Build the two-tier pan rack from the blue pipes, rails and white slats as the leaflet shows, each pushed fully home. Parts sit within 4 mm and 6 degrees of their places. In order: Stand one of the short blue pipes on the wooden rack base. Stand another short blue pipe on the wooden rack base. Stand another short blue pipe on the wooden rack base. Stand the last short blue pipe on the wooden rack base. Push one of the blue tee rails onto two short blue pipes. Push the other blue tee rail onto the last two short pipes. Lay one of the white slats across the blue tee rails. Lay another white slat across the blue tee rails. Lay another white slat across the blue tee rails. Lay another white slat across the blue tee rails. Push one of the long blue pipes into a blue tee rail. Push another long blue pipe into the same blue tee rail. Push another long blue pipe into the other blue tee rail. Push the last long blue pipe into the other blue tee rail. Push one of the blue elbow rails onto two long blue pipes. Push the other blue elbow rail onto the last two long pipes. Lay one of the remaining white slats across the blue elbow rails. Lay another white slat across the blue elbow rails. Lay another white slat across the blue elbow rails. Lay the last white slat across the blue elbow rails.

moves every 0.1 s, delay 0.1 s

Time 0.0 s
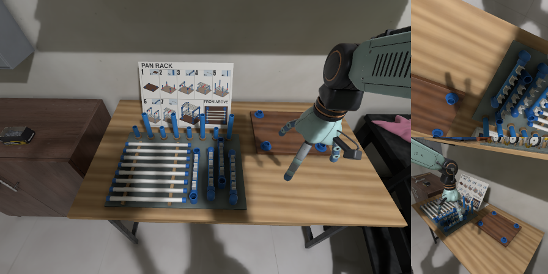C550 R565610329500600500401500514142t500418647i571541647m429541647e558509251 E508550

hold
B502500503
B506499512
B511497524
B517496535
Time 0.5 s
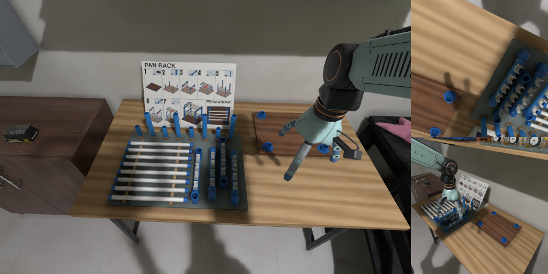C550 R565609329500600500401500514142t500418647i571541647m429541647e558509251 E508550

B522495546
B526495556
B531495565
B534494570
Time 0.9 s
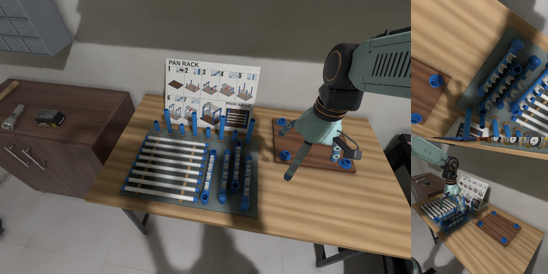C550 R565609329500600500401500514142t500418647i571541647m429541647e558509250 E508550

B535494573
B537494578
B537494578
B536494576
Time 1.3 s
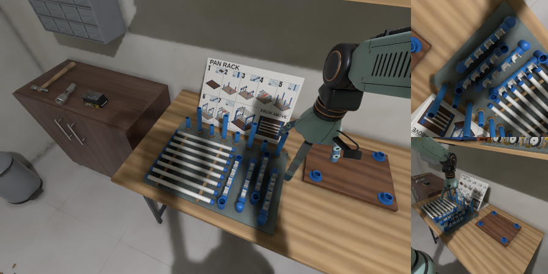C550 R565610329500600500401500514142t500418647i571541647m429541647e557509249 E508550

B535494573
B533494569
B529495562
B526495555
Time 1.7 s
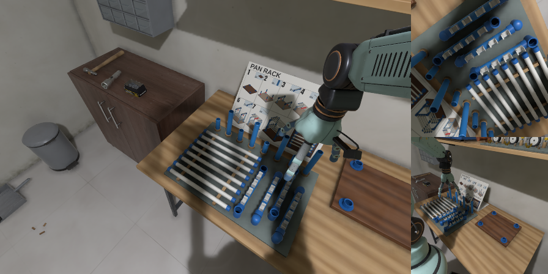C550 R565610329500600499401500514142t500418647i571541647m429541647e557509250 E508550

B521496545
B515497533
B510498522
B505499510
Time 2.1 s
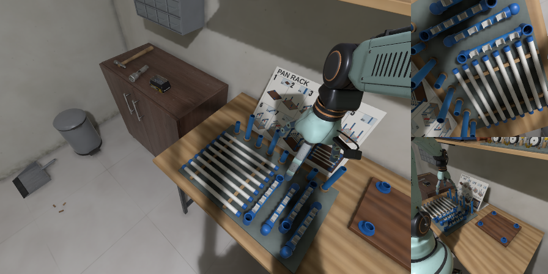C550 R565610329500600499401500514142t500418647i571541647m429541647e558509250 E508550

hold
hold
hold
R500504500
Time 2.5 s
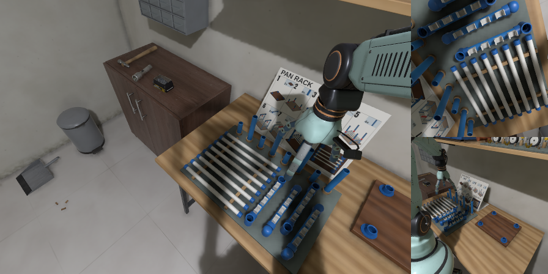C550 R565610329500600500401500514142t500418647i571541647m429541647e558509251 E508550

R500511499e500511500
R500518499499500500500e500521499
R500522498e500527499
R500523499e500525499
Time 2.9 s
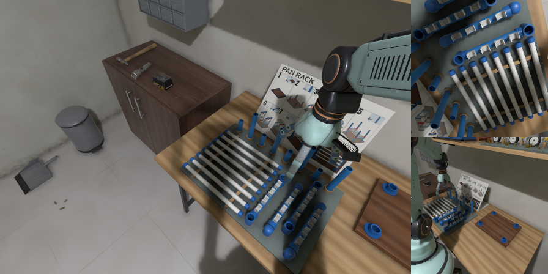C550 R565610328500600498401500514142t500418647i571541647m429541647e558508251 E508550

R500525501e500524500
R500521502e500522499
R500521501e500521499
R500520500e500521499
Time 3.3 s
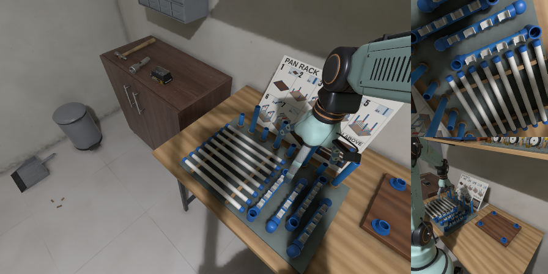C550 R565611328500600499401500514142t500418647i571541647m429541647e558509251 E508550

R500519500e500520499
R500519501e500520499
R500520501501500500500e500520499
R500520500e500520499
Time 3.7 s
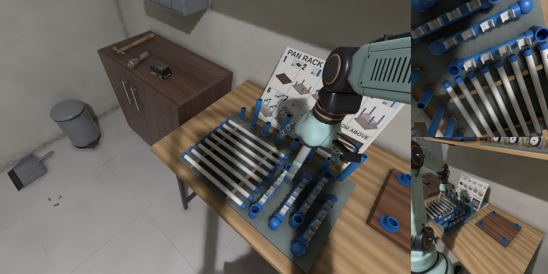C550 R565611328500600499401500514142t500418647i571541647m429541647e558509250 E508550

R500515500e500519498
R500509500e500514498
hold
hold
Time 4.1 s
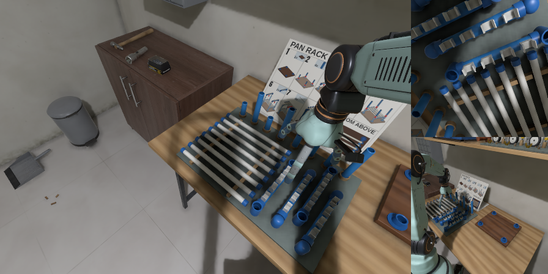C550 R565609327500600500401500514142t500418647i571541647m429541647e558510249 E508550

hold
hold
hold
E492501
E469503
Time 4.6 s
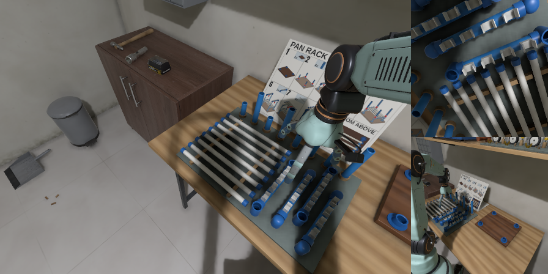C550 R565609327500600500401500514142t500418647i571541647m429541647e558510249 E508550

E437506
E404509
E382511
E373512
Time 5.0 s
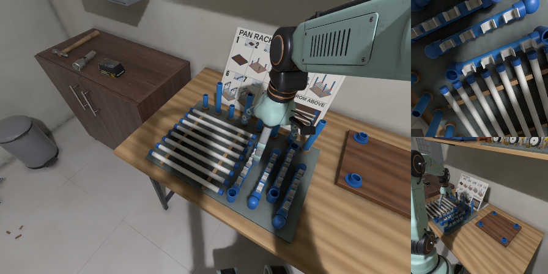C551 R536609341500600500401500486142t500418647i571541647m429541647e551510263 E492551

E381511
E404509
E440506
hold
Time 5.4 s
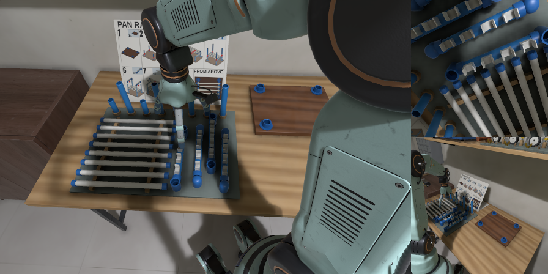C554 R482608345500600499419500441142t500418647i571541647m429541647e531509283 E464554

hold
hold
hold
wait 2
R494500502500502500500t500504500i496498500m504498500
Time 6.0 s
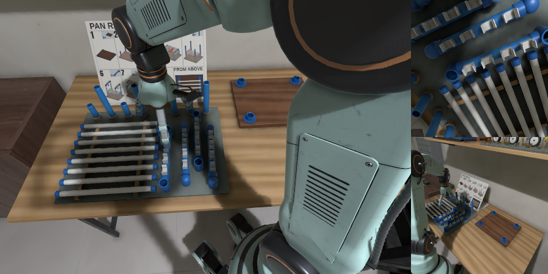C554 R475608343500600500423500436142t500418647i571541647m429541647e528509285 E460554

R487501504501505501500t500512500i490494500m510494500
R480501505502507502500t500512500i490494500m510494500
R477501506502509503500t500509499i491495499m509495499
R474501507502510503500t500506500i491495500m509495500
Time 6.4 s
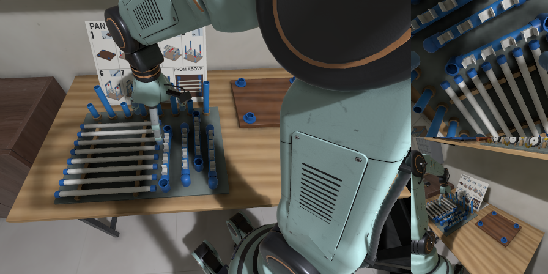C554 R470608345499600501419500441126t500429647i562535647m438535647e526510287 E460554

R474502507502510503500t500505500i490495500m510495500
R473501507502510503500t500506500i490494500m510494500
R474501507502510503500t500507500i490494500m510494500
R473501507502510503500t500508500i490494500m510494500
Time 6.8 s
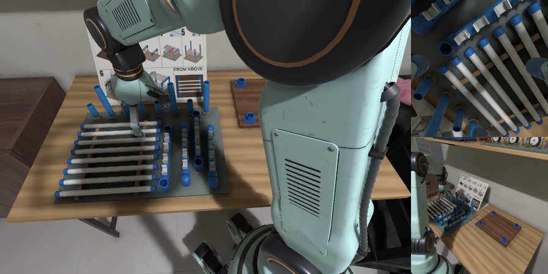C554 R458608348496600504411498454104t500437647i550529647m450529647e520512291 E460554

R472501508503511503500t500508500i490494500m510494500
R472501508503510503500t500508500i490494500m510494500
R470501508502509503500t500508500i490494500m510494500
R470501509502509503500t500508500i489494500m511494500
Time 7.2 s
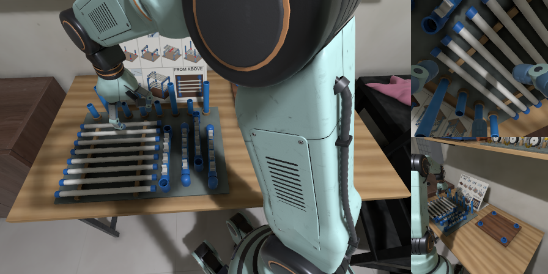C554 R446609351493599509405496469079t500447647i538522647m462522647e514516295 E460554

R470502510502510503500t500511500i489494500m511494500
R470502510502510503500t500512500i491495500m509495500
R472502511502510503500t500512500i495497500m505497500
R473501511503510503500t500512500i497498500m503498500
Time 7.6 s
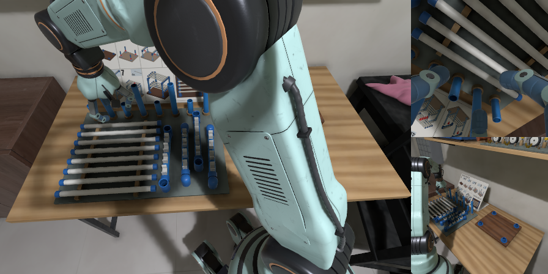C554 R433609356491599512402493483051t500459647i526515647m474515647e506521299 E460554

R474501511503510503500t500504499i494497498m506497498
R476501511503510504500t500513496i482489492m518489492
R477502512502510504500t500504499i496498499m504498499
R480501511502510503500t500512497i490494495m510494495
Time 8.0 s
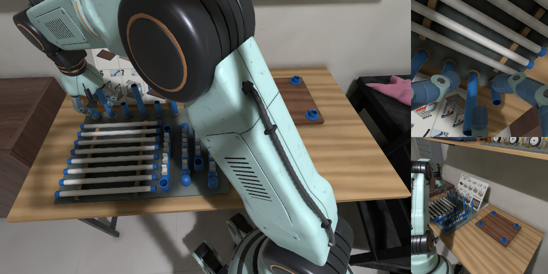C554 R421610361489598518401490498030t500471645i517510645m483510645e498527302 E460554

R481501511503510503500t500498502i510506504m490506504
R482501512503510503500
R483502512502511503500
R485502513502511503500
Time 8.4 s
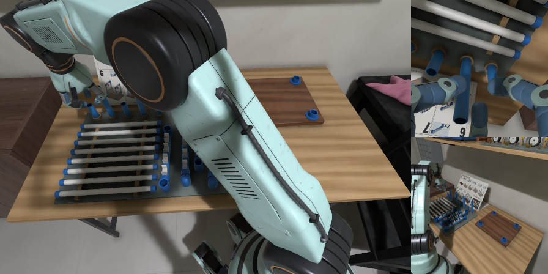C554 R413610366488597522402485512029t500475646i519511645m481511645e492534305 E460554

R485502514503510503500
R484503517503510503500
R483505518503510503500
R484508517502510503500
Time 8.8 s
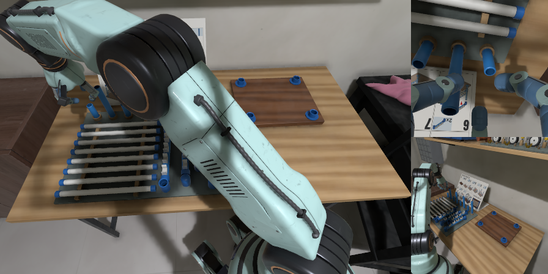C554 R406611372489596527406481527037t500473646i523513647m477513647e485541308 E460554

R487510514502510503500
R489513512502507502500
R491515510502504501500
R494518507
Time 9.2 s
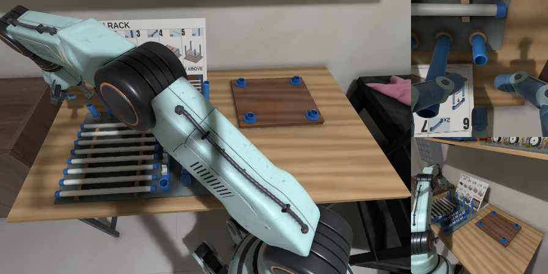C554 R400616379490594531411477539037t500473646i523513647m477513647e479552311 E460554

R496520504
R498518502
R499512501
R500506500
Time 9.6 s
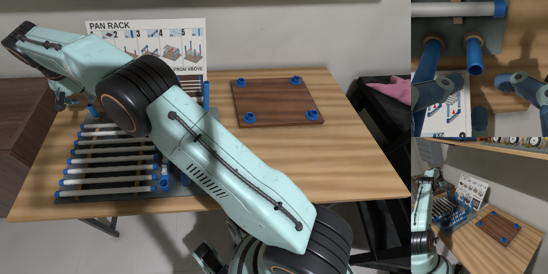C554 R398624381490594532412477540037t500473646i523513647m477513647e477557313 E460554

hold
hold
hold
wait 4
R501509499
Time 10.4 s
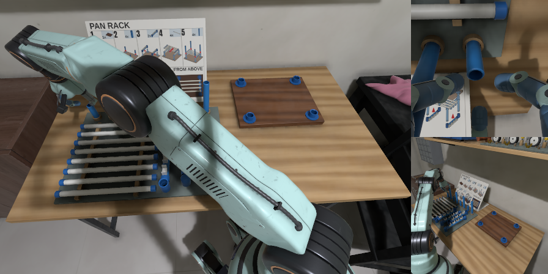C554 R398625381490594532412476540037t500473646i523513647m477513647e477557313 E460554

R502517498
R501519499
R500516500
R500514500
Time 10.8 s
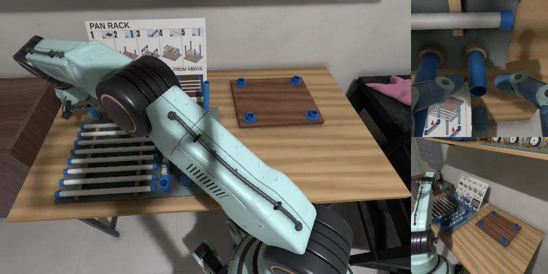C554 R399632380490594533412476540037t500473646i523513647m477513647e477557313 E460554

R500511500
R500506500
hold
hold
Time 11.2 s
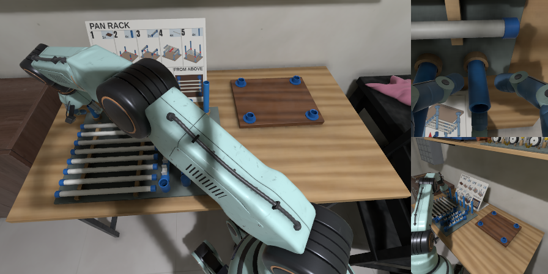C554 R399636380490594532412476540037t500473646i523513647m477513647e476559313 E460554

Rt500506500i495497500m505497500
R500500500499500500500t500503500i498499500m502499500
Rt500505498i493496497m507496497
Rt500505500i495497500m505497500
Rt500504501i497498501m503498501
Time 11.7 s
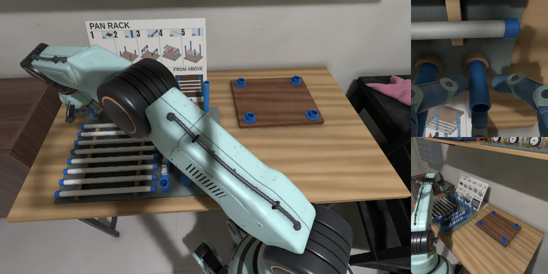C554 R399636380490594532412477540029t500478646i519511646m481511646e476559313 E460554

Ri498499501m502499501
Rt500502500
Rt500505498i493496497m507496497
Rt500509496i488493494m512493494
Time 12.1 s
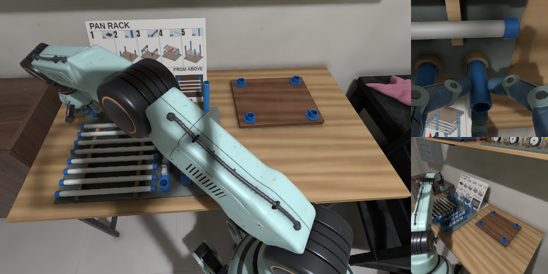C554 R399635380490594532412477541021t500482647i516509647m484509647e476559313 E460554

Rt500511494i485491491m515491491
R500499500i486492492m513492493
R500497500
R500493500m512493493
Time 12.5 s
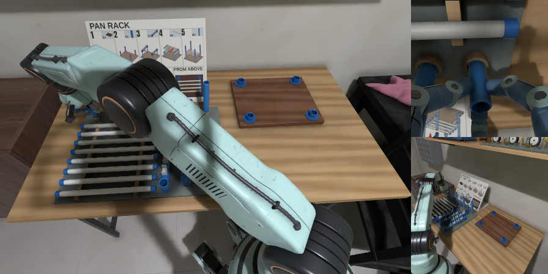C554 R399635380490594532412477541017t500483646i514508646m486508646e476559313 E460554

R500488500
R500485500
R500490500
R500497500
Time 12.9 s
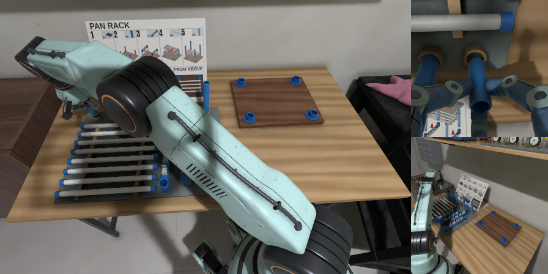C554 R399631380490594532412477541017t500483646i514508646m487507645e477558313 E460554

hold
hold
R501483500
R502465500
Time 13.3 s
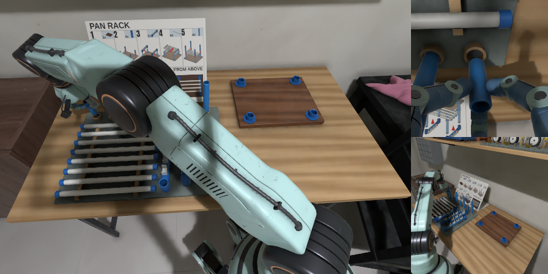C554 R399629380490594532412477541017t500483646i514508646m487507645e477558313 E460554

R503452500i487491492m512494494
R505448501
R509445503
R515445504
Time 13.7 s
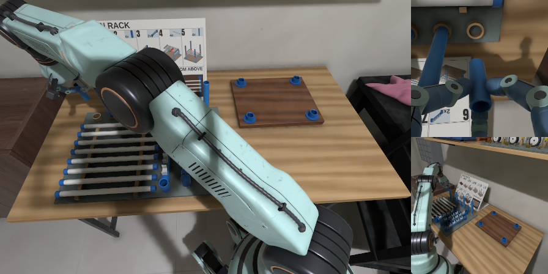C554 R400608381489594532412476540017t500483646i515508646m487508645e479554312 E460554

R522449505
R530455507500502500500
R540467510499507500500
R547482512499512500500
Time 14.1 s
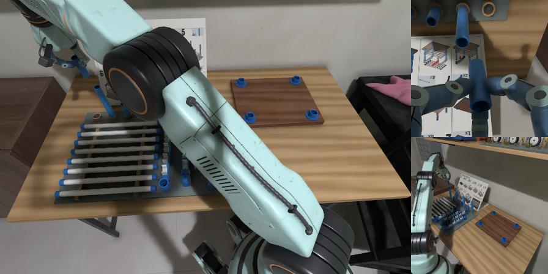C554 R411587384490594532413476542016t500483646i515507646m487508645e484546312 E460554

R552495513499514500500
R553505513498512500500
R554509513498510500500i486493492m510492494
R553510513499510500500
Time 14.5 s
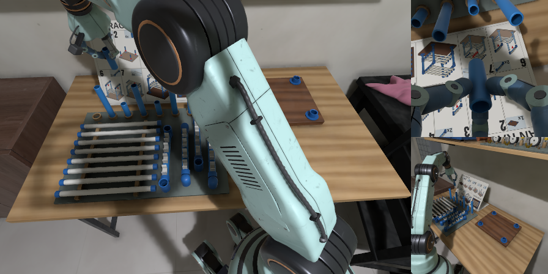C554 R434586389495595531422477558016t500483646i515507646m487508645e498532310 E460554

R554511513499510500500
R554511514499509500500
R553511514499509500500
R553511514499509500500
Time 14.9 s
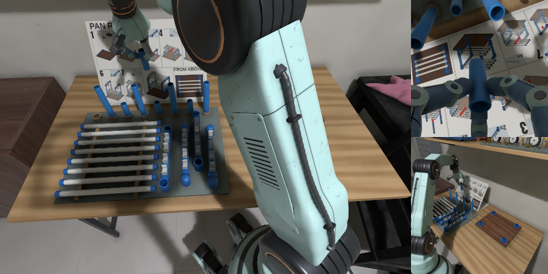C554 R457591395498595531431477569016t500483646i514507646m487507645e510523308 E460554

R553511513499509500500
R553510513499510500500
R552511513499510500500
R554511514499509500500
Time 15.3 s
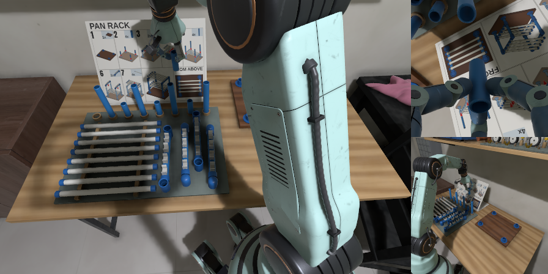C554 R480596401502596529442477578016t500483646i514507646m487507645e518520307 E460554

R554511514499509500500
R554511514499509500500
R554511514499510500500
R553511514499510500500
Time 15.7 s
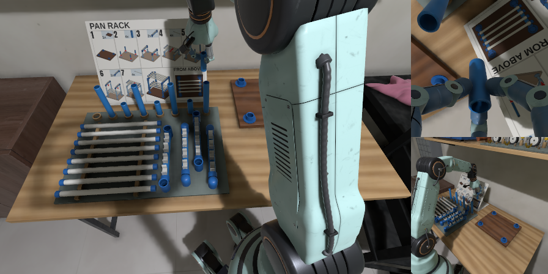C554 R504601407505596527453478586016t500483646i514507646m487507645e525519309 E460554

R554511513499509500500
R553510513499509500500
R553511514499509500500
R552511514499509499500
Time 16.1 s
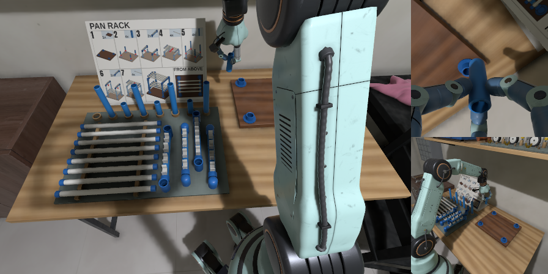C554 R527605413507597524466480592016t500483646i514507646m487507645e530520313 E460554

R553511514500510499500
R554511514500510500500
R553511513499509500500
R553511513499509500500
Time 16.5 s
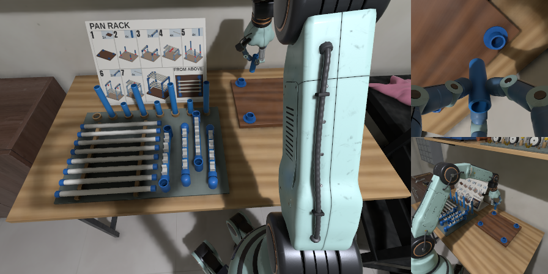C554 R551610419510597522480481596016t500483646i514507646m487507645e537524321 E460554

R553511514499509500500
R553511514499509500500
R554511514500508500500
R553511513500507500500
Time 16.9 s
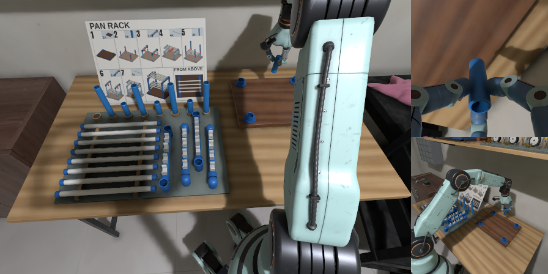C554 R574615424512598518493483598016t500483646i514507646m487507645e547531330 E460554

R554513513500507499500
R550514513500508499500
R538515510500508500500
R525515507500507500500t501511495i487491492m510494495
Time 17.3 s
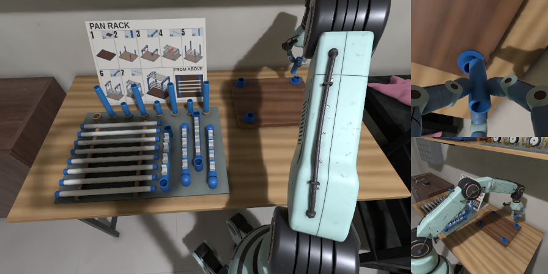C554 R596621430514598516504484599016t500483646i514507646m487507645e558542338 E460554

R511509503
hold
hold
hold
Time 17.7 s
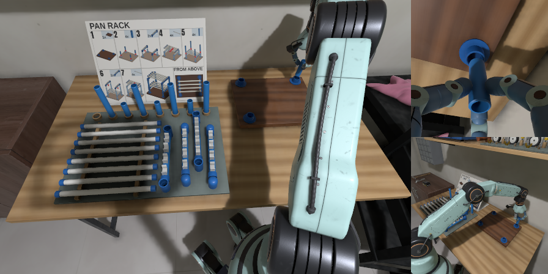C554 R601624431515598515508483598016t500483646i515507645m487507645e562547341 E460554

hold
R500500501
hold
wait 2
R499504500499500500500t501511495i486493492m510493495
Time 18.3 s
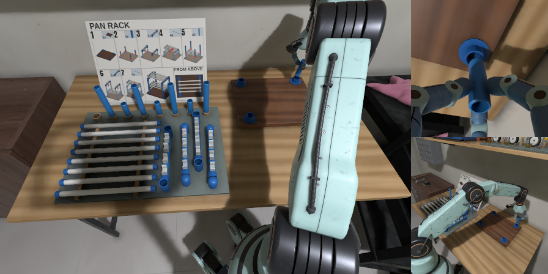C554 R601624431515598515508483598016t500483646i515507645m487507645e562547341 E460554

R499508500498500499500
R500510500
R500509500
R500509500
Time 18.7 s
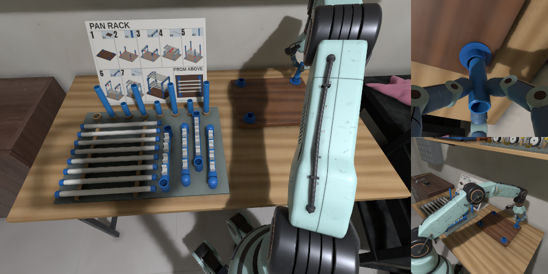C554 R601627431516598513508485599017t500483646i514508645m486507646e562549342 E460554

R500510500
R500510500
R500509500
R500505500
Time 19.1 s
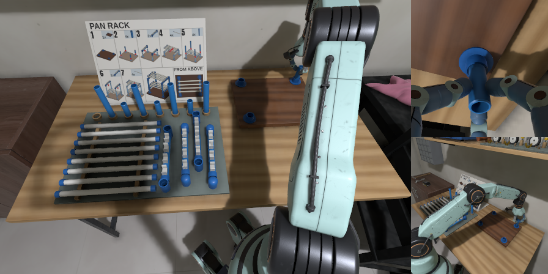C554 R601631431516598513508485599017t500483646i514508645m486507646e562550343 E460554

hold
hold
R500500500
hold
hold
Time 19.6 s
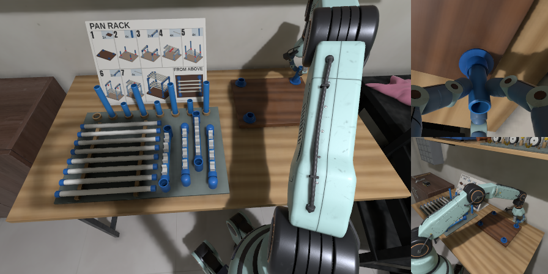C554 R600631431516598513508485599017t500483646i514508646m486507646e562550343 E460554

hold
Rt501510496i489493494m509494495
Rt500504498i495497498m504498498
Rt500499500i501500500m499500500
Rt500497500i502501500m498501500
Rt500496500i503502500m497502500
hold
Rt500499500m497502500
Rt500499500i502501500
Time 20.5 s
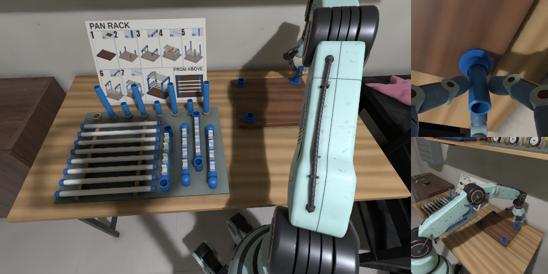C554 R600632431516598513508485599025t500478646i517510646m483509646e562550343 E460554

Ri502502501m498502501
R500488501t500499501
R498473500t500497501i503502501m497502501
R485467496499495500500
R468471491498490500500t500498500i502501500m498501500
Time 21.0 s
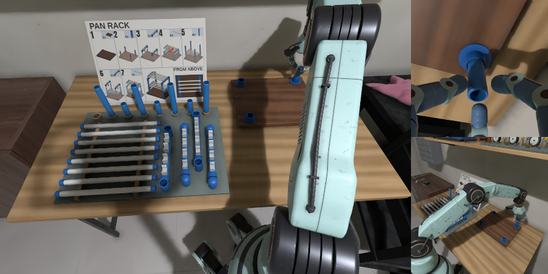C554 R600626431516598514508485599030t500477647i520512647m480511647e562548342 E460554

R456477488497490501500
R451484486498491501500
R450490486498492501500
R449493486498493500500
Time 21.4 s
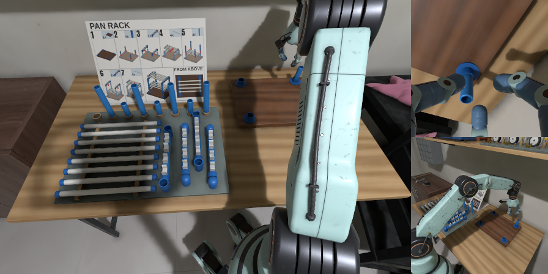C554 R583616426513598513494487599034t500475647i521512647m478512647e553538335 E460554

R449494486498492500500
R448494485498491501500
R448494485498491501500
R448494486498491501500
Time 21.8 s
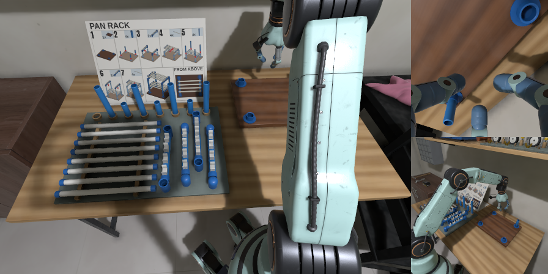C554 R561613420512598513482490598034t500475647i521513647m478512647e542530328 E460554

R448494486498491501500
R449494486497491501500
R449494486498491501500
R449494486498491501500
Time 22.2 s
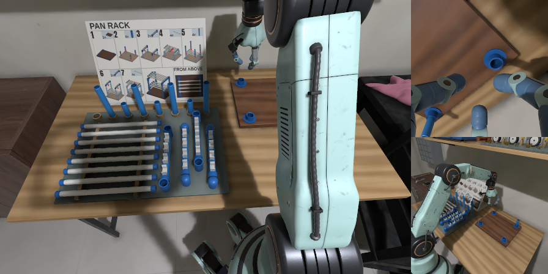C554 R538610414510599511469492595034t500475647i521513647m478512647e534526323 E460554

R448494485498491501500
R448494486498491501500
R449494486498491501500
R449494486498491501500
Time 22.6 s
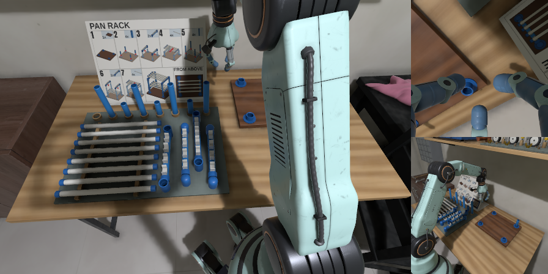C554 R515608408508599510456494590034t500475647i521513647m478512647e527524318 E460554

R448494486498491501500
R449494486498491502500
R448494486498491502500
R449494486498491501500
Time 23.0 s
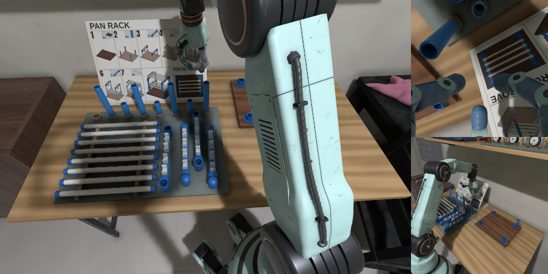C554 R493605401505600508445496583034t500475647i521513647m478512647e520525316 E460554

R449495485498491501500
R448495485498490501500
R448494486498490501500
R449494486498491501500
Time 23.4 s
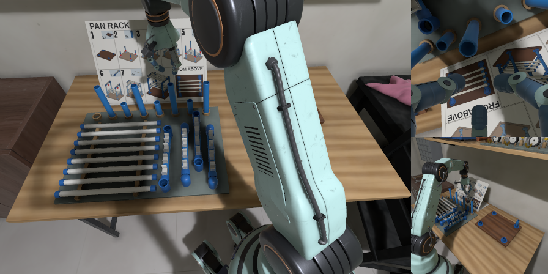C554 R470602395504600506433498575034t500475647i521513647m478512647e512528317 E460554

R448496486498491501500
R448498486498491501500
R449506486498490501500
R452514487498488501500
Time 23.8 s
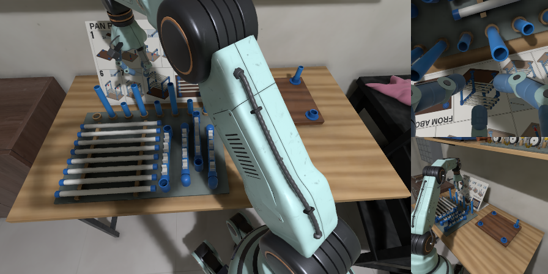C554 R448601389502600504424499565034t500475647i521513647m478512647e501536319 E460554

R463522490498489501500
R473527493498490501500
R482531496498491501500
R488534498499492501500
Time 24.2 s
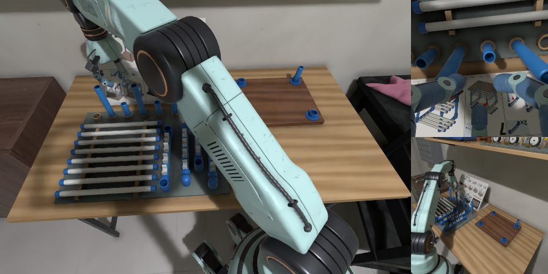C554 R431609384502600501414501552034t500475647i521513647m478512647e491548321 E460554

R494533498499494501500
R498528499
R500518500500499501500
hold
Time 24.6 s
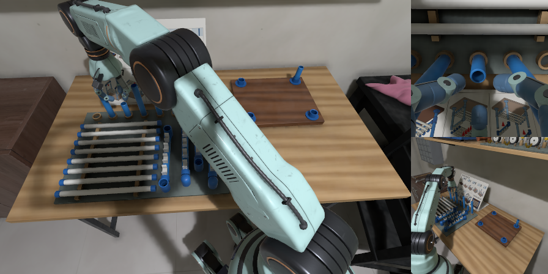C554 R428623383501600499410501544034t500475647i521513647m478512647e489552322 E460554

R500500500
hold
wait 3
R501500500
hold
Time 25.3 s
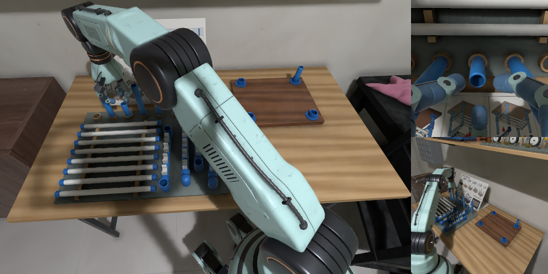C554 R428625383500600500410500544034t500475647i521513647m478512647e489551322 E460554

hold
hold
R501508499
R501517499
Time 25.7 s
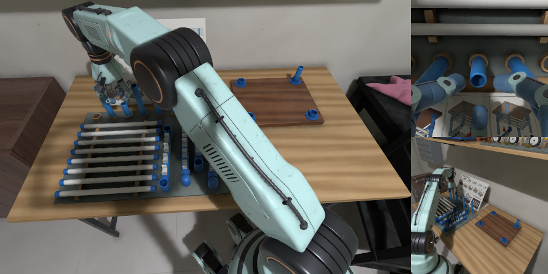C554 R428625383500600500410500544034t500475647i521513647m478512647e489551322 E460554

R500518500
R500516500
R500513500
R500510500
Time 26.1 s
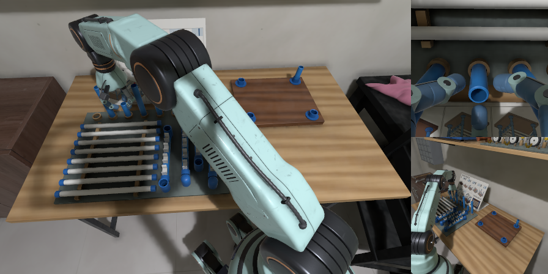C554 R428632383500600499410500544034t500475647i521513647m478512647e489552322 E460554

R500506500
hold
hold
Rt500505500i496497500m505497500
hold
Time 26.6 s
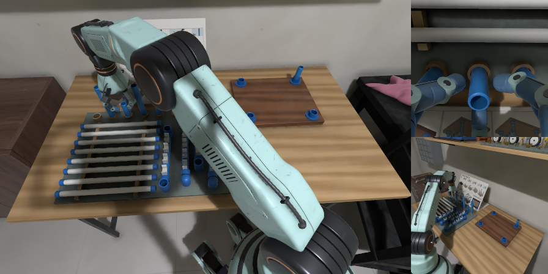C554 R428634383500600500410500544034t500475647i521513647m478512647e489553323 E460554

Rt500505500i495497500
Rt500505500i495497500m505497500
Rt500505500i495498500m504498500
Rt500504499i495497498m505497498
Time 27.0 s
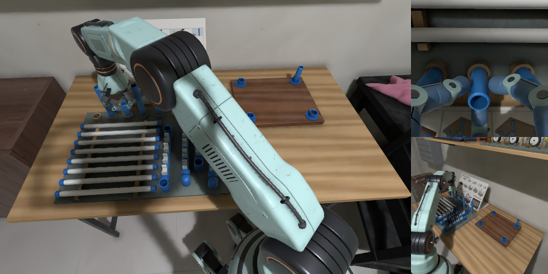C554 R428634383500600500410500544022t500481647i516509647m484509647e489553323 E460554

Rt500508496i490495494m510494494
Rt500511494i486492491m515491491
Rt500509495i489494494m512493493
R500497500t500507497i492495496m510495495
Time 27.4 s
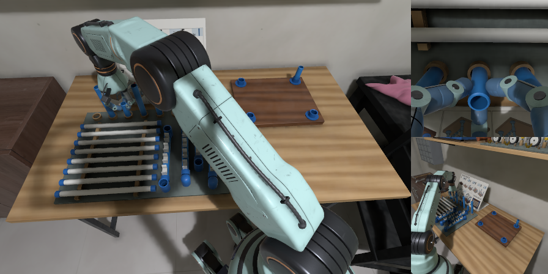C554 R428634383500600500410500544016t500484646i513508646m485508646e489553323 E460554

R500493500
R500488500i492494496
R500486500
R500490500
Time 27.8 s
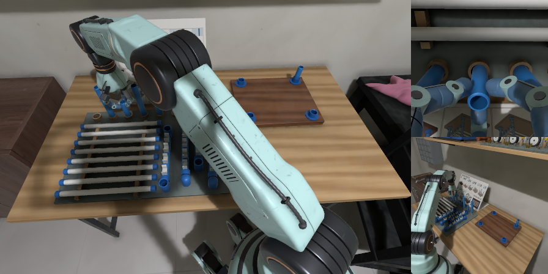C554 R428632383500600500410500544017t500483646i514508646m485508646e489552322 E460554

R500496500
hold
hold
R501485499500502500500
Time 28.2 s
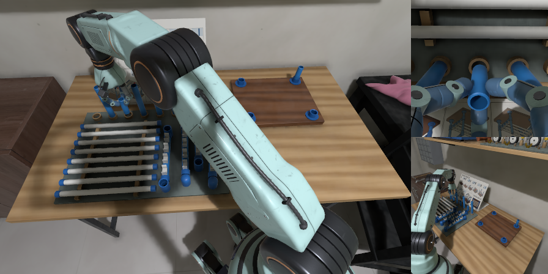C554 R428629383500600500410500544017t500483646i514508646m486508646e489551322 E460554

R504469495500504500500
R511461486500508500500
R517463476499511499500
R524474466499512499500t500508496m511495495
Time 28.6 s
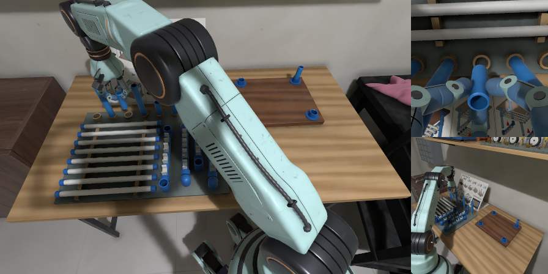C554 R431618380500600500413500549017t500483646i514508646m486508646e492545319 E460554

R530488461500512500500t500510496i490493495m512494494
R538497465499512500500t500511495i488492494m514493493
R544500472499512499500i487492493
R548502481499512499500m514492492
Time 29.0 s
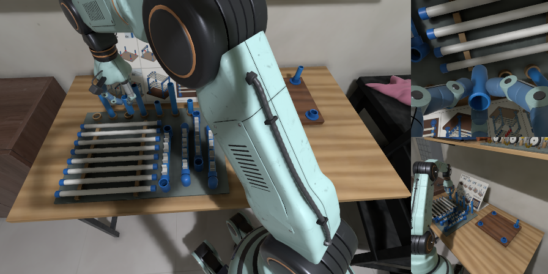C554 R443611365500600500423500564016t500484646i514508646m486508646e504526307 E460554

R552502489499511500500
R554503496499509500500
R554503501499508499500
R553503505499508499500
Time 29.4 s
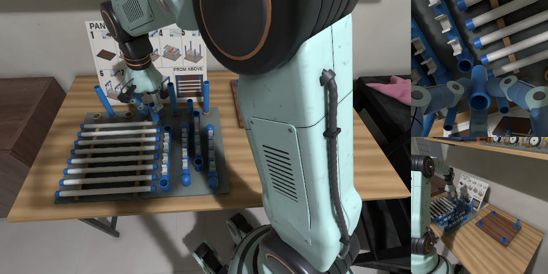C554 R465612359499600499435500576016t500484646i514508646m486508646e517516298 E460554

R553502508500509499500
R552502508500509499500
R552503509500509499500
R553503509500509499500
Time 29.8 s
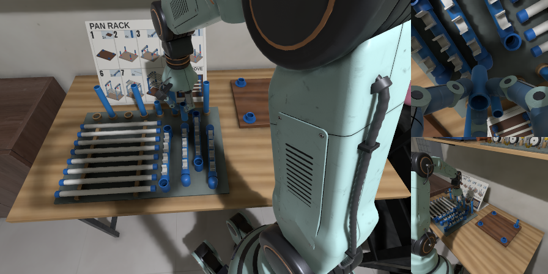C554 R489613362499600499445501584016t500484646i514508646m486508646e526512294 E460554

R553502509499509499500
R552502509499509499500
R552503510500509498500
R553503510500509498500
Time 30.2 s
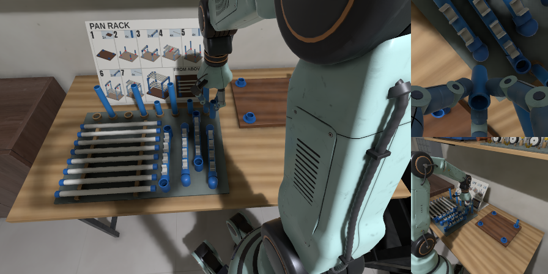C554 R511615366499600498458502591016t500484646i514508646m486508646e530510293 E460554

R553503510500509499500
R553503509500509499500i488491493m514493493
R554503509500509499500
R553503509500509499500
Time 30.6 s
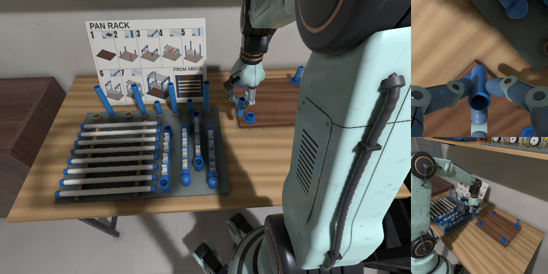C554 R535616370499600498470502596016t500484646i514508646m486508646e534511295 E460554

R553502510500509499500
R552502510500509499500
R552503510500509498500
R554503510500510498500
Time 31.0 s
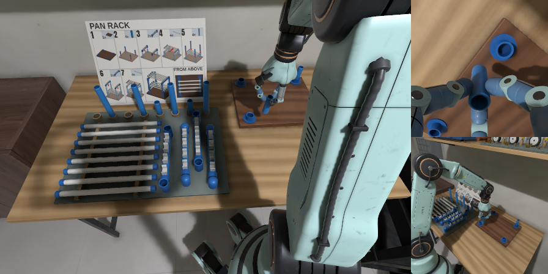C554 R557617373499600497484502599016t500484646i514507646m486508646e539512301 E460554

R553503509500509499500
R553503509500507499500
R553504510500507499500
R552505509500507499500
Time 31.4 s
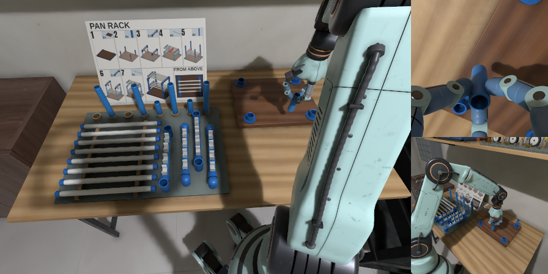C554 R581618377499600497497503600016t500484646i514507646m486508646e548516309 E460554

R550507508500508499500
R537509506500508499500
R523511504500507499500
R510507502
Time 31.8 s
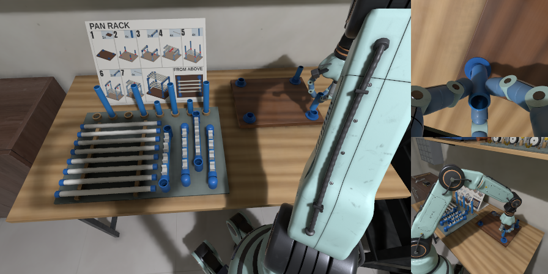C554 R601621381499600497509503600016t500484646i514507646m486508646e558522317 E460554

hold
hold
hold
R500504500501500500500
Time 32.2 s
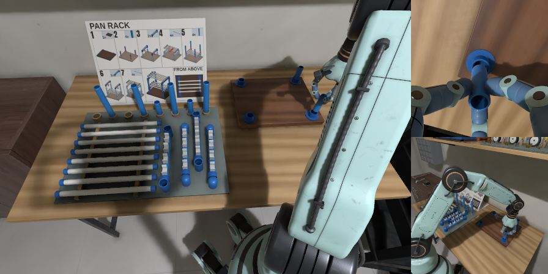C554 R604623381499600497512503599016t500484646i514507646m486508646e560523318 E460554

R500508500502500501500
R500509500
R500509500
R499510500
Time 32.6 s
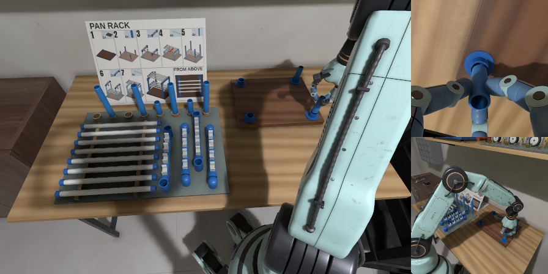C554 R604625381499600499512501599016t500484646i514507646m486508646e560523318 E460554

R499510500
R500509500
R500508500
R500505500
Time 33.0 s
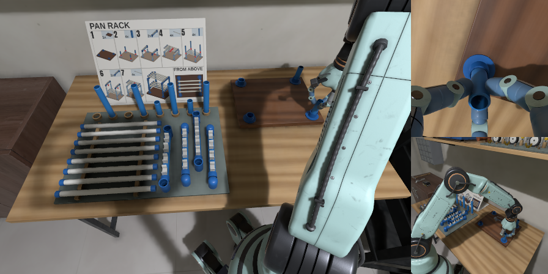C554 R604630381499600499512501599016t500484646i514507646m486508646e561524320 E460554

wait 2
R500500500
hold
Rt500511494i487492493m513492493
hold
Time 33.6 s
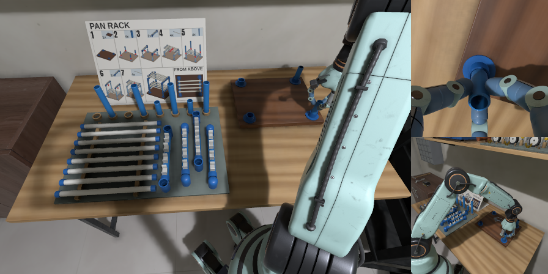C554 R604630381499600499512501599016t500484646i514507646m486508646e561524320 E460554

R500500500
hold
hold
hold
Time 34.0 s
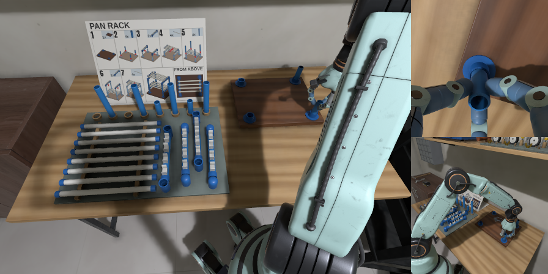C554 R604630381499600499512501599016t500484646i514508646m486508646e561524320 E460554

Rt500508496i491494495m509495495
Rt500502499i497498499m503498499
Rt500499500i501501500m499501500
Rt500497500i503502500m497502500
Rt500496500i504502500m496502500
Rm497502500
Ri503502500m497502500
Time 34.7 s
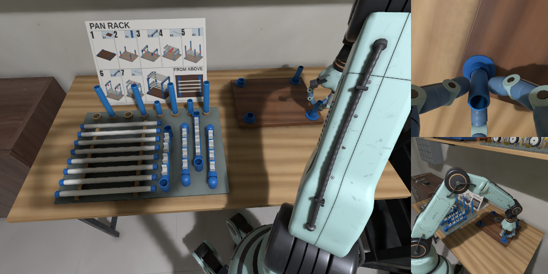C554 R604630381499600499512501599024t500480646i517510646m482510646e561524320 E460554

Rt500498500
R500497500i502501500
R499484500
R494472500500498500500t500497500i502501500m498501500
R479469501500492500500
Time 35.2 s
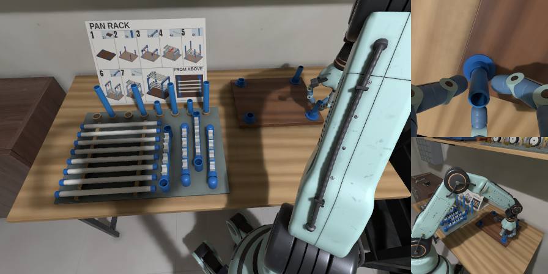C554 R603628381498600499512501599030t500477646i520511646m480511646e560524319 E460554

R463474501500487500500
R453481501500488500500
R448486502500490500500
R447489502500490501500
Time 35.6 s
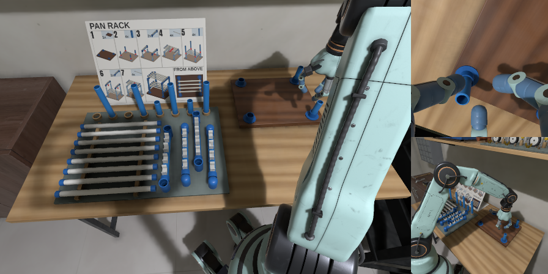C554 R589616382499600499497501600034t500475646i521512646m478512646e552518312 E460554

R446492501500490501500
R446493501500490501500
R446493502500490501500
R446492502500489500500
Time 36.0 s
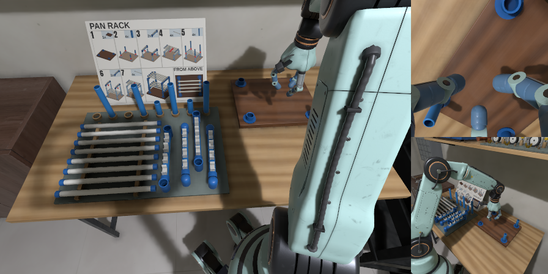C554 R566612382499600499482501598034t500475646i521512646m478512646e543515306 E460554

R447492502500489500500
R446493502500489501500
R447493502500489501500
R447493501500489501500
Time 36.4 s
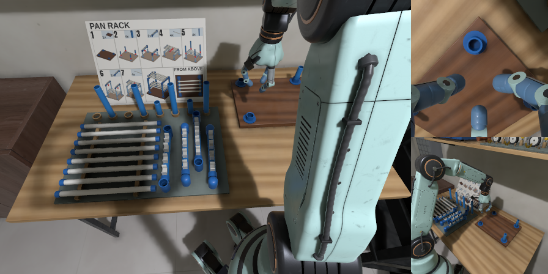C554 R543609383500600499466501594034t500475646i521512646m478512646e536514303 E460554

R446493501500489501500
R445492502500488501500
R446493502500488501500
R445493502500489501500
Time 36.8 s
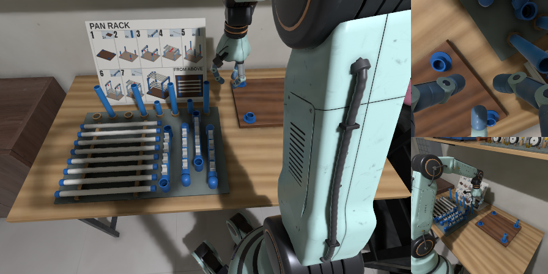C554 R519606383500600499450501587034t500475646i521512646m478512646e531514303 E460554

R446493501500489501500
R446493502500489501500
R446494502500489501500
R446495502500489501500
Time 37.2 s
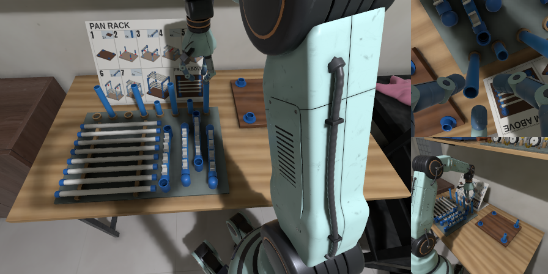C554 R496603384500600499436501577034t500475646i521512646m478512646e524517306 E460554

R447498501500488501500
R447506501500487501500
R452515502500486500500
R463522502500487500500
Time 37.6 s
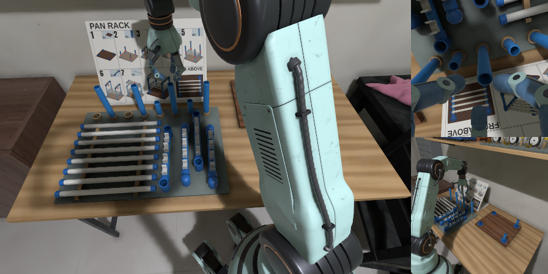C554 R472602385500600499423501564034t500475646i521512646m478512646e515523311 E460554

R473528501501488501500
R483533500501489501500
R490534500500490501500
R495532501500494501500
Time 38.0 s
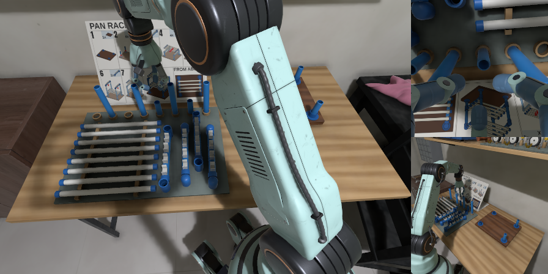C554 R459614385501600499413501549034t500475646i521512646m478512646e508530316 E460554

R498526500501497501500
R500514500
R501504500500500500500
hold
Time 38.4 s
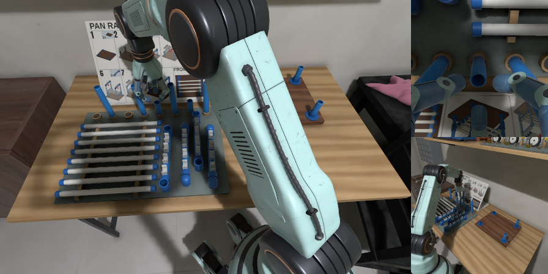C554 R458625385500600500410500544034t500475646i521512646m478512646e506533318 E460554

hold
R500508499
R500517499
R500518499
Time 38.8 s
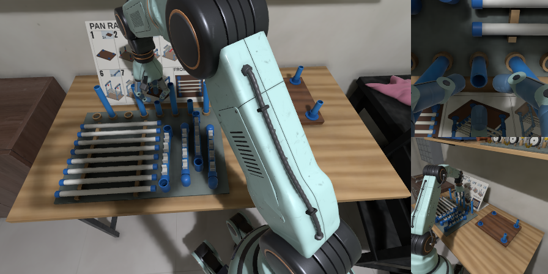C554 R458626385500600500410500544034t500475646i521512646m478512646e506534319 E460554

R500516500
R500513500
R500510500
R500506500
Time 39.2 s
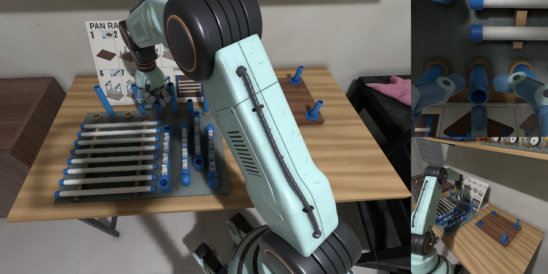C554 R458633385500600499410500544034t500475646i521512646m478512646e504536320 E460554

R500502500
hold
Rt500505500i496498500m505498500
Rt500502500i499500500m501500500
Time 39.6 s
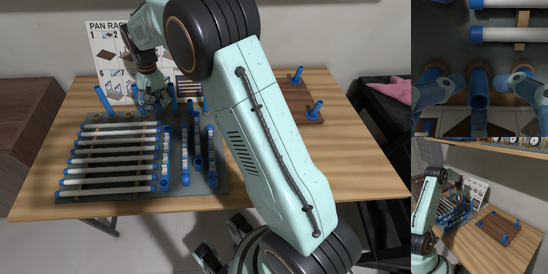C554 R458635385500600499410500544033t500475646i521512646m478512646e504536320 E460554

Rt500504499i494497498m506497498
Rt500504500i496498500m504498500
Rt500503501i497498501m503498501
Rt500503501i498499501m502499501
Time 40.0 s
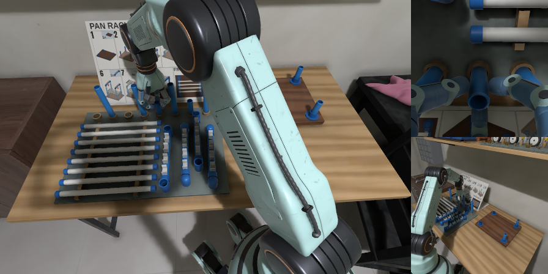C554 R458635385500600500410500544022t500480646i516510646m483510646e504536320 E460554

Rt500504500i497498500m503498500
Rt500504499i495497498m505497498
Rt500507497i490494495m510494495
Rt500511494i485491491m515491491
Ri486492492m514492492
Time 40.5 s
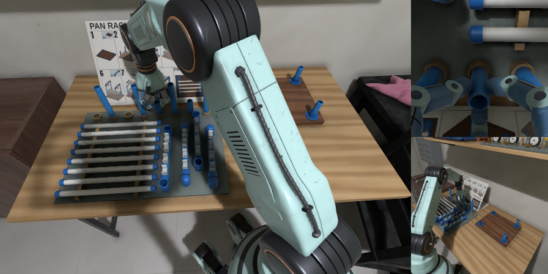C554 R458635385500600500410500544018t500483647i514508646m485508646e504536320 E460554

R500497500
R500493500i487492493
R500488500
R500485500
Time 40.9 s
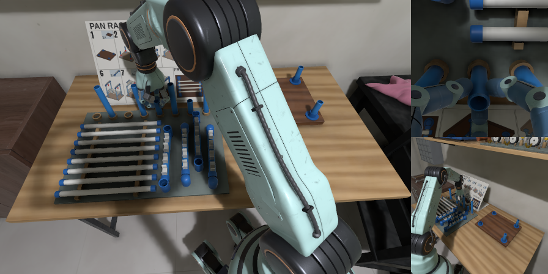C554 R458633385500600500410500544016t500483646i513508646m486508646e504536320 E460554

R500489500
hold
hold
hold
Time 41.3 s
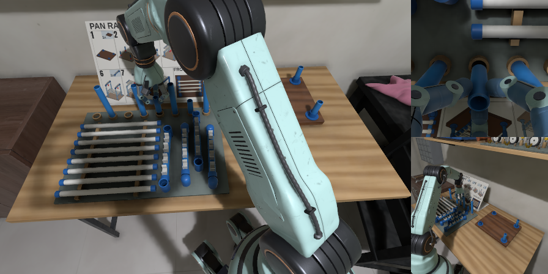C554 R458629385500600500410500544016t500483646i513508646m486508646e505534319 E460554

R501484500
R501467500501501501500
R502455500502503501500
R505449501503505502500
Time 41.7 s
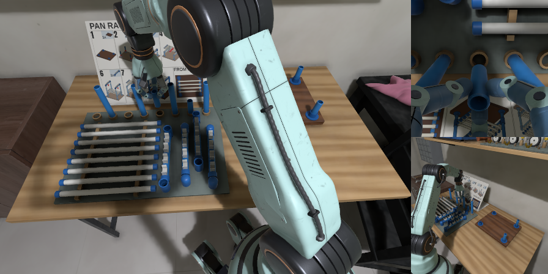C554 R459620385499600501411499545016t500483646i513508646m486508646e507532317 E460554

R509447504504507503500
R515450507505509503500
R526466513506511504500
R536485518506512505500
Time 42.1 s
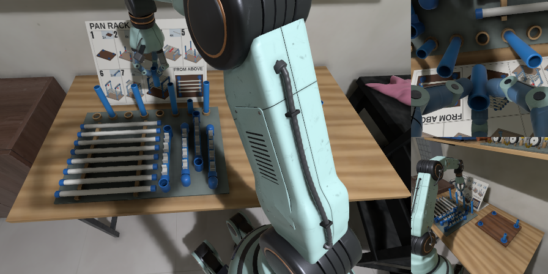C554 R463598388495600508417492554016t500483646i513508646m486508646e513524311 E460554

R544498522504511503500
R546507524500509500500
R546511525498508499500
R547511525497507499500
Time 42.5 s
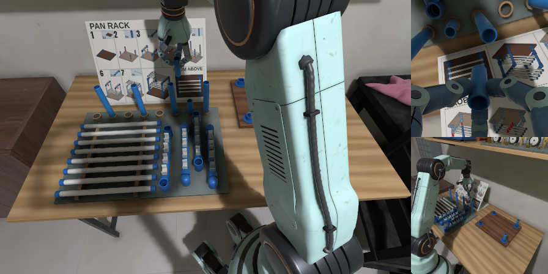C554 R482598397493599512426487567016t500483646i513508646m486508646e520521310 E460554

R547510524498505499500
R547510524498505498500
R546510524498506498500
R547511525497506498500
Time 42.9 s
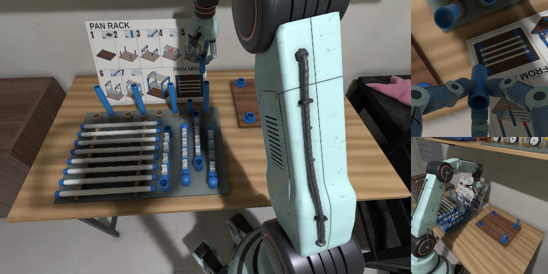C554 R503603408496600509432491573016t500483646i513508646m486508646e525524318 E460554

R547511525497506499500
R547512525498506499500
R545514524498506498500i488491493m513491492
R544518523498506498500
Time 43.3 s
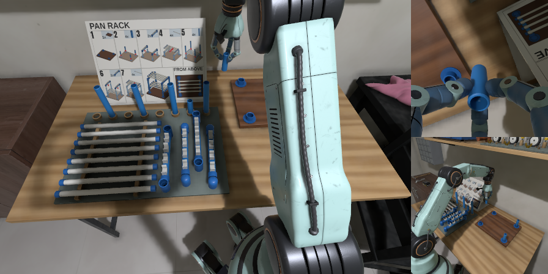C554 R523608419497600505439495579016t500483646i513508646m486508646e531532328 E460554

R540524521497507499500
R532527517497508499500
R520528511498506498500
R509524505499504499500
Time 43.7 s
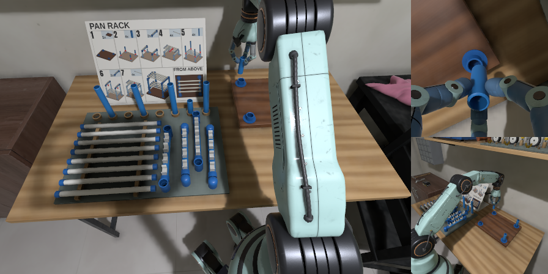C554 R539618427499600500448500585016t500483646i514507646m486507645e538543339 E460554

R503515502
hold
hold
hold
hold
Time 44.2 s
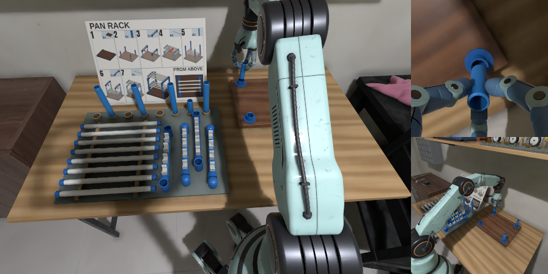C554 R541623427500600499450501586016t500483646i514507646m486507645e539546342 E460554

R500504500499500500500
R500508500
R500510500499500500500
R499510500
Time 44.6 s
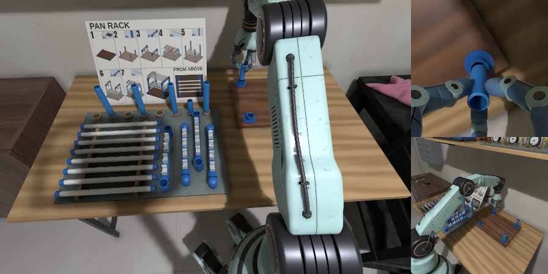C554 R541626427500600498450501586016t500483646i514507646m486507645e539547343 E460554

R499509500
R500509500
R500508500
R500508500
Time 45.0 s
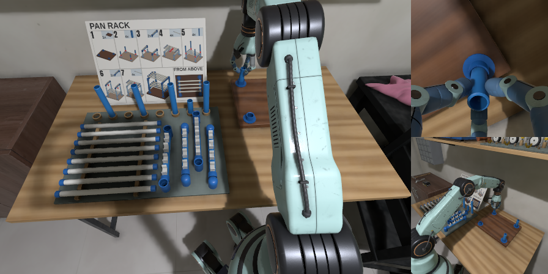C554 R541630427500600498450502586016t500483646i514507646m486507645e539549343 E460554

R500505500i488492493m512492493
hold
hold
R500500500
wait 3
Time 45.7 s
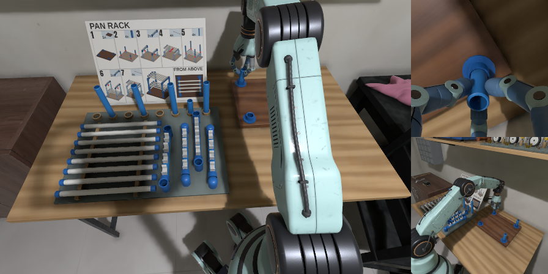C554 R540631427500600498450502586016t500483646i514507645m486507645e539549344 E460554

Rt500507497i492495496m507495496
Rt500501500i499499500m501499500
Rt500498500i502501500m499501500
Rt500496500i503502500m497502500
Ri503502500
hold
Rt500499500i503502500m498502500
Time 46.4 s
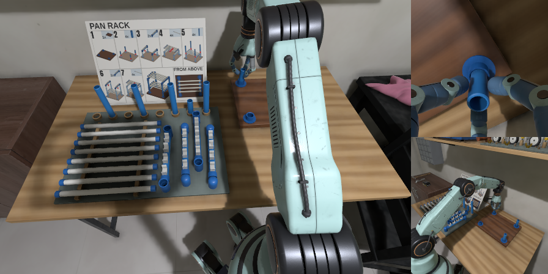C554 R540631427500600498450502586024t500479646i517509646m483509646e539549344 E460554

Rt500499500i503502500m498502500
R500495500t500497501i504502501m496503501
R498481499501499500500
R492471493502496500500t500498500
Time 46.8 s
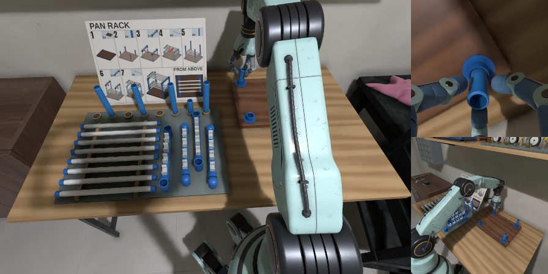C554 R540629427500600498450502586031t500477647i520511646m480512646e539549343 E460554

R478470482504492501500i501501500
R466473473505490501500
R460476468504491501500
R459479468503492501500
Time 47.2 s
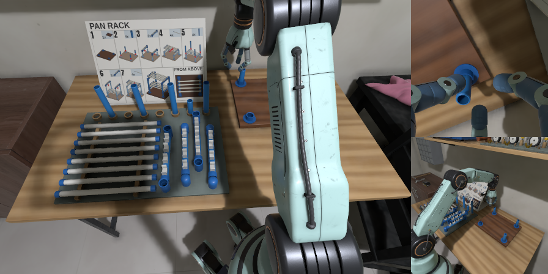C554 R530617419499600505440496580034t500475646i522512647m479512647e535536334 E460554

R458480467503493501500
R458481467503493501500
R458481467503492501500
R458481467503491501500
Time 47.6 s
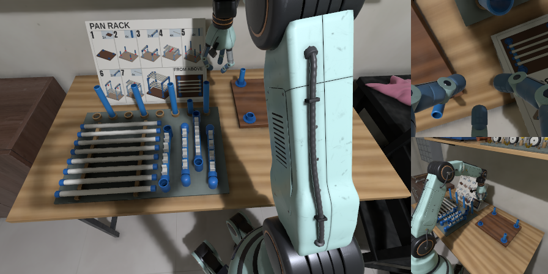C554 R511608405497599510432491572034t500475646i522512647m479512647e529524318 E460554

R459481468503489500500
R462485471501488500500
R469494477496487498500
R478508484493488497500
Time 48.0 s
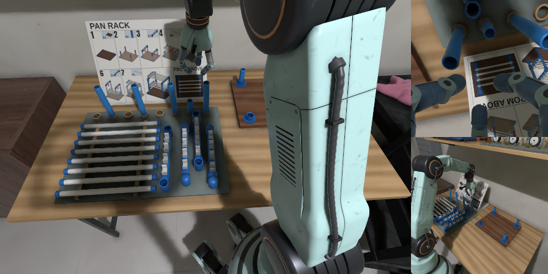C554 R494601392496599512421489560034t500475646i522513647m479512647e525517305 E460554

R485523491493489497500
R492534494494491498500
R495538497495493498500
R497537499496495498500
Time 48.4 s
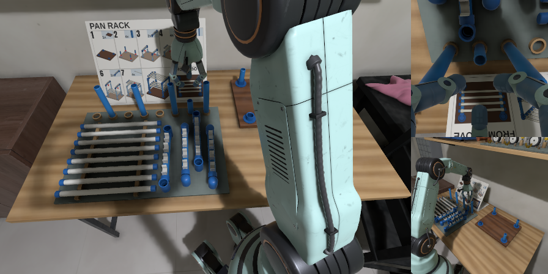C554 R489612387499600502412498547034t500475646i522513647m479512647e522520309 E460554

R499533500498497499500
R500525500
R500512499
hold
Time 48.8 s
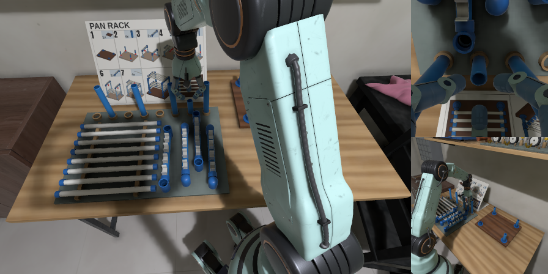C554 R488624387500600500410501544034t500475646i522513647m479512647e519524314 E460554

hold
R501508500
R501517500
R500518500
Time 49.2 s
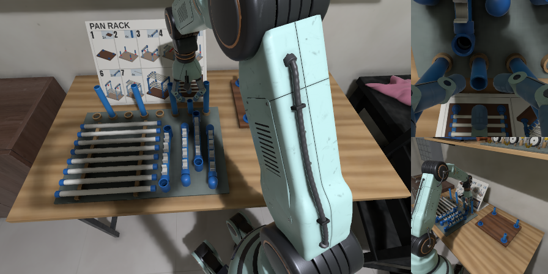C554 R488627387500600500410500544034t500475646i522513647m479512647e518525315 E460554

R500515500
R500513500
R500511500
R500506500
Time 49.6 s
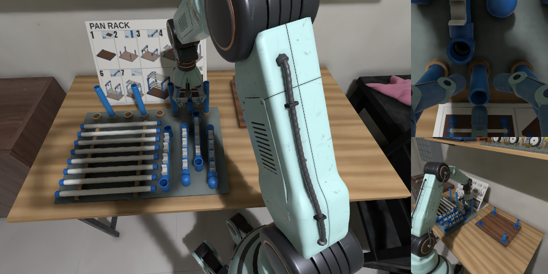C554 R488634387500600500410500544034t500475646i522513647m479512647e517527317 E460554

hold
hold
R500500500t500510500i496497500m504498500
hold
Rt500505500i495497500m504497500
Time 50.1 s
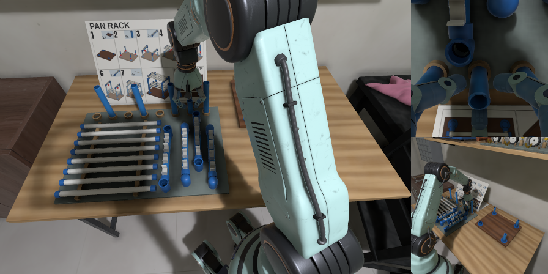C554 R488634387500600500410500544031t500478647i521512647m479512647e517527318 E460554

Rt500502500i495498500m504497500
Ri495498500m504497500
Rt500502499i497499499m502499499
Rt500506497i493496496m508496496
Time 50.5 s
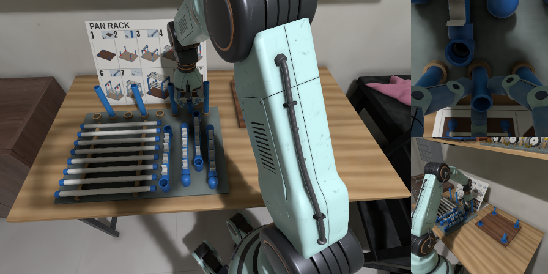C554 R488635387500600500410500544019t500484647i516509647m484509647e517527318 E460554

Rt500510495i487493493m513493493
R500498500t500511495i486492492m515492492
R500495500
R500491500
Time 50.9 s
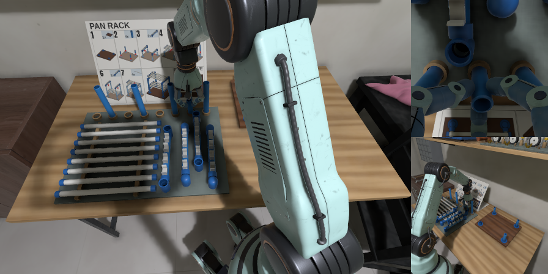C554 R488634387500600500410500544016t500486645i515508646m485508646e517527318 E460554

R500486500
R500487500
R500494500
hold
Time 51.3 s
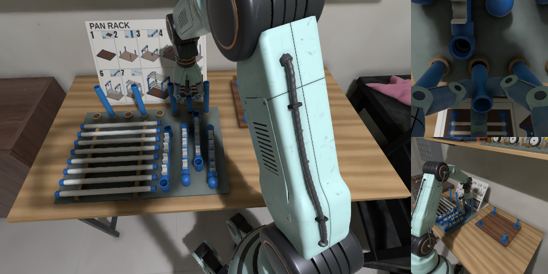C554 R488629387500600500410500544016t500486645i515508646m485508646e518525316 E460554

hold
R501484500
R502467499500502500500
R504455495500505501500
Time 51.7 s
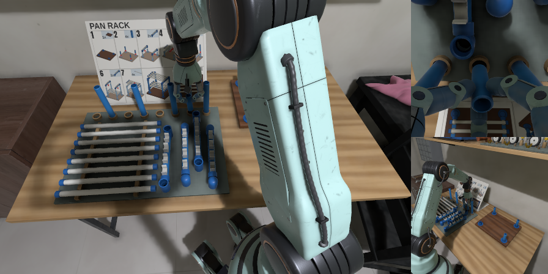C554 R488627387500600500410500544016t500486645i515508646m485508646e519525315 E460554

R509454491500507501500
R518461482500510501500
R528477474500512501500
R538495475501511500500
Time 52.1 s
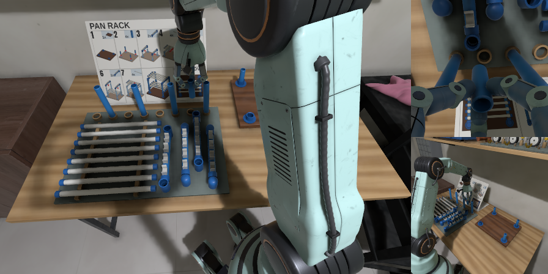C554 R493608383499600501415499553016t500486645i515508646m485508646e524517305 E460554

R544509481501509500500i486493492m514494492
R549515489500508500500
R550515496500507500500
R550515502500506500500
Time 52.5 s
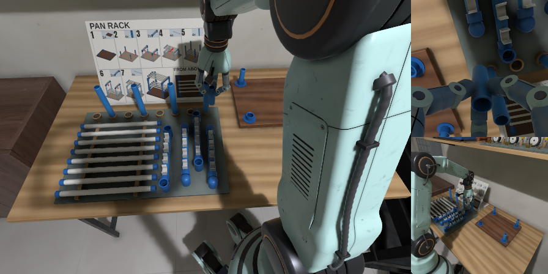C554 R511610374498600502424497565016t500486645i515508646m485508646e530511295 E460554

R551516504500506500500
R550517506500506499500
R548518506500506499500
R536518504500505500500
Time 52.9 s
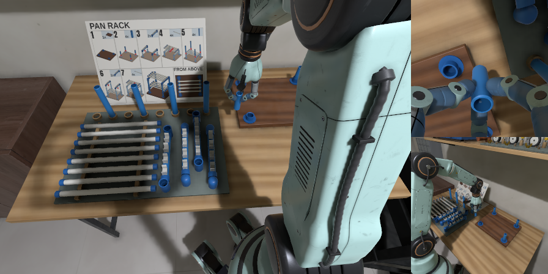C554 R533617376497600503431496572016t500486645i515508646m485508645e534512298 E460554

R522517503501505500500
R511511502
hold
hold
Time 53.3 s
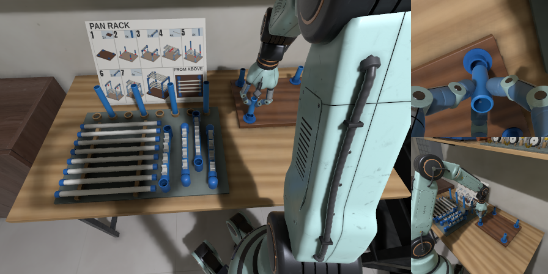C554 R544623377497600503436495576016t500486645i515508646m485508645e536513302 E460554

hold
R499504500499500499500
R500508500498500500500
R500510500
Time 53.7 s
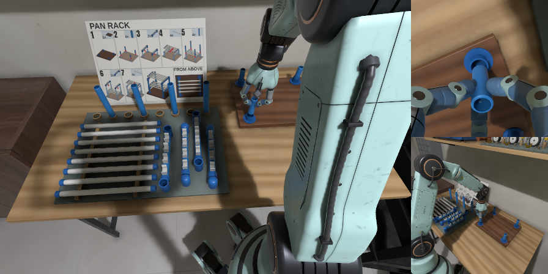C554 R544624377498600503436496577016t500486645i515508646m485508645e536514303 E460554

R500509500
R500509499
R500510500
R500509500
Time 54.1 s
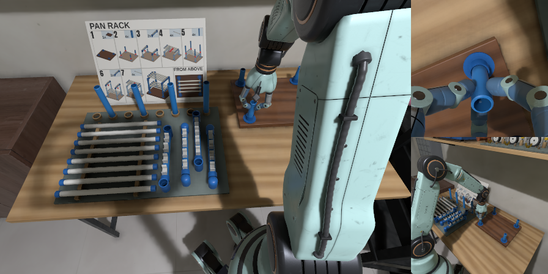C554 R544628377497600502436497577016t500486645i515508646m485508645e537515305 E460554

R500508500i485494492m514495493
R500505500
hold
hold
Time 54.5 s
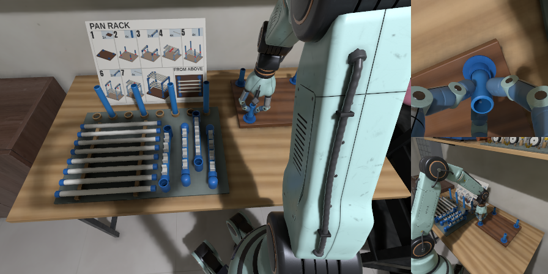C554 R544631377497600502436497577016t500487645i514508646m485508645e537516307 E460554

R500500500
hold
hold
hold
R500500500
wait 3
Rt500506497i489495495m510496496
Rt500502499i497499499m503499499
Rt500499500i501501500m499501500
Rt500497500i503502500m497502500
Rt500495500i504502500m496502500
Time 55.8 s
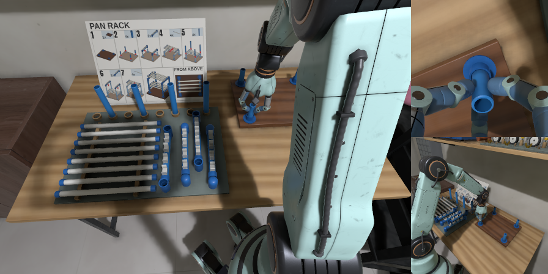C554 R544631377497600502436497577019t500485646i516510646m484509646e537515307 E460554

hold
Rt500495500m499501500
hold
R500497500t500497501m499500500
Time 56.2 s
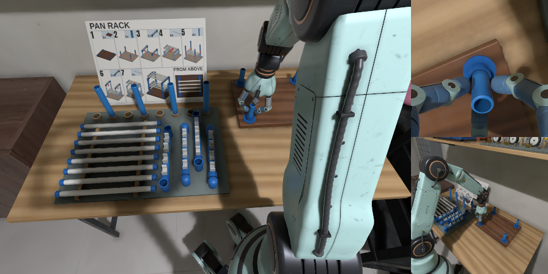C554 R544631377497600502436497577027t500480646i519511646m481511646e537515307 E460554

R499485500t500498501i501500500
R496474498500498500500t500493501i506503501m494503501
R486475493500493499500i505503500
R475482487499488499500t500495500
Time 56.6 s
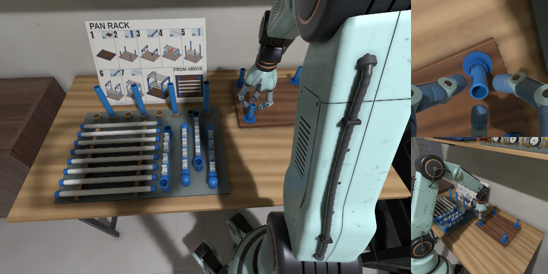C554 R543623376497600502434497575035t500474647i522513647m478512646e536514303 E460554

R464491481499485500500i502501500
R457497477500485500500
R455500476500486500500
R454502476499487500500
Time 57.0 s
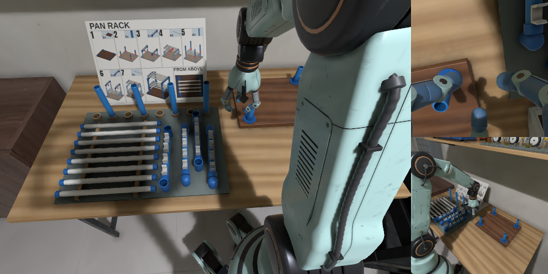C554 R527620368498600501419498559042t500471647i525514647m475514647e533511294 E460554

R453504475499486500500
R454505476500484500500
R453505475500483500500
R454504476499484501500
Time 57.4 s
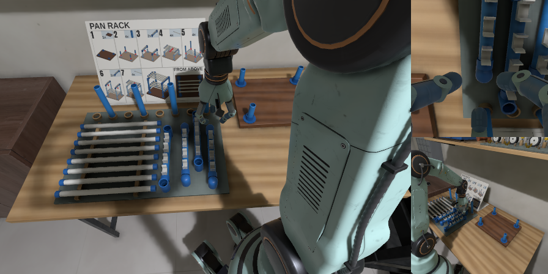C554 R507621357499600501408499540042t500471647i525514647m475514647e531509289 E460554

R454505476499486501500
R453505475499487500500
R454506475499488500500
R455507476499488501500
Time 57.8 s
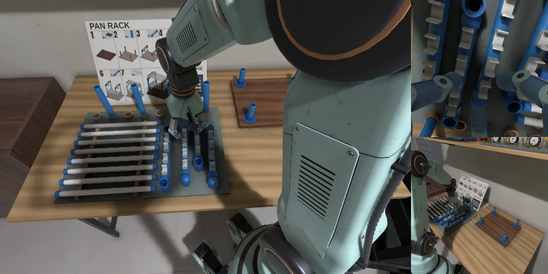C554 R487623346500600500402500519042t500471647i525514647m475514647e528510288 E460554

R458508479500486501500
R464509482500485500500
R478511489499488500500
R490512495499493501500
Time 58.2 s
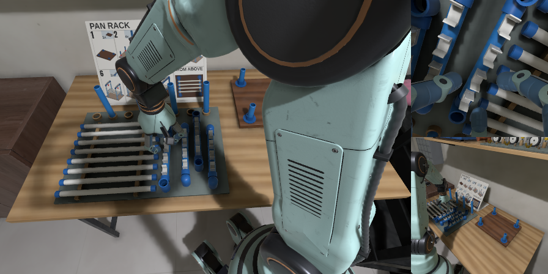C554 R471627337501600500400501499042t500471647i525514647m475514647e522512290 E460554

R497508499
hold
hold
R500501500
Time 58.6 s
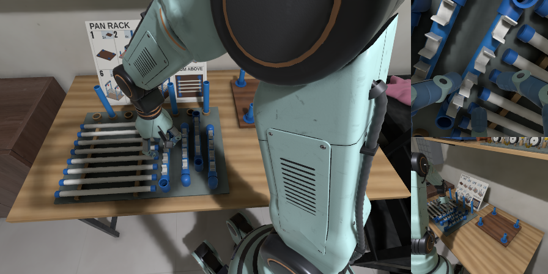C554 R469630337500600500400500495042t500471647i525514647m475514647e520513291 E460554

R501511500
R501521500
R500526501
R500525500
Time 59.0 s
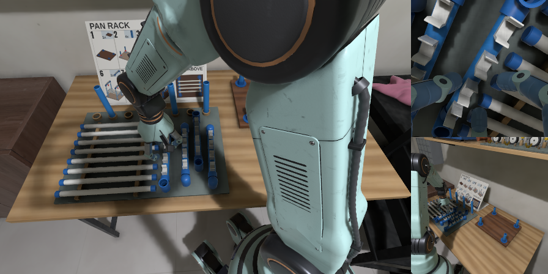C554 R469636337500600499400500495042t500471647i525514647m475514647e518514293 E460554

R500520500
R500514500
R500508500
hold
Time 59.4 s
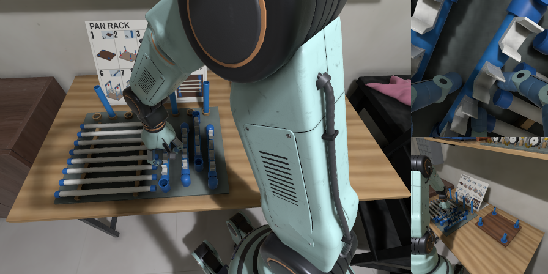C554 R469644337500600499400500495042t500471647i525514647m475514647e514517297 E460554

hold
Rt500506500i495497500m506497500
Rt500512500i489494500m511494500
Rt500505500i497498500m503498500
Rt500502498i496498497m504498497
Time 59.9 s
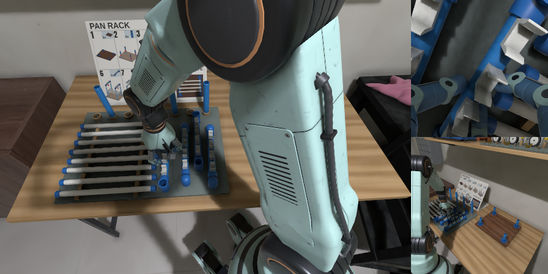C554 R469644337500600499400500495029t500478647i519511647m481511647e513517297 E460554

Rt500505496i492495494m508495494
Rt500509495i488493493m512493493
Ri491494495
R500497500t500509497i493494497
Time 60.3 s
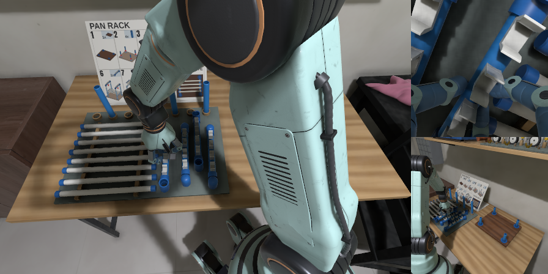C554 R469644337500600500400500495021t500478645i513510643m487510643e513517297 E460554

R500494500m505494498
R500490500
R500488500t500510496i494494497m505494497
R500491500
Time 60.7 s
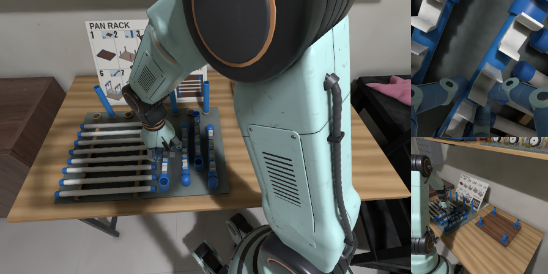C554 R469641337500600500400500495019t500478646i512510643m489510643e515516296 E460554

hold
hold
hold
R507485502500499499500
R515471506
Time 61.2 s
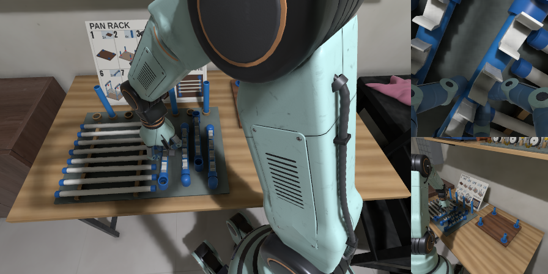C554 R469639337500600500400500495018t500478646i511509643m489509643e516515295 E460554

R529469512500500498500
R541475516
R547482519499500498500
R550488520
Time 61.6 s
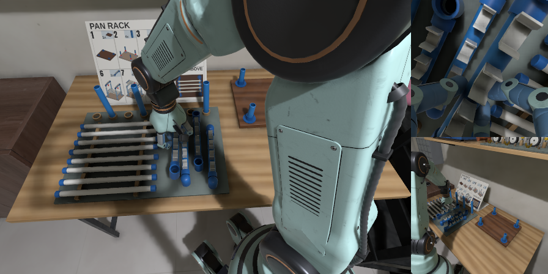C554 R481627341502600500400502495018t500478646i511509643m489509643e524511290 E460554

R551493521500500497500
R552494521
R553495522500500497500
R552495522500500497500
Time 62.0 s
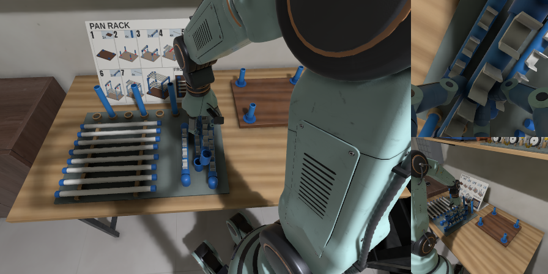C554 R503623350503600499400503494018t500478646i511509643m489509643e530509287 E460554

R551495521500500497500
R552495521500500497500
R553495522500500497500
R553496522
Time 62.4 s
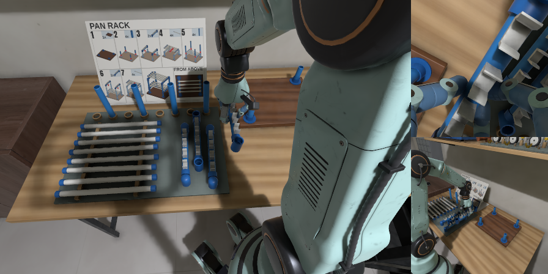C554 R525621360506600498400506494018t500478646i511509643m489509643e532509289 E460554

R552495522500500497500
R552495522
R552495524500500497500
R551495525
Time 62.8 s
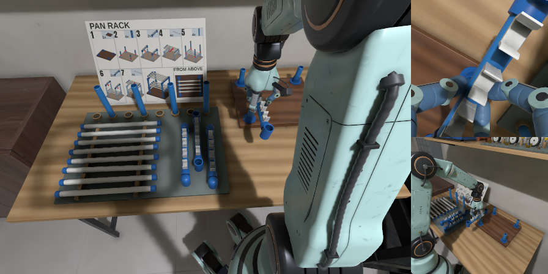C554 R547618369508600498400508494018t500478646i511509643m489509643e535511296 E460554

R549496527500500497500
R548496529500500497500
R547496531500500497500
R546496532
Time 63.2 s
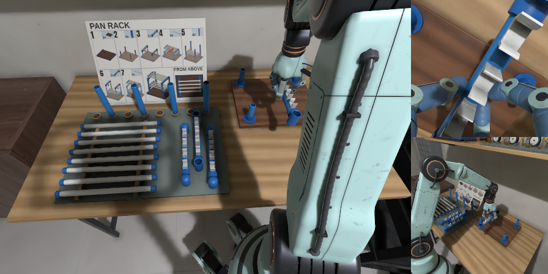C554 R568616380510599497401510494018t500478646i511509643m489509643e541515307 E460554

R544496536500500498500
R542497537500500497500
R541501538
R539505536500500498500
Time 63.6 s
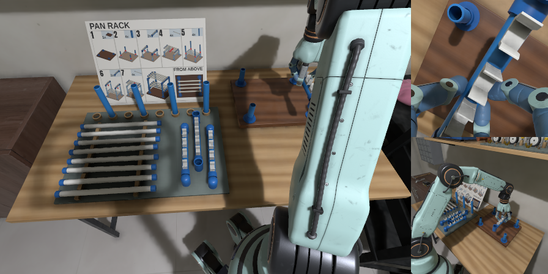C554 R587614395513599496401513494018t500478646i511509643m489509643e550523320 E460554

R527513526500500498500i496493497
R516517516501500498500
R507512507
R502504502i495494497
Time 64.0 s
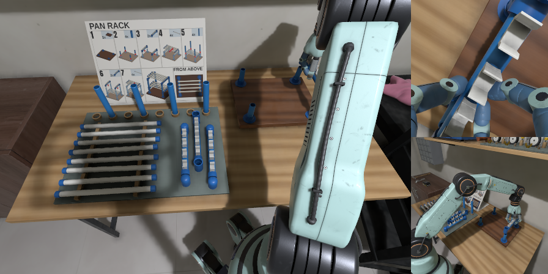C554 R600619407515599496401515494018t500478646i511509643m489509643e558534331 E460554

hold
hold
R499504501
R499509501
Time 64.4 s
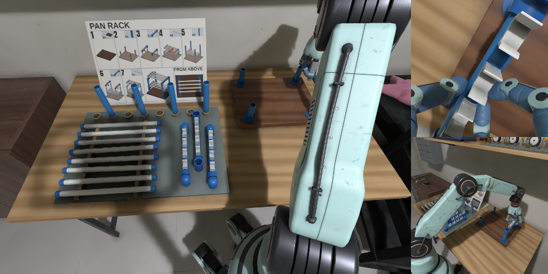C554 R600620407516599497401515494018t500478646i511509643m489509643e559535332 E460554

R499511500499500499500
R500509500
R500508500
R500509500
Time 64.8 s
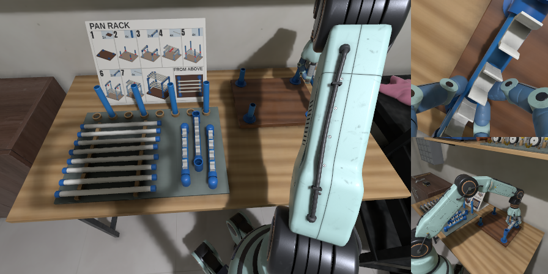C554 R600624408516599496402516494018t500478646i511509643m489509643e558536333 E460554

R500509500
R500508500
R500505500
hold
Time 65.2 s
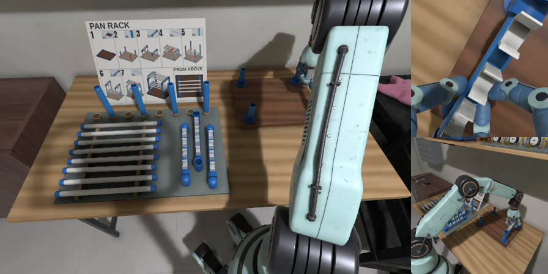C554 R600628408517599496402516494018t500478646i511509643m489509643e559537334 E460554

hold
R500500500
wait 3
Rt500509497i497495498m503495499
Rt500504498i503499500m497499501
Rt500496500i511503503m489503503
Rt500493501i515505504m485505504
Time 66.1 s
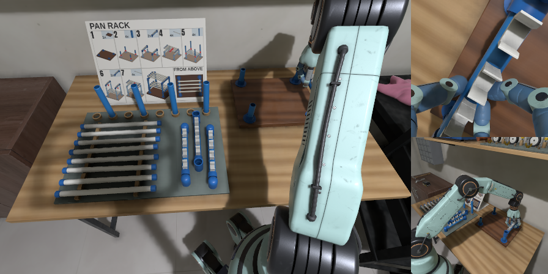C554 R600628408517599496402516494019t500477646i511510643m489510643e559537334 E460554

Rt500493501i515505503m486505503
Ri508504501m492504501
Rt500499500i502502500m497502500
hold
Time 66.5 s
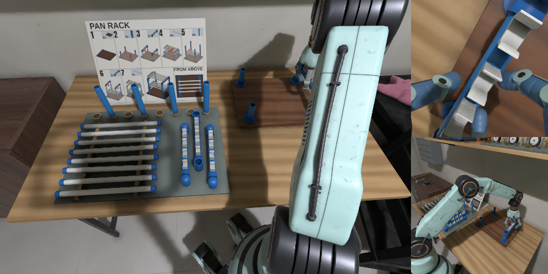C554 R600628408517599496402516494044t500470647i526515647m474515646e559537334 E460554

R500494500m501500500
R500481500
R498467497
R492457491
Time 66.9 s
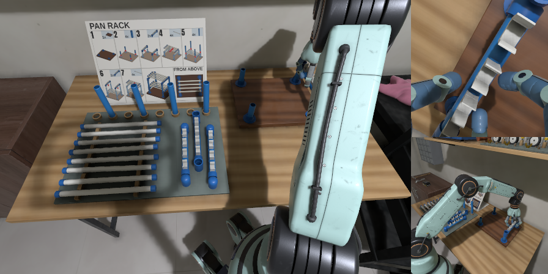C554 R600623407517599496402516494043t500471647i526515647m474515646e558536333 E460554

R484458483500500501500i499499500
R474471474
R467486467500500501500
R463498464500500502500
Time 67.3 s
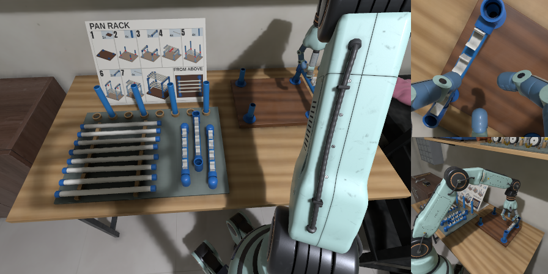C554 R591608399516599497401516494043t500471647i525515646m475515646e553526323 E460554

R461505465500499502500
R459508468500500502500
R456509471500500502500
R455509474
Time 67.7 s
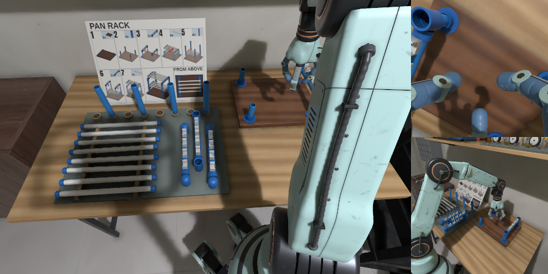C554 R574610384514599498401513494042t500471647i525514646m475515646e544516309 E460554

R453509475
R452509477500500502500
R451510479
R451510481500500502500
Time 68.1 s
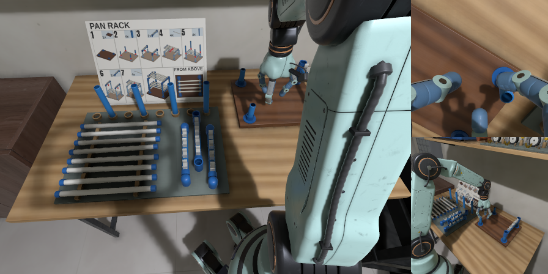C554 R554614374513599499401512494042t500471647i525514646m475515646e537512299 E460554

R450510481500500502500
R451509482500500502500
R450509482500500502500
R450509482500500503500
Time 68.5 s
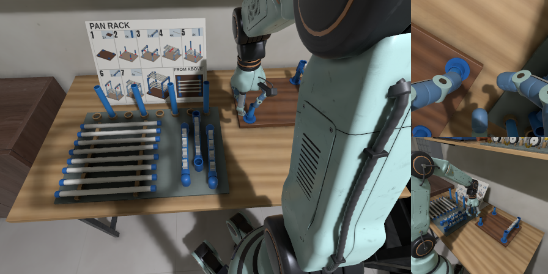C554 R532618365511599499401511494042t500471647i525514646m475515646e533510293 E460554

R451510482
R450511482500500502500
R450511482500500502500
R451512483
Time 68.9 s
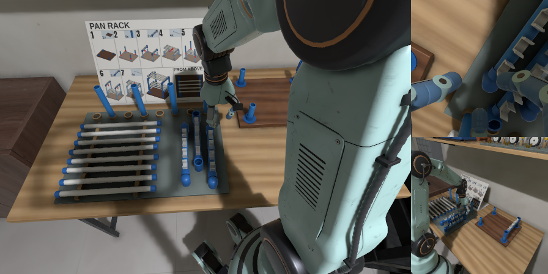C554 R511622357510600500401510494042t500471647i525514646m475515646e530510290 E460554

R457514485500500502500
R469517490
R483515495500500502500
R493509498
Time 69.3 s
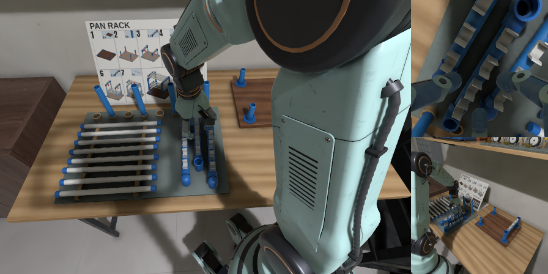C554 R495629352509600500401509494042t500471647i525514646m475515646e526512293 E460554

hold
hold
hold
R501511501
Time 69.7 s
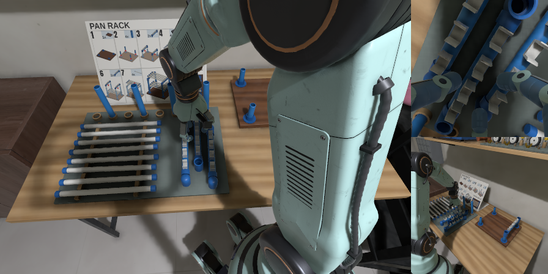C554 R494630351507600500400507494042t500471647i525514646m475515646e524512294 E460554

R501522501
R500526500
R500525500
R500520500
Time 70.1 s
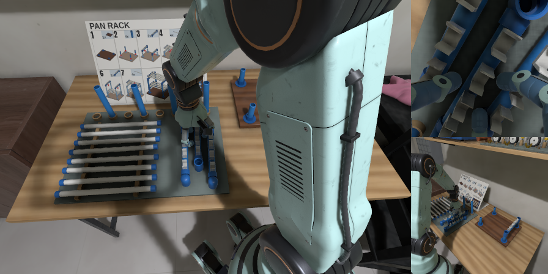C554 R494639351507600500400507494042t500471647i525514646m475515646e522514298 E460554

R500514500
R500507500
hold
hold
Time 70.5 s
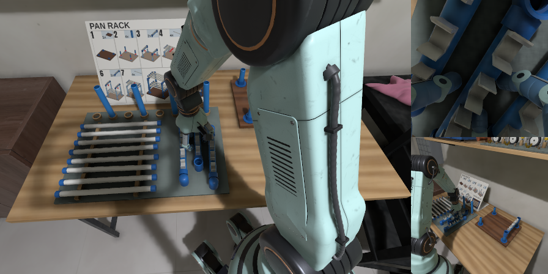C554 R494644351507600500400507494042t500471647i525514646m475515646e520517301 E460554

Rt500506500i495497500m505497500
Rt500512500i490494500m510494500
Rt500511500m510494500
Rt500501499i497499499m502499499
Rt500504497i494496496m505497496
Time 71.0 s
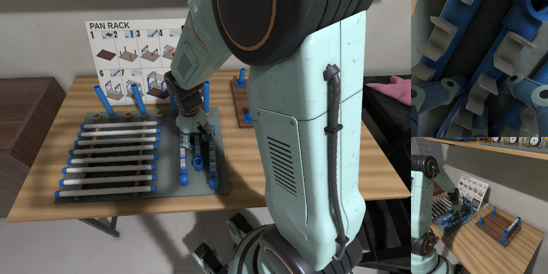C554 R494644351507600500400507494027t500478647i518511647m481511647e520517301 E460554

Rt500508495i490493493m509494493
Rt500509496i490493494m510493495
R500497500t500511496i491493495m509493496
R500494500t500510496i492493496
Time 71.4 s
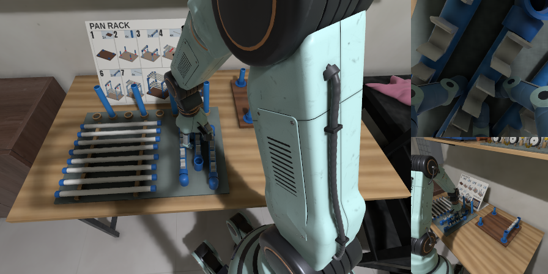C554 R494644351507600500400507494021t500478646i514510644m486510643e520517301 E460554

R500490500
R500488500
R500491500
hold
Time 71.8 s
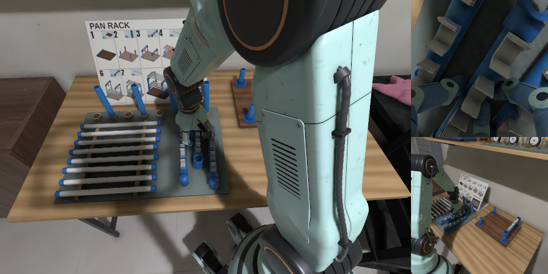C554 R494640351507600500400507494019t500479646i512510644m488510644e521515299 E460554

hold
hold
R504484499
R510468498
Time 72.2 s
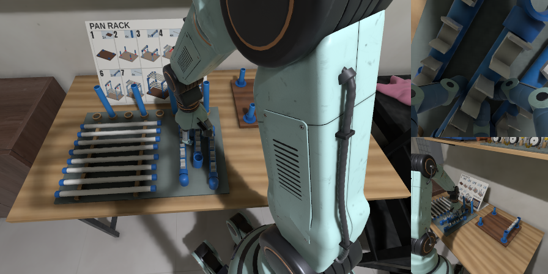C554 R494639351507600500400507494019t500479646i511510643m488510644e521515299 E460554

R524465496501500499500
R539470497501500498500
R547478504501499497500
R548486514501499497500
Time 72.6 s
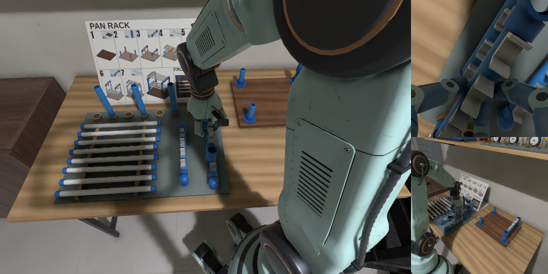C554 R507625351508600501401508494019t500479646i511510643m488510643e529509288 E460554

R543491527500500497500
R537492539500500497500
R531493547501500497500
R526495549501500497500
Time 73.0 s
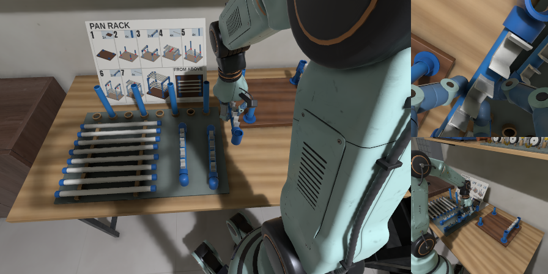C554 R524620364511599502401511493018t500479646i511510643m488510643e531509290 E460554

R523496550
R523496553501500498500
R522497553502500498500
R521499550502500498500
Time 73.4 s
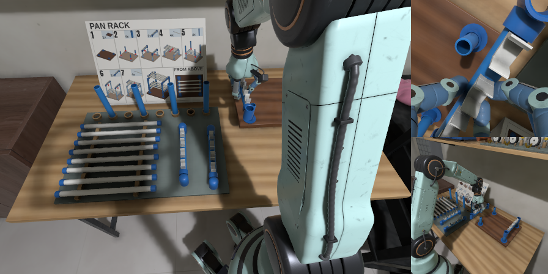C554 R534618385514599502401514493018t500479646i511510643m488510643e531515305 E460554

R516503540502499498500
R511508527501499498500
R505506513
R502502504501500499500
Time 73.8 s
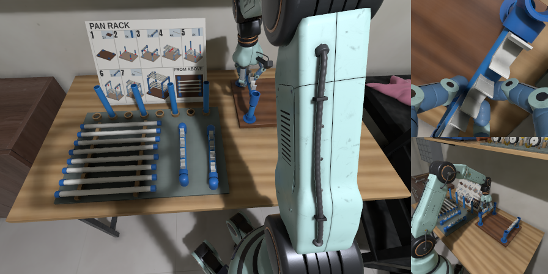C554 R541620400516599503402516493018t500479646i511510643m488510643e533523318 E460554

hold
hold
R500505501
R500509501501500499500
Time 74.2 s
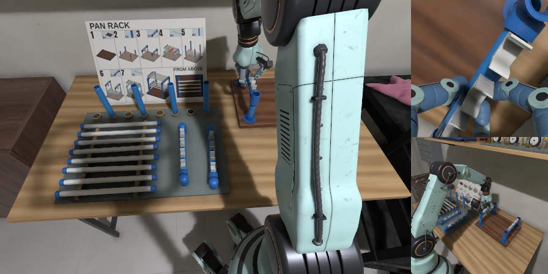C554 R541620401516599504402517493018t500479646i511510643m488510643e533523319 E460554

R500510500
R499509499
R500509500
R500508500
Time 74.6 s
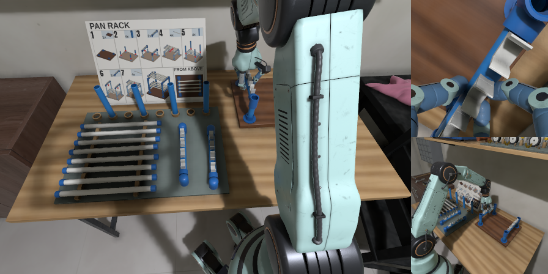C554 R541625401517598505402518493018t500479646i511510643m488510643e532524320 E460554

R500509500
R500508500
R500505500
hold
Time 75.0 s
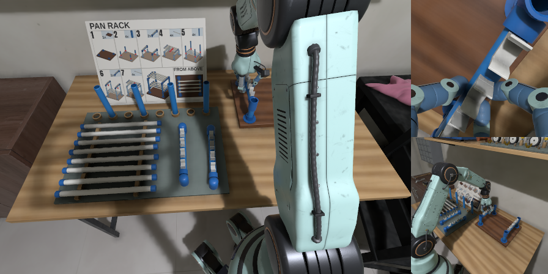C554 R541628401517598505402518493018t500479646i511509643m489509643e532525321 E460554

hold
hold
R500500500
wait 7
Rt500507497i498496498m502496498
Rt500502499i499499499m501499499
Rt500499500i501501500m499501500
Rt500497500i503501500m497502500
Rt500495500i506503501m494503501
Rt500492500i512504502m489504502
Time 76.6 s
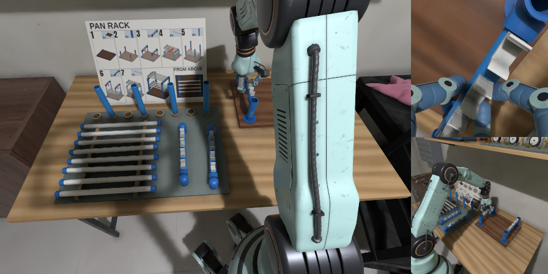C554 R541628401517598505402518493022t500476646i512511643m487511643e532525321 E460554

Rt500495501i511504503m490503503
Ri508502502m492502502
R500496500
R500482500i503500501
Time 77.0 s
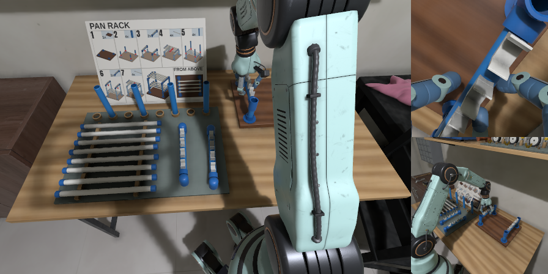C554 R541628401517598505402518493041t500470647i523514646m477514646e532525321 E460554

R499468498500502500500m498500501
R494462492500509501500m499500501
R489461484501516502500t500502499i499500500
R481470474502518503500t500506498i495497498m505497498
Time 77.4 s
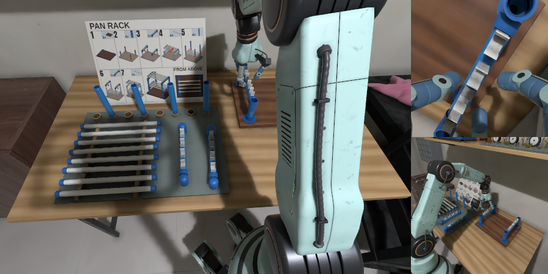C554 R539615399517599504401517502043t500470647i525514646m474515647e532522316 E460554

R474482466502518503500t500501500i499500500m501499500
R470494460501518503500t500503499i496497498m505497498
R467502458501517503500t500498501i502501501m499501501
R465507458501517503500
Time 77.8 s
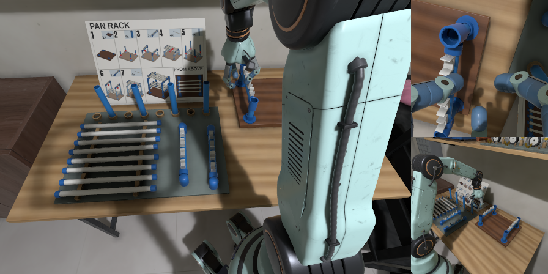C554 R527608383514599503405512529035t500474646i522512645m478512645e531514303 E460554

R464509459501517503500
R462510461501516503500
R459510462500516503500
R458511464500515503500
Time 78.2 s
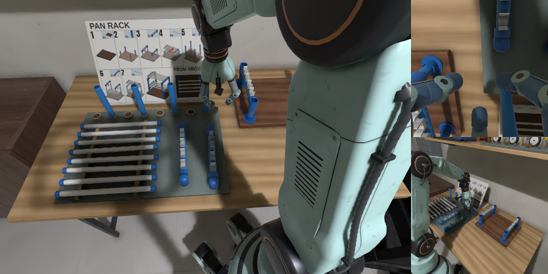C554 R511612366511599503415508552040t500472647i524514646m476514647e530510291 E460554

R458511466501514503500
R457511467501514503500
R455512466501514503500
R454512468501514504500
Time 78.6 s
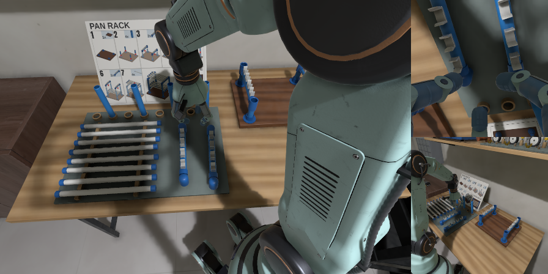C554 R493616351509600503428504569040t500472647i524514646m476514647e529509287 E460554

R454512468500515504500
R454512469500515503500
R454511470501515503500
R454511469501515504500
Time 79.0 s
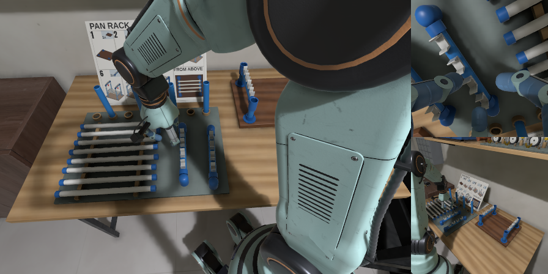C554 R473621337506600503445501584040t500472647i524514646m476514647e525510287 E460554

R454512468501515504500
R453512468501515503500
R453512469501514503500
R454512470501512503500
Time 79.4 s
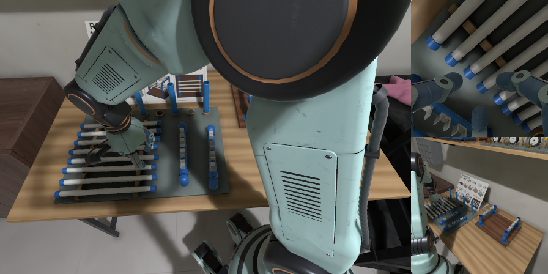C554 R454626323504600505465497594040t500472647i524514646m476514647e517513288 E460554

R454513469500511503500
R455514469500513503500
R460516473501514503500
R474516483501511503500
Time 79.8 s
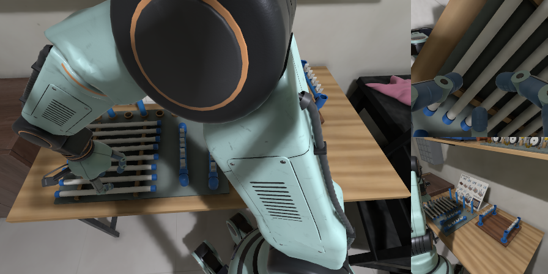C554 R435631310502600506484494599040t500472647i524514646m476514647e504518288 E460554

R487515492501507502500
R496509498500503501500
R499503499500501501500
R500500500
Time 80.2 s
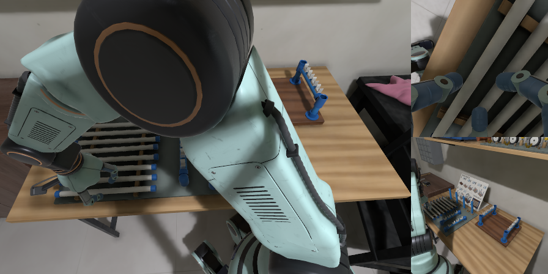C554 R430636307500600507493493600040t500472647i524514646m476514647e498522288 E460554

hold
R500502500
R500508500
R501514500
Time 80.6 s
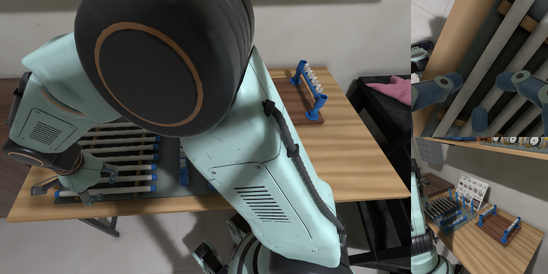C554 R430637307500600507494493600040t500472647i524514646m476514647e498522288 E460554

R501515501
R500512501
R500510500
R500509500
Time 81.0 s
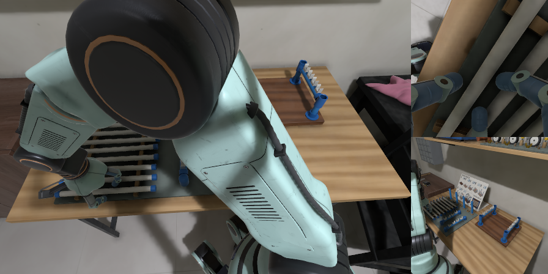C554 R430643307500600507494493600040t500472647i524514646m476514647e495524288 E460554

hold
hold
R500500500t500501500i499500500m501499500
Rt500512500i490494500m510494500
hold
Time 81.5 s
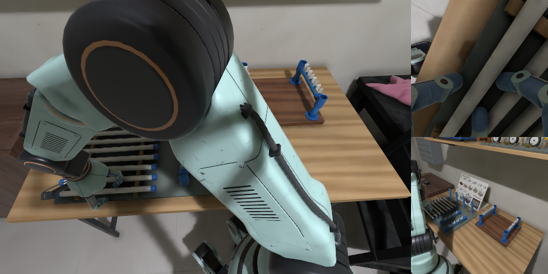C554 R430645307500600507494493600040t500472647i524514646m476514647e494525289 E460554

Rt500504499i497499499m502499499
Rt500504498i494496497m507496497
Rt500507497i490494495m511493495
Rt500509496i489493495m512492494
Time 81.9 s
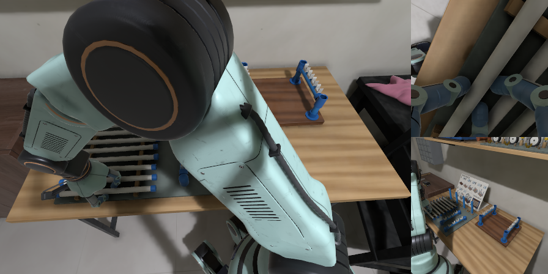C554 R430645307500600507494493600024t500481646i517511646m483510646e494525289 E460554

R500498500i492494496m508493496
R500496500t500509496i496494497m505494497
R500492500t500508497i495495497m506494497
R500488500
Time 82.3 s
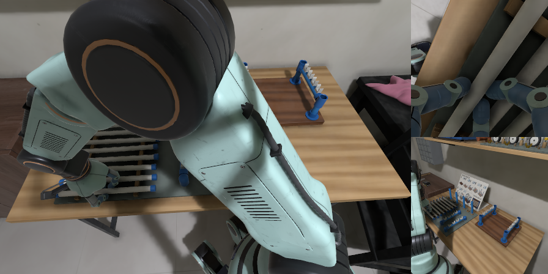C554 R430644307500600507494493600015t500482646i511509644m489509645e494524289 E460554

R500489500
hold
hold
R501499500
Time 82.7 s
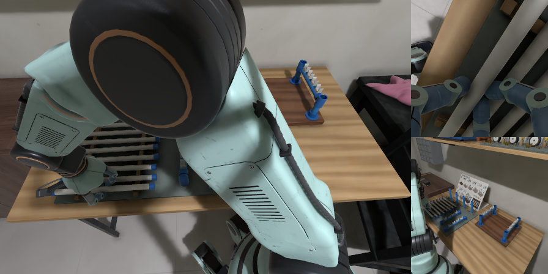C554 R430640307500600507493493600014t500481646i511508644m490508645e496523288 E460554

R509489505
R518479511
R530477519501500500500
R540481525
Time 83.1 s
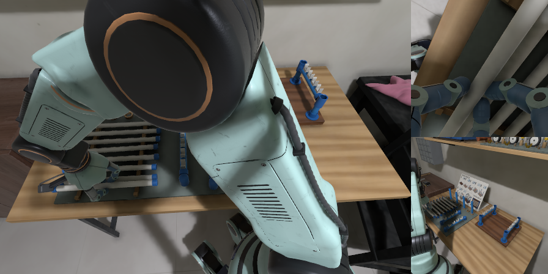C554 R434636310500600507494493600014t500481646i510508644m490508645e501520288 E460554

R544486528501500500500
R545489529502500499500
R545491529
R545491528501501499500t500510496i497495498m504494497
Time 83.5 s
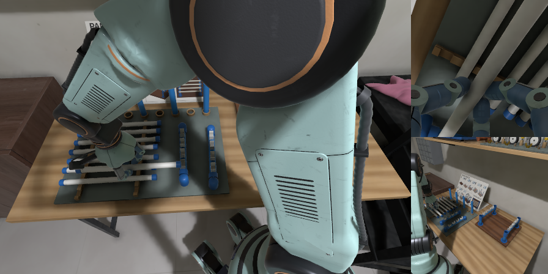C554 R452629321499600509493491599014t500481646i510508644m490508645e515513287 E460554

R546491529502501499500
R546492529502500499500
R545492528502500499500
R545492529
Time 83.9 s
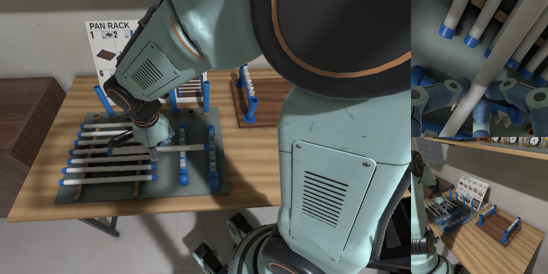C554 R471625333499599511494489599014t500482646i511508644m490508645e526509285 E460554

R545492529502500499500
R545492529
R546491529502500499500
R546491529i497494498m503493497
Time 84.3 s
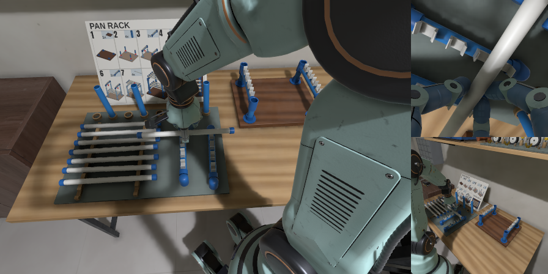C554 R491622346499599513494487599014t500482646i511508644m490508645e532507281 E460554

R546491529502500499500
R546492529
R545492529502501499500
R545492531
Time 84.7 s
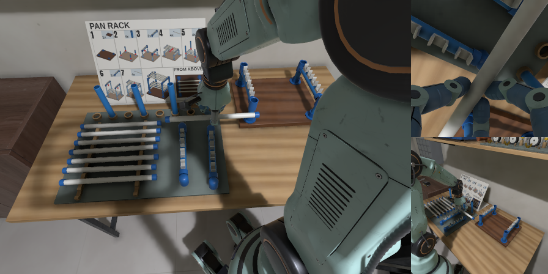C554 R511618358499599514494486599014t500481647i510508644m490508645e534507281 E460554

R543492531502500498500
R544492533
R542493534502500499500
R541493536
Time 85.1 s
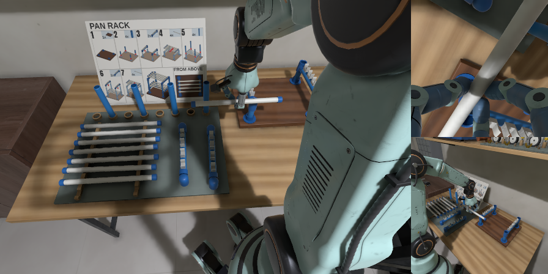C554 R530614372500599516494484598014t500481647i510508644m490508644e534508286 E460554

R539493537499500499500
R537493539496500499500
R536494542495501499500
R534494542495501499500
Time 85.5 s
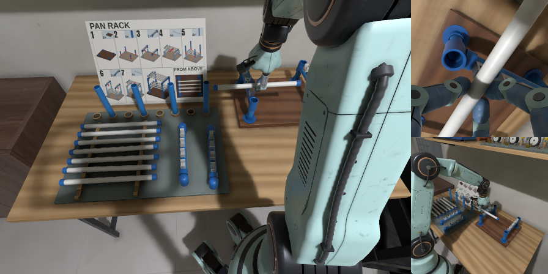C554 R547611388499599514494486599014t500481647i510508644m490508644e537512301 E460554

R533494544495500499500
R532496544496500499500
R531500545496500499500
R529504543495500499500
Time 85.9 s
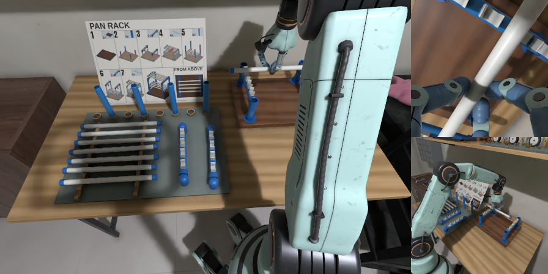C554 R561609406500600506494494600014t500481647i510508644m490508644e544523320 E460554

R521512532496500499500i498494498m502493497
R512516518498500500500
R505511507t500509496i496496497m505495497
hold
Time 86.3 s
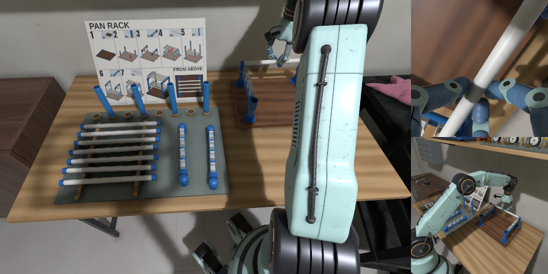C554 R571613420501600500494501600014t500481647i510508644m490508644e551538336 E460554

hold
hold
R500503500
R500507501
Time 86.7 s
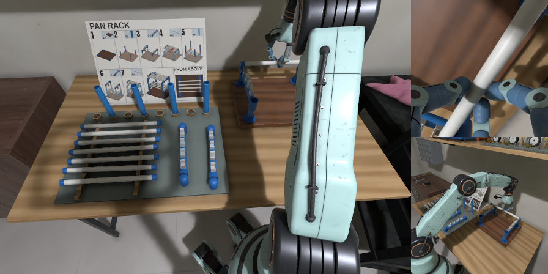C554 R571614420501600500494500600014t500481647i510508644m490508644e551539336 E460554

R500509501
R500509500
R500508500
R500507500
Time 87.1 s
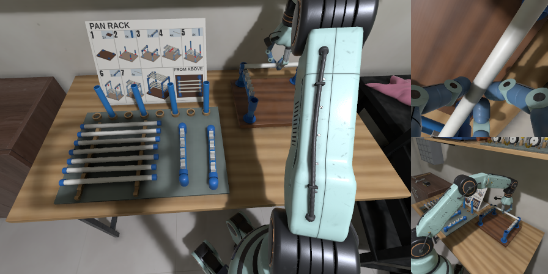C554 R571617421501600500494500600014t500481647i510508644m490508644e551539337 E460554

R500508500
R500507500
R500504500
hold
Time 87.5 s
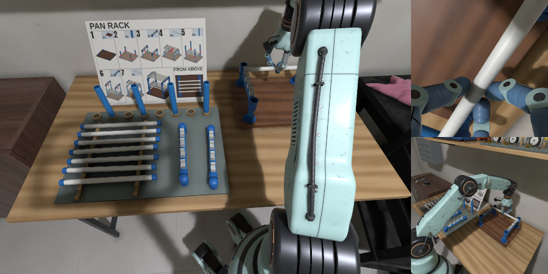C554 R571621421501600500494500600014t500481646i510508644m490508644e551540337 E460554

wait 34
Rt500507497i498496499m503495498
Rt500501499i504499501m497499500
Rt500494500i511503503m489503502
Rt500492500i513505502m487505502
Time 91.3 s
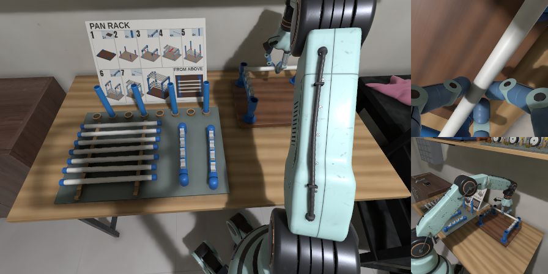C554 R571621421501600500494500600016t500481646i511509644m489509644e551540338 E460554

Rt500493500i512505502m487505502
Ri505503501m494503501
Rt500499500m498501500
hold
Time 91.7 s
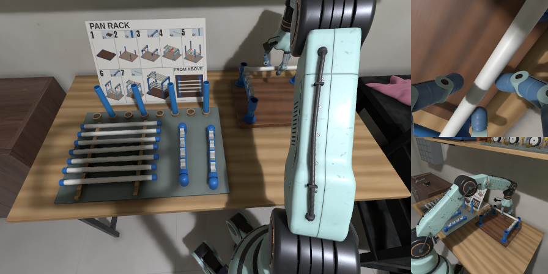C554 R571621421501600500494500600038t500473646i523514647m476514647e551540338 E460554

R499492499
R498477498
R491468490t500499500i501500500m499500500
R480470477
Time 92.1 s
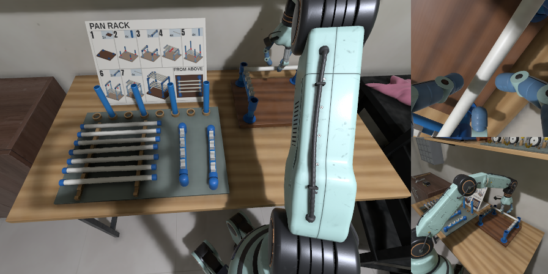C554 R570615420501600500494500600038t500473646i523514647m477514646e551539336 E460554

R470480467
R465491462500499500500
R464500460
R464505461500500501500
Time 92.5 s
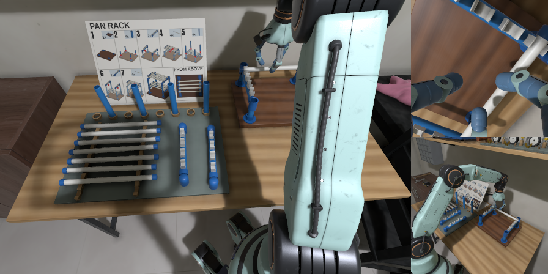C554 R557608405501600501493499600040t500472646i524514647m476514646e544526323 E460554

R462506461
R462507463500500500500
R461508464500500500500
R460507466
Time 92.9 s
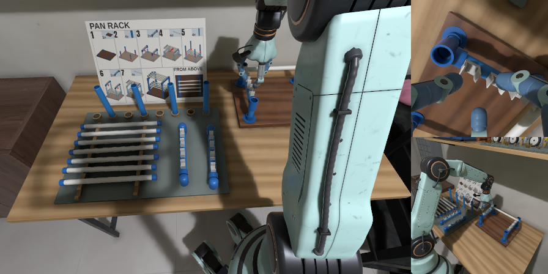C554 R541611389501600502493498600040t500472646i524514647m476514646e536516308 E460554

R458507466500500501500
R458508468
R456508469500500501500
R456508471
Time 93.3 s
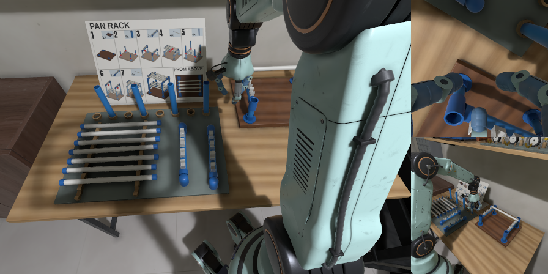C554 R523614374501600503493497600040t500472646i524514647m476514646e532512297 E460554

R456508472500500501500
R454509471
R454508472500500501500
R454508473
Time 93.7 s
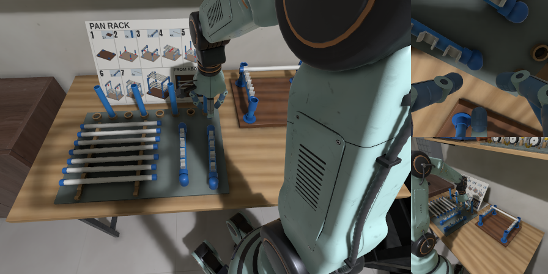C554 R503618361501600503494497600040t500472646i524514647m476514646e530510290 E460554

R454509473500500501500
R455509473
R454508472500500501500
R453508472501500501500
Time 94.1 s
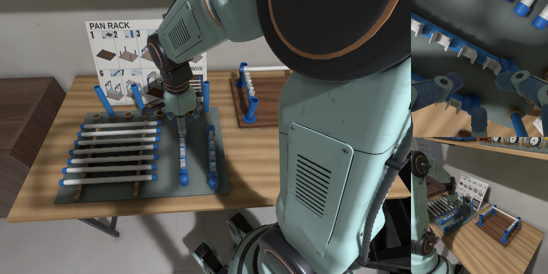C554 R483622349501600504494496600040t500472646i524514647m476514646e527510289 E460554

R454509473
R454509473
R454509473
R454508473500500502500
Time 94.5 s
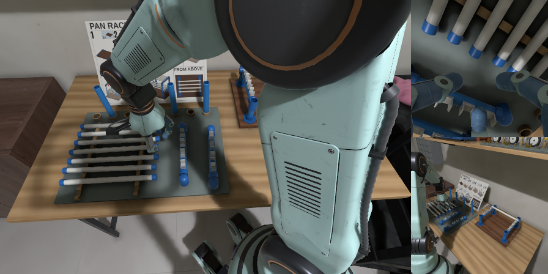C554 R464625337501600506494495600040t500472646i524514647m476514646e520512290 E460554

R454509473
R454509473500500501500
R453510472
R453512472
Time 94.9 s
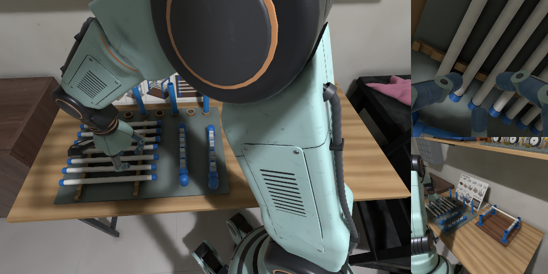C554 R444629325500600506494494600040t500472646i524514647m476514646e510516291 E460554

R461514477500500501500
R474517485
R487514493
R496507498
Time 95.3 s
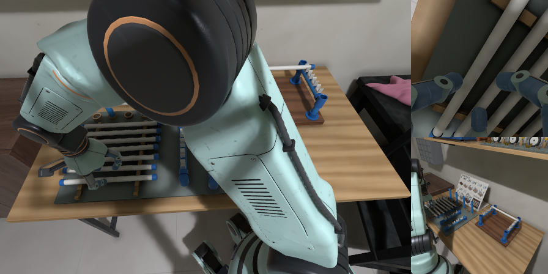C554 R430636316500600506494494600040t500472646i524514647m476514646e498522291 E460554

hold
R500500500
hold
R500504500
R500511500
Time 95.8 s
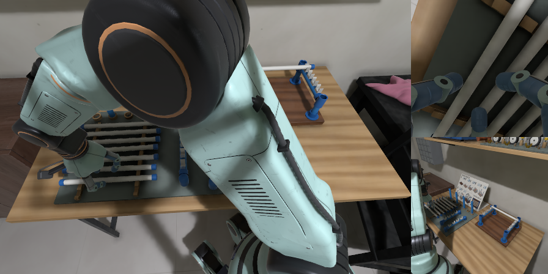C554 R429636316500600506494494600040t500472646i524514647m476514646e497523291 E460554

R500515500
R500514501
R500512501
R500510500
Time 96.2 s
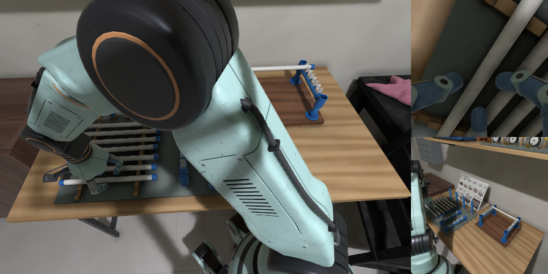C554 R429642316500600506494494600040t500472646i524514647m476514646e494525292 E460554

R500507499
R500503500
R500501500
Rt500505500i494497500m505498500
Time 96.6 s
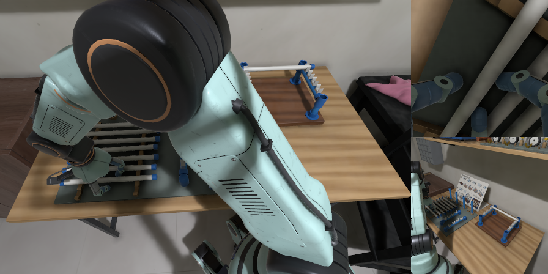C554 R429645316500600506494494600040t500472646i524514647m476514646e493526292 E460554

Rt500511500i489494500m510495500
Rt500511500m510494500
Rt500502499i496497498m504498499
Rt500505498i492495496m508495496
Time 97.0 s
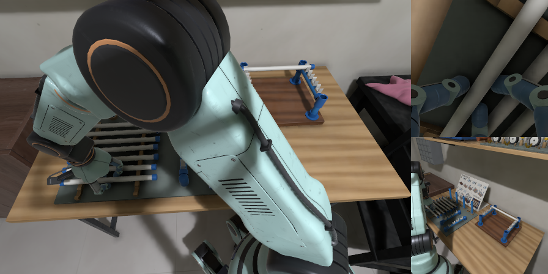C554 R429645316500600506494494600023t500481647i517510648m483511647e493526292 E460554

Rt500508496i488492493m511493494
Ri490493495
R500497500t500508497m506494497
R500494500t500509497i496494498m503494498
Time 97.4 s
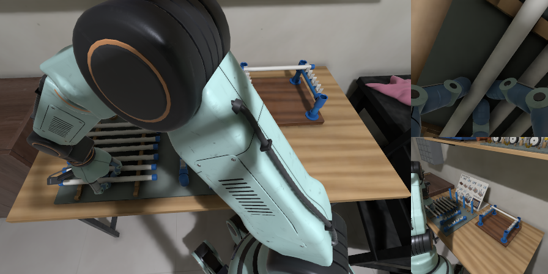C554 R429645316500600506494494600015t500482646i511509645m489509644e493526292 E460554

R500490500t500509496
R500488500
R500491500i497493497
hold
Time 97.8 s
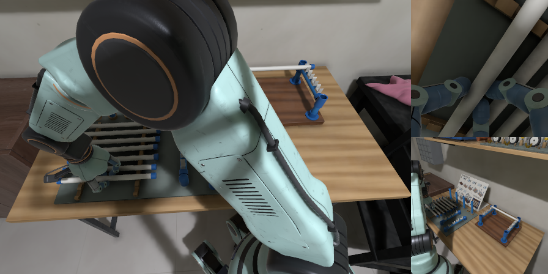C554 R429641316500600506494494600015t500482646i511509645m489509645e495525292 E460554

Ri497492497m502493498
Rt500508497i494494496m505495497
R501498501
R506486503
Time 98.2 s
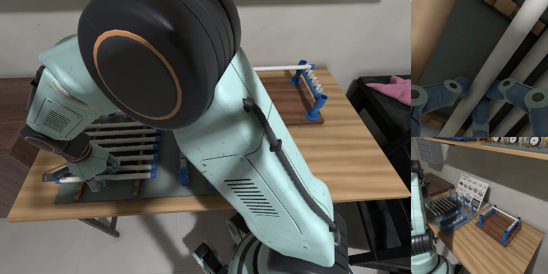C554 R429640316500600506494494600014t500481646i511508645m489508645e495525292 E460554

R513473507
R526469514
R538473520
R544481524
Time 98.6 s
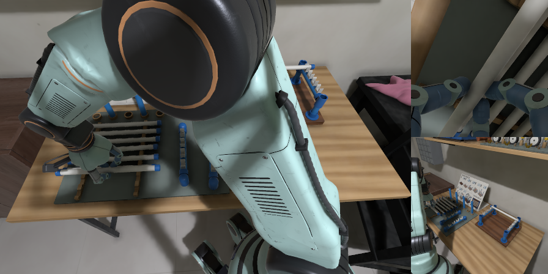C554 R435631320499600506494494600014t500481646i510508645m489508644e503519291 E460554

R547486525499500499500
R548490526
R548492526
R549493527
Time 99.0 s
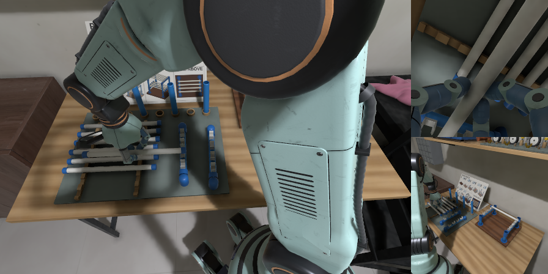C554 R455624330499600505494495600014t500481646i510508645m490508644e517513289 E460554

R548493526500500499500
R549493527499500499500
R548493527
R549493527t500509496i496494497m504494497
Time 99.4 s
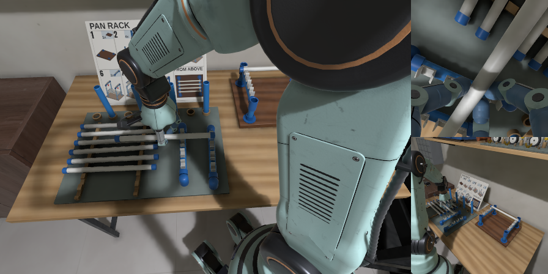C554 R476621341499600504494496600014t500481646i510508645m490508644e526510287 E460554

R548493526500500499500
R549493526
R549493527
R549493527500500499500
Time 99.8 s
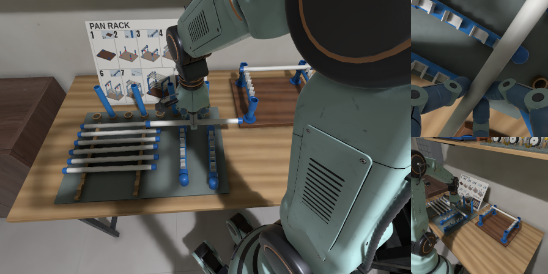C554 R497618353499600503494497600014t500481646i510508645m489508644e531508285 E460554

R547494527499500499500
R548494528
R547494529
R546494530
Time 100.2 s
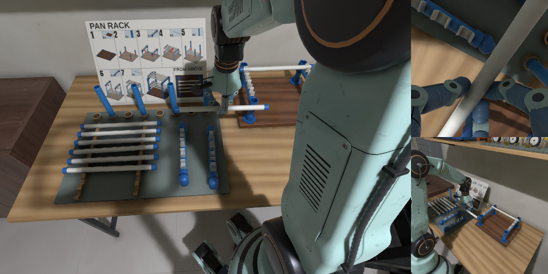C554 R517615364498600502493498600014t500481646i510508645m490508644e532509288 E460554

R546493532500500499500
R545494533499500499500
R543494534i497493497m503494497
R542494535
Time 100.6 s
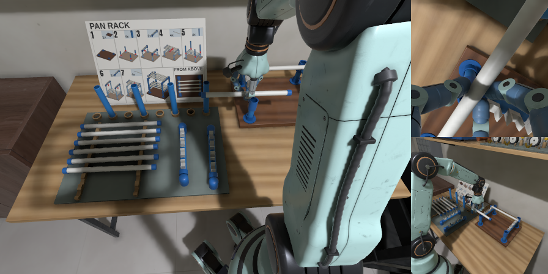C554 R537612378498600501493498600014t500481646i510508645m489508644e535512298 E460554

R541494537500500499500
R540495538
R538497539500500499500
R538500540
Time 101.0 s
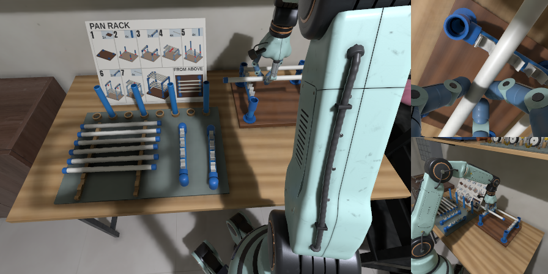C554 R555609393498600501493499600014t500481646i510508645m490508644e541518312 E460554

R536504537500500499500
R527511528
R516516517
R506511507500500500500
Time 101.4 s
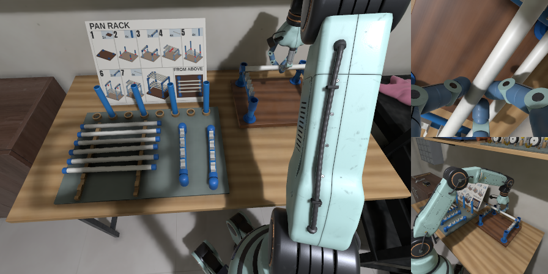C554 R570611409499600500493500600014t500481646i510508645m490508644e549529327 E460554

hold
hold
hold
R500504500
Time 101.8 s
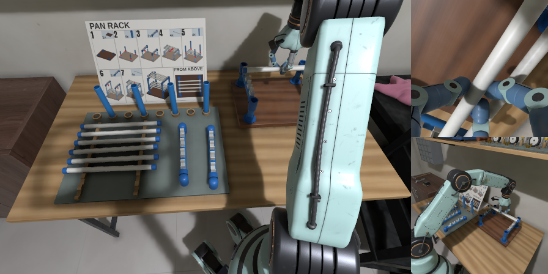C554 R571614411499600499493501600014t500481646i510508645m490508644e550531329 E460554

R500509500
R500510500
R500508500m502494498
R500508500
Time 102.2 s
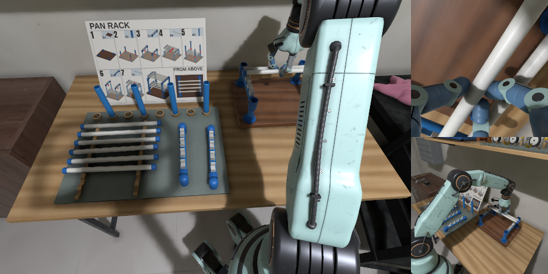C554 R571617410499600499493500600014t500481646i510508645m490508644e550531330 E460554

R500508500
R500508500
R500508500
hold
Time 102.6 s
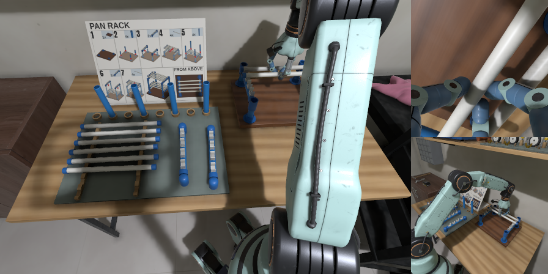C554 R572620410499600499493500600014t500481646i510508644m489508644e550532330 E460554

R500502500t500510495
Rt500508497i495495497m505496497
hold
hold
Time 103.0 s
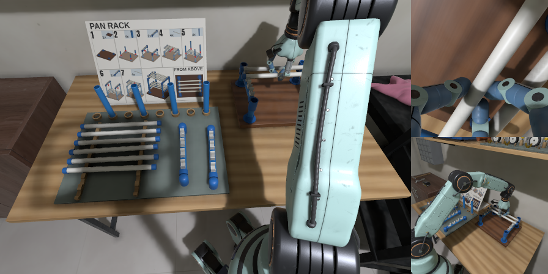C554 R572621411499600500493500600013t500482646i510507644m490507644e550532331 E460554

Rt500507497i496496498m503496498
Rt500501498i502499500m497499500
Rt500495500i510504502m490504502
Rt500492501i514506503m487506503
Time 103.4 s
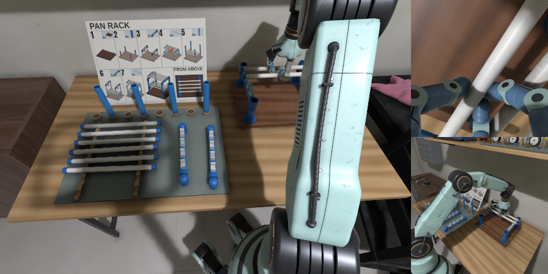C554 R572622411499600500493500600013t500481646i509508644m490508643e550533331 E460554

Rt500492501i514506503m488505503
Rt500496501i507503502m493503502
Ri503501500
hold
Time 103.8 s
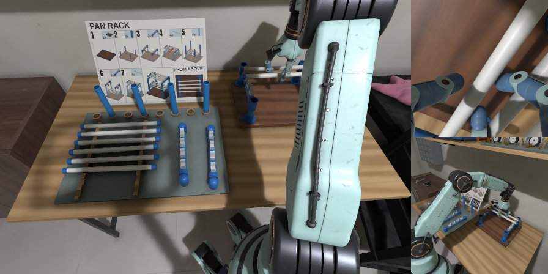C554 R572622411499600500493500600037t500473647i523513647m477513647e550532331 E460554

R499494500
R498480499m499501500
R492469493t500498500i501501500m499501500
R480470480
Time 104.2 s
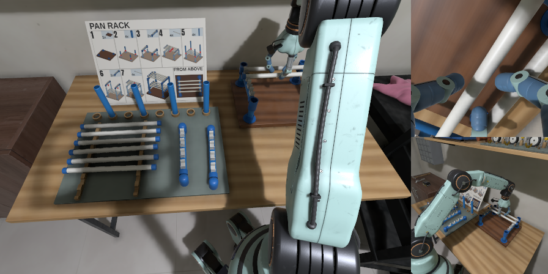C554 R571616410499600500493500600038t500474647i523513646m476513647e550531330 E460554

R469478469
R463489464500501500500
R461499463
R460505463500500500500
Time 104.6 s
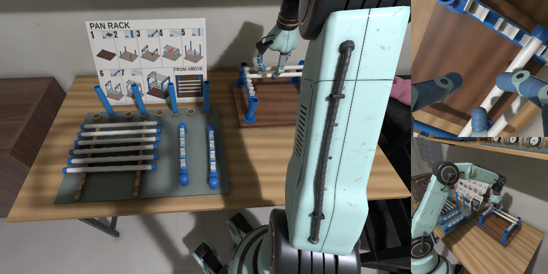C554 R557609397499600501494499600040t500472647i524514646m476514647e543521317 E460554

R459507464
R458508466500500501500
R456508468501500501500
R455508470
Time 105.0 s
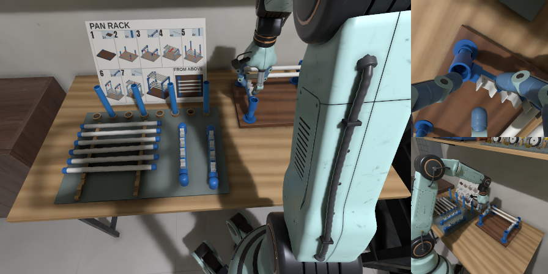C554 R539612382499600502494498600040t500472647i524514646m476514647e536514303 E460554

R454508471
R453508472
R453508474500501501500
R452509476
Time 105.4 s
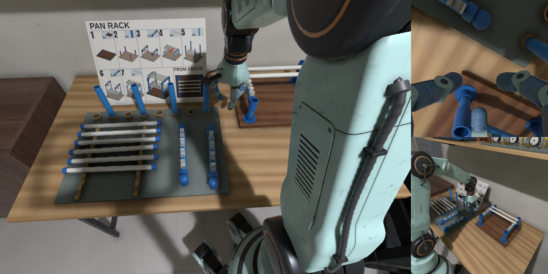C554 R519615369500600502494498600040t500472647i524514646m476514647e532510293 E460554

R451509476500500501500
R451509477
R451509478501500501500
R450509477
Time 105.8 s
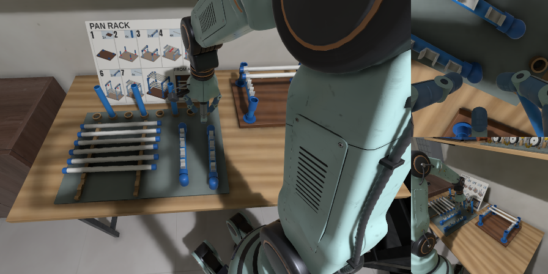C554 R498619359500600503494497600040t500472647i524514646m476514647e529510290 E460554

R450509477
R450509477500500501500
R451509477
R451509477500500501500
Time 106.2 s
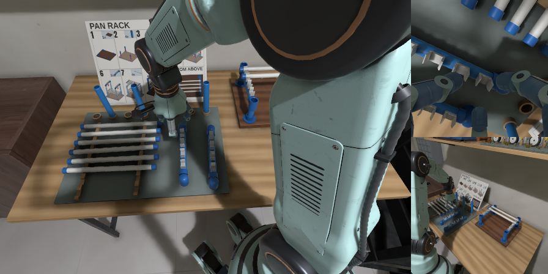C554 R477623348500600504495496600040t500472647i524514646m476514647e524511290 E460554

R451509478
R450509478501500501500
R450509477
R450510477
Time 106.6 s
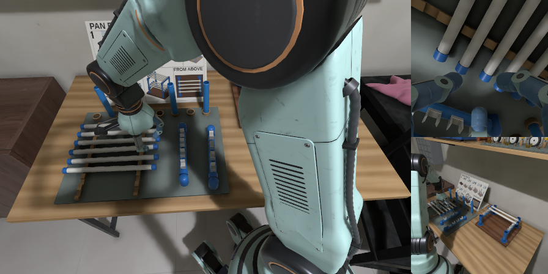C554 R456627338500600506495494600040t500472647i524514646m476514647e515515293 E460554

R450511477
R451511478500500501500
R456513480
R469517486
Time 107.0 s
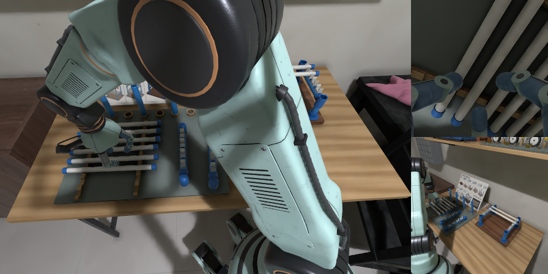C554 R434631328500600506495494600040t500472647i524514646m476514647e503521294 E460554

R483516492
R493508497
R498502500501500501500
hold
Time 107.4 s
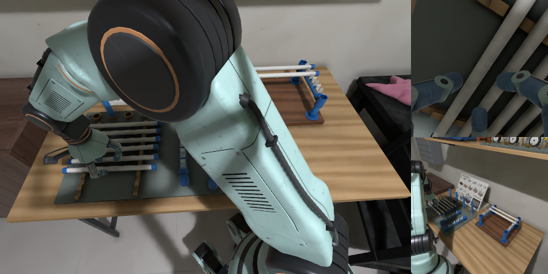C554 R428636325500600506495494600040t500472647i524514646m476514647e495526294 E460554

hold
R501508500
R501515500
R501515500
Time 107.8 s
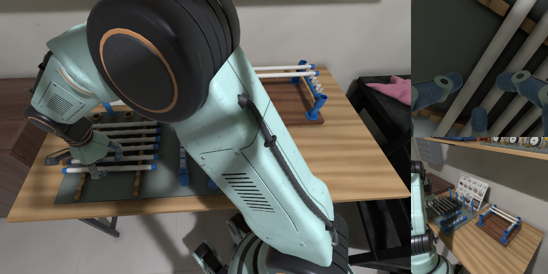C554 R428639325499600507495493600040t500472647i524514646m476514647e495526295 E460554

R500512500
R500511500
R500509501
R500505501
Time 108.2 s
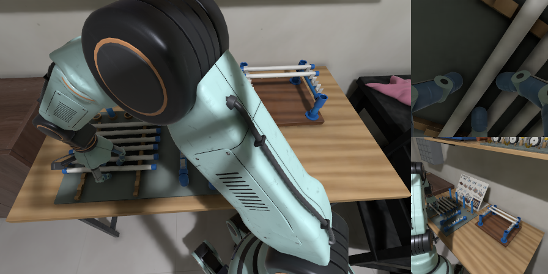C554 R428644325499600507495493600040t500472647i524514646m476514647e493528296 E460554

hold
hold
Rt500507500i495497500m506497500
Rt500513500i490494500m511494500
Ri490494500
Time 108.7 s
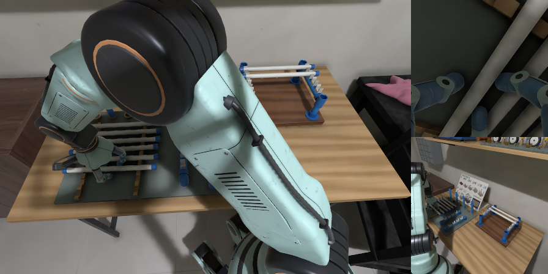C554 R428645326499600507495493600034t500476647i522513647m478512647e492529296 E460554

Rt500504498i495497498m505497498
Rt500506496i493496496m508495495
Rt500509495i490494494m510493493
Rm509494495
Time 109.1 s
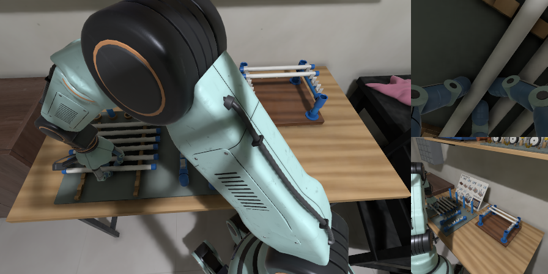C554 R428645326499600507495493600019t500482646i514510645m487509645e492528296 E460554

R500497500i495494497m506494497
R500494500i498495498m503494498
R500490499t500509496i499495499
R500488499t500508497i497495498m504495497
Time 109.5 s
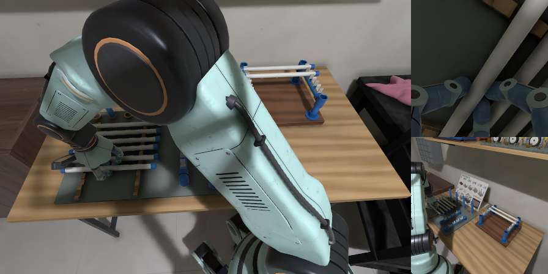C554 R428643326499600507495493600014t500482646i510509644m490509644e493528296 E460554

R500491500
hold
hold
hold
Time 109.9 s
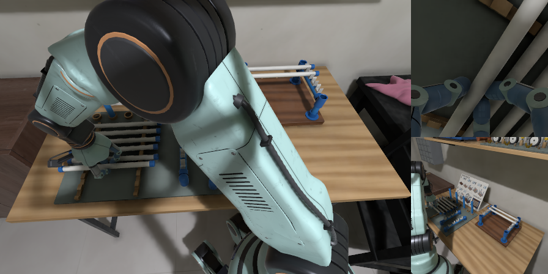C554 R428640325499600507495493600014t500481646i510508644m490508644e494527295 E460554

R510489504
R522478509499501500500
R536475514
R544481518499500500500
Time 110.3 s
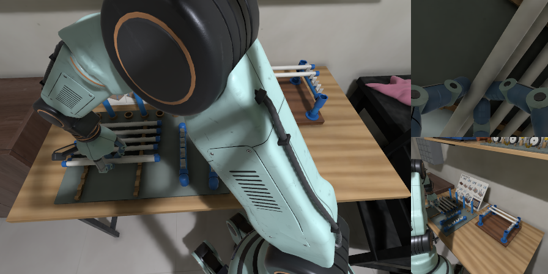C554 R434634328499600506496494600014t500481646i510508644m490508644e499523295 E460554

R549485520
R551488520
R551490520
R550491520499500499500
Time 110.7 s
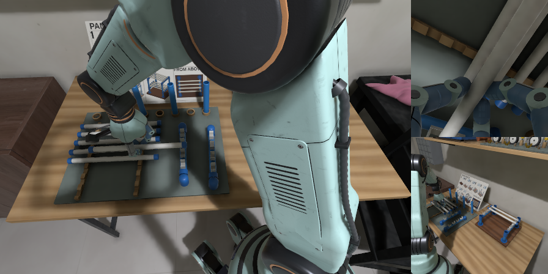C554 R455628337498600505495494600014t500481646i510508644m490508644e513515293 E460554

R552491521
R552491521
R551491521
R552491521499500499500
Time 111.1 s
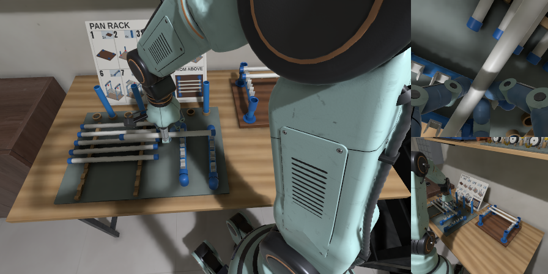C554 R477624345498600504495495600014t500481646i510508644m490508644e524511290 E460554

R552491521
R551490521t500509496i496496497m503495498
R552491521500499499500
R552491521
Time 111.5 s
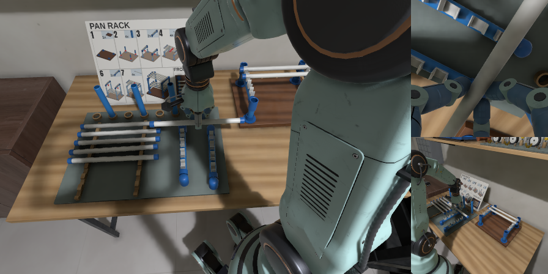C554 R500620354498600503495497600014t500482646i510509643m490509644e530509286 E460554

R550491521499500499500
R550491522
R550491525
R549491526500500499500
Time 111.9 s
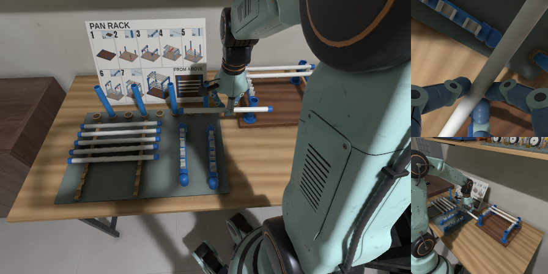C554 R521616363497600502495498600014t500482646i510509643m490509644e533509287 E460554

R549492528499500499500
R548492529
R546492531
R545492533500500499500
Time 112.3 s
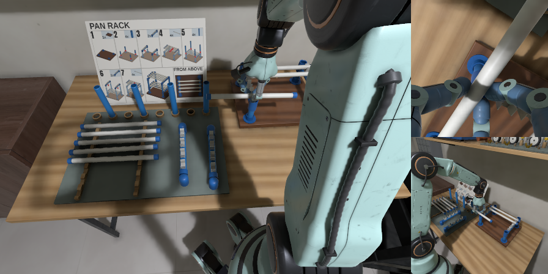C554 R542612375497600501494499600014t500482646i510509643m490509644e535511295 E460554

R543493535
R543494537499500499500i498495498m504495497
R542497537
R540502535500500500500
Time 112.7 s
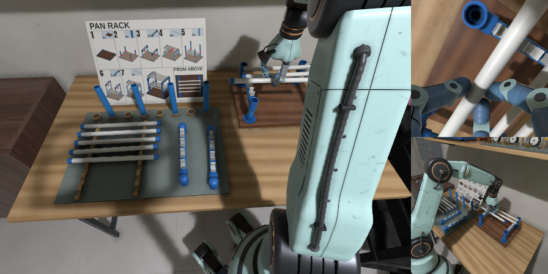C554 R561609391497600500494500600014t500482646i510509643m490509644e541516309 E460554

R530510526
R518516516
R507512507
hold
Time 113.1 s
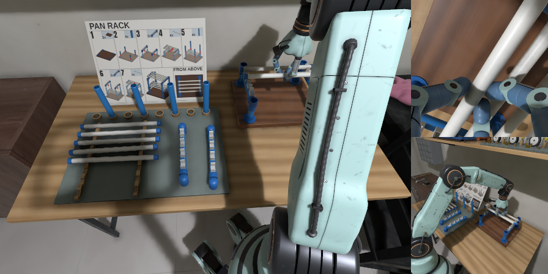C554 R572614400497600499494500600014t500482646i510508643m490509644e548524321 E460554

hold
hold
R501504500500500499500
R501508500
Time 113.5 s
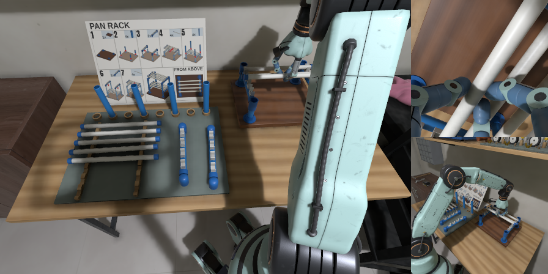C554 R572614401497600500494500600014t500482646i510508643m490509644e549524322 E460554

R501509500
R500508500
R500508500
R500508500
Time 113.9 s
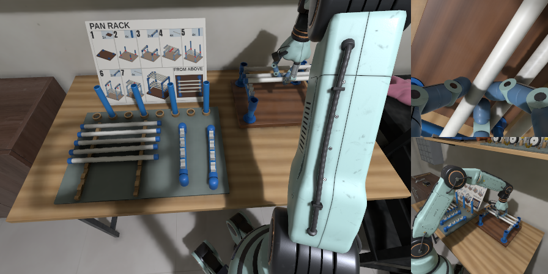C554 R573618401498600500494500600014t500482646i510508643m490509644e549525323 E460554

R500508500
R500508500
Ri496496498m503495498
hold
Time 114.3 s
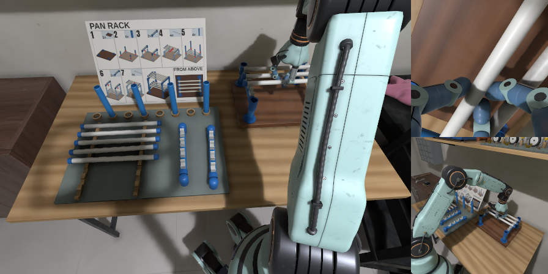C554 R573621401498600500494500600013t500482646i510508643m491508643e549526324 E460554

hold
Rt500504498i498498499m502497499
Rt500499500i501500500m501500500
Rt500498500i502501500m498501500
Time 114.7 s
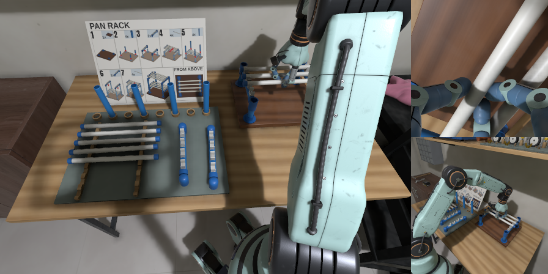C554 R573621401498600500494500600013t500482646i509509643m491509644e549526324 E460554

Rt500496500i504502500m496502500
R500501500t500493500i509503501m491504501
Ri509503502m490503502
Ri508502502m492502502
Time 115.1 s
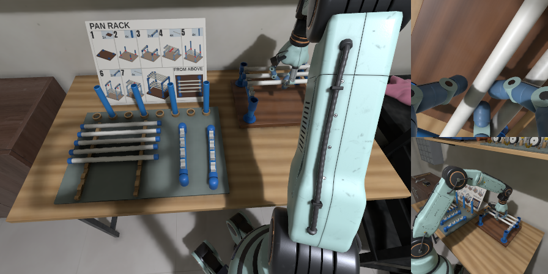C554 R573622401498600500494500600025t500476646i515511644m485512644e549526324 E460554

Ri505501502m494501502
R499491500
R497476499i502501501
R486468493t500498501i503501501m498501501
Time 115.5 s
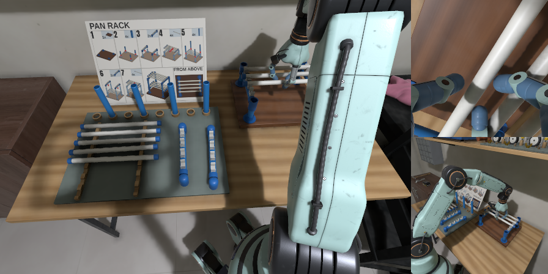C554 R572619400498600500494500600035t500474646i522513646m478513646e549526323 E460554

R469472485m498501500
R456483480t500499500
R452494478501500500500
R450502477
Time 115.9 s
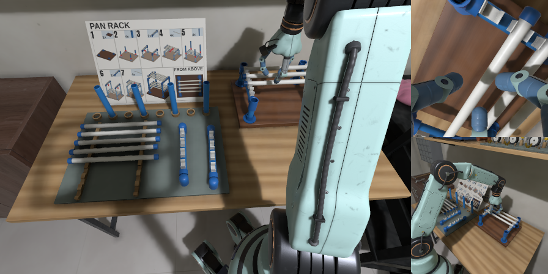C554 R559609394498600501494499600039t500472647i524513647m476514646e543519315 E460554

R449507477500500500500
R450509477500500500500
R450509478
R450509477
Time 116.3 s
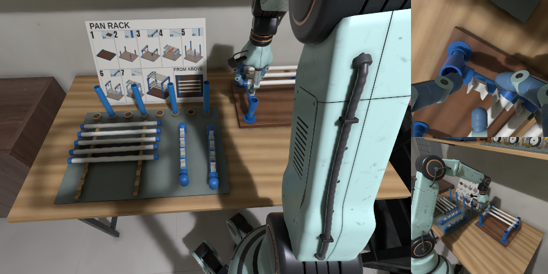C554 R537612384499600502494498600039t500472646i524513647m476514646e535514304 E460554

R451509477500500501500
R450509478501500501500
R450509478
R451508478
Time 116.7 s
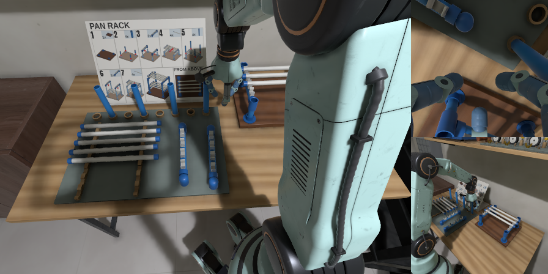C554 R515616374500600503494497600039t500472646i524513647m476514646e531512298 E460554

R449509477500500501500
R449509477
R450509477
R450510477501500501500
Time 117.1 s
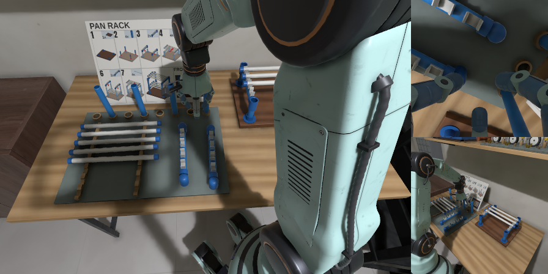C554 R493620364500600503494497600039t500472646i524513647m476514646e527512295 E460554

R449510477
R451509478
R450509478
R449509478500499501500
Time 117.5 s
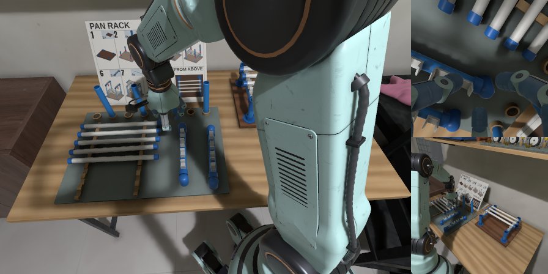C554 R471624354500600505495495600039t500472646i524513647m476514646e520514295 E460554

R450509477501499500500
R450509477
R450510478
R450511478500500501500
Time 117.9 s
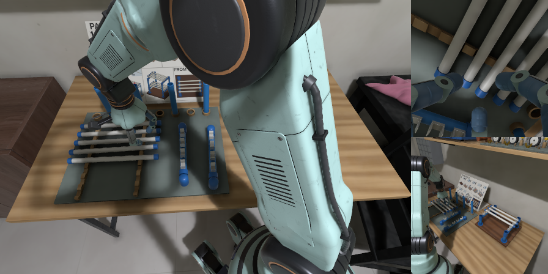C554 R449628344501600506494494600039t500472646i524513647m476514646e510518297 E460554

R450512478
R458514481
R472517487501500501500
R485514494
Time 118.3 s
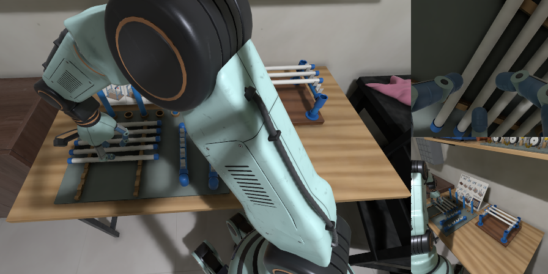C554 R430634335501600506494494600039t500472646i524513647m476514646e498525298 E460554

R494507498
hold
hold
hold
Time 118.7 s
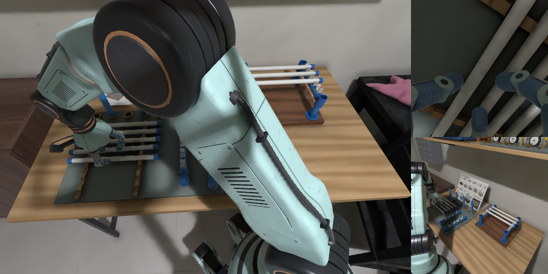C554 R428637334500600507494493600039t500472646i524513647m476514646e494528298 E460554

R501507501
R501514501500501500500
R500516501
R500513500
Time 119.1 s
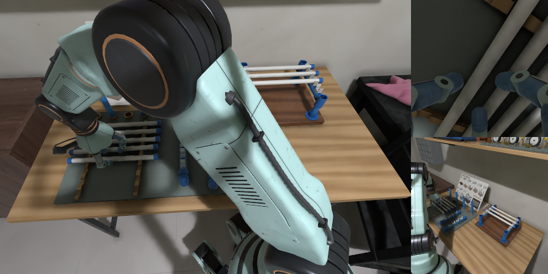C554 R428640335500600507495493600039t500472646i524513647m476514646e493529298 E460554

R500511499
R500509500
R500506500
hold
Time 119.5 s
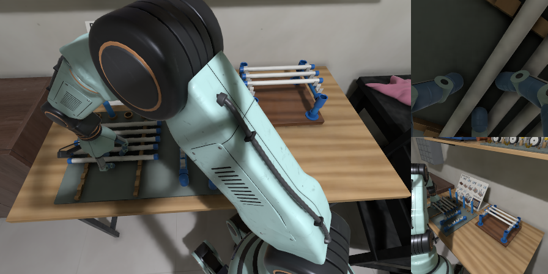C554 R428645335500600507495493600039t500472646i524513647m476514646e491531299 E460554

hold
Rt500505500i494497500m504497500
Rt500511500i489494500m510494500
Rt500511500
Rt500502499i496498498m504498499
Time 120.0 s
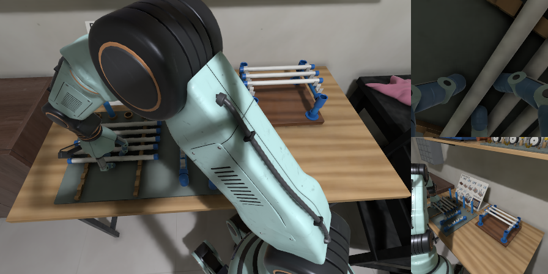C554 R428645334500600507495493600030t500477646i520511647m480512647e491531299 E460554

Rt500505498i493496496m506496497
Rt500508496i490493494m509494495
Ri492494496
R500497500t500509496
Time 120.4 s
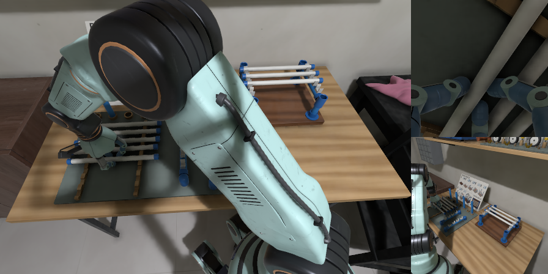C554 R428645334500600507495493600018t500481646i512508645m486509645e491531300 E460554

R500494500t500510496i497494498m503495498
R500490500m502494498
R500488500t500509496
R500492500
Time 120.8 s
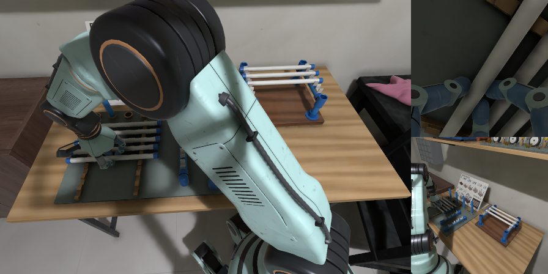C554 R428643334500600507495493600015t500481646i511508645m488509644e492530299 E460554

R500497500i498493498m502494498
hold
hold
R511488503
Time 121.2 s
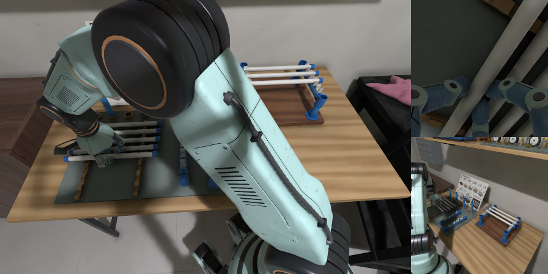C554 R428641334500600507495493600015t500481646i511508645m488508644e493529299 E460554

R524477506499500500500i499493498m501493498
R538476510
R547482513
R553486515
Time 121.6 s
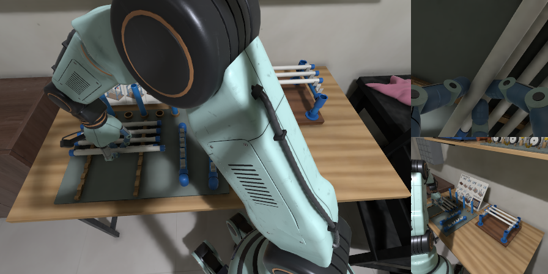C554 R437634337500600506495494600016t500481646i511508645m488508644e501523297 E460554

R554489515499500499500m500493499
R554491515
R555492515499500499500
R555492514
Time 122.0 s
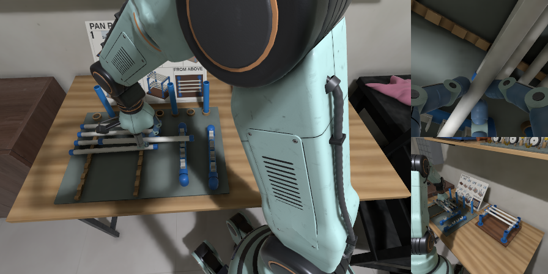C554 R460628343499600505495495600016t500481646i511507645m487507645e515515294 E460554

R554491515
R554491515499500499500
R555492515t500511495i500493498
R555492515
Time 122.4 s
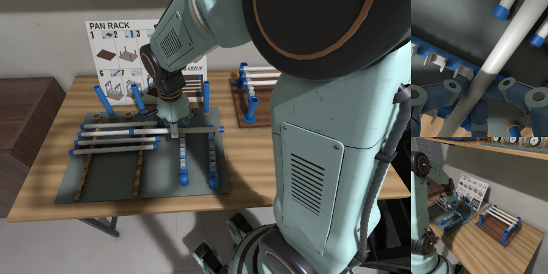C554 R484625350499600504495496600016t500481646i511507645m487507645e526511290 E460554

R554492515500499499500
R555491516499499499500
R555491517499500499500
R554492518
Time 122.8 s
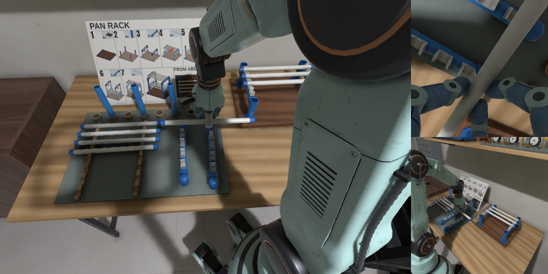C554 R507621356498600503494497600016t500481646i511507645m487507645e531509286 E460554

R554492518
R554492521499500499500
R553492523
R551492525
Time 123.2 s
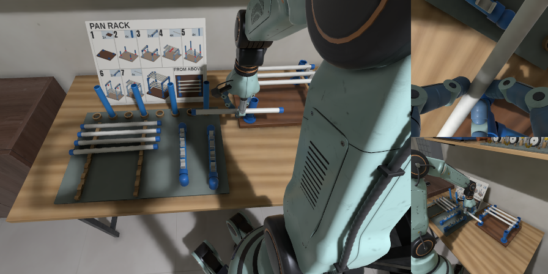C554 R530617364498600502494498600016t500481646i511507645m487507645e534509289 E460554

R549492527
R549493530499500499500
R547494533
R547495535
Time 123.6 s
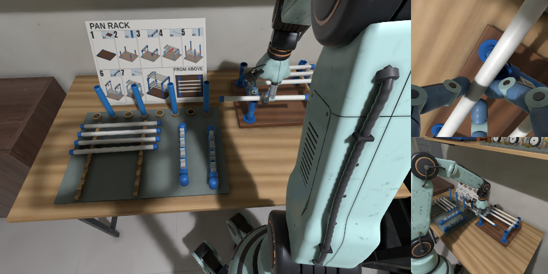C554 R552614375498600501494499600016t500481646i511507645m487507645e538512298 E460554

R543496532500500499500
R535502526
R524507518500500499500
R512506509
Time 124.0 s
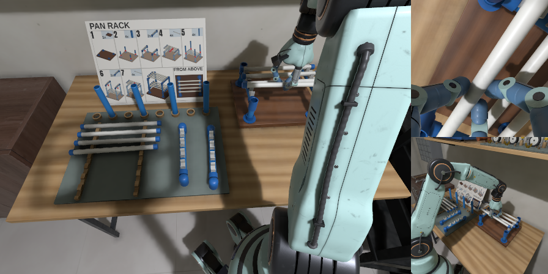C554 R570613388498600500494500600016t500481646i511507645m487507645e545518312 E460554

R503502503
hold
hold
R499503500500499499500
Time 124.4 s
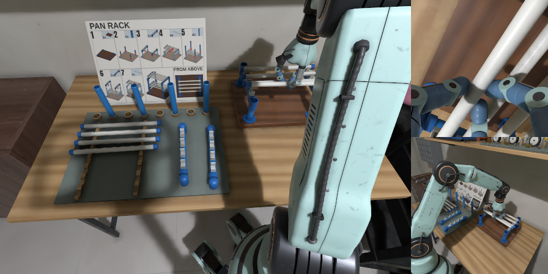C554 R573614391499600500494500600016t500481646i511507645m487507645e547519315 E460554

R499506500500499498500
R499508500
R500508500
R501508500
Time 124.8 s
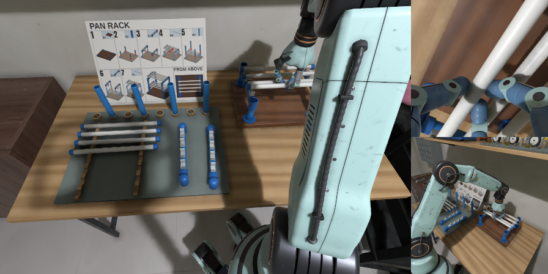C554 R573616391500600500493500600016t500481646i511507645m487507645e546520315 E460554

R500508500
R500509500
R500508500
hold
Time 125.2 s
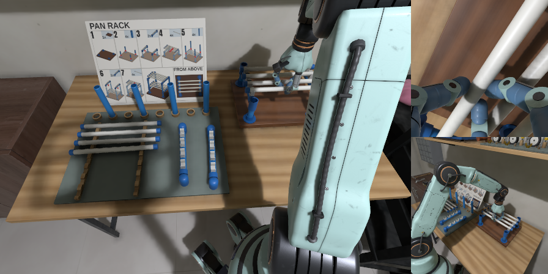C554 R573620391500600500493500600016t500481646i511507645m487507645e547520316 E460554

R500502500
hold
hold
R500500500
hold
hold
hold
R500500500
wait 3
Ri499496499m502495498
Rt500505498i500497500m500497499
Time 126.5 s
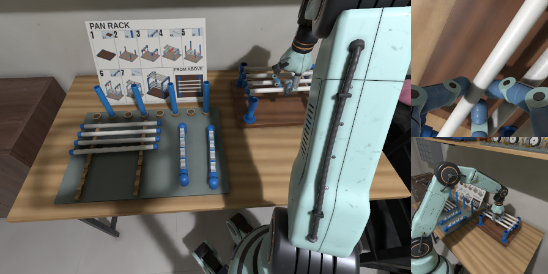C554 R573621391501600500493500600016t500481646i511508645m488507645e547521316 E460554

Rt500499500i501500500m499500500
Rt500497500i502501500m498501500
Rt500496500i504502500m496502500
Rt500494500i509504501m491504501
Ri509504501m492504501
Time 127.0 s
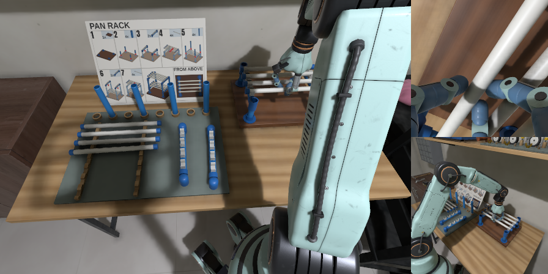C554 R573621391500600500493500600020t500478646i513509645m486509645e547521316 E460554

Rt500498500i507503501m494503501
Ri504502501m497502501
R498492499t500499500i503501501m498501501
R495478498500499500500
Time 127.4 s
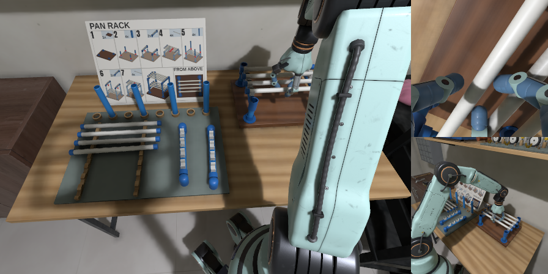C554 R573621391500600500493500600035t500473646i522513646m478513646e547521316 E460554

R485473494501494500500m499501500
R472478489503488500500
R460486485504484500500
R453491482504484500500
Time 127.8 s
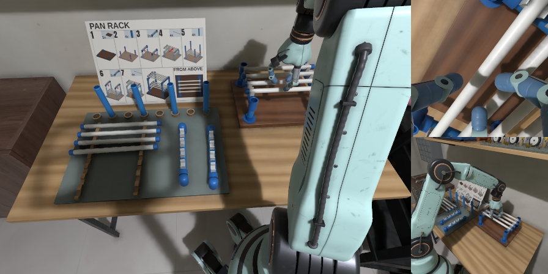C554 R566612388500600502484498599038t500472647i523513647m477514646e543516309 E460554

R453495483504485500500
R454497485504484500500
R454497488504482500500
R450497490505482500500
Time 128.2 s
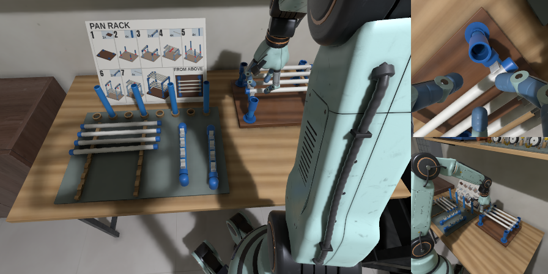C554 R546609381500600509461492592039t500472647i523513647m477514646e536511297 E460554

R448497492504483501500
R447497494504483501500
R446498497504483501500
R446498498504484501500
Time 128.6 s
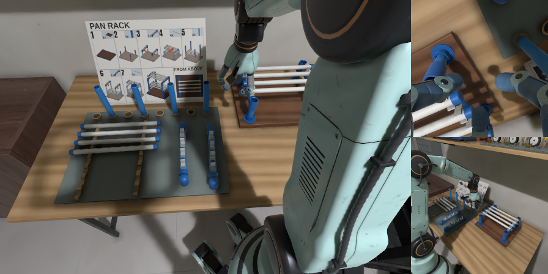C554 R524608378497599515438486577039t500472647i523513647m477514646e533509289 E460554

R445498500504484500500
R446497502504484500500
R445497503504484501500
R446497503504483501500
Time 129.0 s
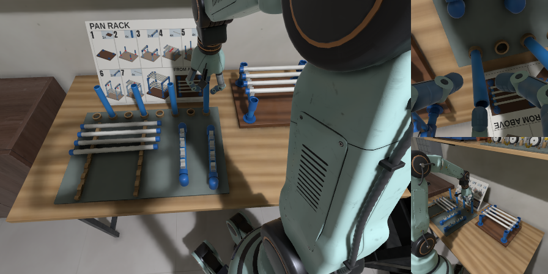C554 R500607378494598520421483559039t500472647i523513647m477514646e530510290 E460554

R446498502505482501500
R446498502505482501500
R445497503505482501500
R445497504504483501500
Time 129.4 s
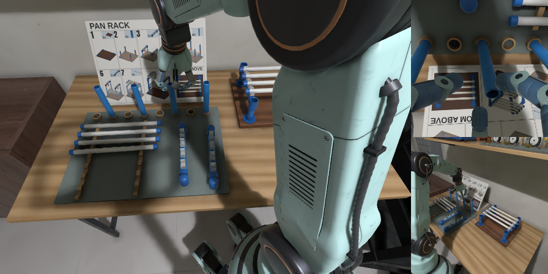C554 R476605379488596524409480536039t500472647i523513647m477514646e525512294 E460554

R446498503504483500500
R446498503505482500500
R447497502505484501500
R446497503504485501500
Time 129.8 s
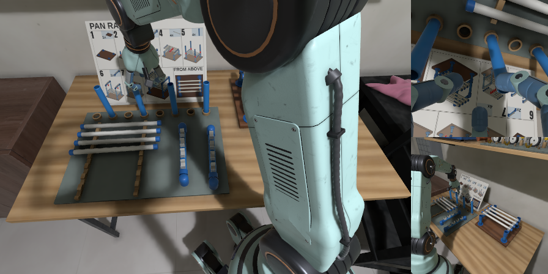C554 R452604380482595527403479509039t500472647i523513647m477514646e517517300 E460554

R445498503504486501500
R446499503504487501500
R449500502504486501500
R455502503504484501500
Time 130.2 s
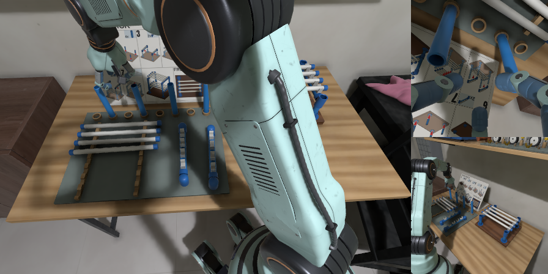C554 R429603381476593527403479487039t500472647i523513647m477514646e505525305 E460554

R468506502504486500500
R482511501503490500500
R494509501502495501500
hold
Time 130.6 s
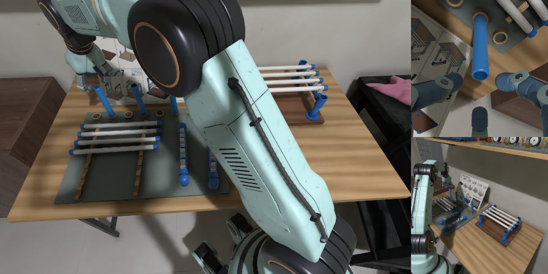C554 R414606382471592527407480467039t500472647i523513647m477514646e497532309 E460554

hold
R500500500
hold
R500506500
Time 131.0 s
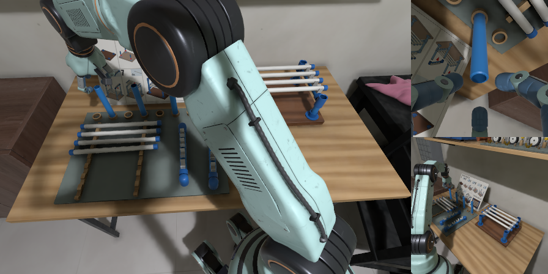C554 R414607382470591527408480466039t500472647i523513647m477514646e497532309 E460554

R501516500
R501524500
R500527500
R500526500
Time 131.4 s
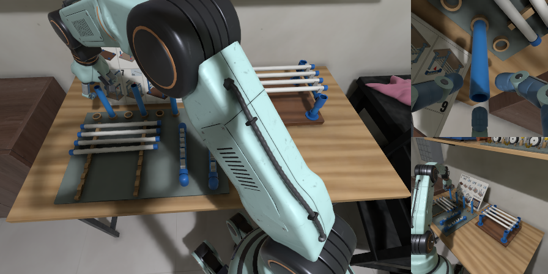C554 R414614382470592527408480466039t500472647i523513647m477514646e497533310 E460554

R500524500
R500520500
R500515500
R500509500
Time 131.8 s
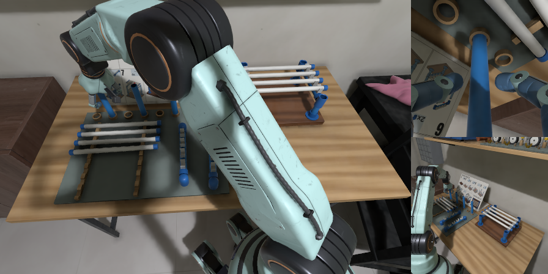C554 R414624382470591527408480466039t500472647i523513647m477514646e495536311 E460554

hold
hold
Rt500507500i494497500m506496500
Rt500512500i490494500m510494500
Rt500507500i495497500m505497500
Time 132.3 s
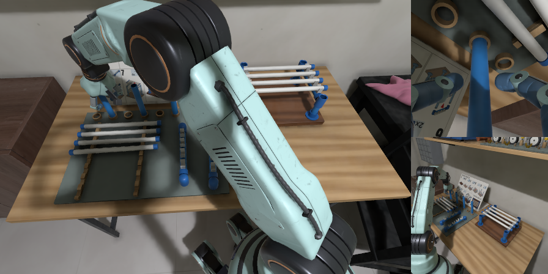C554 R414625382470591527408480466036t500474647i522513647m478513646e494536312 E460554

Rt500504499i494496498m506497498
Rt500503500i496498500m504498500
Rt500505499i494497498m505497498
Rt500509496i489494494m510494495
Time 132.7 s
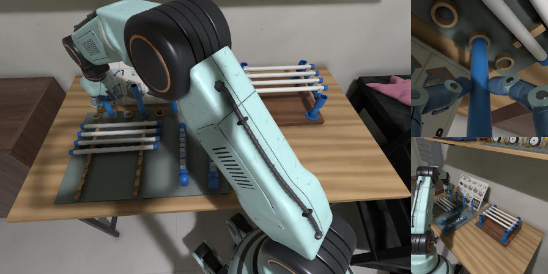C554 R414625382470591527408480466020t500482647i516509647m485509647e494536312 E460554

Rt500512494i485491491m515491491
R500499500m514492492
R500496500t500510495
R500493500
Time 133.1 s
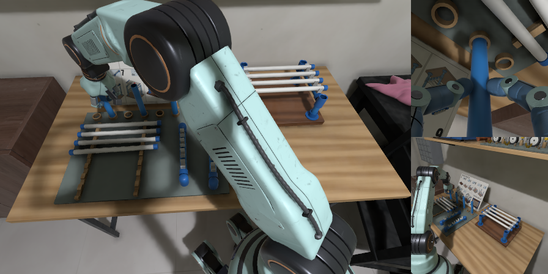C554 R414625382470592527408480466017t500484646i514508646m486508646e494536312 E460554

R500488500i487492492
R500486500
R500490500
R500496500
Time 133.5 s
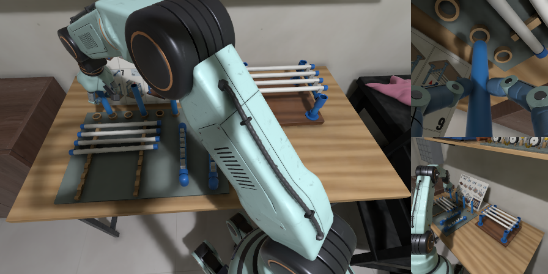C554 R414620382470591527408480466016t500484646i514508646m486508645e495535311 E460554

hold
hold
R501484500500501500500
R502466501500502500500
R506454501499505500500
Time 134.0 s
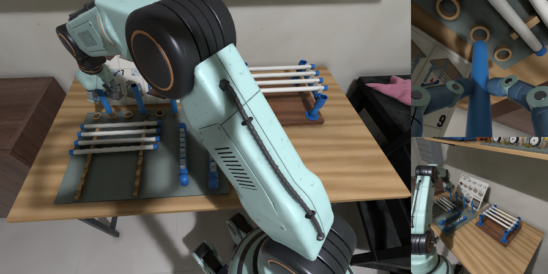C554 R414617382470592527408480467016t500484646i514508646m486508645e496534310 E460554

R511449502499508500500
R519451505499510499500
R528454507499511499500
R537465510498512499500
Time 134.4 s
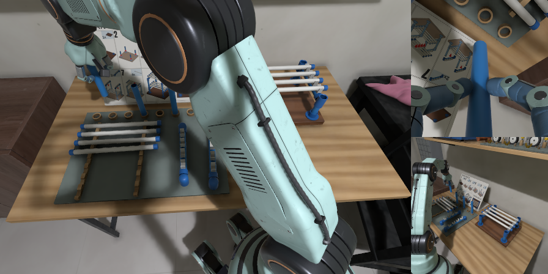C554 R419597383473592529405480477016t500484646i514508646m486508645e500529307 E460554

R545475512498512499500
R549487513499510499500
R551495513499509499500
R552500514499509499500
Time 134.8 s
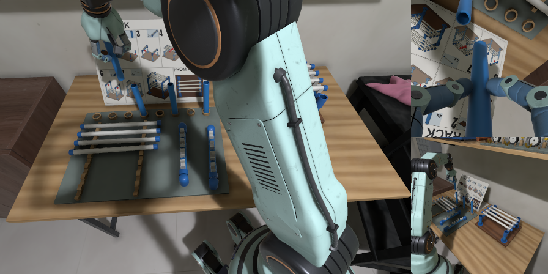C554 R438585388479593531402480493016t500484646i514508646m486508645e510522304 E460554

R554502515499509499500
R554502514499508499500
R552502514499508499500
R551502513499508499500t500511495i487491493m512494494
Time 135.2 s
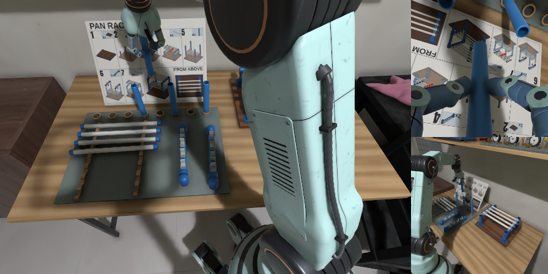C554 R461586394483593532402480506016t500484646i514508646m486508645e519517302 E460554

R552502514499509499500
R553501514499509499500
R553502514500508499500
R552502514500508499500
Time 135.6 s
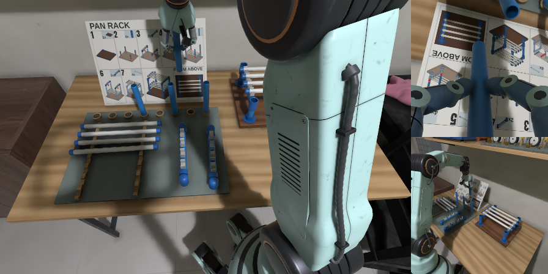C554 R484586400488594533404481519016t500484646i515508646m487508645e525515300 E460554

R553502514499508498500
R552501514499508498500
R552502514499508499500
R553502514499509499500
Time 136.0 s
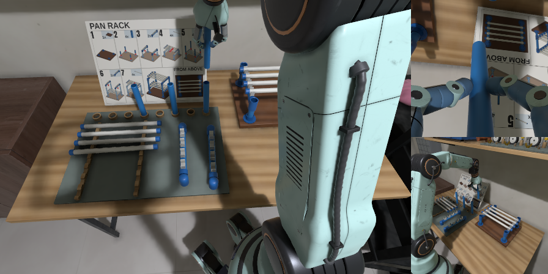C554 R507587406493594533406482530016t500484646i515508646m487508645e530514302 E460554

R553502514499509499500
R553502514499508499500
R553502514500508499500
R553502514500509499500
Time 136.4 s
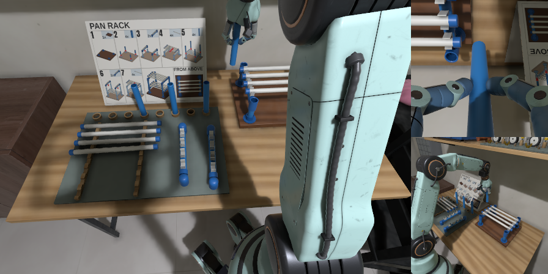C554 R530588412497595532411483542016t500484646i515508646m487508645e534516306 E460554

R552502514499508499500
R553502514499508499500
R553502515500509499500
R553502514500509499500
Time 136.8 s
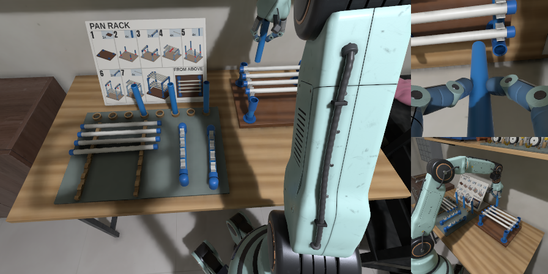C554 R553589419501595531416484553016t500484646i515508646m487508645e540519314 E460554

R552502514499508499500i486492492m511492494
R552502514499507499500
R553502514500506499500
R552504514500506499500
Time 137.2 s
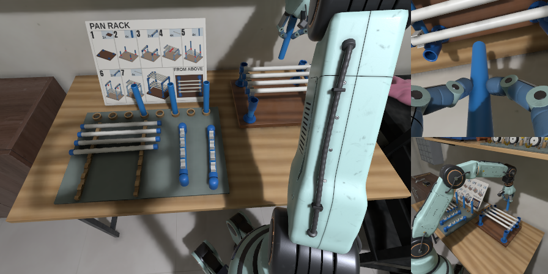C554 R577590425506596529423486563016t500484646i515508646m487508645e550525323 E460554

R550505513500507499500
R539509511500507499500
R525510507500507499500
R511507503
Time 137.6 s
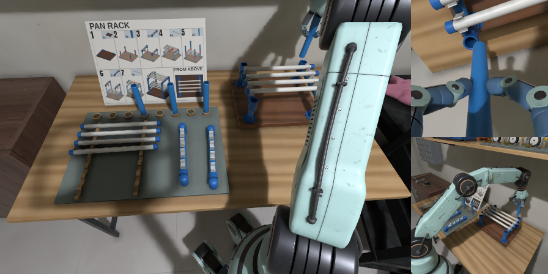C554 R597592430509596528430487570016t500484646i515508646m487508645e560535331 E460554

hold
R500500500
hold
hold
R500503500499500501500
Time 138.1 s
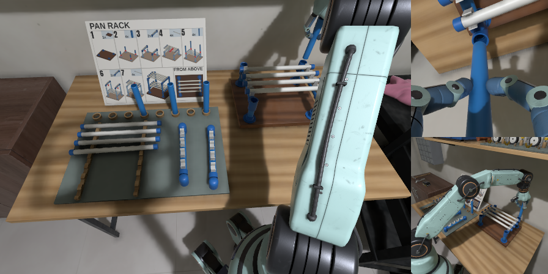C554 R600594431511596527432487572016t500484646i515508646m487508645e562536333 E460554

R500506500498500501500i486491492m511494495
R500509501
R500509500
R500508500
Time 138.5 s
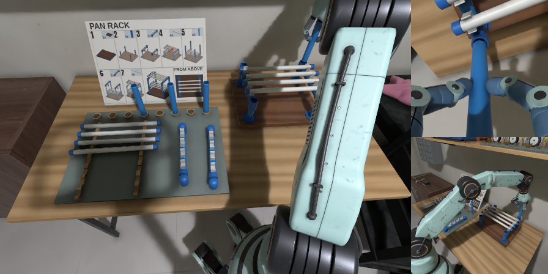C554 R600597431510596526432488572016t500484646i515508646m487508646e562538334 E460554

R500507500
R500508500
R500508500
R500508500
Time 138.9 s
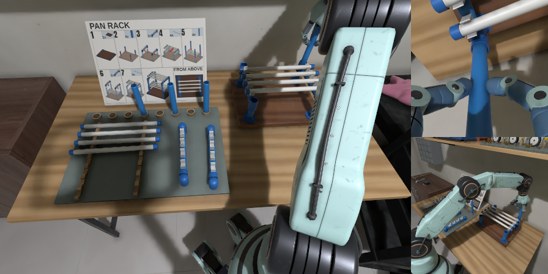C554 R600600431510596526432488572016t500484646i515508646m487508646e562538334 E460554

R500508500
R500505500
hold
hold
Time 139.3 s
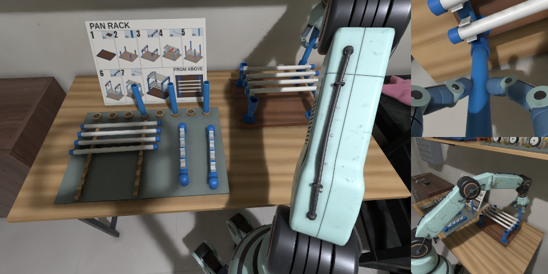C554 R600602431510596526432487572016t500484646i514508646m487508646e562538334 E460554

hold
R500500500
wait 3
Rt500507497i492495496m507496497
Rt500501499i498499499m501499499
Rt500498500i501501500m499501500
Rt500496500i503502500m497502500
Rt500496500i504502500m496502500
hold
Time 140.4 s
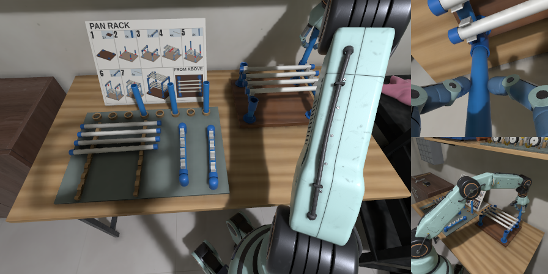C554 R600602431510596526432488572022t500480646i517509646m484509646e562538334 E460554

Rt500498500m497501500
Ri501501500
R500494500t500499500i501501500m498501500
R500479500m499501500
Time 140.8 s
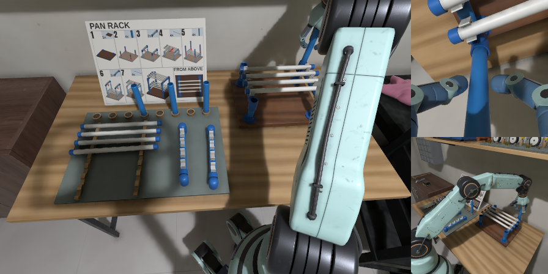C554 R600602431510596526432488572028t500478646i519511646m481511646e562538334 E460554

R498464500t500497501i502502501m498502501
R494455498500499500500
R485457495499496500500t500498500i502501500
R467473490497492500500
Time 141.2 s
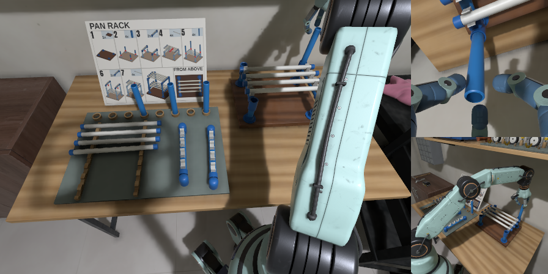C554 R598586430510596526431488571033t500475647i521512647m479512647e562537334 E460554

R452491486496490500500
R446499484497491500500
R447504484498492500500
R447507484497491500500
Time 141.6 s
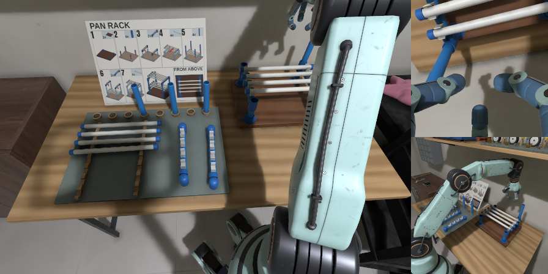C554 R578582425507597523422491562034t500475646i522513646m479513647e553529327 E460554

R446508484497490500500
R446508484497490500500
R446507484496490500500
R446508484496490500500
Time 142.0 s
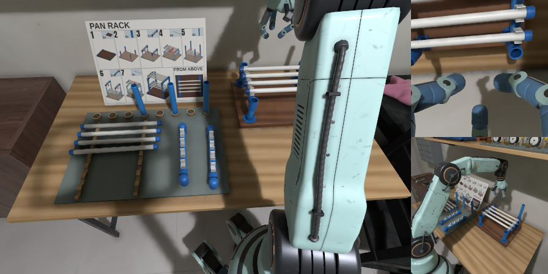C554 R555586417504598520414494551034t500475646i522513646m479513647e542523319 E460554

R446508485497490500500
R446507484497490500500
R446508484496490500500
R446508484497490500500
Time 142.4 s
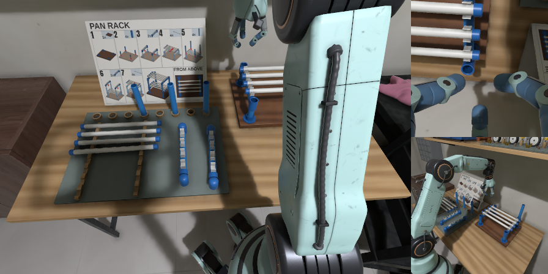C554 R531589410503599516407497537034t500475646i522513646m479513647e535520314 E460554

R447508485497490501500
R447508484497490501500
R446508484496489500500
R447508485497490500500
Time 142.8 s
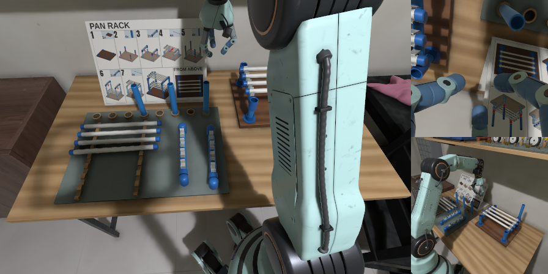C554 R508593403501599512403498523034t500475646i522513646m479513647e528520312 E460554

R447508485497490500500
R446508484497490500500
R447508484497490501500
R447508485497490501500
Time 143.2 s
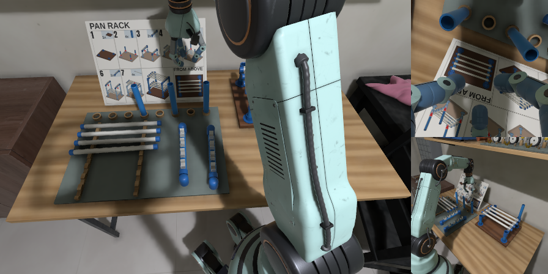C554 R484596396501600508400500508034t500475646i522513646m479513647e520522312 E460554

R446508485497490500500
R447508485497492500500
R447509484498493501500
R446511484498492501500
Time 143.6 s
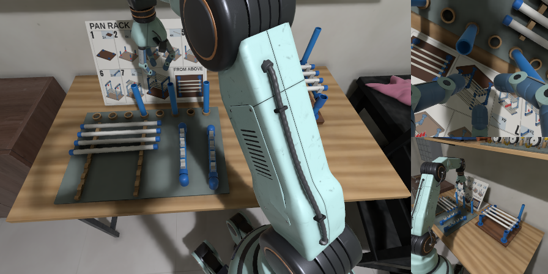C554 R461599389500600503400500495034t500475646i522513646m479513647e511528315 E460554

R453512486497491500500
R469515491497492500500
R484515496498494501500
R495508499
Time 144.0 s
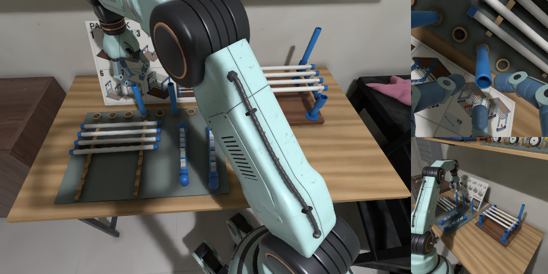C554 R444605384501600500402500483034t500475646i522513646m479513647e501536318 E460554

hold
hold
R500509500
R500520501
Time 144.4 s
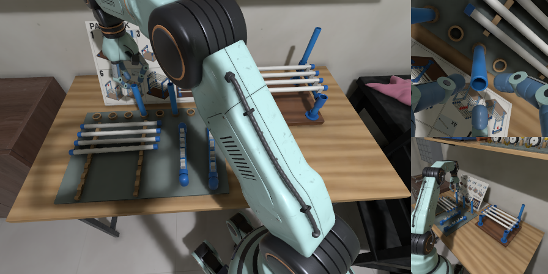C554 R443607384500600499402500481034t500475646i522513646m479513647e500537318 E460554

R500526500
R500527500
R500526500
R500524500
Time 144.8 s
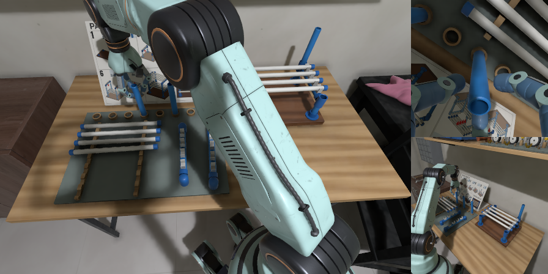C554 R443618384500600499402500481034t500475646i522513646m479513647e499539319 E460554

R500518500
R500512500
R500506500
hold
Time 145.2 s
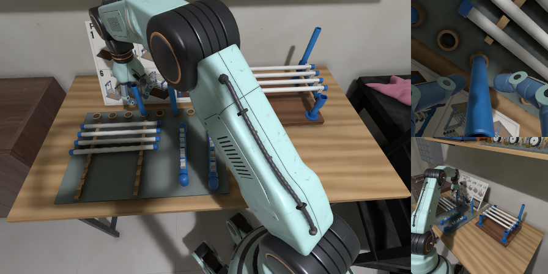C554 R443625384500600499402500481034t500475646i522513646m479513647e498540320 E460554

hold
Rt500506500i495497500m504497500
Rt500510500i491495500
Rt500505500i496498500m504497500
Rt500505500i495497500m505497500
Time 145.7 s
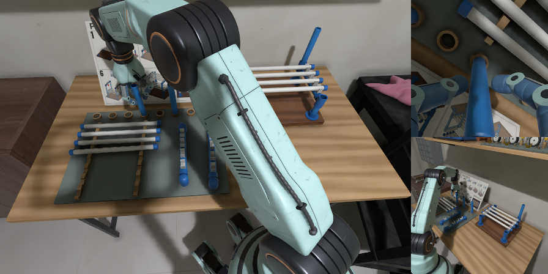C554 R443625384500600499402499481026t500480647i518510647m481511647e498540320 E460554

Rt500501500i499499500m503499500
Rt500505498i493496497m506497497
Rt500509496i488493494m510494494
Rt500512494i485491491m514492491
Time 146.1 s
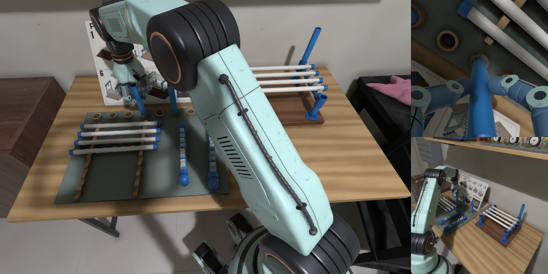C554 R443625384500600499402499481018t500483647i515509647m485509647e498540320 E460554

Ri486492492m513493493
R500497500
R500493500
R500488500
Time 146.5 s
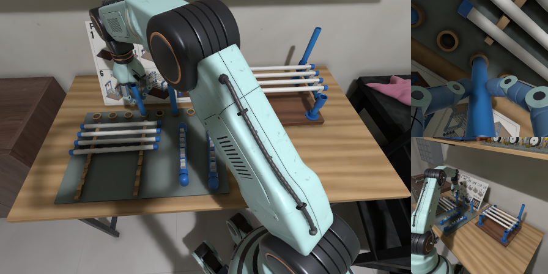C554 R443625384500600499402500481016t500485646i514508646m486508646e498540320 E460554

R500485500
R500489501
R500496500
R500500500
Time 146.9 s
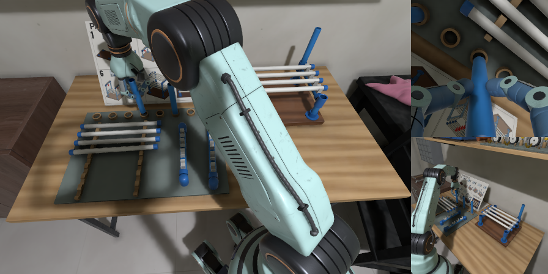C554 R443620384499600499402499481016t500485646i514508646m486508646e499539319 E460554

hold
R502498499
R510489496500503499500
R521480493500507499500
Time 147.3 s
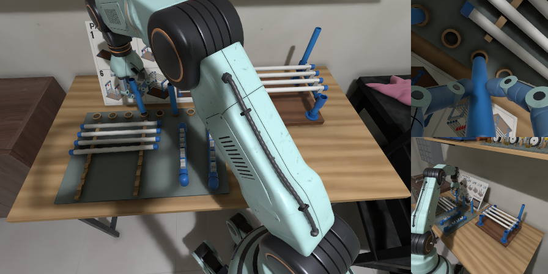C554 R444619384500600499402500482016t500485646i514508646m486508646e499539319 E460554

R535478488500509500500
R547482483500510500500
R552486481500510500500
R552490481500509500500
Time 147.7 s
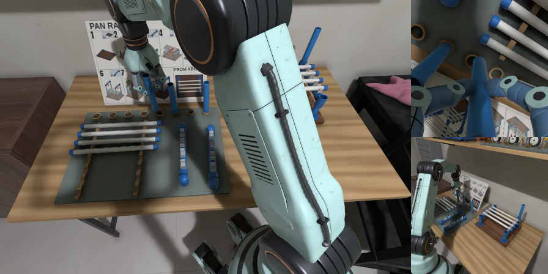C554 R460611378500600500400500496016t500485646i513508646m486508646e509527312 E460554

R553492481499509499500
R553493481499510499500
R553493481499511499500
R553492481499511499500
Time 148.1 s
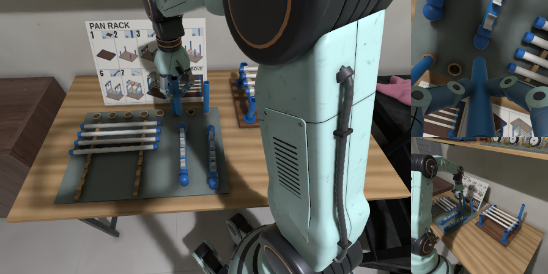C554 R483607370499600500401499510016t500485646i513508646m486508646e522515300 E460554

R552492483499511499500
R553493485500511499500
R555493488500512499500i487491492
R556492491499512499500
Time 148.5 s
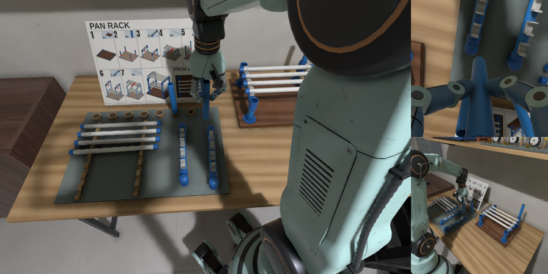C554 R507604362499600500404499527016t500485646i513508646m486508646e531509287 E460554

R555492495499511499500
R555492499500511499500
R556492503500512499500
R556492506499512498500
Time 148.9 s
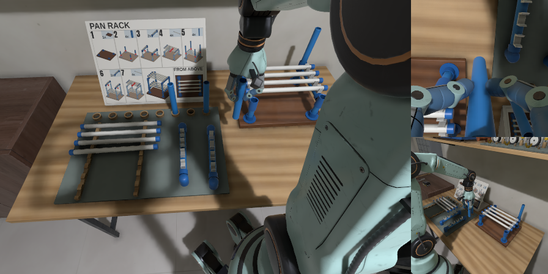C554 R530601361498600500410499543016t500485646i514508646m486508646e534507280 E460554

R556492511499511498500
R555493514500511499500
R554493516500511499500
R555492518500511499500
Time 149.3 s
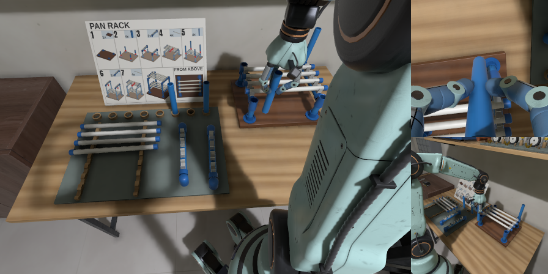C554 R554597365499600500419499558016t500485646i514508646m486508646e535507283 E460554

R554492518500511499500
R554493518500511499500
R554493519500510499500
R554493519500508499500
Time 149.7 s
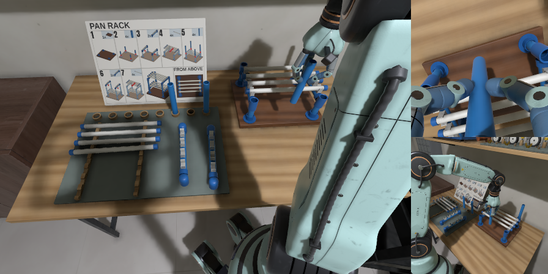C554 R577594373499600500429499571016t500485646i514508646m486508646e541510294 E460554

R554495518500509499500
R552497517500510499500
R539502513500509499500
R522506507500508499500
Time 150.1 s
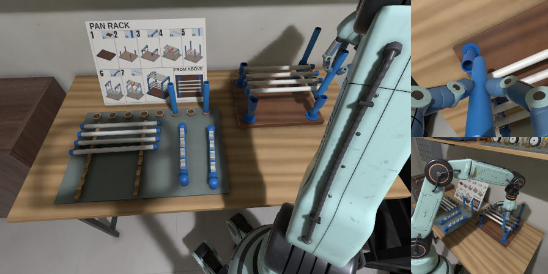C554 R599592380499600499440500580016t500485646i514508646m486508646e552515307 E460554

R509505503
R503502501
hold
hold
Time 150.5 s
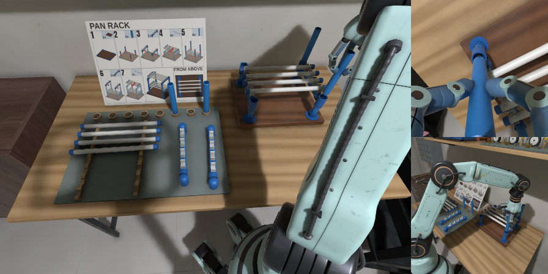C554 R603594381499600499444500583016t500485646i514508646m486508646e556517310 E460554

R500505500
R500509500
R500511500i487491492m512493494
R500510500
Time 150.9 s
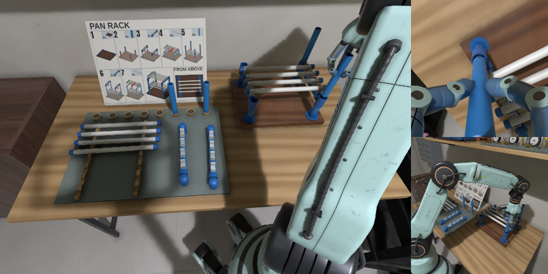C554 R603596381499600499444500583016t500485646i514508646m486508646e556517310 E460554

R500510500
R500510500
R500510500
R500509500
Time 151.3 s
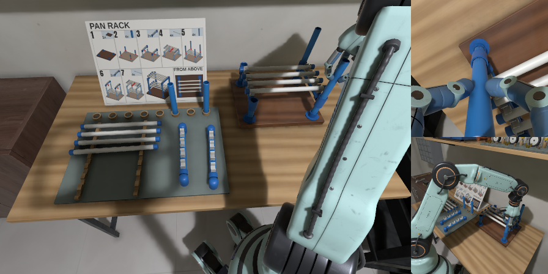C554 R603601381499600499444500583016t500485646i513508646m485508646e557518311 E460554

hold
R500502500
hold
hold
R500500500
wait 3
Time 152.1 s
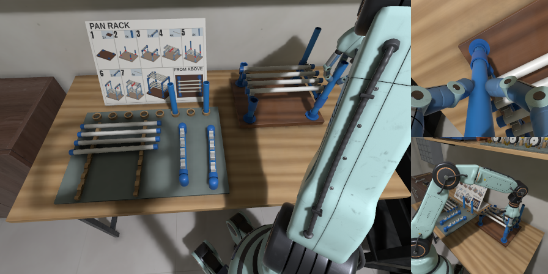C554 R604602381500600499444500583016t500485646i513508646m485508646e557518311 E460554

R500500500
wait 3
Ri488491493m512494494
Rt500505498i494496497m506497498
Rt500499500i501500500m499500500
Rt500498500i502501500m498501500
Rt500496500i503502500m496502500
Rt500496500i503502500m496502500
Ri503502500m498502500
Rt500497500i503501500m499501500
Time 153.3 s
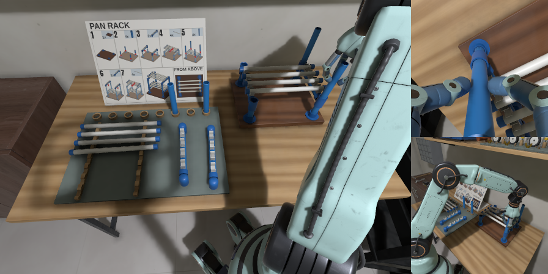C554 R604602381500600499444500583024t500480646i517510646m482510646e557518311 E460554

Ri502501500m499501500
R500491500t500498500
R500476500t500498500i502501500m498501500
R498462500t500497500i503502500m498502500
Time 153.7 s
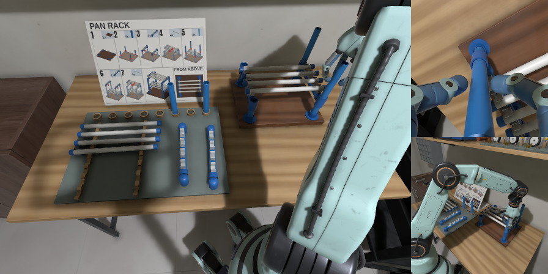C554 R603601381499600499444500583029t500477646i519511646m480511646e557518311 E460554

R495454500
R482461500501495500500
R465479501502489500500
R451493501503487500500
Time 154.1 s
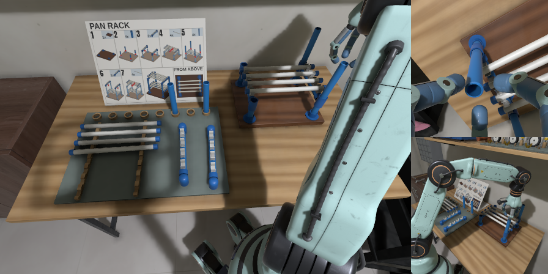C554 R600584381500600500442500581035t500475646i522513646m479513646e554516307 E460554

R447502502502489501500
R447506501502490501500
R447509502502490501500
R447509501502489501500
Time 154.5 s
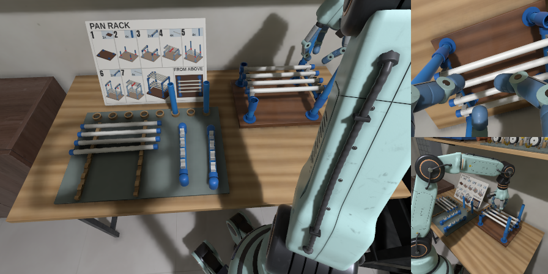C554 R578583382499600504428497570035t500474646i522513646m478513646e544512300 E460554

R447509502503489501500
R446509502503489501500
R448509501503488501500
R447510501503488501500
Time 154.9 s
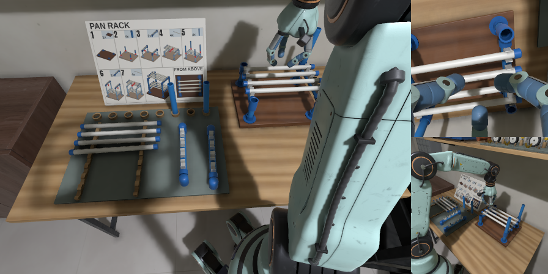C554 R555587383498600507418495557035t500474646i522513646m478513646e538510294 E460554

R447510502503488501500
R447509502502488501500
R447509502502489501500
R446510502503489501500
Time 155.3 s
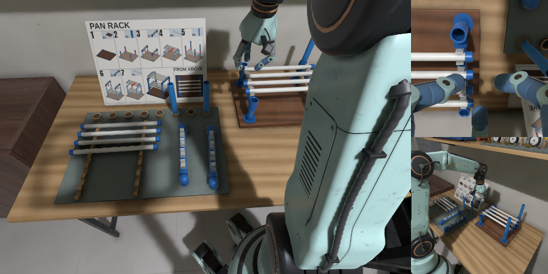C554 R532592384497599511409493541035t500474646i522513646m478513646e534510292 E460554

R447510502503488501500
R448509502503488501500
R448509502502489501500
R447510502502490501500
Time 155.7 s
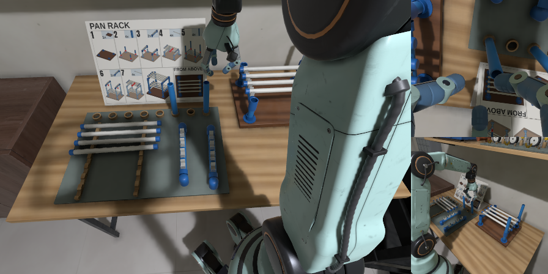C554 R508596384494599514403491524035t500474646i522513646m478513646e531511294 E460554

R447510502502491501500
R447512502502491501500
R448513502503489501500
R460514502503490501500
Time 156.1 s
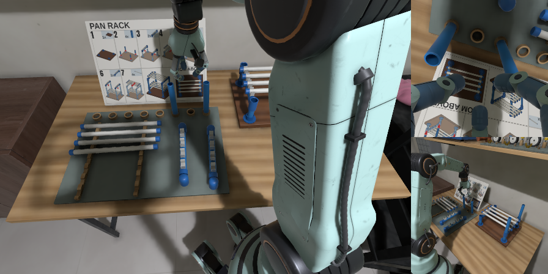C554 R485600385492598515401491510035t500474646i522513646m478513646e525514299 E460554

R478516501502492501500
R492512500501495501500
hold
hold
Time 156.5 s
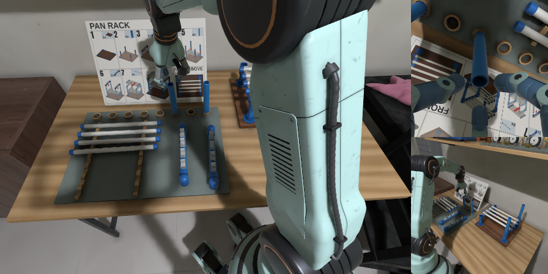C554 R474606385490598517401490498035t500474646i522513646m478513646e521517303 E460554

R500501501
R500510501
R500519501
R500525501
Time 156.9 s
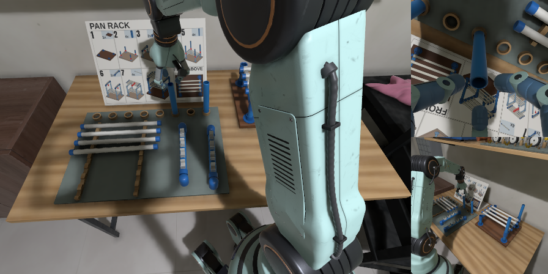C554 R473608386489598517401490497035t500474646i522513646m478513646e520517303 E460554

R500527500
R500526500
R500523500
R500518500
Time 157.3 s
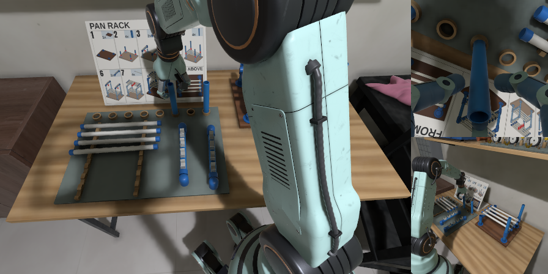C554 R473619386489598517401490497035t500474646i522513646m478513646e518519306 E460554

R500513500
R500507500
hold
hold
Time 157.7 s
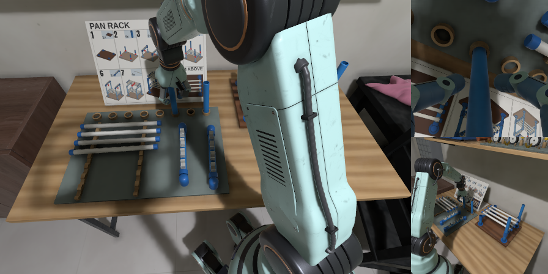C554 R473625386489598517401490497035t500474646i522513646m478513646e517521308 E460554

Rt500505500i496498500m504497500
Rt500502500i499500500m501499500
Rt500504499i494497498m506496498
Rt500504500i497498500m504498500
hold
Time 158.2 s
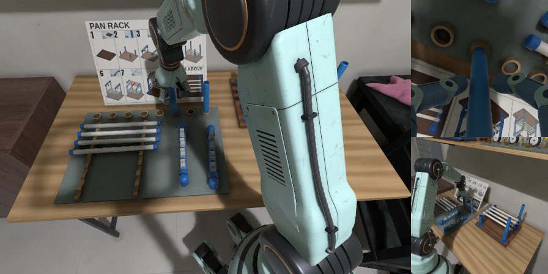C554 R473625386489598517401490497029t500478646i520512646m481511646e517521308 E460554

Rt500503501i499499501m502499501
Rt500504501i497498501m503498501
hold
Rt500501500i496498500
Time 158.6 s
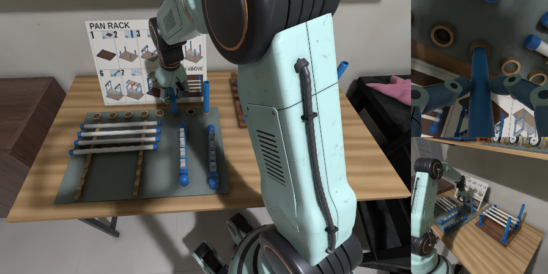C554 R473625386489598517401490497021t500482647i517510646m485509647e517521308 E460554

Rt500504498i495497497m506496497
R500500500t500509495i490494494m511494493
R500497500t500510495i489494494m512493493
R500493500t500510495i488493493m512493493
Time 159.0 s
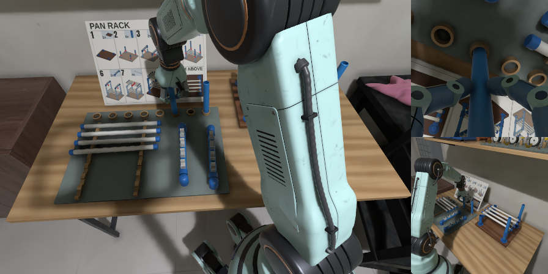C554 R474625386489598517401490497017t500484646i515509646m487508646e517521308 E460554

R500488500t500511495i487492493m513492493
R500486500i486492492
R500490500
hold
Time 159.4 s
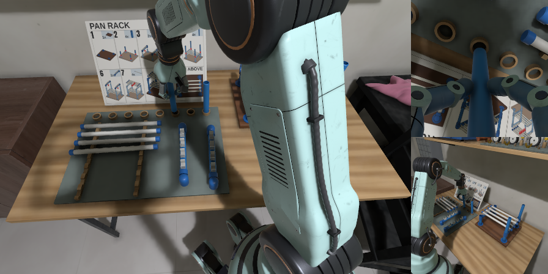C554 R473620386489598517401490497016t500484646i515509646m487507646e518520307 E460554

hold
hold
R513493508500503500500
R527487517499506500500
R537482523499508500500
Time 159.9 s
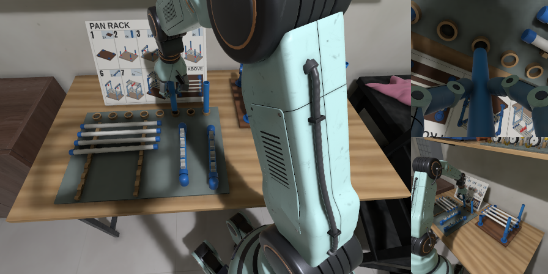C554 R476619387490598518401490499016t500484646i515509646m487507646e519519307 E460554

R541480525499509499500
R543479526499509499500
R544479527499509499500
R543479527499510499500
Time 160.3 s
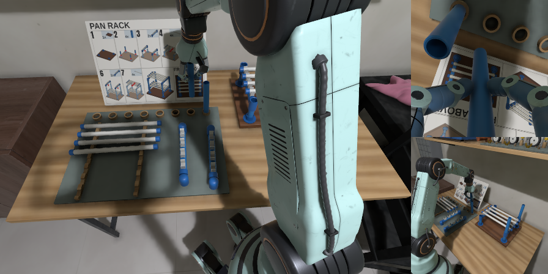C554 R493610398492598517401490512016t500484646i515509646m487507646e524519309 E460554

R543479527499510499500
R544479527499509499500i487491493m513493493
R544479527499509499500
R543480527499509500500
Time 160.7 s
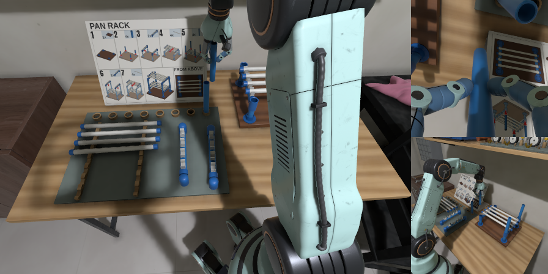C554 R512601409495599516404491526016t500484646i515509646m487507646e529522315 E460554

R543480527499508500500
R544483528499508499500
R543488527499509499500
R533500520499508499500
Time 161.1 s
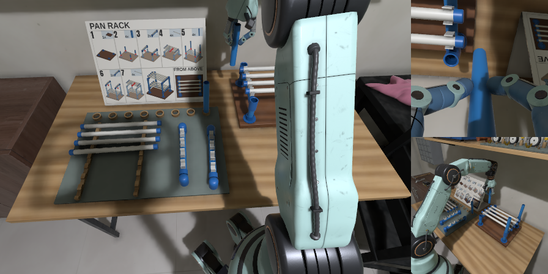C554 R531592421497599514408492538016t500484646i516508646m488508646e535528325 E460554

R519509512500506499500
R508508506
hold
hold
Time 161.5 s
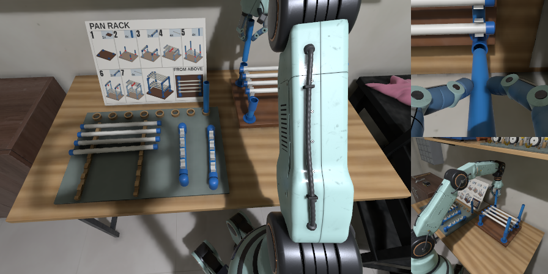C554 R541594427499599514412493546016t500484646i516508646m488508646e539534332 E460554

Ri485493492m511492493
R500501500
R500505500499500501500
R500509501
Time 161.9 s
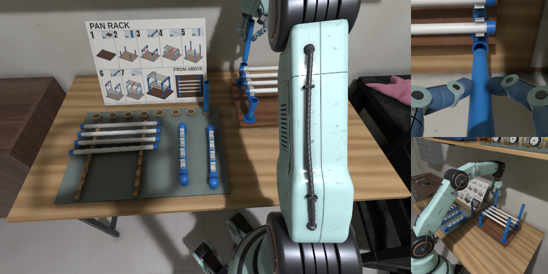C554 R541594427499599514412493546016t500484646i515509646m487508646e539534332 E460554

R500510501
R500510500
R500510500
R500510500
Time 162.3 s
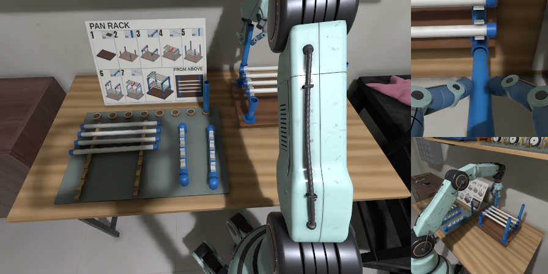C554 R541598428498599513412493546016t500484646i515509646m487507646e539534332 E460554

R500510500
R500509500
R500505500
R500502500
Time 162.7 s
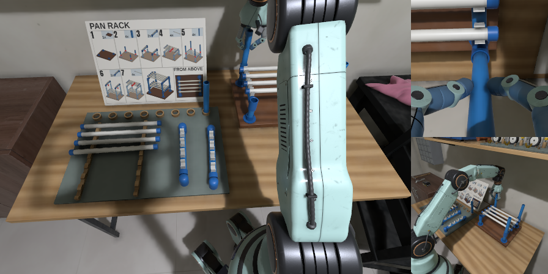C554 R541602428498599513412493546016t500484646i515509646m487507646e539535333 E460554

Ri487491492
hold
R500500500
hold
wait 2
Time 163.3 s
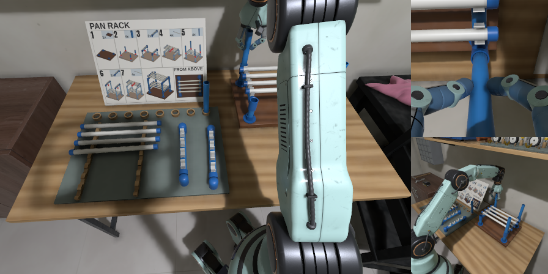C554 R541602428498599513412493546016t500484646i515508646m487507645e539534333 E460554

Rt500510495i488493494m510494495
Rt500504498i495497498m504497498
Rt500499500i501500500m499500500
Rt500497500i502501500m498501500
Rt500496500i504502500m496502500
Rt500494500i505503500m495503500
Ri503502500m495503500
hold
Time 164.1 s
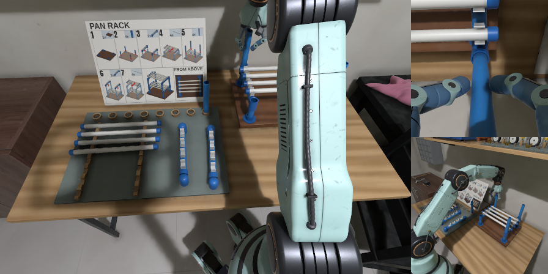C554 R541602428498599513412493546026t500479646i519510646m483510646e539535332 E460554

R500499500
R500489500m499500501
R500475500
R499462499
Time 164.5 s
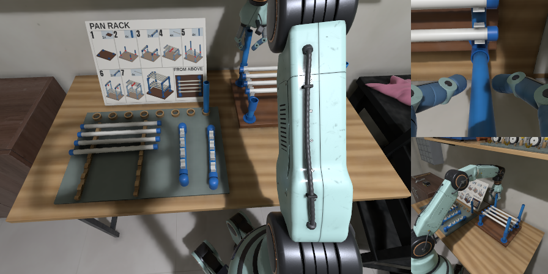C554 R541601428498599513412493546031t500476646i521511646m480512646e539534332 E460554

R497455497499500500500t500499500i501501500m499501500
R487468486498496500500
R475489474496492499500t500499500
R467505466496492499500
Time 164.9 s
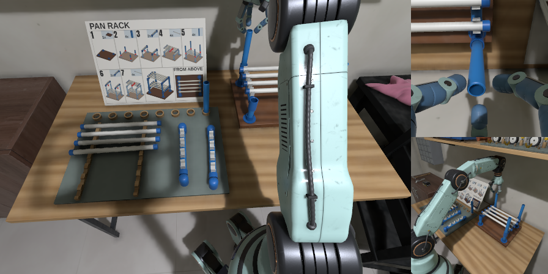C554 R538585425498599512411493544033t500476646i521512646m479512647e539533331 E460554

R466513465497493499500
R467517465497494500500
R467519465497494500500
R468520467497495499500
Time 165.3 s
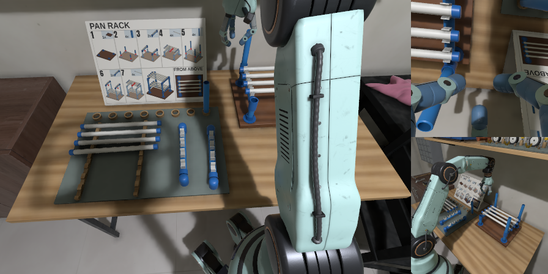C554 R524589410498600507406496534034t500475646i522512646m479512647e532523319 E460554

R467521466497495499500
R468522467497494500500
R470522468497493500500
R477521476497493500500
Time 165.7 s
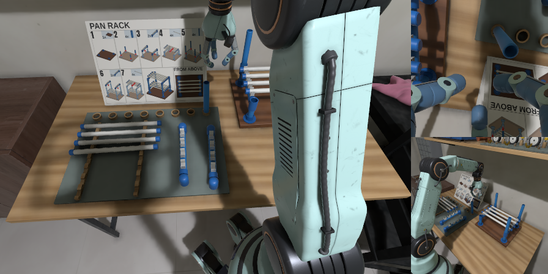C554 R510598395499600503404498526034t500475646i522512646m479512647e528518309 E460554

R486520486497495500500
R495513495498497500500
R499505499499499500500
hold
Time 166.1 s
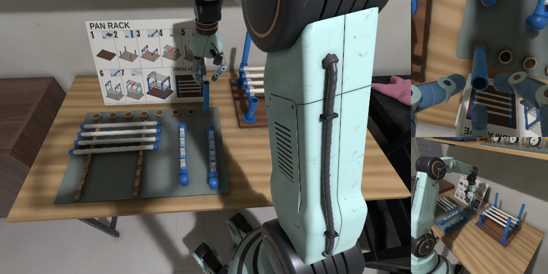C554 R503606388500600500402500519034t500475646i522512646m479512647e526518308 E460554

hold
R500509501
R500520501
R500526500
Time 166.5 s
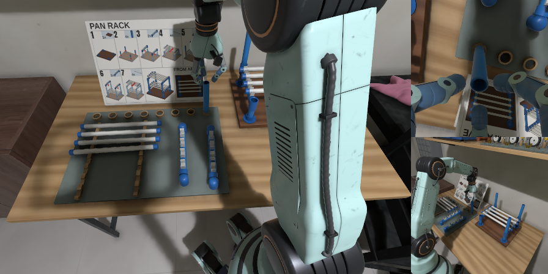C554 R503608388500600500402500519034t500475646i522512646m479512647e526518309 E460554

R500526500
R500525500
R500523500
R500519500
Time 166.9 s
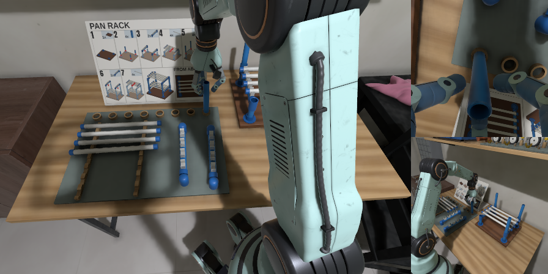C554 R503619388500600499402500519034t500475646i522512646m479512647e525521312 E460554

R500513500
R500507500
hold
hold
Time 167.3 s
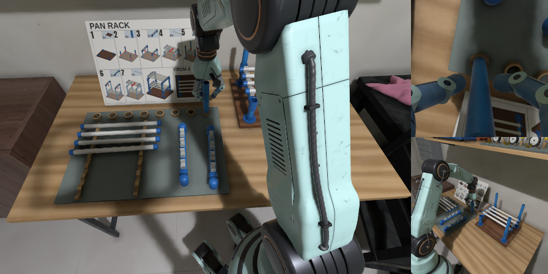C554 R503625388500600499402500519034t500475646i522512646m479512647e524522314 E460554

Rt500506500i496498500m504498500
Rt500510500i491495500
Rt500505500m504497500
Rt500504500i496498500m504497500
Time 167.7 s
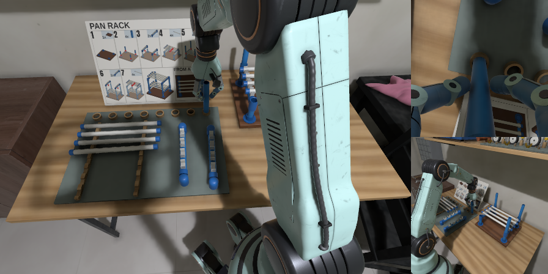C554 R503625388500600499402500519023t500482647i516509646m482511647e524522314 E460554

Ri498499500m504497500
Ri498499499m502499499
Rt500504498i494496497m505497497
Rt500508496i490494495m509495495
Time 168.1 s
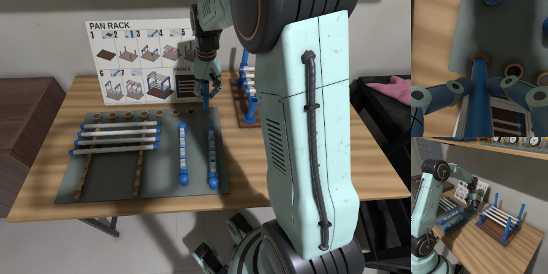C554 R503625388500600499402500519019t500483647i514509646m484509647e524522314 E460554

R500499500i490494495m509495495
R500496500
R500493500m509495495
R500488500t500508496i490493494
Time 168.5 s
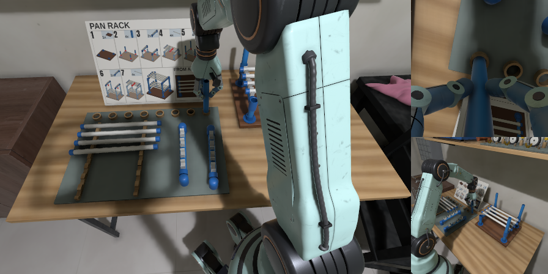C554 R503624388500600500402500519016t500484646i513508646m485508646e524522314 E460554

R500486500
R500490500i489493494m510495495
hold
hold
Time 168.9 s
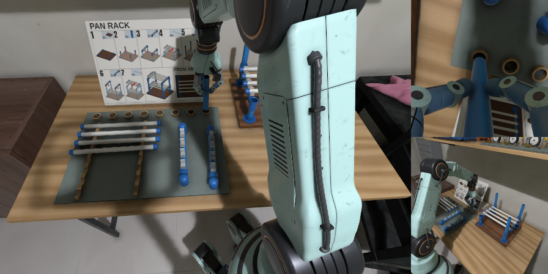C554 R503620388500600500402500519016t500484646i513508646m485509646e525521312 E460554

Rt500509496m510494495
R501498499i488493494m511494495
R506488498500502500500i488493493
R513477497500504500500t500510495i488492493m511494494
R523471494500506500500i487492493m512493494
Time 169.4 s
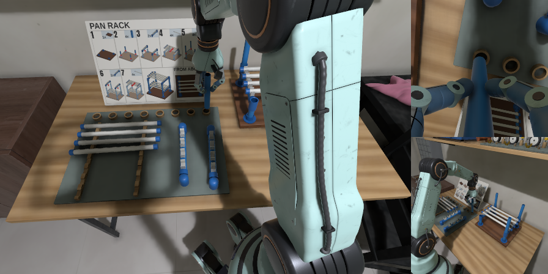C554 R505616387500600500402500521016t500484646i513508646m485509646e525520311 E460554

R532471491499508500500
R538472490499508500500i487492492
R540475490499507499500m512493493
R542476489499507499500
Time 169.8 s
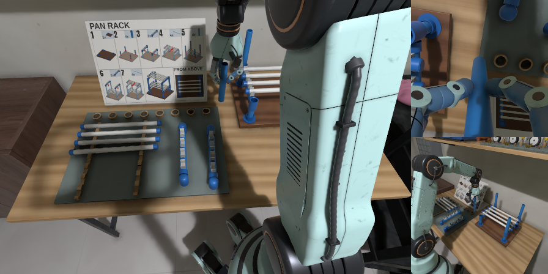C554 R519604384499600499405499531016t500484646i513508646m485508646e530515303 E460554

R542478489499506499500
R542480489499507499500
R540482490500509499500
R529491492499508499500
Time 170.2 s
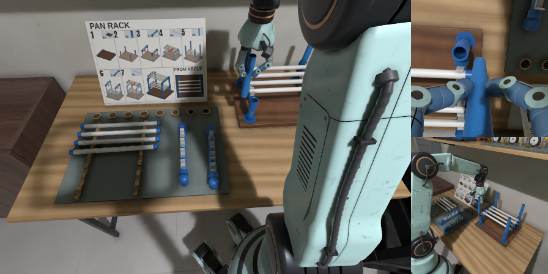C554 R537595379499600498409500541016t500484646i513508646m485508645e535511296 E460554

R517500496499506499500
R506504499
hold
R500500500
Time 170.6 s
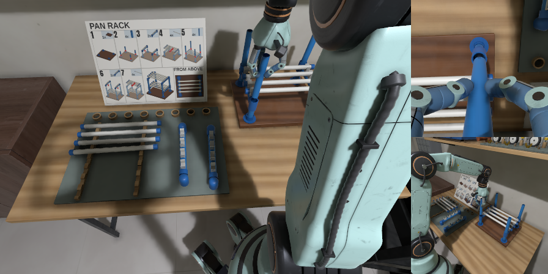C554 R544594377500600498412501548016t500484646i513508646m485508645e536510294 E460554

hold
R500501500
R500505500
R500509499501500499500
R500511500
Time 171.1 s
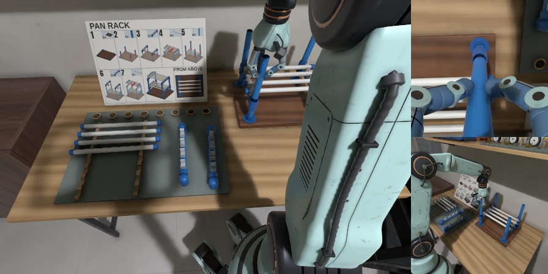C554 R544595377500600498412501548016t500484646i513508646m485508645e536510295 E460554

R500510500500500500500
R500510500
R500510500
R500509500
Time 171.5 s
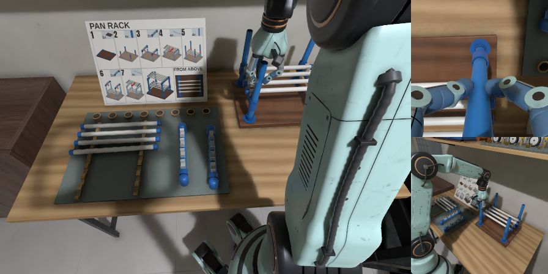C554 R544600377501600498412502548016t500484646i513508646m485508645e536511296 E460554

R500509500
hold
R500502500t500511494i487491492m512494494
hold
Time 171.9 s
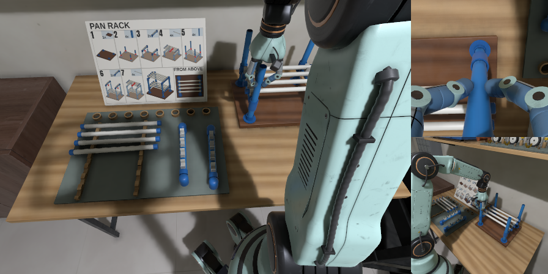C554 R544603377501600498412501548015t500484646i513507645m485508645e536511297 E460554

hold
R500500500
hold
hold
hold
R500500500
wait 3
Rt500508496i491494495m508496496
Rt500502499i497498499m502499499
Rt500499500i501501500m499501500
Rt500497500i503502500m497502500
Rt500496500i503502500m497502500
hold
Rt500497500i503502500
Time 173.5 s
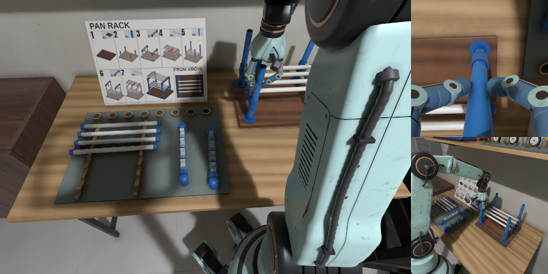C554 R544602377501600498412501548022t500481646i515509646m482510645e536511296 E460554

Ri503502501m499501501
R500497500t500498501i503502501m499501501
R500483500m499501501
R501468500
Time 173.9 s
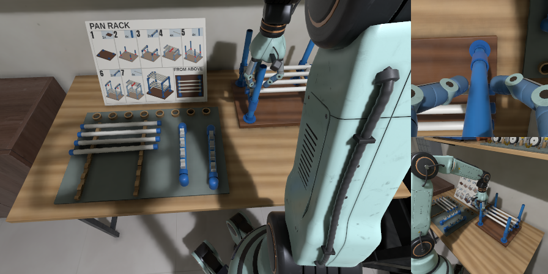C554 R544602377501600498412501548028t500478646i519511646m481511646e536511296 E460554

R500456499500499500500t500499500i501500500
R496456496500496499500t500493500i506503500m494503500
R486474486499491498500t500491500i508504500m492504500
R476498475499486497500
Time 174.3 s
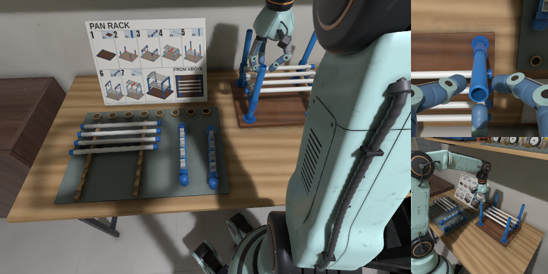C554 R543585377501600499411502546033t500475647i521512647m479512647e535509291 E460554

R471518470499487497500t500497500
R471530470499490497500m499501500
R471536471499490498500
R472536471499490498500
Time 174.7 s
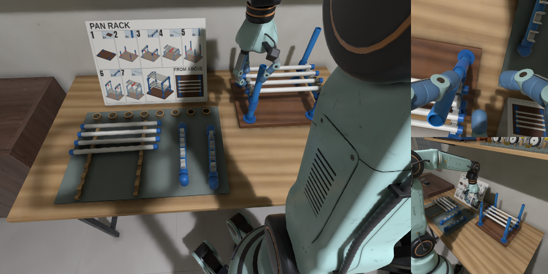C554 R532591365506600498404507529047t500468647i527516647m473516647e534507282 E460554

R473537471499491498500
R473537471500491499500
R472537472500492499500
R472538471499493499500
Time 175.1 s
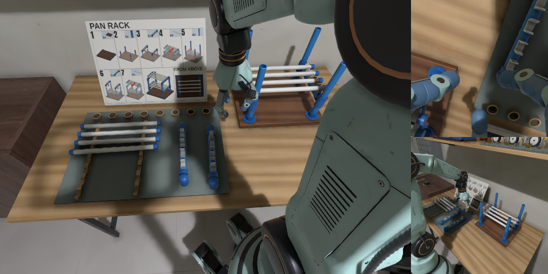C554 R520607352510599499402510515047t500468647i527516647m473516647e535506277 E460554

R473539472499492499500
R476537475499492499500
R483532482499493499500
R491523491500494500500
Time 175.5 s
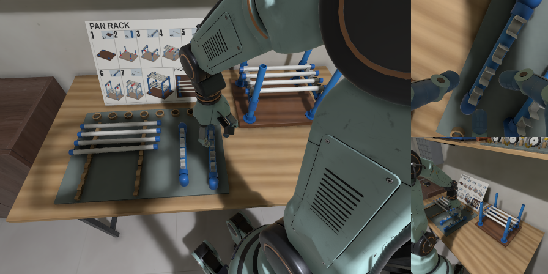C554 R509624340513599499401513503047t500468647i527516647m473516647e533507281 E460554

R497512497
R500503499500499500500
hold
R500500500
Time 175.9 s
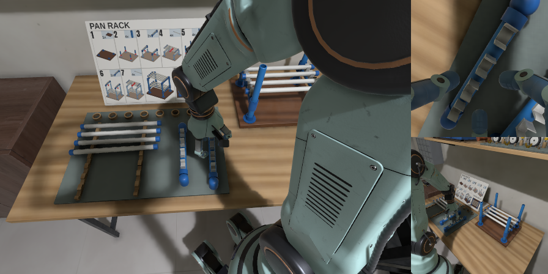C554 R506630337514599500401514497047t500468647i527516647m473516647e531508284 E460554

R500503500
R500512500
R500520501
R499523501
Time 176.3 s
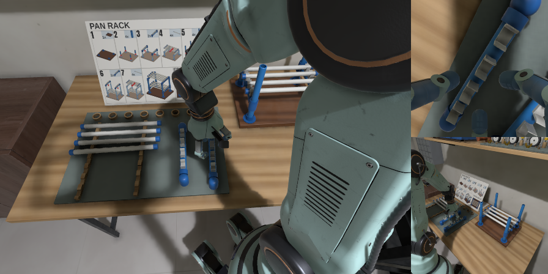C554 R506632337514599500401514497047t500468647i527516647m473516647e530508285 E460554

R500522500
R500518500
R500513500
R500506500
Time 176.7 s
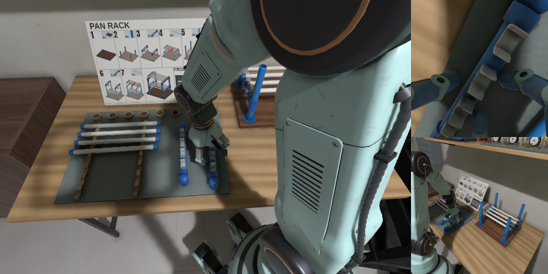C554 R506642337514599500401514497047t500468647i527516647m473516647e526511292 E460554

hold
hold
Rt500507500i493496500m506496500
Rt500512500i489494500m511494500
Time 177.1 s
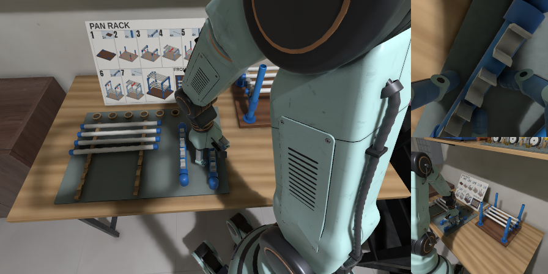C554 R506643337514599500401514497047t500469647i527516647m473516647e525512293 E460554

Rt500512500i489494500m511494500
Rt500502499i497498499m503498499
Rt500503497i495497496m504497496
Rt500507496i491494494m509494494
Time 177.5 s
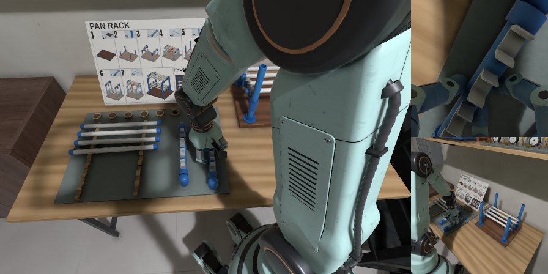C554 R506643337514599500401514497028t500477647i519511647m482511647e525512292 E460554

Rt500509496i489493494m510493494
R500497500t500510496m510493495
R500494500m507494497
R500489500t500510496i494494497
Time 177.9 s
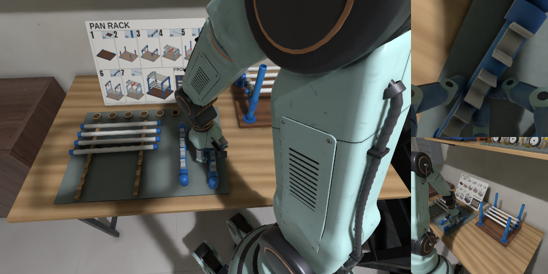C554 R506642337514599500401514497020t500478646i512510643m487509643e525511292 E460554

R500488500
R500492500
hold
hold
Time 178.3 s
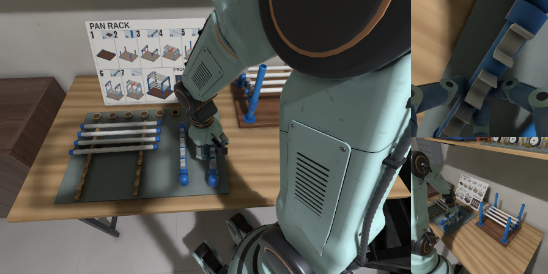C554 R506639338514599500401514497019t500478646i512510644m488510644e527510289 E460554

R500497500
R501484500
R503469500
R505457501
R505450502
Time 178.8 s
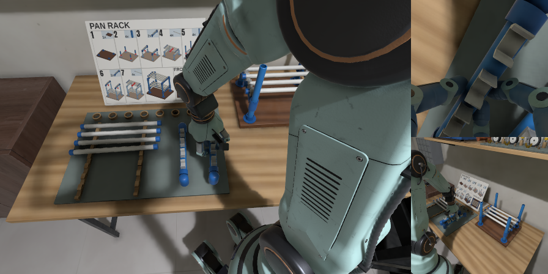C554 R507632338514599500401514497019t500478646i512510644m488510644e530508285 E460554

R506447502
R507447503
R508446505
R509449507
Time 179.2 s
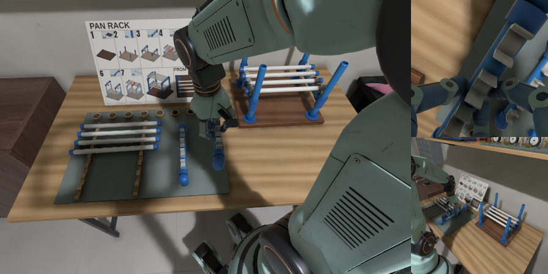C554 R509609339514599500401514497019t500478646i512510644m488509644e538505272 E460554

R512449510
R515453515
R522464525499500498500
R528477534
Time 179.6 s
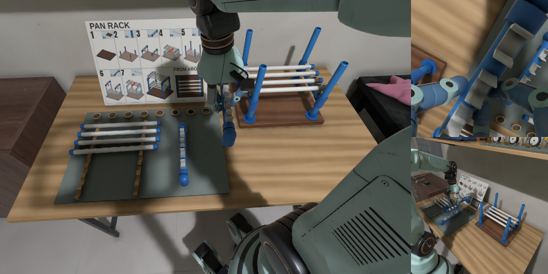C554 R514588343513599500401513497019t500478646i512510644m488509644e540505265 E460554

R533489538500499498500i495493496m505493496
R536495539
R537498538
R538501538501499499500
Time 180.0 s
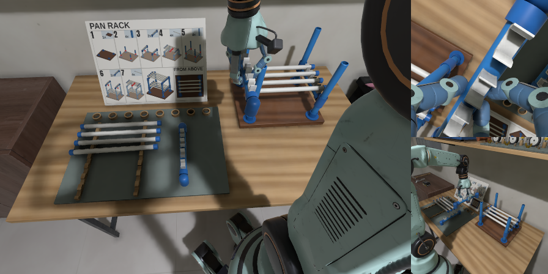C554 R528581358515599499401515496019t500478646i512509643m488509643e535506274 E460554

R539503538
R539503537
R540503537502500498500
R541503535
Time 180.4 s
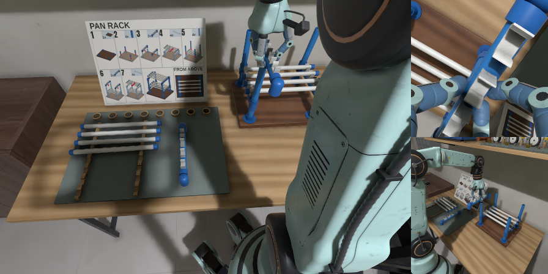C554 R545581374515599500401515495018t500478646i511509643m488509643e535509288 E460554

R541502533i496493497
R544500532501499499500
R545499529
R547497527i495494497m505495497
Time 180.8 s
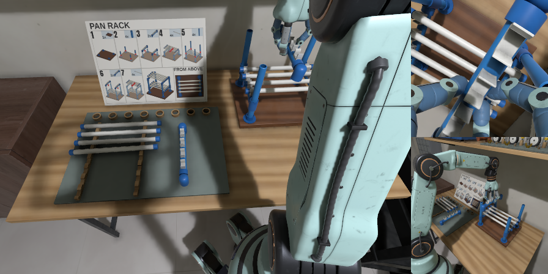C554 R563582389516599501401516495018t500478646i512509643m488509643e539513302 E460554

R547495524500499498500
R548495521
R548495519
R547496518
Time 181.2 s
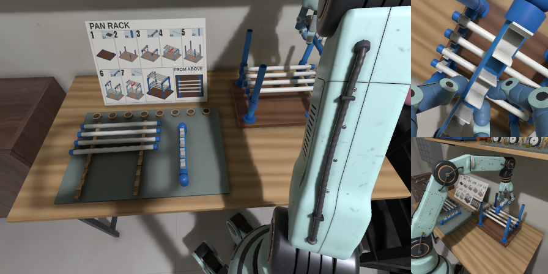C554 R583580399517599501402517494019t500478646i512509644m489510643e548520315 E460554

R537502515
R524507510500499499500
R511505505
hold
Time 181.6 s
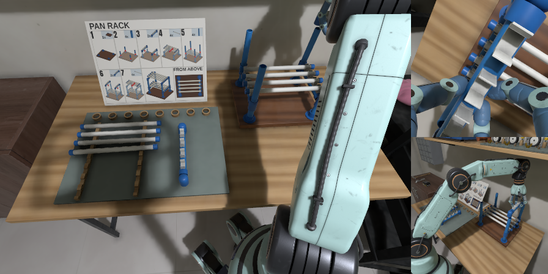C554 R599580406517599501402517493019t500478646i512509644m489510643e557527324 E460554

R500500500501500499500
hold
hold
R500503500499501500500
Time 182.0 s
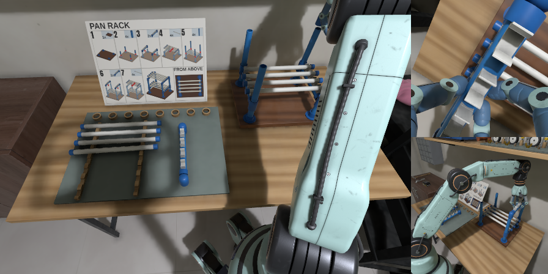C554 R600581406518598502402518493019t500478646i512509644m489510643e557528325 E460554

R500507500499502500500
R500509501
R500509500
R500509500
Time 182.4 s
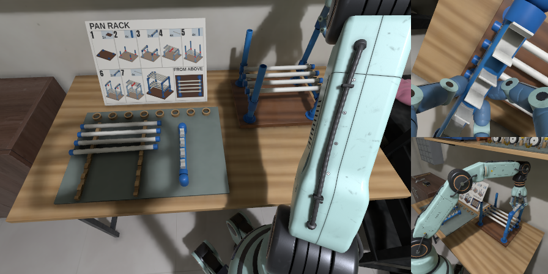C554 R600583406518598501402518494019t500478646i512509644m489510643e557528325 E460554

R500509500
R500509500
R500508500
R500505500
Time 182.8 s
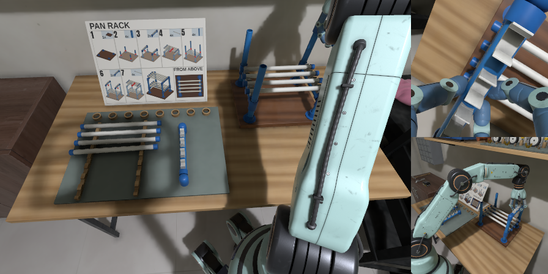C554 R600587406518598500402518494019t500478646i512509644m489510643e557528325 E460554

Rm504493497
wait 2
R500502500t500505499i498497499m502497499
Rt500501500i500500501m500501500
Rt500498500i502501500m498501500
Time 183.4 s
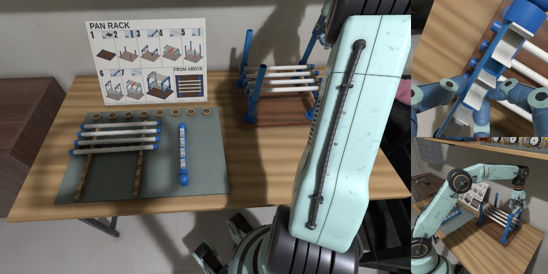C554 R600588406518598501402518494017t500478646i511509643m489509643e557528325 E460554

Rt500496499i504502500m496502500
Rt500493500i510504501m490504502
Ri511504502m490504502
Rt500497501i509503503m491503503
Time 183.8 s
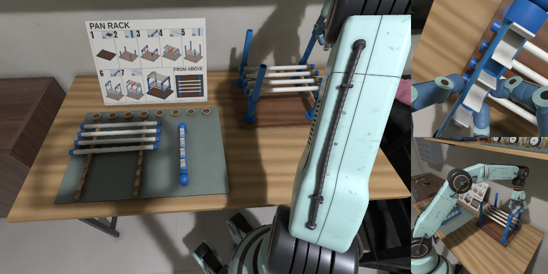C554 R600589406518598501402518494030t500472646i517512644m483512644e557528325 E460554

Ri506502502m494502502
R500493500
R500481500502500499500
R500477499507500497500m498500500
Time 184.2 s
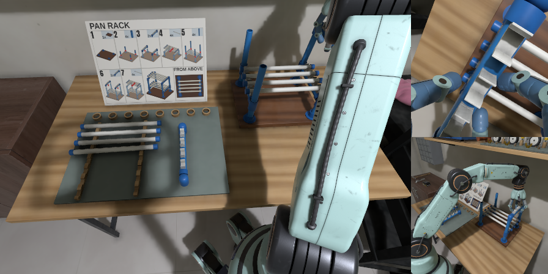C554 R600587406518598501402518494041t500471646i524514646m476515646e557528325 E460554

R499481498512500495500i501500500
R499487498516500494500
R499491498518500493500
R492492494515500495500t500498500i502501500m498501500
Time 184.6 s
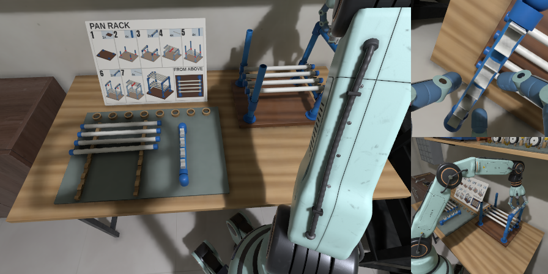C554 R600579407526595520404526499043t500471647i525514646m474515646e552520316 E460554

R480490488510500498500
R468490482505499500500i502501500
R459492477501499502500
R454495474500499503500
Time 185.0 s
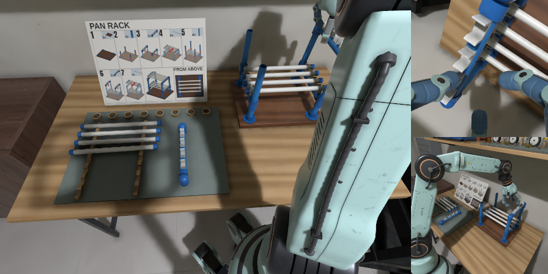C554 R590575401528590532404529502046t500469647i527515646m473515646e544512301 E460554

R453498473499499504500
R453501473498499504500
R452504473497499504500
R452507474496500503500
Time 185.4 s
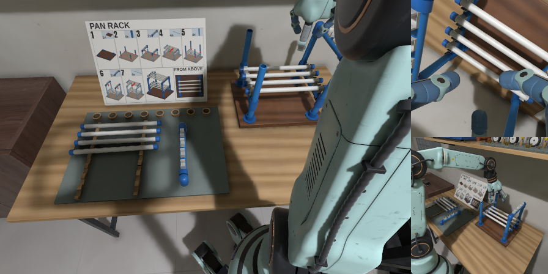C554 R570575389524592532403525500047t500469647i527516646m473516646e537508286 E460554

R453509474495500502500
R453511474495499502500
R453513475496499502500
R454515475496500502500
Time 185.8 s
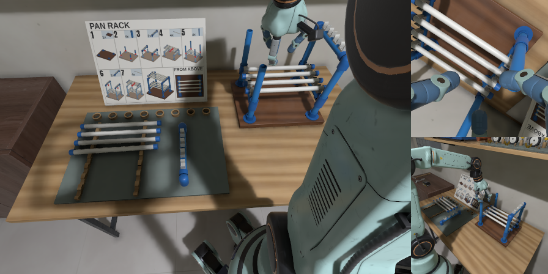C554 R549579378521594527403522499047t500469647i527516646m473516646e534506276 E460554

R454516475495500502500
R455516475495499502500
R455517475495499502500
R454517475495500502500
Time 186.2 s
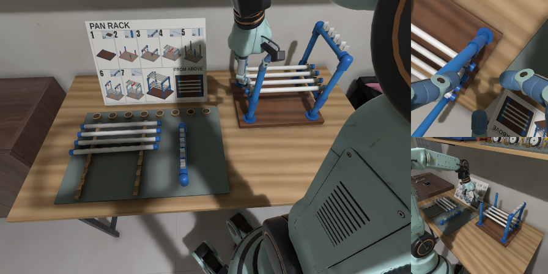C554 R530586366520596522402521497047t500469647i527516646m473516646e536505271 E460554

R454517476495500502500
R454517476495499502500
R453517475495499502500
R454519475495500502500
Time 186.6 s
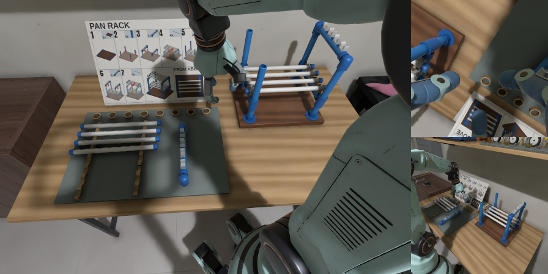C554 R510593355518597516402519495047t500469647i527516646m473516646e538505272 E460554

R456523477495500502500
R460527479494500502500
R464532481494499502500
R471535486495499502500
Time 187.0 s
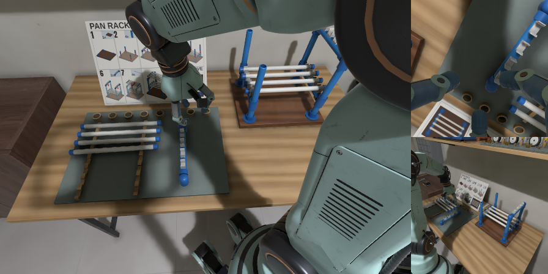C554 R492603345517598509402518494047t500469647i527516646m473516646e534507278 E460554

R479536489495500502500
R486535493496500502500
R490536495496499502500
R494535497
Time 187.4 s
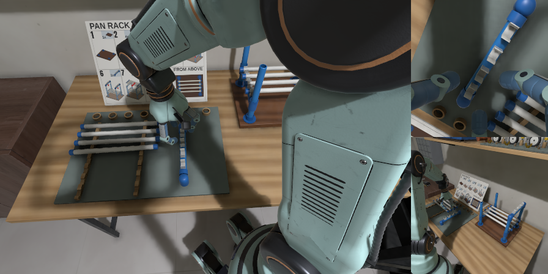C554 R483619341515599503402515492047t500469647i527516646m473516646e527509286 E460554

R498530499498500501500
R499521500
R500509500
hold
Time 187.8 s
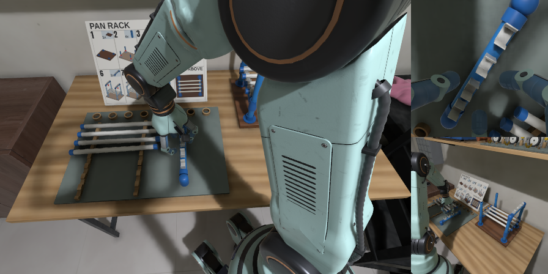C554 R482630340514599500401514491047t500469647i527516646m473516646e521512292 E460554

hold
R500511500
R500521500
R499525500
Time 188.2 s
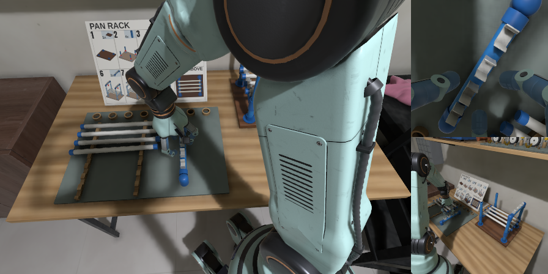C554 R482633340514599500401514491047t500469647i527516646m473516646e520513293 E460554

R500523500
R500518500
R500513500
R500507500
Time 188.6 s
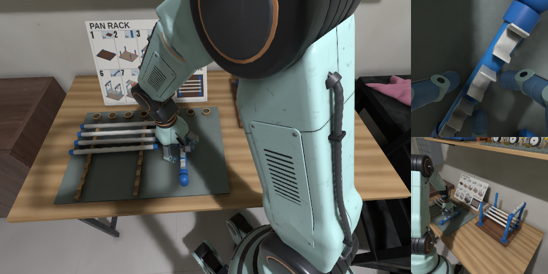C554 R482642340514599500401514492047t500469647i527516646m473516646e516516297 E460554

hold
hold
Rt500506500i495497500m504498500
Rt500512500i490494500m510495500
Rt500512500i490494500m510495500
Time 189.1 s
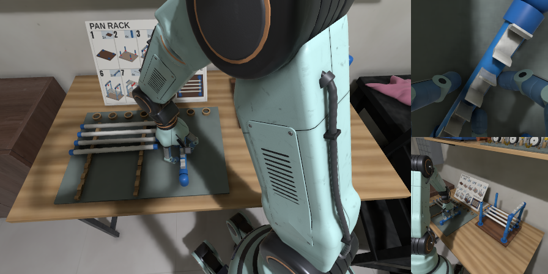C554 R482643340514599500401514491041t500472647i525514647m474515646e515517298 E460554

Rt500505500i491495500m509495500
Rt500501498i498499498m501499498
Rt500505496i494496495m505496496
Rt500510495i490493493m509494494
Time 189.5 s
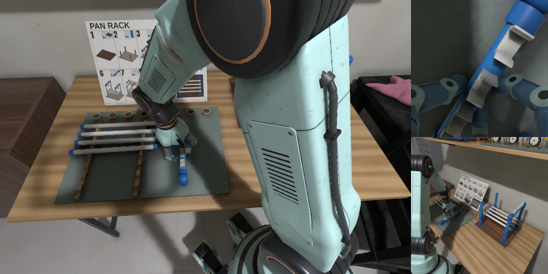C554 R482643340514599500401514491027t500477646i518511646m482511646e515517298 E460554

hold
Rt500510496m508494496
R500497500i493493496
R500494500
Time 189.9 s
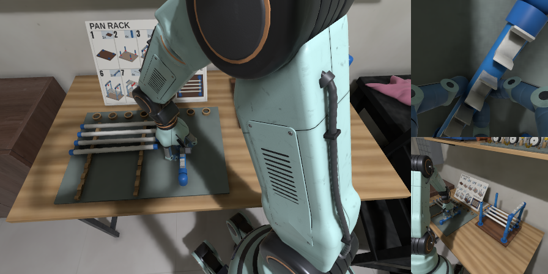C554 R482643340514599500401514491021t500479645i514510644m486511643e515517298 E460554

R500490500
R500488500
R500491500
hold
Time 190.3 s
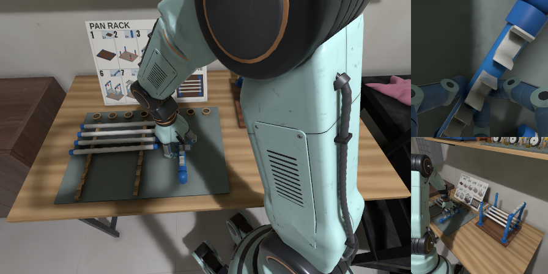C554 R482639340514599501401514491021t500479645i513510644m487510643e517515296 E460554

hold
hold
R510490507
R520479515
R527471521501500499500
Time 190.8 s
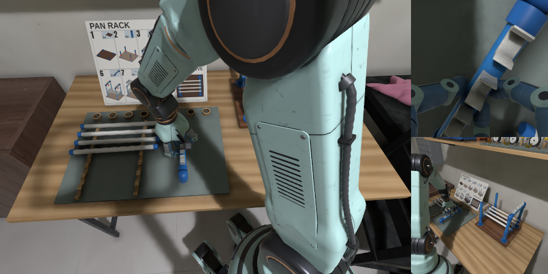C554 R484637341514599500401514491021t500479645i513510644m487511643e519514295 E460554

R531467524
R532466524
R533465525500501499500
R533466525500501498500
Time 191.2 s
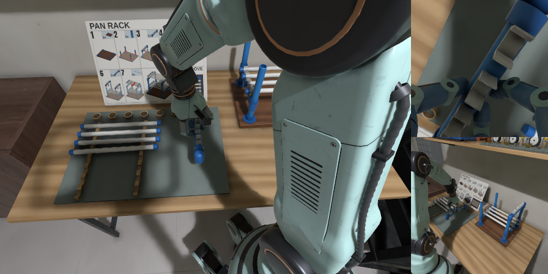C554 R497623351514599501401514492020t500479645i513510644m487510643e526511291 E460554

R533465526
R533465526
R533466526
R531468527501500498500
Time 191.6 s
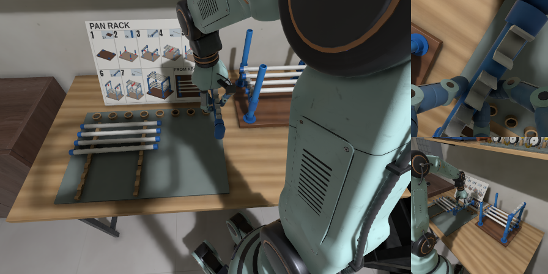C554 R511608362515599501401515492020t500479645i513510644m487510643e530509288 E460554

R531468530
R530468532
R529469534
R527472536500501498500
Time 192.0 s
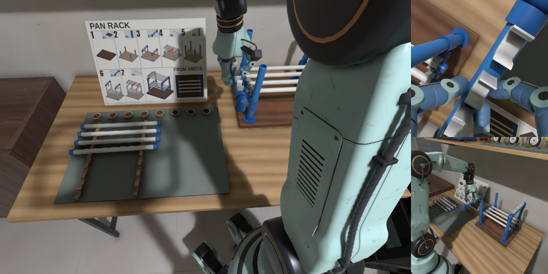C554 R524594375516599501402516492020t500479645i513510644m487510643e532510291 E460554

R525474539
R523477542501500498500
R522480542
R516490533
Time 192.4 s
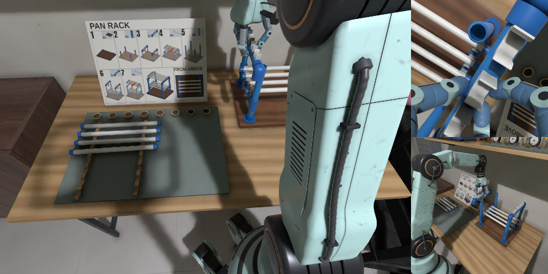C554 R536582392517598501402517493020t500479645i513510644m487510643e533515304 E460554

R511499524
R505502512
R502501503
hold
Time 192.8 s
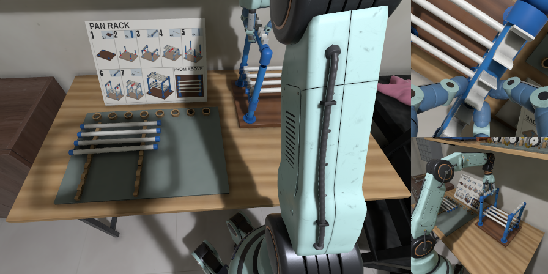C554 R541581402518598501402518493020t500479645i513510644m487510643e534520314 E460554

hold
R499504500
R500508500
R500510500
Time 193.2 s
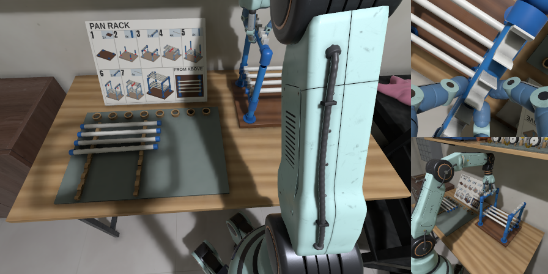C554 R541581402518598502402518493020t500479645i513510644m487510643e534520314 E460554

R500509500
R500509500
R500508500
R500508500
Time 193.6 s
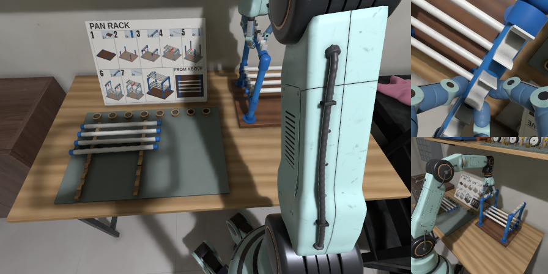C554 R541585402518598502402518493020t500479645i513510644m487510643e534520314 E460554

R500508500
R500505500
hold
hold
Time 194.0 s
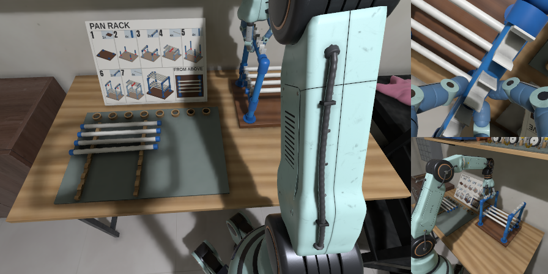C554 R541588402518598502402518493019t500479645i512510643m488510643e534520314 E460554

R500501500t500505498i498497499m502497499
Rt500499500i500500501m500500501
Rt500498500i502501500m498501500
R500501500t500496500i504502500m496502500
Rt500494500i508503501m492503501
Ri509503502m491503502
Rt500497501i508503503m492502503
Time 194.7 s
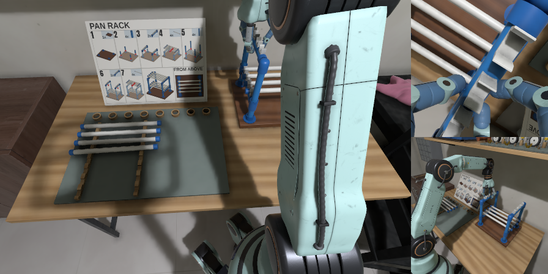C554 R541589402518598502402518493028t500474646i516512644m484512643e534520314 E460554

Ri506502502m494502502
R500493500
R500481499502501500500t500499500
R500477497508501500500
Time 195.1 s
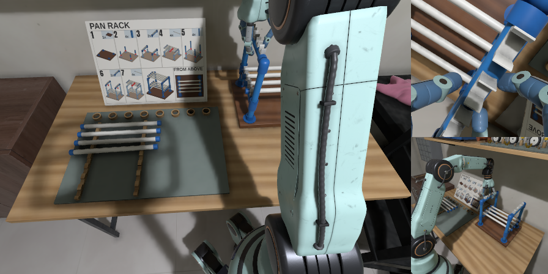C554 R541588402518598502402518493041t500471646i524515646m476515646e534520314 E460554

R501482493514500500500
R501487491517500500500
R500489492518500501500i501500500
R500489493519500501500
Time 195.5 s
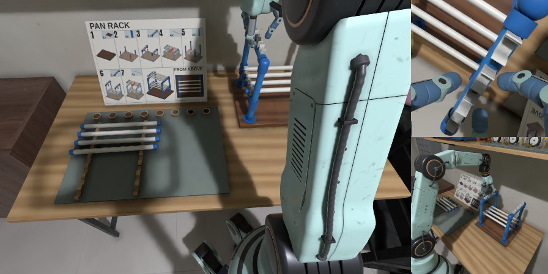C554 R541580401518597519402519497042t500470646i525515646m475515646e534513302 E460554

R500491493519500501500
R495492491515501502500t500502500i498498500m502498500
R489492488509504503500t500505499i493496498m506496498
R483495488501507506500t500502500i497499500m502498500
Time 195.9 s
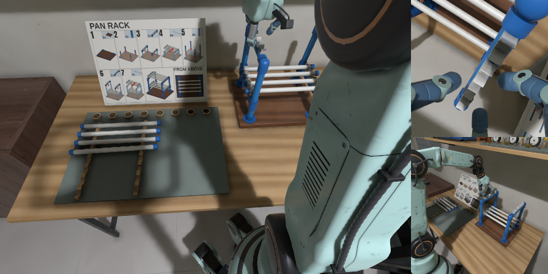C554 R540575398516589544401517503042t500471646i525514646m475515646e534508285 E460554

R479499489493509509500t500500501i501501501m499501501
R474504488491512509500
R467509486492515507500
R460513484494516506500
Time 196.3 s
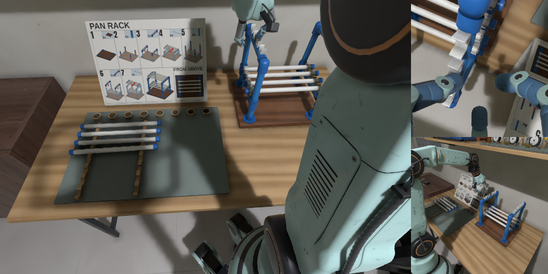C554 R531575392513592537402507516038t500473647i523514647m477514646e534507283 E460554

R456517482495516505500m499500500
R454520481496514504500
R452521481496513504500
R453522482496513505500
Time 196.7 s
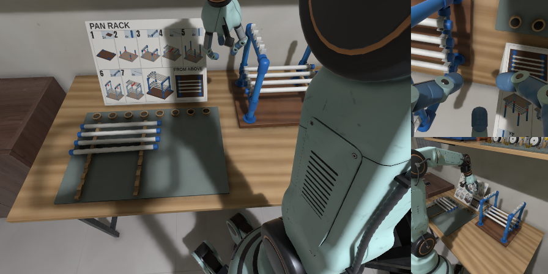C554 R513582384514595527408502538039t500472647i524514647m476514647e532508286 E460554

R452522482496514506500
R452523481496516506500
R452523481495516505500
R453523482495516505500
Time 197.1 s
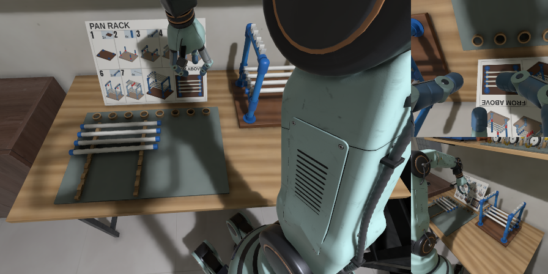C554 R492591376513597519418499558040t500472647i524514647m476514647e527510291 E460554

R453523482495516506500
R454524481495516506500
R455525481495517506500
R455525480496517506500
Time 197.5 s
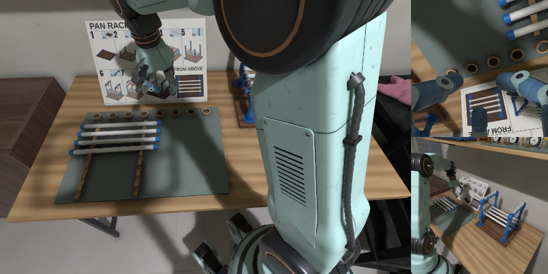C554 R472602367510599510435499576040t500472647i524514647m476514647e519515297 E460554

R456526480498517505500
R457527479500517505500
R456528478501517505500
R458529478501516504500
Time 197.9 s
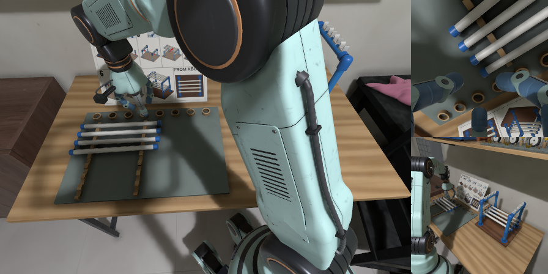C554 R452613358505600505456498590040t500472647i524514647m476514647e510520300 E460554

R460530478501513503500
R461530478501512503500
R463531479501513504500
R471530484501513504500
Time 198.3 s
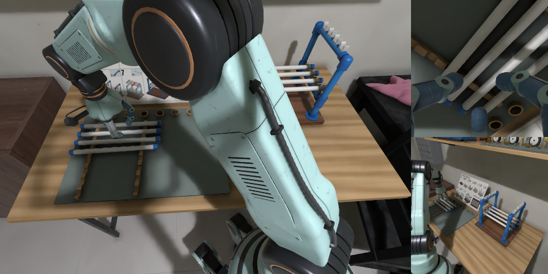C554 R435626348503600506477495597040t500472647i524514647m476514647e499526301 E460554

R484525491500510503500
R494516497500505502500
R498507499500502501500
hold
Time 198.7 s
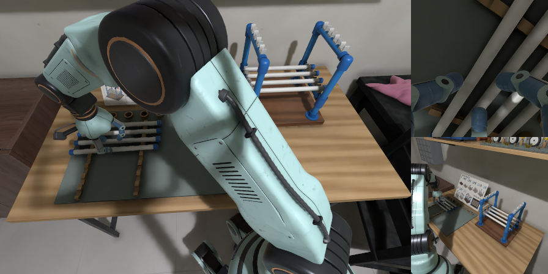C554 R426636343500600506491494599040t500472647i524514647m476514647e492531302 E460554

hold
hold
R500507501
R500514501
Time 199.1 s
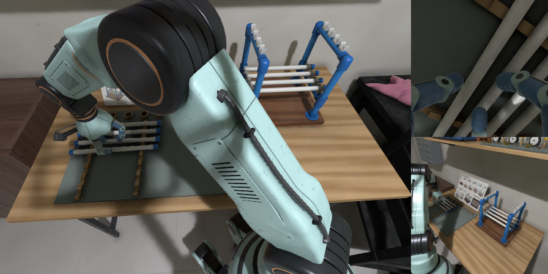C554 R426637343500600506492494599040t500472647i524514647m476514647e492532302 E460554

R500516500
R500513500
R500511500
R500509500
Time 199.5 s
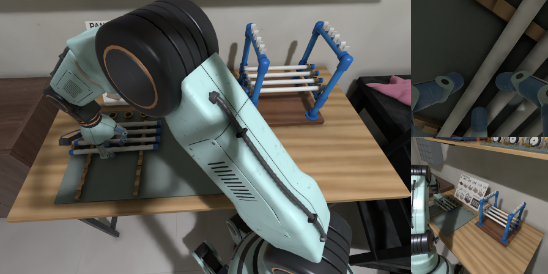C554 R426643343500600506492494599040t500472647i524514647m476514647e490534303 E460554

R500505500
hold
hold
Rt500507500i494497500m505497500
Rt500512500i489494500m511494500
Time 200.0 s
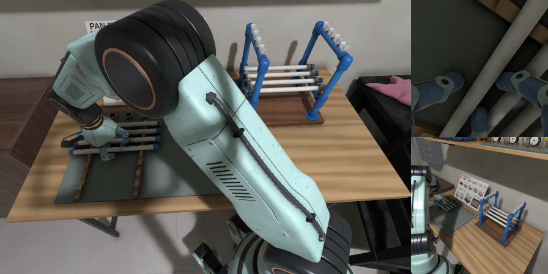C554 R426645343500600506492494599039t500473647i524514647m476514647e489535304 E460554

Rt500506500i492495500m508496500
Rt500505498i494496498m506497498
Rt500508496i492495495m507495496
Rt500510496i490494494m509494495
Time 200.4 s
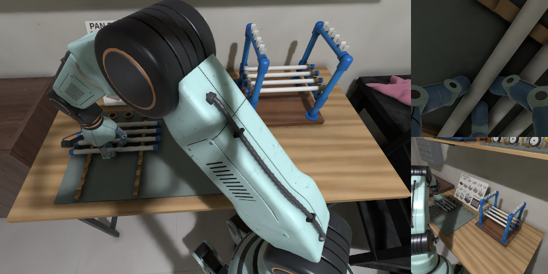C554 R426645343500600506492494599021t500481647i515510647m485509646e490535304 E460554

Rt500509496
R500498500t500509496i493494496
R500494500i496494497
R500490500i497494498
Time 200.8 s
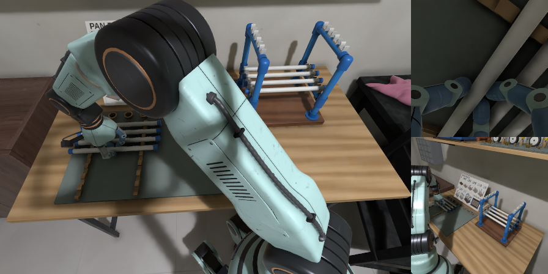C554 R426644343500600506492494599015t500482646i510509644m489509644e490535303 E460554

R500488500
R500492500
Rt500509496i497493498m503494498
hold
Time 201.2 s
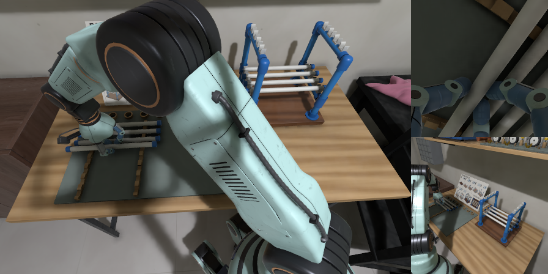C554 R426641343500600506492494599015t500482646i511509644m489509644e491533303 E460554

hold
R501483501501500500500
R503465502503500500500i497492497m503493497
R510454503505500501500
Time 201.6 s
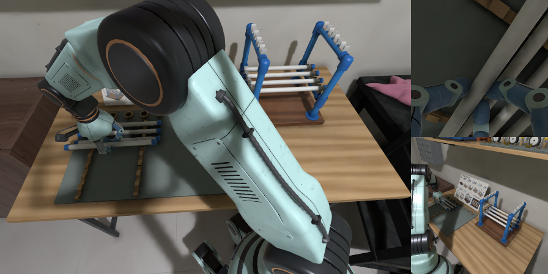C554 R426636344500600508492492599015t500482646i511509645m489509645e492532302 E460554

R516450506506500501500
R523451511507500500500
R529456515507501500500m502493498
R535461519507501500500
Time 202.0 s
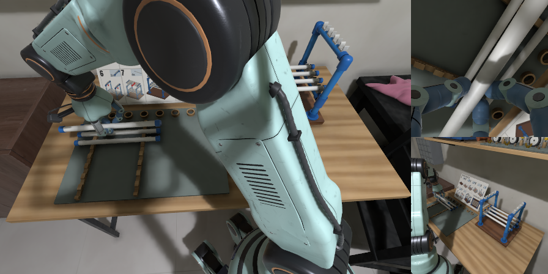C554 R434615348498599517492483598015t500482646i511508645m489508644e503522296 E460554

R540467520506500500500
R544472522506500500500
R545475523506500500500i498493498m502494498
R546477523506500500500
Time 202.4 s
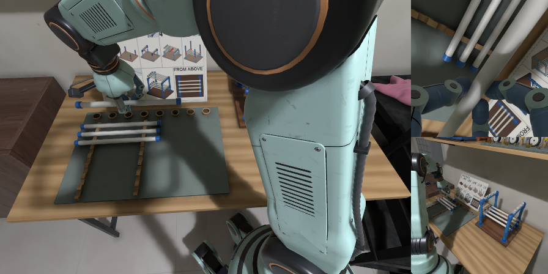C554 R452601357497597526493474596015t500481646i511508645m488508645e517513291 E460554

R545477523506501500500
R545477523506501500500
R545477523506500499500
R546477523506500499500i499493497m501493498
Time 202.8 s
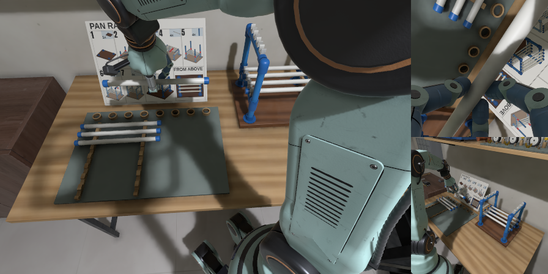C554 R471591367496594534493466594015t500482646i511508645m488508645e528509284 E460554

R546477523507501500500
R546477524507501500500
R545477524506500500500
R544477523506500500500
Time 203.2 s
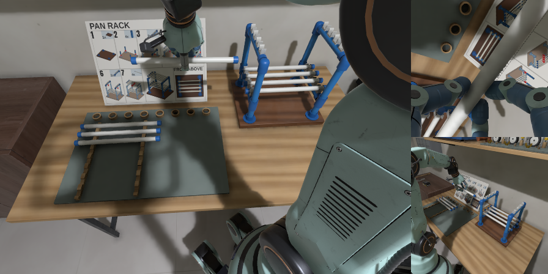C554 R491581378496590543494457590015t500481647i511508644m488508645e535506277 E460554

R545477523506501500500t500511495i500493498m500494498
R546478524506501499500
R546480524506500499500
R547482524506500500500
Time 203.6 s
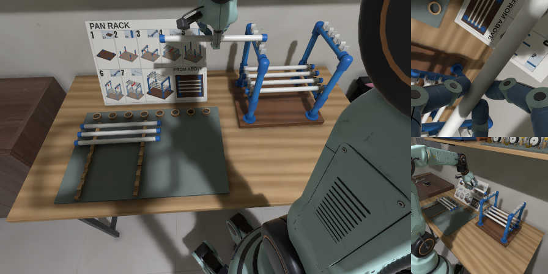C554 R511571388495586550494450586015t500481646i511508644m488508644e536506273 E460554

R548484525507501500500
R549487526506501499500
R550490526506501499500
R548494525506501498500
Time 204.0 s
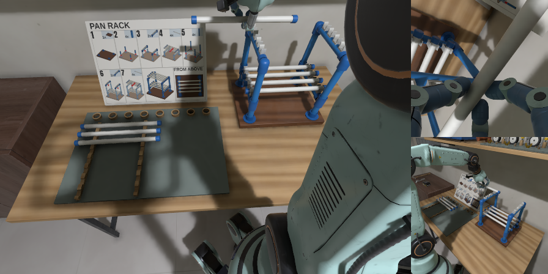C554 R532565399495582557494442582015t500481646i511508644m488508644e535506276 E460554

R549497525506501497500
R550500526506500497500
R549503526505500498500
R550506526505501498500
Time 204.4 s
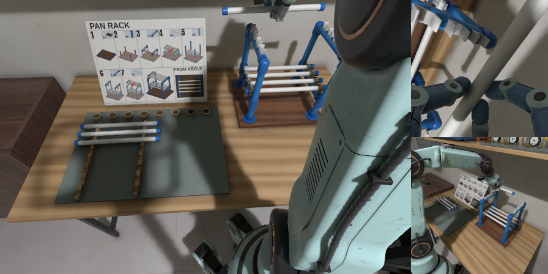C554 R553564411497577564493436576015t500481646i511508644m488508644e536507284 E460554

R546507524504501498500
R533508517500501499500
R519510511495501500500
R507513505491500501500
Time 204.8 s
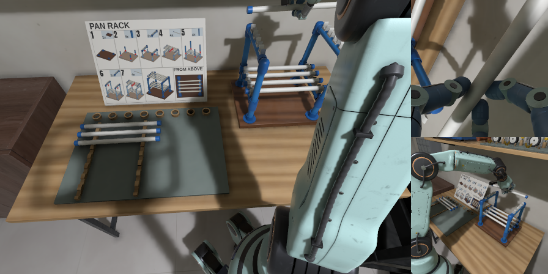C554 R570567419499576565493435576015t500481646i511508644m488508644e541510296 E460554

R503516502489500501500i500493499m500494499
R501516501489501501500
R500513501490501501500
R499507500494500501500
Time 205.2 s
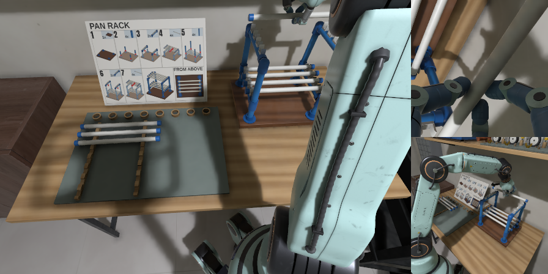C554 R571573420498585553494447585015t500481646i511508644m488508644e544514304 E460554

hold
hold
R499504500
R499508501
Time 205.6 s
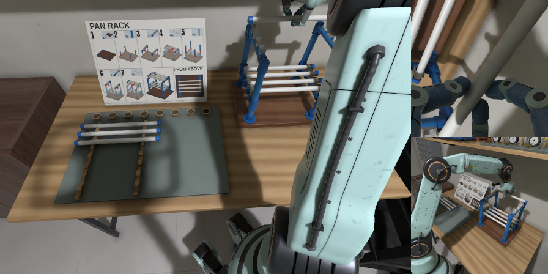C554 R571575420497587550494450587015t500481646i511508644m488508644e545515307 E460554

R500509501
R500508500
R500508500
R500507500
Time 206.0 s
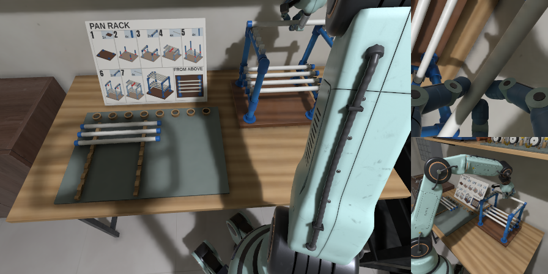C554 R571579420497587550494450587015t500481646i511508644m488508644e545515307 E460554

R500507500
R500507500
R500505500
hold
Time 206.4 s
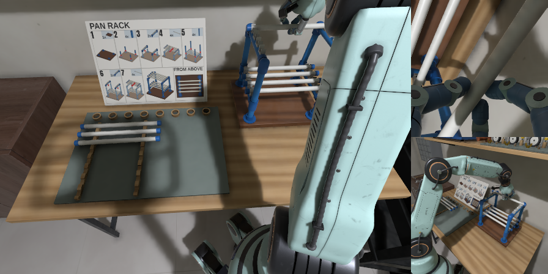C554 R571581420497587550494450587015t500482646i511508644m488508644e545515307 E460554

hold
R500500500
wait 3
Rt500510496i499496499m501496499
Rt500504499i500497500m500498500
Rt500499500i501500500m499500500
Rt500497500i503501500m497501500
Rt500495500i505502500m495502500
Rt500493500i510504501m491504501
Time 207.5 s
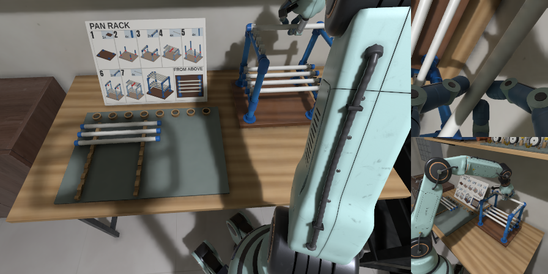C554 R571581420497587550494450587019t500479647i512510644m487509644e545515307 E460554

Rt500495500i509503502
Rm494502502
R500499500t500498500i505502501m496502501
R498490495499500500500m497501501
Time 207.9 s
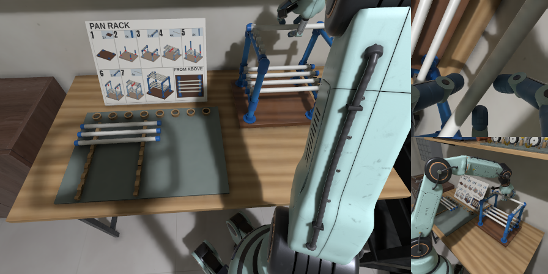C554 R571581420497587550494450587035t500473647i521513646m478513646e545515307 E460554

R496480488498499500500
R490481473497499500500
R484488458497500500500
R479494451496501500500
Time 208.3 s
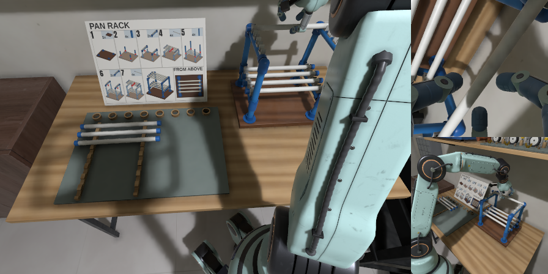C554 R568575412497588547493453588039t500472647i524514646m476514647e543513302 E460554

R475497451495500500500
R468498455494500499500
R462498461494500500500
R456498468494500500500
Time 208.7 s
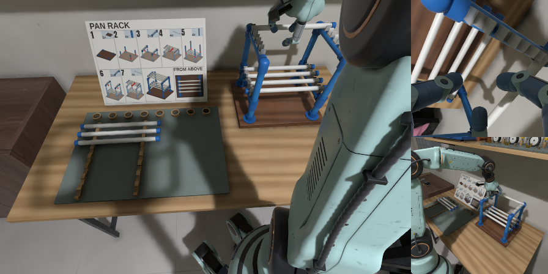C554 R556573392498591542494458591040t500472647i524514646m476514647e536507284 E460554

R452498474494500500500
R449498478495500500500
R448497482496500500500
R446497485495500501500
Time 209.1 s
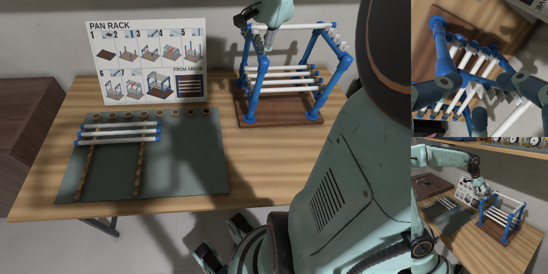C554 R535572380499593535493465593040t500472647i524514646m476514647e534506272 E460554

R447498487495500501500
R446498487495499501500
R445497487496499501500
R446497488496500501500
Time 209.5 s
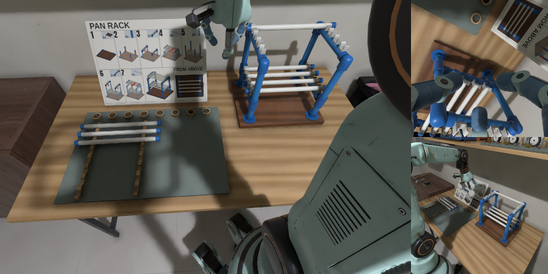C554 R512571374499596529493471595040t500472647i524514646m476514647e536506271 E460554

R446498488495500501500
R446498488495500501500
R445498487495500501500
R446498487495500501500
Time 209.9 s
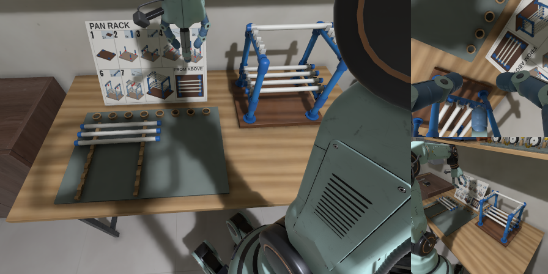C554 R488570368499597523494477597040t500472647i524514646m476514647e535506278 E460554

R446498487496499501500
R445498488496499500500
R445498488495500500500
R444500487494500501500
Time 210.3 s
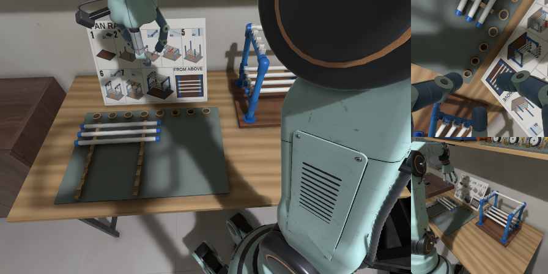C554 R465569362500598517493483598040t500472647i524514646m476514647e527510287 E460554

R446502487494500501500
R451511488494500501500
R459521491494500501500
R468528493
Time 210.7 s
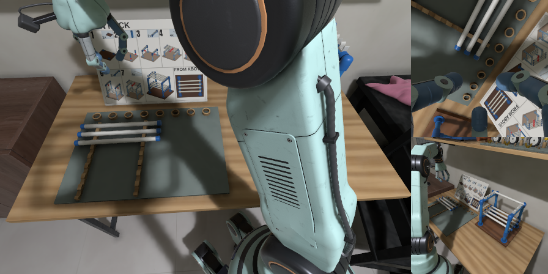C554 R443572356500600509493491599040t500472647i524514646m476514647e512517296 E460554

R475531494
R481533495
R486534496
R489535498
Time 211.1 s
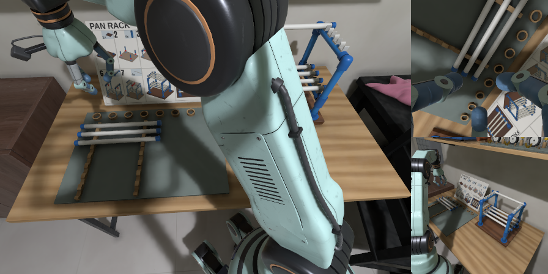C554 R433586354500600507494493600040t500472647i524514646m476514647e504522299 E460554

R490537498
R492537498
R493537498
R494538499
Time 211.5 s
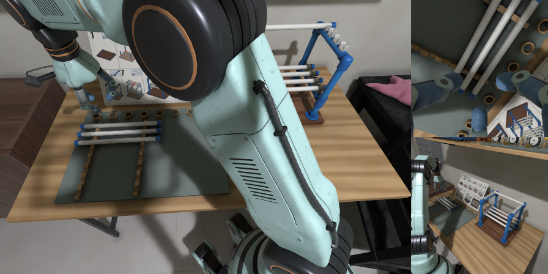C554 R429602353500600507494493600040t500472647i524514646m476514647e501525300 E460554

R496537499
R497538499
R497537499500499500500
R498538499
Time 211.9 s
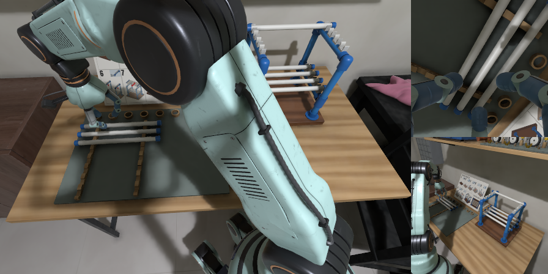C554 R427618353500600507493493600040t500472647i524514646m476514647e497528302 E460554

R498537500
R499535500
R500529500
R501517500
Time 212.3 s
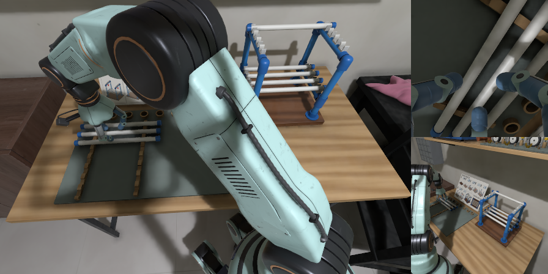C554 R427634352500600506493494600040t500472647i524514646m476514647e493533305 E460554

R500506500
R500501500
hold
R500500500
R500506500
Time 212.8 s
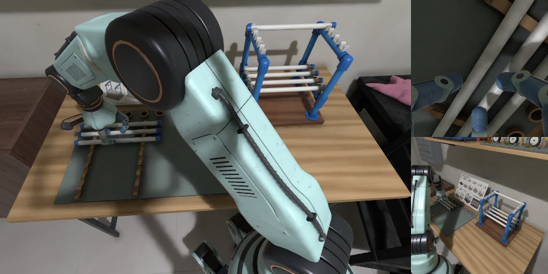C554 R427637352500600507493493600040t500472647i524514646m476514647e492534306 E460554

R500513500
R500515500
R500513500
R500511500
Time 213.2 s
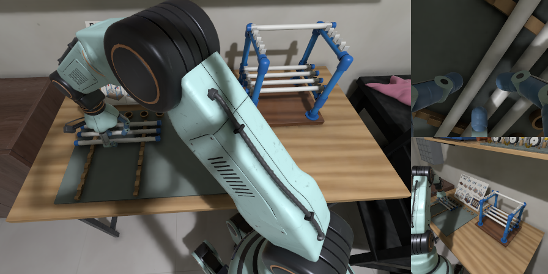C554 R427641352500600507493493600040t500472647i524514646m476514647e491536306 E460554

R500510500
R500506500
R500502500
hold
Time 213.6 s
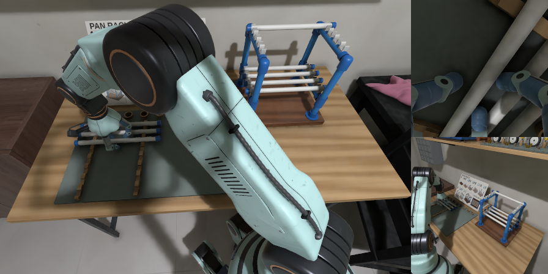C554 R427645352500600507493493600040t500472647i524514646m476514647e489537307 E460554

Rt500510500i492495500m508495500
Rt500512500i490494500m510494500
Rt500508500i493496500m507496500
Rt500504498i495497498m506497498
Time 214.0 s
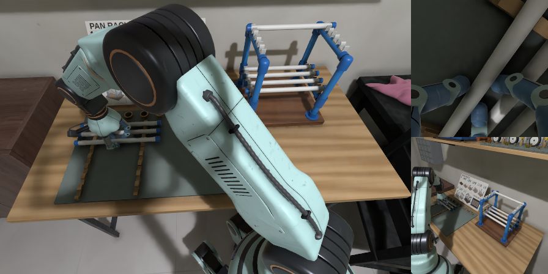C554 R427645352500600507493493600024t500481647i518510647m483510647e489537307 E460554

Rt500506496i493495495m508495495
Rt500508496i491494495m510493494
R500499500m508494495
R500497500t500508497
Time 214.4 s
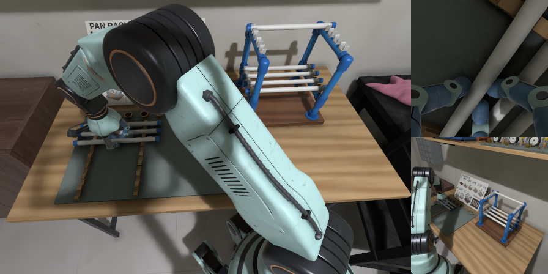C554 R427645352500600507493493600016t500482646i513509644m488509644e489537307 E460554

R500493500m504495498
R500489500t500509496i496495498
R500488500
hold
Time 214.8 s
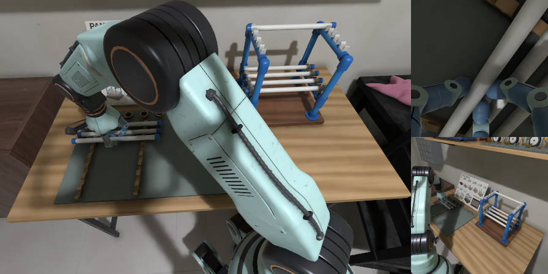C554 R427642352499600507493493600015t500482646i512509644m489509645e490536307 E460554

Rt500508497i495495497m506494497
hold
R500500500
R500494500
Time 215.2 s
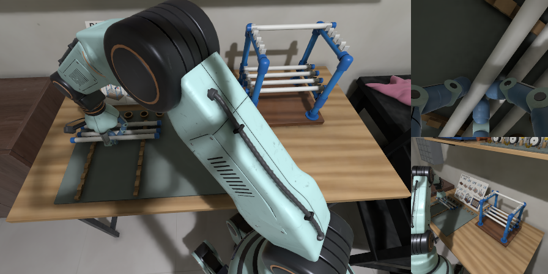C554 R427641352500600507493493600015t500482646i511509644m489508645e491536306 E460554

R502479500501500500500
R505464501503500500500
R511454503505500500500
R517452506506500501500
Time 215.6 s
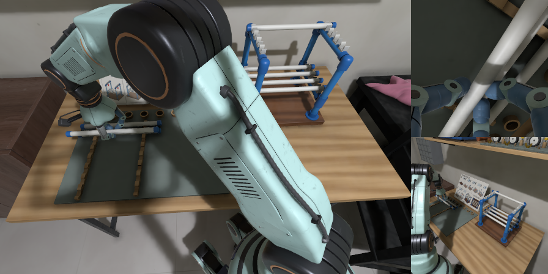C554 R428630353499600510493490599014t500481646i511508644m490508645e494532304 E460554

R524453509507501501500
R530457511507501500500
R536462514507500500500
R540468516506500500500
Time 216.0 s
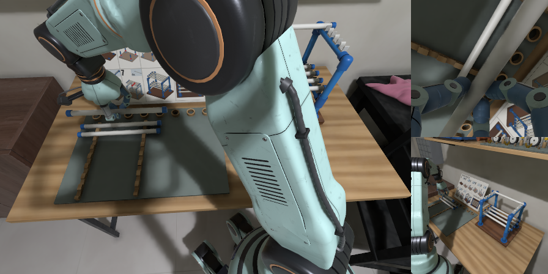C554 R439610357498598520494480598014t500481646i511508644m490508645e506521298 E460554

R543472517506500500500
R545475517506500500500t500509496i497495498m504494497
R546476517506501499500
R545476517506501499500
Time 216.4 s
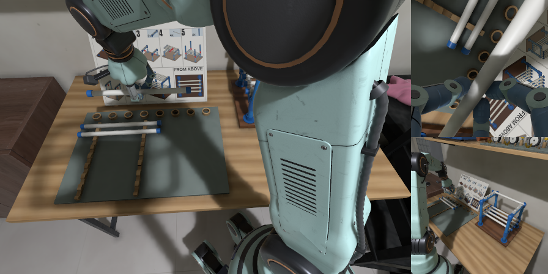C554 R458598365497596529494471596014t500481646i511508644m490508645e520513291 E460554

R545477518506500500500
R545477518506500500500
R546476518506500500500
R546477517506501500500
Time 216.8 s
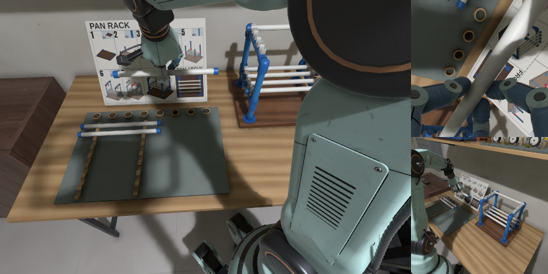C554 R478588373496593537494463593014t500482646i511508644m490508645e530508283 E460554

R546477517507501499500
R546477517506500499500
R546476518506500500500
R546477518506501500500
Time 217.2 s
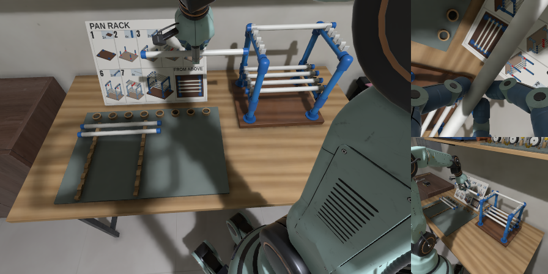C554 R498578381496589545494455589014t500482646i511508644m490508645e536506275 E460554

R546479518506501500500
R546481518506500500500
R547483518506500499500m503493497
R548485519506501499500
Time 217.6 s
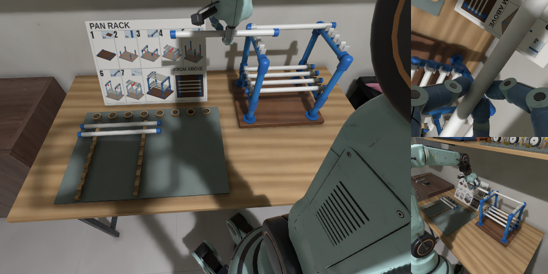C554 R518569389495585553495447585014t500481646i511508644m490508645e536505271 E460554

R548488519506501499500
R549491519506501498500
R550495519506501498500
R551498520506500497500
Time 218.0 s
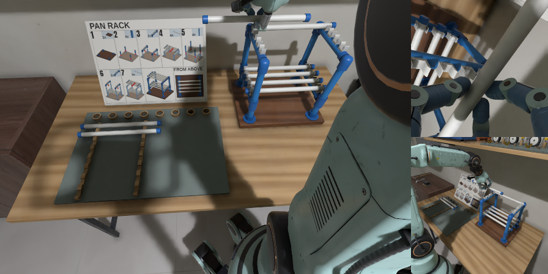C554 R539564397496580560495440580014t500481646i511508644m490508645e534506273 E460554

R551501520505500497500
R551504520505501497500
R550507520505501497500
R543508517
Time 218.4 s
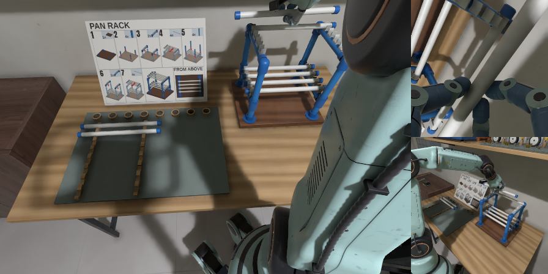C554 R562564406499575566493435575014t500481646i511508644m490508645e535507281 E460554

R527509511498501499500i498494498
R512510506493501500500
R504514502490501501500
R501516501489500502500
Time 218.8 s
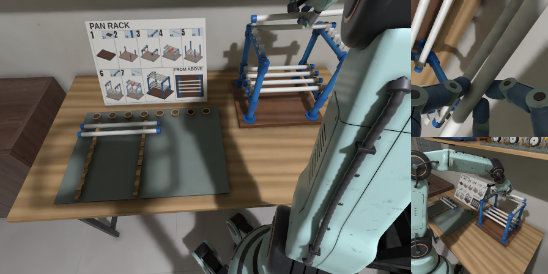C554 R572569410500579561493439579014t500481646i511508644m490508645e540509291 E460554

R500514501489500502500
R500511501492500501500
R500506501496500501500
R500501500
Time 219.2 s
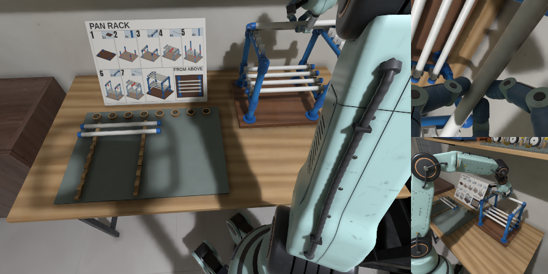C554 R572575410498587550494450586014t500481646i511508644m490508645e542511297 E460554

hold
hold
R500504500
R500508500
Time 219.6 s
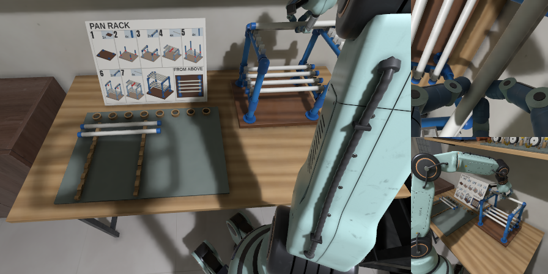C554 R572575410497587550495450587014t500481646i511508644m490508645e543511298 E460554

R500509500
R500508500
R500508500
R500508500
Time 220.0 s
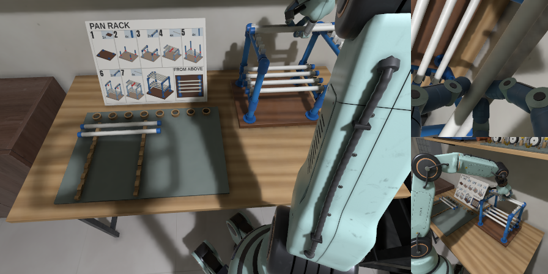C554 R572579410497587550495450587014t500481646i511508644m490508645e543511299 E460554

R500508500
R500507500
R500504500
Rt500510495m502493497
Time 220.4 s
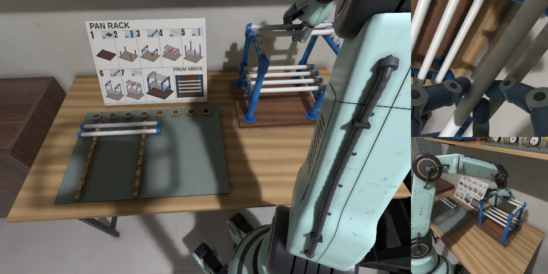C554 R572581410497587550495450586014t500482646i511508644m490508644e543512299 E460554

R500502500
hold
Rt500507497i499496499m502495498
Rt500502499i500498499m501498499
Rt500499500i501500500m499500500
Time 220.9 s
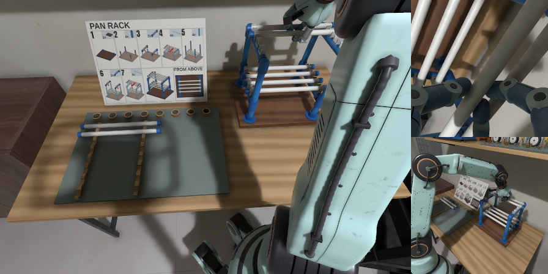C554 R572582410497587550495450586015t500482646i511509644m489509644e543512299 E460554

Rt500497500i503501500m497501500
Rt500495500i505502500m495502500
Rt500493500i510504501m489504501
Rt500495501i508503502m491503502
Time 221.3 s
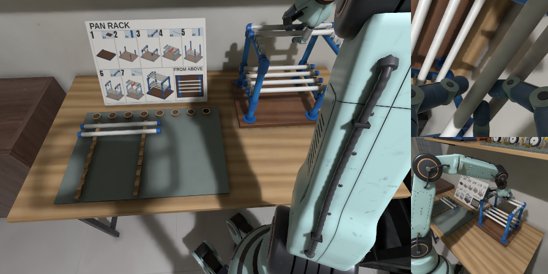C554 R572582410497587550495450587023t500478646i514510644m486510644e543512299 E460554

Ri506502502
R499497500t500498500i504502501m496502501
R496485499t500498500i503501501m497501501
R491472497501500501500
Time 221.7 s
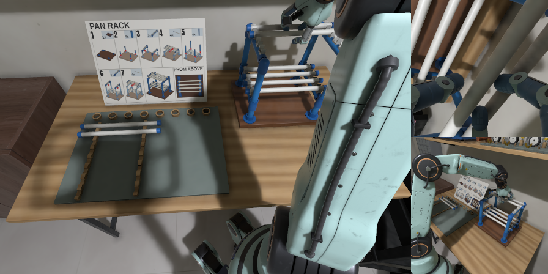C554 R572581410497587550495450587037t500473646i522513646m478513646e543512299 E460554

R475473491503500501500
R458481485504500500500
R450490482504500500500
R449495482504500500500
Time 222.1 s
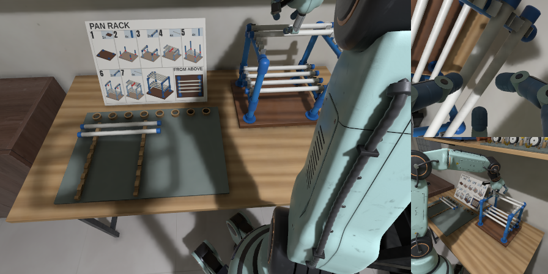C554 R559571406497584554495446584039t500472647i524514647m476514647e538509291 E460554

R448498483
R447499482
R448499483497500500500
R448498483496499500500
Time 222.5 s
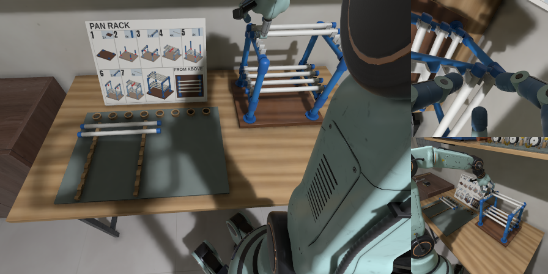C554 R536570398498583556495444583039t500472647i524514647m476514647e534506278 E460554

R448498483496499501500
R447499482495500501500
R448499483495500501500
R448499484495500500500
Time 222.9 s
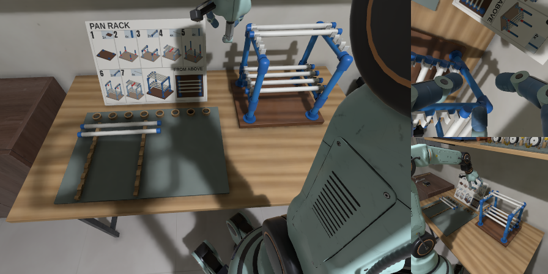C554 R513569390498586550495450586039t500472647i524514647m476514647e535506275 E460554

R448499483495499500500
R448499484495499501500
R448499484495500501500
R447499483495500501500
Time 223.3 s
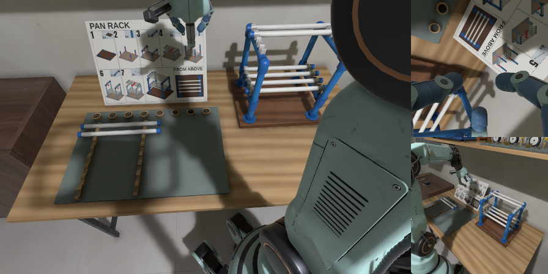C554 R490569383498590544495456589039t500472647i524514647m476514647e534506278 E460554

R447499483495500500500
R447499483495499500500
R447499483495499501500
R448499483494500501500
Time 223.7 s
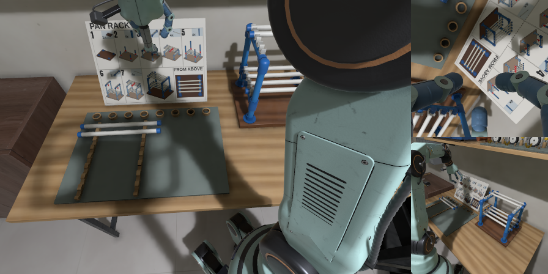C554 R467568375499592538494462592039t500472647i524514647m476514647e528509286 E460554

R449501484494500500500
R449506485493499500500
R454515486492499501500
R461524488493500501500
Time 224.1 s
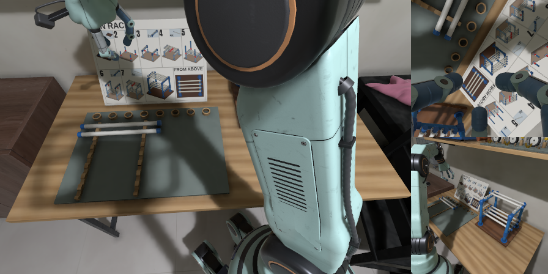C554 R445570368499596529494471595039t500472647i524514647m476514647e515515294 E460554

R471530491494500500500
R479532493494500500500
R484533495495500500500
R486535496496499500500
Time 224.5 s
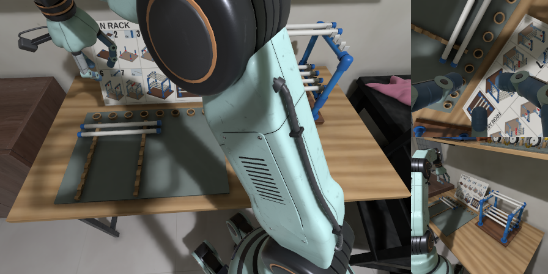C554 R433583364500598520494480598039t500472647i524514647m476514647e505522299 E460554

R489536497496499500500
R491537498496500501500
R493537498496500501500
R494537498497500500500
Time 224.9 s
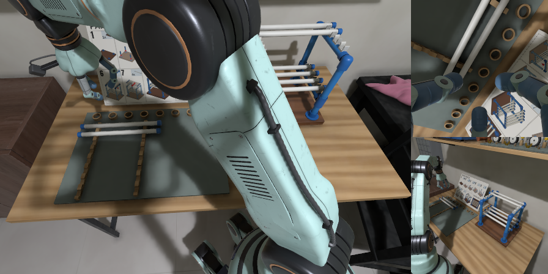C554 R429599362499599514494486599039t500472647i524514647m476514647e500526302 E460554

R495537499497500500500
R495538499497500500500
R497538499498500500500
R498538499498500500500
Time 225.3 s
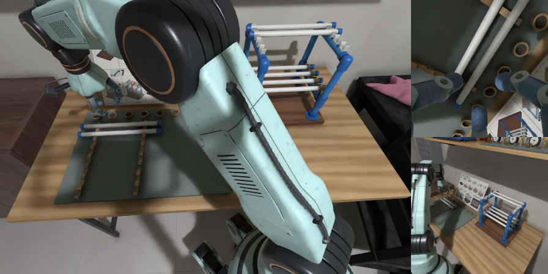C554 R427615361500600510494490599039t500472647i524514647m476514647e496531305 E460554

R498538500497500500500
R498536501
R499533500499500501500
R500527499
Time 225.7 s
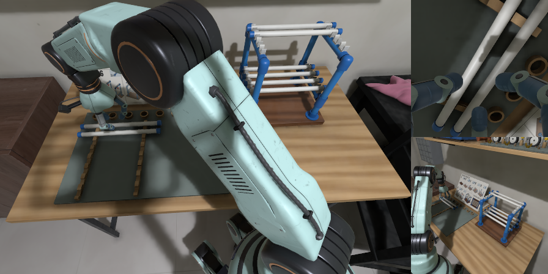C554 R426631361500600507494493600039t500472647i524514647m476514647e492536308 E460554

R501515500
hold
hold
R500500500
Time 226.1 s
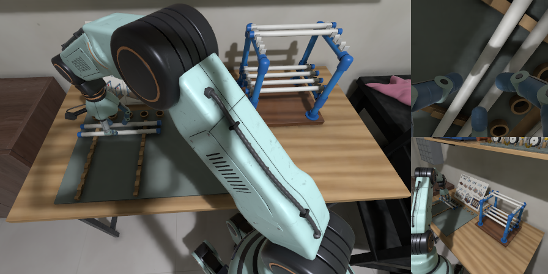C554 R426637361499600507494493600039t500472647i524514647m476514647e490538310 E460554

R500502500
R500508500
R500514500
R499515500
R499512500
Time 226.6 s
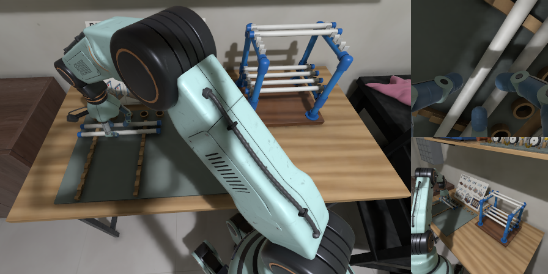C554 R426640361500600507494493600039t500472647i524514647m476514647e490539310 E460554

R500510500
R500509500
R500506500
hold
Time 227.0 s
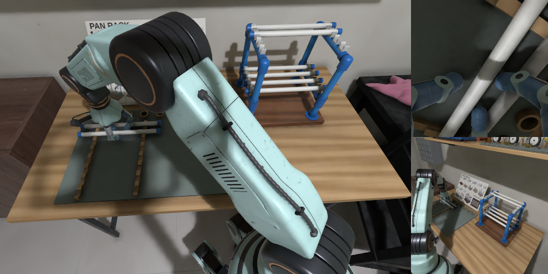C554 R426645361499600507494493600039t500472647i524514647m476514647e488541311 E460554

hold
Rt500506500i495497500m505497500
Rt500512500i490494500m510494500
Rt500509500i493496500m508496500
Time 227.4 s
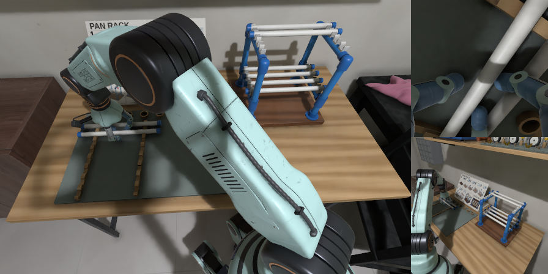C554 R426645361499600507494493600033t500475647i521512647m479512647e488542311 E460554

Rt500504499i494497498m506497498
Rt500506497i490494495m510494495
Rt500508496i488493494m511493494
Ri491494495
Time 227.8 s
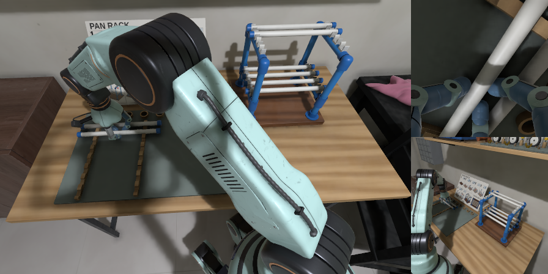C554 R426645361499600507494493600017t500482646i513509645m487509645e488542311 E460554

R500497500t500509496i495494497m505494497
R500494500i498494498m502494498
R500490500
R500488500t500509496m502493498
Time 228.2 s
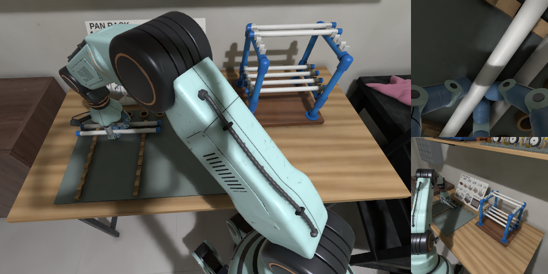C554 R426644361499600507494493600013t500482646i510508644m490508644e489541311 E460554

R500491500i499493498
Rt500508497i495494497m505495497
R500500500
hold
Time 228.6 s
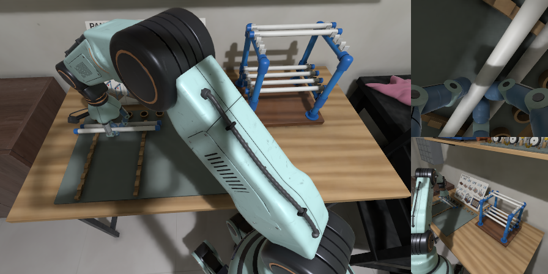C554 R426641361499600507494493600013t500482646i510508644m490508644e489540311 E460554

R500497500
R502483500
R504467501502500500500
R509456502503500500500
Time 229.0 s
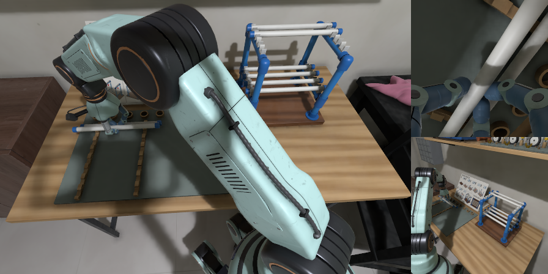C554 R427636361499600507494493600013t500482646i509508644m490508644e490538310 E460554

R516450503504500500500
R524451506505500500500
R531456508505500500500
R537461509505500500500
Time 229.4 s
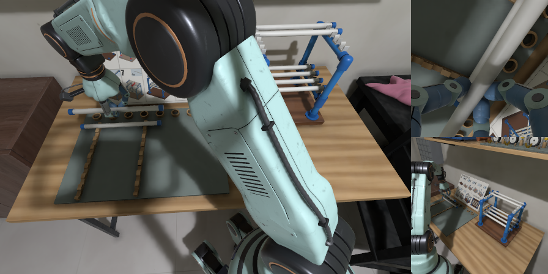C554 R434615364499599514494486599013t500482646i509508644m490508644e499528305 E460554

R542466510505500500500
R545470511504500500500m504494497
R547473513504500499500
R548475513504500499500
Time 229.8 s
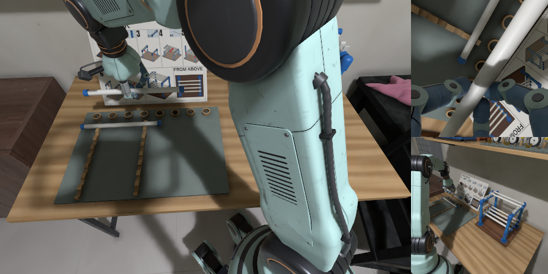C554 R453601368498598521494479598013t500482646i509508644m490508644e513517298 E460554

R548476512504500500500
R548476512504501500500
R549475513504501499500
R548476512504500499500
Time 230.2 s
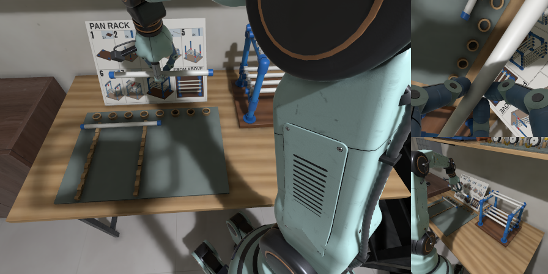C554 R474590374497596527494473596013t500482646i509508644m490508644e525511290 E460554

R549475513505500499500
R548476512505500500500
R548476512504500500500
R548476513504501499500
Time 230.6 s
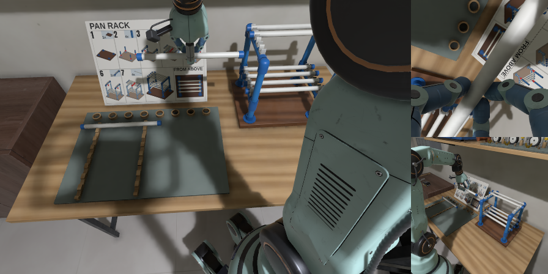C554 R495579380496594533494467594013t500481646i509508644m490508644e533507281 E460554

R548477513504501499500
R549479513504500499500
R551481513504500499500
R551483513504501500500
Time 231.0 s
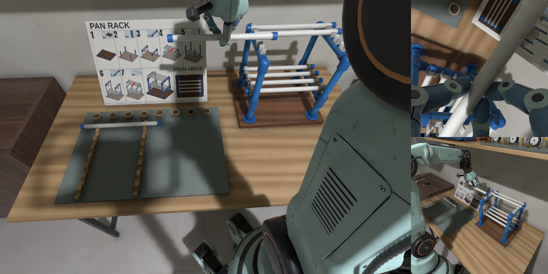C554 R516570385496592539494461592013t500481646i509508644m490508644e535506276 E460554

R551486514505501500500
R552490514505500499500
R553493514504500498500
R554497514504501498500
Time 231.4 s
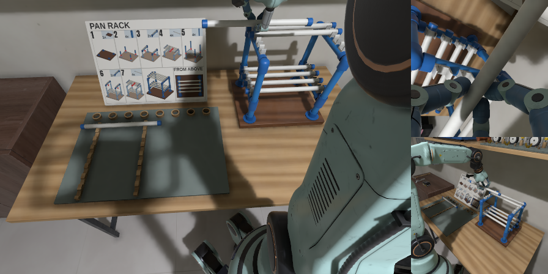C554 R539564392496589545494455589013t500481646i509508644m490508644e534506276 E460554

R553502514504501498500
R553504515504500498500
R550506514503500498500
R540511511501501499500
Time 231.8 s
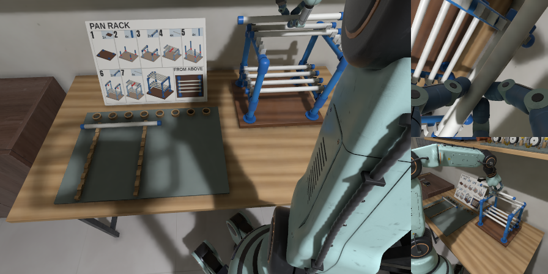C554 R562565398498587549494451587013t500481646i509508644m490508644e536507283 E460554

R529516508498501499500
R514521504494500500500
R504523502492500501500
R500515501
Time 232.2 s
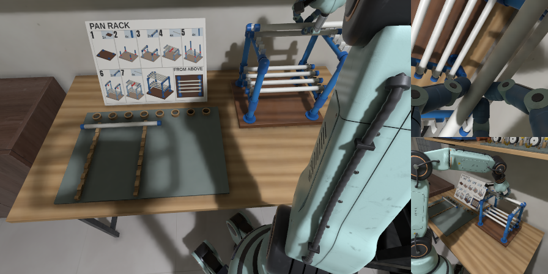C554 R573572401498589545494455589013t500481646i509508644m490508644e540509291 E460554

hold
hold
hold
R499504500
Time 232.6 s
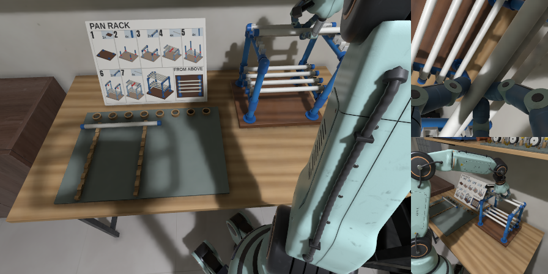C554 R573575401498591542494458590013t500481646i509508644m490508644e541510294 E460554

R499508500
R499509499
R500508499
R500508500
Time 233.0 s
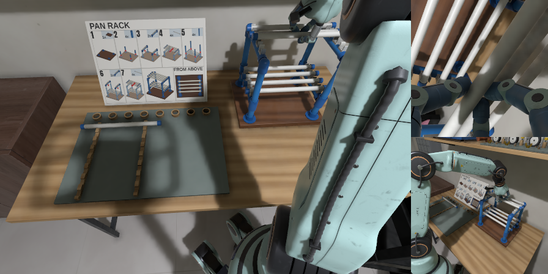C554 R572578400498591542494458590013t500481646i509508644m490508644e541510294 E460554

R500508500
R500508500
R500507500
R500504500
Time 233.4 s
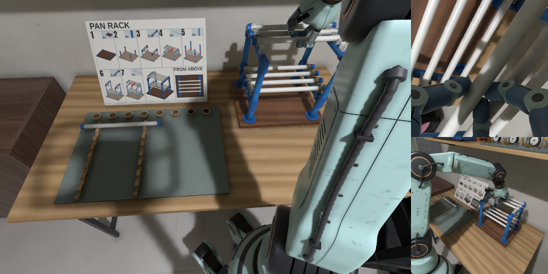C554 R572581400498591542494458590013t500481646i509508644m490508644e541510294 E460554

R500502500m506495497
hold
hold
hold
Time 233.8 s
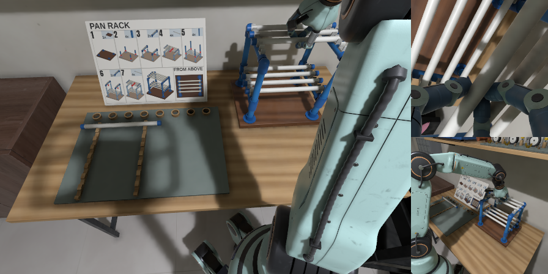C554 R572582401498590543494457590011t500482646i509508644m492508644e541510295 E460554

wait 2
Rm503495498
Rt500502498i503499500m497499500
Rt500495500i511503502m489503502
Rt500491501i514505503m485505503
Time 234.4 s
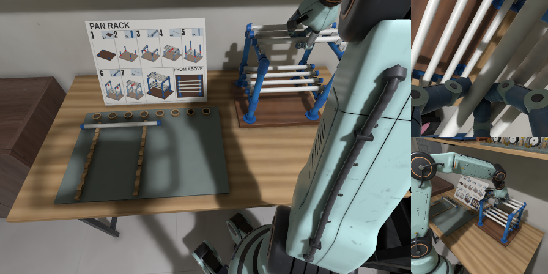C554 R572582401498591542494458590012t500482646i509508644m492508644e541510295 E460554

Rt500491501i514506503m485505503
Rt500495500i507504501m492504501
Rt500499500m497502500
hold
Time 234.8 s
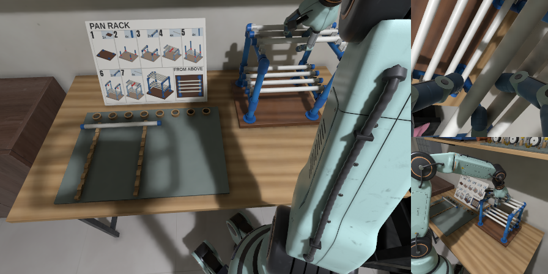C554 R572582401498591542494458590038t500473646i523513646m477513647e541510295 E460554

R499494499t500499500i501500500m499501500
R495480497499500500500
R486472492498500500500
R470479483497500500500
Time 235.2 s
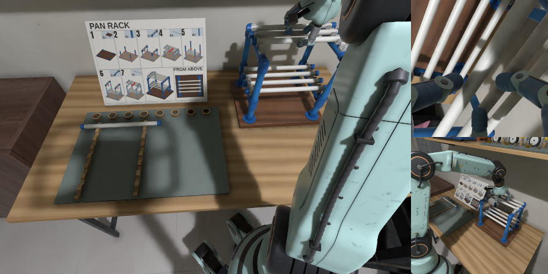C554 R571577400498591542494458591040t500472646i524514646m476514646e541510293 E460554

R456488477497500500500
R450496474496500500500
R450501475496500500500
R450504478496500500500
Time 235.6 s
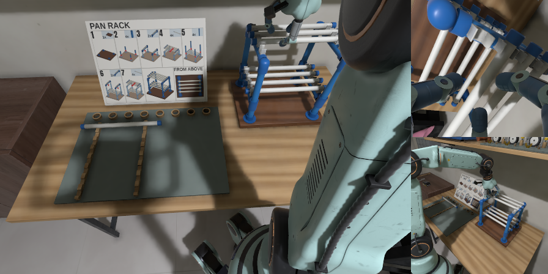C554 R552572390498593537494463593040t500472646i524514646m476514646e536507283 E460554

R448504481496499500500
R447504485496499500500
R445504487496500501500
R445504489496500501500
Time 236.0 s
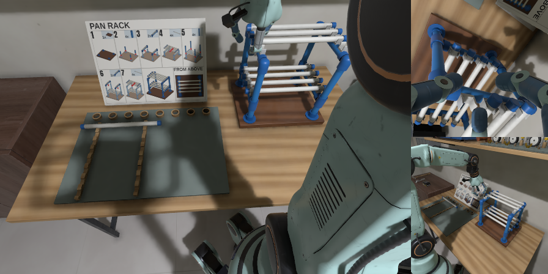C554 R530574382499595532494468594040t500472646i524514646m476514646e535506275 E460554

R444504491496500501500
R445505494496500501500
R444505495496499501500
R443505496497499501500
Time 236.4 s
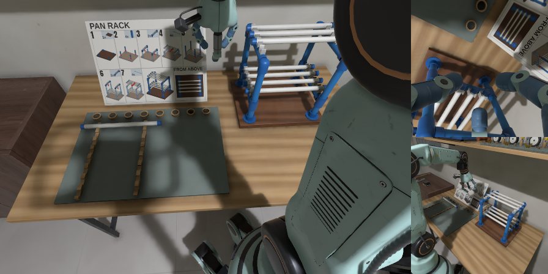C554 R505576378499596527494473596040t500472646i524514646m476514646e535506278 E460554

R444504496497500501500
R444504496496500501500
R444505496496500501500
R444505496496500501500
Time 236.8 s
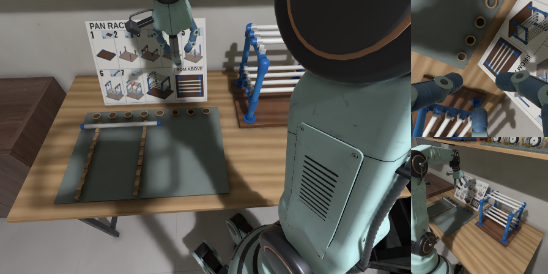C554 R481578375500597522494478597040t500472646i524514646m476514646e529509287 E460554

R444504496496499501500
R444505496497499501500
R445507496497500501500
R446511496495500500500
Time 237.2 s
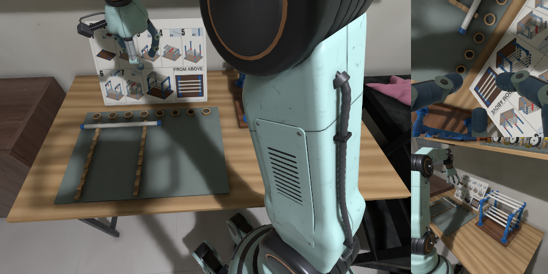C554 R457580373500599517494483598040t500472646i524514646m476514646e518515297 E460554

R451517496495500500500
R457525497495500501500
R467530498496500501500
R476533499497500501500
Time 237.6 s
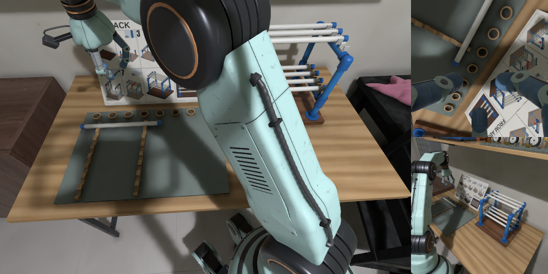C554 R437588371500600510494490599040t500472646i524514646m476514646e503527306 E460554

R482534499497499501500
R486535499497499500500
R488536500497500500500
R491537500497500500500
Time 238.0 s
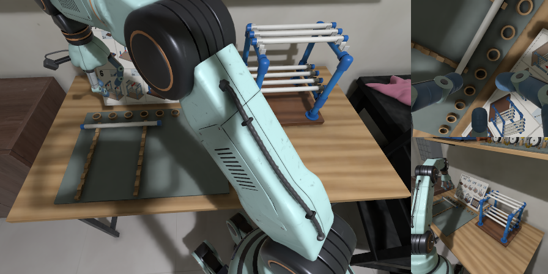C554 R429604371500600505493495600040t500472646i524514646m476514646e495534310 E460554

R493537500
R495538500498500501500
R496538499498500501500
R497538500498500500500
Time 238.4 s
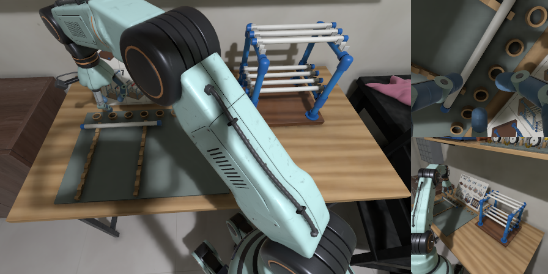C554 R426620371500600501493499600040t500472646i524514646m476514646e491540314 E460554

R498536500
R499532500499500500500
R500523500
R500513500
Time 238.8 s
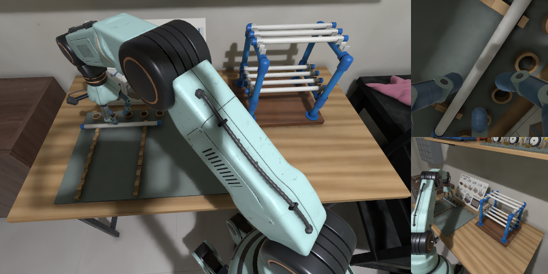C554 R425635370501600499493501600040t500472646i524514646m476514646e488546316 E460554

hold
hold
R500507500
R500514500
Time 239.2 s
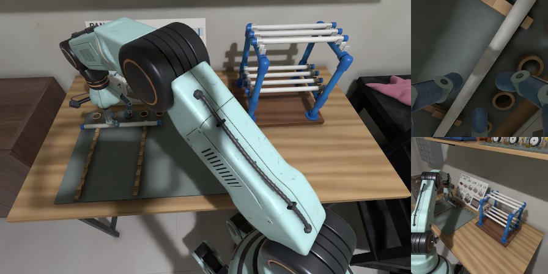C554 R425637370500600500493501600040t500472646i524514646m476514646e488547317 E460554

R500515500
R500513500
R500511500
R500509500
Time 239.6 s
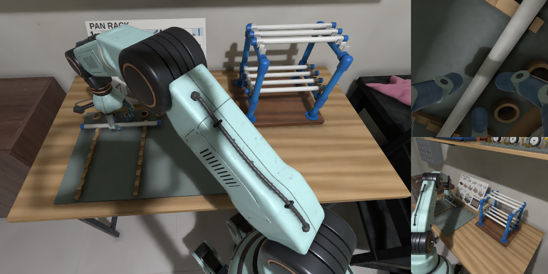C554 R425643370500600499493501600040t500472646i524514646m476514646e487549318 E460554

R500505500
hold
hold
Rt500511500i490495500m510494500
hold
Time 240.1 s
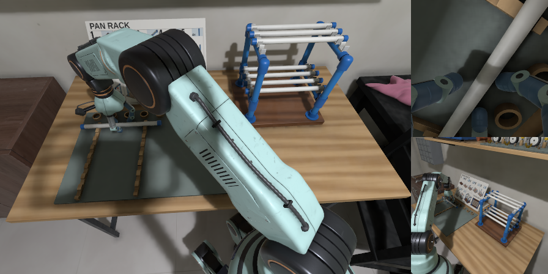C554 R425645370500600499493501600040t500472646i524514646m476514646e486550318 E460554

Rt500508500i493496500m507496500
Rt500503499i495497498m505497498
Rt500505497i493495496m507495496
Rt500508496i490493494m509494494
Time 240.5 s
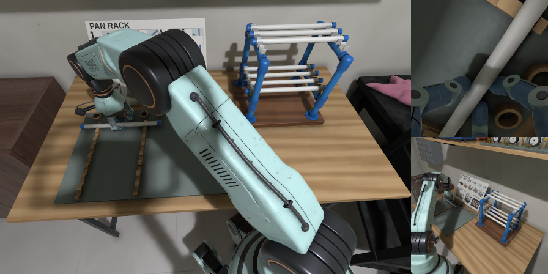C554 R425645370500600499493501600022t500481647i516510647m483510647e486550318 E460554

R500499500i493494496m507495496
R500496500t500509496m506494497
R500492500i496494498m504494498
R500489500t500508497i493494497m506495497
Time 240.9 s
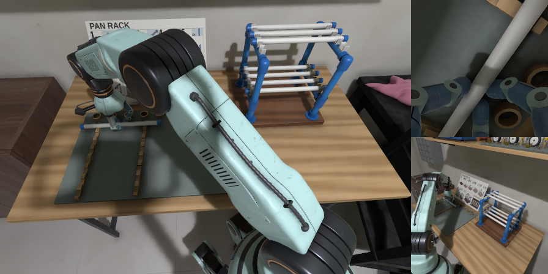C554 R425644370500600499493501600016t500482646i512509645m488509644e487550318 E460554

R500489500
hold
hold
hold
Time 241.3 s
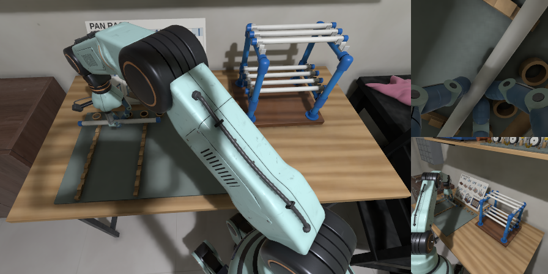C554 R425641370500600500493500600014t500481646i510508645m490508644e487548317 E460554

R502484500501500500500
R504466500502500500500
R509454500503500500500
R516451501504500500500
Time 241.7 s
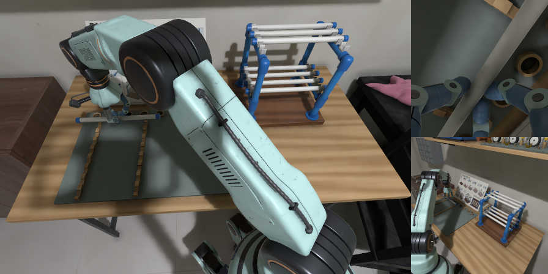C554 R426634370500600501493499600014t500481646i510508645m490508644e489544316 E460554

R524451503505500501500
R530455504504500501500
R537460505504500500500
R543465505504500499500
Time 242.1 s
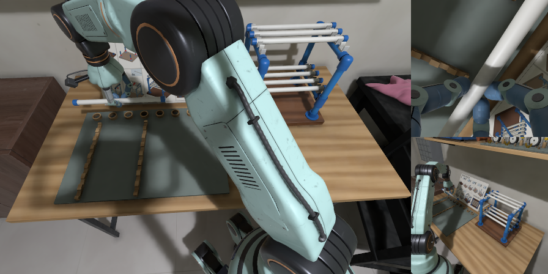C554 R435613372498600508493492599014t500481646i510508645m490508644e499531310 E460554

R545471505504500500500
R547474506504500500500
R548475506504500500500t500509496i497494497m503495498
R549475506504500499500
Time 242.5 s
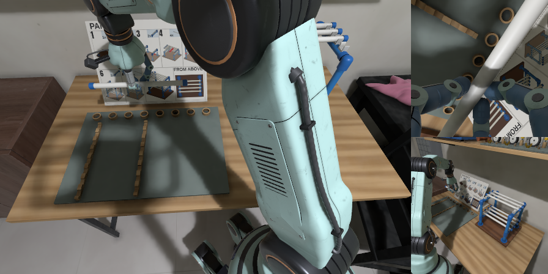C554 R455600374498599514493486599014t500481646i510508644m490508644e513519302 E460554

R550475506504500499500
R549475506504500500500i496495497m504495497
R549474507504500500500
R549475506504500499500
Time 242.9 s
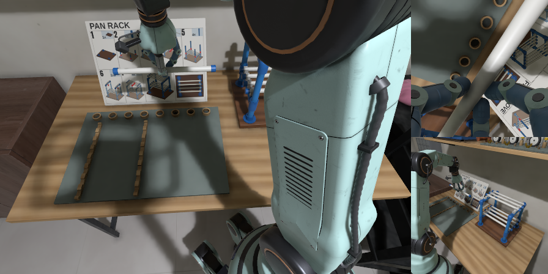C554 R476589377497598520493480598014t500481646i510508644m490508644e525512293 E460554

R549475506504500499500
R549475506504500500500
R549476507504500500500
R549477507504501499500
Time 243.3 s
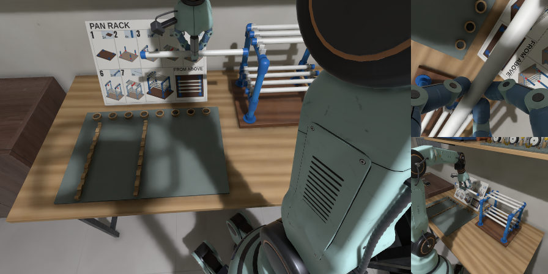C554 R497578380496596526493473596014t500481646i510508644m490508644e532508283 E460554

R550478506504501499500
R550481506504500500500
R551483507504500500500
R552486507504500499500
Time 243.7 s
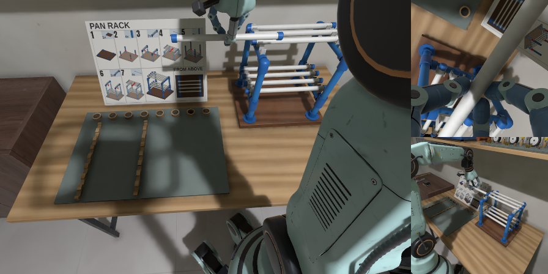C554 R519568383495595532494468594014t500481646i510508644m490508644e535506277 E460554

R553489507504500498500
R554493507504500498500
R554497508504501498500
R554501508504501498500
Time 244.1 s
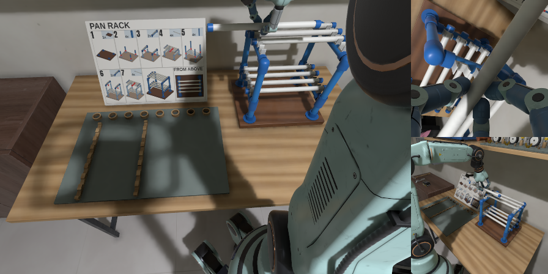C554 R542563386496593538493462592014t500481646i510508644m490508644e534506276 E460554

R554504507504500498500
R552507507503500498500
R541511506500500499500
R528516505497500500500
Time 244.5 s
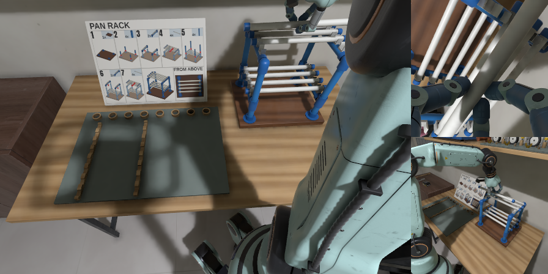C554 R566565389497590543492457590014t500481646i510508644m490508644e536507281 E460554

R514522503494501500500
R504523501492501501500
R500515500
R500505500498500500500
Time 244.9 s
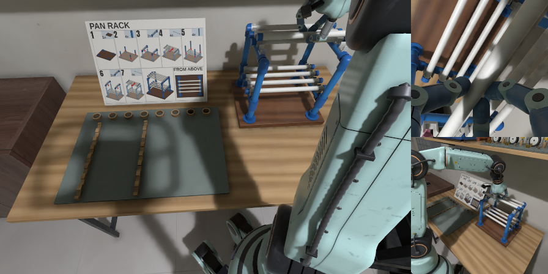C554 R573573391496593535493464593014t500481646i510508644m490508644e540508289 E460554

hold
hold
R499504500
R498508500
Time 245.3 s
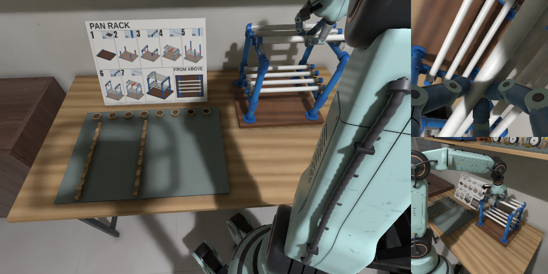C554 R573574390496594534493466594014t500481646i510508644m490508644e540509290 E460554

R498509500
R500508500
R500508500
R500508500
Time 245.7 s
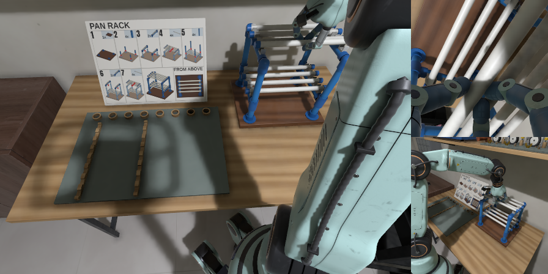C554 R573578390496594534493466594014t500481646i510508644m490508644e540509290 E460554

R500508500
R500508500
R500505500
hold
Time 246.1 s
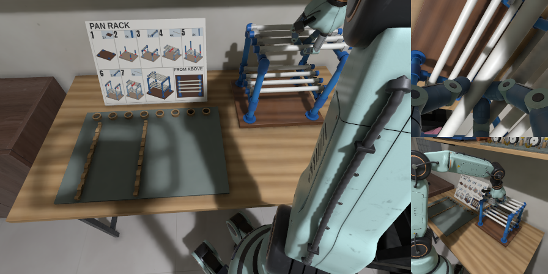C554 R573581391496594534493466594013t500481646i510508644m490508644e540509291 E460554

hold
R500500500
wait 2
Ri497493497m503495498
Rt500507497i497494497m502496498
Rt500503499i499498499m501498499
Rt500499500i501500500m499500500
Rt500497500i502501500m498501500
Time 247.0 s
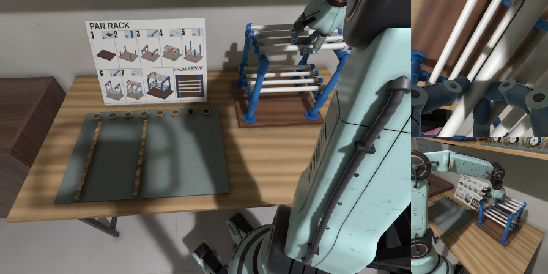C554 R573581390496594534493466594014t500481646i510509644m490509644e540509290 E460554

Rt500496500i504502500m496502500
Rt500493500i510504502m490504502
Rt500495500i511504502m490504502
Rm492502502
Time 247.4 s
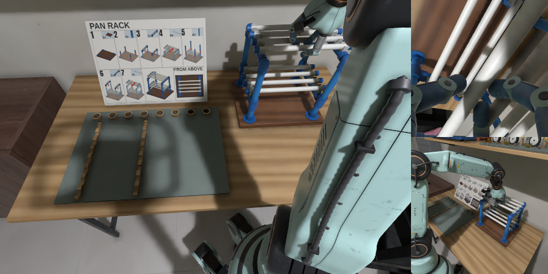C554 R573581390496594534493466594027t500475646i516512645m484511645e540509291 E460554

R500499500t500497500i506502501m494502501
R503490499t500489500i512506501m488506501
R507478497m489506501
R517471492
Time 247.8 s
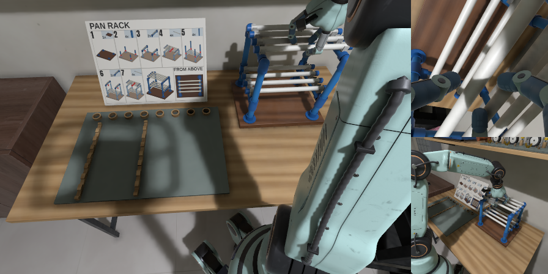C554 R574578390496594534493466594048t500467647i527516647m473516646e540509290 E460554

R529470487
R537472485t500499500
R540474483
R539476483
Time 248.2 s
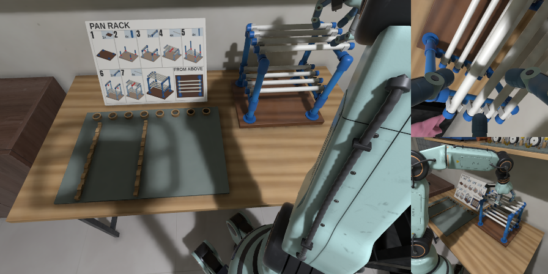C554 R586566385496594534493466594059t500462646i532519647m468519647e542508289 E460554

R539476483
R533479486
R525485489
R514492494
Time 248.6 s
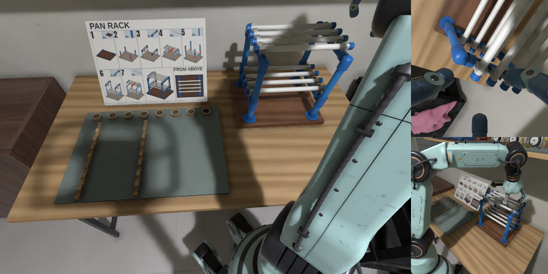C554 R602556378496594534493466594059t500462646i532519647m468519647e547509291 E460554

R505497498
hold
hold
hold
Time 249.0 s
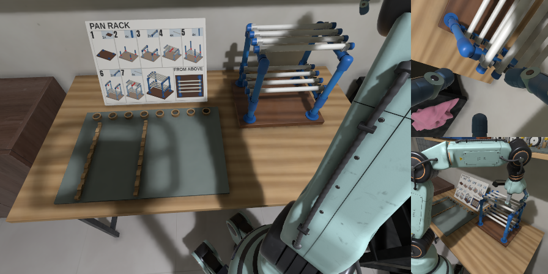C554 R604555377496594534493466594059t500462646i532519647m468519647e548509292 E460554

hold
hold
hold
hold
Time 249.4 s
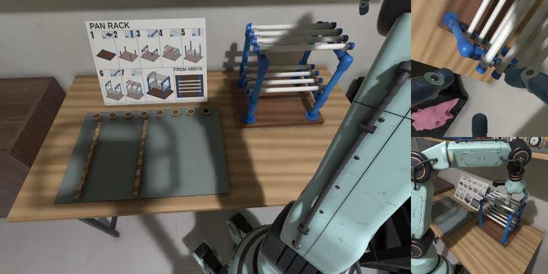C554 R604555377496594534493466594059t500462646i532519647m468519647e548509292 E460554

hold
hold
hold
hold
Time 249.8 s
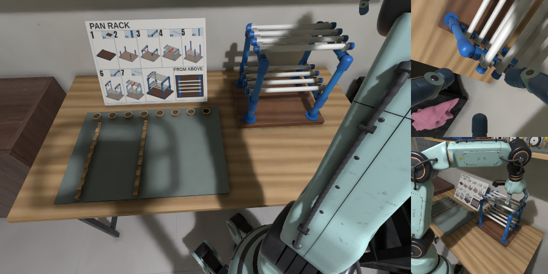C554 R604555377496594534493466594059t500462646i532519647m468519647e548509292 E460554

done
